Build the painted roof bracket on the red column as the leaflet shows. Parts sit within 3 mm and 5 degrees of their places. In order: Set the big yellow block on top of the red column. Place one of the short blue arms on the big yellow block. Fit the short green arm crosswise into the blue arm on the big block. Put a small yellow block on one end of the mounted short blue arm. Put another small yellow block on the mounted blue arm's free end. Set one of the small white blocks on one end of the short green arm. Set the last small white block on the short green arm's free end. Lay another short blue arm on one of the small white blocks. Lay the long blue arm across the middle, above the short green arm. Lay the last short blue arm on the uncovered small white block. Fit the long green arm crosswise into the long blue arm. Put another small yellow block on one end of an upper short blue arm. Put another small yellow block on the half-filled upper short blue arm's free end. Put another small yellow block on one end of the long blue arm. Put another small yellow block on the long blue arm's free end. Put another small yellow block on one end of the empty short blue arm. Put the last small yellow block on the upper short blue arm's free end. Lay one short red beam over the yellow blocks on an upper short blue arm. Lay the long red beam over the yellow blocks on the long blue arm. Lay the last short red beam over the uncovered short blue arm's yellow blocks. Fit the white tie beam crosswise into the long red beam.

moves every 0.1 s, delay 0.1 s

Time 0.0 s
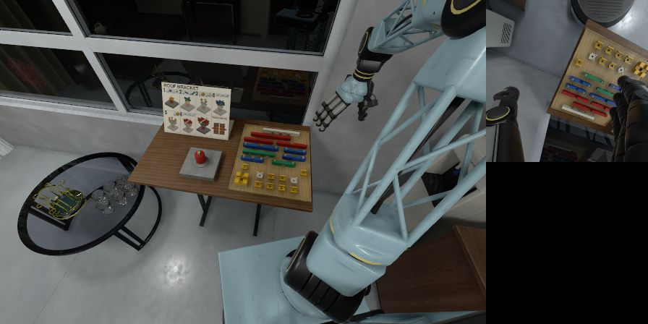C553 R599629410500600501402500482152t500408676i530590678m500590678r470590678e569506312

hold
Ri500503499r500503499
Ri500513494r500513494
Ri500520490r500520490
Ri500528483r500528483
Ri500521485r500521485
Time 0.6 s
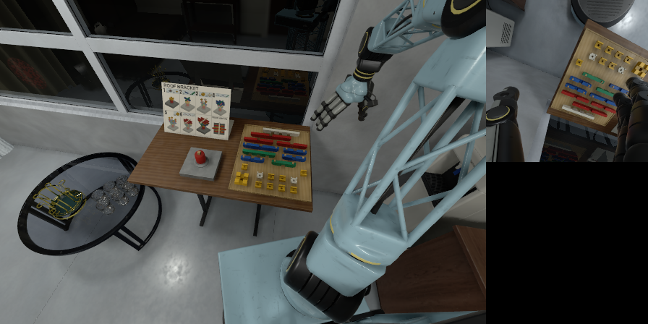C553 R599629410500600501402500482152t500408676i530606671m500590678r470606671e569506312

Ri500511491r500511491
Ri500505496r500505496
hold
Ri500507494r500507494
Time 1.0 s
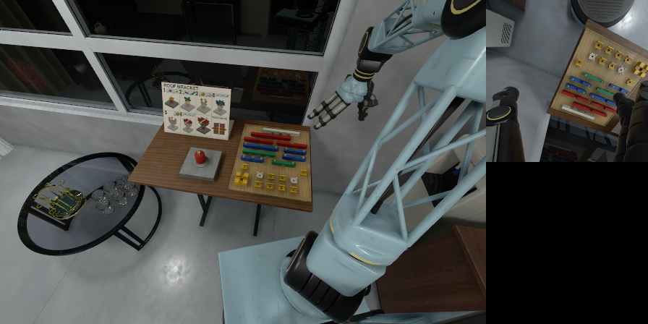C553 R599629410500600501402500482152t500407676i530619662m500590678r470619662e569506312

R494499499500502500500t500504500m500497500
R485499498500506500500t500507500i500503497m500493500r500503497
R475502496500511500500t500510500m500490500
R466509495500515500500t500510499m500490499
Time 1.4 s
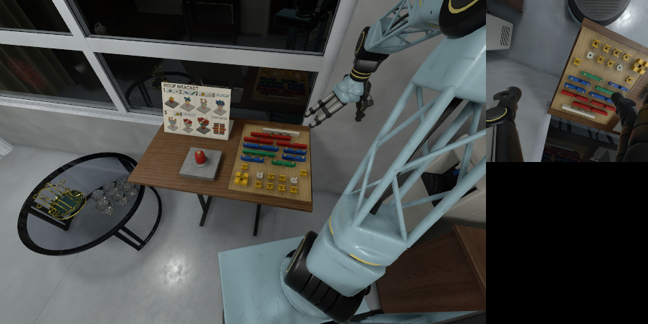C553 R595629409500600501401500488148t500413676i530624658m500584679r470624658e568506311

R462515495500517500500t500510499m500490499
R461517495500518500500t500508500m500490500
R462518495500518501500t500507500m500490500
R463519495500518501500t500506500m500489500
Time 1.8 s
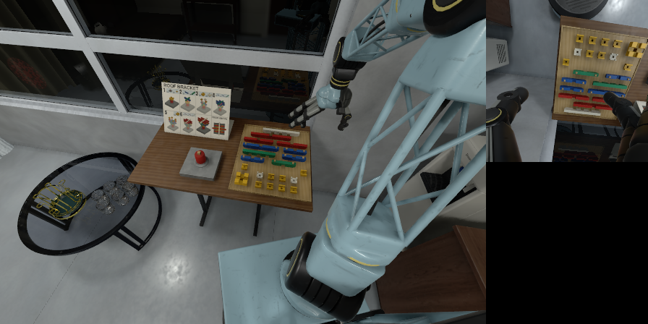C553 R579635407500600501401500514124t500424676i530625657m500571678r470625657e562505311

R464520495500517501500t500507500m500489500
R464520495500517500500t500507500m500489500
R464520495500518500500t500508499m500489500
R464521494500518501500t500508500m500495500
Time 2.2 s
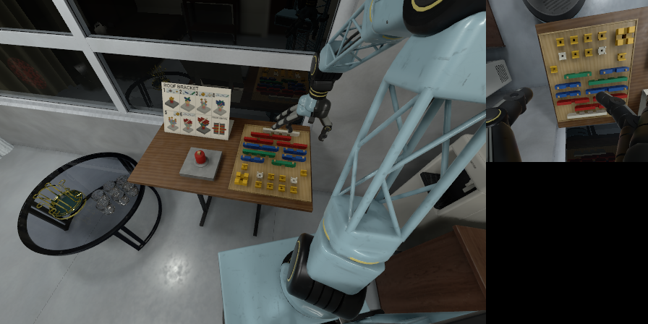C553 R564644405500600501408500540103t500431676i530625657m500558678r470625657e558505313

R464522495501518501500t500509500m500495500
R464522495501518500500t500509500
R465523495500517500500t500509500
R466523495500517501500t500503500i500498502m500490500r500498502
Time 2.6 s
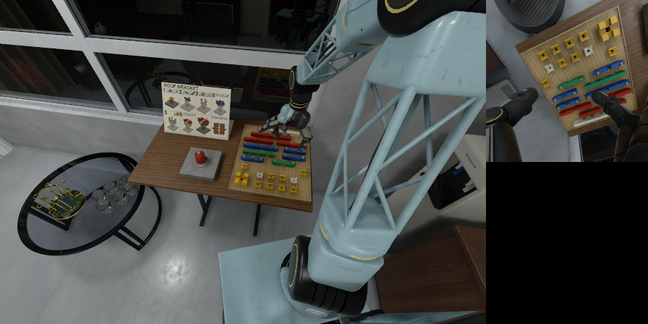C553 R548653403500600501422499563088t500441676i530625657m500552678r470625657e554506317

R466524495500518501500t500498500i500501500m500499500r500501500
R466524495500518500500t500500499m500502500
R466525496500518500500t500500499m500503500
R467526495501517500500t500504500m500502500
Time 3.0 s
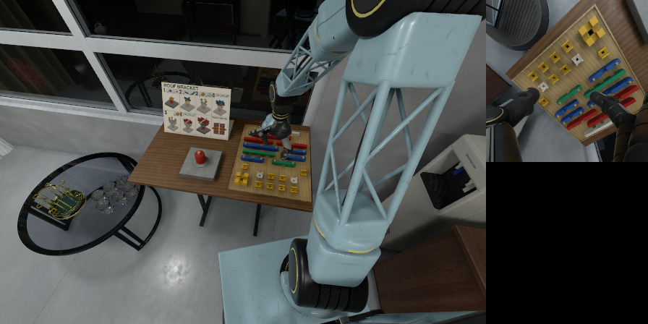C553 R534663402500600501442499581084t500443676i530625657m500550678r470625657e548508324

R468526495501517500500m500501500
R468526495501518500500
R469528496500518500500
R470529496500518500500
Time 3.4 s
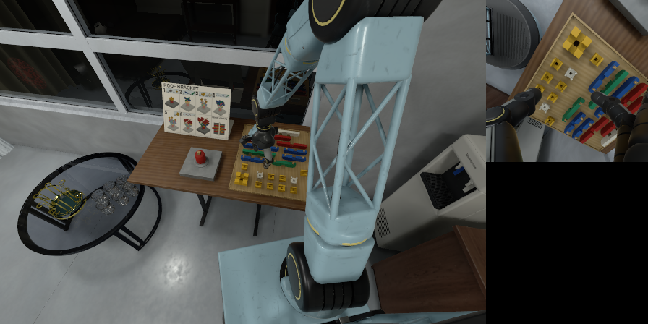C553 R520675400501600501466499594082t500446676i530624657m500551678r470624657e539512332

R471530496501518500500
R472531496501517500500
R474532496500517500500
R476534497500518500500
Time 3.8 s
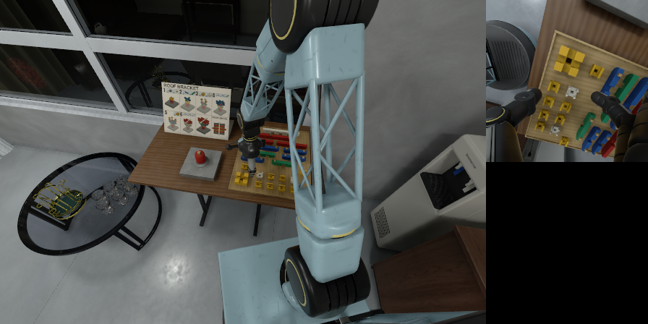C553 R508688398501600501491499600082t500446676i530624657m500551678r470624657e527519341

R481534497501517500500
R486532497501514500500
R492526498501510501500
R496519499501506501500
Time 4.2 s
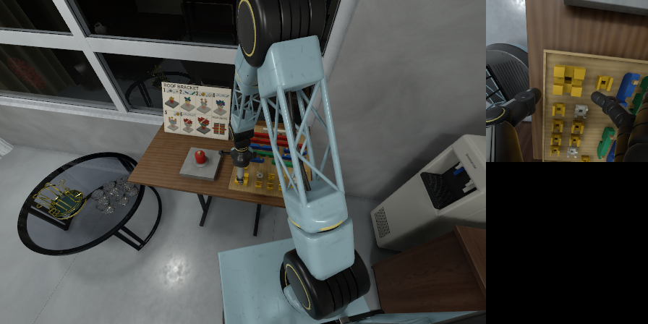C553 R500702397502600501515499599081t500446676i530624657m500551678r470624657e515528349

R499511500
R499504500500501500500
R500500500
hold
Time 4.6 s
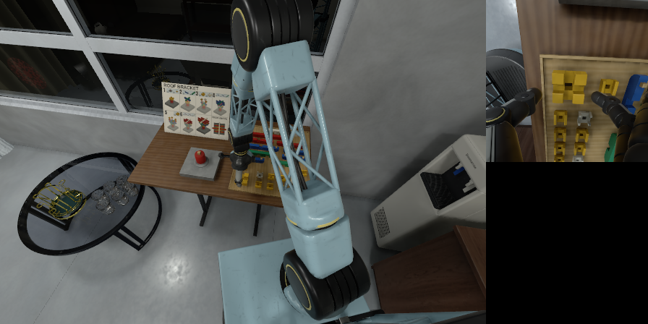C553 R499706397501600501519499598081t500446676i530624657m500551678r470624657e513532352

Rm500499500
R500503501t500504500m500496500
R500508503501500501500t500505500m500495500
R500513503t500505500
R501514501500500501500i500499500m500495500r500499500
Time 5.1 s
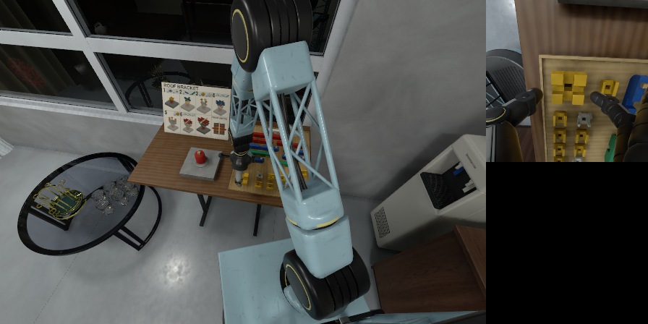C553 R500708398501600502519498598076t500448676i530624657m500548678r470624657e513533354

R500514500t500501500i500500499m500499500r500500499
R500513500
R500511500t500504500m500497500
R500507500t500505500m500495500
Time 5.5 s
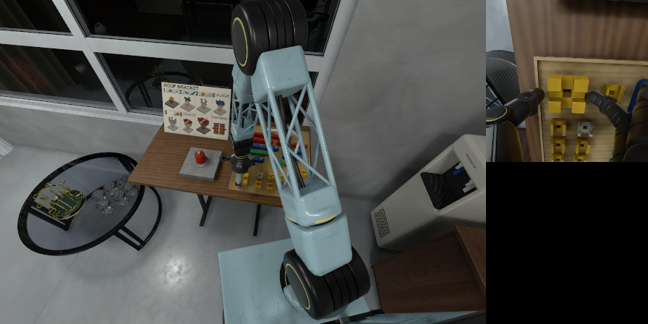C553 R499714398500600501519499598071t500451676i530620661m500545678r470620661e512537358

R500504500t500505500
Rt500505500m500495500
Rt500505500m500495500
R501500499t500501500m500499500
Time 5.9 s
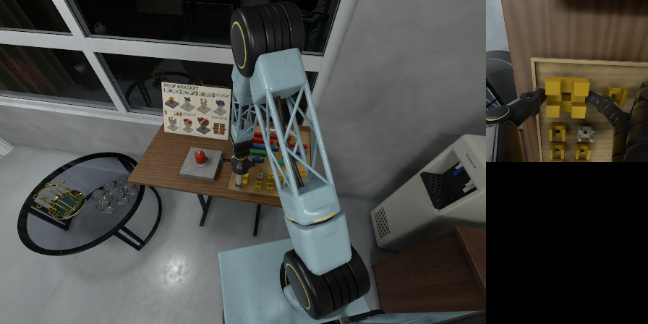C553 R499716398500600502519498598062t500456676i530619662m500541678r470619662e512539360

Rt500505499i500504496m500492499r500504496
Rt500509498i500500499m500485497r500500499
Rt500512498i500496503m500481496r500496503
R500494500i500495504r500495504
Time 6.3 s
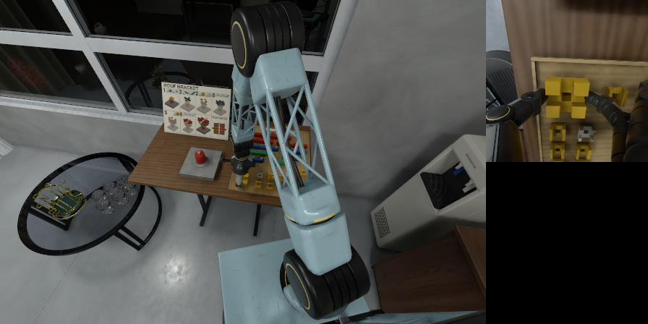C553 R500716398500600502519498598059t500457676i530616664m500539678r470616664e512538360

R499484500t500513498i500496503m500481496r500496503
R494473503i500497502r500497502
R485466508
R475465513
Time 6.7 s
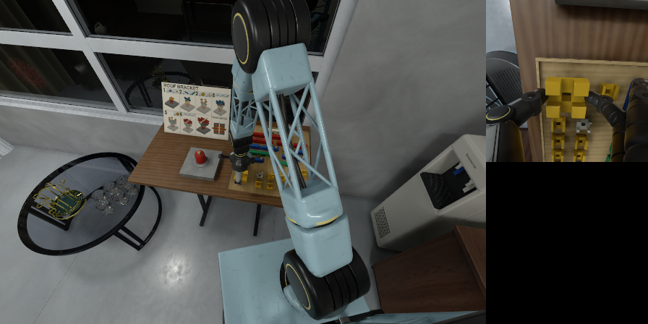C553 R498708399500600502519498598058t500457676i530608670m500539678r470608670e512534356

R468468516
R463472519
R460476521i500502499r500502499
R458479521
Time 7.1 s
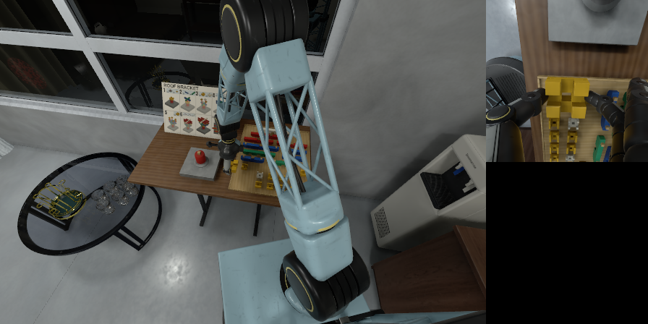C553 R484695406500600502519498598058t500457676i530606672m500539678r470606672e509529348

R458482521
R457484521
R456486522
R457488522e484513506
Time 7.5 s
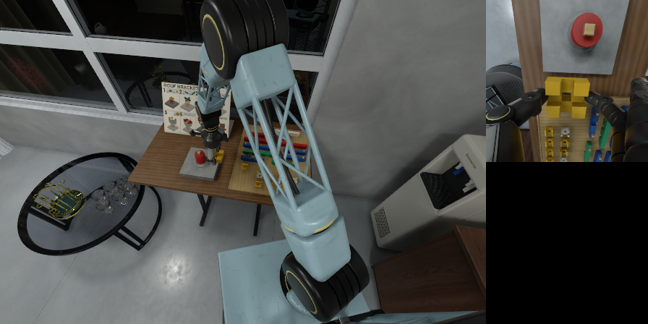C553 R466687415500600501519499598058t500457676i530608670m500539678r470608670e501531346

R459491521e484515507
R464495518e484515507
R469500515e485515507
R478503511e489513507
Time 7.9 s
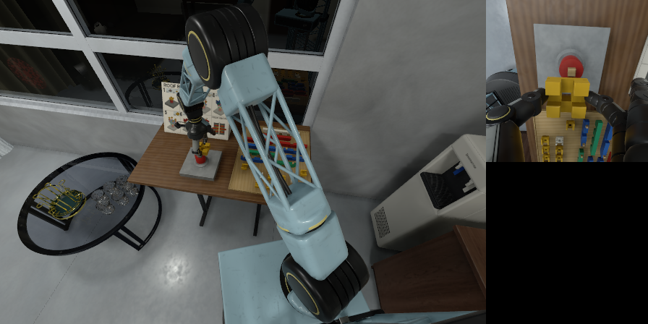C553 R449684424500600501519499598058t500457676i530608670m500539678r470608670e494537349

R487507507e492511506
R493506504e496506504
R498503501
hold
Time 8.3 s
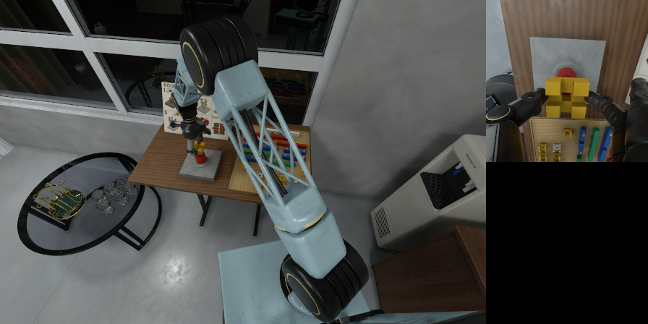C553 R444687427500600501519499598058t500457676i530608670m500539678r470608670e490542351

hold
hold
R500501500
R500503499
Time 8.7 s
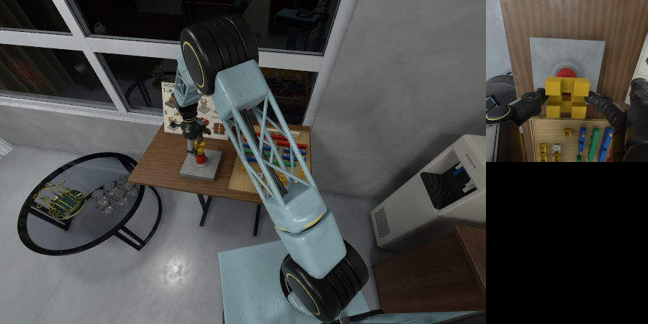C553 R444687427500600502519499598058t500457676i530608670m500539678r470608670e490542351

R500505499
R500506500
R501506500
R501506500
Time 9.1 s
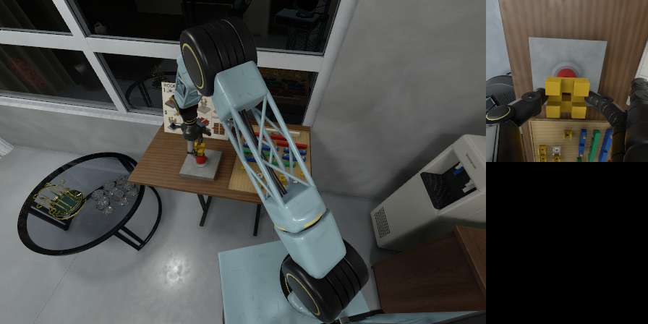C553 R444689427500600501519499598058t500457676i530608670m500539678r470608670e490543352

R500505500
R500505500
R500506500
R501505499
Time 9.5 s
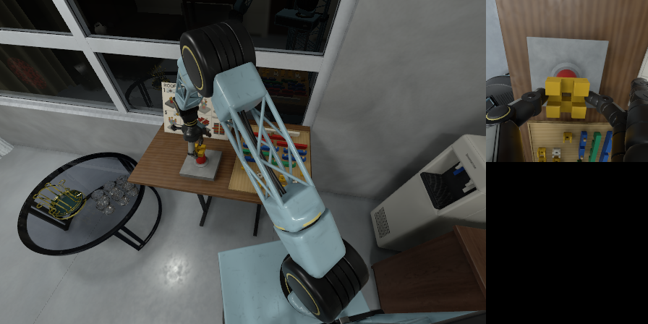C553 R444691427500600502519499598058t500457676i530608670m500539678r470608670e489544353

R500503500
R500500500
hold
hold
R501501500t500508499m500487498
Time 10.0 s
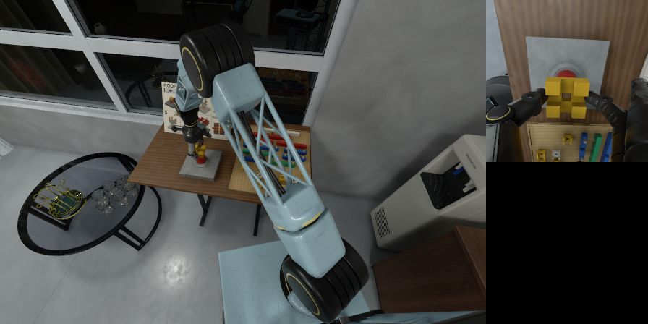C553 R444692427500600502519499598058t500457676i530608670m500539678r470608670e489545354

Rt500502500m500497500
R500501500t500499500m500501500
hold
Rt500499500
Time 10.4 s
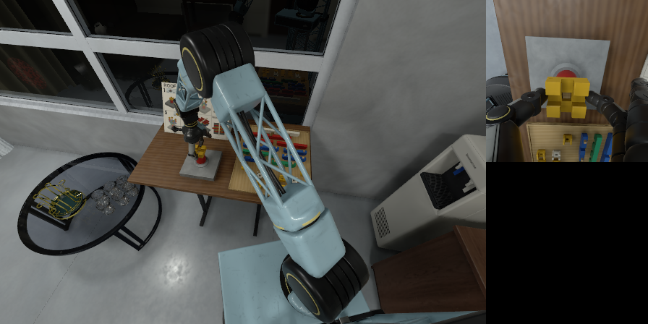C553 R444693427500600502519499598062t500456676i530608670m500541678r470608670e489545354

Rt500499500m500501500
Rt500496500m500503500
R501499500t500494500i500507495m500506500r500507495
R501490500t500495500i500512491r500512491
R504479500t500498500i500512491m500503500r500512491
R517473500i500510492r500510492
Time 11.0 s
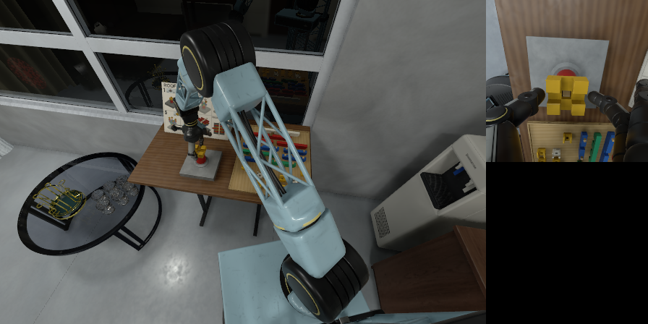C553 R444690426500600502519499598072t500451676i530616665m500546678r470616665e489544353

R534474501501500500500t500501500i500507494m500498500r500507494
R547481503t500505500m500495500
R553490503t500508500m500492500
R554498503t500511500m500489500
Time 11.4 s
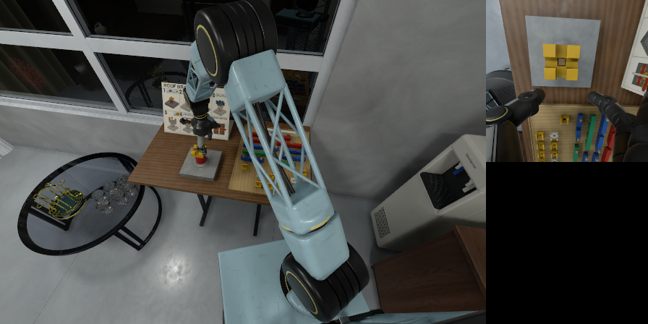C552 R459681427499600503519497598067t500453676i530624658m500544678r470624658e497535349

R555503503500500500500t500512500m500488500
R555506503t500512500m500488500
R555509502t500512500m500489500
R554512502501500499500t500511500m500494500
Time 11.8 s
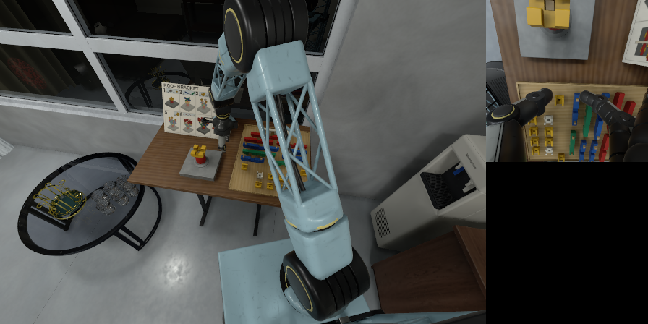C553 R483682428499600503519497598041t500466676i530624657m500530678r470624657e510531350

R553514503t500506500m500494500
R552517503t500502499m500497499
R552520502t500505498i500499501m500491497r500499501
R549523502t500502499i500500499m500498499r500500499
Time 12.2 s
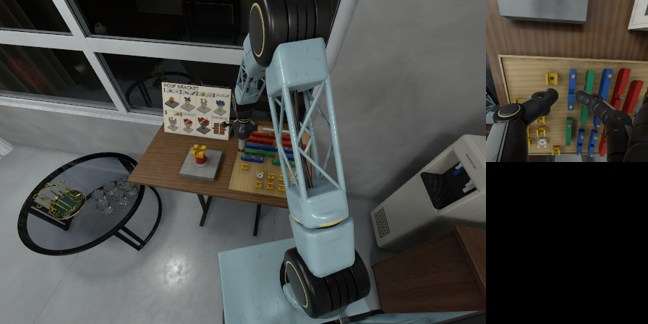C553 R505689429500600504519496598026t500473676i530624657m500523678r470624657e520531354

R545524502501501500500t500504499i500499501m500495499r500499501
R536526502t500506499i500496504m500492498r500496504
R527526501501500499500t500506498i500493506m500491497r500493506
R516522500t500498501i500503497m500505502r500503497
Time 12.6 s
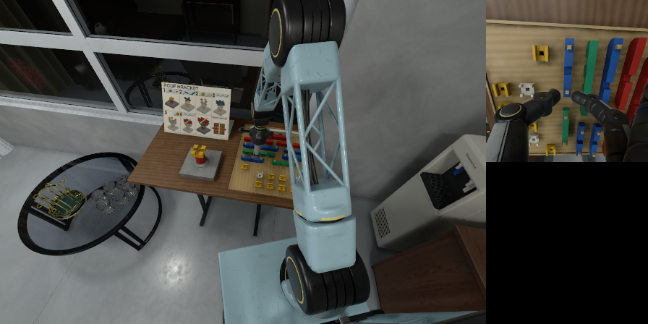C553 R523700430500600505519495598013t500478674i530620661m500515676r470620661e529535361

R507517500
R503509500i500505496r500505496
Ri500505496r500505496
Ri500504496r500504496
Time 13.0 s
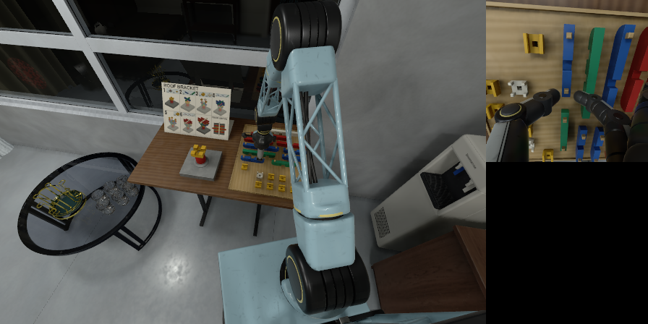C553 R526706430501600505519495598022t500476675i530622660m500521678r470622660e531539365

Ri500502498r500502498
R500501500i500503498r500503498
R500508500i500504496r500504496
R500516500i500502498r500502498
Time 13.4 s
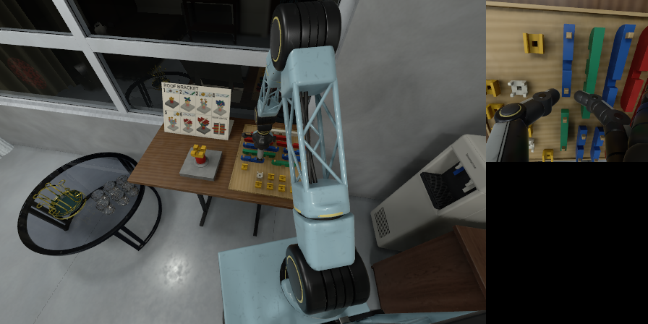C553 R526706430501600505519494598023t500476676i530623658m500522678r470623658e531539365

R500518500
R500516500t500501500m500498500
R500511500t500504500m500495500
R500507500m500495500
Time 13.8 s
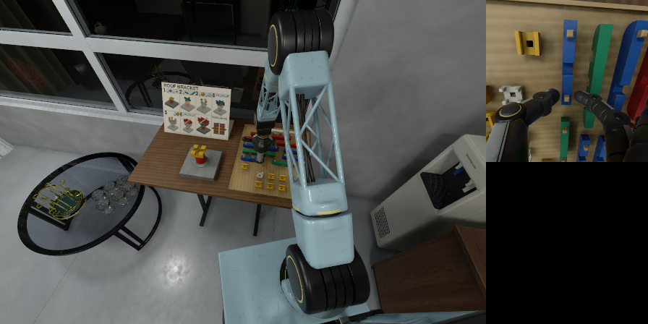C553 R526713430501600505519495598022t500476675i530625657m500521678r470625657e530544369

R500503499t500504500m500495500
Rt500504500m500495500
Rt500504499i500498502m500491497r500498502
Rt500510496i500493506m500482492r500493506
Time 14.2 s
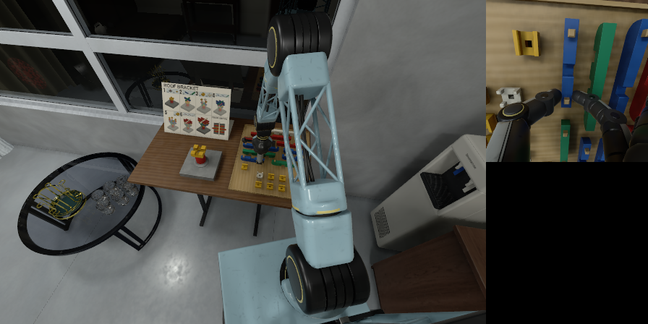C553 R526715430501600505519494598015t500480676i530625657m500518679r470625657e530545370

Rt500516493i500493506m500474487r500493506
Ri500492506r500492506
R500499500t500516493i500492506m500474488r500492506
R500490500i500492506r500492506
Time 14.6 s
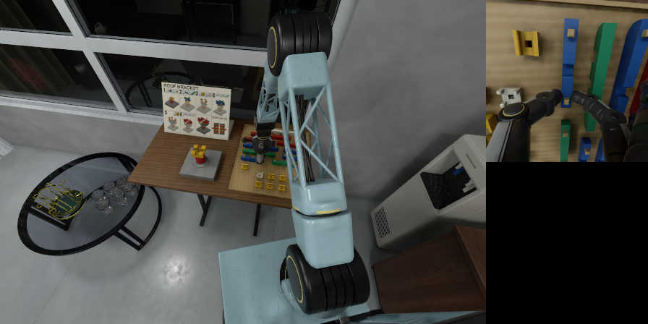C553 R526715430501600505519495598012t500481675i530616664m500516678r470616664e530545370

R498478500i500492505r500492505
R488466499i500492505r500492505
R475459498i500492505r500492505
R463460497i500492505r500492505
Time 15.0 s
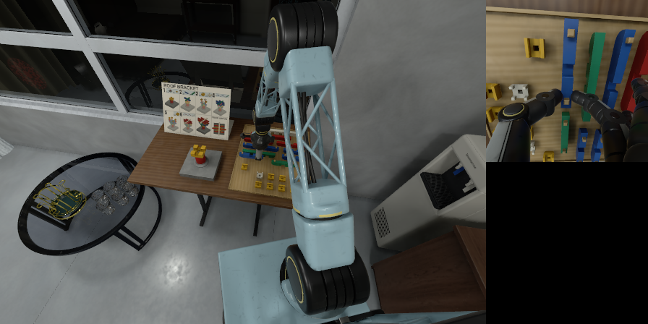C553 R522704430500600506519494598012t500481675i530607670m500516678r470607670e529539365

R456464496500500500500
R452470496
R450473496500500501500
R448476496
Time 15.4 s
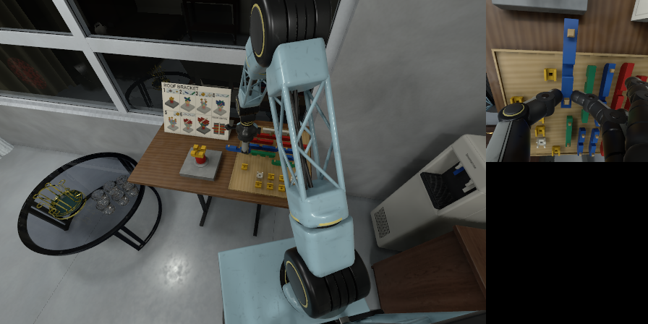C553 R504690428500600506519494598012t500481675i530600674m500516678r470600674e520531355

R448478496
R447481495
R446483495
R446486496
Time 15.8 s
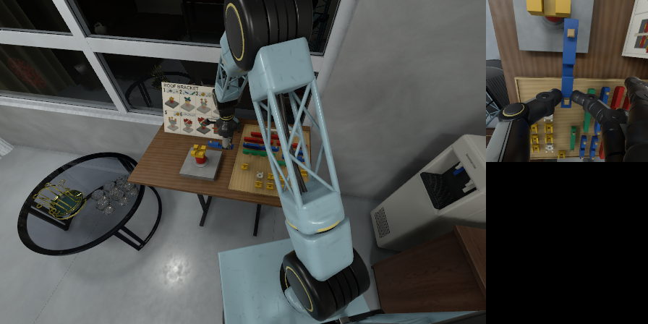C553 R481680426500600506519494598012t500481675i530600675m500516678r470600675e510528348

R447491496500500501500
R454498496
R463504496
R475509497
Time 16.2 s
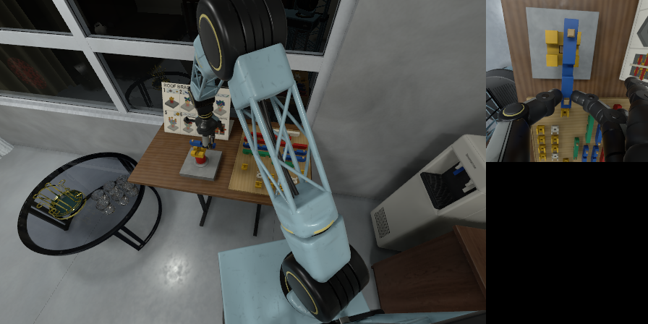C553 R460678425499600506519494598012t500481675i530600675m500516678r470600675e500530345

R486512499
R496509500
hold
hold
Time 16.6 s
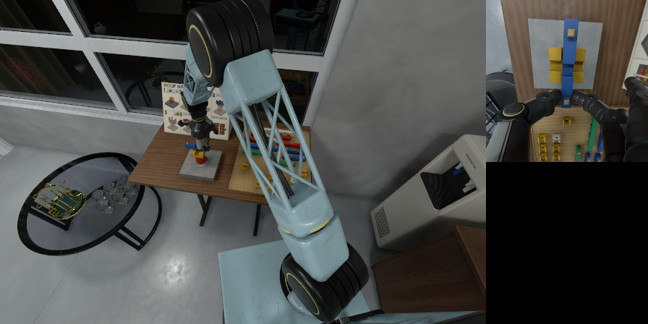C553 R455682424499600506519495598012t500481675i530600675m500516678r470600675e495534346

hold
R500500500
R500501500
R500503500500499500500
R501505500500498500500
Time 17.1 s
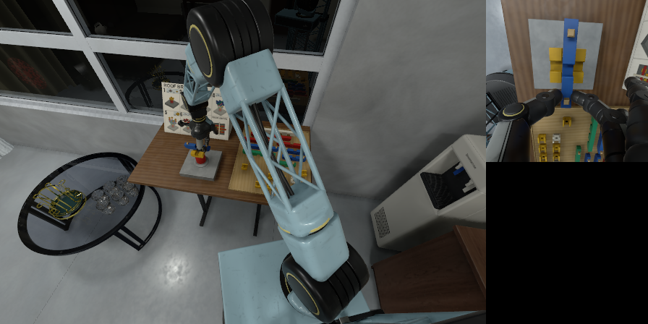C553 R455682424499600506519495598012t500481675i530600675m500516678r470600675e496534346

R501506500
R501506500
R500505500
R500506500
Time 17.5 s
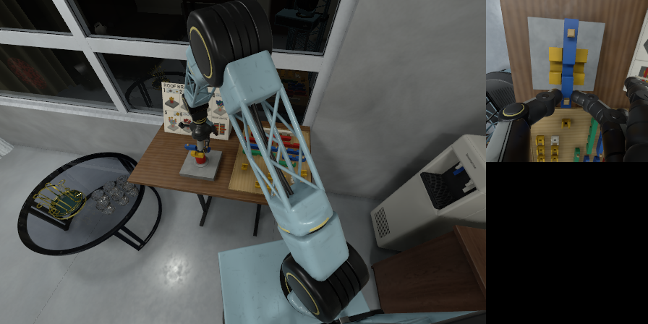C553 R455684424499600506518494598012t500481675i530600675m500516678r470600675e495535347

R500505500
R501503500
R501501500
hold
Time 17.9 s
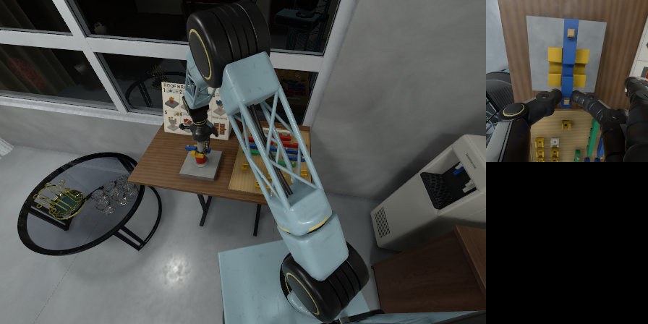C553 R455686424499600506518495598012t500481675i530600675m500516678r470600675e495536348

hold
R500500500t500513495i500499500m500479491r500499500
R499501500t500505498m500492497
Rt500499500i500501500m500500501r500501500
R500501500i500501500m500501500r500501500
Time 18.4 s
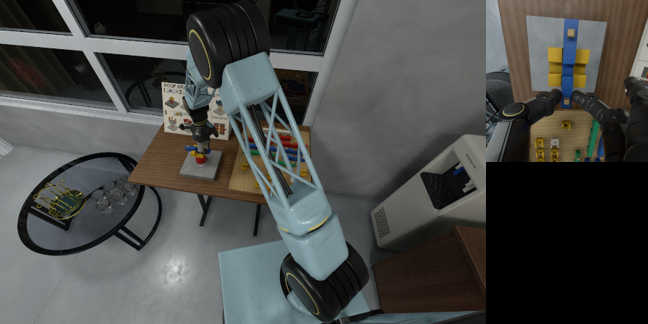C553 R455687424499600506518495598013t500480675i530599675m500517678r470599675e494536348

Rt500499500
Rm500500499
Rt500497500m500502499
R501499500t500497500m500503500
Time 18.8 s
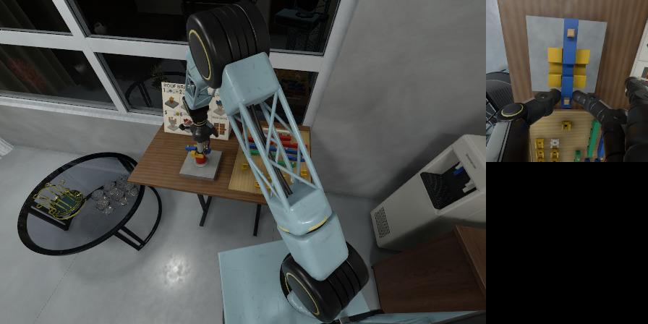C553 R455687424499600506518494598016t500479675i530600675m500518678r470600675e494536348

R503490500t500497500m500503500
R507480500i500509494m500503500r500509494
R524479500i500517489r500517489
R542486500i500518487r500518487e528484497
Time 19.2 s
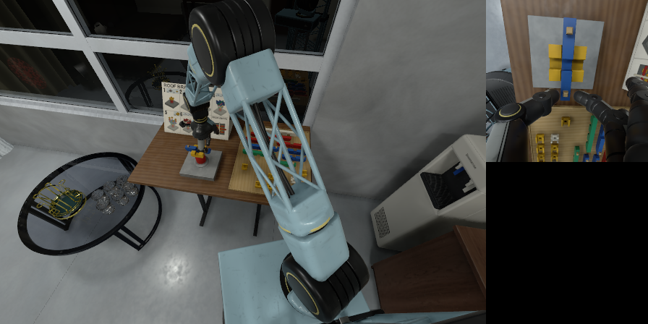C553 R457682424499600506518494598023t500476675i530604672m500522678r470604672e496534347

R553493500i500514490r500514490
R556498499i500509492r500509492
R556503499i500506495r500506495
R556505499
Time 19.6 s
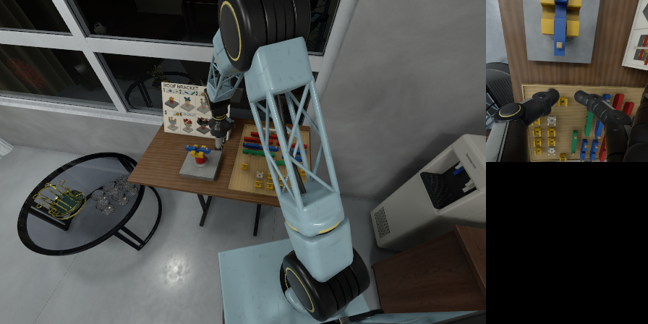C553 R479679424499600506518494598024t500475675i530622660m500522678r470622660e508527346

R557507500i500505496r500505496
R556507499
R556509499499500499500i500503497r500503497
R556510499
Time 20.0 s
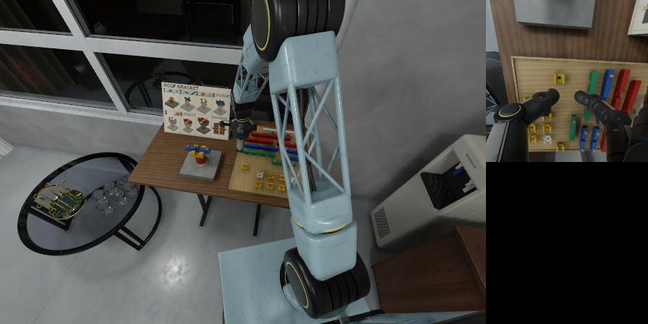C553 R503682423499600506518494598024t500475675i530624657m500522678r470624657e521525347

R556512500
R556512499
R555513499
R554514499
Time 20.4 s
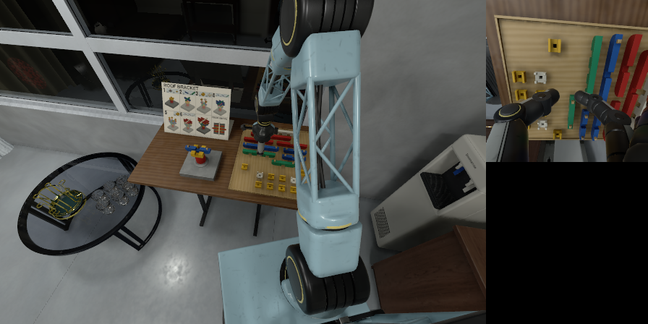C553 R527687423499600505517495598024t500475675i530625657m500522678r470625657e532525351

R554516499
R554517499
R552518499
R549519500
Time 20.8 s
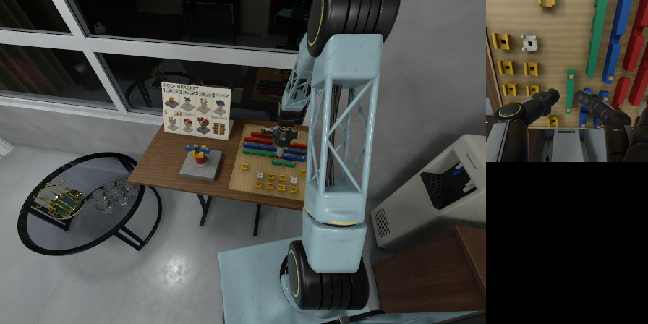C553 R550694422499600505517495598024t500475675i530625657m500522678r470625657e546528355

R542520500500501499500
R534520499
R521518499
R512515499
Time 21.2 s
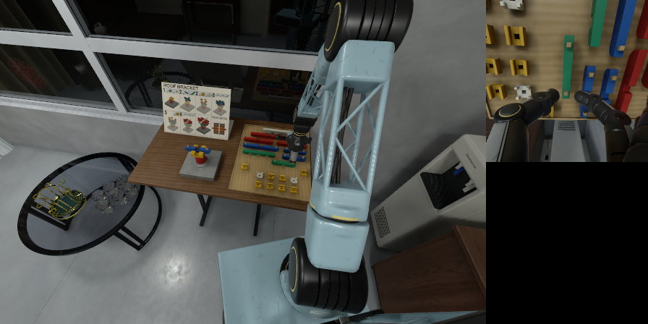C553 R567703422500600505518495598024t500475675i530625657m500522678r470625657e557534360

R505509500
hold
hold
hold
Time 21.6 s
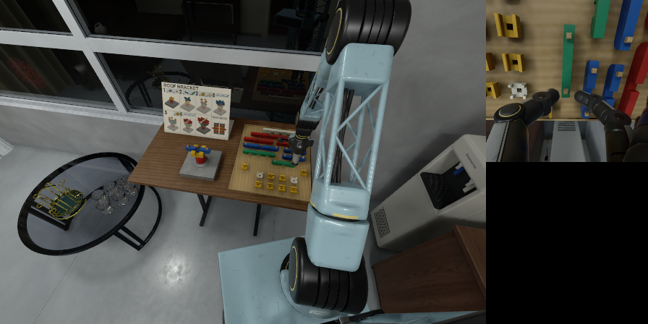C553 R569706422500600505518495598024t500475675i530625657m500522678r470625657e559537363

R500508500
R500516499501501500500
R500519499
R500516499t500501500m500499500
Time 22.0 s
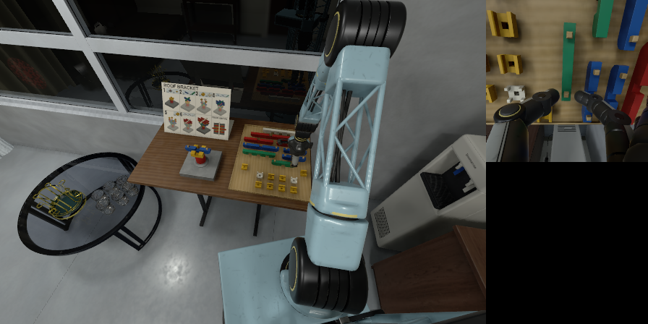C553 R569710422500600506519494598024t500475675i530625657m500522678r470625657e559538365

R500510500t500504500m500496500
R500506500
R500503500t500504500m500496500
Rt500504500m500495500
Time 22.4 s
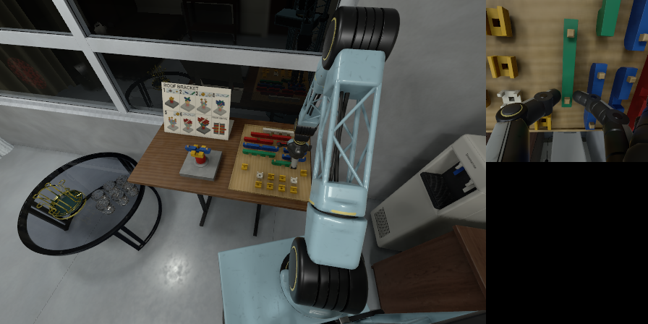C553 R569714422500600506519494598017t500478675i530625657m500519678r470625657e560542368

Rt500504500
Rt500502499i500499501m500495498r500499501
Rt500508497i500493506m500485494r500493506
Rt500514494m500477489
R500498500t500516493i500492506m500476488r500492506
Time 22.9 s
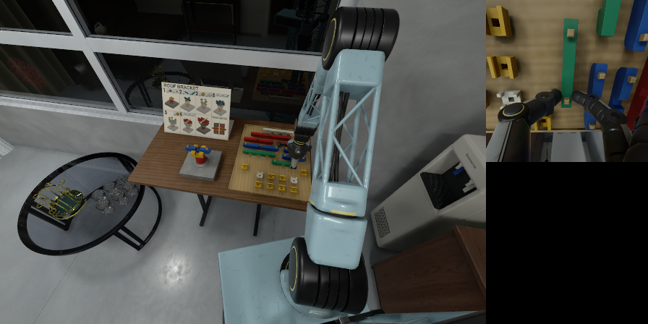C553 R569715422500600506519494598014t500480676i530623658m500517678r470623658e560542368

R499489500t500517493i500492506m500476489r500492506
R497478500500499499500i500492506r500492506
R488468501500493500500i500492505r500492505
R477463503500487500500i500492505r500492505
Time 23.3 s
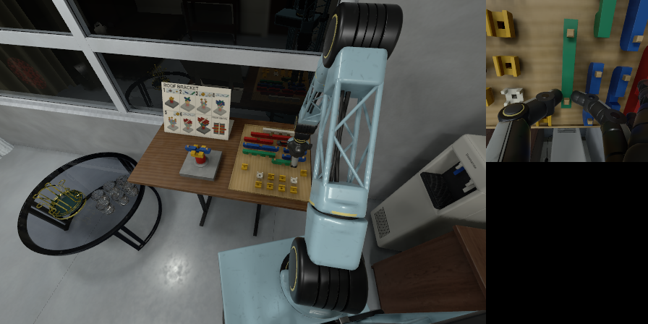C553 R568710422501600506519494598012t500481675i530613666m500516677r470613666e559539365

R466464504499483500500i500492505r500492505
R457469505499482500500i500492505r500492505
R453474506500482500500i500492505r500492505
R452477506500482501500
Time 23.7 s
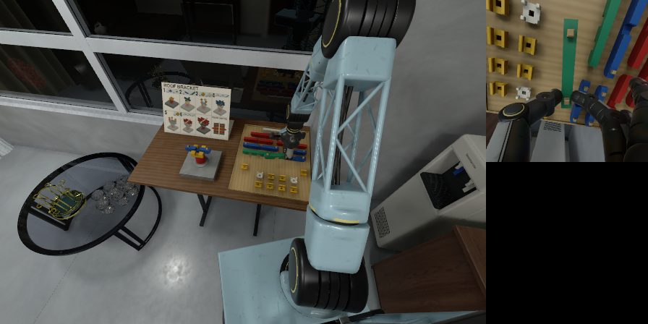C553 R555695424500600506496494600012t500481675i530603672m500516677r470603672e553530357

R451479506500482501500
R450482506499482500500
R449484506500482500500
R449485506500482501500
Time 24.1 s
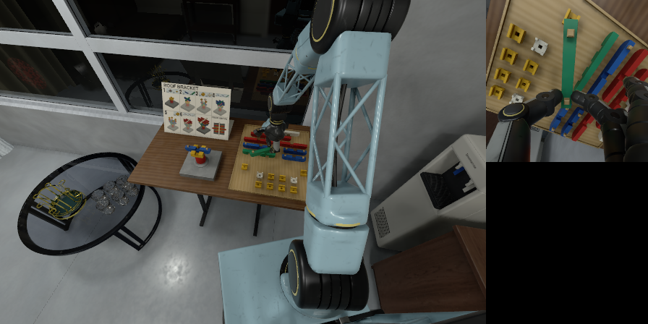C553 R534686426498600505470494595012t500481675i530598675m500516677r470598675e546526353

R449485506500482501500
R449486507500482500500
R447488507499482500500
R448489506499482501500
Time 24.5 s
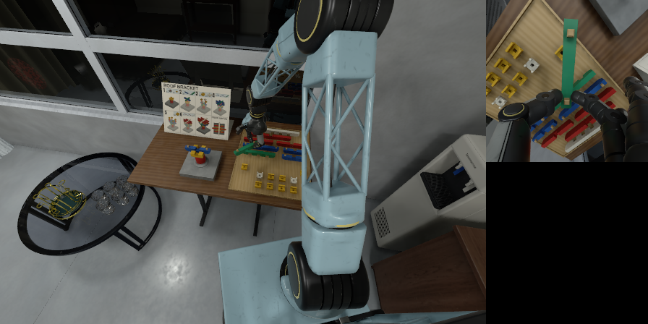C553 R512680429497600505445494583012t500481675i530598676m500516677r470598676e539526352

R449490507500482501500
R448491507500482501500
R447493507500482500500
R447494506500482500500
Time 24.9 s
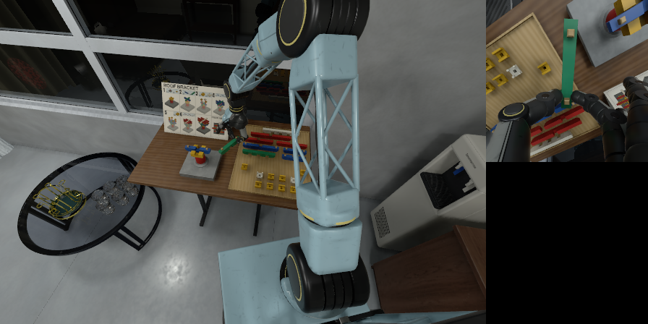C553 R490676432495600503425495566012t500481675i530598676m500516677r470598676e533529355

R447495506500482501500e485515513
R447496507500482501500e485517514
R449499507500482500500e482519515
R451502505500483500500e480520514
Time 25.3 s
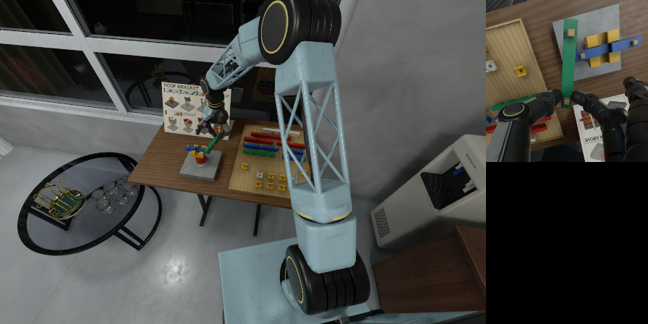C553 R467673435495600501410495543012t500481675i530598676m500516677r470598676e525535360

R458505504500486501500
R467508504500489501500
R479510503500493501500
R488510501500496500500
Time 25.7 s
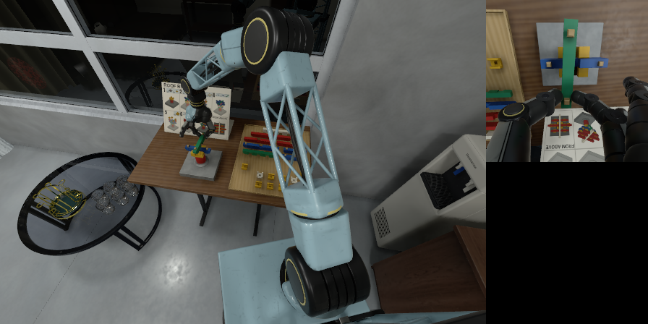C553 R449675437495600499403496523012t500481675i530598676m500516677r470598676e517543366

R496506501
hold
R500500500500500501500
hold
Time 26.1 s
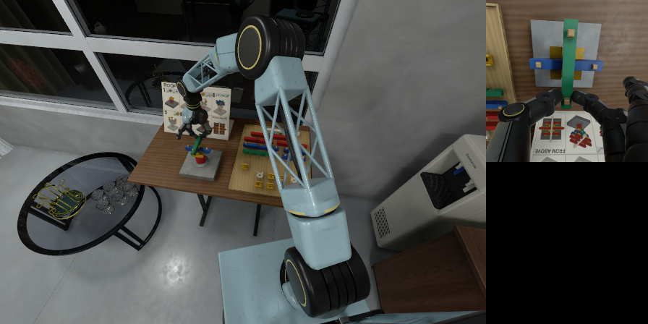C553 R446678438496600499402496519012t500481675i530598676m500516677r470598676e515546368

hold
R501502499
R501504499500499500500
R501506499
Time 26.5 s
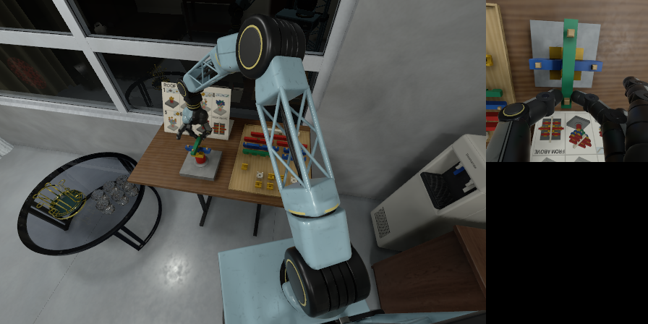C553 R446678437495600499402495519012t500481675i530598676m500516677r470598676e516546368

R500506500
R500506500
R500505500
R500505500
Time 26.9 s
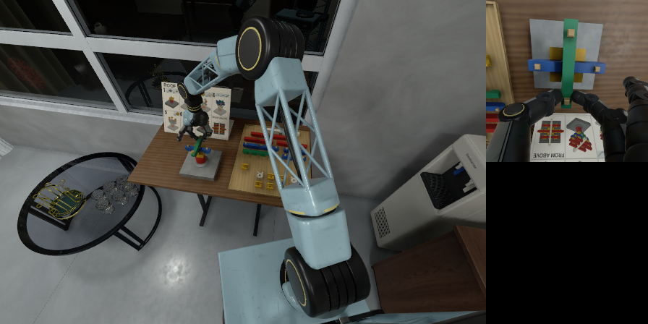C553 R446681437495600499402495518012t500481675i530598676m500516677r470598676e515547369

R500505500
R500505500
R500505500
R500506499
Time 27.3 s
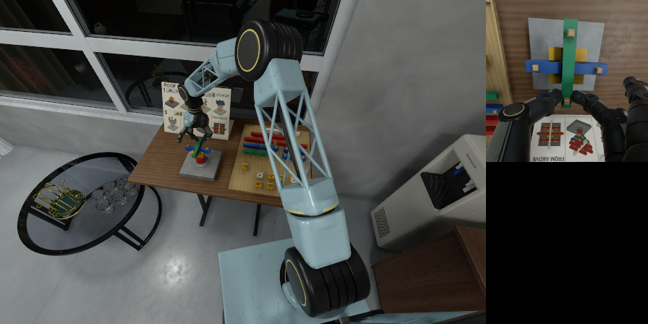C553 R446683437495600499402495518012t500481675i530598676m500516677r470598676e515548369

R500506500
R500505500
hold
hold
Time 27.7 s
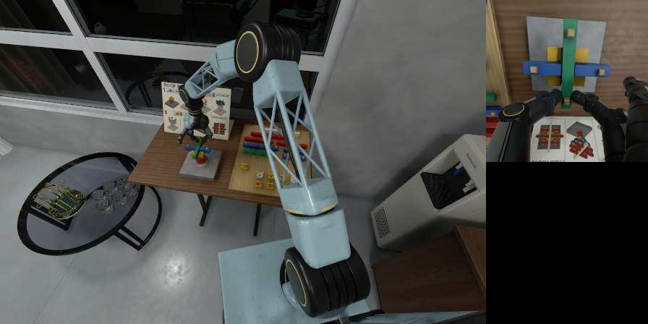C553 R446686437495600499402495518012t500481675i530598676m500516677r470598676e514550370

hold
R501501500t500510496m500485494
R501502500t500502499m500497499
Rt500499500m500501500
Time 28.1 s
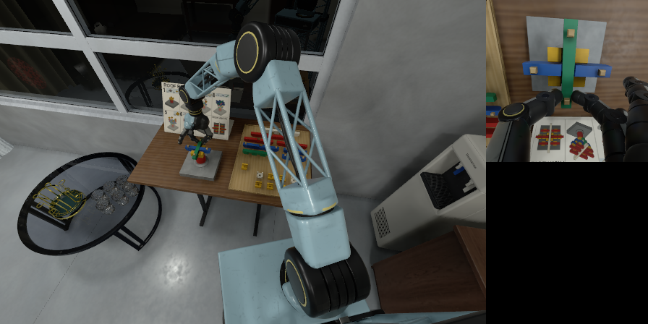C553 R446686437495600499402495518012t500481675i530598676m500517678r470598676e514550370

hold
Rt500499500
Rt500499500m500500499
Rt500497500m500502500
R500498500t500498500m500501500
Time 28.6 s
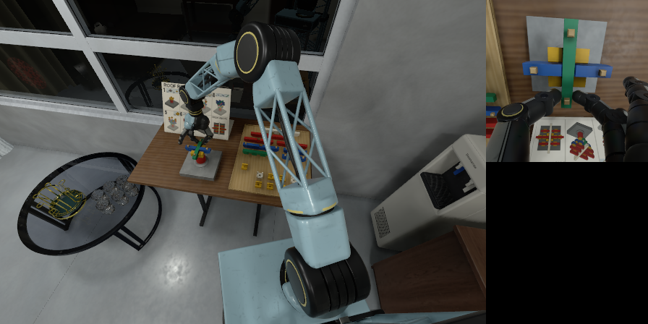C553 R446686437495600499402495518017t500479675i530598676m500519677r470598676e514550370

R501489499500501500500t500495500i500505497m500505500r500505497
R504479497500503500500t500492500i500515491m500509500r500515491
R513475491500509500500i500516490r500516490
R524477485500515500500i500515490r500515490
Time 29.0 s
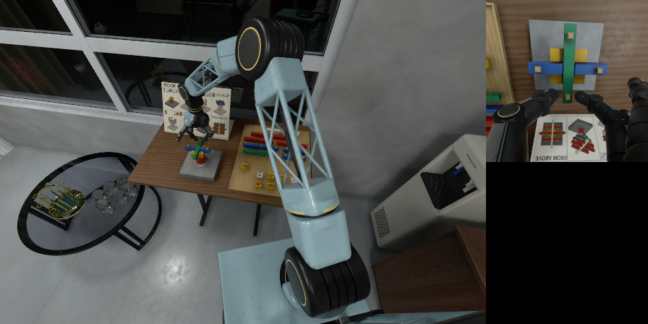C553 R447681436495600499403495522029t500473675i530607670m500525678r470607670e515547368

R532484481500518500500i500513490r500513490
R535491479500519500500i500510492m500501500r500510492
R535498478500519499500
R535501478499519499500i500503497r500503497
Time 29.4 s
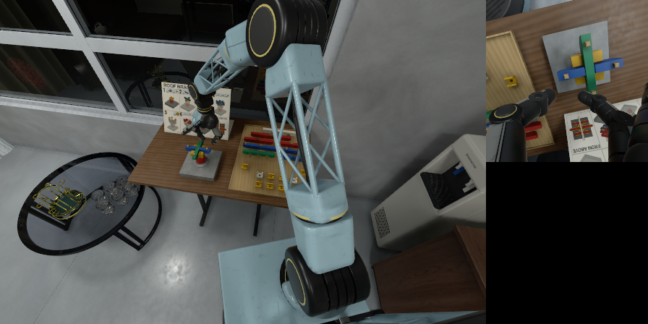C553 R461675428494600501412494547035t500470675i530623659m500528678r470623659e521535359

R535504478499519500500
R535506478500519500500i500501499r500501499
R535507478500519499500i500504496r500504496
R534508478499519499500
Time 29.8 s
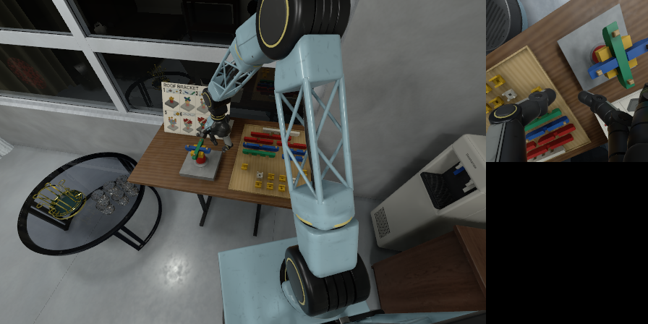C553 R475677419495600503429494570036t500469675i530622660m500528678r470622660e524527351

R535510479499519499500i500504496r500504496
R535511480499519499500
R533511479500518499500
R533513479500518499500
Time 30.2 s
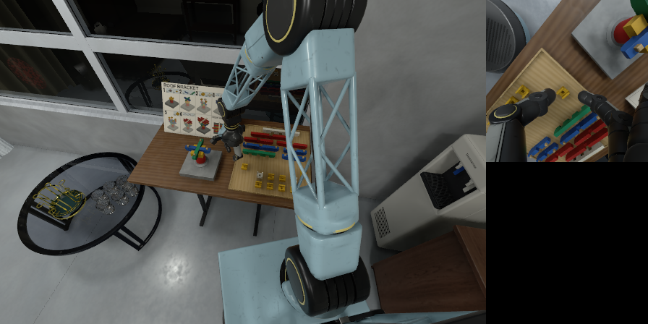C553 R490682410496600503451495587036t500469675i530622659m500528678r470622659e526522345

R534515479500519499500
R533516480499519499500
R531517480499519500500
R531519481499519500500
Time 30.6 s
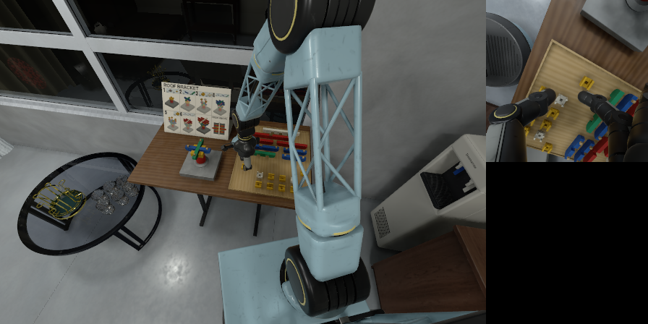C553 R504688401498600504477496597036t500469675i530622659m500528678r470622659e527520343

R531522481499519499500
R528524482500518499500
R524526485500517499500
R519526488499516499500
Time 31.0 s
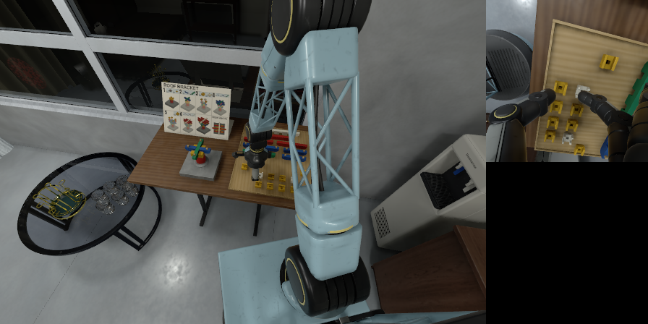C553 R517698393499600504505496600036t500469675i530622659m500528678r470622659e528522346

R512522493499511499500
R506517496500505500500
R502509498
hold
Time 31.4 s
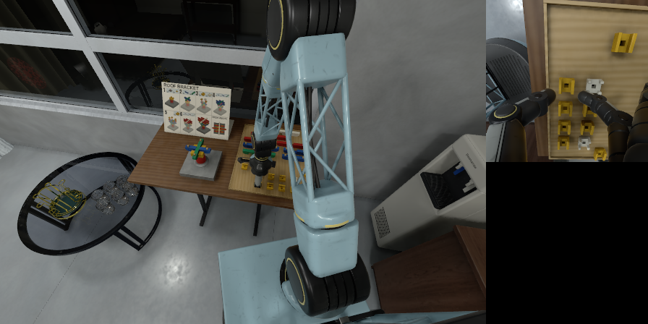C553 R521707390500600503519497598036t500469675i530622659m500528678r470622659e527527352

hold
hold
R500508500
R499516500
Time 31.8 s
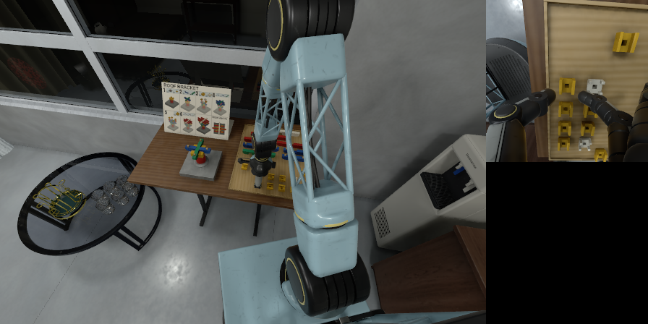C553 R521707390500600503519497598036t500469675i530622659m500528678r470622659e527528353

R499519500500501499500
R500516500i500503497m500499500r500503497
R500510500500500500500t500504500m500496500
R500506500
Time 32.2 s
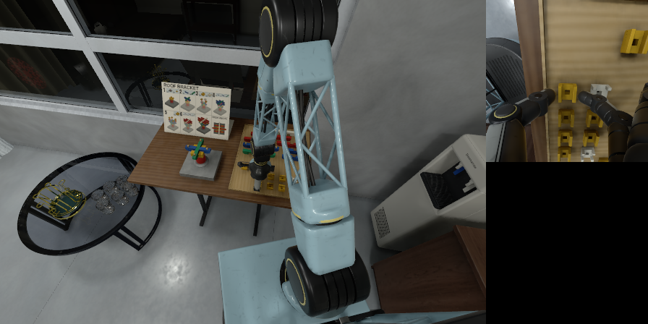C553 R521714390501600503519497598035t500469675i530622660m500528678r470622660e525533358

Ri500503497m500496501r500503497
R499501500t500504500m500496500
Rt500503499i500502498m500494498r500502498
Rt500507498i500499501m500487495r500499501
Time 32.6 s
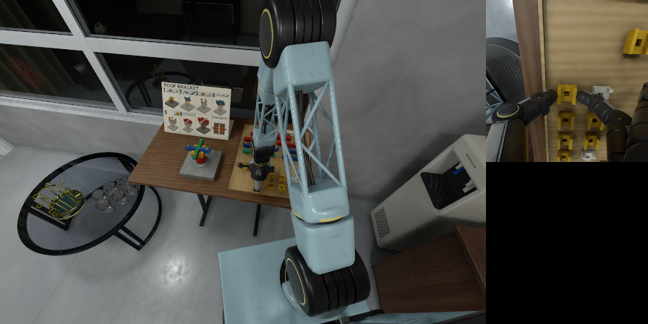C553 R521715390500600503519497598029t500473676i530621660m500525678r470621660e525535360

Rt500511496i500495504m500482493r500495504
Ri500493505r500493505
R501498500t500512496i500492506m500482494r500492506
R500489500i500492505r500492505
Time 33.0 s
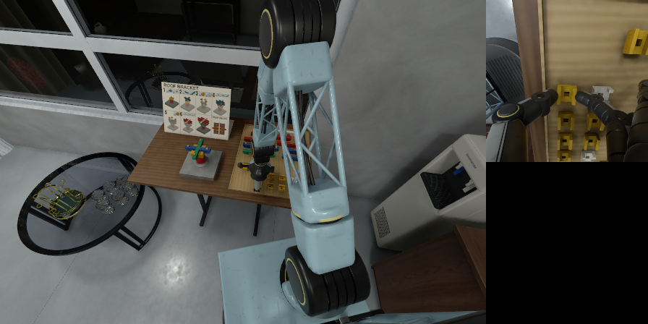C553 R521715390500600503519497598026t500474675i530614666m500523677r470614666e525535360

R499478501i500492505r500492505
R493466503i500493504r500493504
R485459506i500492504r500492504
R475459510i500493504r500493504
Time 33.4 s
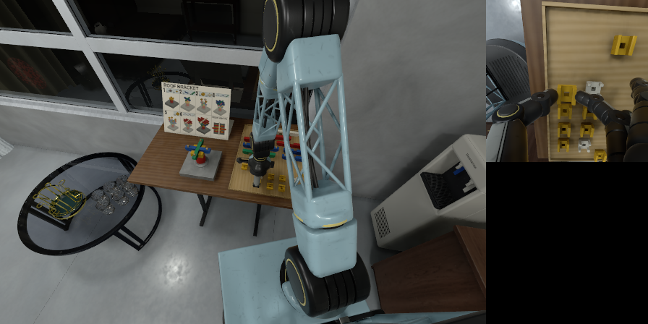C553 R519705391500600503519497598026t500474675i530605671m500523677r470605671e525528353

R467463514i500493503r500493503
R461469517i500494503r500494503
R457473518
R456477519
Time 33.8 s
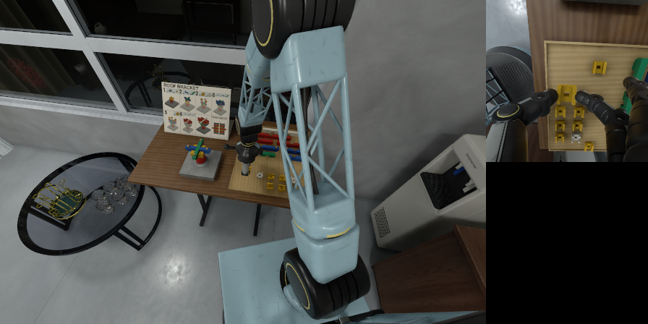C553 R504689397500600503519497598026t500474675i530597675m500523677r470597675e520520341

R455480520
R454483520
R453485520
R452487520
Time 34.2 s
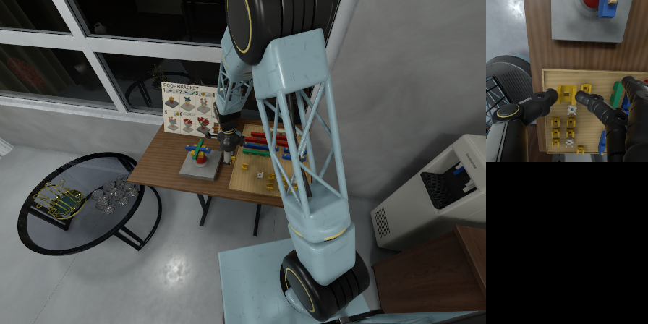C553 R485681406500600503519497598026t500474675i530595676m500523677r470595676e512521338

R452488520
R452490520
R452491520
R452493520
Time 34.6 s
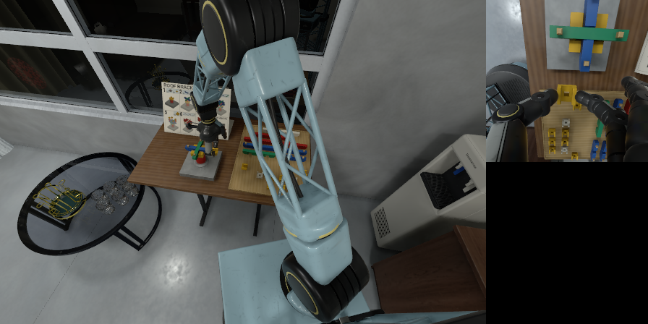C553 R464676415500600502519497598026t500474675i530595676m500523677r470595676e503525339

R452494521
R452497520
R455500519
R462502516
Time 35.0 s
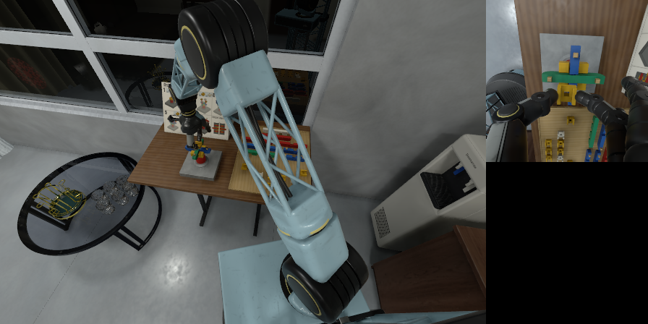C553 R444674423501600502519498598026t500474675i530595676m500523677r470595676e493533343

R470503513
R479506508
R487508505
R495505503
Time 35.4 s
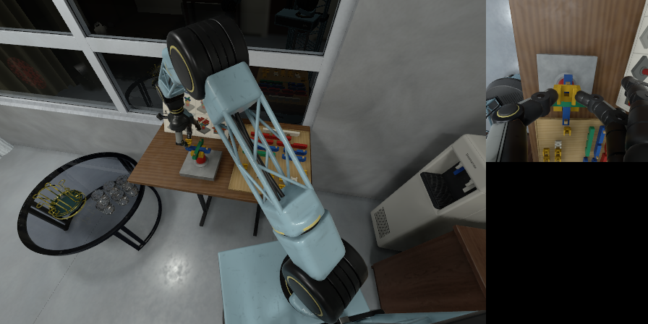C553 R432676428500600502519498598026t500474675i530595676m500523677r470595676e486541347

R499501501
hold
hold
hold
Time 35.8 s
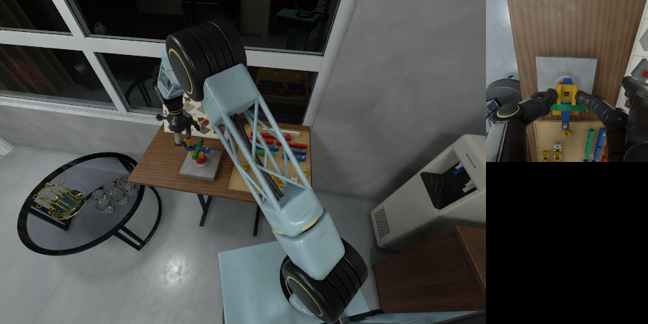C553 R431677428500600503519497598026t500474675i530595676m500523677r470595676e484543348

R501502501499500500500
R501504501498500501500
R501506501
R501505500
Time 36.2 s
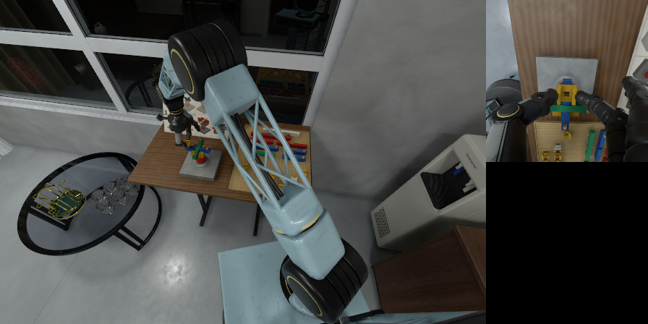C553 R431678429499600501519499598026t500474675i530595676m500523677r470595676e485543349

R500505499
R500505500
hold
hold
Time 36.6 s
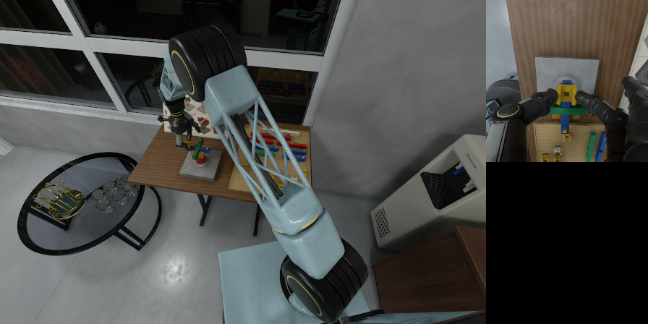C553 R431680429499600501519499598026t500474675i530595676m500523677r470595676e485544350

hold
R500500500
Rt500509497i500499500m500486495r500499500
R500501500t500504499m500495499
R500501500t500499500i500501500m500501500r500501500
R500501500i500501500r500501500
Rt500499500
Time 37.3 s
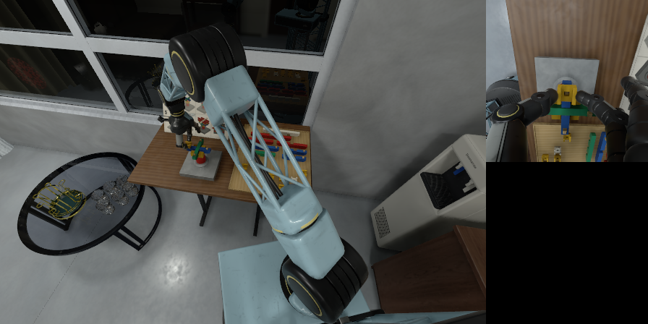C553 R431681429499600501519499598028t500473675i530595676m500525678r470595676e485545350

Rt500499500m500500499
Rt500498500m500501500
R501499500t500498500
R502491499m500501500
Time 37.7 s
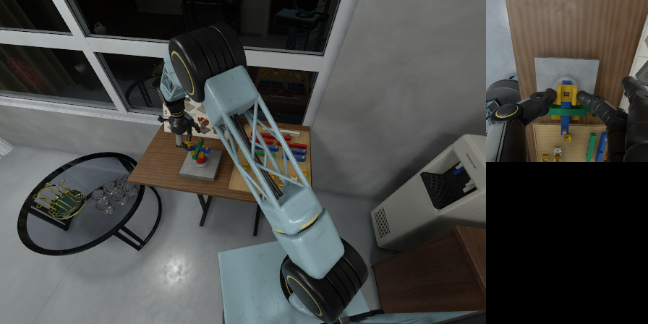C553 R431681429499600501519499598031t500471675i530596676m500526677r470596676e484545350

R506482498i500508496m500502500r500508496
R521481493i500517490r500517490
R538486487t500499500i500517490r500517490
R548493484i500516489m500501500r500516489
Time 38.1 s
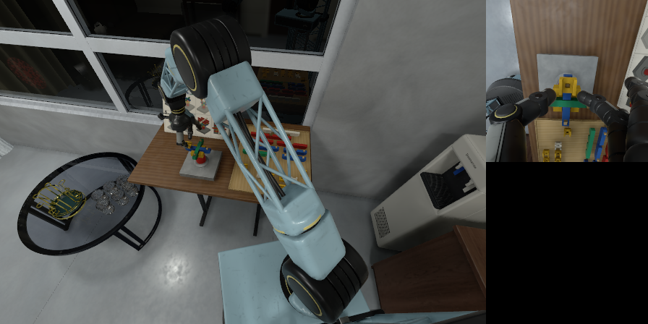C553 R435675427499600501519499598034t500470675i530603672m500527677r470603672e488540348

R551498483i500513490r500513490
R551502482i500510492m500501501r500510492
R552504482
R552505482i500503497r500503497
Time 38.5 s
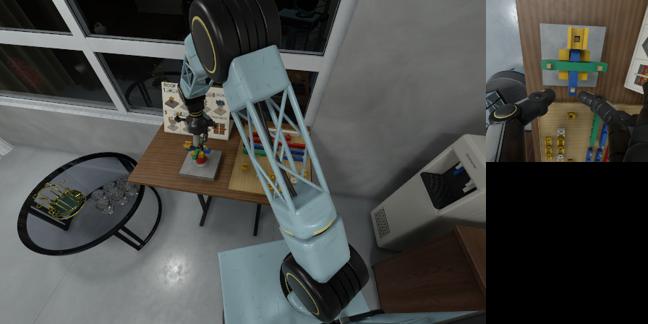C553 R456674420499600501519499598036t500469675i530621660m500528678r470621660e499529343

R551506483
R551507483500500499500i500501499r500501499
R551508483
R550508483
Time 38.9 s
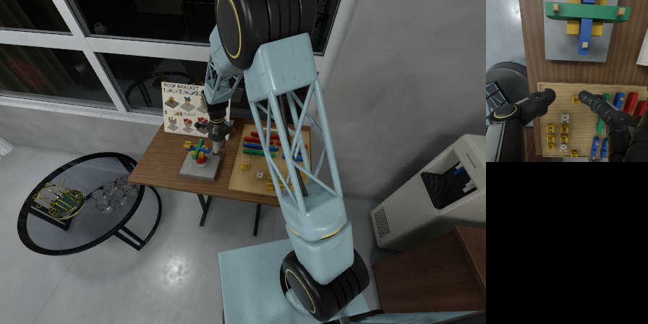C553 R478677413499600502519498598036t500469675i530624657m500529678r470624657e509523339

R550509483
R550510482
R550511482
R550511483
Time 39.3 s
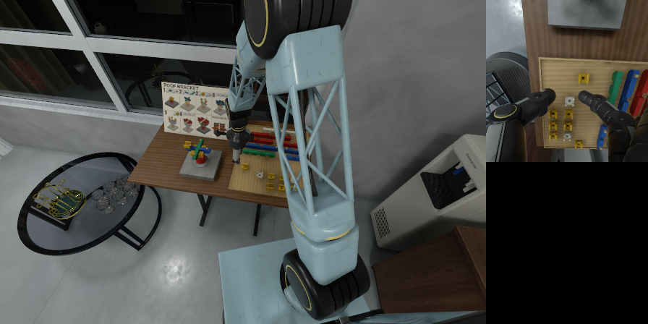C553 R499681405499600502519498598036t500469675i530624657m500529678r470624657e519519338

R550511483
R550512483
R550513483
R550514483
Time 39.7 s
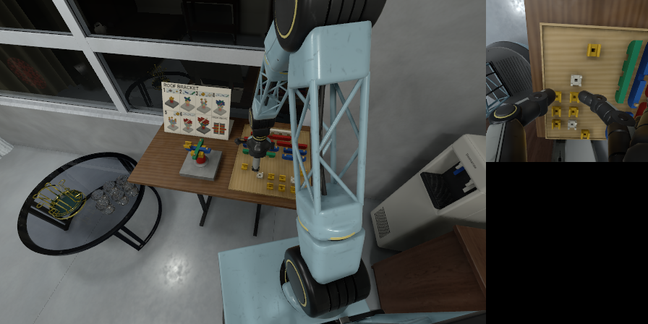C553 R521686397499600502519498598036t500469675i530624657m500529678r470624657e529517339

R549515483
R548516483501500499500
R548517484
R546519484
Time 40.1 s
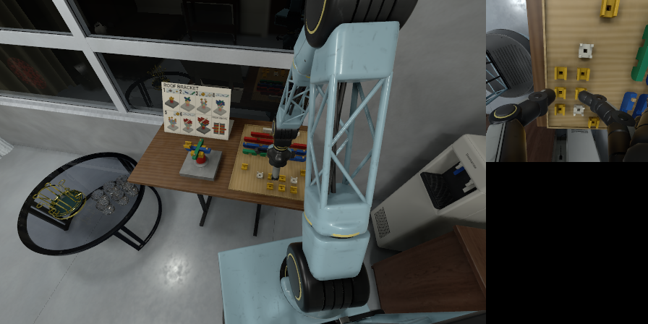C553 R542692390500600502519498598036t500469675i530624657m500529678r470624657e541518341

R544520485
R536520487
R528519490
R518517494
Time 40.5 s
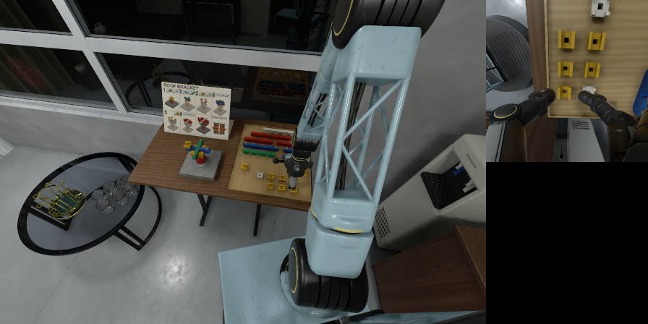C553 R560701384500600503519497598036t500469675i530624657m500529678r470624657e554522347

R510514497
R504508499
hold
R500500500
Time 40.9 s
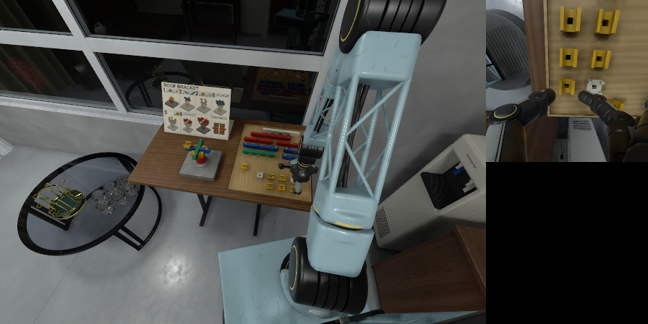C553 R565707382500600503519497598036t500469675i530624657m500529678r470624657e559526351

hold
R500501500
R500507500
R500515500
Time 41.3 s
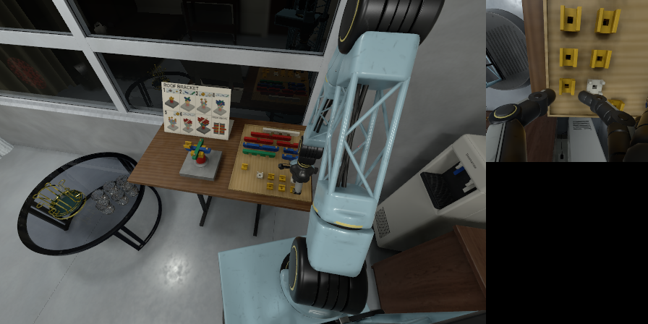C553 R565707382501600503519497598036t500469675i530624657m500529678r470624657e559526352

R500518500
R500516500m500498500
R500511500t500504501m500494500
R500507500
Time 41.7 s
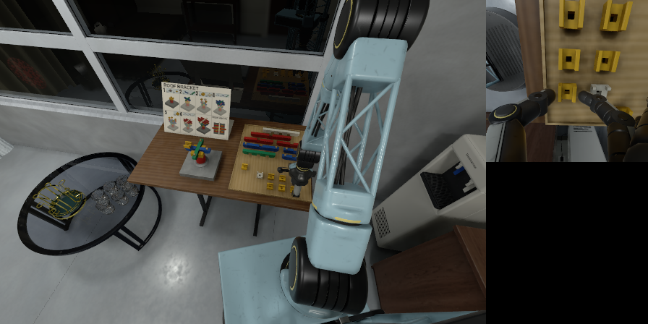C553 R565714382501600503519497598035t500469675i530624657m500528678r470624657e560531357

Rt500504500m500494499
Rt500501500m500498500
Rt500505498i500498502m500492497r500498502
Rt500509497i500494505m500485495r500494505
Rt500513495i500493506m500480492r500493506
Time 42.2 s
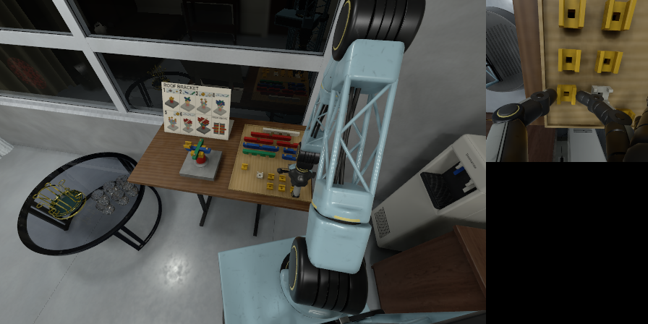C553 R565715382501600503519497598029t500472676i530624657m500524678r470624657e560533359

Rt500512496i500492506m500481493r500492506
R500499500t500512496i500492506m500481493r500492506
R499491500i500492506r500492506
R498480501i500492505r500492505
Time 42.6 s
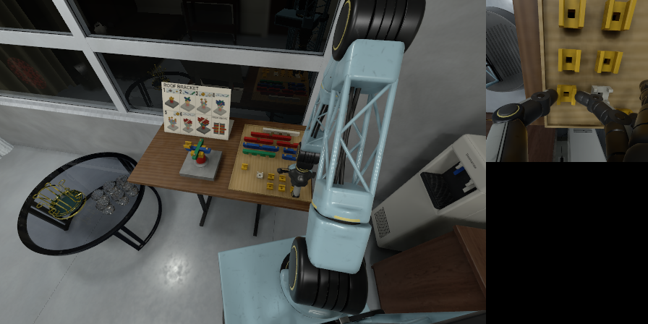C553 R565715382501600503519497598026t500473675i530615665m500523678r470615665e560533359

R488470504i500492505r500492505
R475465509i500492505r500492505
R463467514i500492505r500492505
R457472517i500492504r500492504
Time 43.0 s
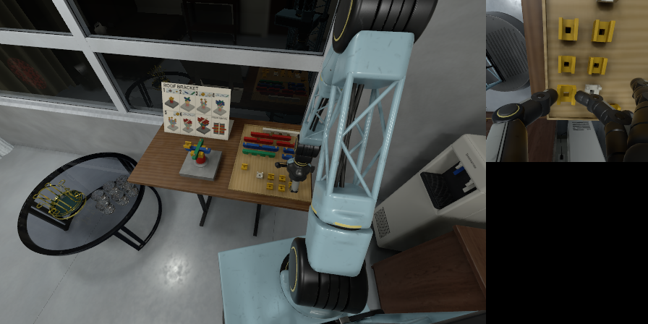C553 R560704384501600503519497598026t500473675i530605671m500523678r470605671e554524350

R454477518
R453479518i500495502r500495502
R452481518e474494490
R452482518
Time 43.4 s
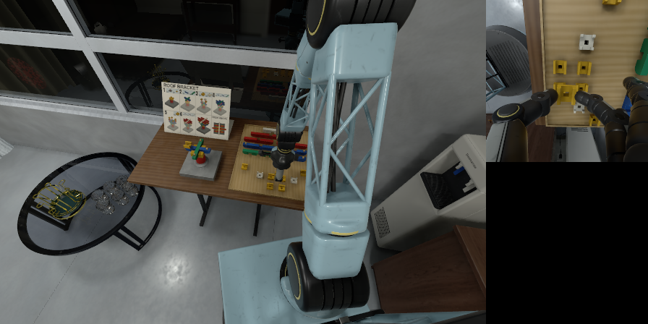C553 R541693391501600503519497598026t500473675i530597675m500523678r470597675e539519342

R452484519
R451485519
R451486519
R452487519
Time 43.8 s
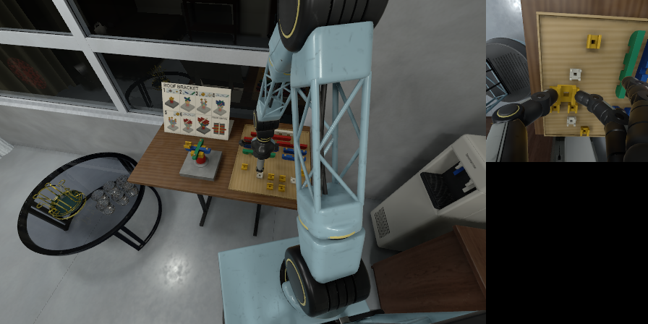C553 R520686399501600503519497598026t500473675i530596676m500523678r470596676e528518339

R451488518
R450489518
R450489519
R450490519
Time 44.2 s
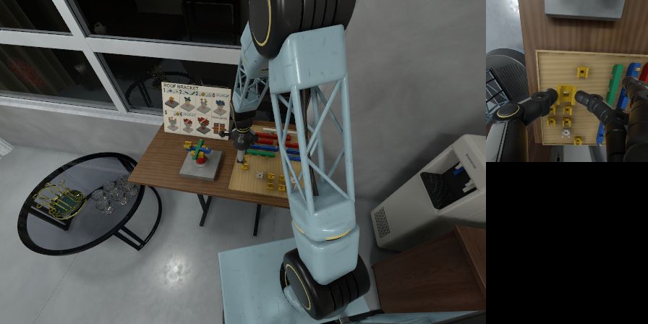C553 R499681407501600502519498598026t500473675i530596676m500523678r470596676e518520339

R450491519
R450492519
R451493518
R453495518
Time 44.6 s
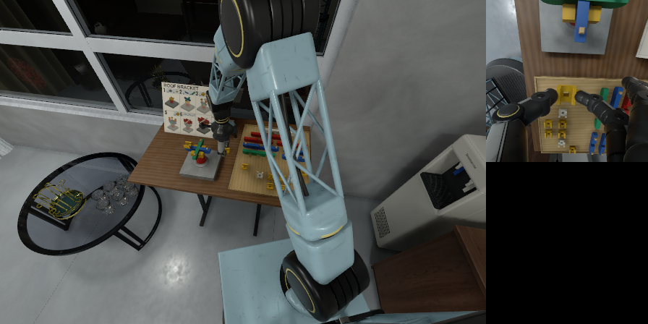C553 R478677416501600502519498598026t500473675i530596676m500523678r470596676e508524341

R459498516
R466501513
R476503509
R485505505
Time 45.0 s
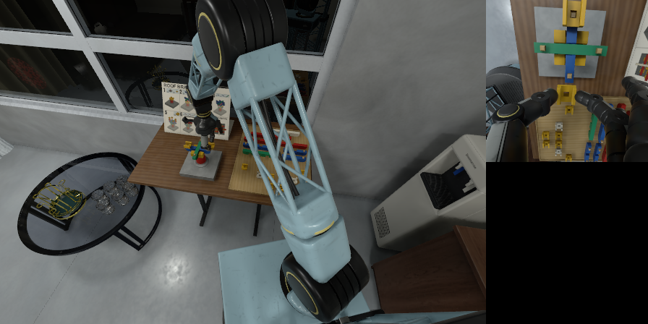C553 R460676422501600502519498598026t500473675i530596676m500523678r470596676e499530344

R493504503
hold
hold
R501500499
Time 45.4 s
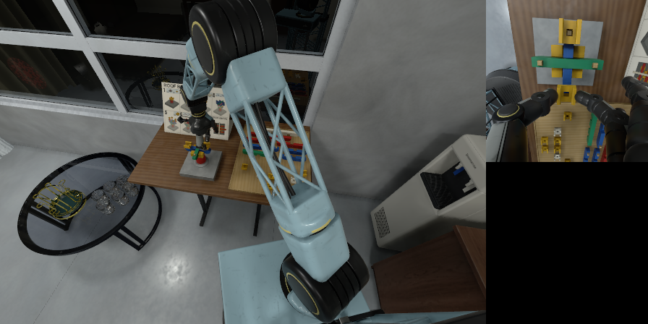C553 R456677424500600502519498598026t500473675i530596676m500523678r470596676e497533345

hold
hold
R501501500
R501503501
R501505501
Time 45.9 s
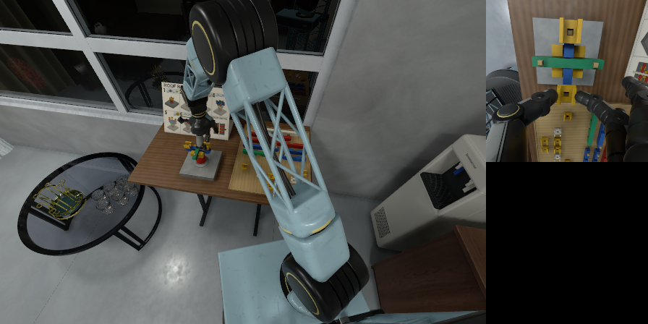C553 R456677424500600503519497598026t500473675i530596676m500523678r470596676e497533345

R500505501
R500505500
R500505500
R500504500
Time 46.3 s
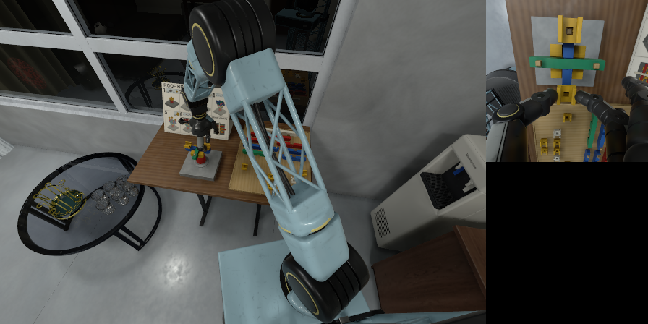C553 R456679424500600502519498598026t500473675i530596676m500523678r470596676e496534347

hold
hold
R500500500t500510497m500485495
R500501500t500504499m500494498
Rt500499500m500501500
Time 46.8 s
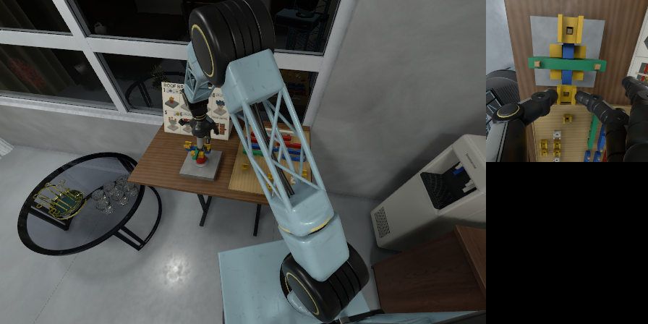C553 R456681424500600503519497598026t500473675i530596676m500523678r470596676e496534347

hold
R501500500t500499500
Rt500499500m500500499
Rt500497500m500502500
R500499500t500497500m500503500
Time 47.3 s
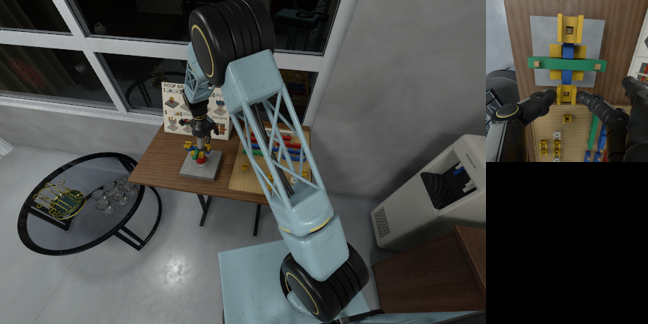C553 R456681424500600503519497598030t500471676i530596676m500525678r470596676e496534347

R503492499m500502500
R509484497t500499500i500513493m500502500r500513493
R525486493i500520489r500520489
R541496489i500520488r500520488
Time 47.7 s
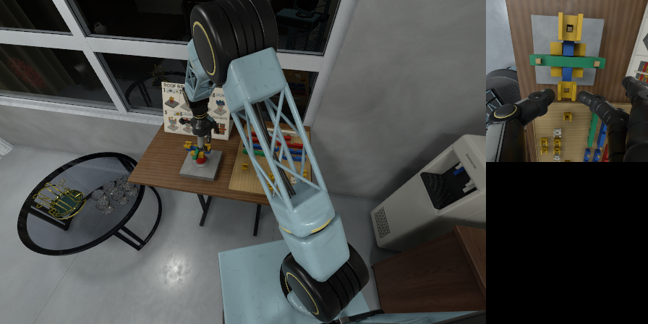C553 R458678424500600503519497598035t500469676i530598675m500527678r470598675e498532345

R551506487501500500500i500515489m500501500r500515489
R553510486i500510492r500510492
R552513485i500507494r500507494
R552515485501500500500
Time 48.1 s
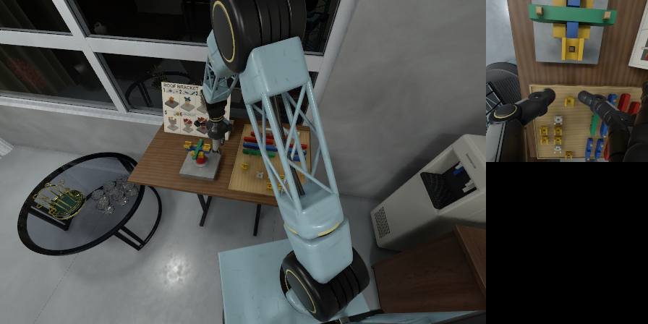C553 R477679419500600504519496598036t500469676i530621661m500529678r470621661e507526343

R552518485
R551519486i500503497r500503497
R549521487500500499500
R549522487501500499500
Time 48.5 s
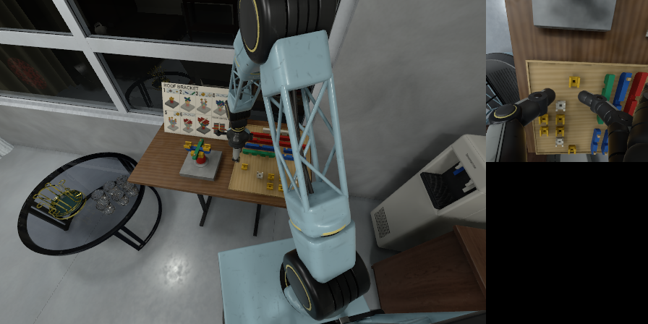C553 R499686412500600505519495598037t500469676i530622660m500529678r470622660e517523344

R547524486
R543527488
R535528490
R526526492501500500500
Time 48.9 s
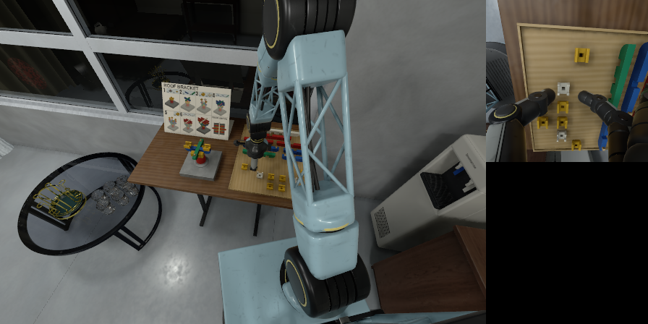C553 R519697407500600506519494598037t500469676i530622659m500529678r470622659e526525350

R516521495
R508517498
R503510499
hold
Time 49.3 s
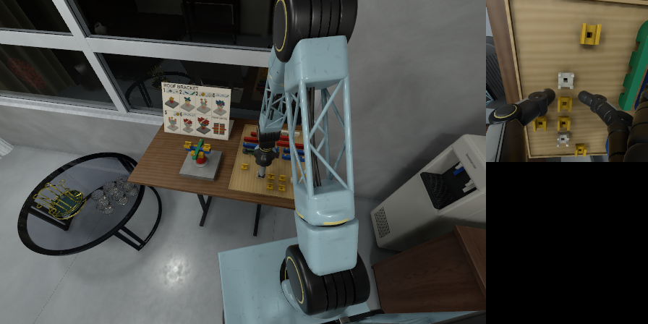C553 R527706404500600507519493598037t500469676i530622659m500529678r470622659e530530356

hold
hold
R500509500
R500517500500500499500
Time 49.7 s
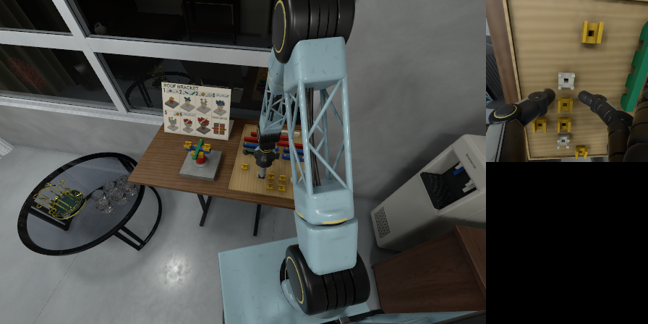C553 R527707404500600507519493598037t500469676i530622659m500529678r470622659e530531357

R500519500
R499515500t500501500i500502498m500499500r500502498
R500510500t500505500m500496500
R500507500
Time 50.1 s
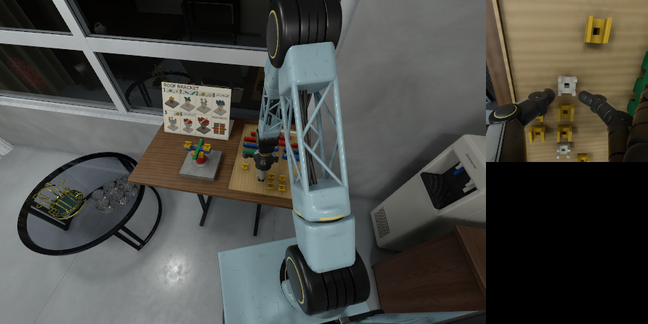C553 R527714404501600507519493598037t500469676i530622659m500529678r470622659e528536362

Rt500505500i500503497m500496500r500503497
Rt500505500m500496500
Rt500502499i500503497m500496499r500503497
Rt500506498i500500499m500489496r500500499
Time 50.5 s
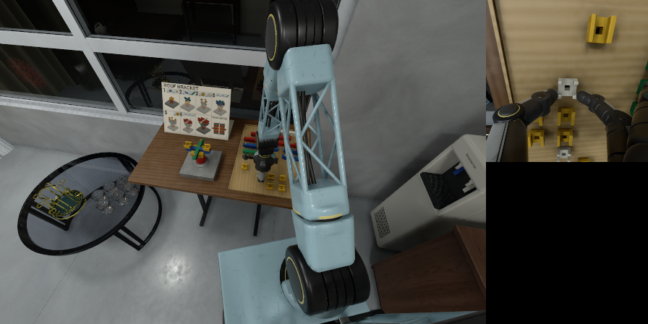C553 R527716404501600507519493598029t500474676i530621660m500526678r470621660e528537363

Rt500510497i500496503m500483494r500496503
Rt500510496i500494505m500483494r500494505
R500498500t500511496i500495504r500495504
R500490500i500496503r500496503
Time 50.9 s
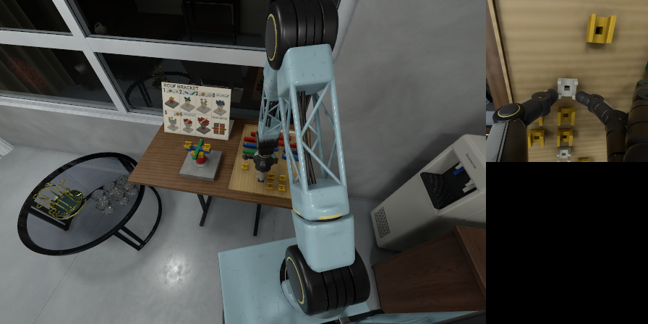C553 R527716404501600507519493598026t500474675i530613667m500524677r470613667e528537363

R499479500i500496502m500483495r500496502
R493467501i500497502r500497502
R484460502
R472461503i500495503m500483494r500495503
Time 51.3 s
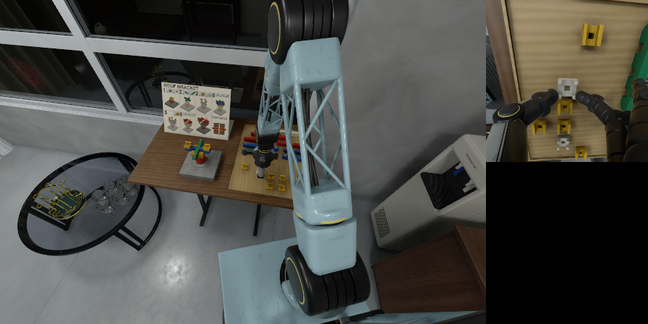C553 R525705405501600507519492598026t500474675i530609670m500524678r470609670e528531357

R464465503499500500500i500496502r500496502
R458470504
R455472505i500497502r500497502
R453475505i500495503r500495503
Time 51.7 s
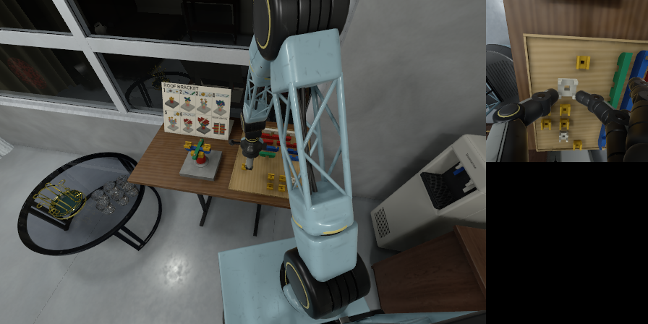C553 R509691406501600507519493598026t500474675i530605672m500524678r470605672e521523345

R453478505500500501500
R452480506i500499500r500499500
R452481506i500499500r500499500
R450483505
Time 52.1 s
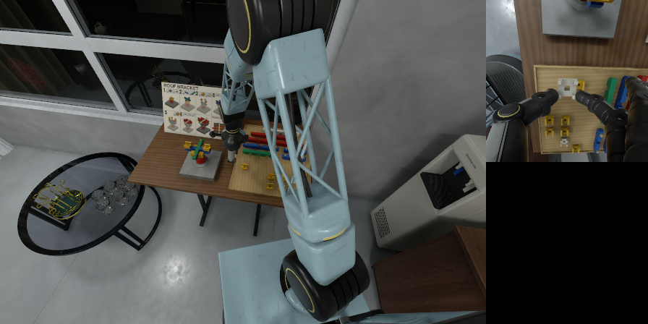C553 R489681409500600507519493598026t500474675i530600674m500524678r470600674e512521338

R450485505i500497501r500497501
R450487505
R450489505499500501500i500496501r500496501
R451492505
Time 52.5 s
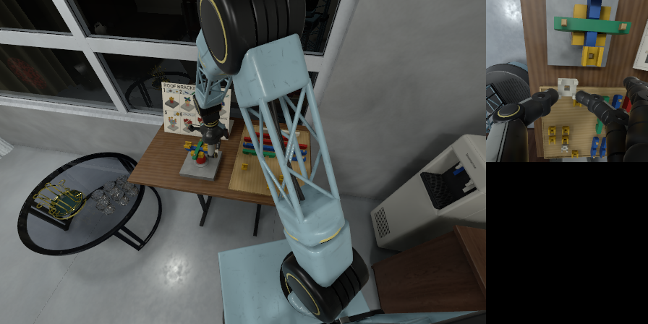C553 R467675411500600506519494598026t500474675i530597675m500524678r470597675e503522335

R453496505
R460501504
R468506503
R481510503
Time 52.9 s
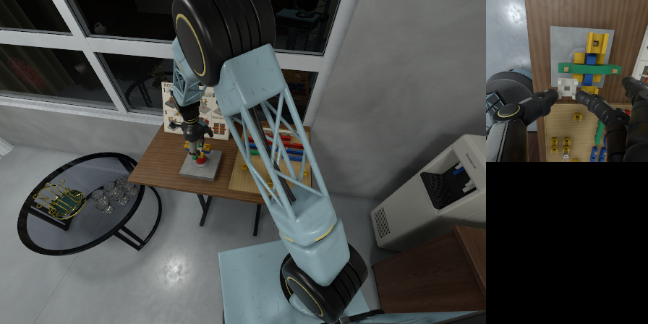C553 R449674413500600505519495598026t500474675i530595676m500524678r470595676e494527336

R490511501
R497507500
hold
R500500500
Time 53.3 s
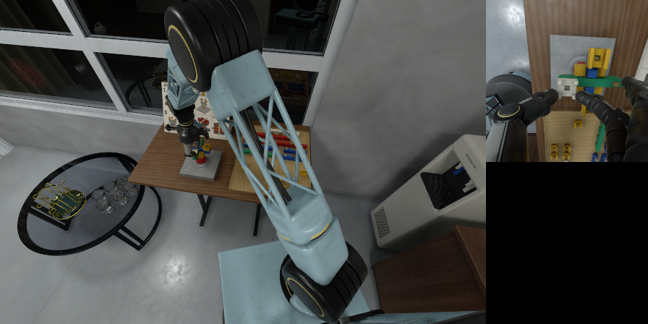C553 R444678413499600506519495598026t500474675i530595676m500524678r470595676e490531337

hold
R500500500500500501500
R501502500501500501500
R501504500
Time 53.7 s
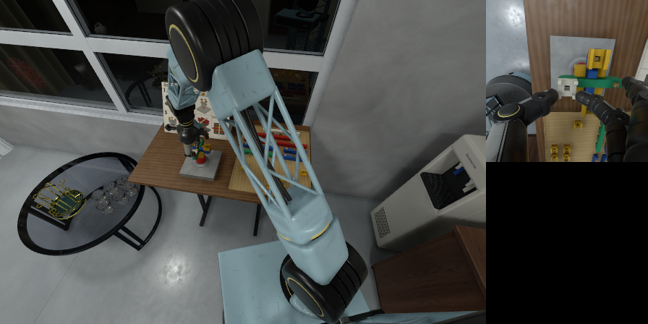C553 R444678413499600506519495598026t500474675i530595676m500524678r470595676e490530338

R500505500
R500505500
R501505500
R500504500
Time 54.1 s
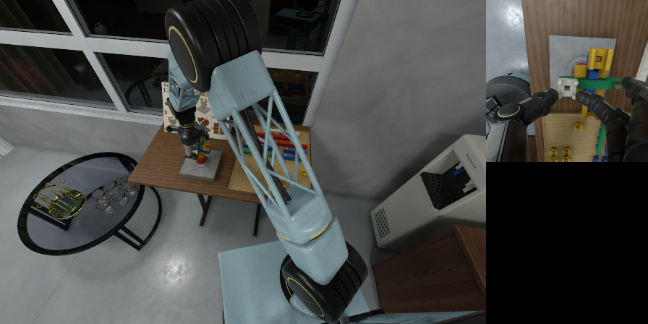C553 R444680413498600507519494598026t500474675i530595676m500524678r470595676e490531338

hold
hold
hold
R501501500t500508498i500500501m500487496
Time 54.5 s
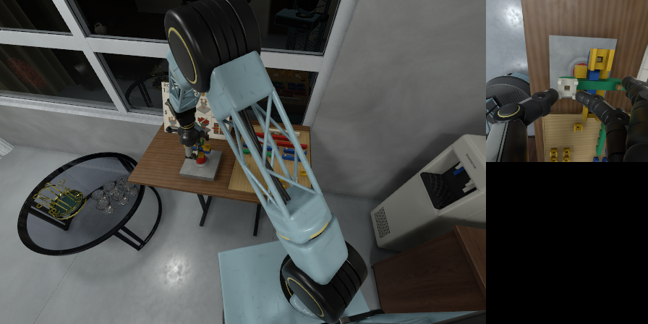C553 R444681413498600507519494598026t500474675i530595676m500524678r470595676e489532339

R500502500t500503499i500500501m500495499
R500502500t500499500i500499500m500501500
Ri500499500
Rt500499500i500500499m500501500
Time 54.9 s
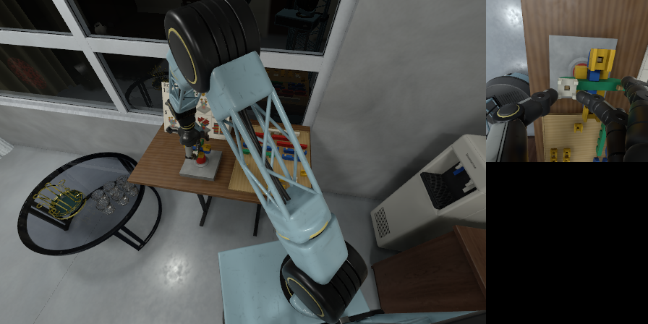C553 R444681413498600507519494598029t500473675i530594676m500525678r470595676e489532339

Rt500499500
Rt500497500i500503499m500502500r500502499
R501496500m500503500
R502486499
R510478498i500513493r500513493
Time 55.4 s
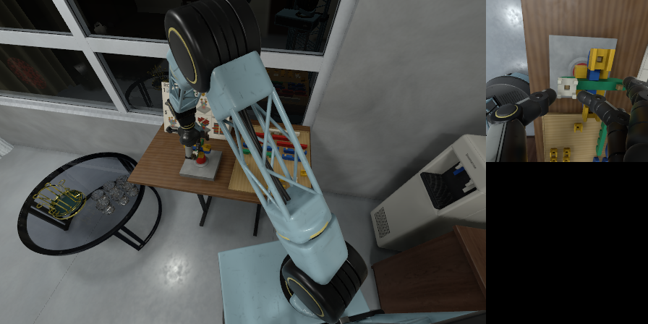C553 R445680413498600507519494598034t500470676i530597675m500528678r470596675e490532339

R526477496t500499500i500517490r500516491
R541483495i500516490r500521487
R550490494i500515489r500516489
R553497493i500511491r500511492
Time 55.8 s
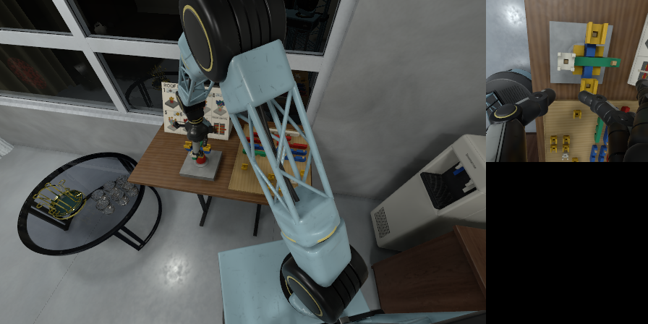C553 R457672412498600507519493598036t500469676i530614665m500529678r470616664e497525334

R554502493i500508494r500506495
R554505493500500499500i500504497
R554507493r500502498
R553508493
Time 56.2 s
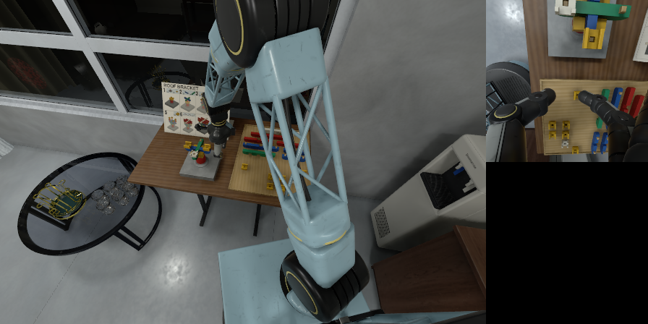C553 R480673408498600507519493598036t500469676i530625657m500529678r470624658e509519332

R553509493499500499500
R553510493i500501499
R552512493
R553513493
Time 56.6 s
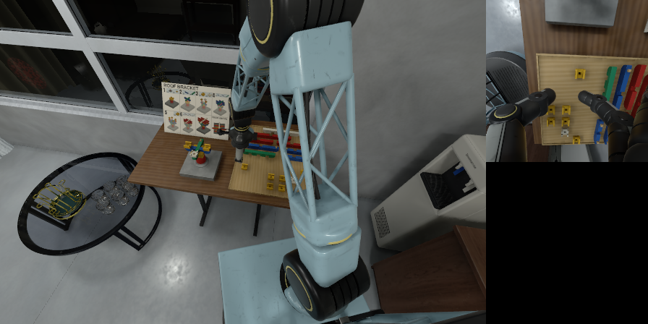C553 R503677405499600507519493598036t500469676i530623658m500529678r470624657e519516333

R553514494500500499500i500502498
R552514493
R551515493
R552516493
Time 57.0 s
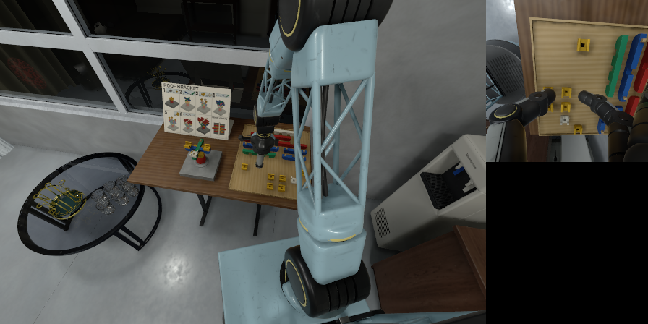C553 R525683402500600507519493598036t500469676i530623659m500529678r470625657e529516337

R551517494
R550518493
R550519493
R549521493
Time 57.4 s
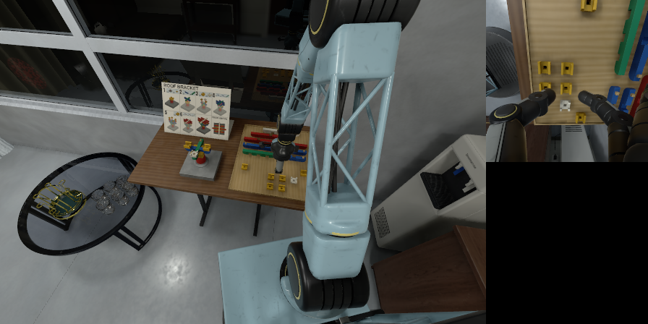C553 R547691399500600507519493598036t500469676i530623659m500529678r470625657e542518342

R547522494
R542523495
R533522496501500499500
R524520496
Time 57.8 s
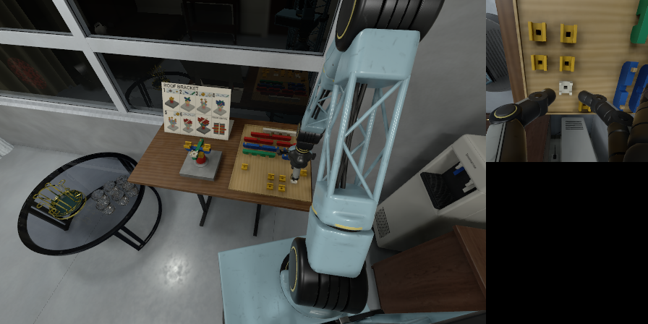C553 R566701397500600507519493598036t500469676i530623659m500529678r470625657e556524349

R514517497
R508512499i500503497
R502506500
R500501500
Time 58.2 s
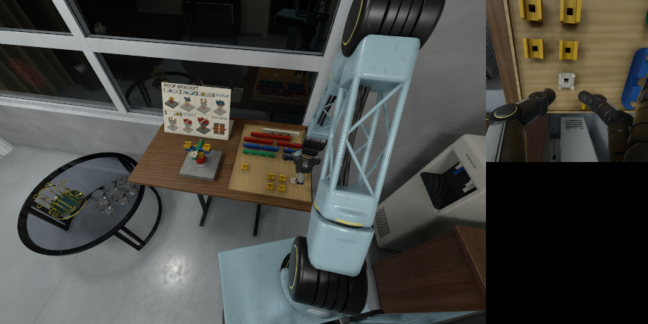C553 R571707396501600507518493598036t500469676i530623659m500529678r470625657e562529354

hold
R500500500
R500503500
R500511500
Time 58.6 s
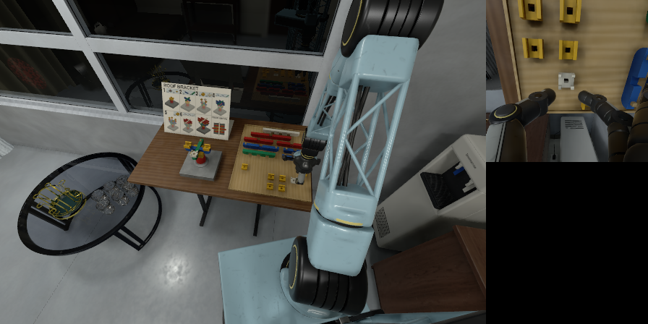C553 R571707396501600508519492598036t500469676i530622659m500529678r470625657e562529354

R500518500
R500518500
R500514500t500502500i500502498m500497500
R500509499t500504500m500495500
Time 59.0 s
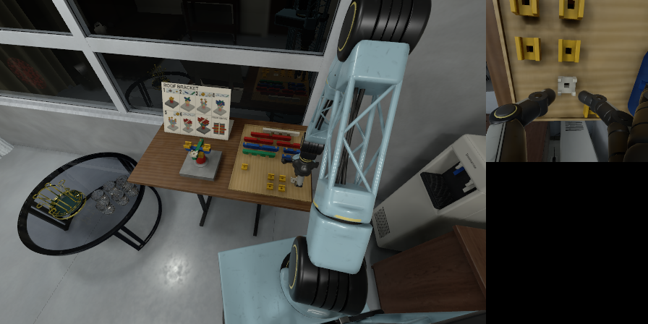C553 R571714396501600507519493598036t500469676i530622659m500529678r470625657e563534359

R500505500t500504500m500495500
R500502500t500504500m500495500
Rt500501500m500498499
Rt500504499i500501499m500492497r500497503
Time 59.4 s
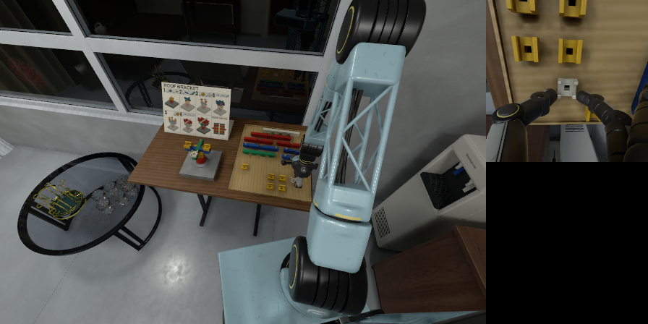C553 R571716396501600507519493598029t500472676i530621660m500525678r470625657e564536361

Rt500509497i500497502m500485495r500493506
Rt500511496i500494505m500483494r500493506
Ri500493505r500492506
R500496500t500511497i500495504m500483495r500492506
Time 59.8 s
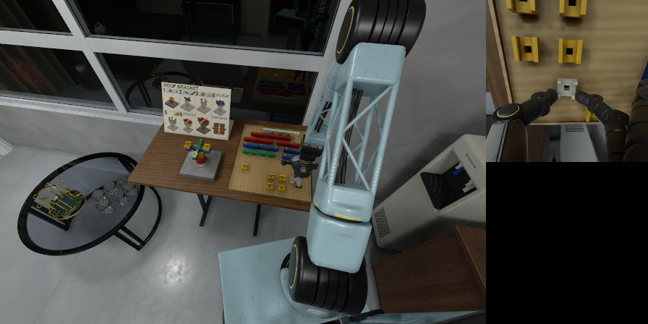C553 R571716396501600507519493598027t500473675i530615666m500523677r470618662e564536361

R499485500i500495503r500492506
R494474502i500494504r500492505
R481466506m500483494r500492505
R468465510499501500500i500494503r500492505
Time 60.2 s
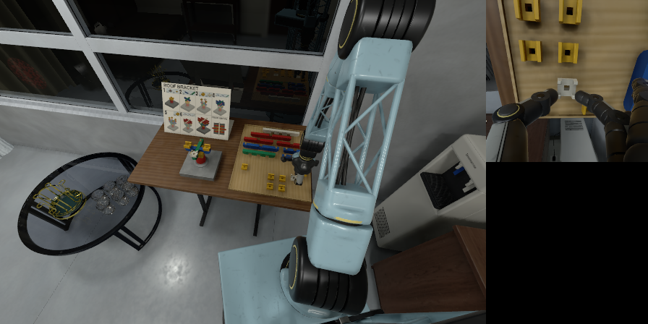C553 R569708397501600508519492598026t500473675i530608670m500523678r470608669e562531357

R459467514i500496502r500492505
R455471515i500496502r500493504
R454475516i500495502
R452477517
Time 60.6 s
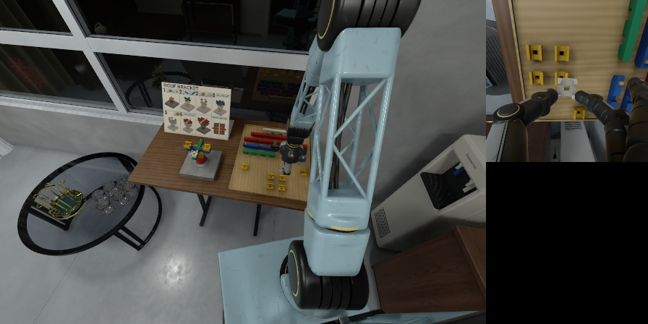C553 R552695402501600507519493598026t500473675i530603673m500523678r470600675e547523348

R451479517i500495502r500498501
R450480517i500495502
R450482516e478498493
R450483517e480499494
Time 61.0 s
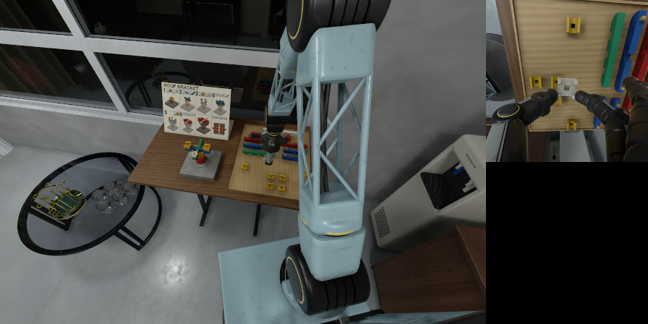C553 R531686410501600507519493598026t500473675i530596676m500523678r470598676e533520343

R451483518e478501496
R449484518500500501500e476503497
R449486517
R449487517
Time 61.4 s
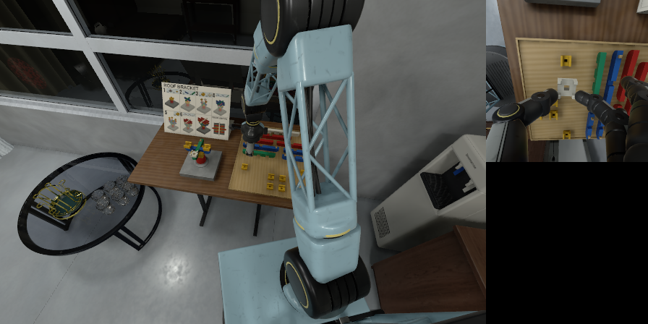C553 R509679417500600506520494598026t500473675i530594676m500523678r470597676e523520341

R449487518
R448488518500499501500
R448490517
R448492517500500501500
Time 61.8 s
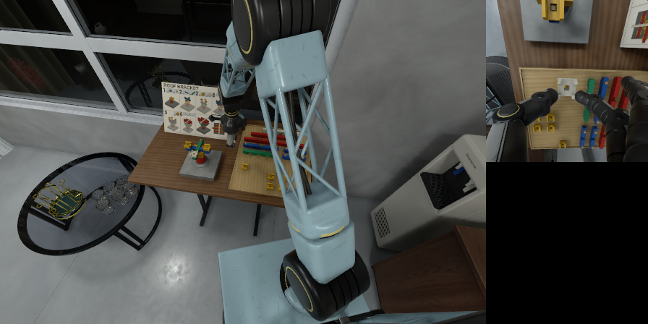C553 R487673425500600506519494598026t500473675i530594676m500523678r470597676e513523342

R447493518
R448496518
R450499517
R454503515
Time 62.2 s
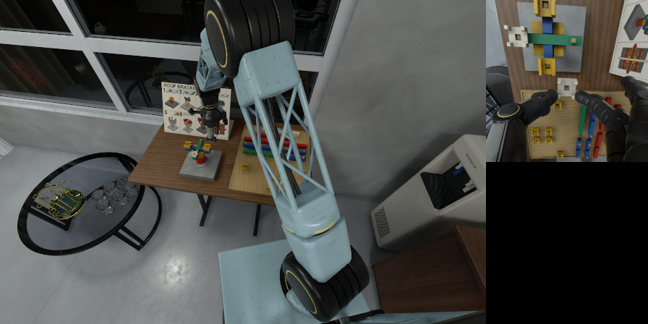C553 R465671433500600506519494598026t500473675i530594676m500523678r470597676e503529345

R461509513
R472513510
R484514506
R493511502
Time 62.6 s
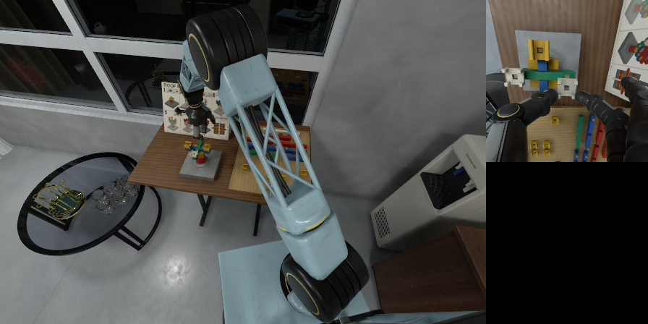C553 R450675438500600506519495598026t500473675i530594676m500523678r470597676e494538350

R498506500
R500502500
hold
hold
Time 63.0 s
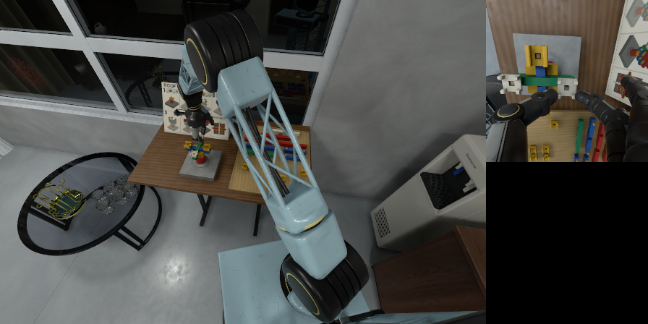C553 R449677438499600506519494598026t500473675i530594676m500523678r470597676e492540351

hold
R501502501500499501500
R501505501500498501500
R501506501
R501506500
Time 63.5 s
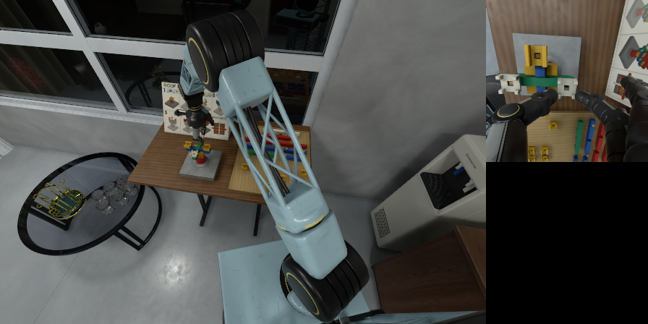C553 R449678438498600506518494598026t500473675i530594676m500523678r470597676e493541352

R500505500
R501504500
hold
R500500500
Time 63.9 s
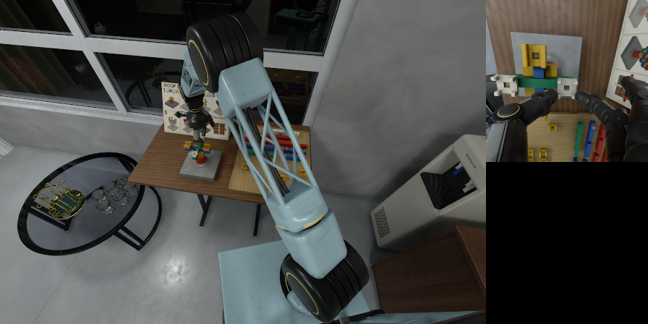C553 R449681438498600506517494598026t500473675i530594676m500523678r470597676e493542353

hold
Rt500510497m500485495r500499500
Rt500505499m500493498
R500501500t500499500m500500501r500501500
R500502500m500501500r500501500
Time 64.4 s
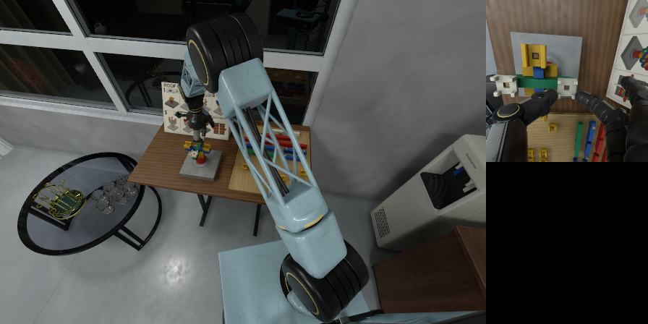C553 R449681438498600506518494598027t500473676i530594676m500524678r470596676e492542353

Rt500499500
Rt500499500m500500499
Rt500498500m500501500
Rt500497500m500503500
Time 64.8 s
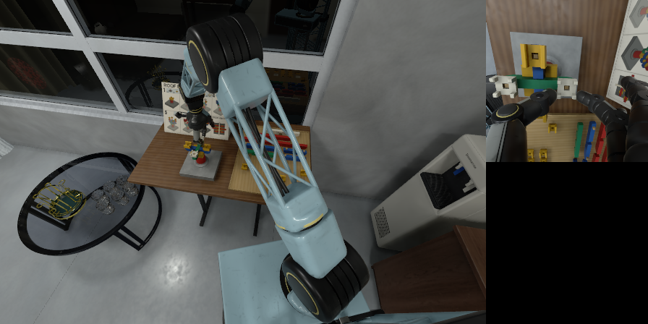C553 R449681438498600506518494598031t500471676i530594676m500525678r470598676e492542353

hold
R502493500i500509496m500503500r500508496
R503482500i500519490r500515491
R515476499i500520489r500519488
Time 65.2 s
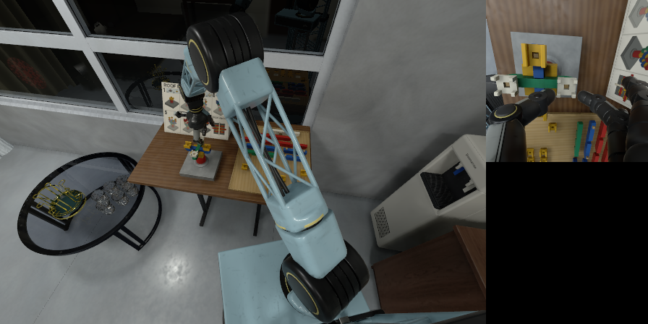C553 R450679438498600506518494598036t500469676i530599674m500528678r470602674e493541352

R533478498500500499500i500521485m500499500r500516488
R547485499t500504500i500514489m500495500r500514489
R553493498t500505500m500494500
R555499498t500505500
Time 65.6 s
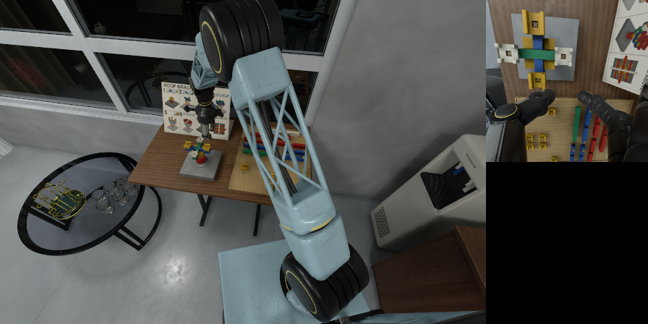C553 R464672438499600507517494598033t500470676i530622660m500526678r470622659e500534349

R555502498t500501500m500498500
R555505498t500504499i500499500m500493498r500499501
R555507498t500502500i500500499m500499500r500500499
R555508498500501499500i500500499m500497499r500499500
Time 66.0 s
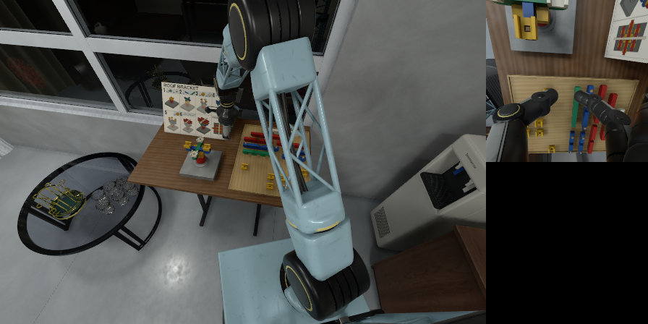C553 R488673436499600506517494598023t500474676i530622659m500520678r470624658e512529349

R555509497i500505496m500502501r500502498
R554511497i500505496r500503497
R554511498r500503497
R554512499501500499500m500501500r500505496
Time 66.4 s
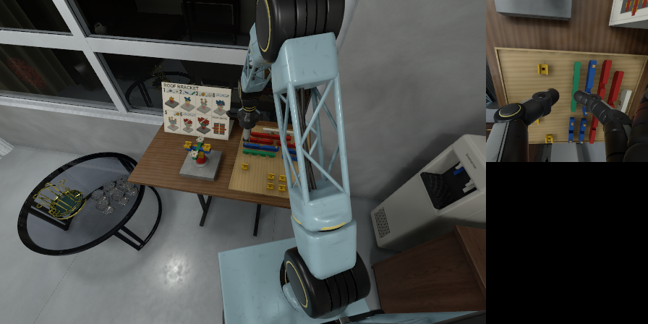C553 R511677435499600507518494598023t500475676i530623658m500521678r470621660e522527350

R554513498
R553514498r500505496
R553515497r500503497
R553515497
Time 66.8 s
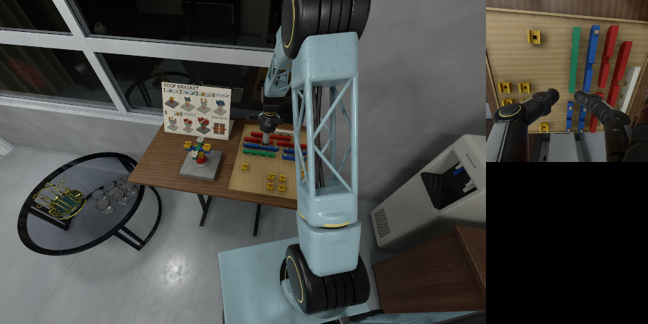C553 R534683434500600508518493598024t500475676i530625657m500522678r470624658e533527353

R553516498
R552518498501501499500
R552519498
R550521498
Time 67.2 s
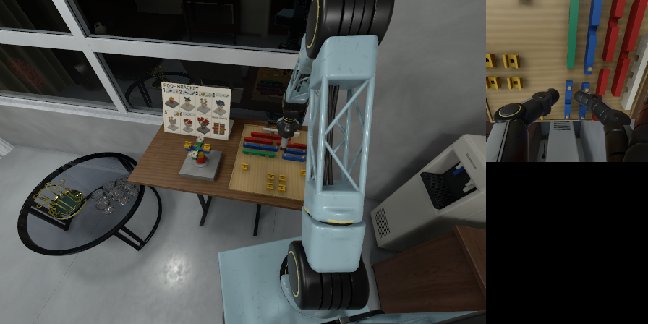C553 R556690433501600508519492598024t500475676i530625657m500522678r470625657e545530357

R548522499
R541522498
R532521498
R522519499
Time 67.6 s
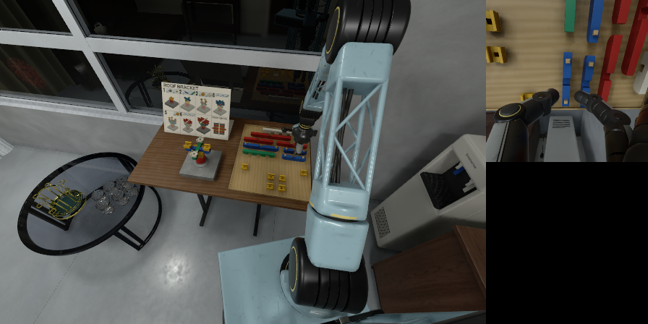C553 R575700432501600508519492598024t500475676i530625657m500522678r470625657e558536362

R513516500
R506511499
hold
hold
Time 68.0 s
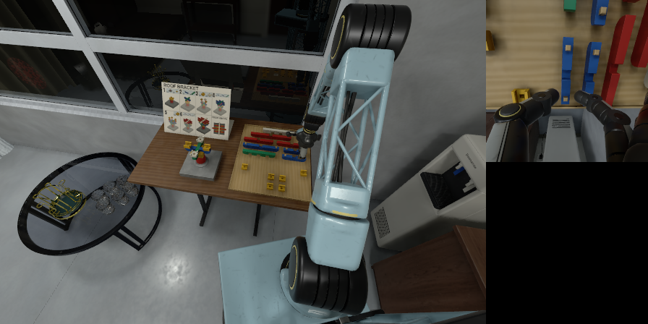C553 R581706432501600508519492598024t500475676i530625657m500522678r470625657e563540365

hold
R500501500
R500509500
R500516500501500500500
R500519500
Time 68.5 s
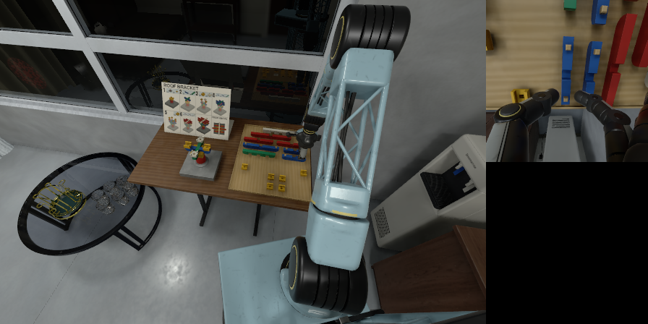C553 R581707432501600508519491598024t500475676i530625657m500522678r470625657e564541367

R500515500t500501500m500498500
R500510500t500505500m500495500
R500507500m500495500
Rt500505500m500495500
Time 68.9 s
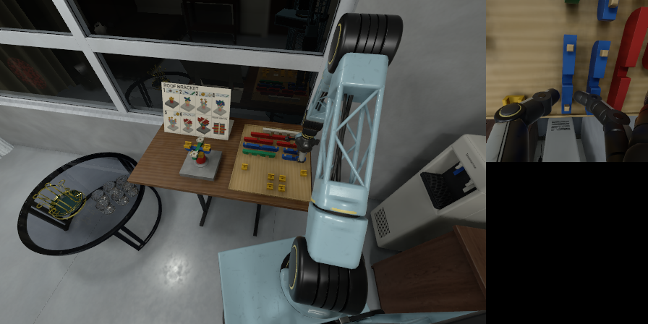C553 R581714432501600509519491598021t500476676i530625657m500520678r470625657e565545370

Rt500505500m500495500
Rt500503499m500494498r500499501
Rt500509496i500496503m500484493r500493506
Rt500515493i500493506m500475488
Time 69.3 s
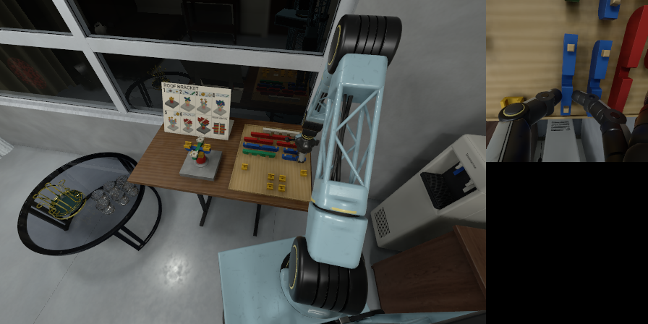C553 R581714432501600509519491598014t500480676i530625657m500517679r470625657e565546370

Rt500516493i500493506m500475488r500492506
R499498500t500516493i500492506m500474488r500492506
R499488500i500492506r500492506
R496477499i500492506r500492505
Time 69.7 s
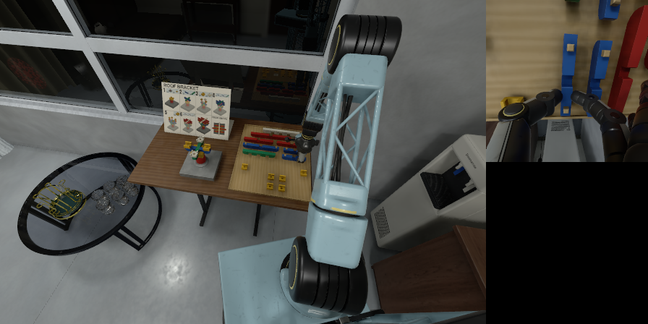C553 R580714432501600509519491598012t500481675i530617664m500516678r470616664e565546370

R484467498i500492505r500492505
R470464496i500492505r500492505
R458466494r500492505
R453470492i500494503r500492505
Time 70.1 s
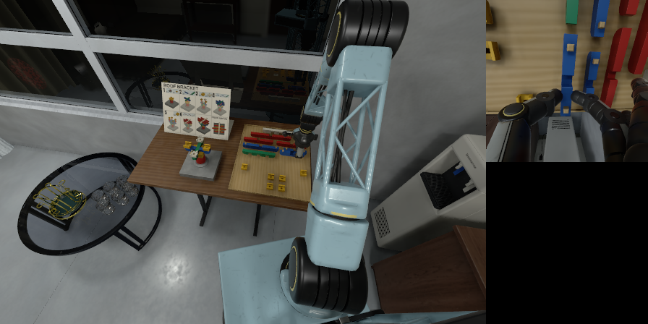C553 R574702431501600510519490598012t500481675i530606671m500516678r470606671e559537363

R450475492i500495503r500493503
R449477492i500495502
R448479492i500496502r500497501
R447480492
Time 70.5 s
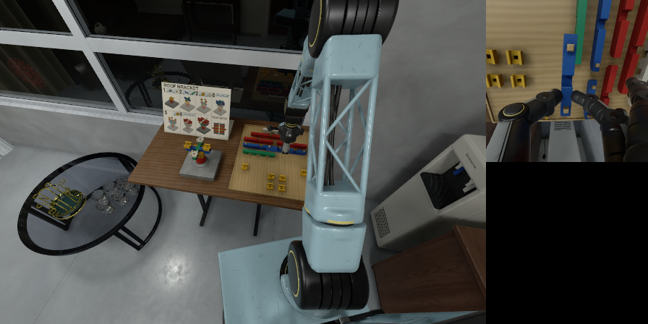C553 R553691428501600510519490598012t500481675i530600674m500516678r470597675e544528355

R446482492i500496501r500498501
R446483491
R447484491
R446484492
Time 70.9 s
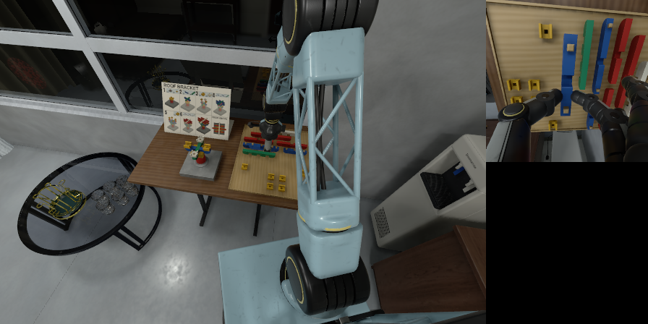C553 R530683425501600509519490598012t500481675i530595676m500516678r470595676e531523347

R446485492
R446486492
R446487491
R445488491
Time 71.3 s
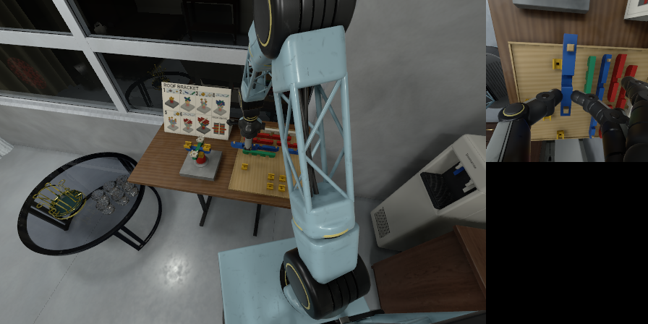C553 R507676421501600509519491598012t500481675i530595676m500516678r470595676e519520340

R444489492
R444490491
R445492491
R445493491500500501500
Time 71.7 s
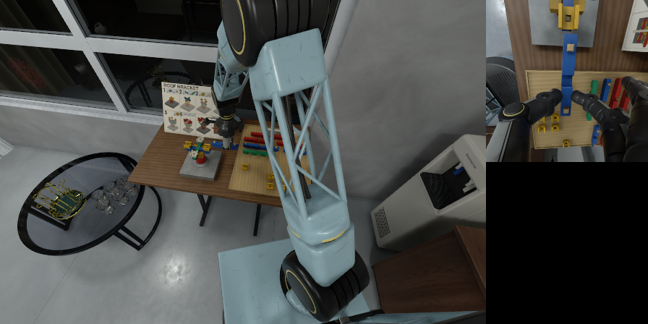C553 R483671418501600509519491598012t500481675i530595676m500516678r470595676e509520335

R446495492
R448497492
R455501493
R463505494
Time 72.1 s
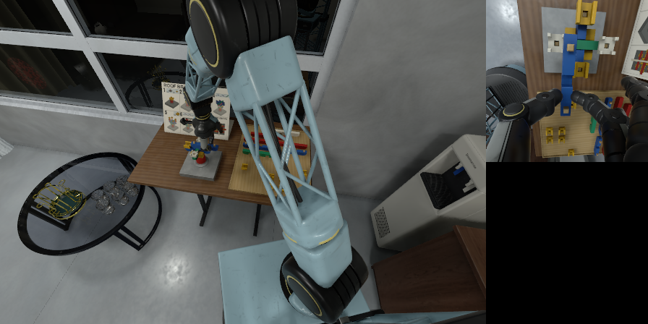C553 R460669414501600509519491598012t500481675i530595676m500516678r470595676e499523332

R476508497
R487510498
R494507499
R498502500500500501500
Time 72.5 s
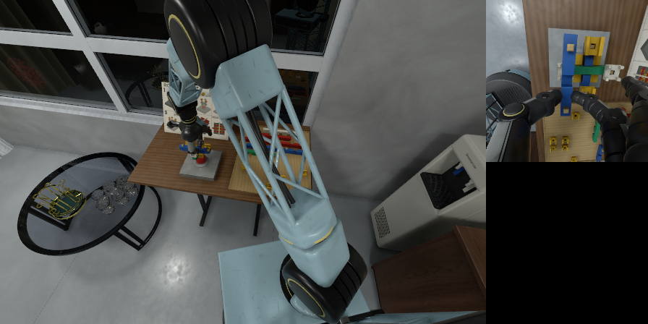C553 R449672413501600509519491598012t500481675i530595676m500516678r470595676e492526333

hold
hold
hold
R501502500500499501500
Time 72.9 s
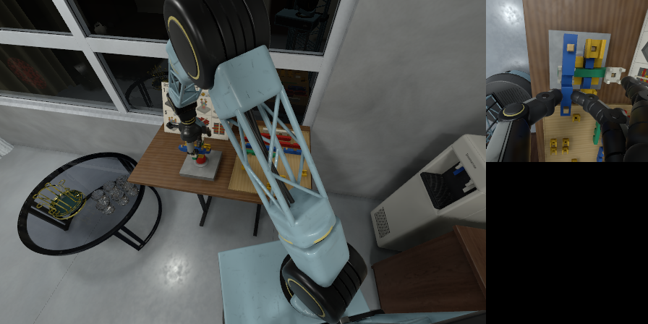C553 R448673413500600509519491598012t500481675i530595676m500516678r470595676e492527333

R502504501
R502505501500499501500
R500506500500499500500
R500506499
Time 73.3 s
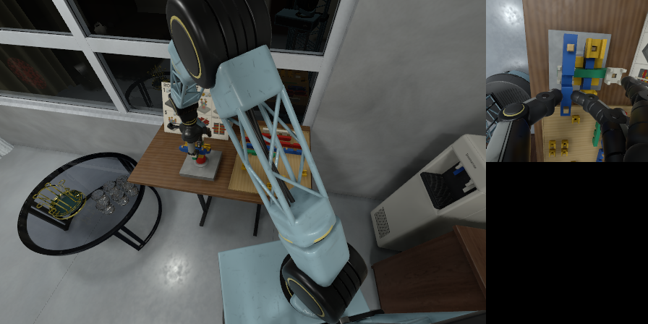C553 R448674413499600509518491598012t500481675i530595676m500516678r470595676e493527334

R500505500
hold
hold
R500500500
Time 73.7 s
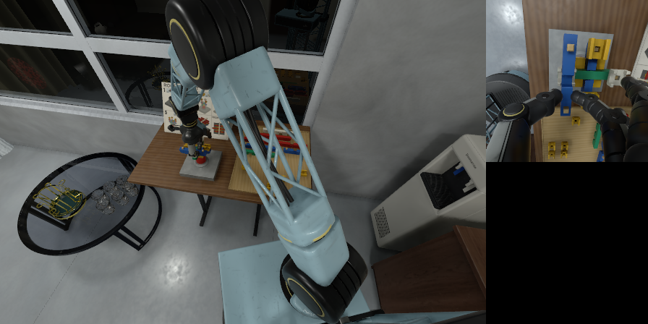C553 R448676413499600509517491598012t500481675i530595676m500516678r470595676e492528335

hold
Rt500512496m500480492
R501501500t500504499m500493498
Rt500499500m500501500
R500501500
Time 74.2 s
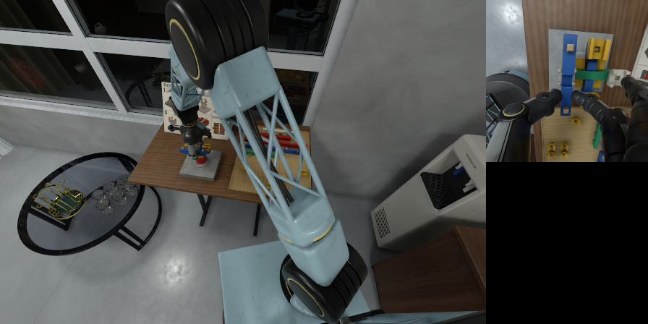C553 R448677413499600509517491598013t500480675i530595676m500516678r470595676e492528335

Rt500499499
Rm500500499
Rt500497500i500502499m500503500r500502499
Rt500497500
R500495500
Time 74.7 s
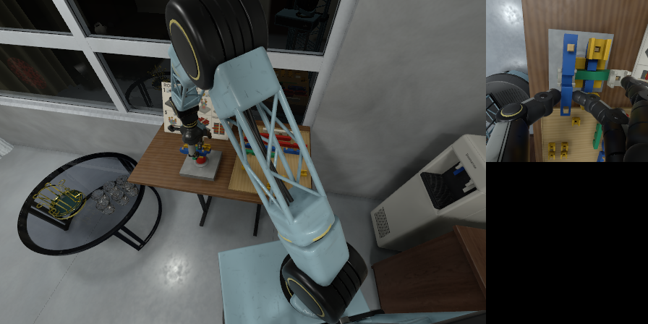C553 R448677413499600509517491598017t500478675i530595676m500519678r470595676e492528335

R500486500t500499500i500513493m500502500r500514492
R507477503i500516491r500520488
R519473509i500521488r500520488
R532478516i500513492r500516489
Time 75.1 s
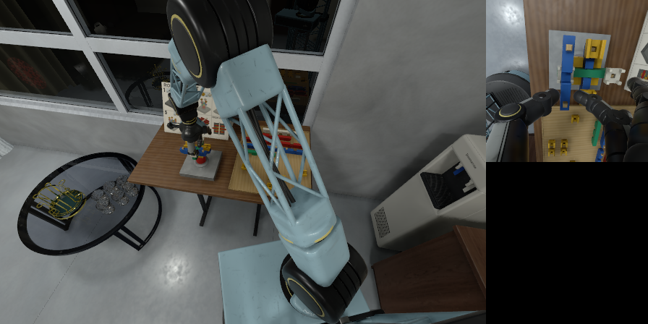C553 R449672413499600509517491598022t500476675i530606670m500521678r470607670e494526333

R541490520t500500501i500511491r500510493
R546501522r500505495
R547508523499501499500i500507494
R547511523r500503497
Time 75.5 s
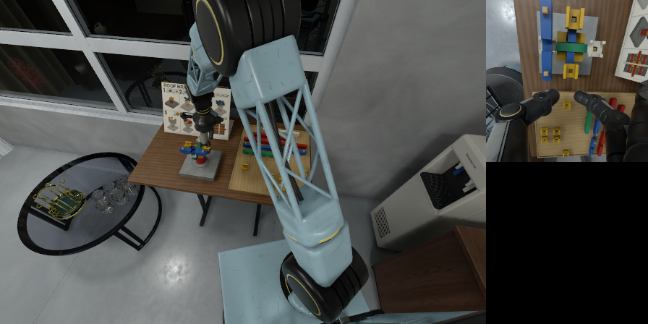C553 R465667421499600509517491598023t500476676i530618663m500522678r470623659e503523335

R546514522i500504497r500503497
R546515522i500503497r500503497
R546517522r500503497
R545518522r500503497
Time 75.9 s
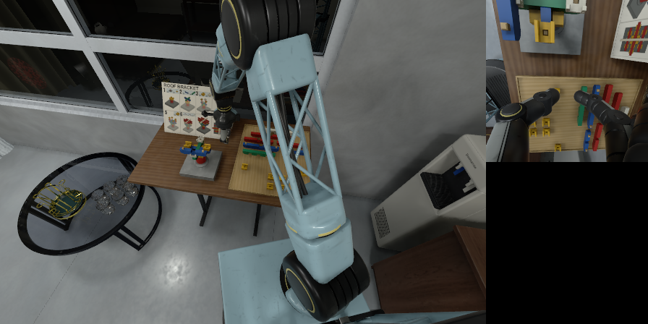C553 R485672430500600508518492598023t500476676i530623659m500522678r470620661e510525344

R544519521r500503497
R543521521501501499500
R542522521r500503497
R542524520r500503497
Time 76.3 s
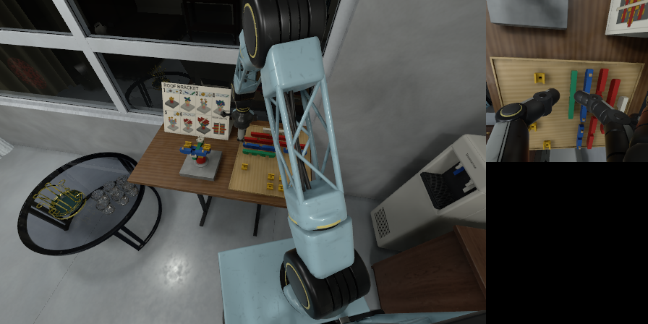C553 R504680440500600508519492598023t500476676i530625657m500522678r470617663e518530353

R542525520
R540527519r500505496
R536528518r500506495
R531528515
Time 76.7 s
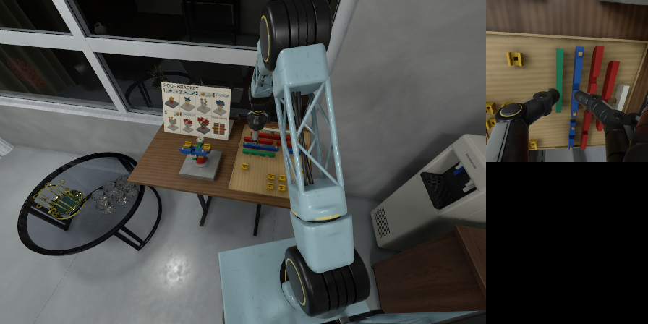C553 R522691448501600508519492598023t500476676i530625657m500522678r470616665e526538364

R525526512r500505496
R517523507r500505496
R509518504r500505496
R503512502r500504496
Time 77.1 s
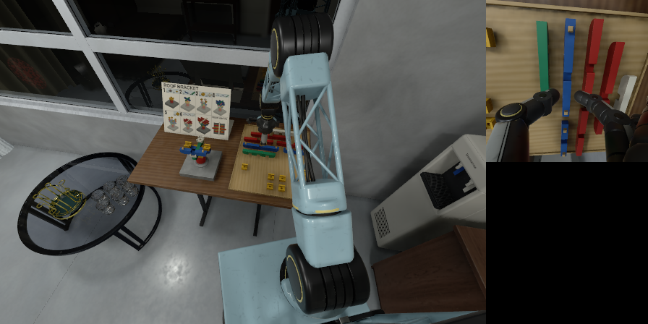C553 R533703453501600508519492598023t500476676i530625657m500522678r470621661e532547372

hold
Rr500503497
Rr500503497
hold
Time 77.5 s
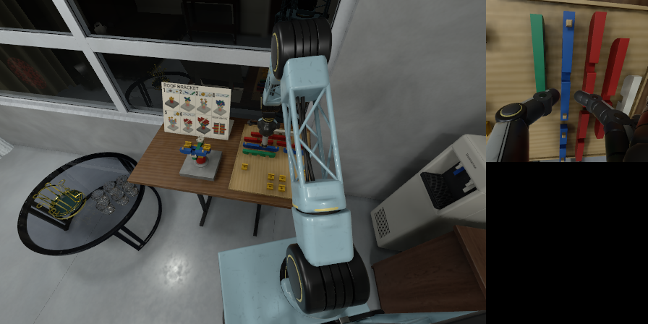C553 R534706454501600509519491598023t500476676i530625657m500522678r470621660e533549373

R500504500
R501512500
R500518500r500503497
R500518500
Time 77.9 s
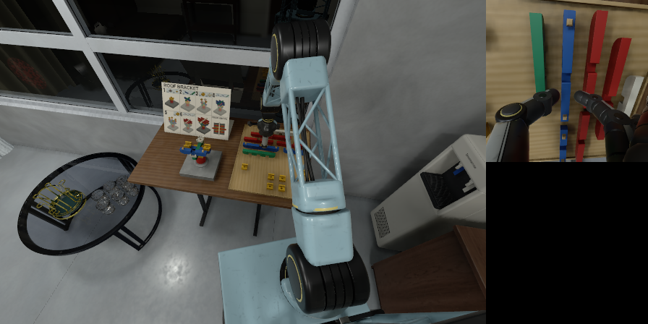C553 R534708454501600509519491598023t500476676i530625657m500522678r470620661e533550375

R500514500t500504500m500497500r500505496
R500508500t500506500m500495500
R500505500m500495500
Rt500506500m500495500
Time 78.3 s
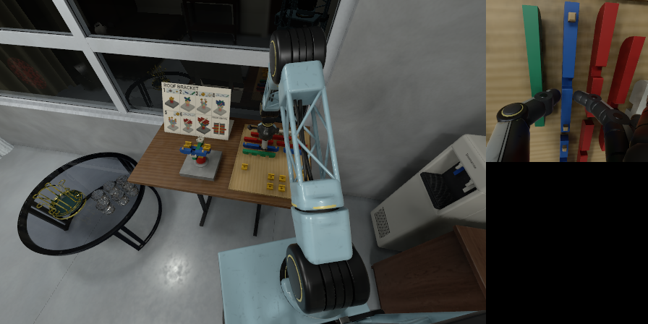C553 R534714454501600509519491598018t500479676i530625657m500520678r470621660e532554377

Rt500503498i500499501m500495498r500502498
Rt500509496i500494505m500485494r500499501
Rt500515493i500493506m500476489r500495504
Rt500517493i500492506m500474488r500492507
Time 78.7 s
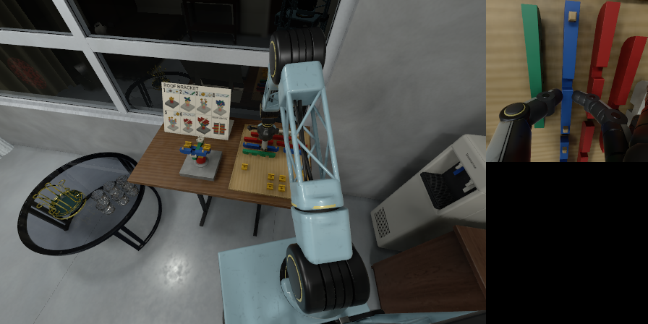C553 R534715454501600509519491598013t500481676i530622659m500517678r470622660e532554377

Ri500492506r500491507
R500494500i500492506r500492506
R500484500i500492505r500492505
R497470499i500492505r500494504
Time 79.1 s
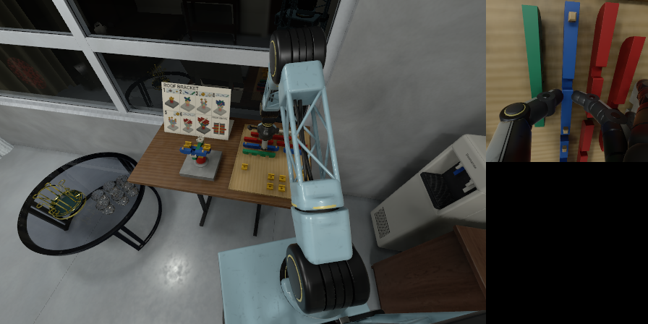C553 R534713454501600509519491598012t500482675i530612667m500517678r470612668e532554377

R492458497i500492505r500494504
R483451494i500492505r500494504
R474452491i500492505r500496502
R466458489i500493504r500499500
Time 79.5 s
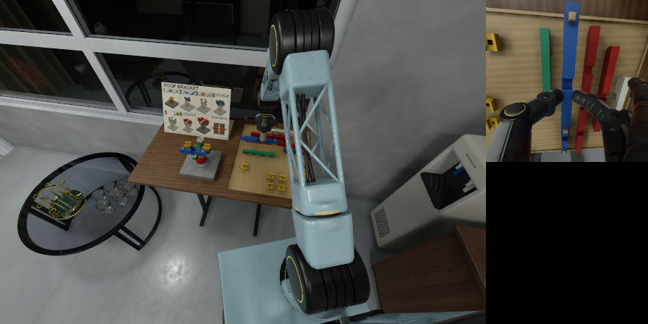C553 R528695452501600510519491598012t500482675i530602673m500517678r470604673e531543369

R460464486r500499500
R456469484i500498501r500497501
R452473484i500499500r500496502
R451477483r500495502
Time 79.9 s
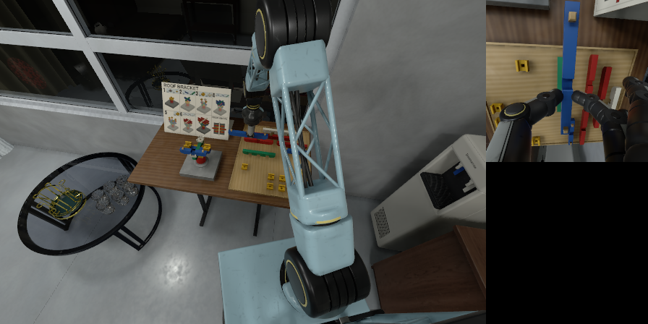C553 R511680446501600509519491598012t500482675i530597676m500517678r470601674e522533358

R450482482
R449484482i500498501r500496502
R448487482
R447489482
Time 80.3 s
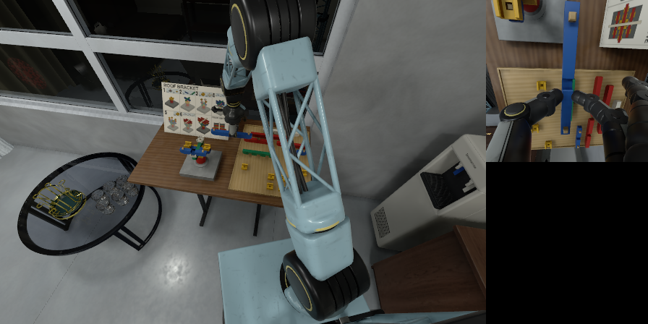C553 R489673439501600509519491598012t500482675i530596676m500517678r470596676e512529349

R447492481
R447494482
R449497482500500501500
R453501483
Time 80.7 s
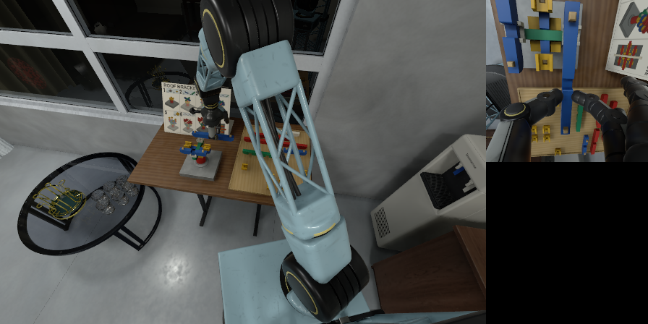C553 R467669431501600509519491598012t500482675i530595677m500517678r470595676e502528343

R460504486
R469506490
R480508493
R490508496
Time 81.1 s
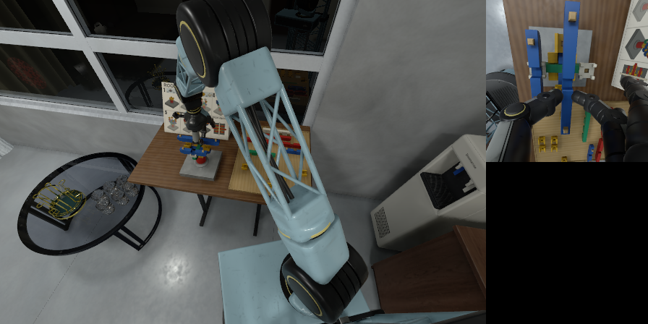C553 R451671426501600509519491598012t500482675i530595677m500517678r470595676e494530340

R496504498
hold
hold
hold
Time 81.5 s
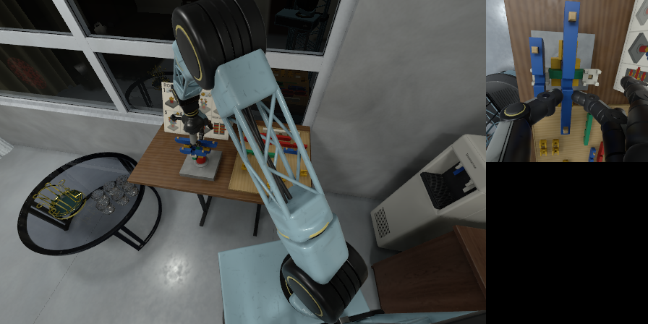C553 R449673425500600509519491598012t500482675i530594677m500517678r470595676e492531340

R501501501
R500503500500500501500
R500505500
R501505500
R501505500
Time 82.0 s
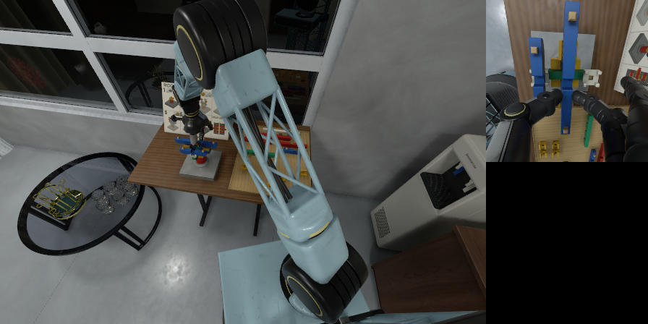C553 R449674425499600509519491598012t500482675i530594677m500517678r470595676e492532341

R500506500
R500505500
hold
hold
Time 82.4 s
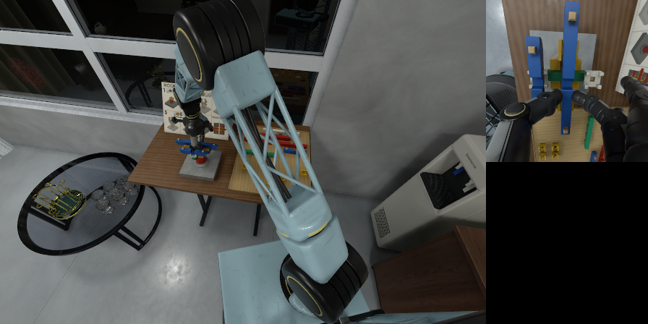C553 R449677425499600509519491598012t500482675i530594677m500517678r470595676e492533342

hold
hold
R500501500t500512495m500480491
Rt500504499m500493498
R500501500t500499500m500501500
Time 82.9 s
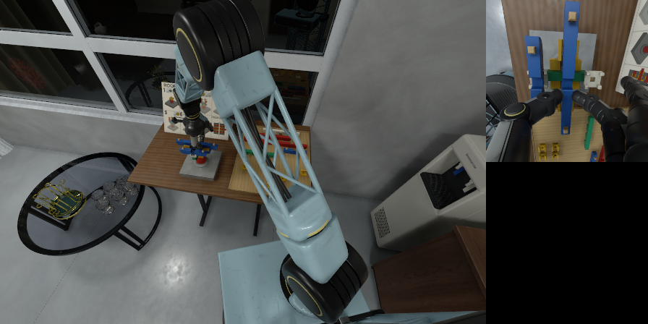C553 R449677425499600509519491598012t500482675i530594677m500517678r470595676e491533342

hold
Rt500499500
Rm500500499
Rt500497500m500502500
R500499500t500496500m500503500
R500490500t500497499
R502480500t500498500i500512493r500512493
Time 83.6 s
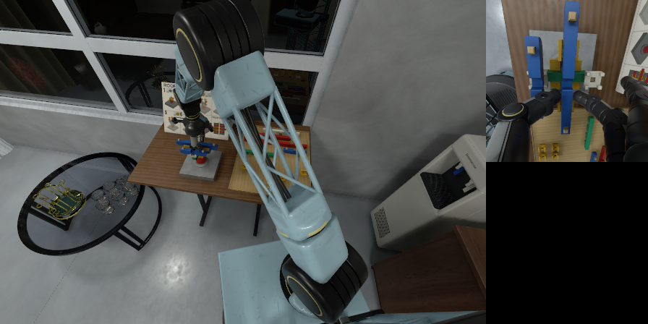C553 R449677425499600509519491598019t500478676i530594677m500521678r470595676e491533342

R516474502i500517491r500517491
R531475505i500517490r500520488
R544484507499500500500i500516489r500516489
R551493508i500513490r500510492
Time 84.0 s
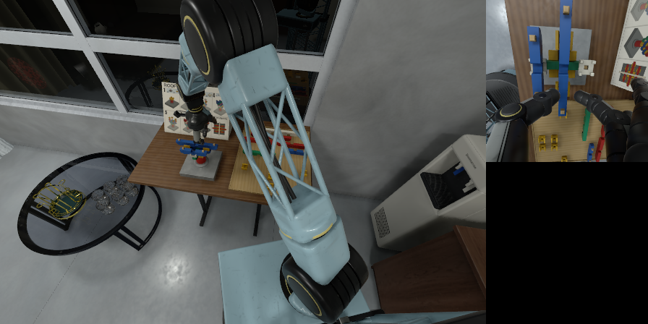C553 R456668426499600509519491598023t500476676i530610669m500522678r470611668e497528339

R554501508i500510492r500508493
R554503508i500506495r500505495
R553506508
R553508508500500499500r500502498
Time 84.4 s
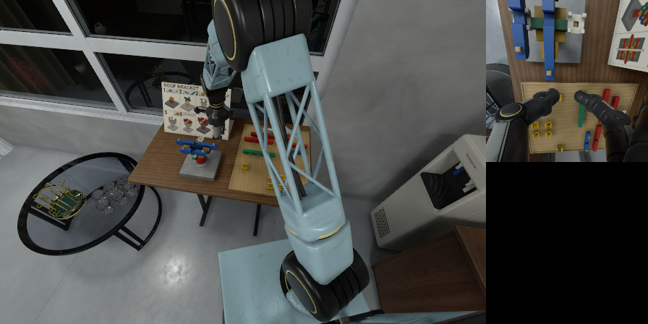C553 R478667429499600509519492598023t500476676i530623659m500522678r470623659e508524340

R553509508i500501499
R553510508
R553511508
R553512508
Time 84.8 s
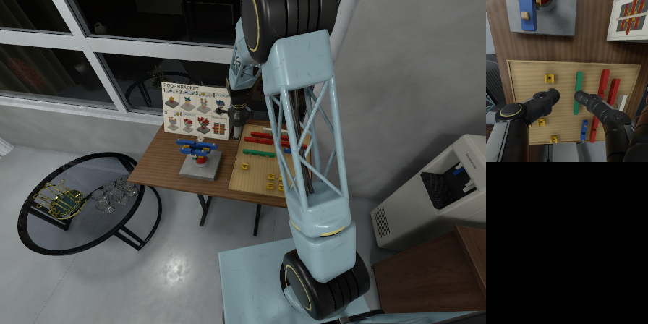C553 R500671433500600509519492598023t500476676i530624657m500522678r470624657e518523344

R552513508
R552514508
R551515507
R551515507
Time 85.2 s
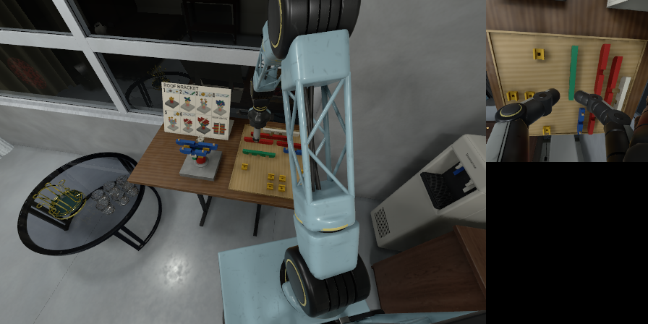C553 R523676436500600509519492598023t500476676i530624657m500522678r470624657e528525349

R551516507
R551516508
R551518508500500499500
R550518508
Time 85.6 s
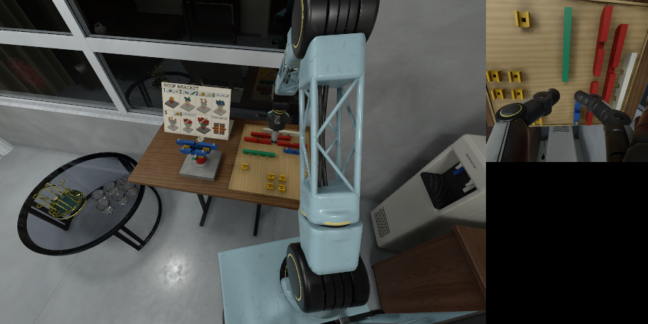C553 R545683439500600508519492598023t500476676i530624657m500522678r470624657e539529356

R549520507
R549521507
R547523507
R543524506
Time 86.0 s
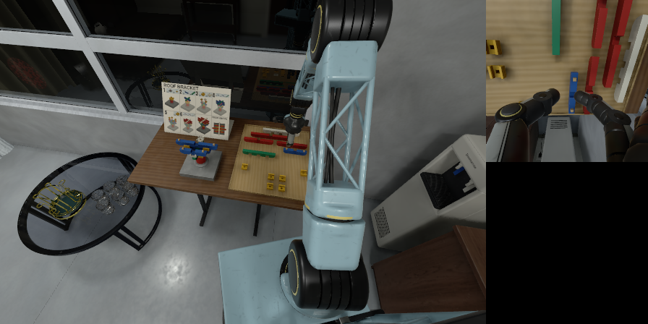C553 R566692442501600508519492598023t500476676i530624657m500522678r470624657e551535362

R536523505
R528522504
R517519503
R509515501
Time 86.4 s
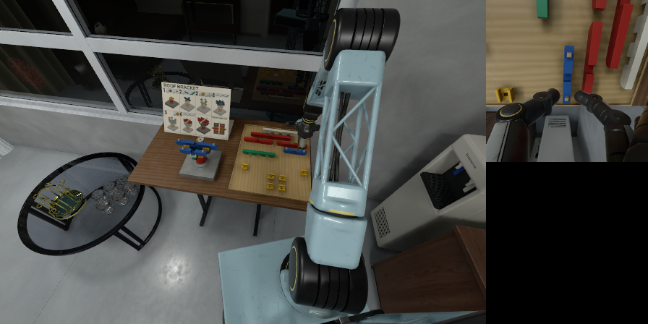C553 R582702444501600508519492598023t500476676i530624657m500522678r470624657e562543369

R503508500
hold
R500500500
hold
R500501500
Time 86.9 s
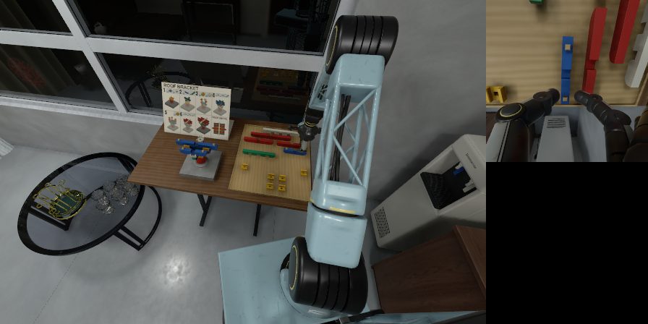C553 R584706445501600508519492598023t500476676i530624657m500522678r470624657e564546370

R499507499
R499515499
R500519500501501499500
R500517500t500501500m500499500
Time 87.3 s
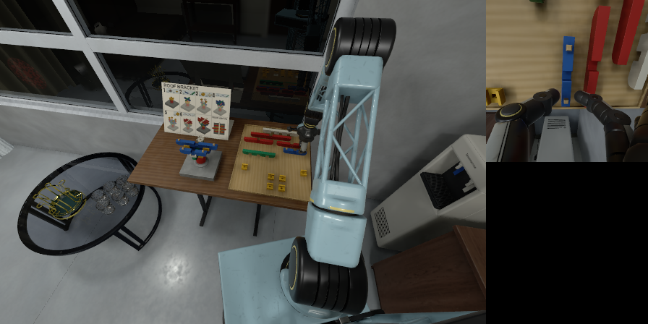C553 R584709444501600508519492598023t500476676i530624657m500522678r470624657e564548372

R500511500500500500500t500505500m500495500
R500506499
R500503500t500505500m500495500
Rt500502500m500499500
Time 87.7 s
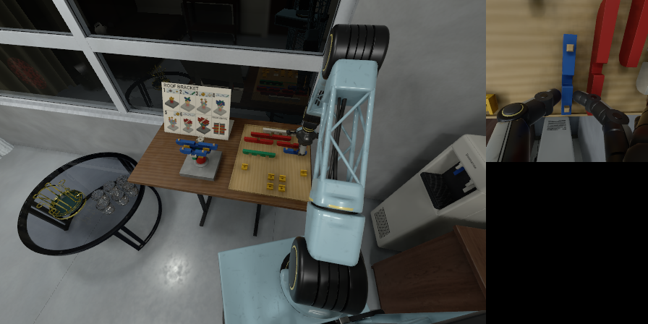C553 R584714444502600509519491598017t500479676i530624657m500519678r470624657e564551374

Rt500505498i500498502m500491497r500498502
Rt500511495i500493506m500481492r500495504
Rt500516493i500493506m500474488r500493506
Rt500516493i500492506r500492506
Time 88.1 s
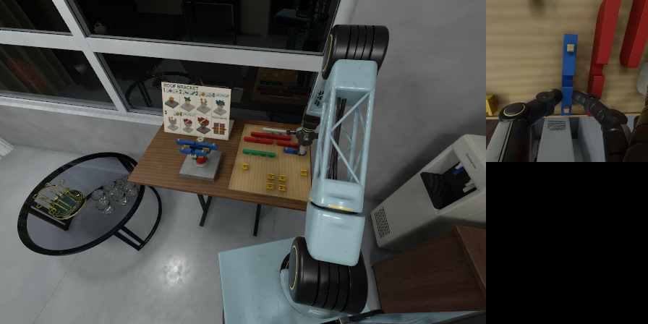C553 R584714444502600509519491598013t500481676i530622659m500517678r470623658e564552374

R500498500t500516493i500492506m500475488r500492506
R500490500i500492506r500492506
R498479499i500492505r500492505
R486469499i500492505r500492505
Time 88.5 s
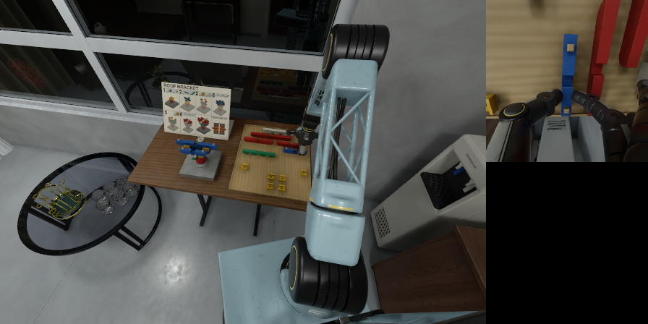C553 R584713444502600509519491598012t500482675i530612667m500517677r470613666e564550374

R471464498i500492505r500492505
R459465497i500492505r500492505
R454469497i500493504r500492504
R451474497r500492504
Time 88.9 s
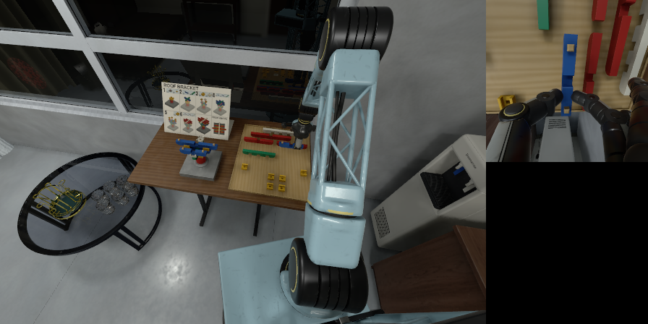C553 R573699444502600509519491598012t500482675i530603673m500517677r470603672e556540367

R449477498
R448479497
R448480496i500498501r500498501
R447481497
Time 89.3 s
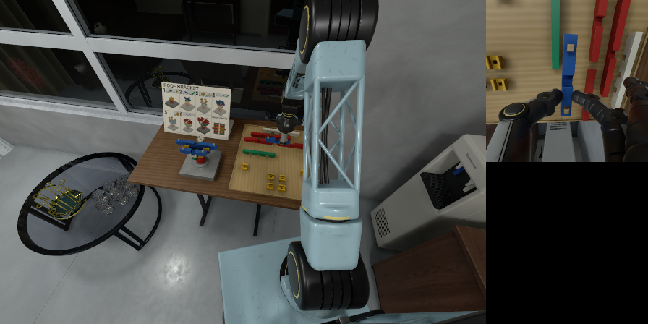C553 R552689443502600509519491598012t500482675i530599675m500517677r470596676e542533361

R446483497
R446484497
R447484497
R447485496
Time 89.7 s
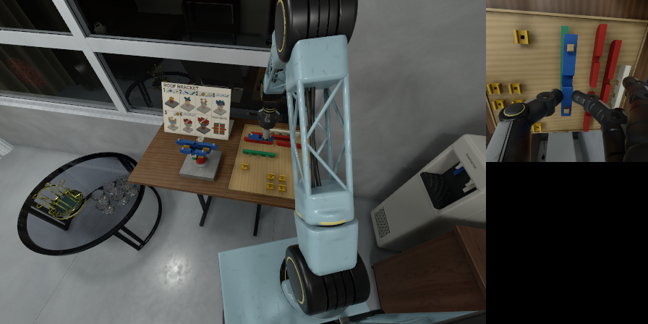C553 R529681441502600509519491598012t500482675i530597676m500517677r470595676e529529355

R446486497
R445487497
R445488497500500501500
R445489496
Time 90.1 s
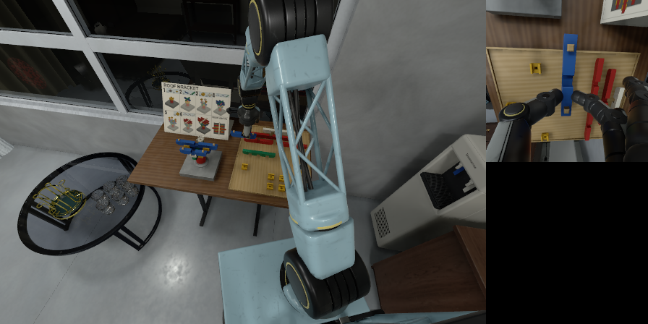C553 R506675440501600509519491598012t500482675i530597676m500517677r470595676e518528350

R446489496
R445491497
R445493497
R446495496
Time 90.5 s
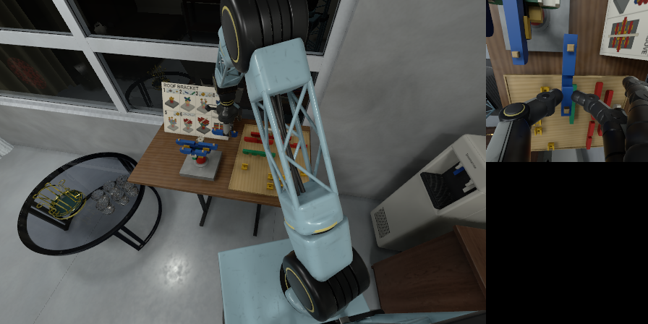C553 R482671439501600509519491598012t500482675i530597676m500517677r470595676e507529347

R448497497
R454501497
R463504498
R476508498
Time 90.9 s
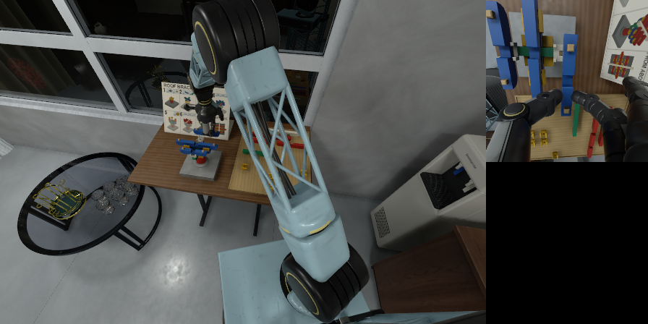C553 R460669437501600509519491598012t500482675i530597676m500517677r470595676e497533346

R486510499
R494508500
hold
hold
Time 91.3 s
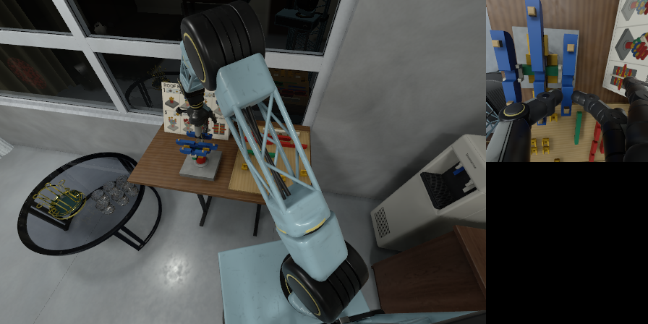C553 R453673437501600508519492598012t500482675i530597676m500517677r470595676e492536347

hold
hold
R500501500500499501500
R500503500
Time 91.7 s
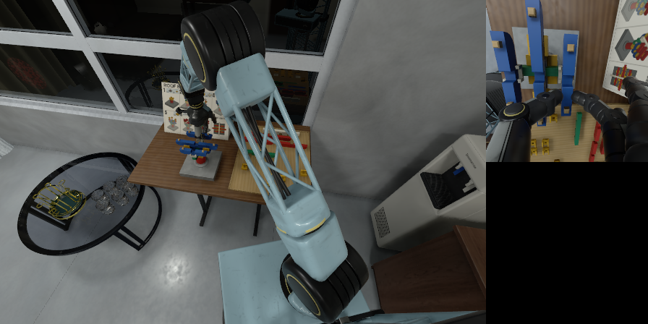C553 R453673437501600509519491598012t500482675i530597676m500517677r470595676e493536347

R501505500500499501500
R500506500
R500506500
R501505500
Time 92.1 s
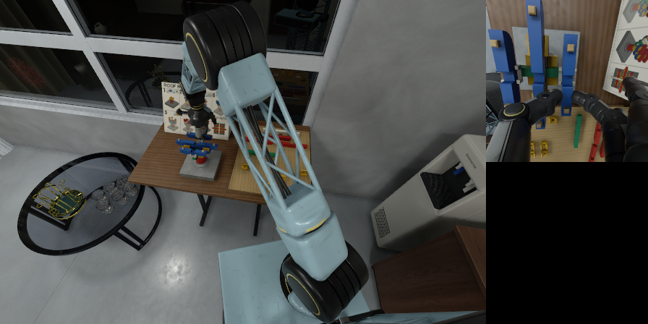C553 R453675437499600509518492598012t500482675i530597676m500517677r470595676e493537348

R501503500
hold
R500500500
hold
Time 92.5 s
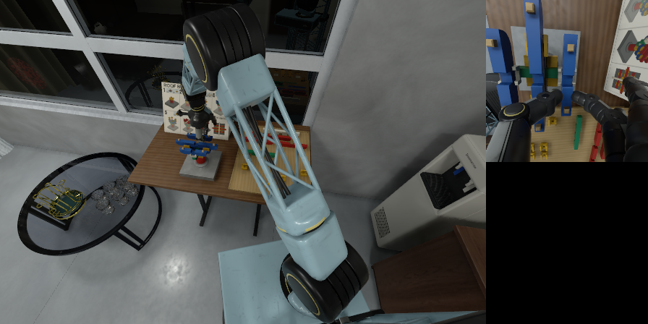C553 R453677437499600509518492598012t500482675i530597676m500517677r470595676e493538349

Rt500513495m500479491
R500501500t500505498m500492497
R500502500t500499500m500500501
Rm500501500
Rt500499500
Rt500499500m500500499
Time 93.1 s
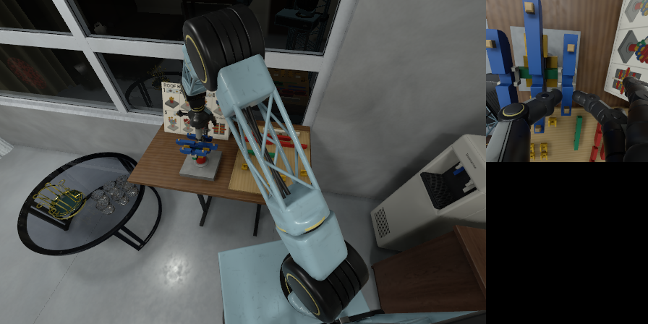C553 R453677437499600509518492598015t500480675i530597676m500519678r470595676e493538349

Rt500497500m500502499
hold
R501497500
R502487500i500511494m500502500r500512494
R508477500t500499500i500516490r500517491
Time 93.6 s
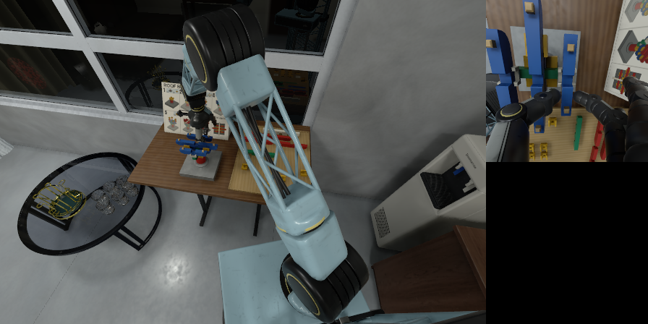C553 R453677437499600509518492598020t500477675i530597676m500521677r470595676e493538349

R524475501i500516490r500517490
R541480501499500499500i500515489m500501501r500516489
R551490502i500513490r500513490
R554500502t500499500r500510492
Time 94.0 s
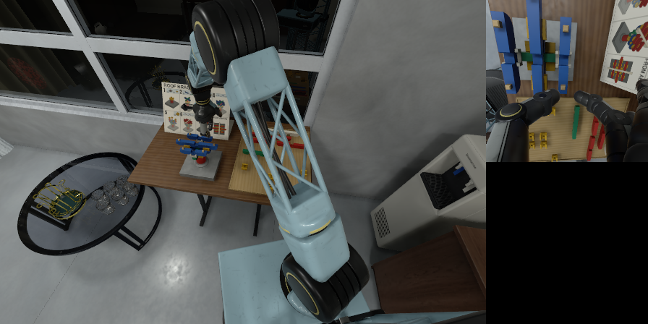C553 R462668437500600509518492598022t500476675i530615665m500522678r470614665e499531345

R555507502499500500500
R555510502i500502498
R554513502499501500500r500501499
R553515501i500501499r500501499
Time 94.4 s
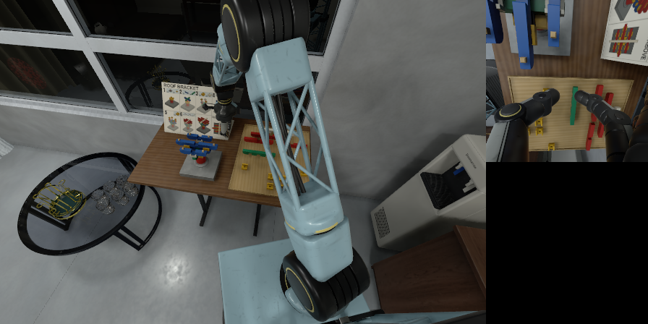C553 R485670438500600508518493598024t500476676i530624658m500523678r470624658e510528347

R553518502
R552520502499500499500
R551522502
R550524502
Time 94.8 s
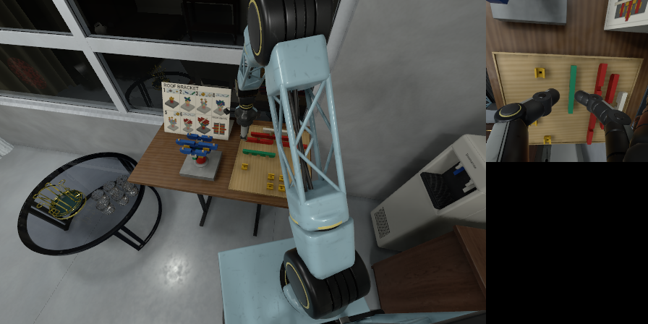C553 R508677439500600506519494598024t500476676i530625657m500523678r470625657e520529352

R549526501
R547529500499500500500
R542531501
R537532502
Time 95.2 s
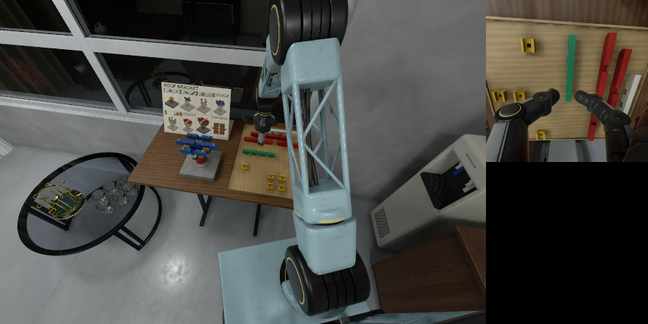C553 R529688439500600505519495598024t500476676i530625657m500523678r470625657e530533359

R529531501
R519528501500501500500
R510522500
R504515500
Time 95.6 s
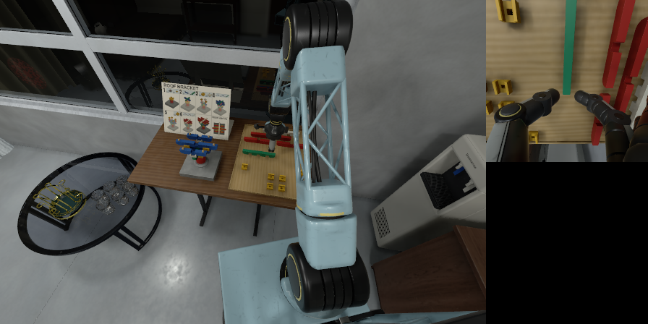C553 R541702439500600505519495598024t500476676i530625657m500523678r470625657e537540367

R501508499
hold
hold
R499508500
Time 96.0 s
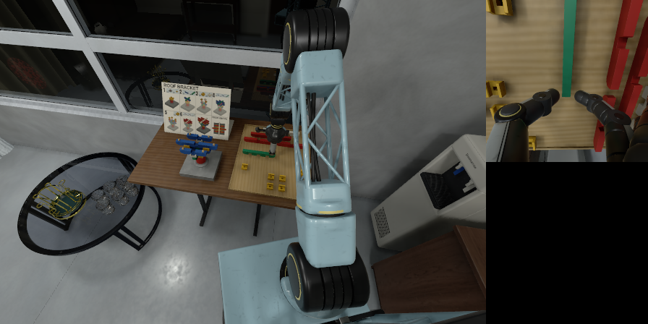C553 R543706439500600505519495598024t500476676i530625657m500523678r470625657e538543369

R499516500500500499500
R500519500
R500516500t500501501m500498500
R501510499t500504501m500494500
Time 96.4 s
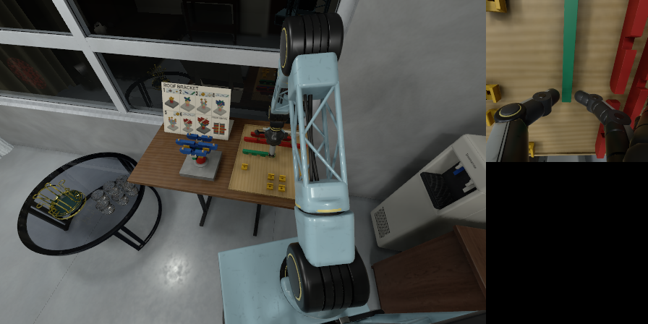C553 R542711439501600505519495598024t500476676i530625657m500523678r470625657e537546372

R500507500t500505500
Rt500506500m500494500
Rt500506500m500494500
Rt500504498i500499501m500493497r500499501
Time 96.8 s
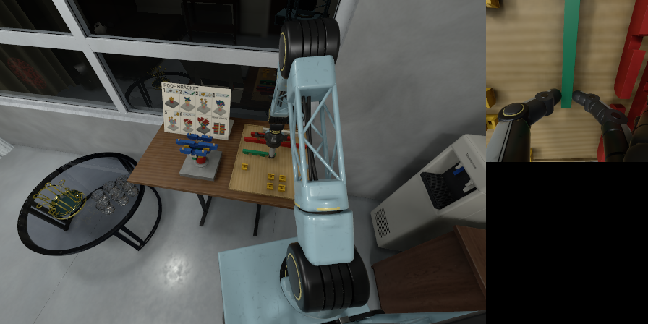C553 R543715440501600505519495598015t500479676i530625657m500518679r470625657e537549374

Rt500512495i500494505m500481491r500494505
Rt500519491i500493506m500470484r500493506
Rt500520491i500492506m500469484r500492506
R500498499t500521491i500492506m500469484r500492506
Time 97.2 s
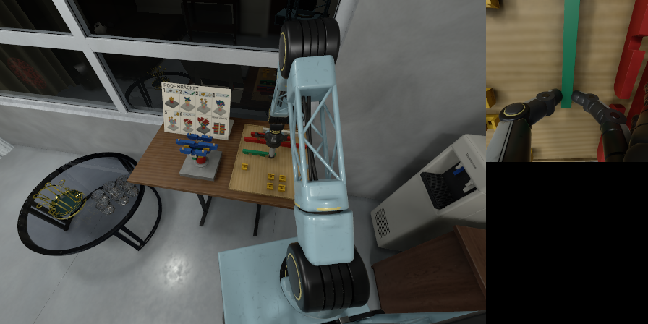C553 R543715440501600505519495598012t500481676i530620661m500516678r470620661e537549374

R500489500i500492506r500492506
R500478500500499500500i500492505r500492505
R498465500500495500500t500520491i500492505r500492505
R496457500500490501500i500492505r500492505
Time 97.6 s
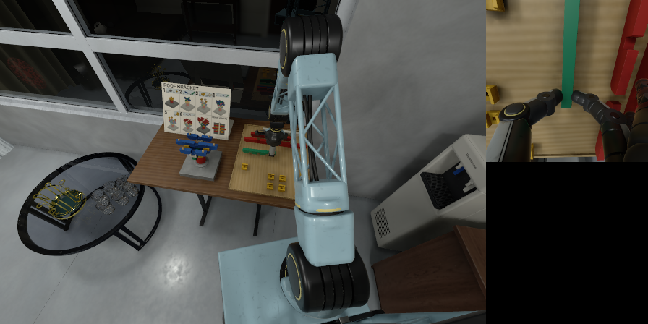C553 R542710440501600505519495598011t500481676i530611668m500516678r470611668e537546371

R491453501500485501500i500492505r500492505
R485455501499482500500i500492505r500492505
R477458501499481500500i500493503r500494503
R472461501500482501500
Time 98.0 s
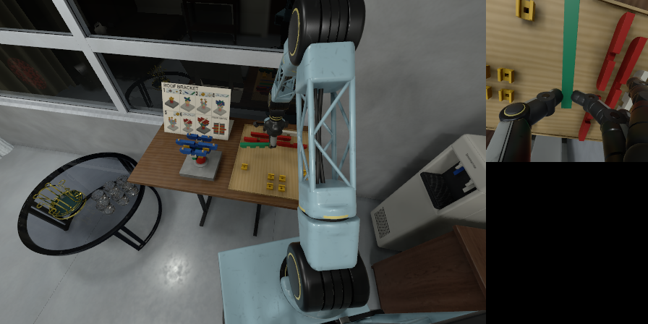C553 R538691440500600505499495600011t500481676i530601674m500516678r470601674e539534362

R469465501500482501500
R465469502499482500500i500498501r500498501
R460473503499482500500
R459475503500482500500
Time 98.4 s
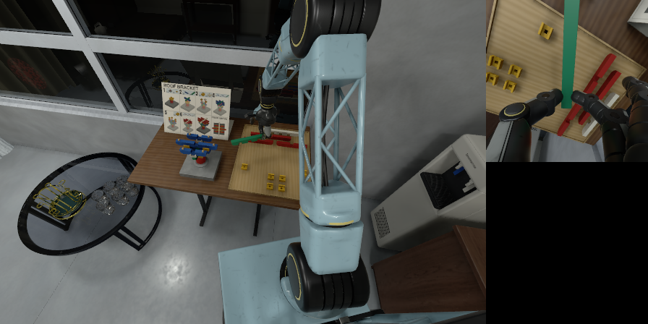C553 R525676440498600505472495596011t500481676i530596675m500516678r470597675e537528354

R458479501500482501500
R456482502499482501500
R455485503499482500500
R454487502500482501500
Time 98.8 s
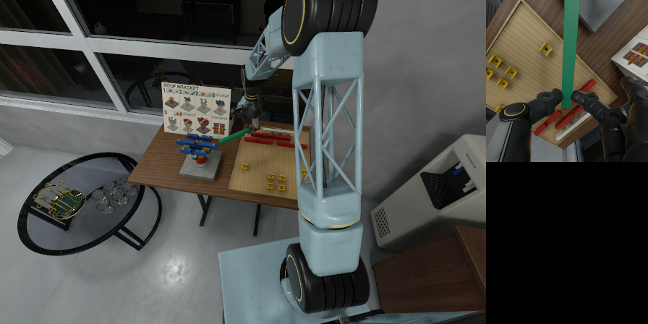C553 R507667441497600504447495585011t500481676i530595676m500516678r470596676e534526352

R453489501500482501500
R454491502500482500500
R452495503499482500500
R452497502499482501500
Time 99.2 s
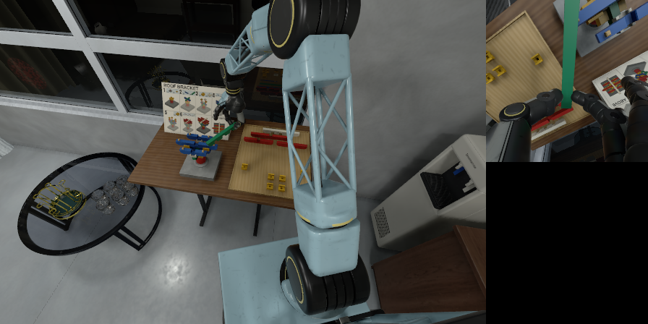C553 R487662442496600503426495568011t500481676i530595676m500516678r470596676e528528353

R453498502500482501500
R453500502500482501500
R453504502500482500500
R455508502500482500500
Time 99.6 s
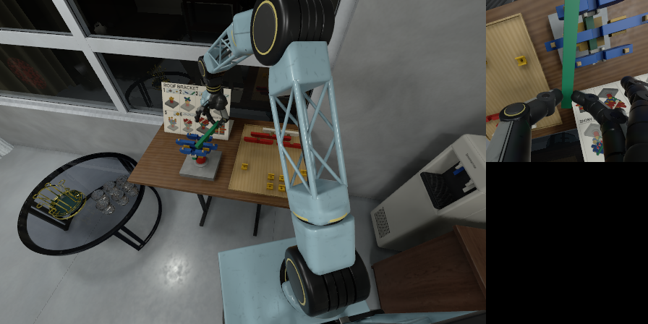C553 R467661443496600501411496545011t500481676i530595676m500516678r470596676e521534358

R462511501500484500500
R469513501500487501500
R481515501500492501500
R490513500500496501500
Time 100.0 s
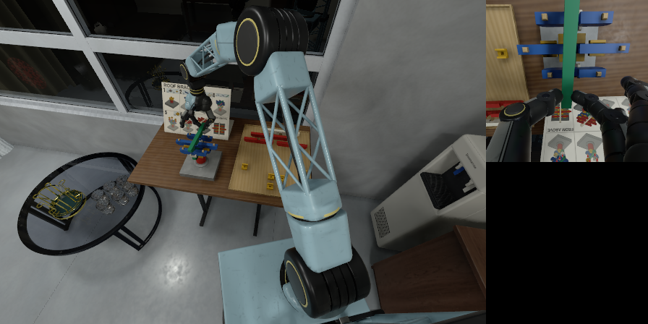C553 R450665444496600499403496523011t500481676i530595676m500516678r470596676e514542363

R496507500500498500500
hold
hold
R501499500500500501500
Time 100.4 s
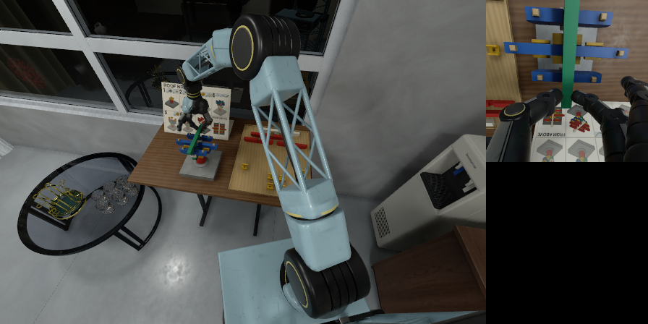C553 R447669444496600499402497519011t500481676i530595676m500516678r470596676e512545365

hold
hold
hold
R500502500
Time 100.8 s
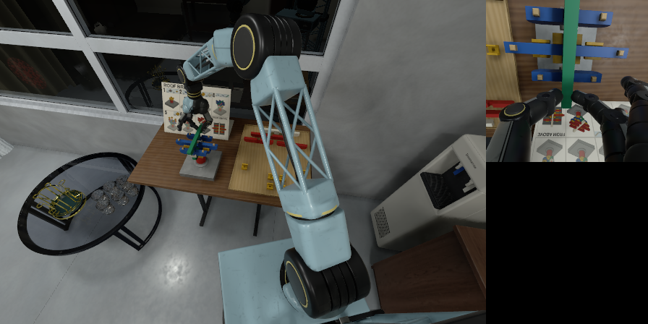C553 R447669444495600499402496519011t500481676i530595676m500516678r470596676e513544365

R500505500
R500506500
R500506499500500499500
R500505499
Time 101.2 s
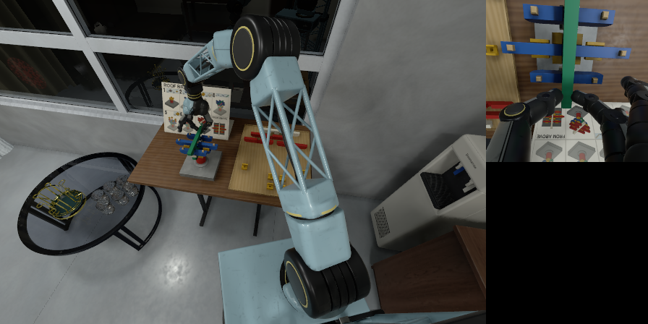C553 R447671444496600499402496519011t500481676i530595676m500516678r470596676e512545366

R500505500
R501505501
R501506500
R500506500
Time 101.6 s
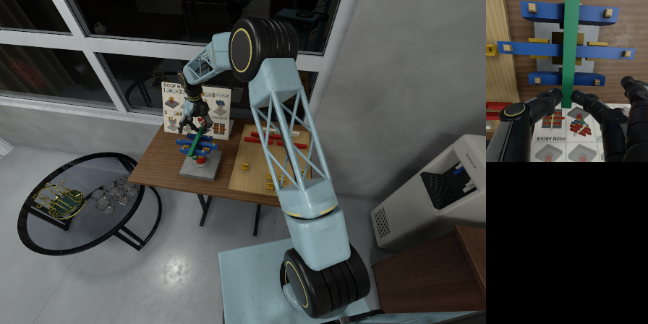C553 R447673444496600499402497519011t500481676i530595676m500516678r470596676e511546366

R500506500
R501505500
R501505499
R500504500
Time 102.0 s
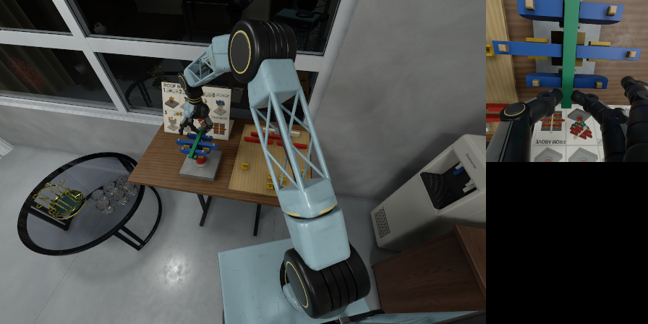C553 R447676444496600499402497519011t500481676i530595676m500516678r470596676e511547367

R500502500
hold
hold
hold
R500501500t500518492m500471486r500499500
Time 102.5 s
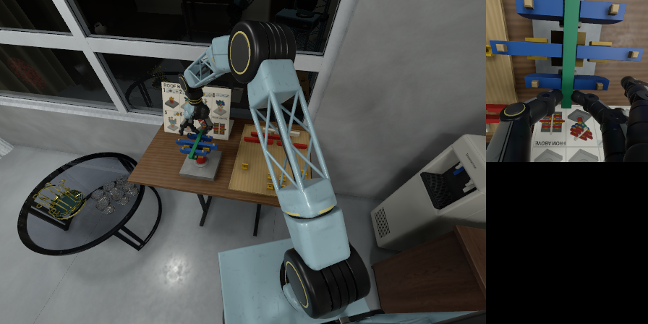C553 R447677444496600499402497519011t500481676i530595676m500516678r470596676e511548368

Rt500508497m500486495
R500501500t500499500m500499500r500501500
Rm500501500r500501500
hold
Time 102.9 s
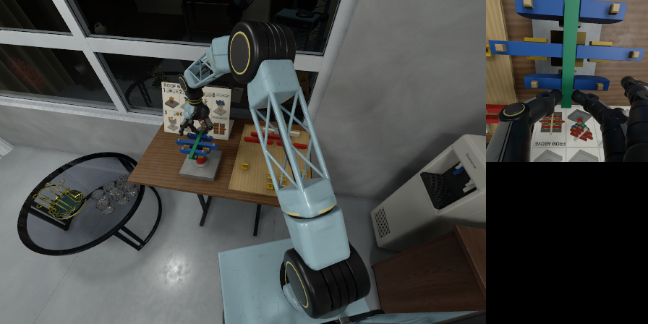C553 R447677444496600499402497519014t500480676i530595676m500517678r470596676e511548368

Rt500500499
Rt500498500m500501500
Rt500496500m500504500
R501496500t500497500m500502499
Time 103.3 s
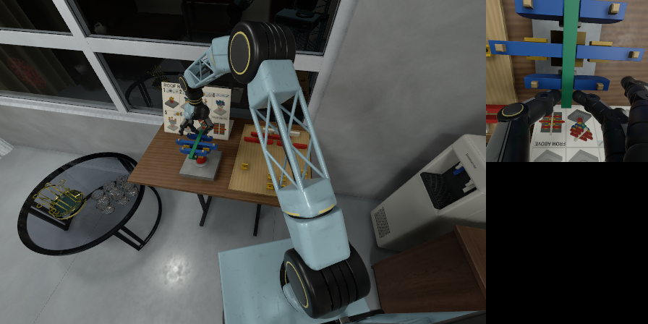C553 R447677444496600499402497519017t500478676i530595676m500519678r470596676e511548368

R502486499t500495500i500510495m500505500r500509495
R510478497500503500500t500493500i500517491m500507500r500516491
R527477493500509500500t500493500i500517490m500508500r500520487
R542482489500514500500i500516489m500505500r500516489
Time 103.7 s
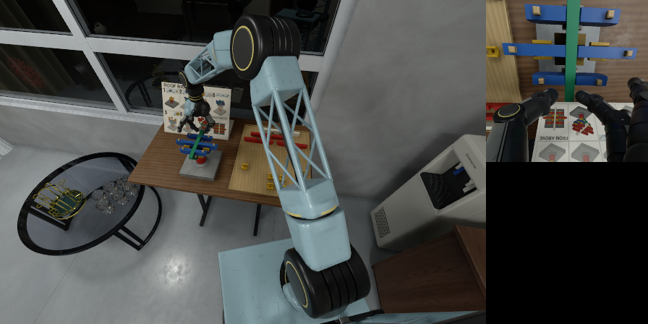C553 R450671443496600499403496522029t500472676i530607670m500525678r470607670e512545366

R550489487500516500500i500514489r500513490
R553495486500516500500i500511492r500509493
R553500486500517500500
R554503486500517500500i500503498r500502498
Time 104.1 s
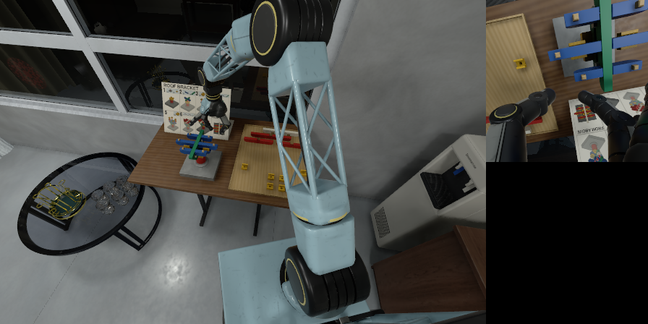C553 R472667438496600501410496544036t500469676i530623658m500528678r470623658e522533357

R553505486499516499500
R553507486499516499500r500501499
R553507486500517499500r500504497
R553508486500517500500
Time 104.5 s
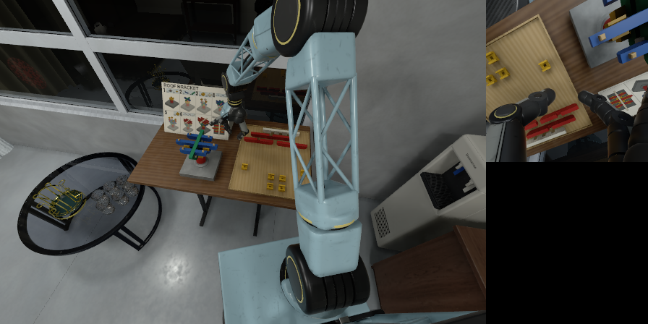C553 R494670432496600502424496565036t500469676i530624658m500529678r470622659e530526351

R552509486500516500500i500501499r500502498
R553511486500516499500
R552512486499517499500
R552513486499517499500
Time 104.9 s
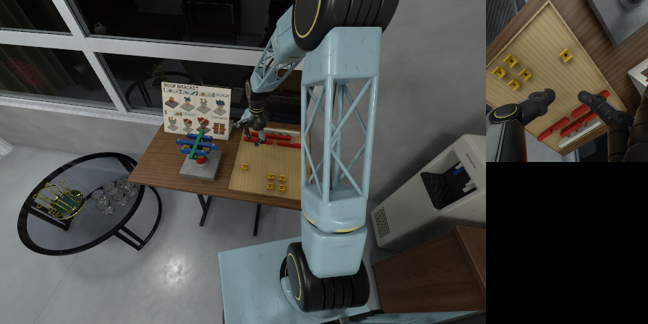C553 R517674425497600503442496582036t500469676i530623658m500529678r470625656e538522347

R552514487500516499500i500502498
R551514486500516500500
R551515486500517500500
R551517487500517499500
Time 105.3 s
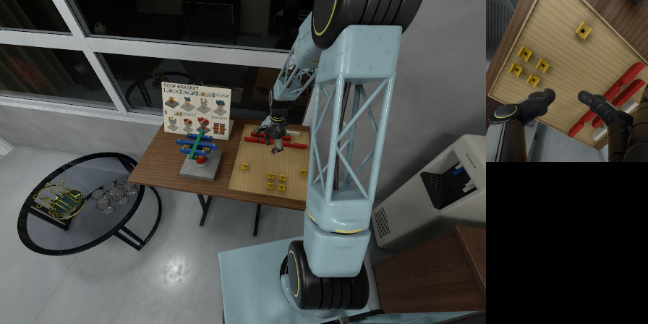C553 R539680420497600503465496593036t500469676i530623659m500529678r470625656e545521346

R550518487500516499500
R549519487500516499500
R550521487499517499500
R547523488499517500500
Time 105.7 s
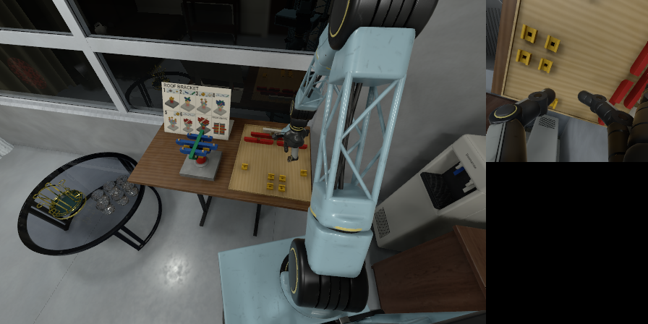C553 R560688414499600504489496599036t500469676i530623659m500529678r470625656e552522348

R544525488500516500500
R539527489500514499500
R531527492500512499500
R521524494500510499500
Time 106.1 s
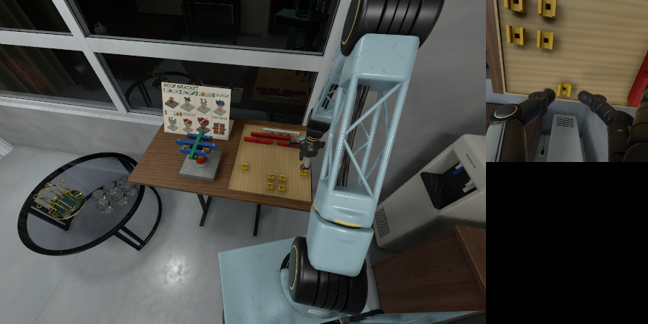C553 R578699409500600503511497599036t500469676i530623659m500529678r470625656e561528353

R512519496500506499500
R505514498
hold
hold
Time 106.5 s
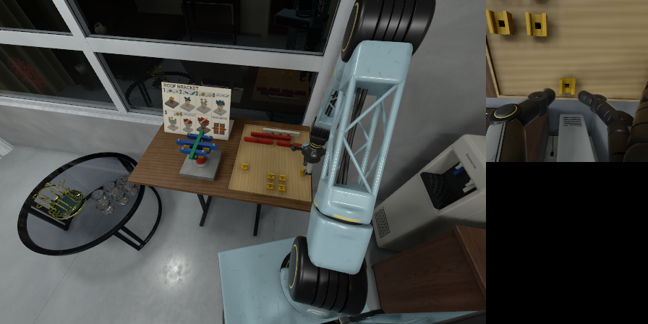C553 R583707407501600503519497598036t500469676i530623659m500529678r470625656e565533358

R500499500
hold
R500503500
R500511500
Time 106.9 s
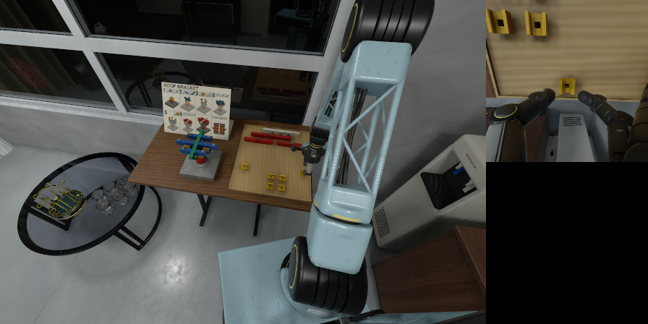C553 R583707408501600503519497598036t500469676i530623659m500529678r470625656e565534359

R500517500
R500518501
R500514500t500503500i500502498m500497500
R500509500t500505500m500495500
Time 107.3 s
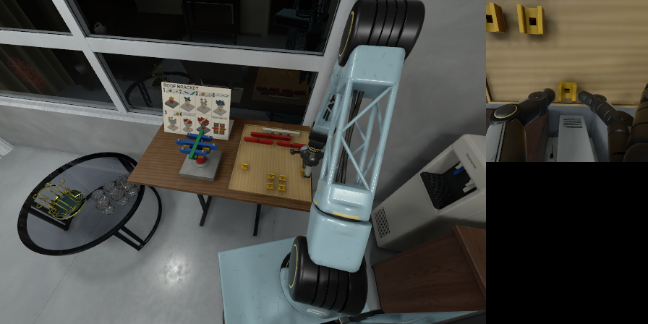C553 R583713408501600503519497598036t500469676i530623659m500528678r470625656e566538363

R500506500m500495500
Rt500505500m500495500
Rt500501499m500497499r500499501
Rt500506498i500500499m500490496r500495504
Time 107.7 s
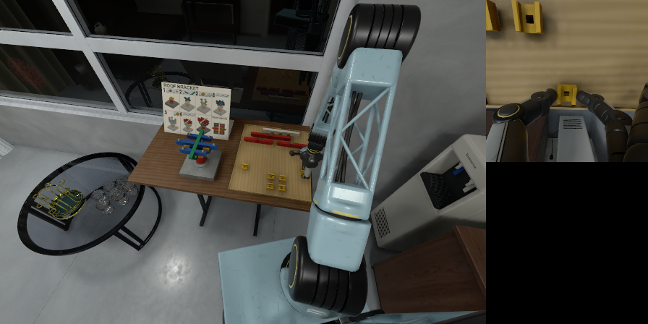C553 R583715408501600503519497598029t500473676i530622660m500525679r470625656e567540364

Rt500510497i500496503m500483494r500493506
Rt500512496i500493505m500481493r500493506
Rt500513496i500494505r500492506
R499495500i500496503r500492506
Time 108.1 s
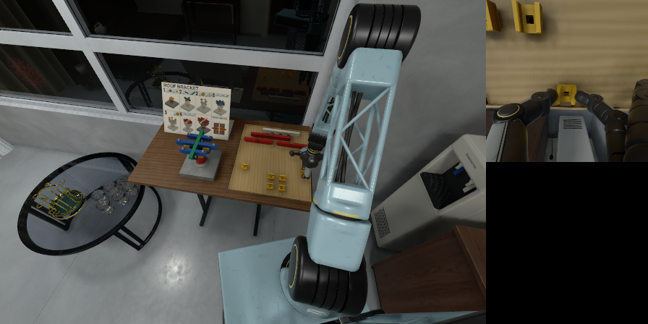C553 R583715408501600503519497598026t500473676i530612667m500523677r470618662e567540364

R499485500i500498501r500492506
R494473500i500498501r500492505
R483464501i500498501r500492505
R471461501i500495503r500492505
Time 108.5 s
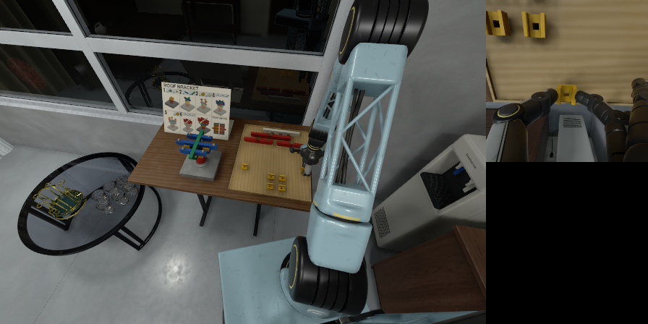C553 R581707408501600503519497598026t500473676i530608670m500523677r470608670e565535361

R461463502i500495503r500492504
R455468502
R451473503i500497502r500496502
R449476502i500497501r500495502
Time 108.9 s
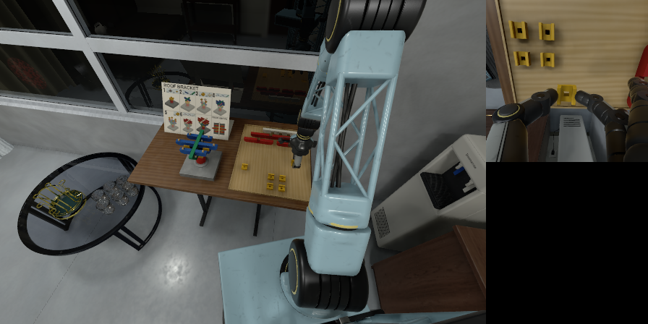C553 R564692409501600503519496598026t500473676i530604673m500523677r470599674e552525351

R448478502
R447479502
R447481503i500496502m500482494
R447482503
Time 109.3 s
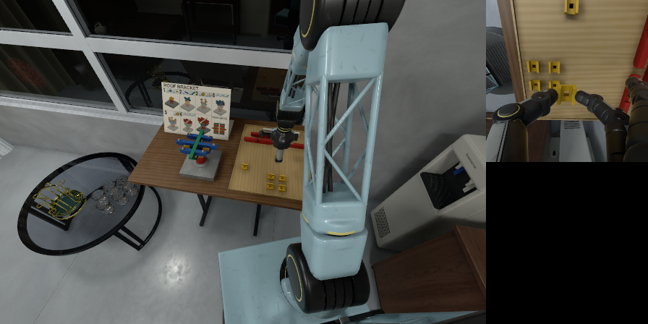C553 R542683410501600503519497598026t500473676i530601674m500523677r470595676e538519343

R447483503
R446484503
R446485503
R445486503
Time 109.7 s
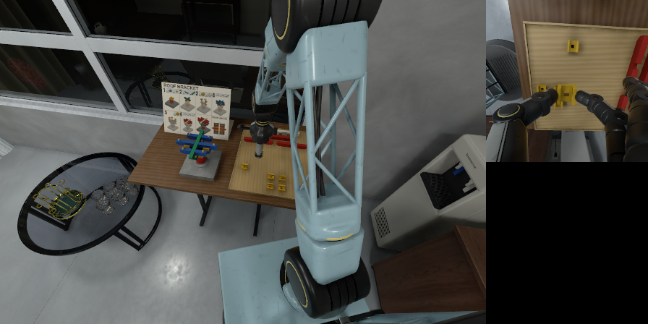C553 R519676411501600503519497598026t500474676i530597676m500523678r470595676e527517338

R445487503
R445488502
R445488502
R445489503
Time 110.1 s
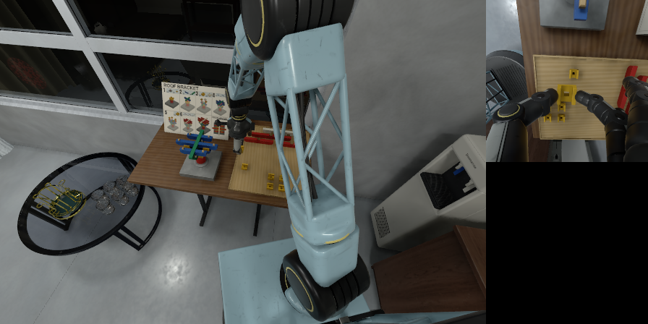C553 R495670412501600503519497598026t500474676i530597676m500523678r470595676e517517334

R445490503
R445491503
R444491503
R444493502
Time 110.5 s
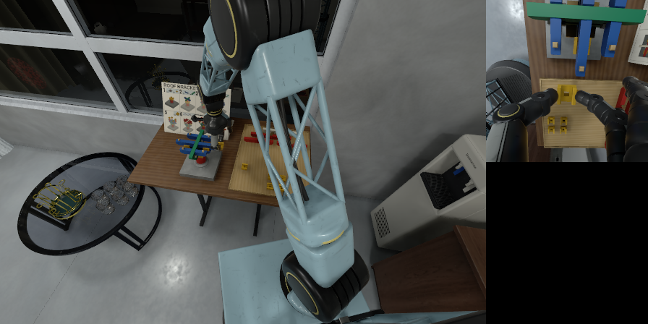C553 R471666414501600503519497598026t500474676i530597676m500523678r470595676e507520333

R444494503
R445495503
R446498503
R450501502
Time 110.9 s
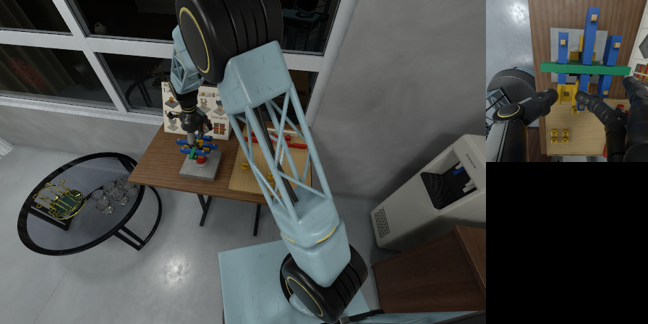C553 R447663415501600502519497598026t500474676i530597676m500523678r470595676e496525334

R457503502
R468506501
R480509501
R489509501
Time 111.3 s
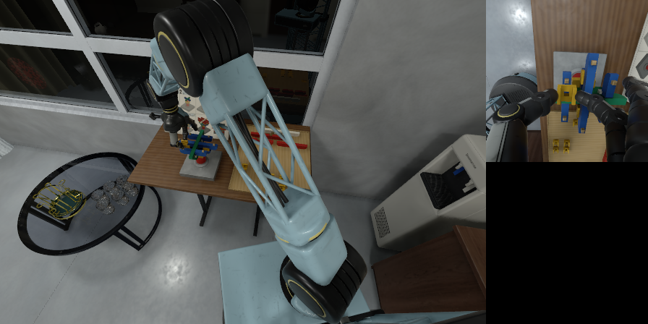C553 R431665416501600502519498598026t500474676i530597676m500523678r470595676e487532336

R496505500
hold
hold
hold
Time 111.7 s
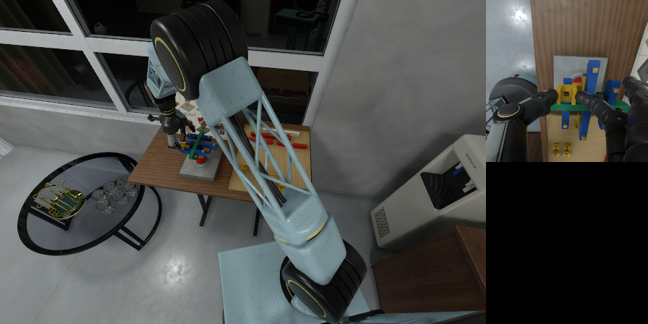C553 R429667416500600503519497598026t500474676i530597676m500523678r470595676e484534337

R500501501
R501503501
R501505501499500501500
R501505501
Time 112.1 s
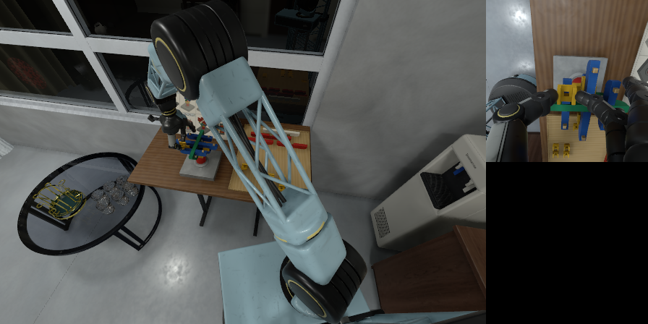C553 R429668416500600502519498598026t500474676i530597676m500523678r470595676e484534337

R500505500
R500506499
hold
hold
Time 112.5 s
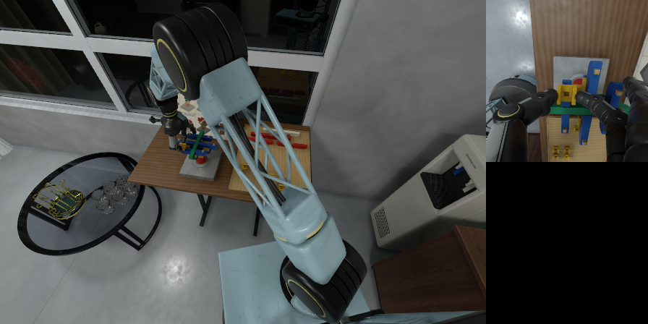C553 R429671416499600502519498598026t500474676i530597676m500523678r470595676e484535339

R500500500
hold
Rt500511496i500499500m500484494
Rt500505499m500493498
R500501500t500499500i500501500m500500501
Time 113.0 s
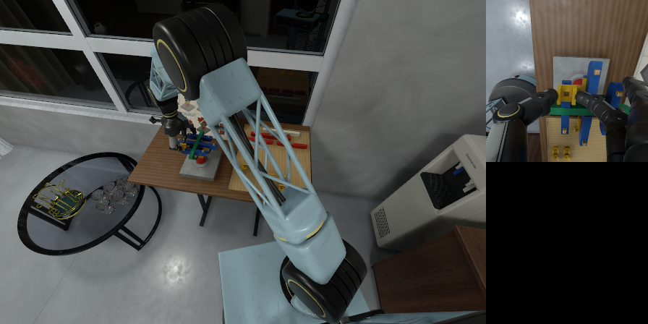C553 R429671416499600502519498598026t500474675i530596676m500523678r470595676e484535339

R500502500i500501500m500501500
Rt500499500
Rt500499500m500500499
Rt500498500m500501500
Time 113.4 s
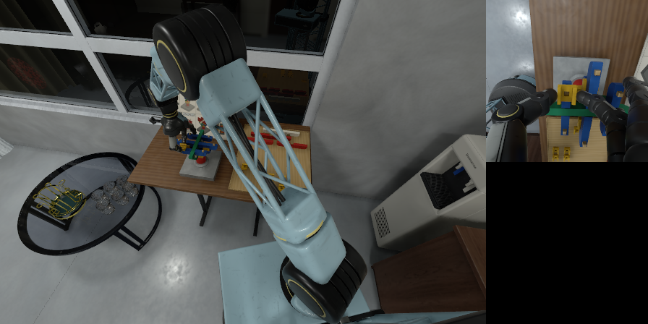C553 R429671416499600502519498598030t500472676i530597676m500525678r470595676e484535339

Rt500497500m500502500
R501498500m500502500
R503488500t500499500i500509495m500502500r500510495
R507479500i500516491m500502500r500519489
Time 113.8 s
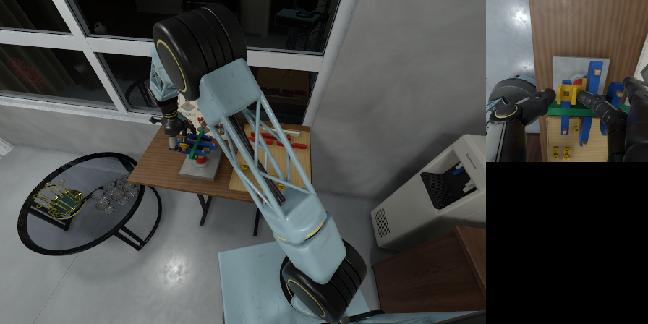C553 R429671416499600502519498598034t500469676i530597676m500527678r470595676e484535339

R524478501i500516490r500520488
R542483502i500513491r500518488
R554493503r500513491
R556501502i500507494r500508494e522486496
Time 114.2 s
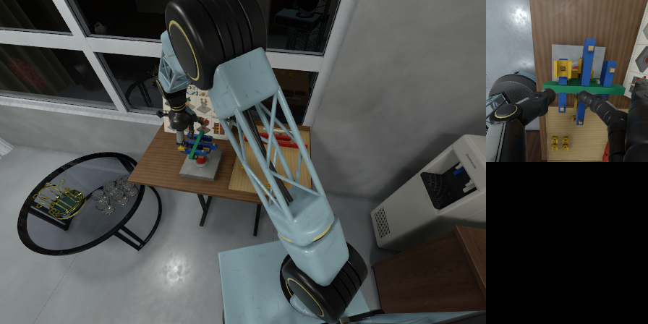C553 R442663417499600502519498598036t500469676i530613666m500529678r470618662e491529336

R556509502500500499500r500504496e520490499
R555512503i500505496
R555517503i500506495r500501499
R553520502r500503497
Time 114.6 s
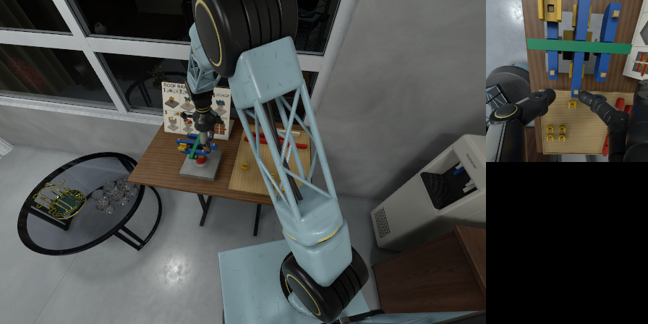C553 R465667418499600502519498598036t500469676i530616664m500529678r470620661e501524336

R550525501i500505496r500503497
R549528502i500505496r500505496
R546533502
R542537502i500504496r500505496
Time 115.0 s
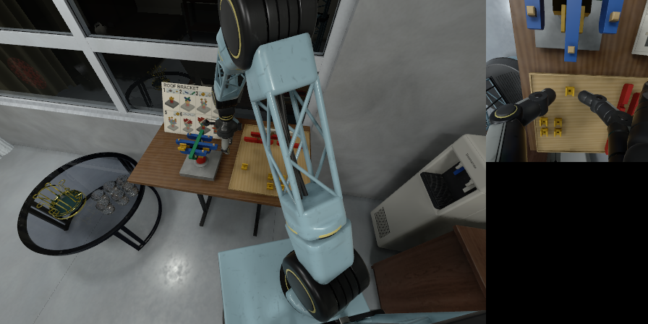C553 R487678419500600502519498598036t500469676i530621660m500529678r470621660e509524341

R536541501i500503497
R529543501
R520541500
R512536500501500500500
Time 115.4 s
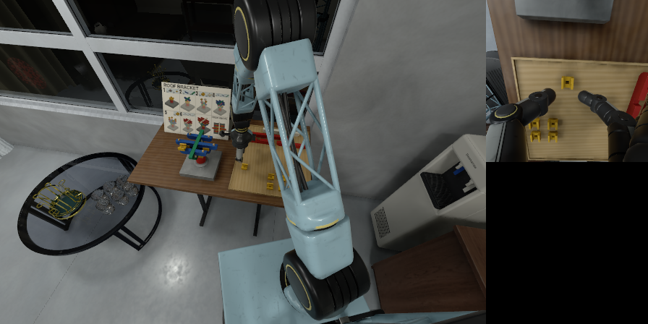C553 R501696419500600502519498598036t500469676i530624657m500529678r470625657e513531352

R506527500
R503518500
R501509499
hold
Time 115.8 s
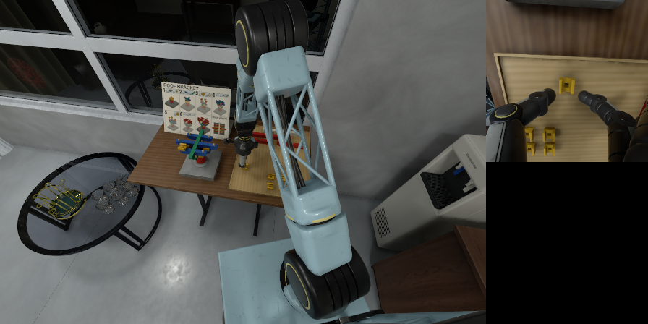C553 R503706419500600503519497598036t500469676i530625657m500529678r470625657e514537359

hold
hold
R499509500
R499517500500501500500
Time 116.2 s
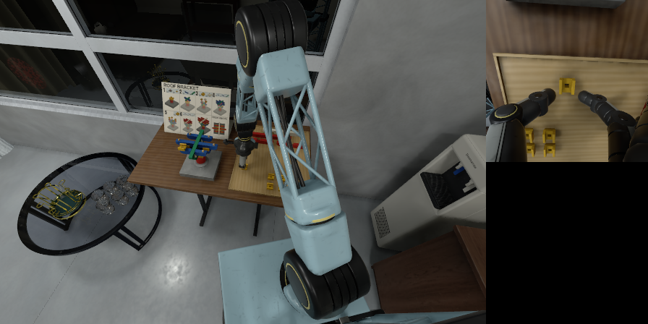C553 R503707419500600503519497598036t500469676i530625657m500529678r470625657e514538360

R500519501
R500515501t500502500m500498500
R500510500t500505500m500495500
R500506500
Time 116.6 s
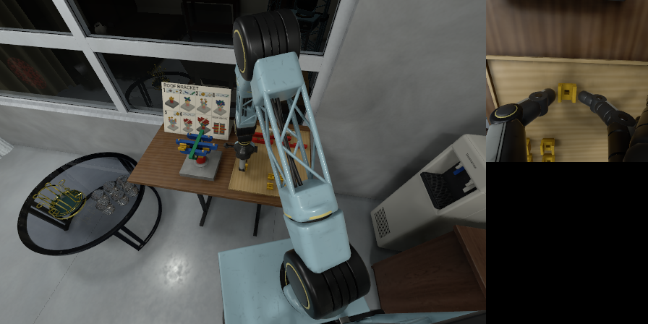C553 R503714419500600503519497598034t500470676i530625657m500528678r470625657e512543364

Rt500505500m500495500
R500501499t500502499m500497499
Rt500506498i500496504m500490497r500497503
Rt500510497i500493506m500483494r500493506
Rt500512496i500493506m500481493r500493506
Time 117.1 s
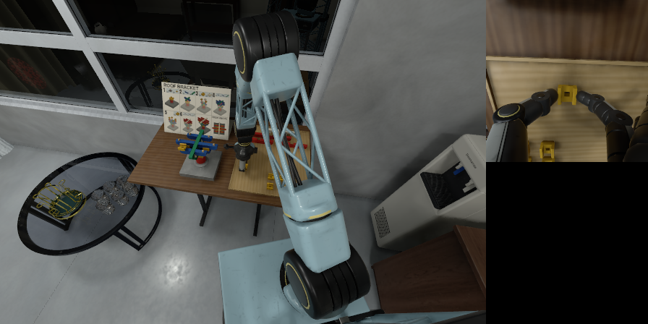C553 R503715419500600503519497598028t500474676i530624657m500525678r470624657e512544365

Rt500512496i500492506m500481493r500492506
R500498500i500492506r500492506
R500490500t500512496i500492506r500492506
R500478500i500492505r500492505
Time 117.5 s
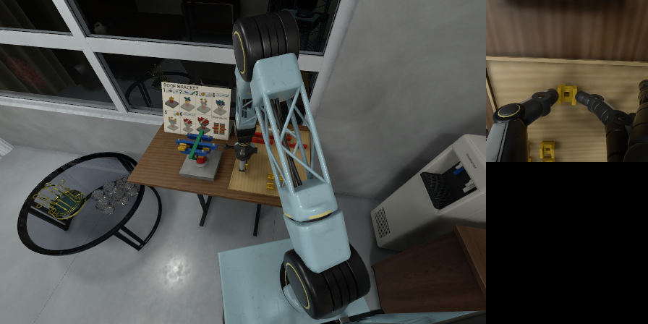C553 R503715419500600503519497598026t500474675i530615665m500524678r470615665e512544364

R498464500i500492505r500492505
R496454500i500493504r500493504
R490450499i500492504r500492504
R485450497
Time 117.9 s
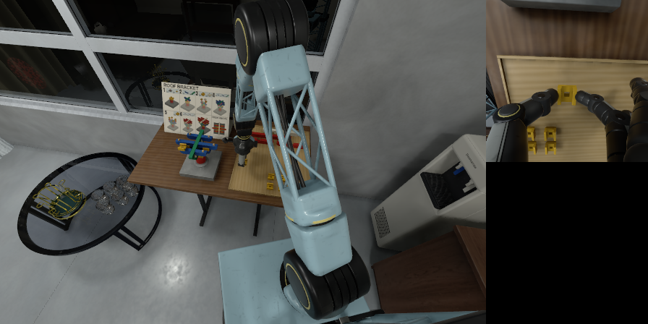C553 R502701419500600503519497598026t500474675i530605671m500524678r470605671e513535356

R477453496i500494503r500494503
R471456496i500494503r500494503
R464461495
R459466494
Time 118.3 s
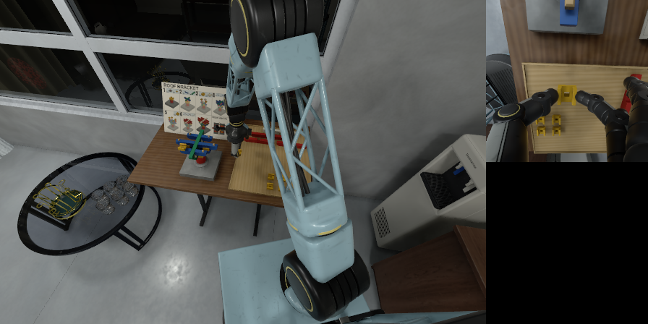C553 R493681417500600503519497598026t500474675i530597675m500524678r470598675e512524343

R455472493
R453476493
R453482493
R454488493
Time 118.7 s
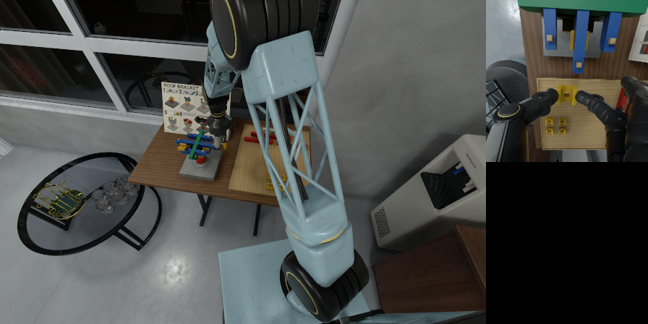C553 R475668415500600503520497598026t500474675i530595677m500524678r470595676e506521334

R459496494
R466501495
R477505497
R487507498
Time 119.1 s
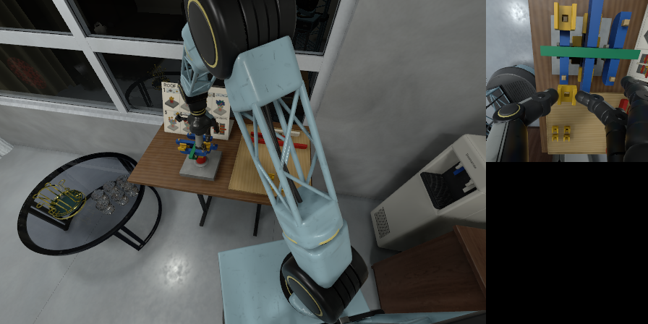C553 R457665412500600503519497598026t500474675i530595677m500524678r470595676e499522332

R494505499
hold
hold
hold
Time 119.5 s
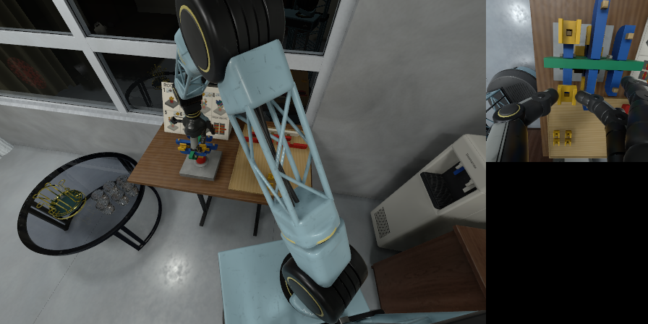C553 R453667412500600503519497598026t500474675i530595677m500524678r470595676e497524333

R501501500
R501502500
R500504501499500500500
R500505501
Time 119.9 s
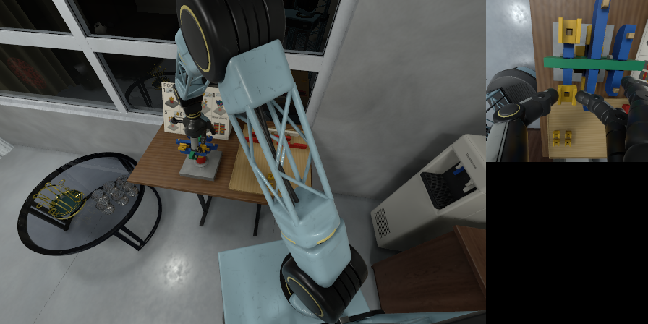C553 R453668412500600503519497598026t500474675i530595677m500524678r470595676e497524333

R500506500
R501506499
R501504500
hold
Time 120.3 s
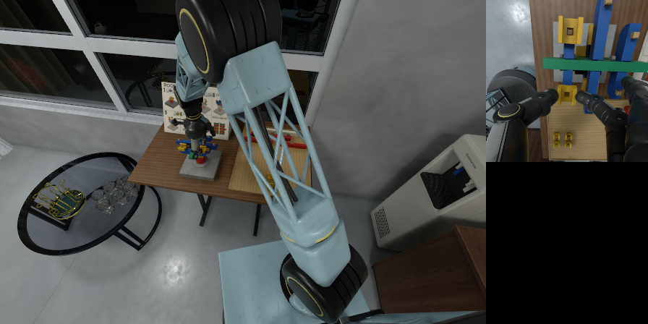C553 R453670412500600502519498598026t500474675i530595677m500524678r470595676e496525334

R500500500
hold
hold
R500501500t500506498m500490497
R500502500t500501500m500499500
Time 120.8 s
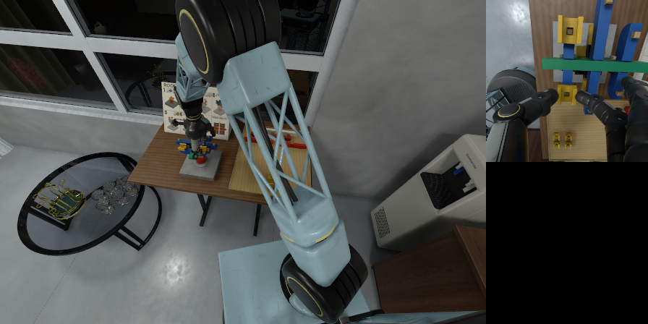C553 R453671412500600502519498598026t500474675i530595677m500524678r470595676e496526335

Rt500499500m500501500
hold
Rt500499500m500500499
Rt500499500m500501500
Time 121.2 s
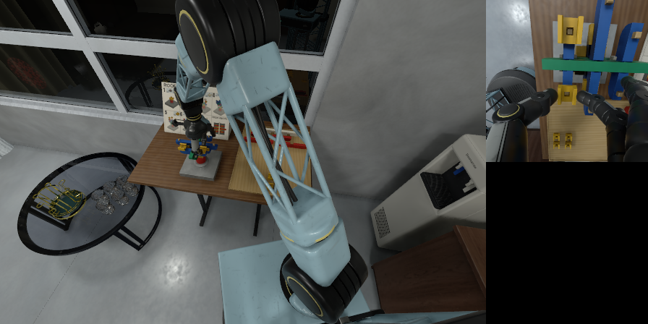C553 R453671412500600502519498598030t500473676i530595677m500526678r470595676e496526335

Rt500497500m500502500
R501495500t500497500m500502500
R503486500i500504498r500504498
R512481497i500516491m500501500r500516491
R529486491i500519489r500522487
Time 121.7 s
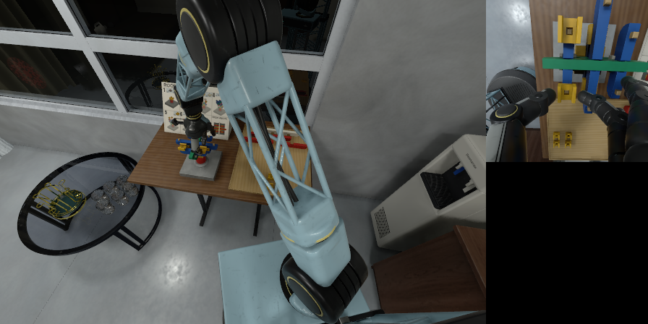C553 R454669412500600502519498598035t500470676i530595676m500528678r470595676e497525334

R542495488i500519488m500501500r500519488
R549504486i500515490r500514490
R549510486i500511492r500509493
R549514486i500506495
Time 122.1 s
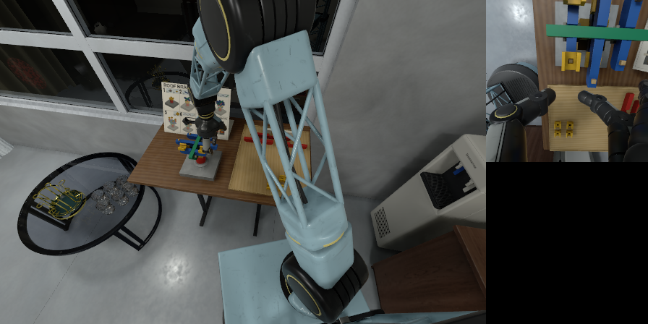C553 R469666407499600502519498598036t500469676i530618663m500529678r470619662e505518329

R549516486i500503497r500503497
R549518486
R548519486
R547521486i500503497r500503497
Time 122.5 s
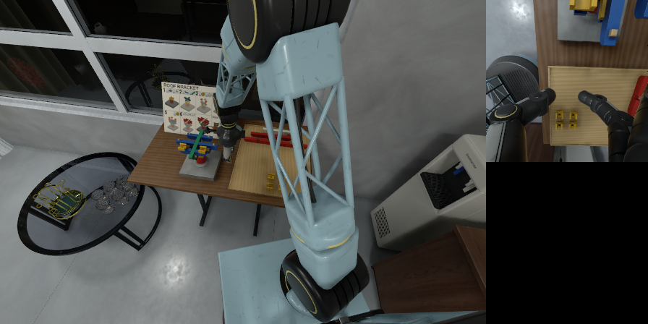C553 R490673401499600502519498598036t500469676i530622659m500529678r470622659e514515329

R546522486r500504496
R545523486
R544525487i500505496
R544527488501500499500
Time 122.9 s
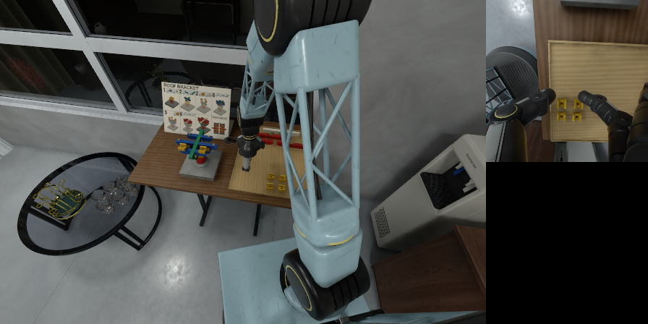C553 R510682395500600502519498598036t500469676i530621660m500529678r470622660e521516333

R542529488i500502498
R538530489
R532530490
R525528493500500500500
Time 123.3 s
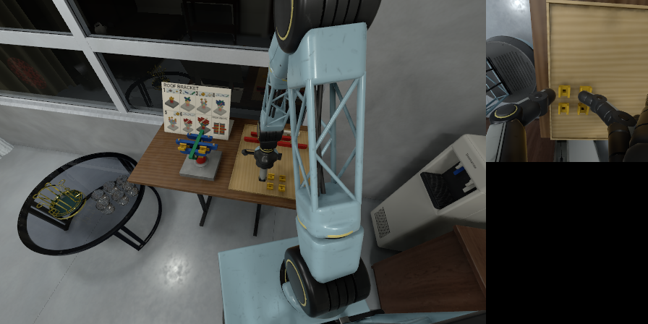C553 R527695390500600503519497598036t500469676i530625657m500529678r470622660e529520342

R516524495
R509519497
R504512499
R501505499
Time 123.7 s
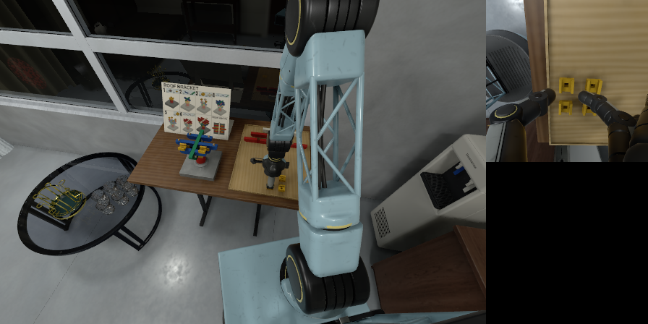C553 R535705388500600503519497598036t500469676i530625657m500529678r470622660e535526352

R500501500
hold
hold
R500509500
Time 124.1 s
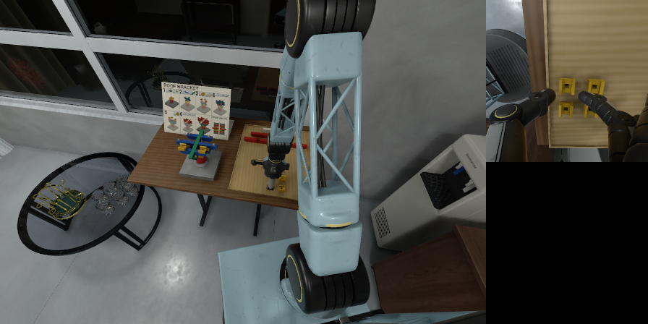C553 R536707387500600503519497598036t500469676i530625657m500529678r470622660e535527353

R500517499
R500519500
R500515500t500502500m500499500r500503497
R500510499t500505500m500496500
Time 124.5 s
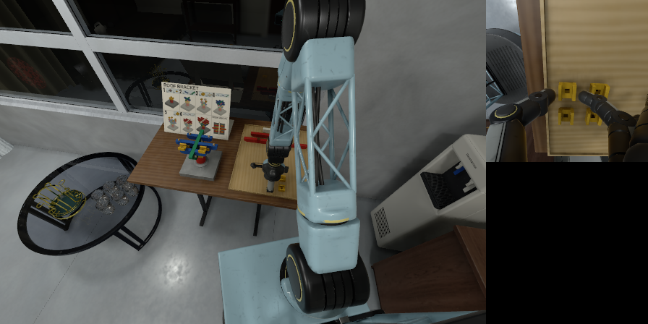C553 R536713387500600503519497598036t500469676i530625657m500529678r470622660e535531358

R500507500
R500503500t500505500m500496500
Rt500501500m500500501
Rt500504499i500498502m500493498r500503498
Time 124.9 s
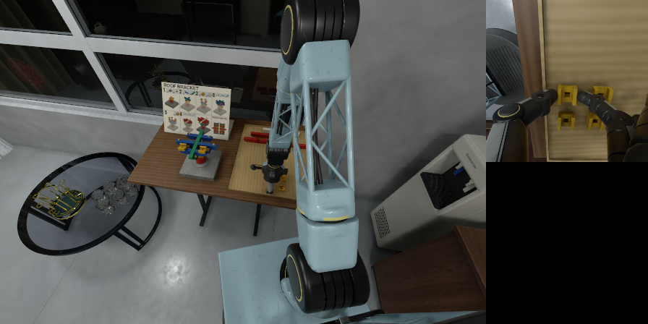C553 R536715387500600503519497598029t500473676i530625657m500526678r470621660e535534361

Rt500508497i500493506m500485495r500499501
Rt500512496m500480493r500494505
Ri500492506m500482494r500492506
R500498500t500513496i500492506m500482494r500491507
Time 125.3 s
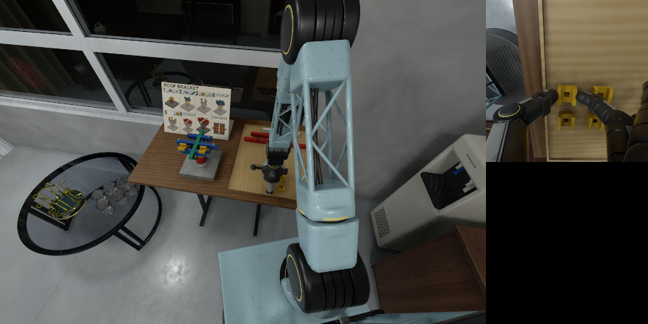C553 R536715387500600503519497598026t500474676i530619662m500524677r470618663e535534361

R500488500i500492506r500493505
R499476500i500492505r500492505
R493463502t500512496i500492505
R486454506i500492505r500494503
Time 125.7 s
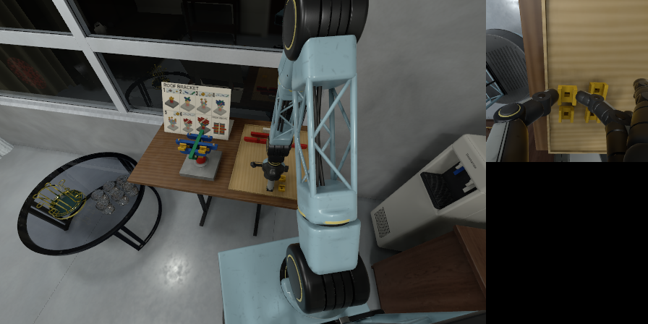C553 R535709387500600503519497598026t500475676i530608669m500524678r470608670e535530356

R476452510i500492505r500494503
R469455512r500493503
R462461514r500493503
R458465516r500494503
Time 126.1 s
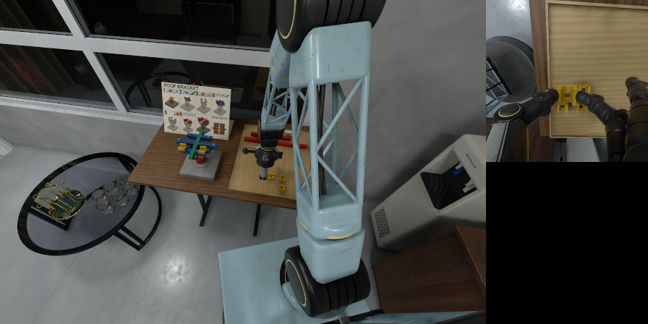C553 R524689392500600503519497598026t500475676i530600674m500524678r470600674e529518339

R456469517
R454472517
R452474518
R451477518
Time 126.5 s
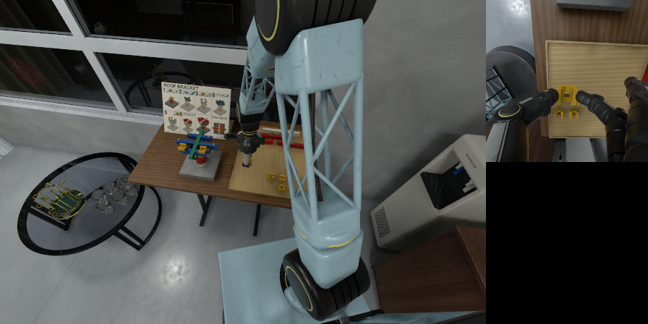C553 R505676399500600503519497598026t500475676i530600675m500524678r470596676e520514330

R451480518
R450482519
R449483519
R448485519
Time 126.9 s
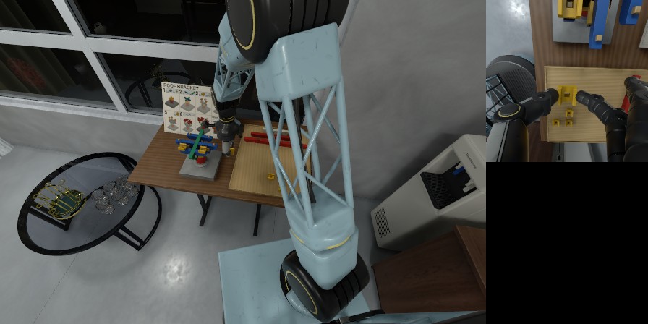C553 R484667407500600503519497598026t500475676i530600675m500524678r470595676e512515329

R448487520
R448488520
R448490519
R448493519
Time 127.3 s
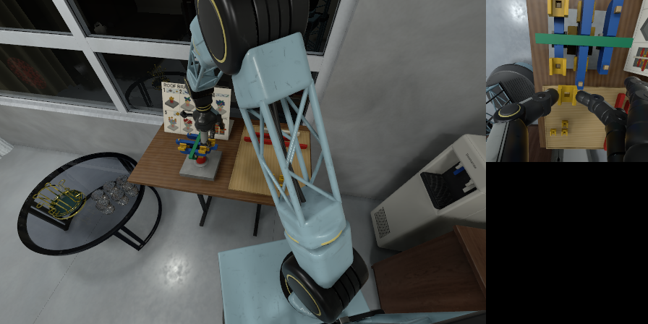C553 R462661415500600502519498598026t500475676i530600675m500524678r470595676e503520332

R447495520
R447498520
R448501519
R451505517
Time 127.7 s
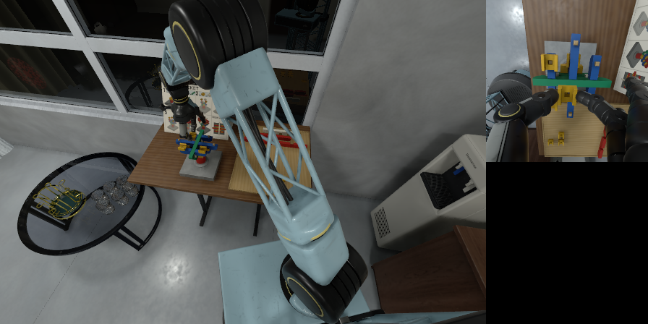C553 R439659424501600502519498598026t500475676i530600675m500524678r470595676e492529337

R459511515
R468515512
R481516508
R491514504
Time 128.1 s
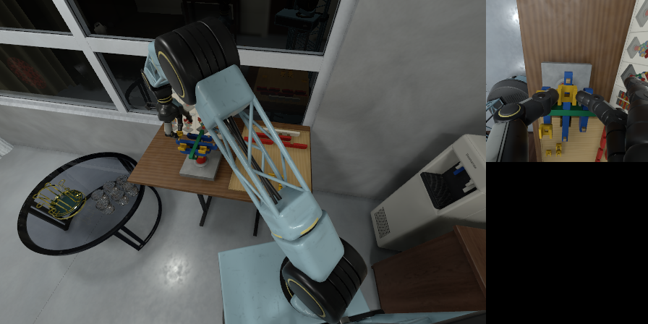C553 R423664430501600502519498598026t500475676i530600675m500524678r470595676e482541343

R498508501
hold
hold
R501500500
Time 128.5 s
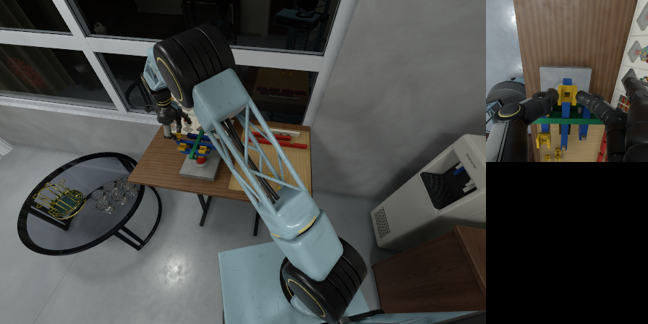C553 R421667430500600503519497598026t500475676i530600675m500524678r470595676e480544345

hold
hold
R500501500
R500503500
R500505500
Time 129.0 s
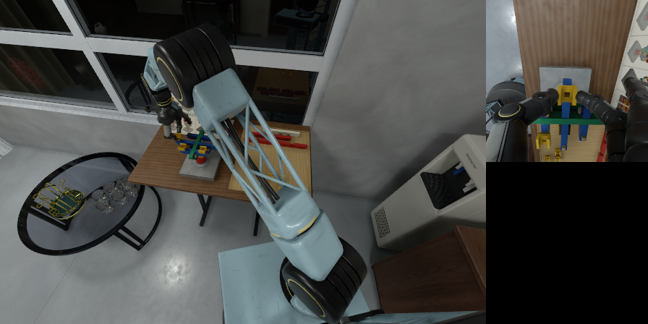C553 R421668430500600503519497598026t500475676i530600675m500524678r470595676e480544345

R500506500
R501506500
R501505500
R500503500
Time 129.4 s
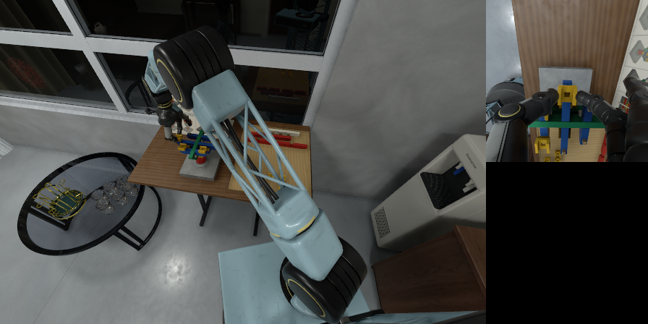C553 R421670430500600503519497598026t500475676i530600675m500524678r470595676e479545346

hold
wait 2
R501500500t500507498m500490497
R500501500t500501500m500499500
R500501500t500499500m500501500
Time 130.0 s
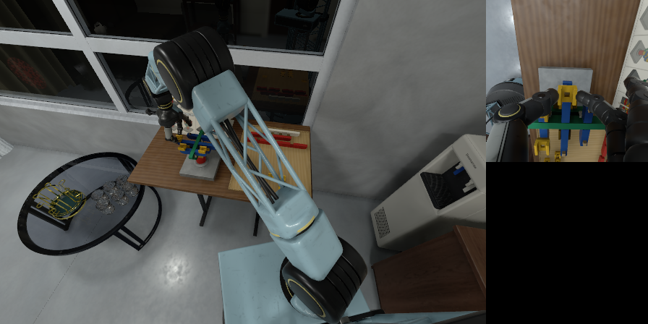C553 R421671430500600503519497598027t500475676i530600675m500525678r470595676e479545346

hold
Rt500499500
Rt500499500m500500499
Rt500497500m500502500
R501499500t500496500m500503500
R501491500t500497500m500502500
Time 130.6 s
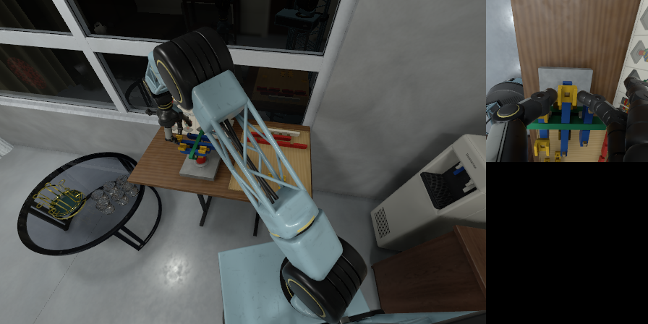C553 R421671430500600503519497598031t500472676i530600675m500527678r470595676e479546346

R503480500i500512493m500501500r500514492
R515473497i500515491r500517491
R531473493i500514491r500516490
R544481490i500509493r500516489
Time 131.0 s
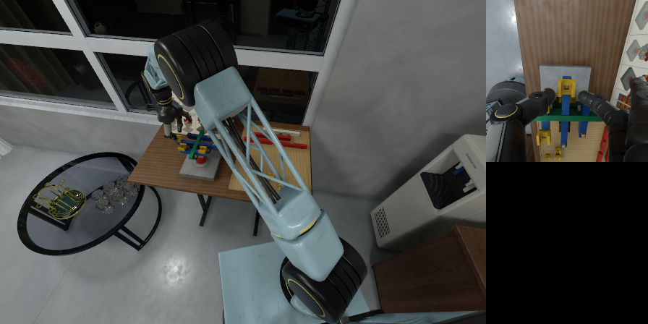C553 R424664430500600503519497598036t500469676i530609669m500529678r470606671e482541344

R550492488i500506495r500513490
R552502488i500505496
R553506488i500506495r500504497
R552509488r500503497
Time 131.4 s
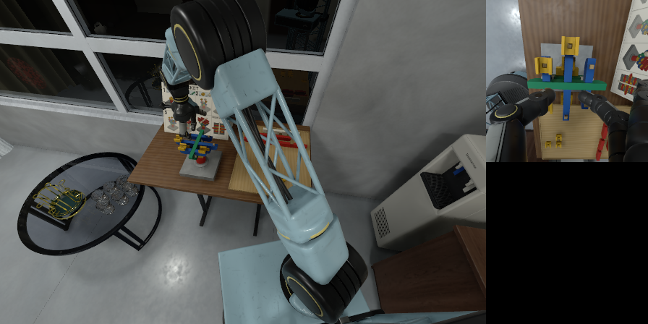C553 R444660425499600503519497598036t500469676i530616665m500529678r470622659e493530339

R551511488i500505496r500502498
R551513488i500505496
R551514487i500505496
R550516488i500503497
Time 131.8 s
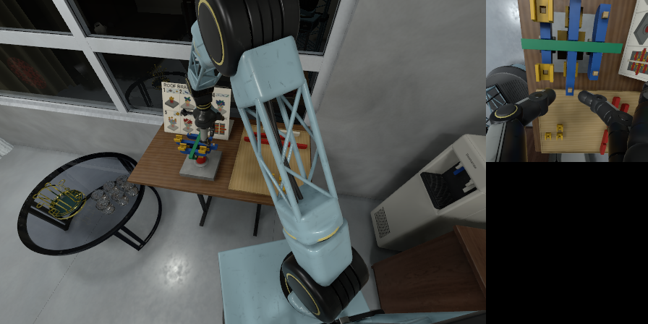C553 R466665420500600503519497598036t500469676i530621660m500529678r470625657e503523336

R550518488
R550518489i500502498
R549518488
R549520488
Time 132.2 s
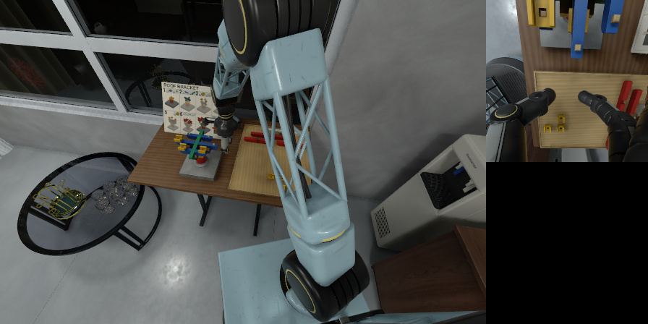C553 R487672415500600503519497598036t500469676i530624657m500529678r470625657e512520336

R548522489
R548523489
R547524488
R546526488
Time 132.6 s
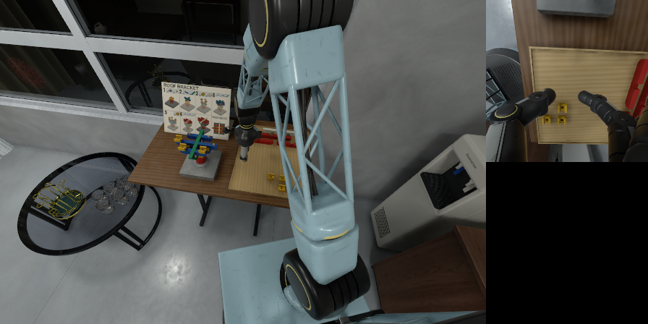C553 R508682410500600503519497598036t500469676i530625657m500529678r470625657e520520340

R545527489
R543528490
R539529491
R532528492
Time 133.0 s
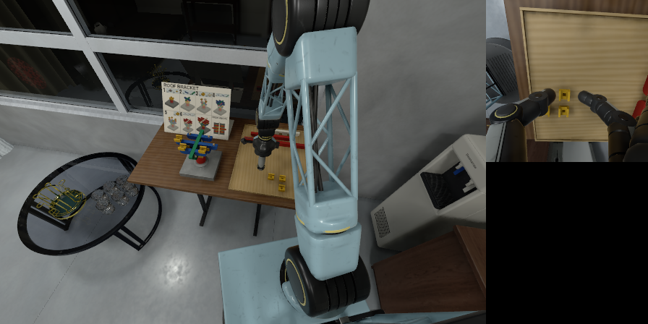C553 R527693405500600503519497598036t500469676i530625657m500529678r470625657e529523347

R524525495
R515521496
R507516497
R503509499
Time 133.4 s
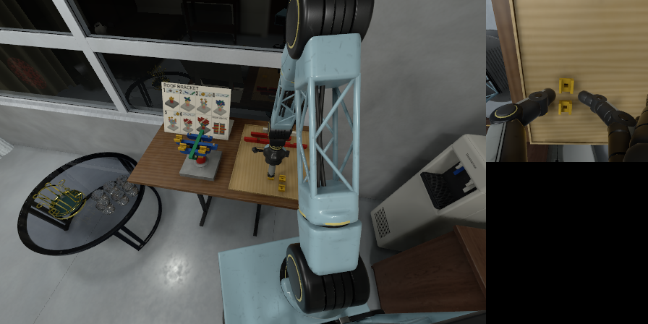C553 R538704402500600503519497598036t500469676i530625657m500529678r470625657e536529356

hold
hold
hold
R499509500
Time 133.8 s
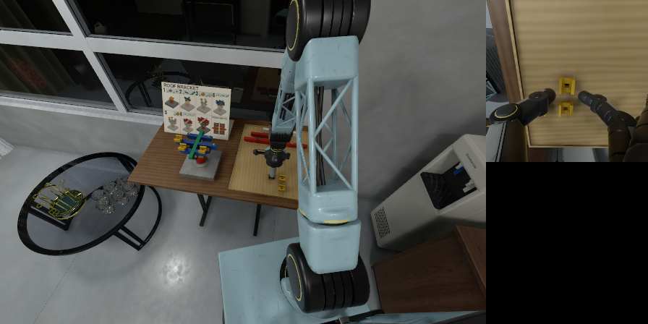C553 R539707402500600503519497598036t500469676i530625657m500529678r470625657e536530357

R500517501
R500519501
R500515500t500502500m500499500
R500510500t500505500m500496500
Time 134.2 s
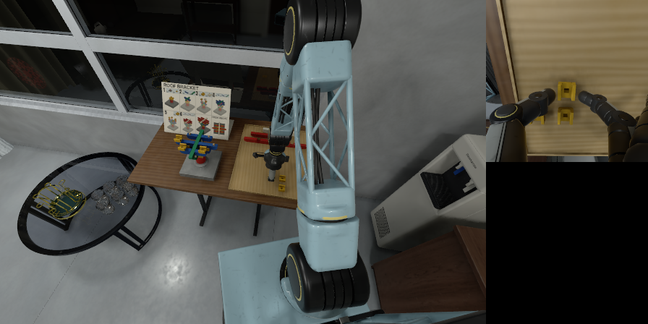C553 R538713402500600503519497598036t500469676i530625657m500529678r470625657e536534361

R500507500t500505500
Rt500505500m500496500
Rt500501500m500500501
Rt500504498i500498502m500493498r500498502
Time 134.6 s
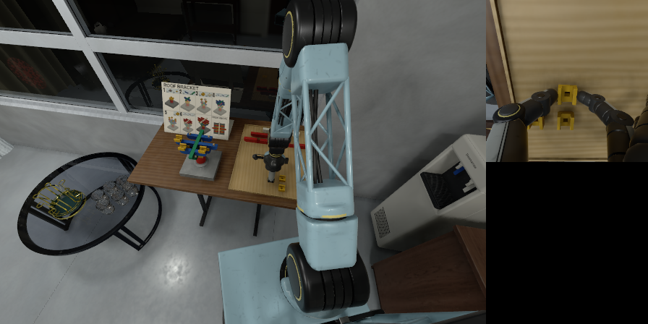C553 R538715402500600503519497598029t500473676i530625657m500526678r470625657e537537364

R500500500t500509497i500493506m500485495r500493506
Rt500512496m500480493
Ri500492506r500492506
R500498500t500513496i500492506r500492506
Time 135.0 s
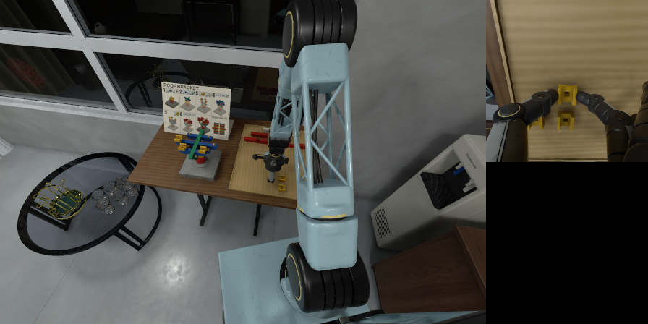C553 R538715402500600503519497598026t500474676i530619662m500524678r470619662e537537364

R500489500i500492506r500492506
R498478500i500492505r500492505
R490466502i500492505r500492505
R481458505t500512496i500492505r500492505
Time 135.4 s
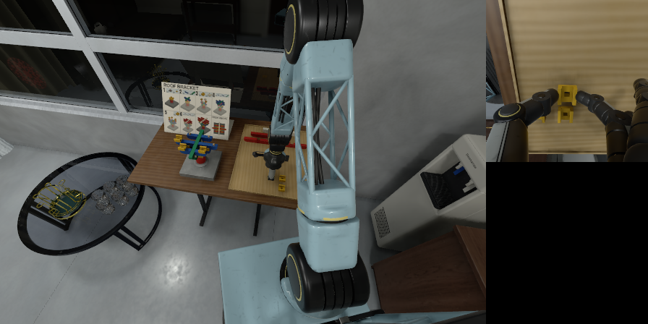C553 R538709403500600503519497598026t500475676i530609669m500524678r470608669e536533360

R471458508i500492505r500492505
R464461510i500493504r500493504
R459465511
R457468511
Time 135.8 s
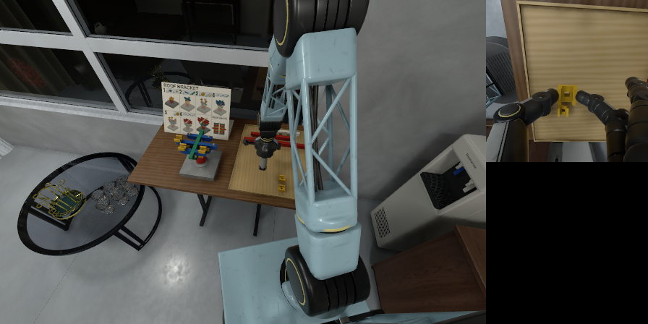C553 R525692406500600503519497598026t500475676i530600674m500524678r470600675e529523348

R455471512
R454473513i500498501r500499500
R453475513
R452476513r500498500
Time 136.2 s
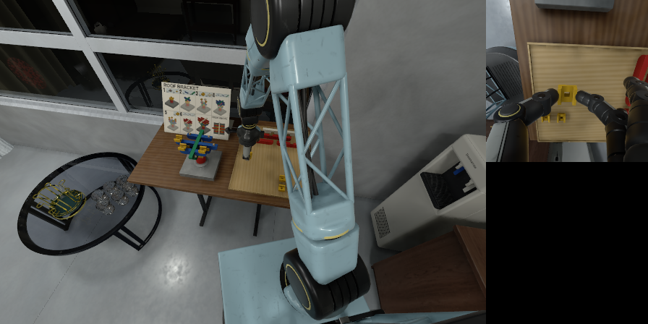C553 R506679411500600503519497598026t500475676i530598675m500524678r470598675e520520339

R452478513r500497501
R451480513
R452483513
R454485512
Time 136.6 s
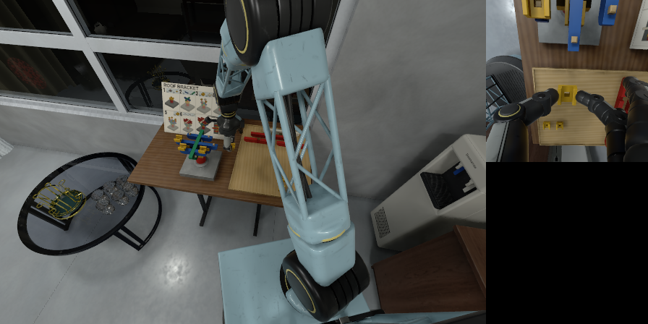C553 R485670417500600503519497598026t500475676i530597676m500524678r470595676e511520336

R459490511
R466494509
R476501506
R485504504
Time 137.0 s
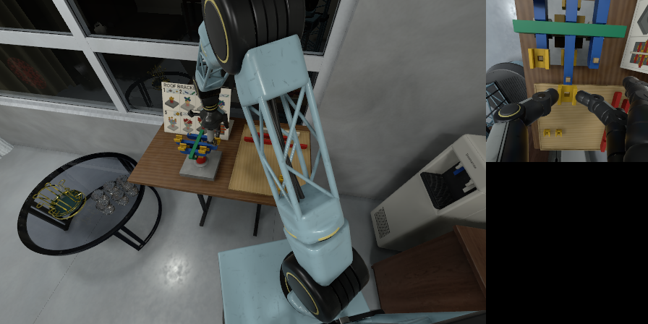C553 R468666421500600503519497598026t500475676i530597676m500524678r470595676e504523337

R493504502
hold
hold
hold
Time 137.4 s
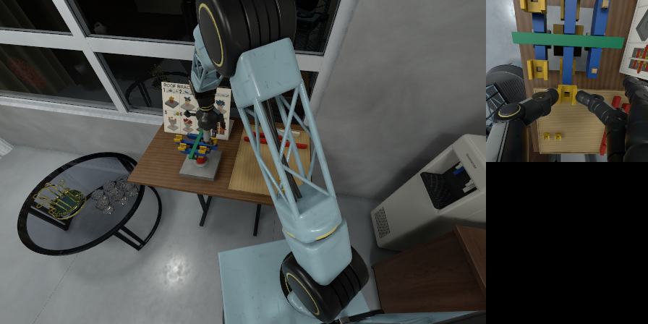C553 R465667422500600503519497598026t500475676i530597676m500524678r470595676e502525339

hold
hold
R501502500
R501504500
R500506500
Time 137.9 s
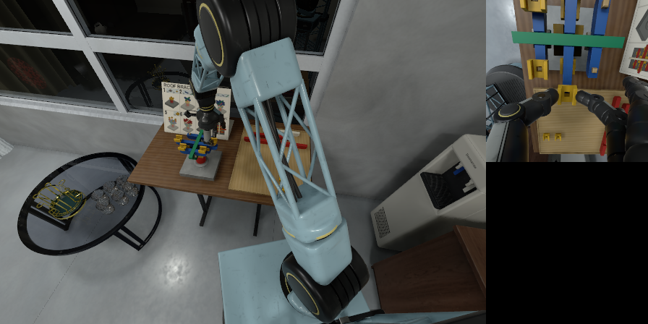C553 R466668422500600503519497598026t500475676i530597676m500524678r470595676e502525339

R500506500
R500506500
R501504500
hold
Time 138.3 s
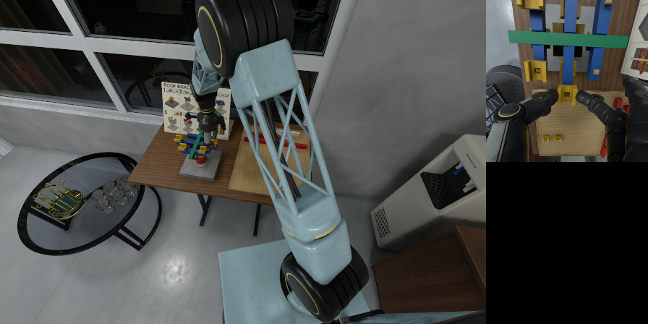C553 R466671422500600503519497598026t500475676i530597676m500524678r470595676e501526340

hold
hold
R500501500t500506498m500491497
R500502500t500499500m500500501
Rm500501500
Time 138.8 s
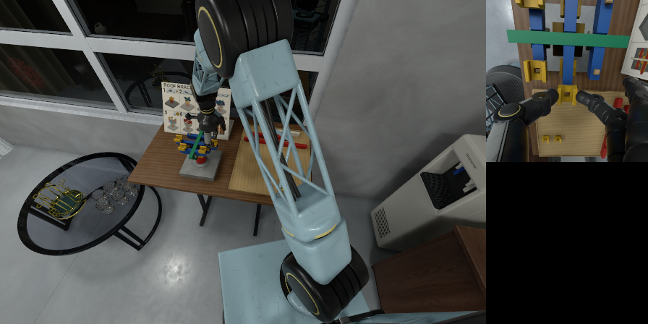C553 R466671422500600503519497598027t500474676i530597676m500525678r470595676e501527340

Rt500499500
Rt500499500m500500499
Rt500498500m500501500
Rt500497500m500502500
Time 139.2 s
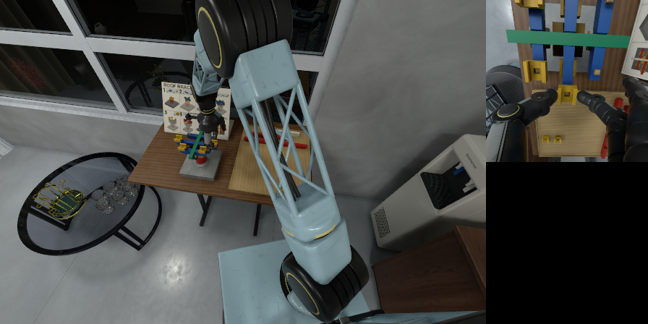C553 R466671422500600503519497598031t500472676i530597676m500526678r470595676e501527340

R500499500m500502500
R502490499t500498500i500508496r500508496
R506481497i500516491r500519490
R521482491t500499500i500520487r500520488
R538491484i500516489r500516489
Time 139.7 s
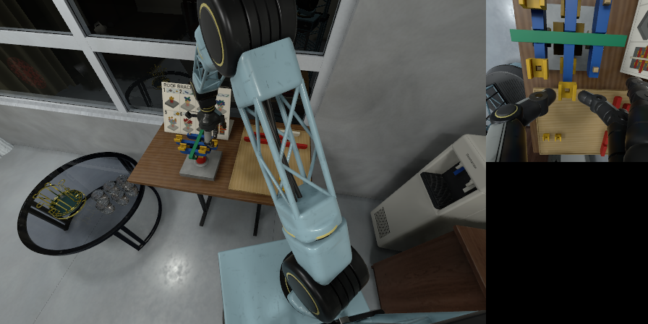C553 R467667422500600503519497598035t500470676i530605672m500528678r470603672e503525338

R548501480i500509492r500511491
R550507478i500508493r500509493
R550512478i500506495r500506495
R549514478
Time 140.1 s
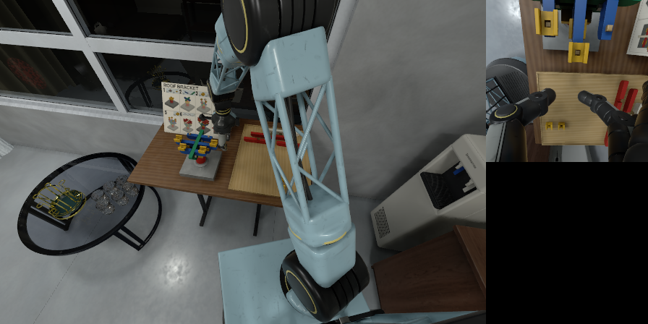C553 R485667414500600503519497598036t500469676i530621660m500529678r470621660e512518333

R549516478
R548518479r500503497
R548520480
R548521480
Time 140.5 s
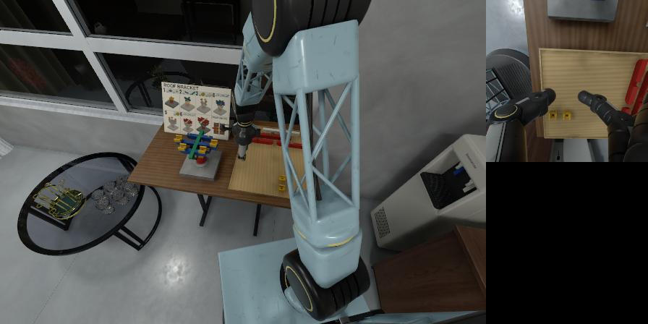C553 R506674404500600503519497598036t500469676i530625657m500529678r470621660e521515332

R547522479
R546524480
R545525481
R544527481r500504496
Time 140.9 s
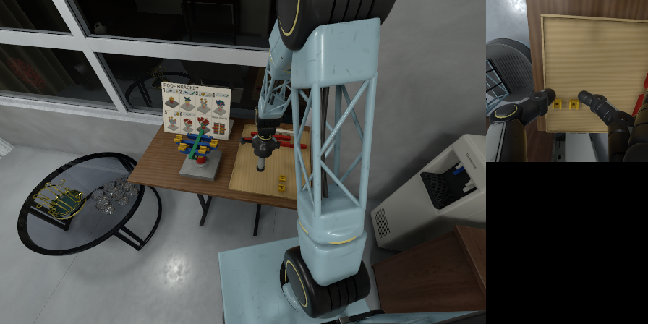C553 R526683396500600503519497598036t500469676i530624657m500529678r470622660e529515335

R542529481
R538531483
R531530487r500503497
R523527490
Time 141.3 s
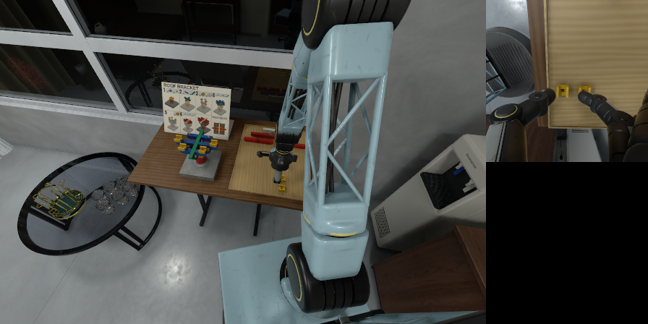C553 R543696388500600503519497598036t500469676i530624657m500529678r470622660e540519344

R514522493
R507517497
R502510499r500503497
hold
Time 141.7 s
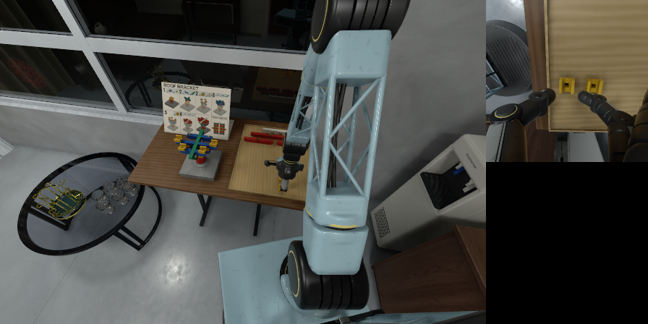C553 R550706385500600503519497598036t500469676i530624657m500529678r470621660e546525352

hold
Rr500503497
R500501501
R500508500r500503497
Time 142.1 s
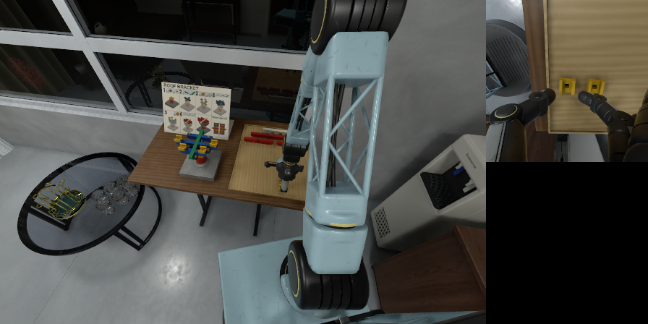C553 R550707385500600503519497598036t500469676i530624657m500529678r470620662e546526353

R500516499r500503497
R500518500r500506495
R500516500t500501500m500499500r500507494
R500511499t500505500m500496500
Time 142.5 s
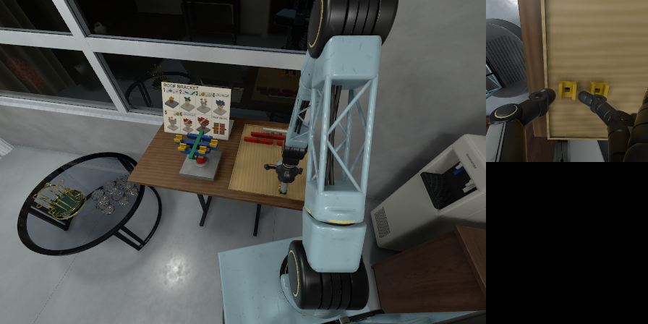C553 R550712385501600503519497598036t500469676i530624657m500529678r470618663e547530357

R500507500m500495500
Rt500505500
Rt500501500m500499500
Rt500504499i500499501m500493498r500499501
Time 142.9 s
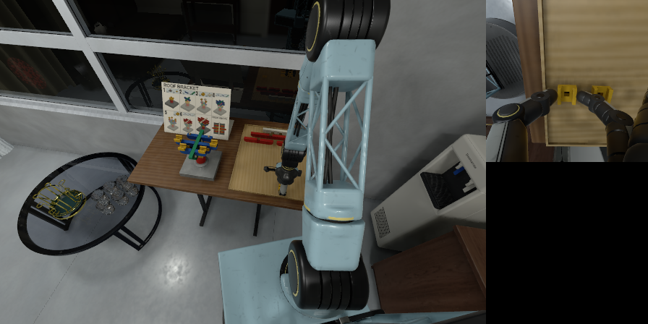C553 R550715385501600503519497598029t500473676i530624657m500525678r470625657e547533361

Rt500509497i500495504m500486495r500495504
Rt500512496i500491507m500481493r500491508
Ri500492506
R500499499t500513496i500492506m500482494r500492506
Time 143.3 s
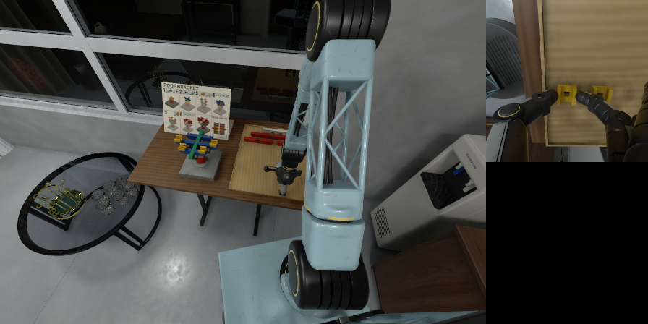C553 R550715385501600503519497598027t500474676i530619662m500524677r470620661e547533360

R500490500i500492505r500492506
R499479501i500492505r500492506
R492467504i500492505r500492505
R482459508i500492505r500497502
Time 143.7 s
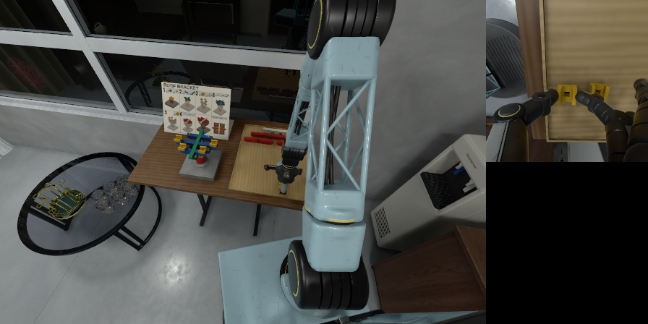C553 R550711385500600503519497598026t500474676i530609668m500524677r470611668e547530357

R473458513i500492505r500499501
R466462516i500492504r500498501
R462466519i500494503r500499500
R459469520
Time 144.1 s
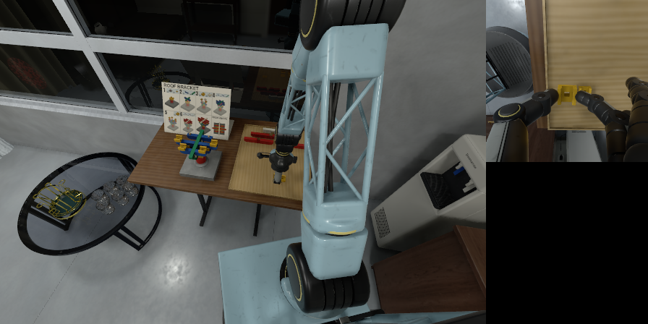C553 R540694390500600503519497598026t500474676i530600674m500524677r470607671e537519343

R458472520i500497501r500506496
R457474521
R456475521
R455476521
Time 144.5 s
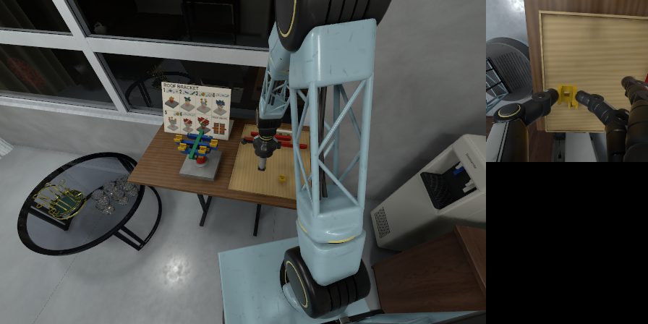C553 R522682398500600503519497598026t500474676i530595676m500524677r470602674e526515334

R455478522
R455480522
R454481522
R453482522e478506502
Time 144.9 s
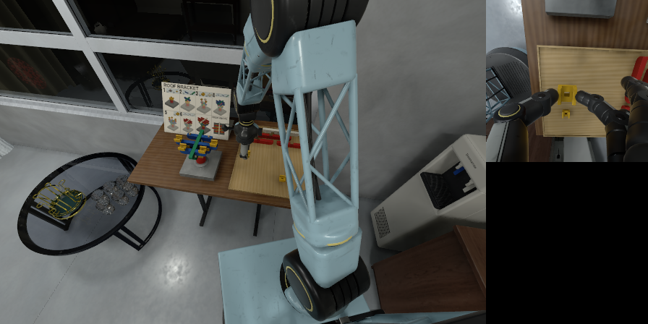C553 R503672408500600503519497598026t500474676i530595676m500524677r470603673e518516332

R453483523
R452484523
R453486523
R452487523
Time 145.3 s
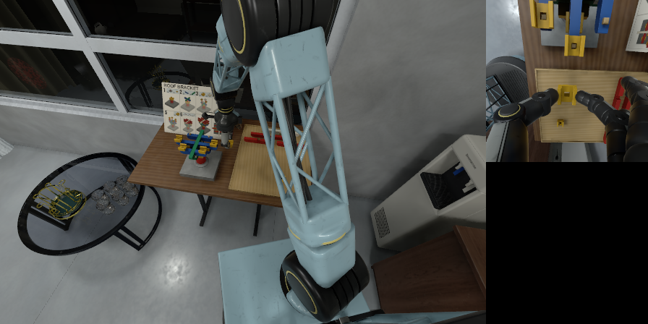C553 R483665417500600502519498598026t500474676i530595676m500524677r470603673e509519334

R452489523
R452490523
R451493523
R451496523
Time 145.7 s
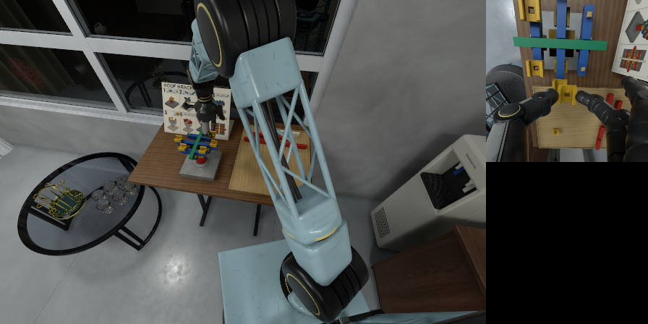C553 R462659427500600502519498598026t500474676i530595676m500524677r470603673e500526338

R452501523
R455506522
R464513518
R473519512
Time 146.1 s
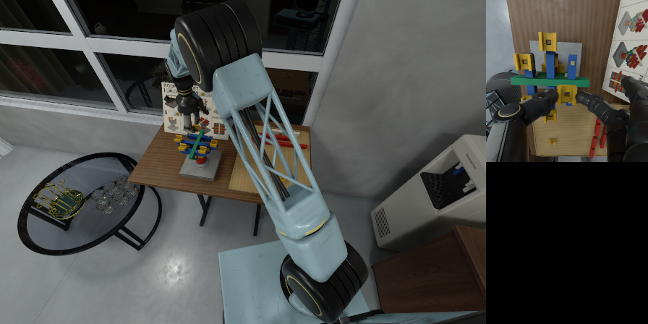C553 R442659437500600502519498598026t500474676i530595676m500524677r470603673e490537345

R485519507
R494516503
R499509501
hold
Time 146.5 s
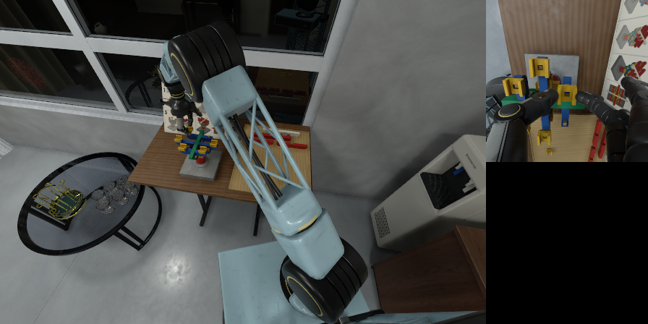C553 R434667441500600502519498598026t500474676i530595676m500524677r470603673e484545350

hold
hold
hold
R500500500
R500502500
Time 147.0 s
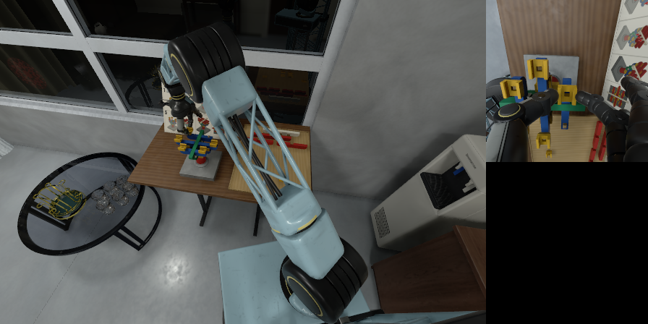C553 R434668441500600503519497598026t500474676i530595676m500524677r470603673e484545350

R500504500499500500500
R500505500
R501505501499500501500
R500505500
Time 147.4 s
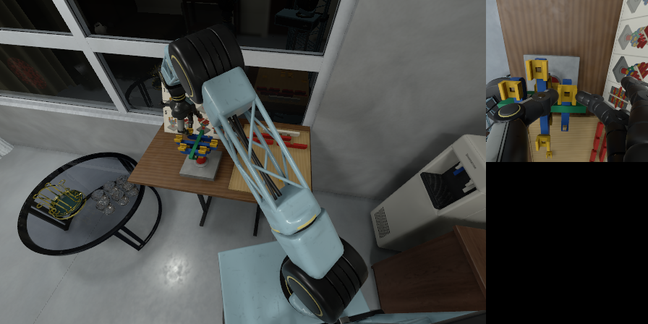C553 R434669441500600502519498598026t500474676i530595676m500524677r470603673e484546351

R500505500
hold
hold
hold
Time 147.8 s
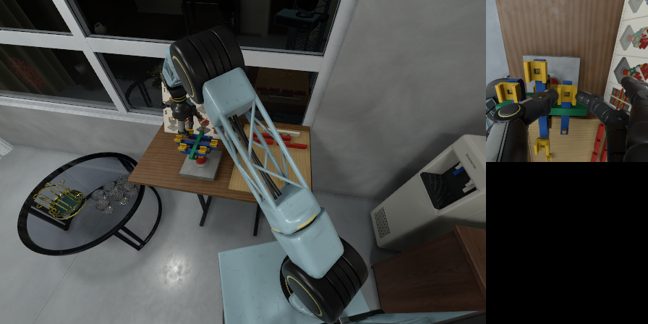C553 R434671441499600501519499598026t500474676i530595676m500524677r470603673e484547352

Rt500510497m500485496r500504497
R500502500t500504499m500494499r500502499
Rt500499500m500500499r500501500
Rm500500499
Rt500499500m500500499
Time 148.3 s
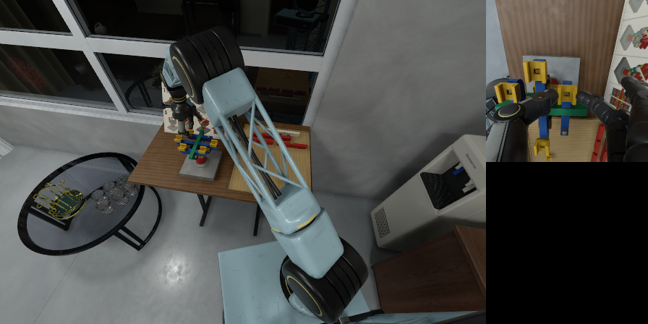C553 R433671441499600501519499598028t500474676i530595676m500525678r470603673e484547352

Rt500499500m500501500r500499500
R501498500t500497500i500504498m500502500r500502499
R501489499t500496500m500503500r500501500
R505478498t500497500i500505498m500502500r500502499
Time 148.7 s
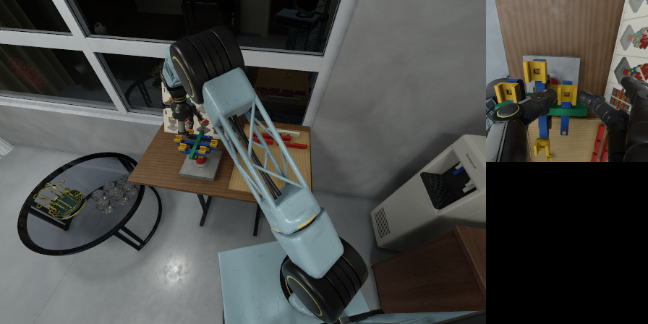C553 R434671441499600501519499598032t500472676i530595676m500527678r470603673e484547352

R518472494i500514493r500511492
R534473489i500519488r500514490
R546483485i500516489r500511492
R551493483500500499500i500513490r500510492
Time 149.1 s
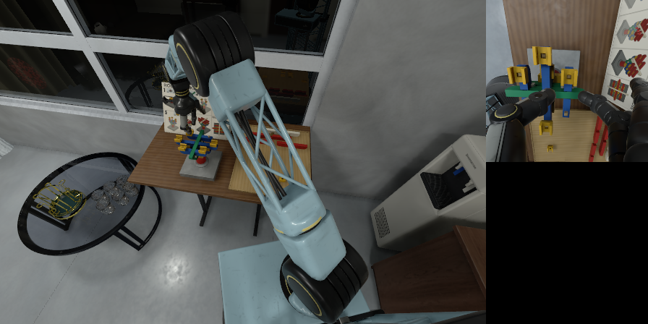C553 R441661439499600502519498598036t500469676i530609669m500529678r470613667e490538347

R553503482i500509493r500507494
R553507482i500506495r500506495
R554509482r500503497
R552511482
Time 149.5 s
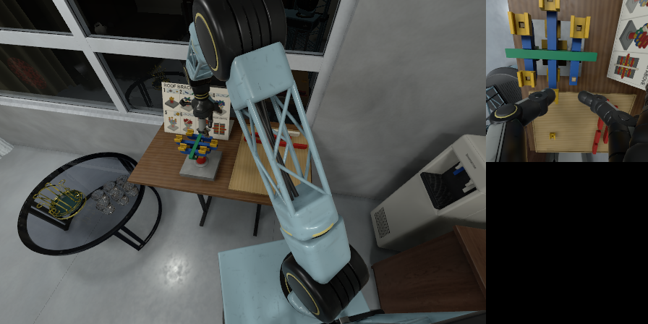C553 R463661431499600502519498598036t500469676i530623658m500529678r470622659e501528342

R551513482i500501499
R551515483
R551516483
R551517483
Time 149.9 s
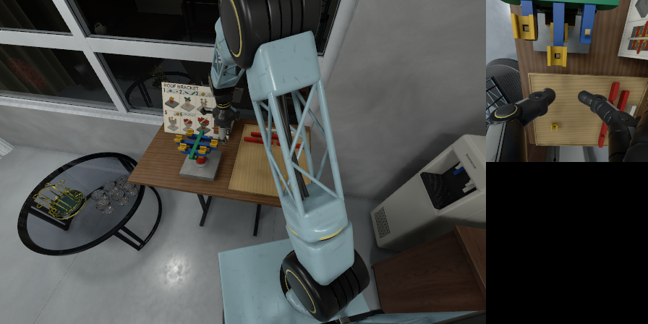C553 R485667423500600502519498598036t500469676i530624657m500529678r470624657e510522339

R550518483
R550519483
R550521483
R549521483
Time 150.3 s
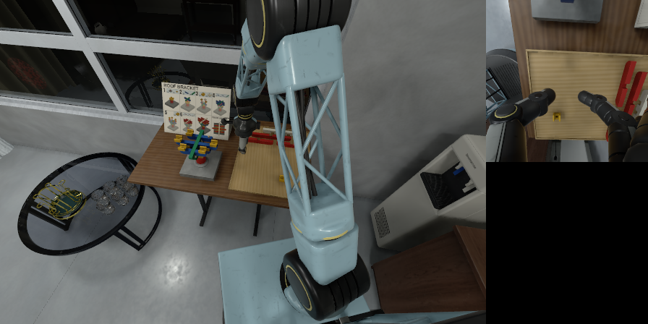C553 R506675416500600502519498598036t500469676i530624657m500529678r470624657e519519339

R548522483501500500500
R548523484
R547525484
R546527484
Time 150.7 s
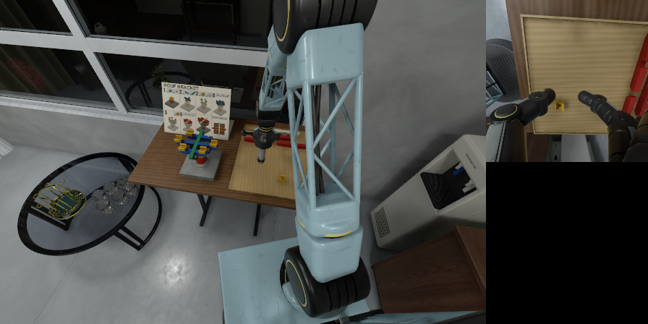C553 R527684409500600503519497598036t500469676i530624657m500529678r470624657e529520342

R544529485
R540529486
R532528489
R525526492
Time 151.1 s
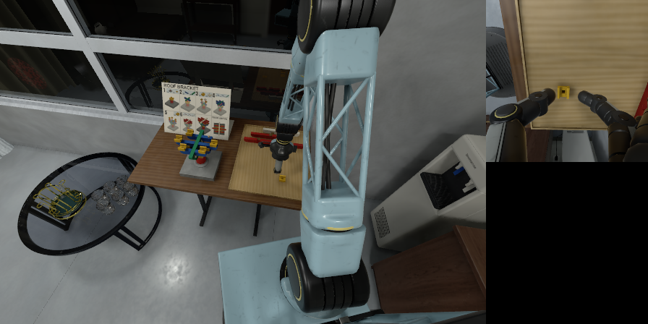C553 R546697402500600503519497598036t500469676i530624657m500529678r470624657e540524350

R515522494
R508516497
R503508499
hold
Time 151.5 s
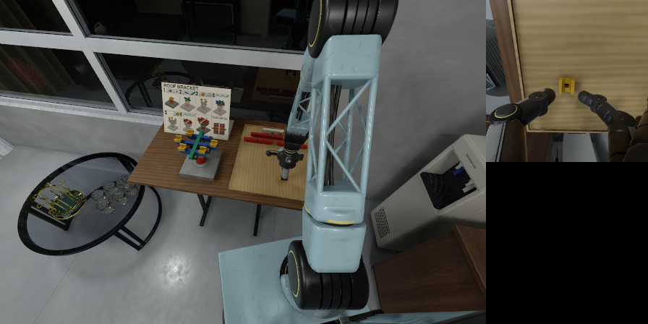C553 R553706399500600503519497598036t500469676i530624657m500529678r470624657e546529356

hold
R499509499
R499518500
R500520500
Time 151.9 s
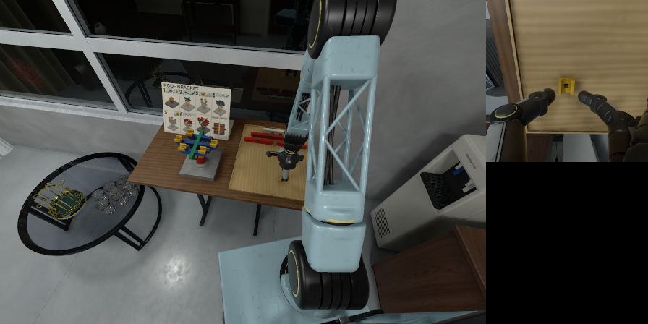C552 R553708400500600503519497598036t500469676i530624657m500529678r470624657e547531358

R500515500t500502500m500499501
R500510500t500505500m500496501
R500506501t500505500m500496500
R500503500t500505500m500494500
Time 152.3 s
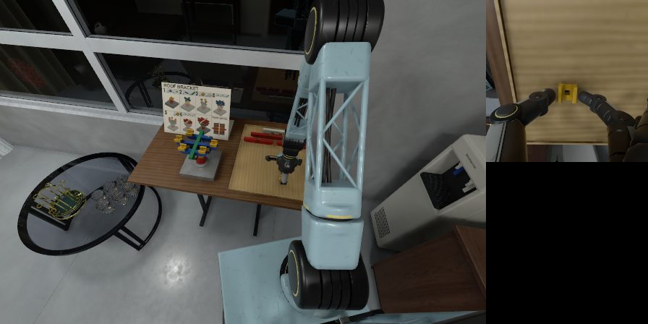C553 R553715399500600503519497598034t500470676i530624657m500528678r470624657e547536363

Rt500501500m500498500
Rt500504499i500498502m500492498r500498501
Rt500509497i500495505m500485495r500493506
Rt500513495i500493506m500480492r500492506
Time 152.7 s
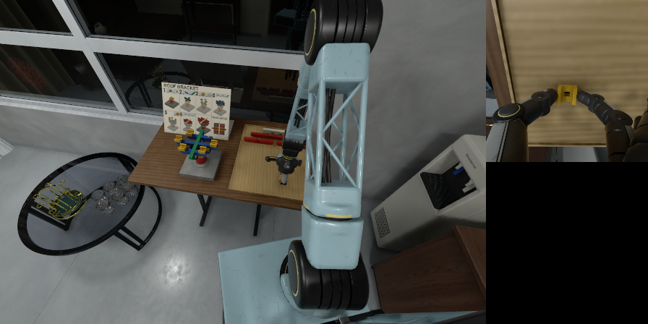C553 R553716399500600503519497598029t500473676i530624657m500525679r470624658e548536364

Ri500492506r500492506
R500498500t500513496i500492506m500481493r500492506
R500488500i500492506r500492505
R497476501i500492505r500492505
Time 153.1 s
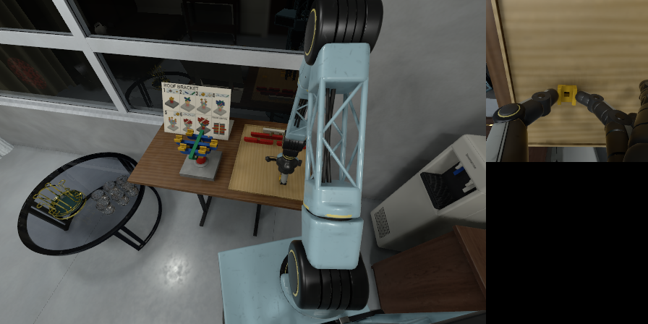C553 R553715399500600503519497598026t500474675i530615664m500524678r470614665e548536364

R488465504i500492505r500492505
R477459509i500492505r500492505
R468459513500500499500i500492505r500492504
R462462515i500492504r500492504
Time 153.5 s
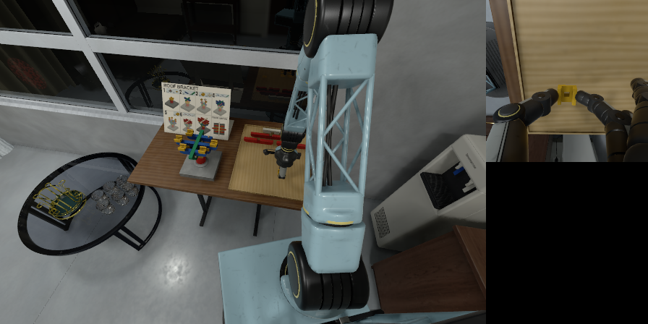C553 R548702401500600503519497598026t500474676i530606671m500524678r470604671e542527354

R458466516r500493504
R456468517
R455471517i500496502
R453472518
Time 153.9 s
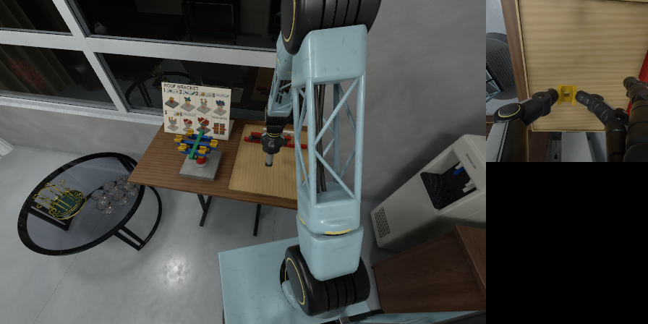C553 R531687408501600503519497598026t500474676i530598675m500524678r470596676e530520344

R453475518
R452476519
R451477519
R451478519
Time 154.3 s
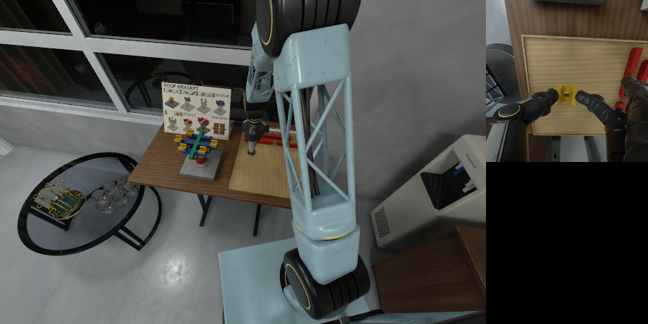C553 R511675416501600503519497598026t500474676i530594677m500524678r470595676e520519339

R451480518
R450482519
R449485519
R449487520
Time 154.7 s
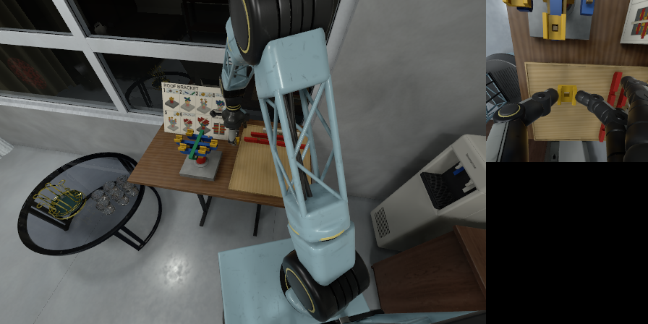C553 R490667424501600503519497598026t500474676i530594677m500524678r470595676e511521338

R449490519
R451494519
R458502516
R467509512
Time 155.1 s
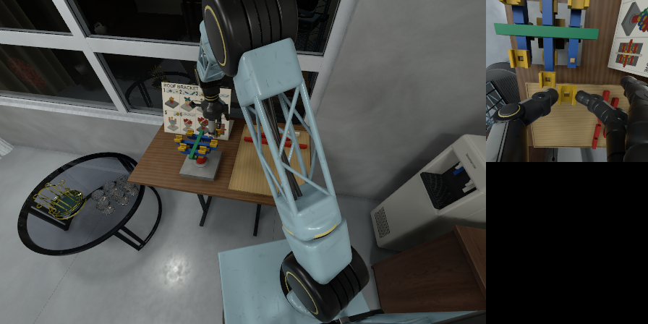C553 R468662432501600503519497598026t500474676i530594677m500524678r470595676e502528342

R480513508500500501500
R491514504
R498509501
hold
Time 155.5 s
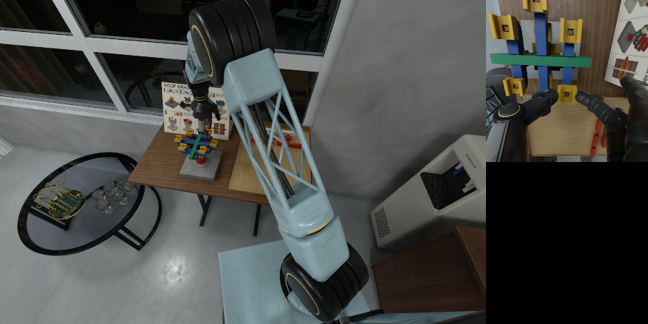C553 R458667436500600502519498598026t500474676i530594677m500524678r470595676e496534347

hold
hold
hold
R500502500
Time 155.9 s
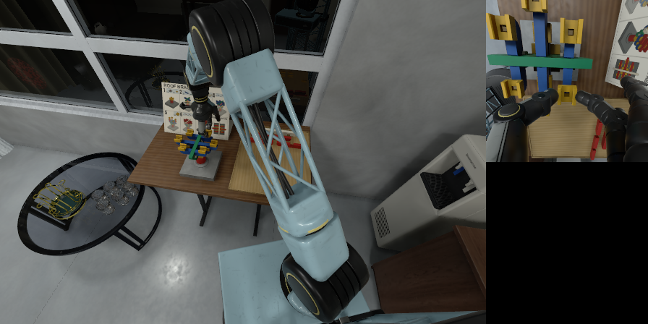C553 R458668436500600503519497598026t500474676i530594677m500524678r470595676e496534347

R500504500
R501506500
R501506500
R500506500
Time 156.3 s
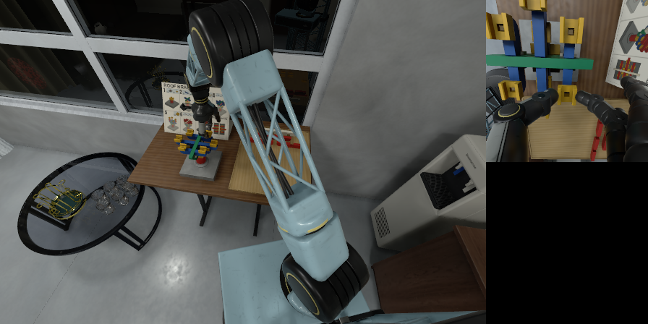C553 R458669436500600503519497598026t500474676i530594677m500524678r470595676e496535347

R500504500
R500502500
hold
hold
R500501500t500509498m500486496
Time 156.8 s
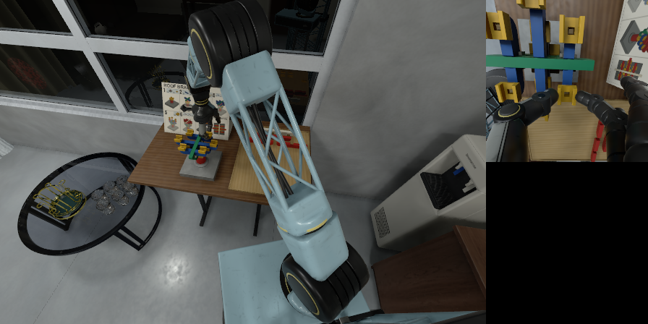C553 R458671436500600503519497598026t500474676i530594677m500524678r470595676e495535348

R500502500t500503499m500496499
Rt500499500m500501500
hold
Rt500499500
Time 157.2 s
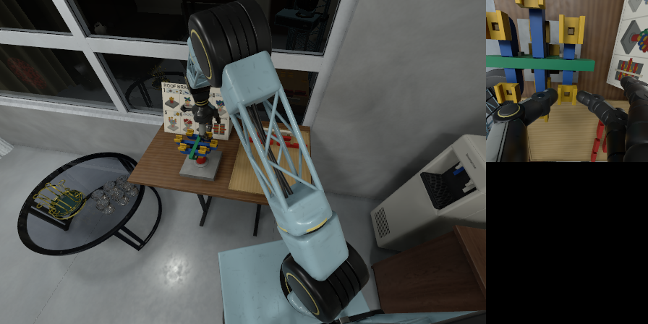C553 R458672436500600503519497598029t500473676i530594677m500526678r470595676e495536348

Rt500499500m500500499
Rt500497500m500503500
Rt500496500m500503500
R501496500t500497500i500502499r500502499
R503487501t500499500i500516491r500515492e501495494
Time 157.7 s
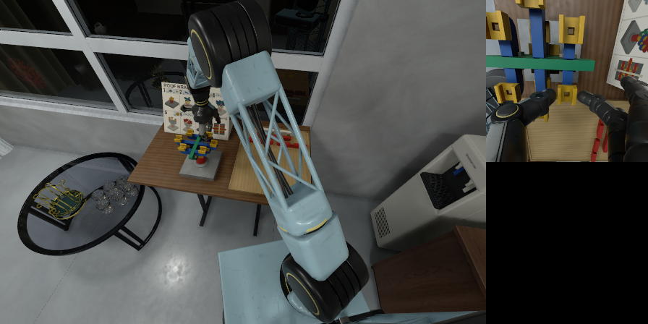C553 R458672436500600503519497598034t500470676i530594677m500528678r470595676e495536348

R510480504i500517491r500522487
R526483511i500516490r500522486
R542492518501500500500t500503500i500518486m500498500r500517487
R550502521501501500500t500505500i500514489m500495500
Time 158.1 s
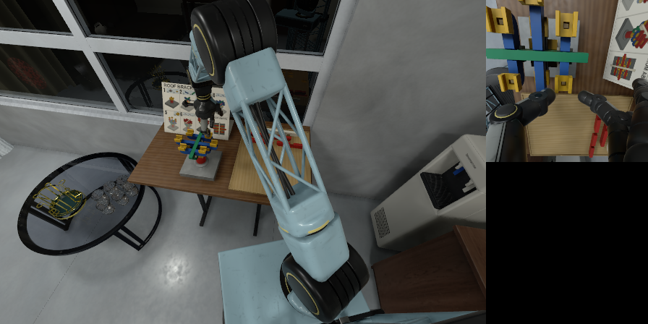C552 R463665439500600503519497598036t500469676i530610668m500529678r470615665e498533347

R550509521t500505500
R550514522501500500500t500501500m500499500
R550517522t500504499i500499501m500494499r500502498
R549519521501500499500t500502500i500501500m500498500r500503497
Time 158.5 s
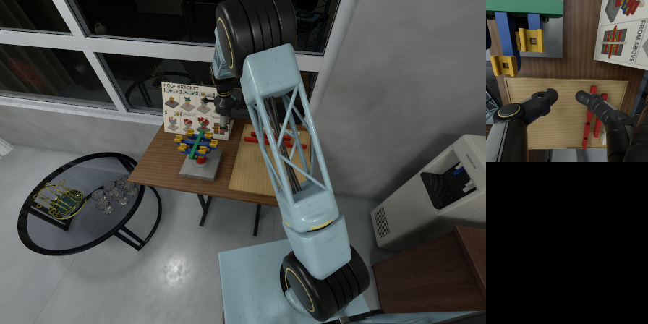C553 R485668447500600504519496598028t500473676i530624657m500524678r470622660e507533352

R547521520502500499500t500504499i500499501m500494498r500503498
R546525520t500499500i500500499m500501500r500504496
R546526520502500500500t500500501r500503497
R545529519i500504497m500502501
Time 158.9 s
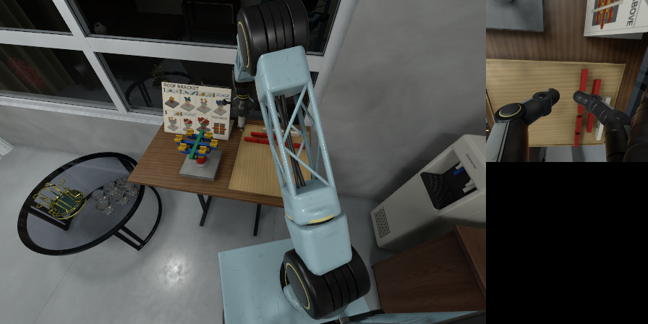C553 R505677456501600506519494598021t500476675i530622659m500520677r470623659e516538361

R542531517i500505496
R538535515502500500500t500501500
R533536514i500501499
R524534510
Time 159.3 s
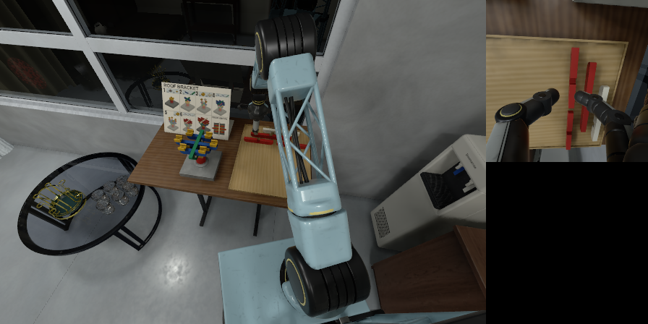C553 R523691464501600507519493598024t500475676i530625657m500522678r470624657e524547371

R516530507501500499500
R508523504
R503516501
R501507500
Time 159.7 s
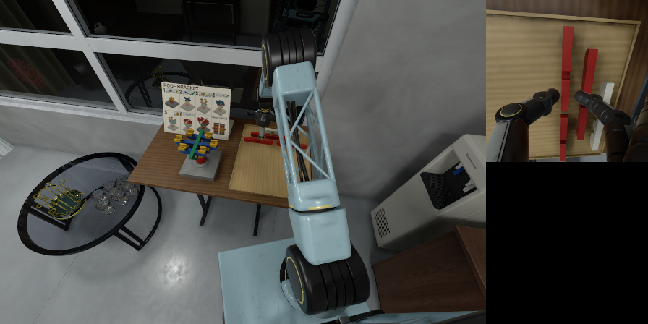C553 R531704467502600508519492598023t500476676i530625657m500522678r470624657e528556378

R500502499
hold
hold
R500509500
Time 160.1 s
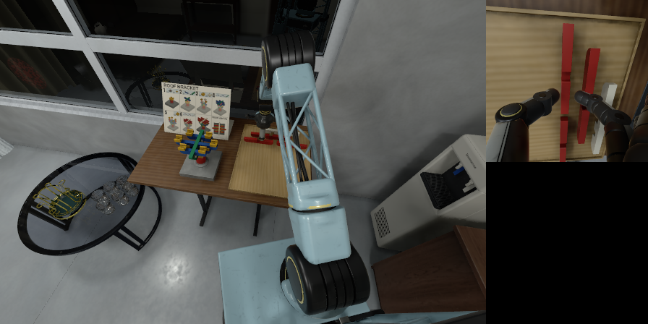C553 R531706467502600509519491598023t500476676i530625657m500522678r470624657e528557378

R500517500501500500500
R500520500
R500515500t500503499m500499500
R500510499t500506499m500496500
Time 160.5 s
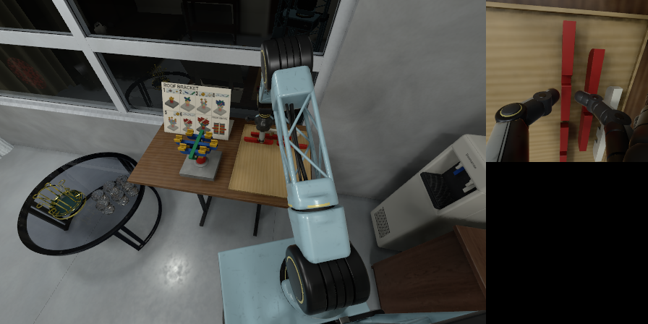C553 R531711467502600509519491598023t500476676i530625657m500522678r470624657e528560380

R500507500t500506500m500496500
Rm500496500
R500500500t500501500m500495500
Rt500505498i500498502m500491497r500498502
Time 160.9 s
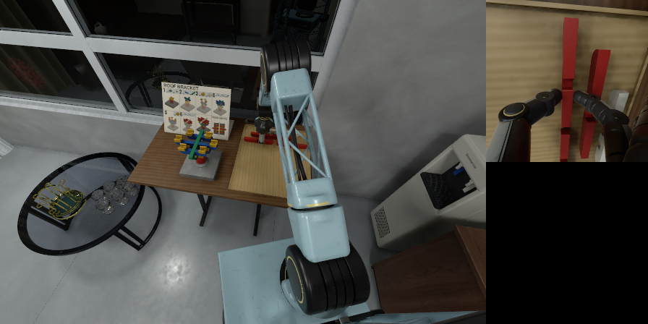C553 R531715467502600509519491598016t500480676i530625657m500520678r470624657e528562381

Rt500511495i500494505m500482492r500493506
Rt500517492i500493506m500475488
Ri500492506m500477489r500492506
R500498500t500517493i500492506m500476489r500492506
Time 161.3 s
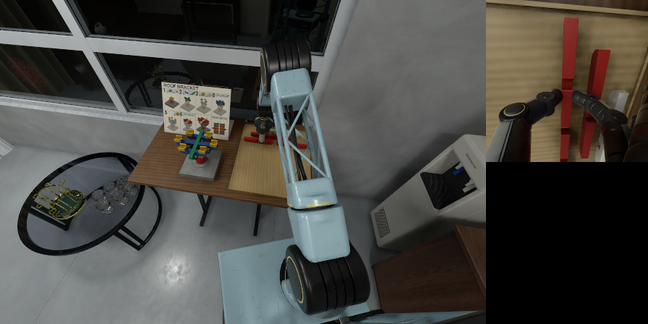C553 R531715467502600509519490598012t500481675i530620661m500517677r470619662e528562381

R500489500i500492506r500492506
R500477499i500492505r500492505
R497462498i500492505r500492505
R493453495i500492505r500492505
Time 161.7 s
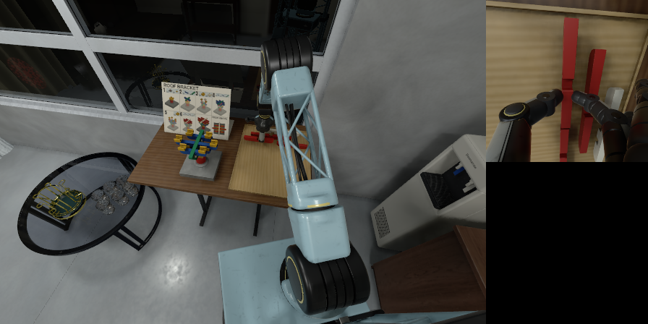C553 R531710467502600510519490598012t500482675i530610668m500517677r470610668e528559379

R487449492i500492505r500492505
R481451487
R475454484
R471458481499500500500
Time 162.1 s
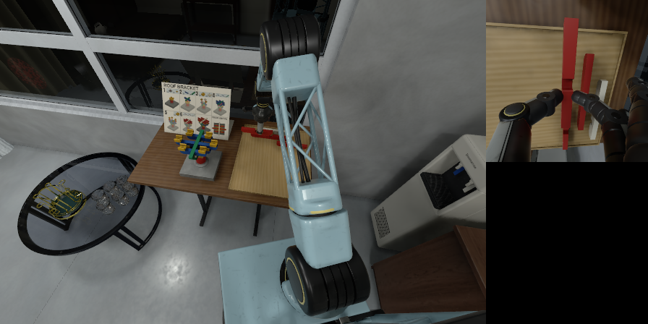C553 R526690464501599510519490598012t500482675i530601674m500517677r470601674e525545370

R467462479
R464467476
R461470474
R459473473
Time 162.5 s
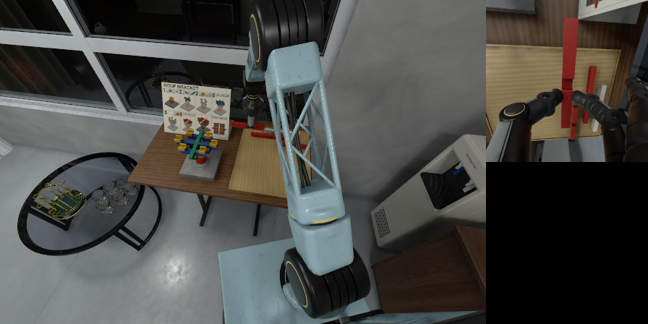C553 R512673455501600510519490598012t500482675i530600675m500517677r470599675e519534357

R458477473
R457481473
R457483472499500501500
R456485471
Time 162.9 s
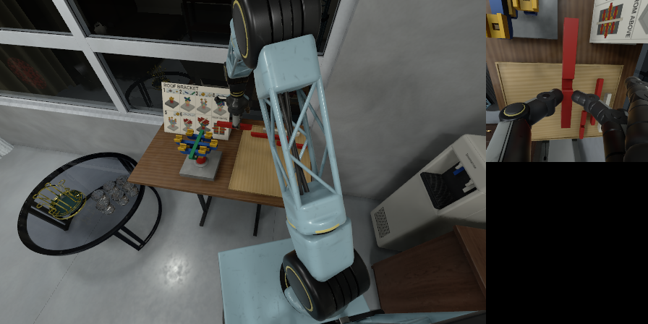C553 R494663443501600510519490598012t500482675i530600675m500517677r470599675e512526345

R455488470
R454491470
R454493471
R455496470
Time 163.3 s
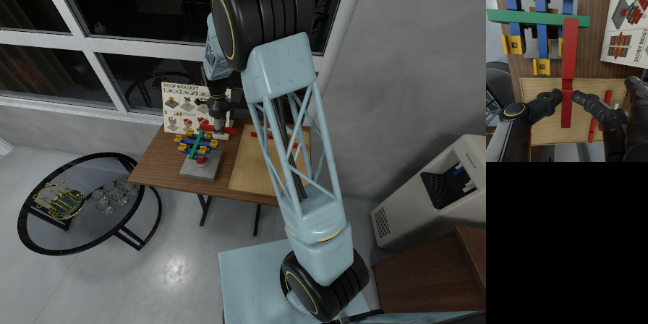C553 R475658431500600509519491598012t500482675i530600675m500517677r470599675e506522336

R456500470
R458504472
R465508477
R472511482
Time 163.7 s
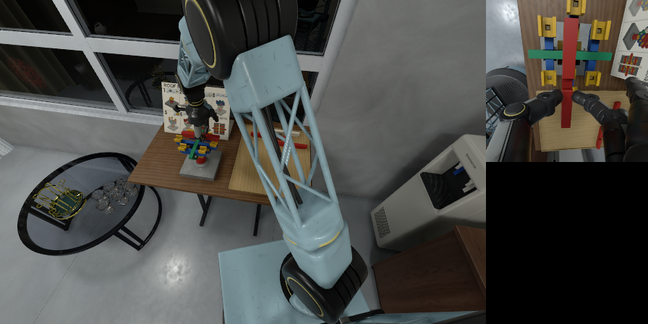C553 R456658418501600509519491598012t500482675i530600675m500517677r470599675e499521329

R482513488
R491513494
R497508498
hold
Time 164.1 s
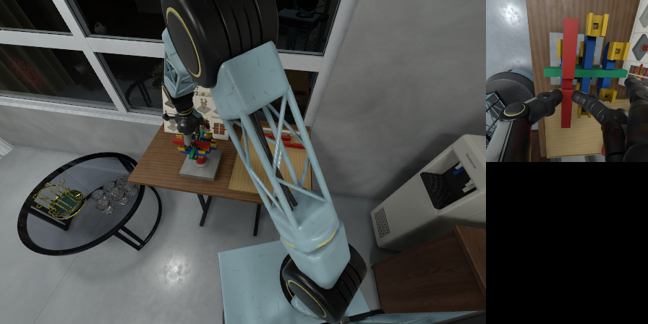C553 R447663413501600509519491598012t500482675i530600675m500517677r470599675e493523329

hold
hold
hold
R500501500
R500503500
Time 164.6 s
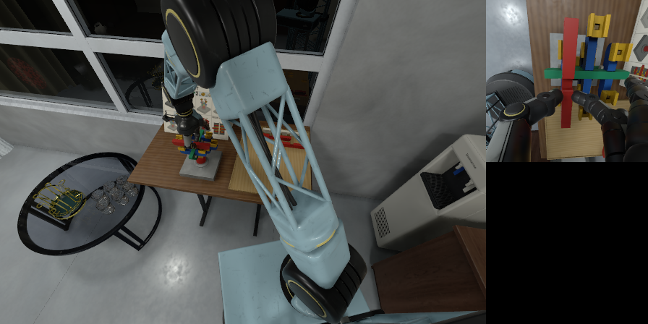C553 R447664413500600509519491598012t500482675i530600675m500517677r470599675e493523329

R500505500501499501500
R500506500
R501505499
R500506499
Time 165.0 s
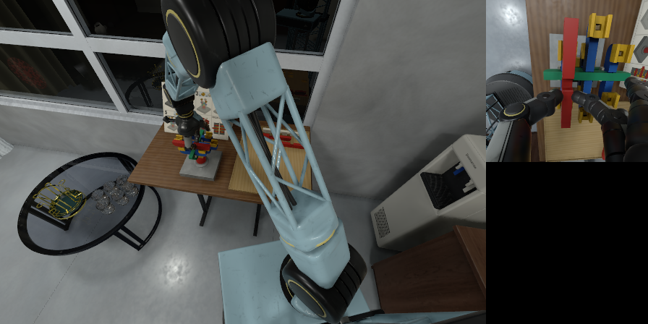C553 R447665413499600510519491598012t500482675i530600675m500517677r470599675e493524329

R500505500
R500503500
hold
hold
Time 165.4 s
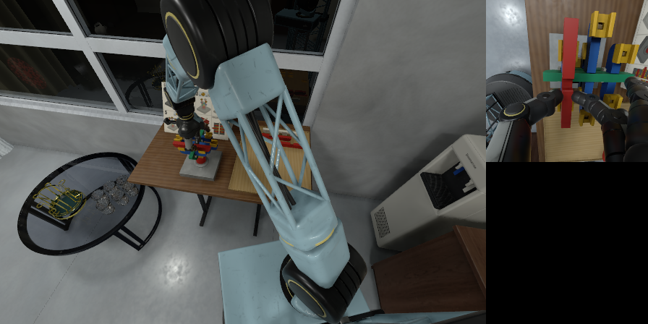C553 R447667413499600510519491598012t500482675i530600675m500517677r470599675e493525330

R501501500t500514495i500499500m500479491
Rt500506498m500491497
R501501500t500499500i500501500m500500501
Ri500501500m500501500
hold
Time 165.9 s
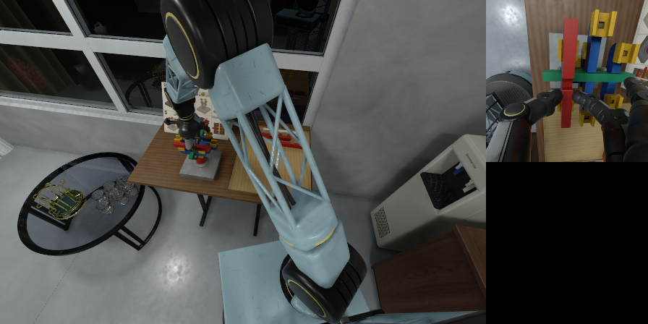C553 R447668413499600510519491598015t500481675i530600674m500518678r470599675e492525330

Rt500499499m500500499
Rt500498499m500502499
Rt500497500
R501491500t500498500
R503481501i500509494r500509494
R515477509t500498501i500517489m500501501r500515491
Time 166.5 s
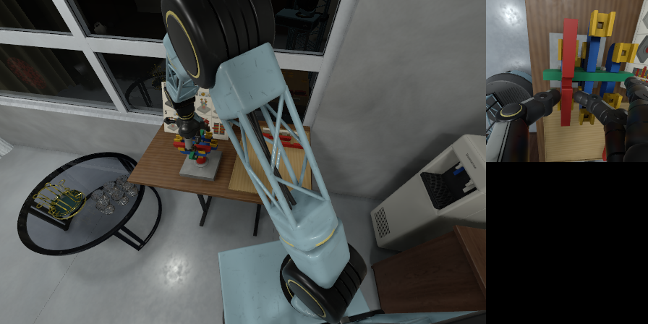C553 R447666413499600510519491598020t500478675i530600675m500521677r470600675e493524330

R530480519i500518487r500519487
R541488526499501499500i500514490r500514490e515496507
R545496528i500509492r500506495
R545503528t500499500i500506495r500505496
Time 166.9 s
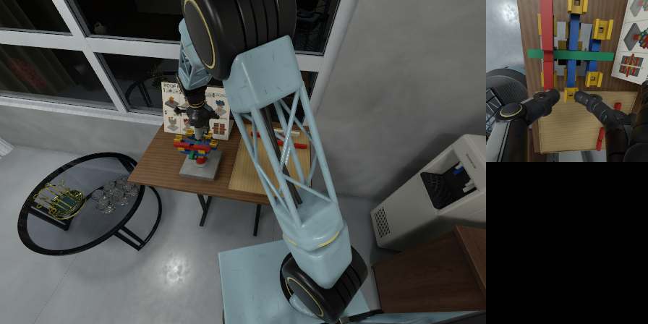C553 R460659421500600509519491598022t500476676i530620661m500522678r470617663e499521330

R546506529r500505496
R546508529i500505496r500505496
R545511528r500505496
R545513528i500503497
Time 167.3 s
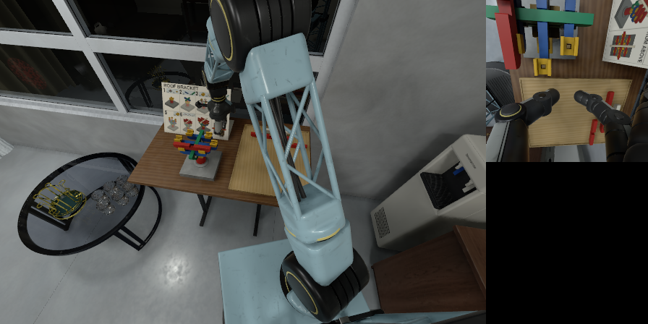C553 R480662433500600509519491598023t500476676i530623658m500522678r470622659e506523338

R545513528
R545514527r500502498
R544516527
R544518527
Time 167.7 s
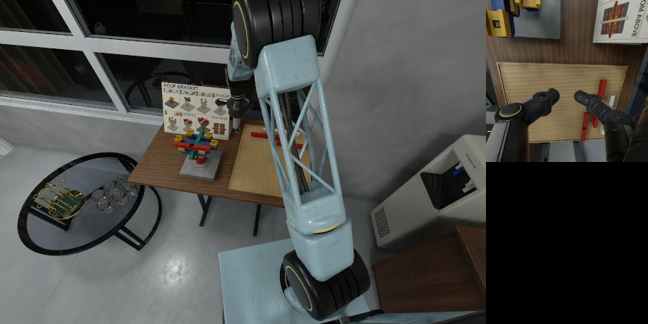C553 R499668444500600509519491598023t500476676i530625657m500522678r470623659e513527348

R544518527
R543519526
R542520526
R542522526
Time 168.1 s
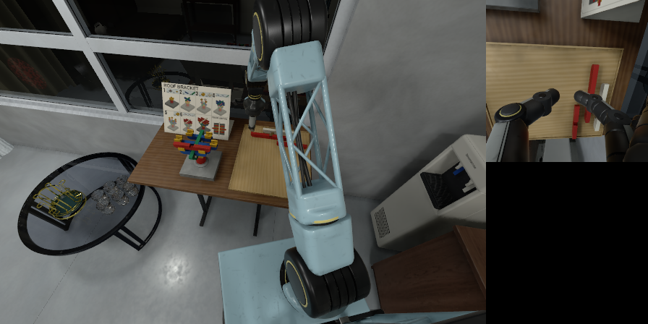C553 R518676456500600509519491598023t500476676i530625657m500522678r470623659e521534358

R542524526
R541526525
R540527524
R537529523501500499500
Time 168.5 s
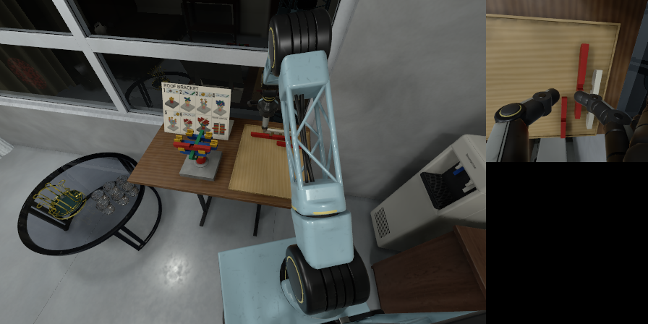C553 R535686467501600509519491598023t500476676i530625657m500522678r470623659e530544369

R533531521
R525531516
R518529511
R511523506
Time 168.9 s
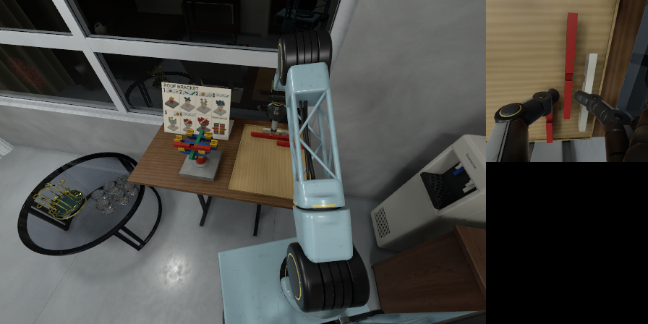C553 R548699475501600509519491598023t500476676i530625657m500522678r470623659e538556379

R505518503
R502510501
hold
R500499500500500500500
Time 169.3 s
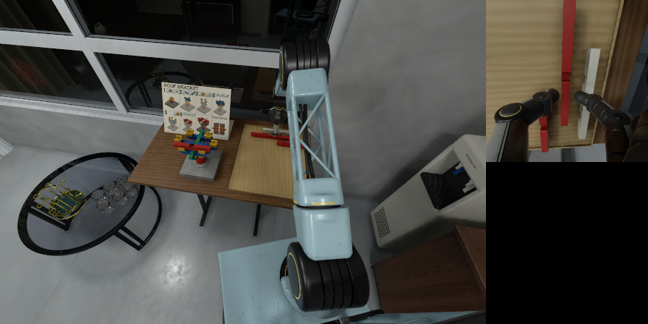C553 R551706476501600509519491598023t500476676i530625657m500522678r470623659e540562383

hold
R500501500
R500507500
R501515500
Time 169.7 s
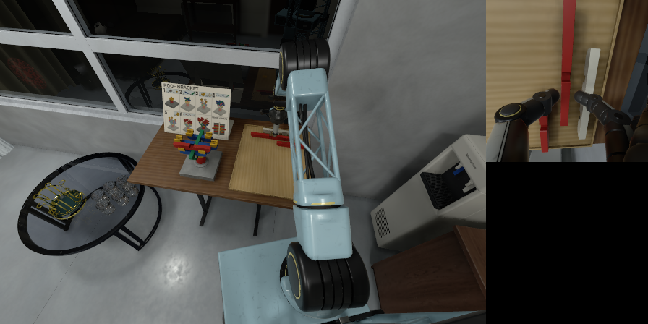C553 R550706476501600509519491598023t500476676i530625657m500522678r470623659e540562383

R501519500
R500517500t500501500m500499500r500502498
R499511500t500504500m500495500
R500507499t500505500
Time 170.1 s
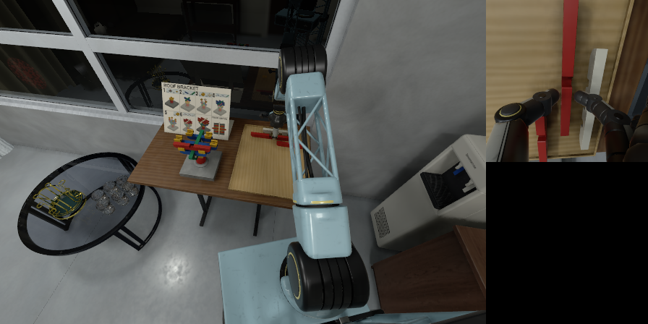C553 R551713476501600509519491598022t500476676i530625657m500521678r470622659e540566385

Rt500505500m500495500
Rt500505500m500495500
Rt500504498i500499501m500493497r500502498
Rt500510496i500493506m500483493r500499501
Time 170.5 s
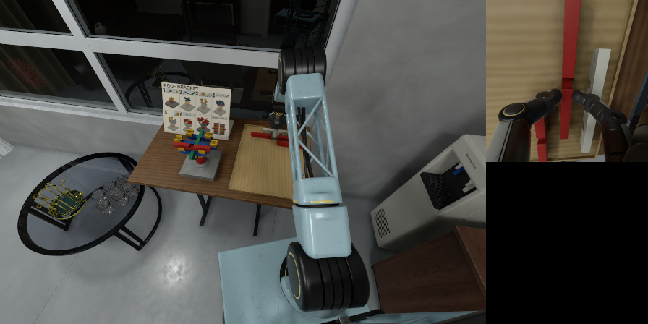C553 R551714476501600509519491598015t500480676i530625657m500518679r470622660e540567386

Rt500516493m500474488r500495504
Ri500492506m500475488r500492506
Rt500517493i500492506m500475488r500491507
R500491500i500492506m500475488r500492506
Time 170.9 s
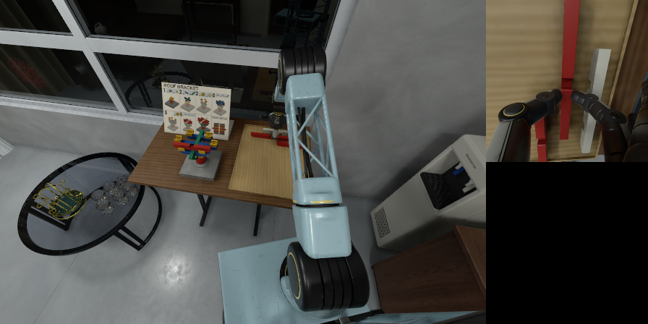C553 R551715476501600509519491598012t500481675i530617663m500516678r470615665e540567386

R499481500i500492505r500492505
R494468497i500492505r500496502
R488459494i500492505r500497502
R479457489i500492505r500494503
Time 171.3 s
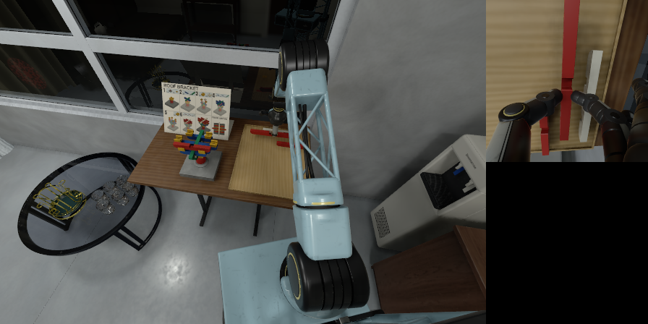C553 R549705475501600509519491598012t500481675i530607670m500516678r470607670e539563383

R470461485i500492505
R464466481
R461469480i500496502r500496502
R460471480i500499500r500495502
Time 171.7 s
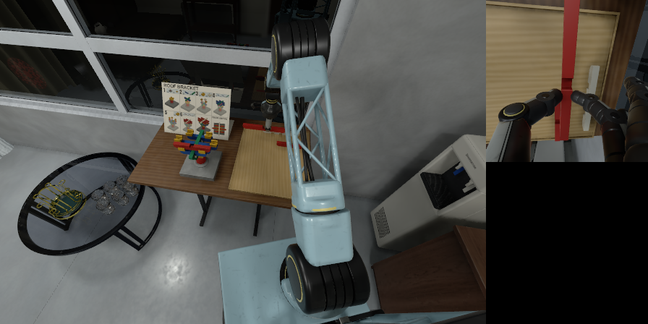C553 R536689469501600510519490598012t500481675i530599675m500516678r470601674e533549374

R459473480
R458475479i500499500r500496501
R458476478i500497501r500498501
R457477478
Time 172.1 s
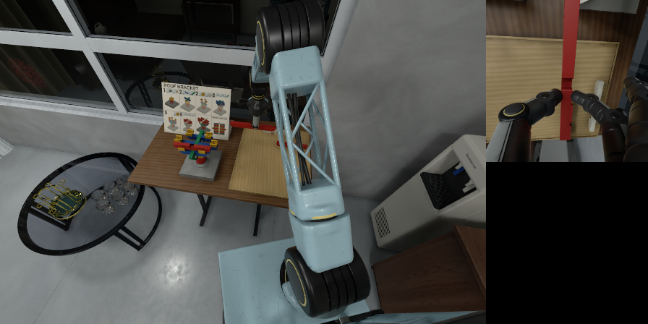C553 R518678460501600509519490598012t500481675i530597675m500516678r470595676e523539364

R457479477499500501500
R456479478
R456480478
R455482477
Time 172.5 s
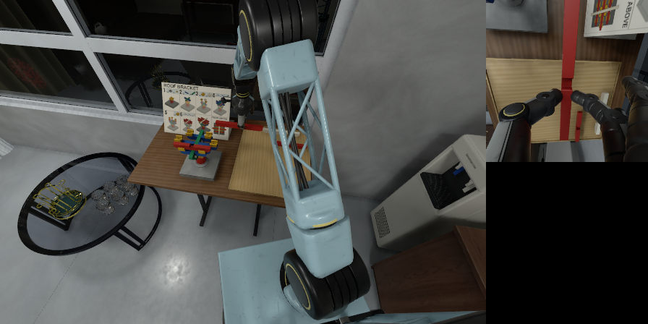C553 R500669450501600509519491598012t500481675i530595676m500516678r470595676e515532354

R455483477
R455485477
R455485477
R454488476
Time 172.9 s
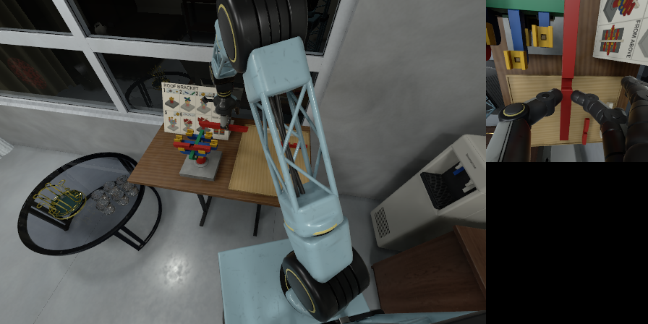C553 R480662441501600509519491598012t500481675i530595676m500516678r470595676e508527345

R454490476
R455493477
R457496478e480500485
R463503481
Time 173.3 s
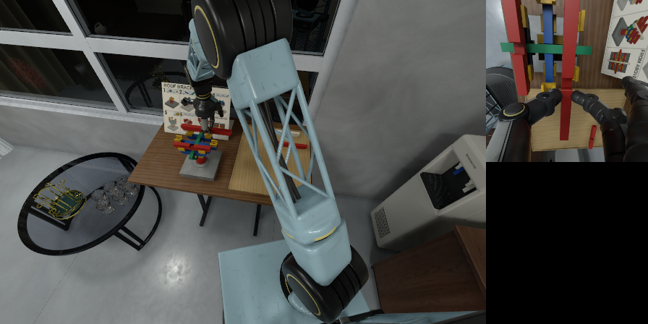C553 R461658431501600509519491598012t500481675i530595676m500516678r470595676e500525338

R470509485500500501500
R481513491
R491513495
R497509498
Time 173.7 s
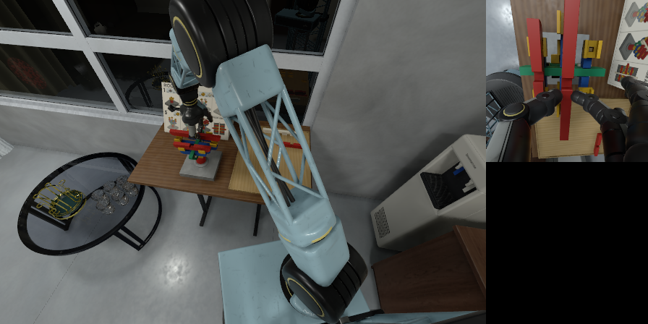C553 R450662425500600509519491598012t500481675i530595676m500516678r470595676e493527335

hold
hold
hold
hold
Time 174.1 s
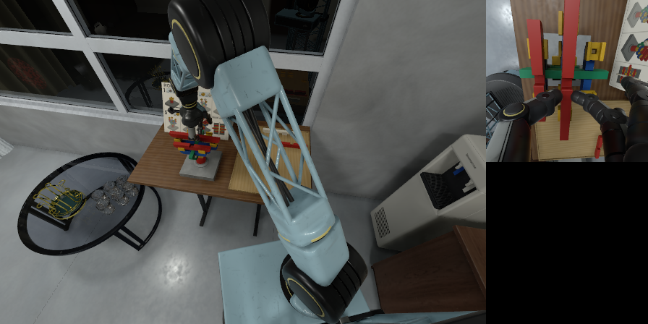C553 R449664425500600509519491598012t500481675i530595676m500516678r470595676e492528335

R501501500
R501503500499499500500
R501504501
R501505501
R501505500
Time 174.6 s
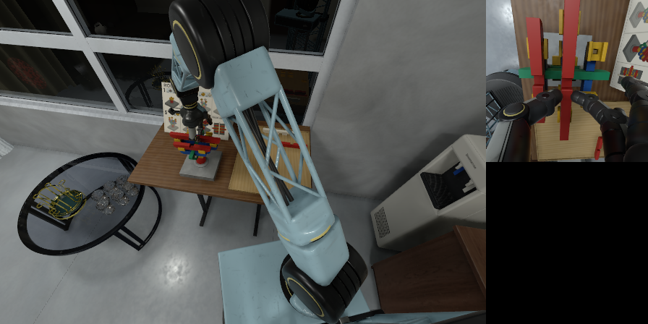C553 R449665425500600508518492598012t500481675i530595676m500516678r470595676e492529336

R500506500
R500505500
hold
hold
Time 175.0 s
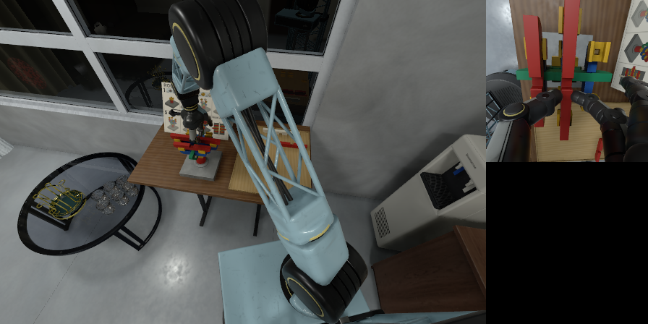C553 R449667425500600508518492598012t500481675i530595676m500516678r470595676e492529337

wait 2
R500501500t500509497m500486495
Rt500501500m500498500
R500501500t500499500m500501500
hold
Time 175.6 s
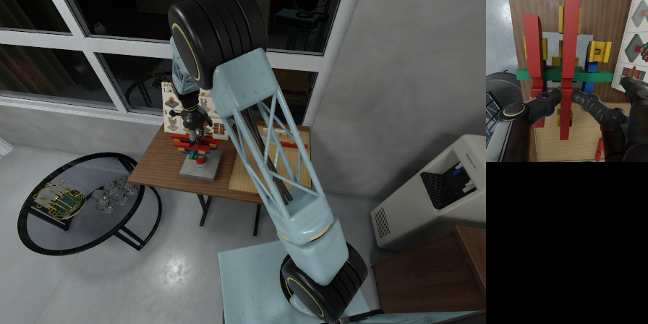C553 R449668425500600508518492598013t500480676i530595676m500517678r470595676e492530338

Rt500499499m500500499
Rm500500499
Rt500497500m500503500
Rt500496500m500503500
R502492501t500497500
R504481501t500499500i500514492m500502500r500515492
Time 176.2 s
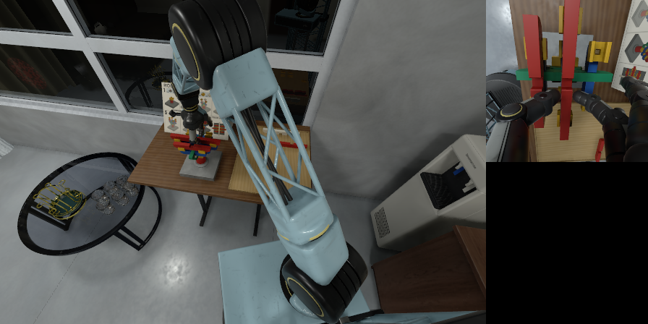C553 R449668425500600508518492598020t500477675i530595676m500520678r470595676e492530338

R518476504i500517491r500520489
R534479508i500517490r500523485
R547488513i500515490r500515489
R552496514i500513490r500510492
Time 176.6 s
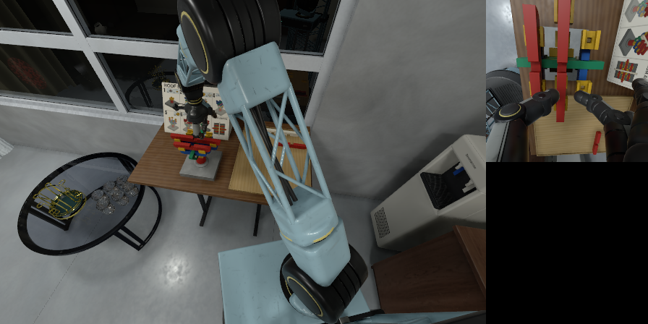C552 R457660427500600508518492598023t500476675i530610668m500522678r470613666e497525336

R553502513i500510492r500506495
R552505513
R553507513r500502498
R552509514
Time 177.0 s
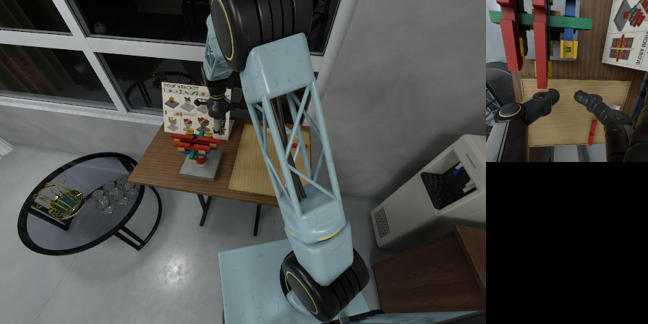C553 R479660433499600508518492598023t500476675i530623658m500522678r470623658e507523338

R552510514
R552511513
R552512513
R551513513
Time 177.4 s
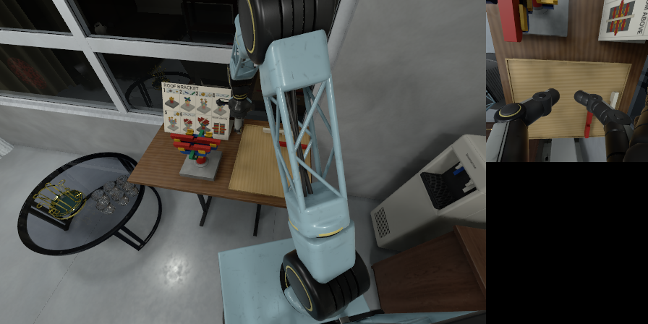C553 R501664438500600508518492598023t500476675i530624657m500522678r470624657e517523344

R551515513
R551516512501500499500
R550517513
R549517513
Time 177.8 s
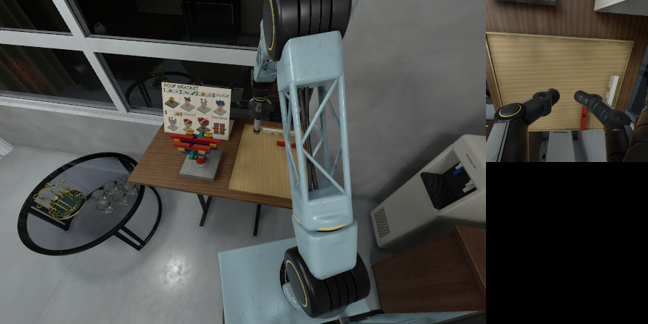C553 R523670444500600508518492598023t500476675i530624657m500522678r470624657e526526350

R549518513
R550519512
R549521512
R548523512
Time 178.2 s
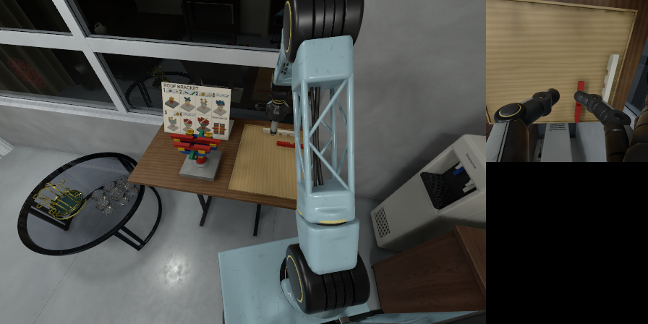C553 R544678449500600508518492598023t500476675i530624657m500522678r470624657e536531358

R547525512
R546526511
R543528511
R539530510
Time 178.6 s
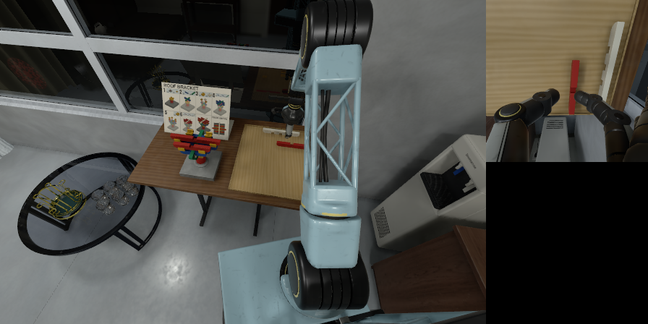C553 R565688454501600508518492598023t500476675i530624657m500522678r470624657e547540367

R531530508
R523527506
R513523503501500499500
R507517501
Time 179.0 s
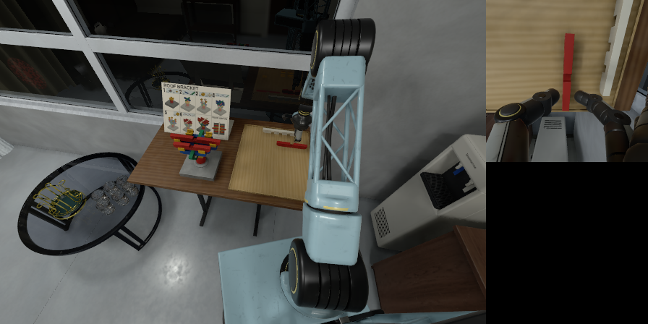C553 R578701457501600508518492598023t500476675i530624657m500522678r470624657e556550374

R502510500
R500503500
hold
hold
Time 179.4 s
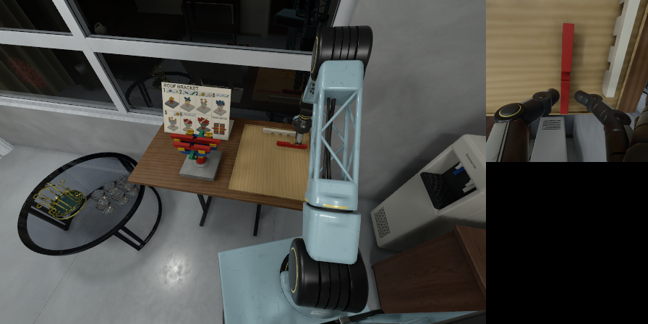C553 R580706458501600509518491598023t500476675i530624657m500522678r470624657e557553376

R500509500500501500500
R500517500
R500520500
R500515500m500498500
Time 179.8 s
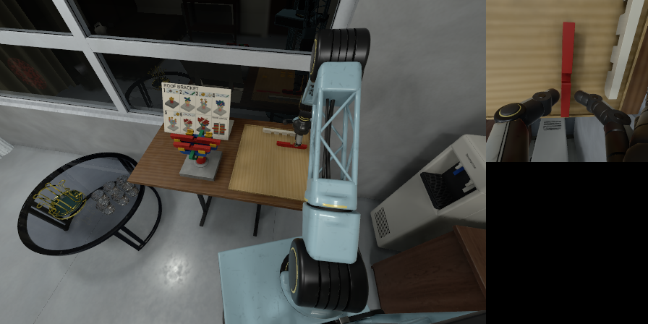C553 R580709458501600509519491598023t500476675i530624657m500522678r470624657e558555378

R500510499t500504500m500495500
R500506499
R500503500t500504500m500495500
Rt500504500m500495500
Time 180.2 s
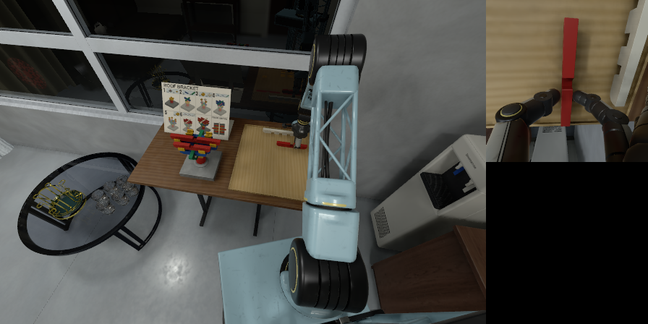C553 R580714458501600509519491598017t500478675i530624657m500519678r470624657e558558380

Rt500502499m500495498
Rt500508497i500495504m500486494r500495504
Rt500514494i500493506m500477489r500493506
Rt500516493i500492506m500476488r500492506
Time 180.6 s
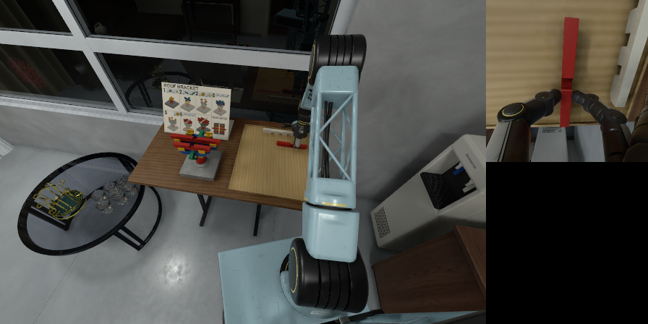C553 R580715458501600509519491598014t500479675i530623658m500516678r470623658e558558380

R500498500t500516494i500492506m500476489r500492506
R500489500i500492506r500492506
R498478500i500492505r500492505
R491466498i500492505r500492505
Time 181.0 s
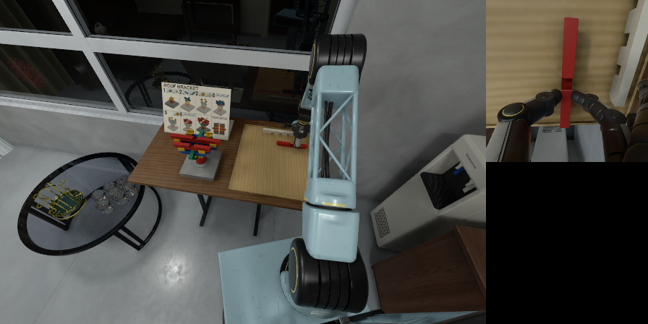C553 R580713458501600509519491598012t500480675i530613666m500516677r470614665e558557379

R482460497i500492505r500492505
R471460495i500492505r500492505
R462465494i500492505r500492504
R457470493i500493503r500491504
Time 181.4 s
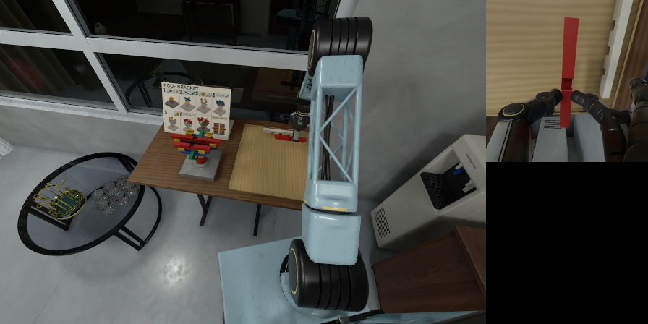C553 R573698457501600509519490598012t500481675i530603672m500516677r470604672e552546372

R454473493
R453475492
R452477492i500498501r500498501e470485483
R451479492e470487484
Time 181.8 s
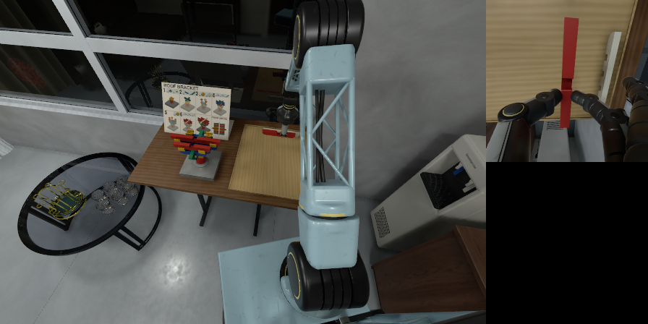C553 R554686454501600509519490598012t500481675i530596675m500516677r470595675e540537365

R451479493
R451481492
R451482491
R450483491
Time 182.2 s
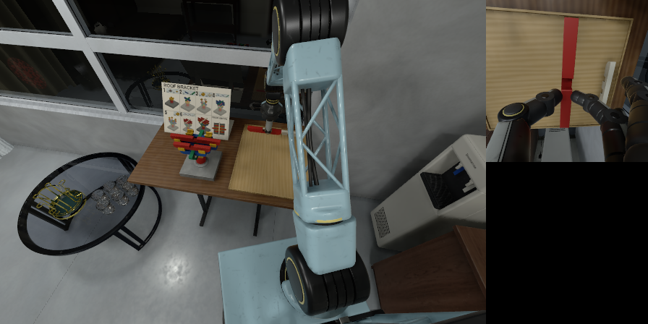C553 R533677450501600509519491598012t500481675i530595676m500516677r470594676e528532358

R449483492
R449484492
R449485492500500501500
R449486491
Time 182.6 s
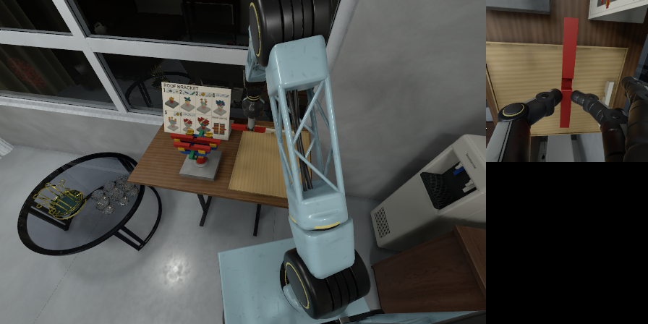C553 R511670447501600509519491598012t500481675i530595676m500516677r470594676e518529351

R449486491
R449487492
R448489492
R448491491
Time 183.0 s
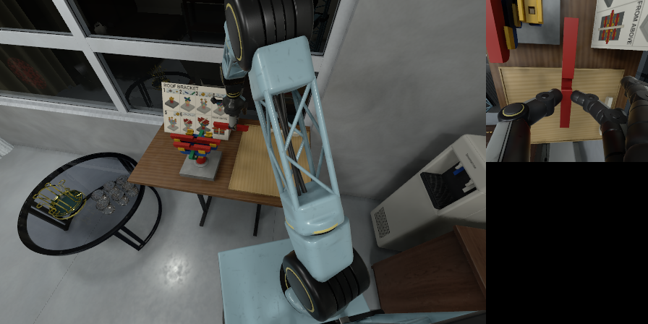C553 R489664443501600509519491598012t500481675i530595676m500516677r470594676e509527346

R448491491
R450493492
R453496493
R459501494
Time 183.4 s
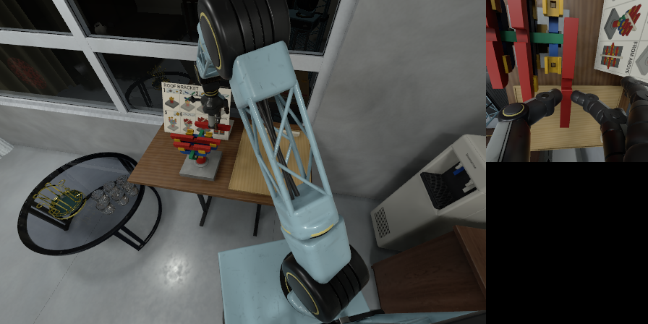C553 R467660440501600509519491598012t500481675i530595676m500516677r470594676e500529343

R467504494
R478507496
R489509498
R495507499
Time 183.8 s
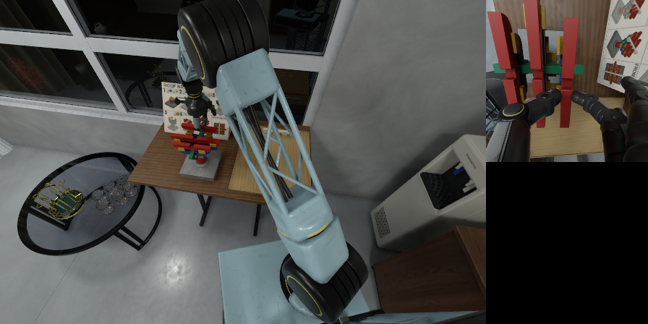C553 R453662438501600509519491598012t500481675i530595676m500516677r470594676e493532342

hold
hold
hold
hold
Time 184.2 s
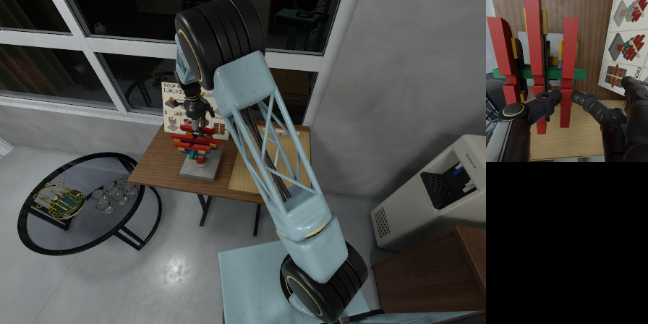C553 R451663437500600509519491598012t500481675i530595676m500516677r470594676e492533343

R501502501498500501500
R501504501497499501500
R501505502498499501500
R501505501
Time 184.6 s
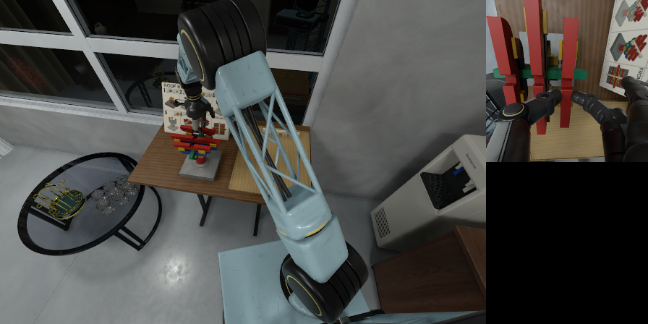C553 R451664438500600507519494598012t500481675i530595676m500516677r470594676e493534344

R501505500
R501506500
R500504499
R500502499
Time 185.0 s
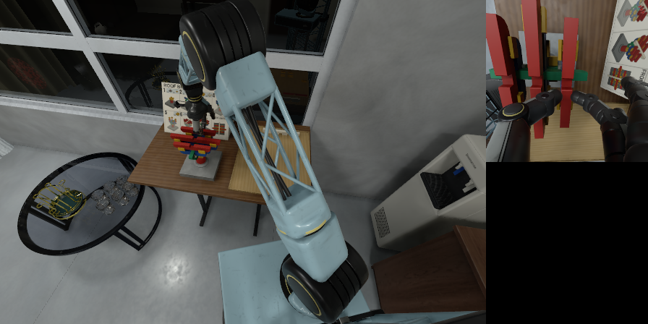C553 R452667438499600506518494598012t500481675i530595676m500516677r470594676e493535345

hold
hold
R500500500t500513495m500480492
R500501500t500506498m500491497
Rt500499500m500499500
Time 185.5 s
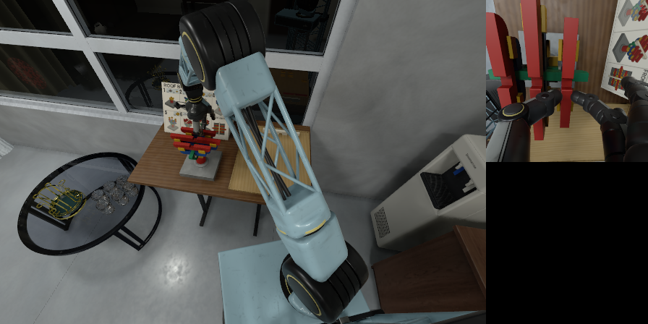C553 R452667438499600506519494598012t500481675i530595676m500516677r470594676e492535346

Rm500500499
Rt500499500m500500499
Rm500501500
R501498500t500498500i500502499m500502500r500502499
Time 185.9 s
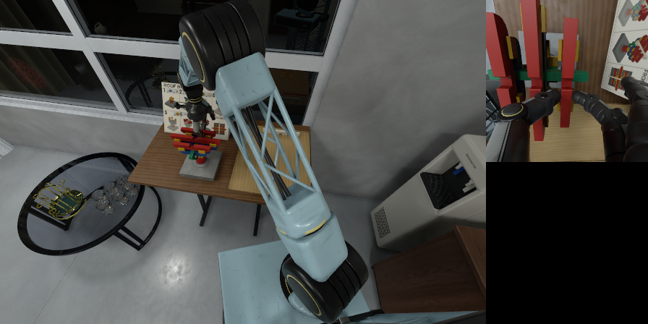C553 R452668438499600506519494598016t500479675i530595676m500518678r470594676e492535346

R502489500t500497500m500503500
R506480502
R520477509t500499500i500511494m500502500r500512494
R536481516501500500500i500519489r500519490
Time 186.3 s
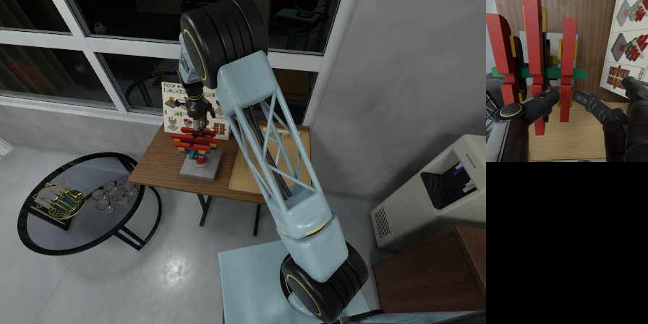C553 R453664438499600506519494598021t500476675i530596676m500520678r470596675e494534344

R548490520502500499500i500520488m500501500r500517490
R551498520i500517488m500501500r500514490
R551504521501500499500i500511492r500511491
R552508522502500500500r500509493
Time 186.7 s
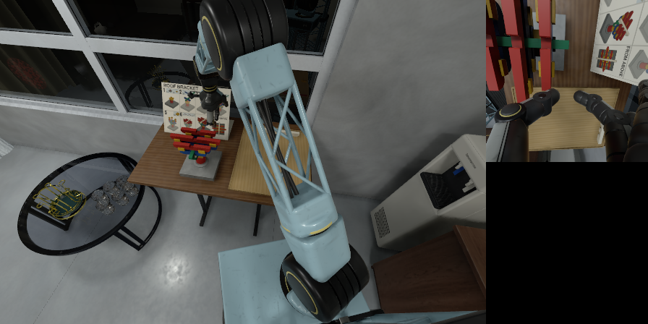C553 R471659446500600508518492598022t500476675i530617663m500521678r470615664e502530346

R552510521502500500500i500503497
R550510520502500499500i500502498
R549512521502501499500
R550514521502501499500
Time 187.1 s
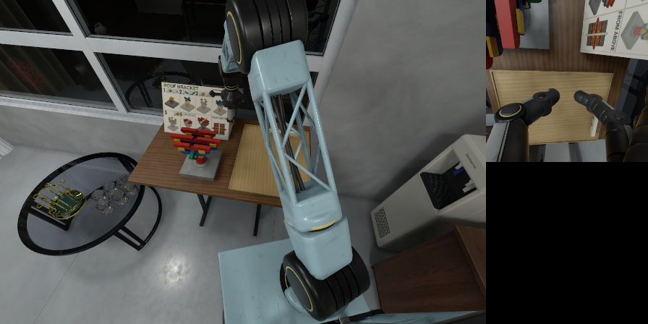C553 R492662454500599511518489598022t500476675i530623658m500522678r470624657e511531352

R550515520
R549516520502500500500e517510517
R548517520e518511517
R549519519502500499500e520513518
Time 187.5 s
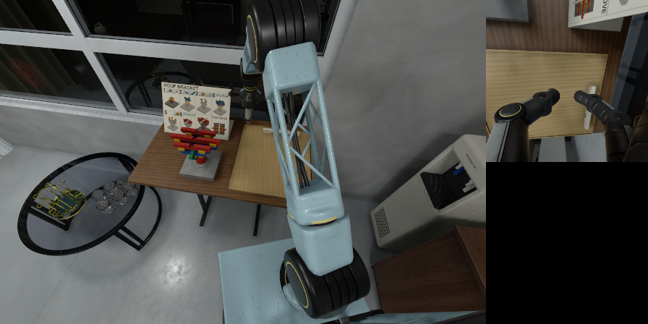C553 R514669463501599513519487597023t500476675i530624657m500522678r470624657e519535359

R548520520502500499500
R547521520503500499500
R546522519
R547524519502500500500
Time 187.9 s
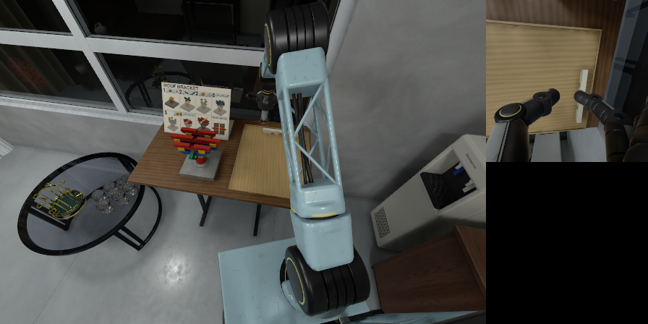C553 R534677472502599515518485597023t500476675i530624657m500522678r470624657e529542367

R546526519502500500500
R544528518503501499500
R540530516
R536531514502500499500
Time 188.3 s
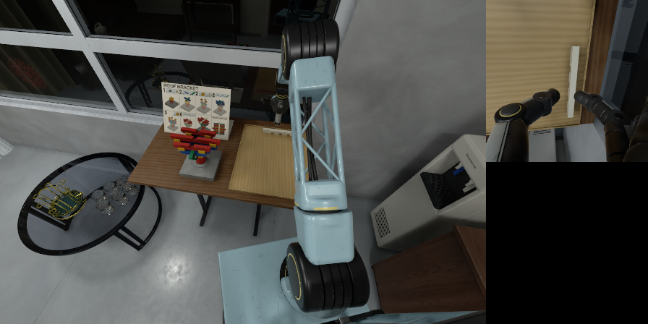C553 R554688480503598518519482597023t500476675i530624657m500522678r470624657e539551376

R529531512502500500500
R521529508502500500500
R511523504
R505517502
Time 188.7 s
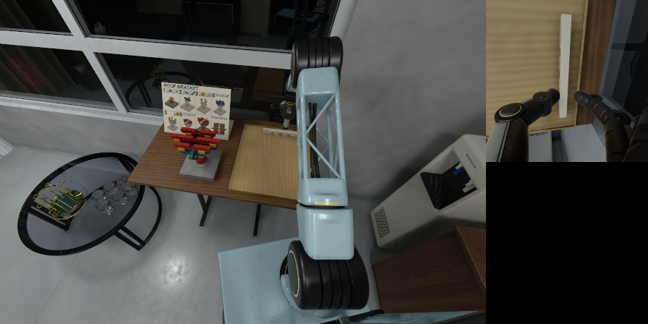C553 R567701485503598519519480596023t500476675i530624657m500522678r470624657e547562383

R501508501
hold
R500499500501500500500
hold
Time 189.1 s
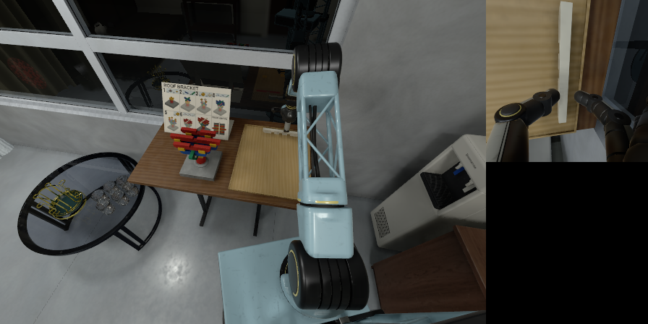C553 R568706485503598520519480596023t500476675i530624657m500522678r470624657e549565384

R500500500
R500502500
R500509499
R500516499
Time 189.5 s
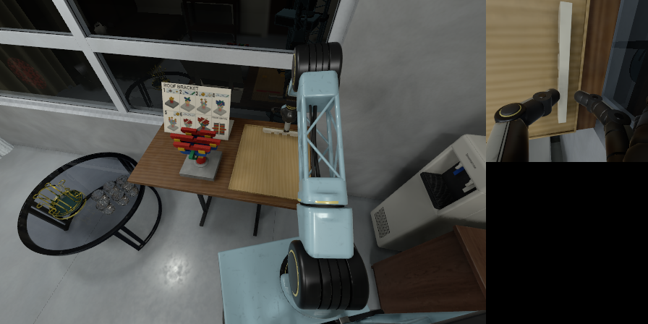C553 R568706485503598521519479596023t500476675i530624657m500522678r470624657e549565384

R500518499
R500516500t500501500m500499500
R500511500t500504500m500496500
R500506500
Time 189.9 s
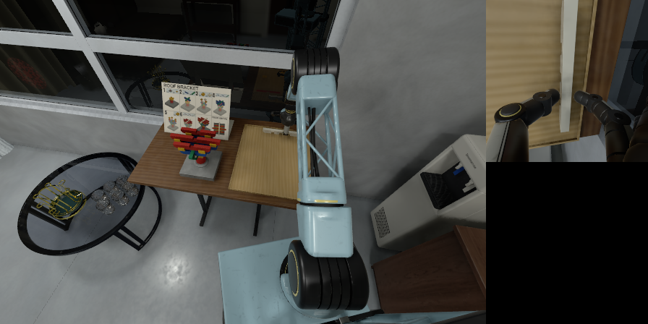C553 R568713485503598520519479596022t500476675i530624657m500522678r470624657e549569386

Rt500504500m500496500
R500501499t500504500m500496500
Rt500502499m500496498
Rt500508497i500495505m500485494r500495504
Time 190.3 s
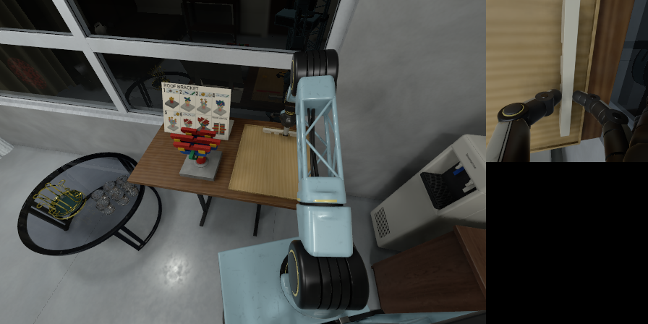C553 R568715485503598521519479596016t500480676i530624657m500519678r470624657e549570387

R500500500t500515493i500493506m500475488r500493506
Rt500517493i500493506m500473488r500492506
R500498500t500518493i500492506m500474488r500492506
R500488500i500492506r500492506
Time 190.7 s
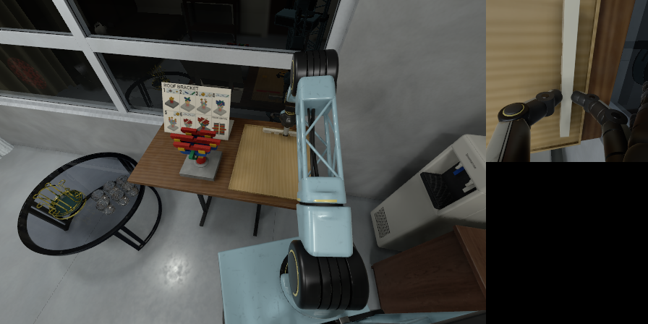C553 R568715485503598521519479596012t500481675i530619662m500516677r470618662e549570387

R498476499500499499500i500492506r500492505
R490463496500493500500i500492505r500492505
R481456492500487500500i500492505r500492505
R473455487499484500500i500494504r500492505
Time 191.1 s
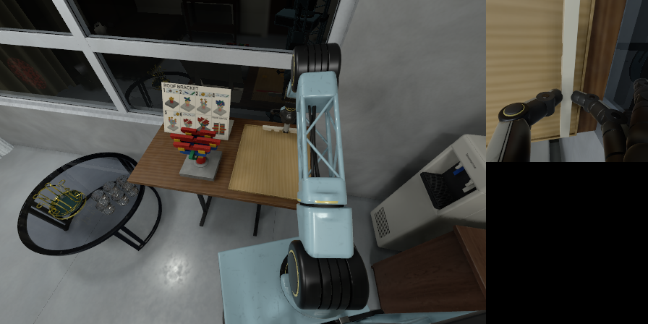C553 R566706484503598521515479597012t500481675i530609669m500516677r470608669e549564384

R465458484499484500500i500493504r500492505
R460463483499483500500i500496502r500493503
R458466482499483500500
R456469481499483501500i500498501r500497501
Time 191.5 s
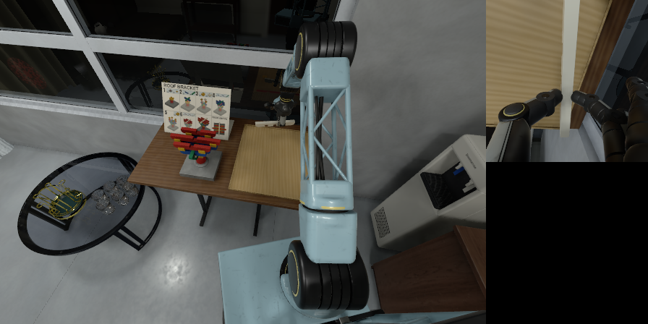C553 R553688478498598521491479597012t500481675i530601674m500516677r470599675e547549374

R455471480499484501500
R455472480498483500500
R454473480498483500500
R453475480499483500500
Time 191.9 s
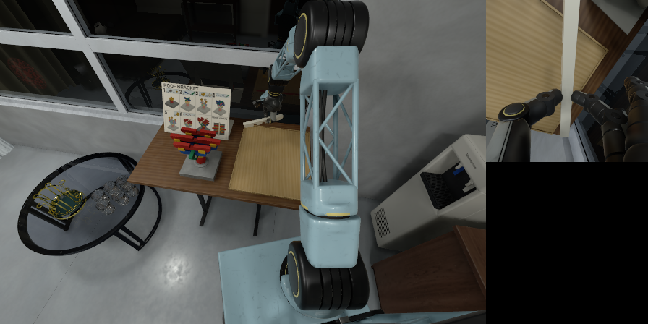C553 R533676470493598519467480592012t500481675i530599675m500516677r470596676e543538365

R453477479499484500500
R452478479499484500500
R451479480499483500500
R452480479498483500500
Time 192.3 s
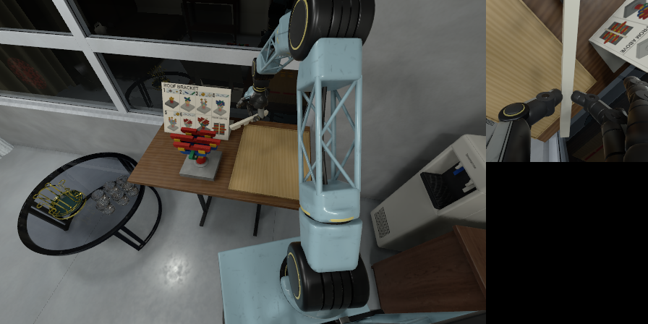C553 R513666461490598516446481582012t500481675i530599675m500516677r470596676e538531358

R452482478498484500500
R451483478499484500500
R450484478499483500500
R450486478499483500500
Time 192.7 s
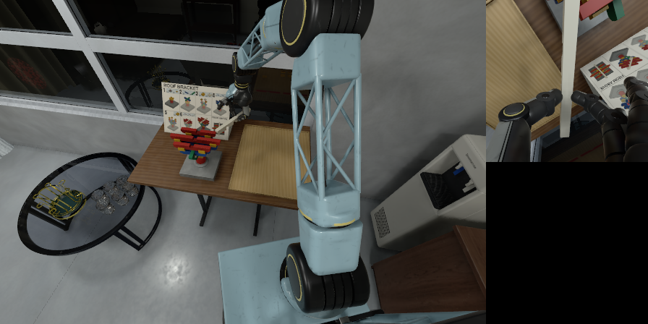C553 R492658452487598512427482566012t500481675i530599675m500516677r470596676e534527353

R449487479499483500500
R449490478499483500500
R449493478499484500500
R450498478499484500500
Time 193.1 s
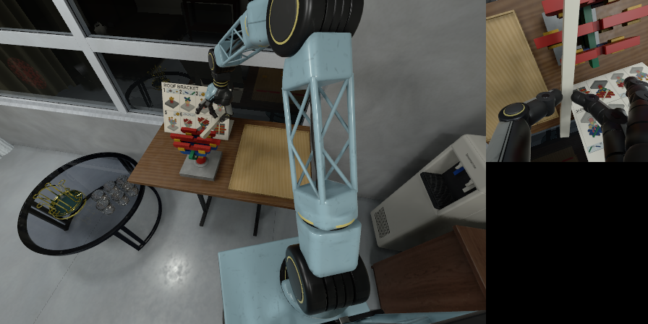C553 R470652443486599507413484546012t500481675i530599675m500516677r470596676e528526350

R452503480500485500500
R461511483500487500500
R471517487499489500500
R484518493499492500500
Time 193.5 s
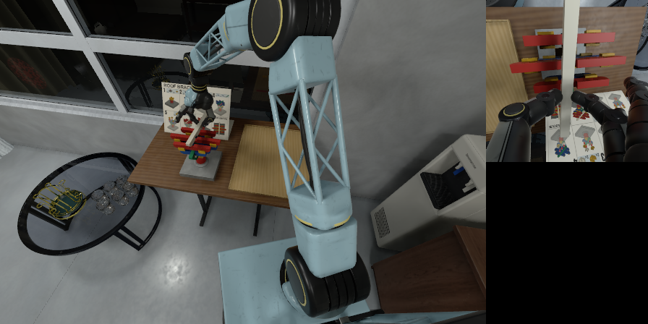C553 R450654434485599504405485526012t500481675i530599675m500516677r470596676e521528352

R493515496
R498509498500499501500
hold
hold
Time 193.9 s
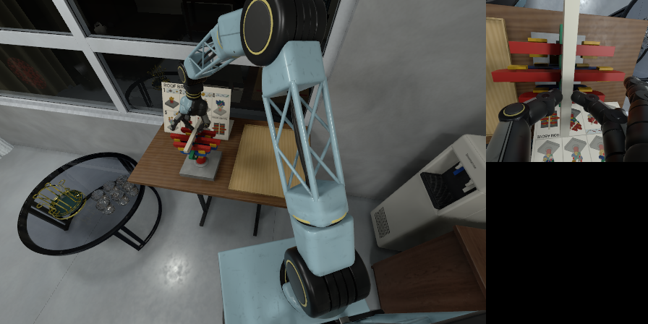C553 R446660432485599502403485519012t500481675i530599675m500516677r470596676e518532355

hold
hold
R500502501
R500504501500499500500
R499505500
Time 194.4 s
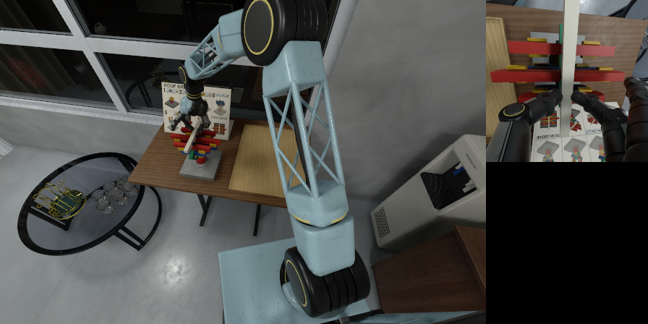C553 R446660432485599502403484519012t500481675i530599675m500516677r470596676e518532355

R500505500
R500506499
R501506500
R500505500
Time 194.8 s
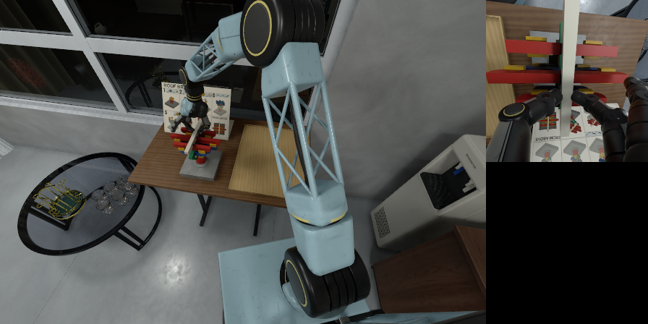C553 R445663432485599502403485518012t500481675i530599675m500516677r470596676e518533356

R500505500t500518492i500499500m500475489r500499501
R500505500
R500506500
R501506500i500497501r500499500
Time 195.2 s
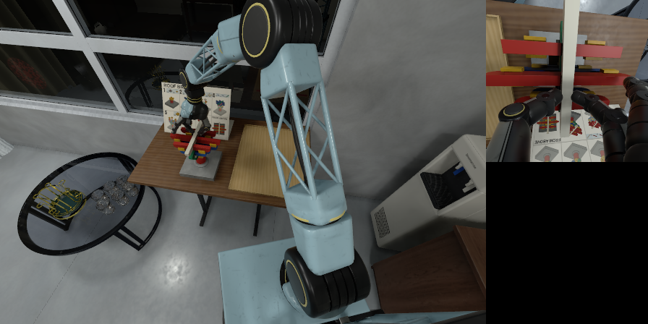C553 R445665432485599502403485518012t500481675i530598675m500516677r470595676e517534357

R501506500
hold
R500501500
hold
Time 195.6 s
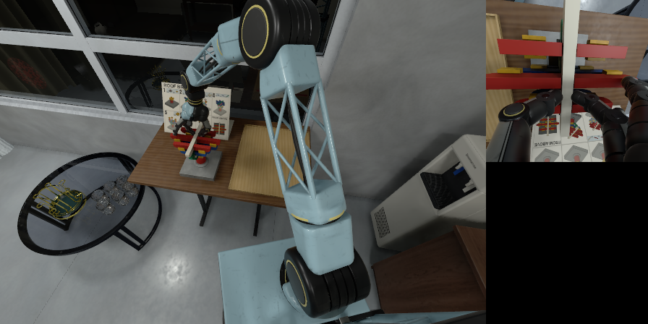C553 R445668432485599502403485518012t500481675i530595676m500516677r470594677e517535358

hold
R501501500t500515493m500478491
R500502500t500506498m500491497
Rt500499500m500499500
R500500500m500501500
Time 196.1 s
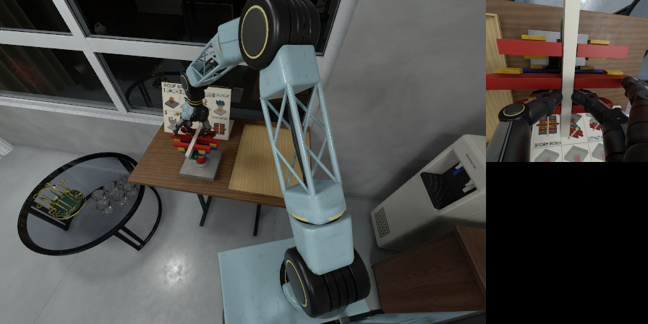C553 R445668432485599502403485518012t500481675i530595676m500517677r470594676e517535358

Rt500499500
hold
R500498500t500498500m500501500
R500490500m500501499
R500480500500500499500m500501499
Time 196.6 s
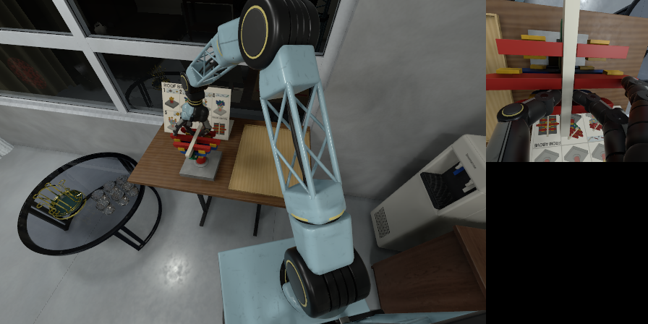C553 R445668432485599502403485518017t500479675i530595676m500519678r470594676e517535358

R500468499500500498500t500499500i500508496m500502500r500509496
R499461498499500497500t500499500i500518490r500519490
R499458494499500496500t500498500i500520488m500502501r500520489
R498460490500500495500t500497501i500518488m500503501r500515490
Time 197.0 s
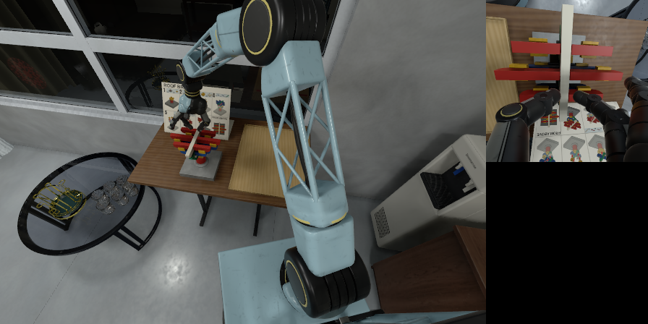C553 R445656432487599501402487518020t500477675i530603672m500521677r470603672e518531353

R496462483500500494500t500494500i500513490m500506500r500510492
R495467477499500493500t500491500m500509500r500509493
R495477474499500494500t500489500i500505496m500511500r500507494
R494486473499500495500t500490500m500509500
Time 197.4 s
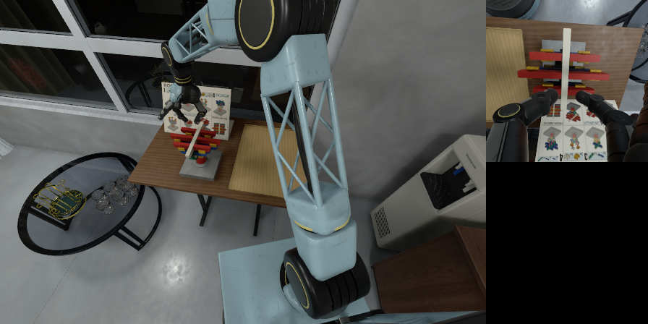C553 R444640425495600501402495518031t500472676i530622659m500526678r470620661e516524344

R495492477499500496500i500501499
R497496484500500497500m500503500r500501499
R499499492500500498500
Ri500503497
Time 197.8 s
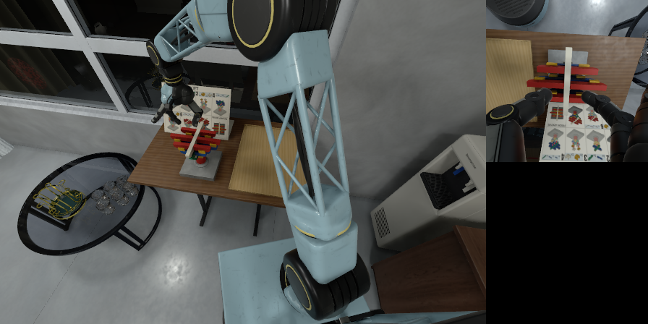C553 R442636416501600501402500518049t500463676i530623659m500535678r470624657e514520338

hold
hold
hold
hold
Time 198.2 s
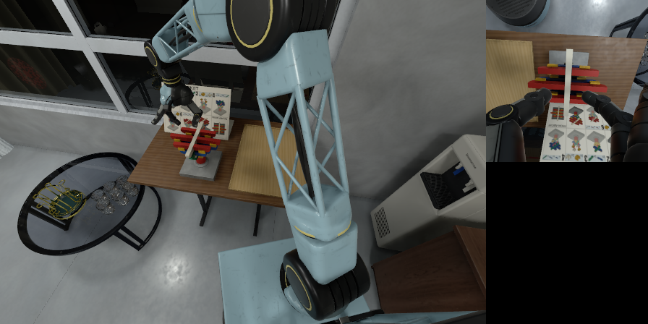C553 R442636415501600500402501518050t500462676i530622660m500535678r470624657e513520338

hold
Ri500504496
hold
hold
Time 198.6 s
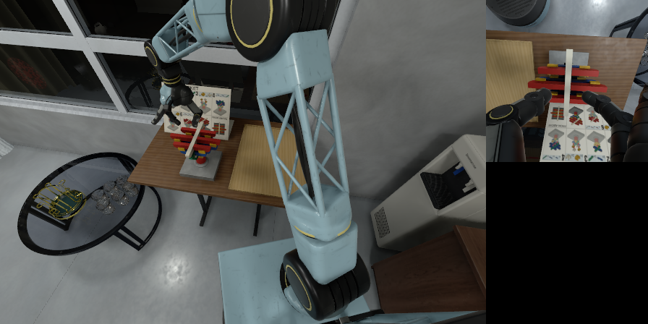C553 R442636415501600500402501518050t500462676i530622660m500535678r470624657e513520338

Ri500503497
hold
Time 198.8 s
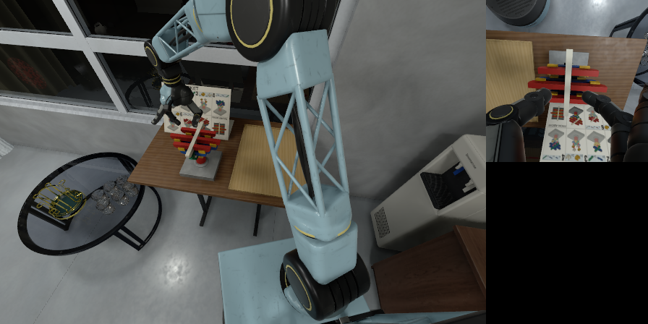C553 R442636415501600500402501518050t500462676i530622660m500535678r470624657e513520338

hold
hold
Ri500503497
hold
hold
Ri500503497
hold
Ri500503497
Ri500503497
Ri500503497
Ri500503497
done
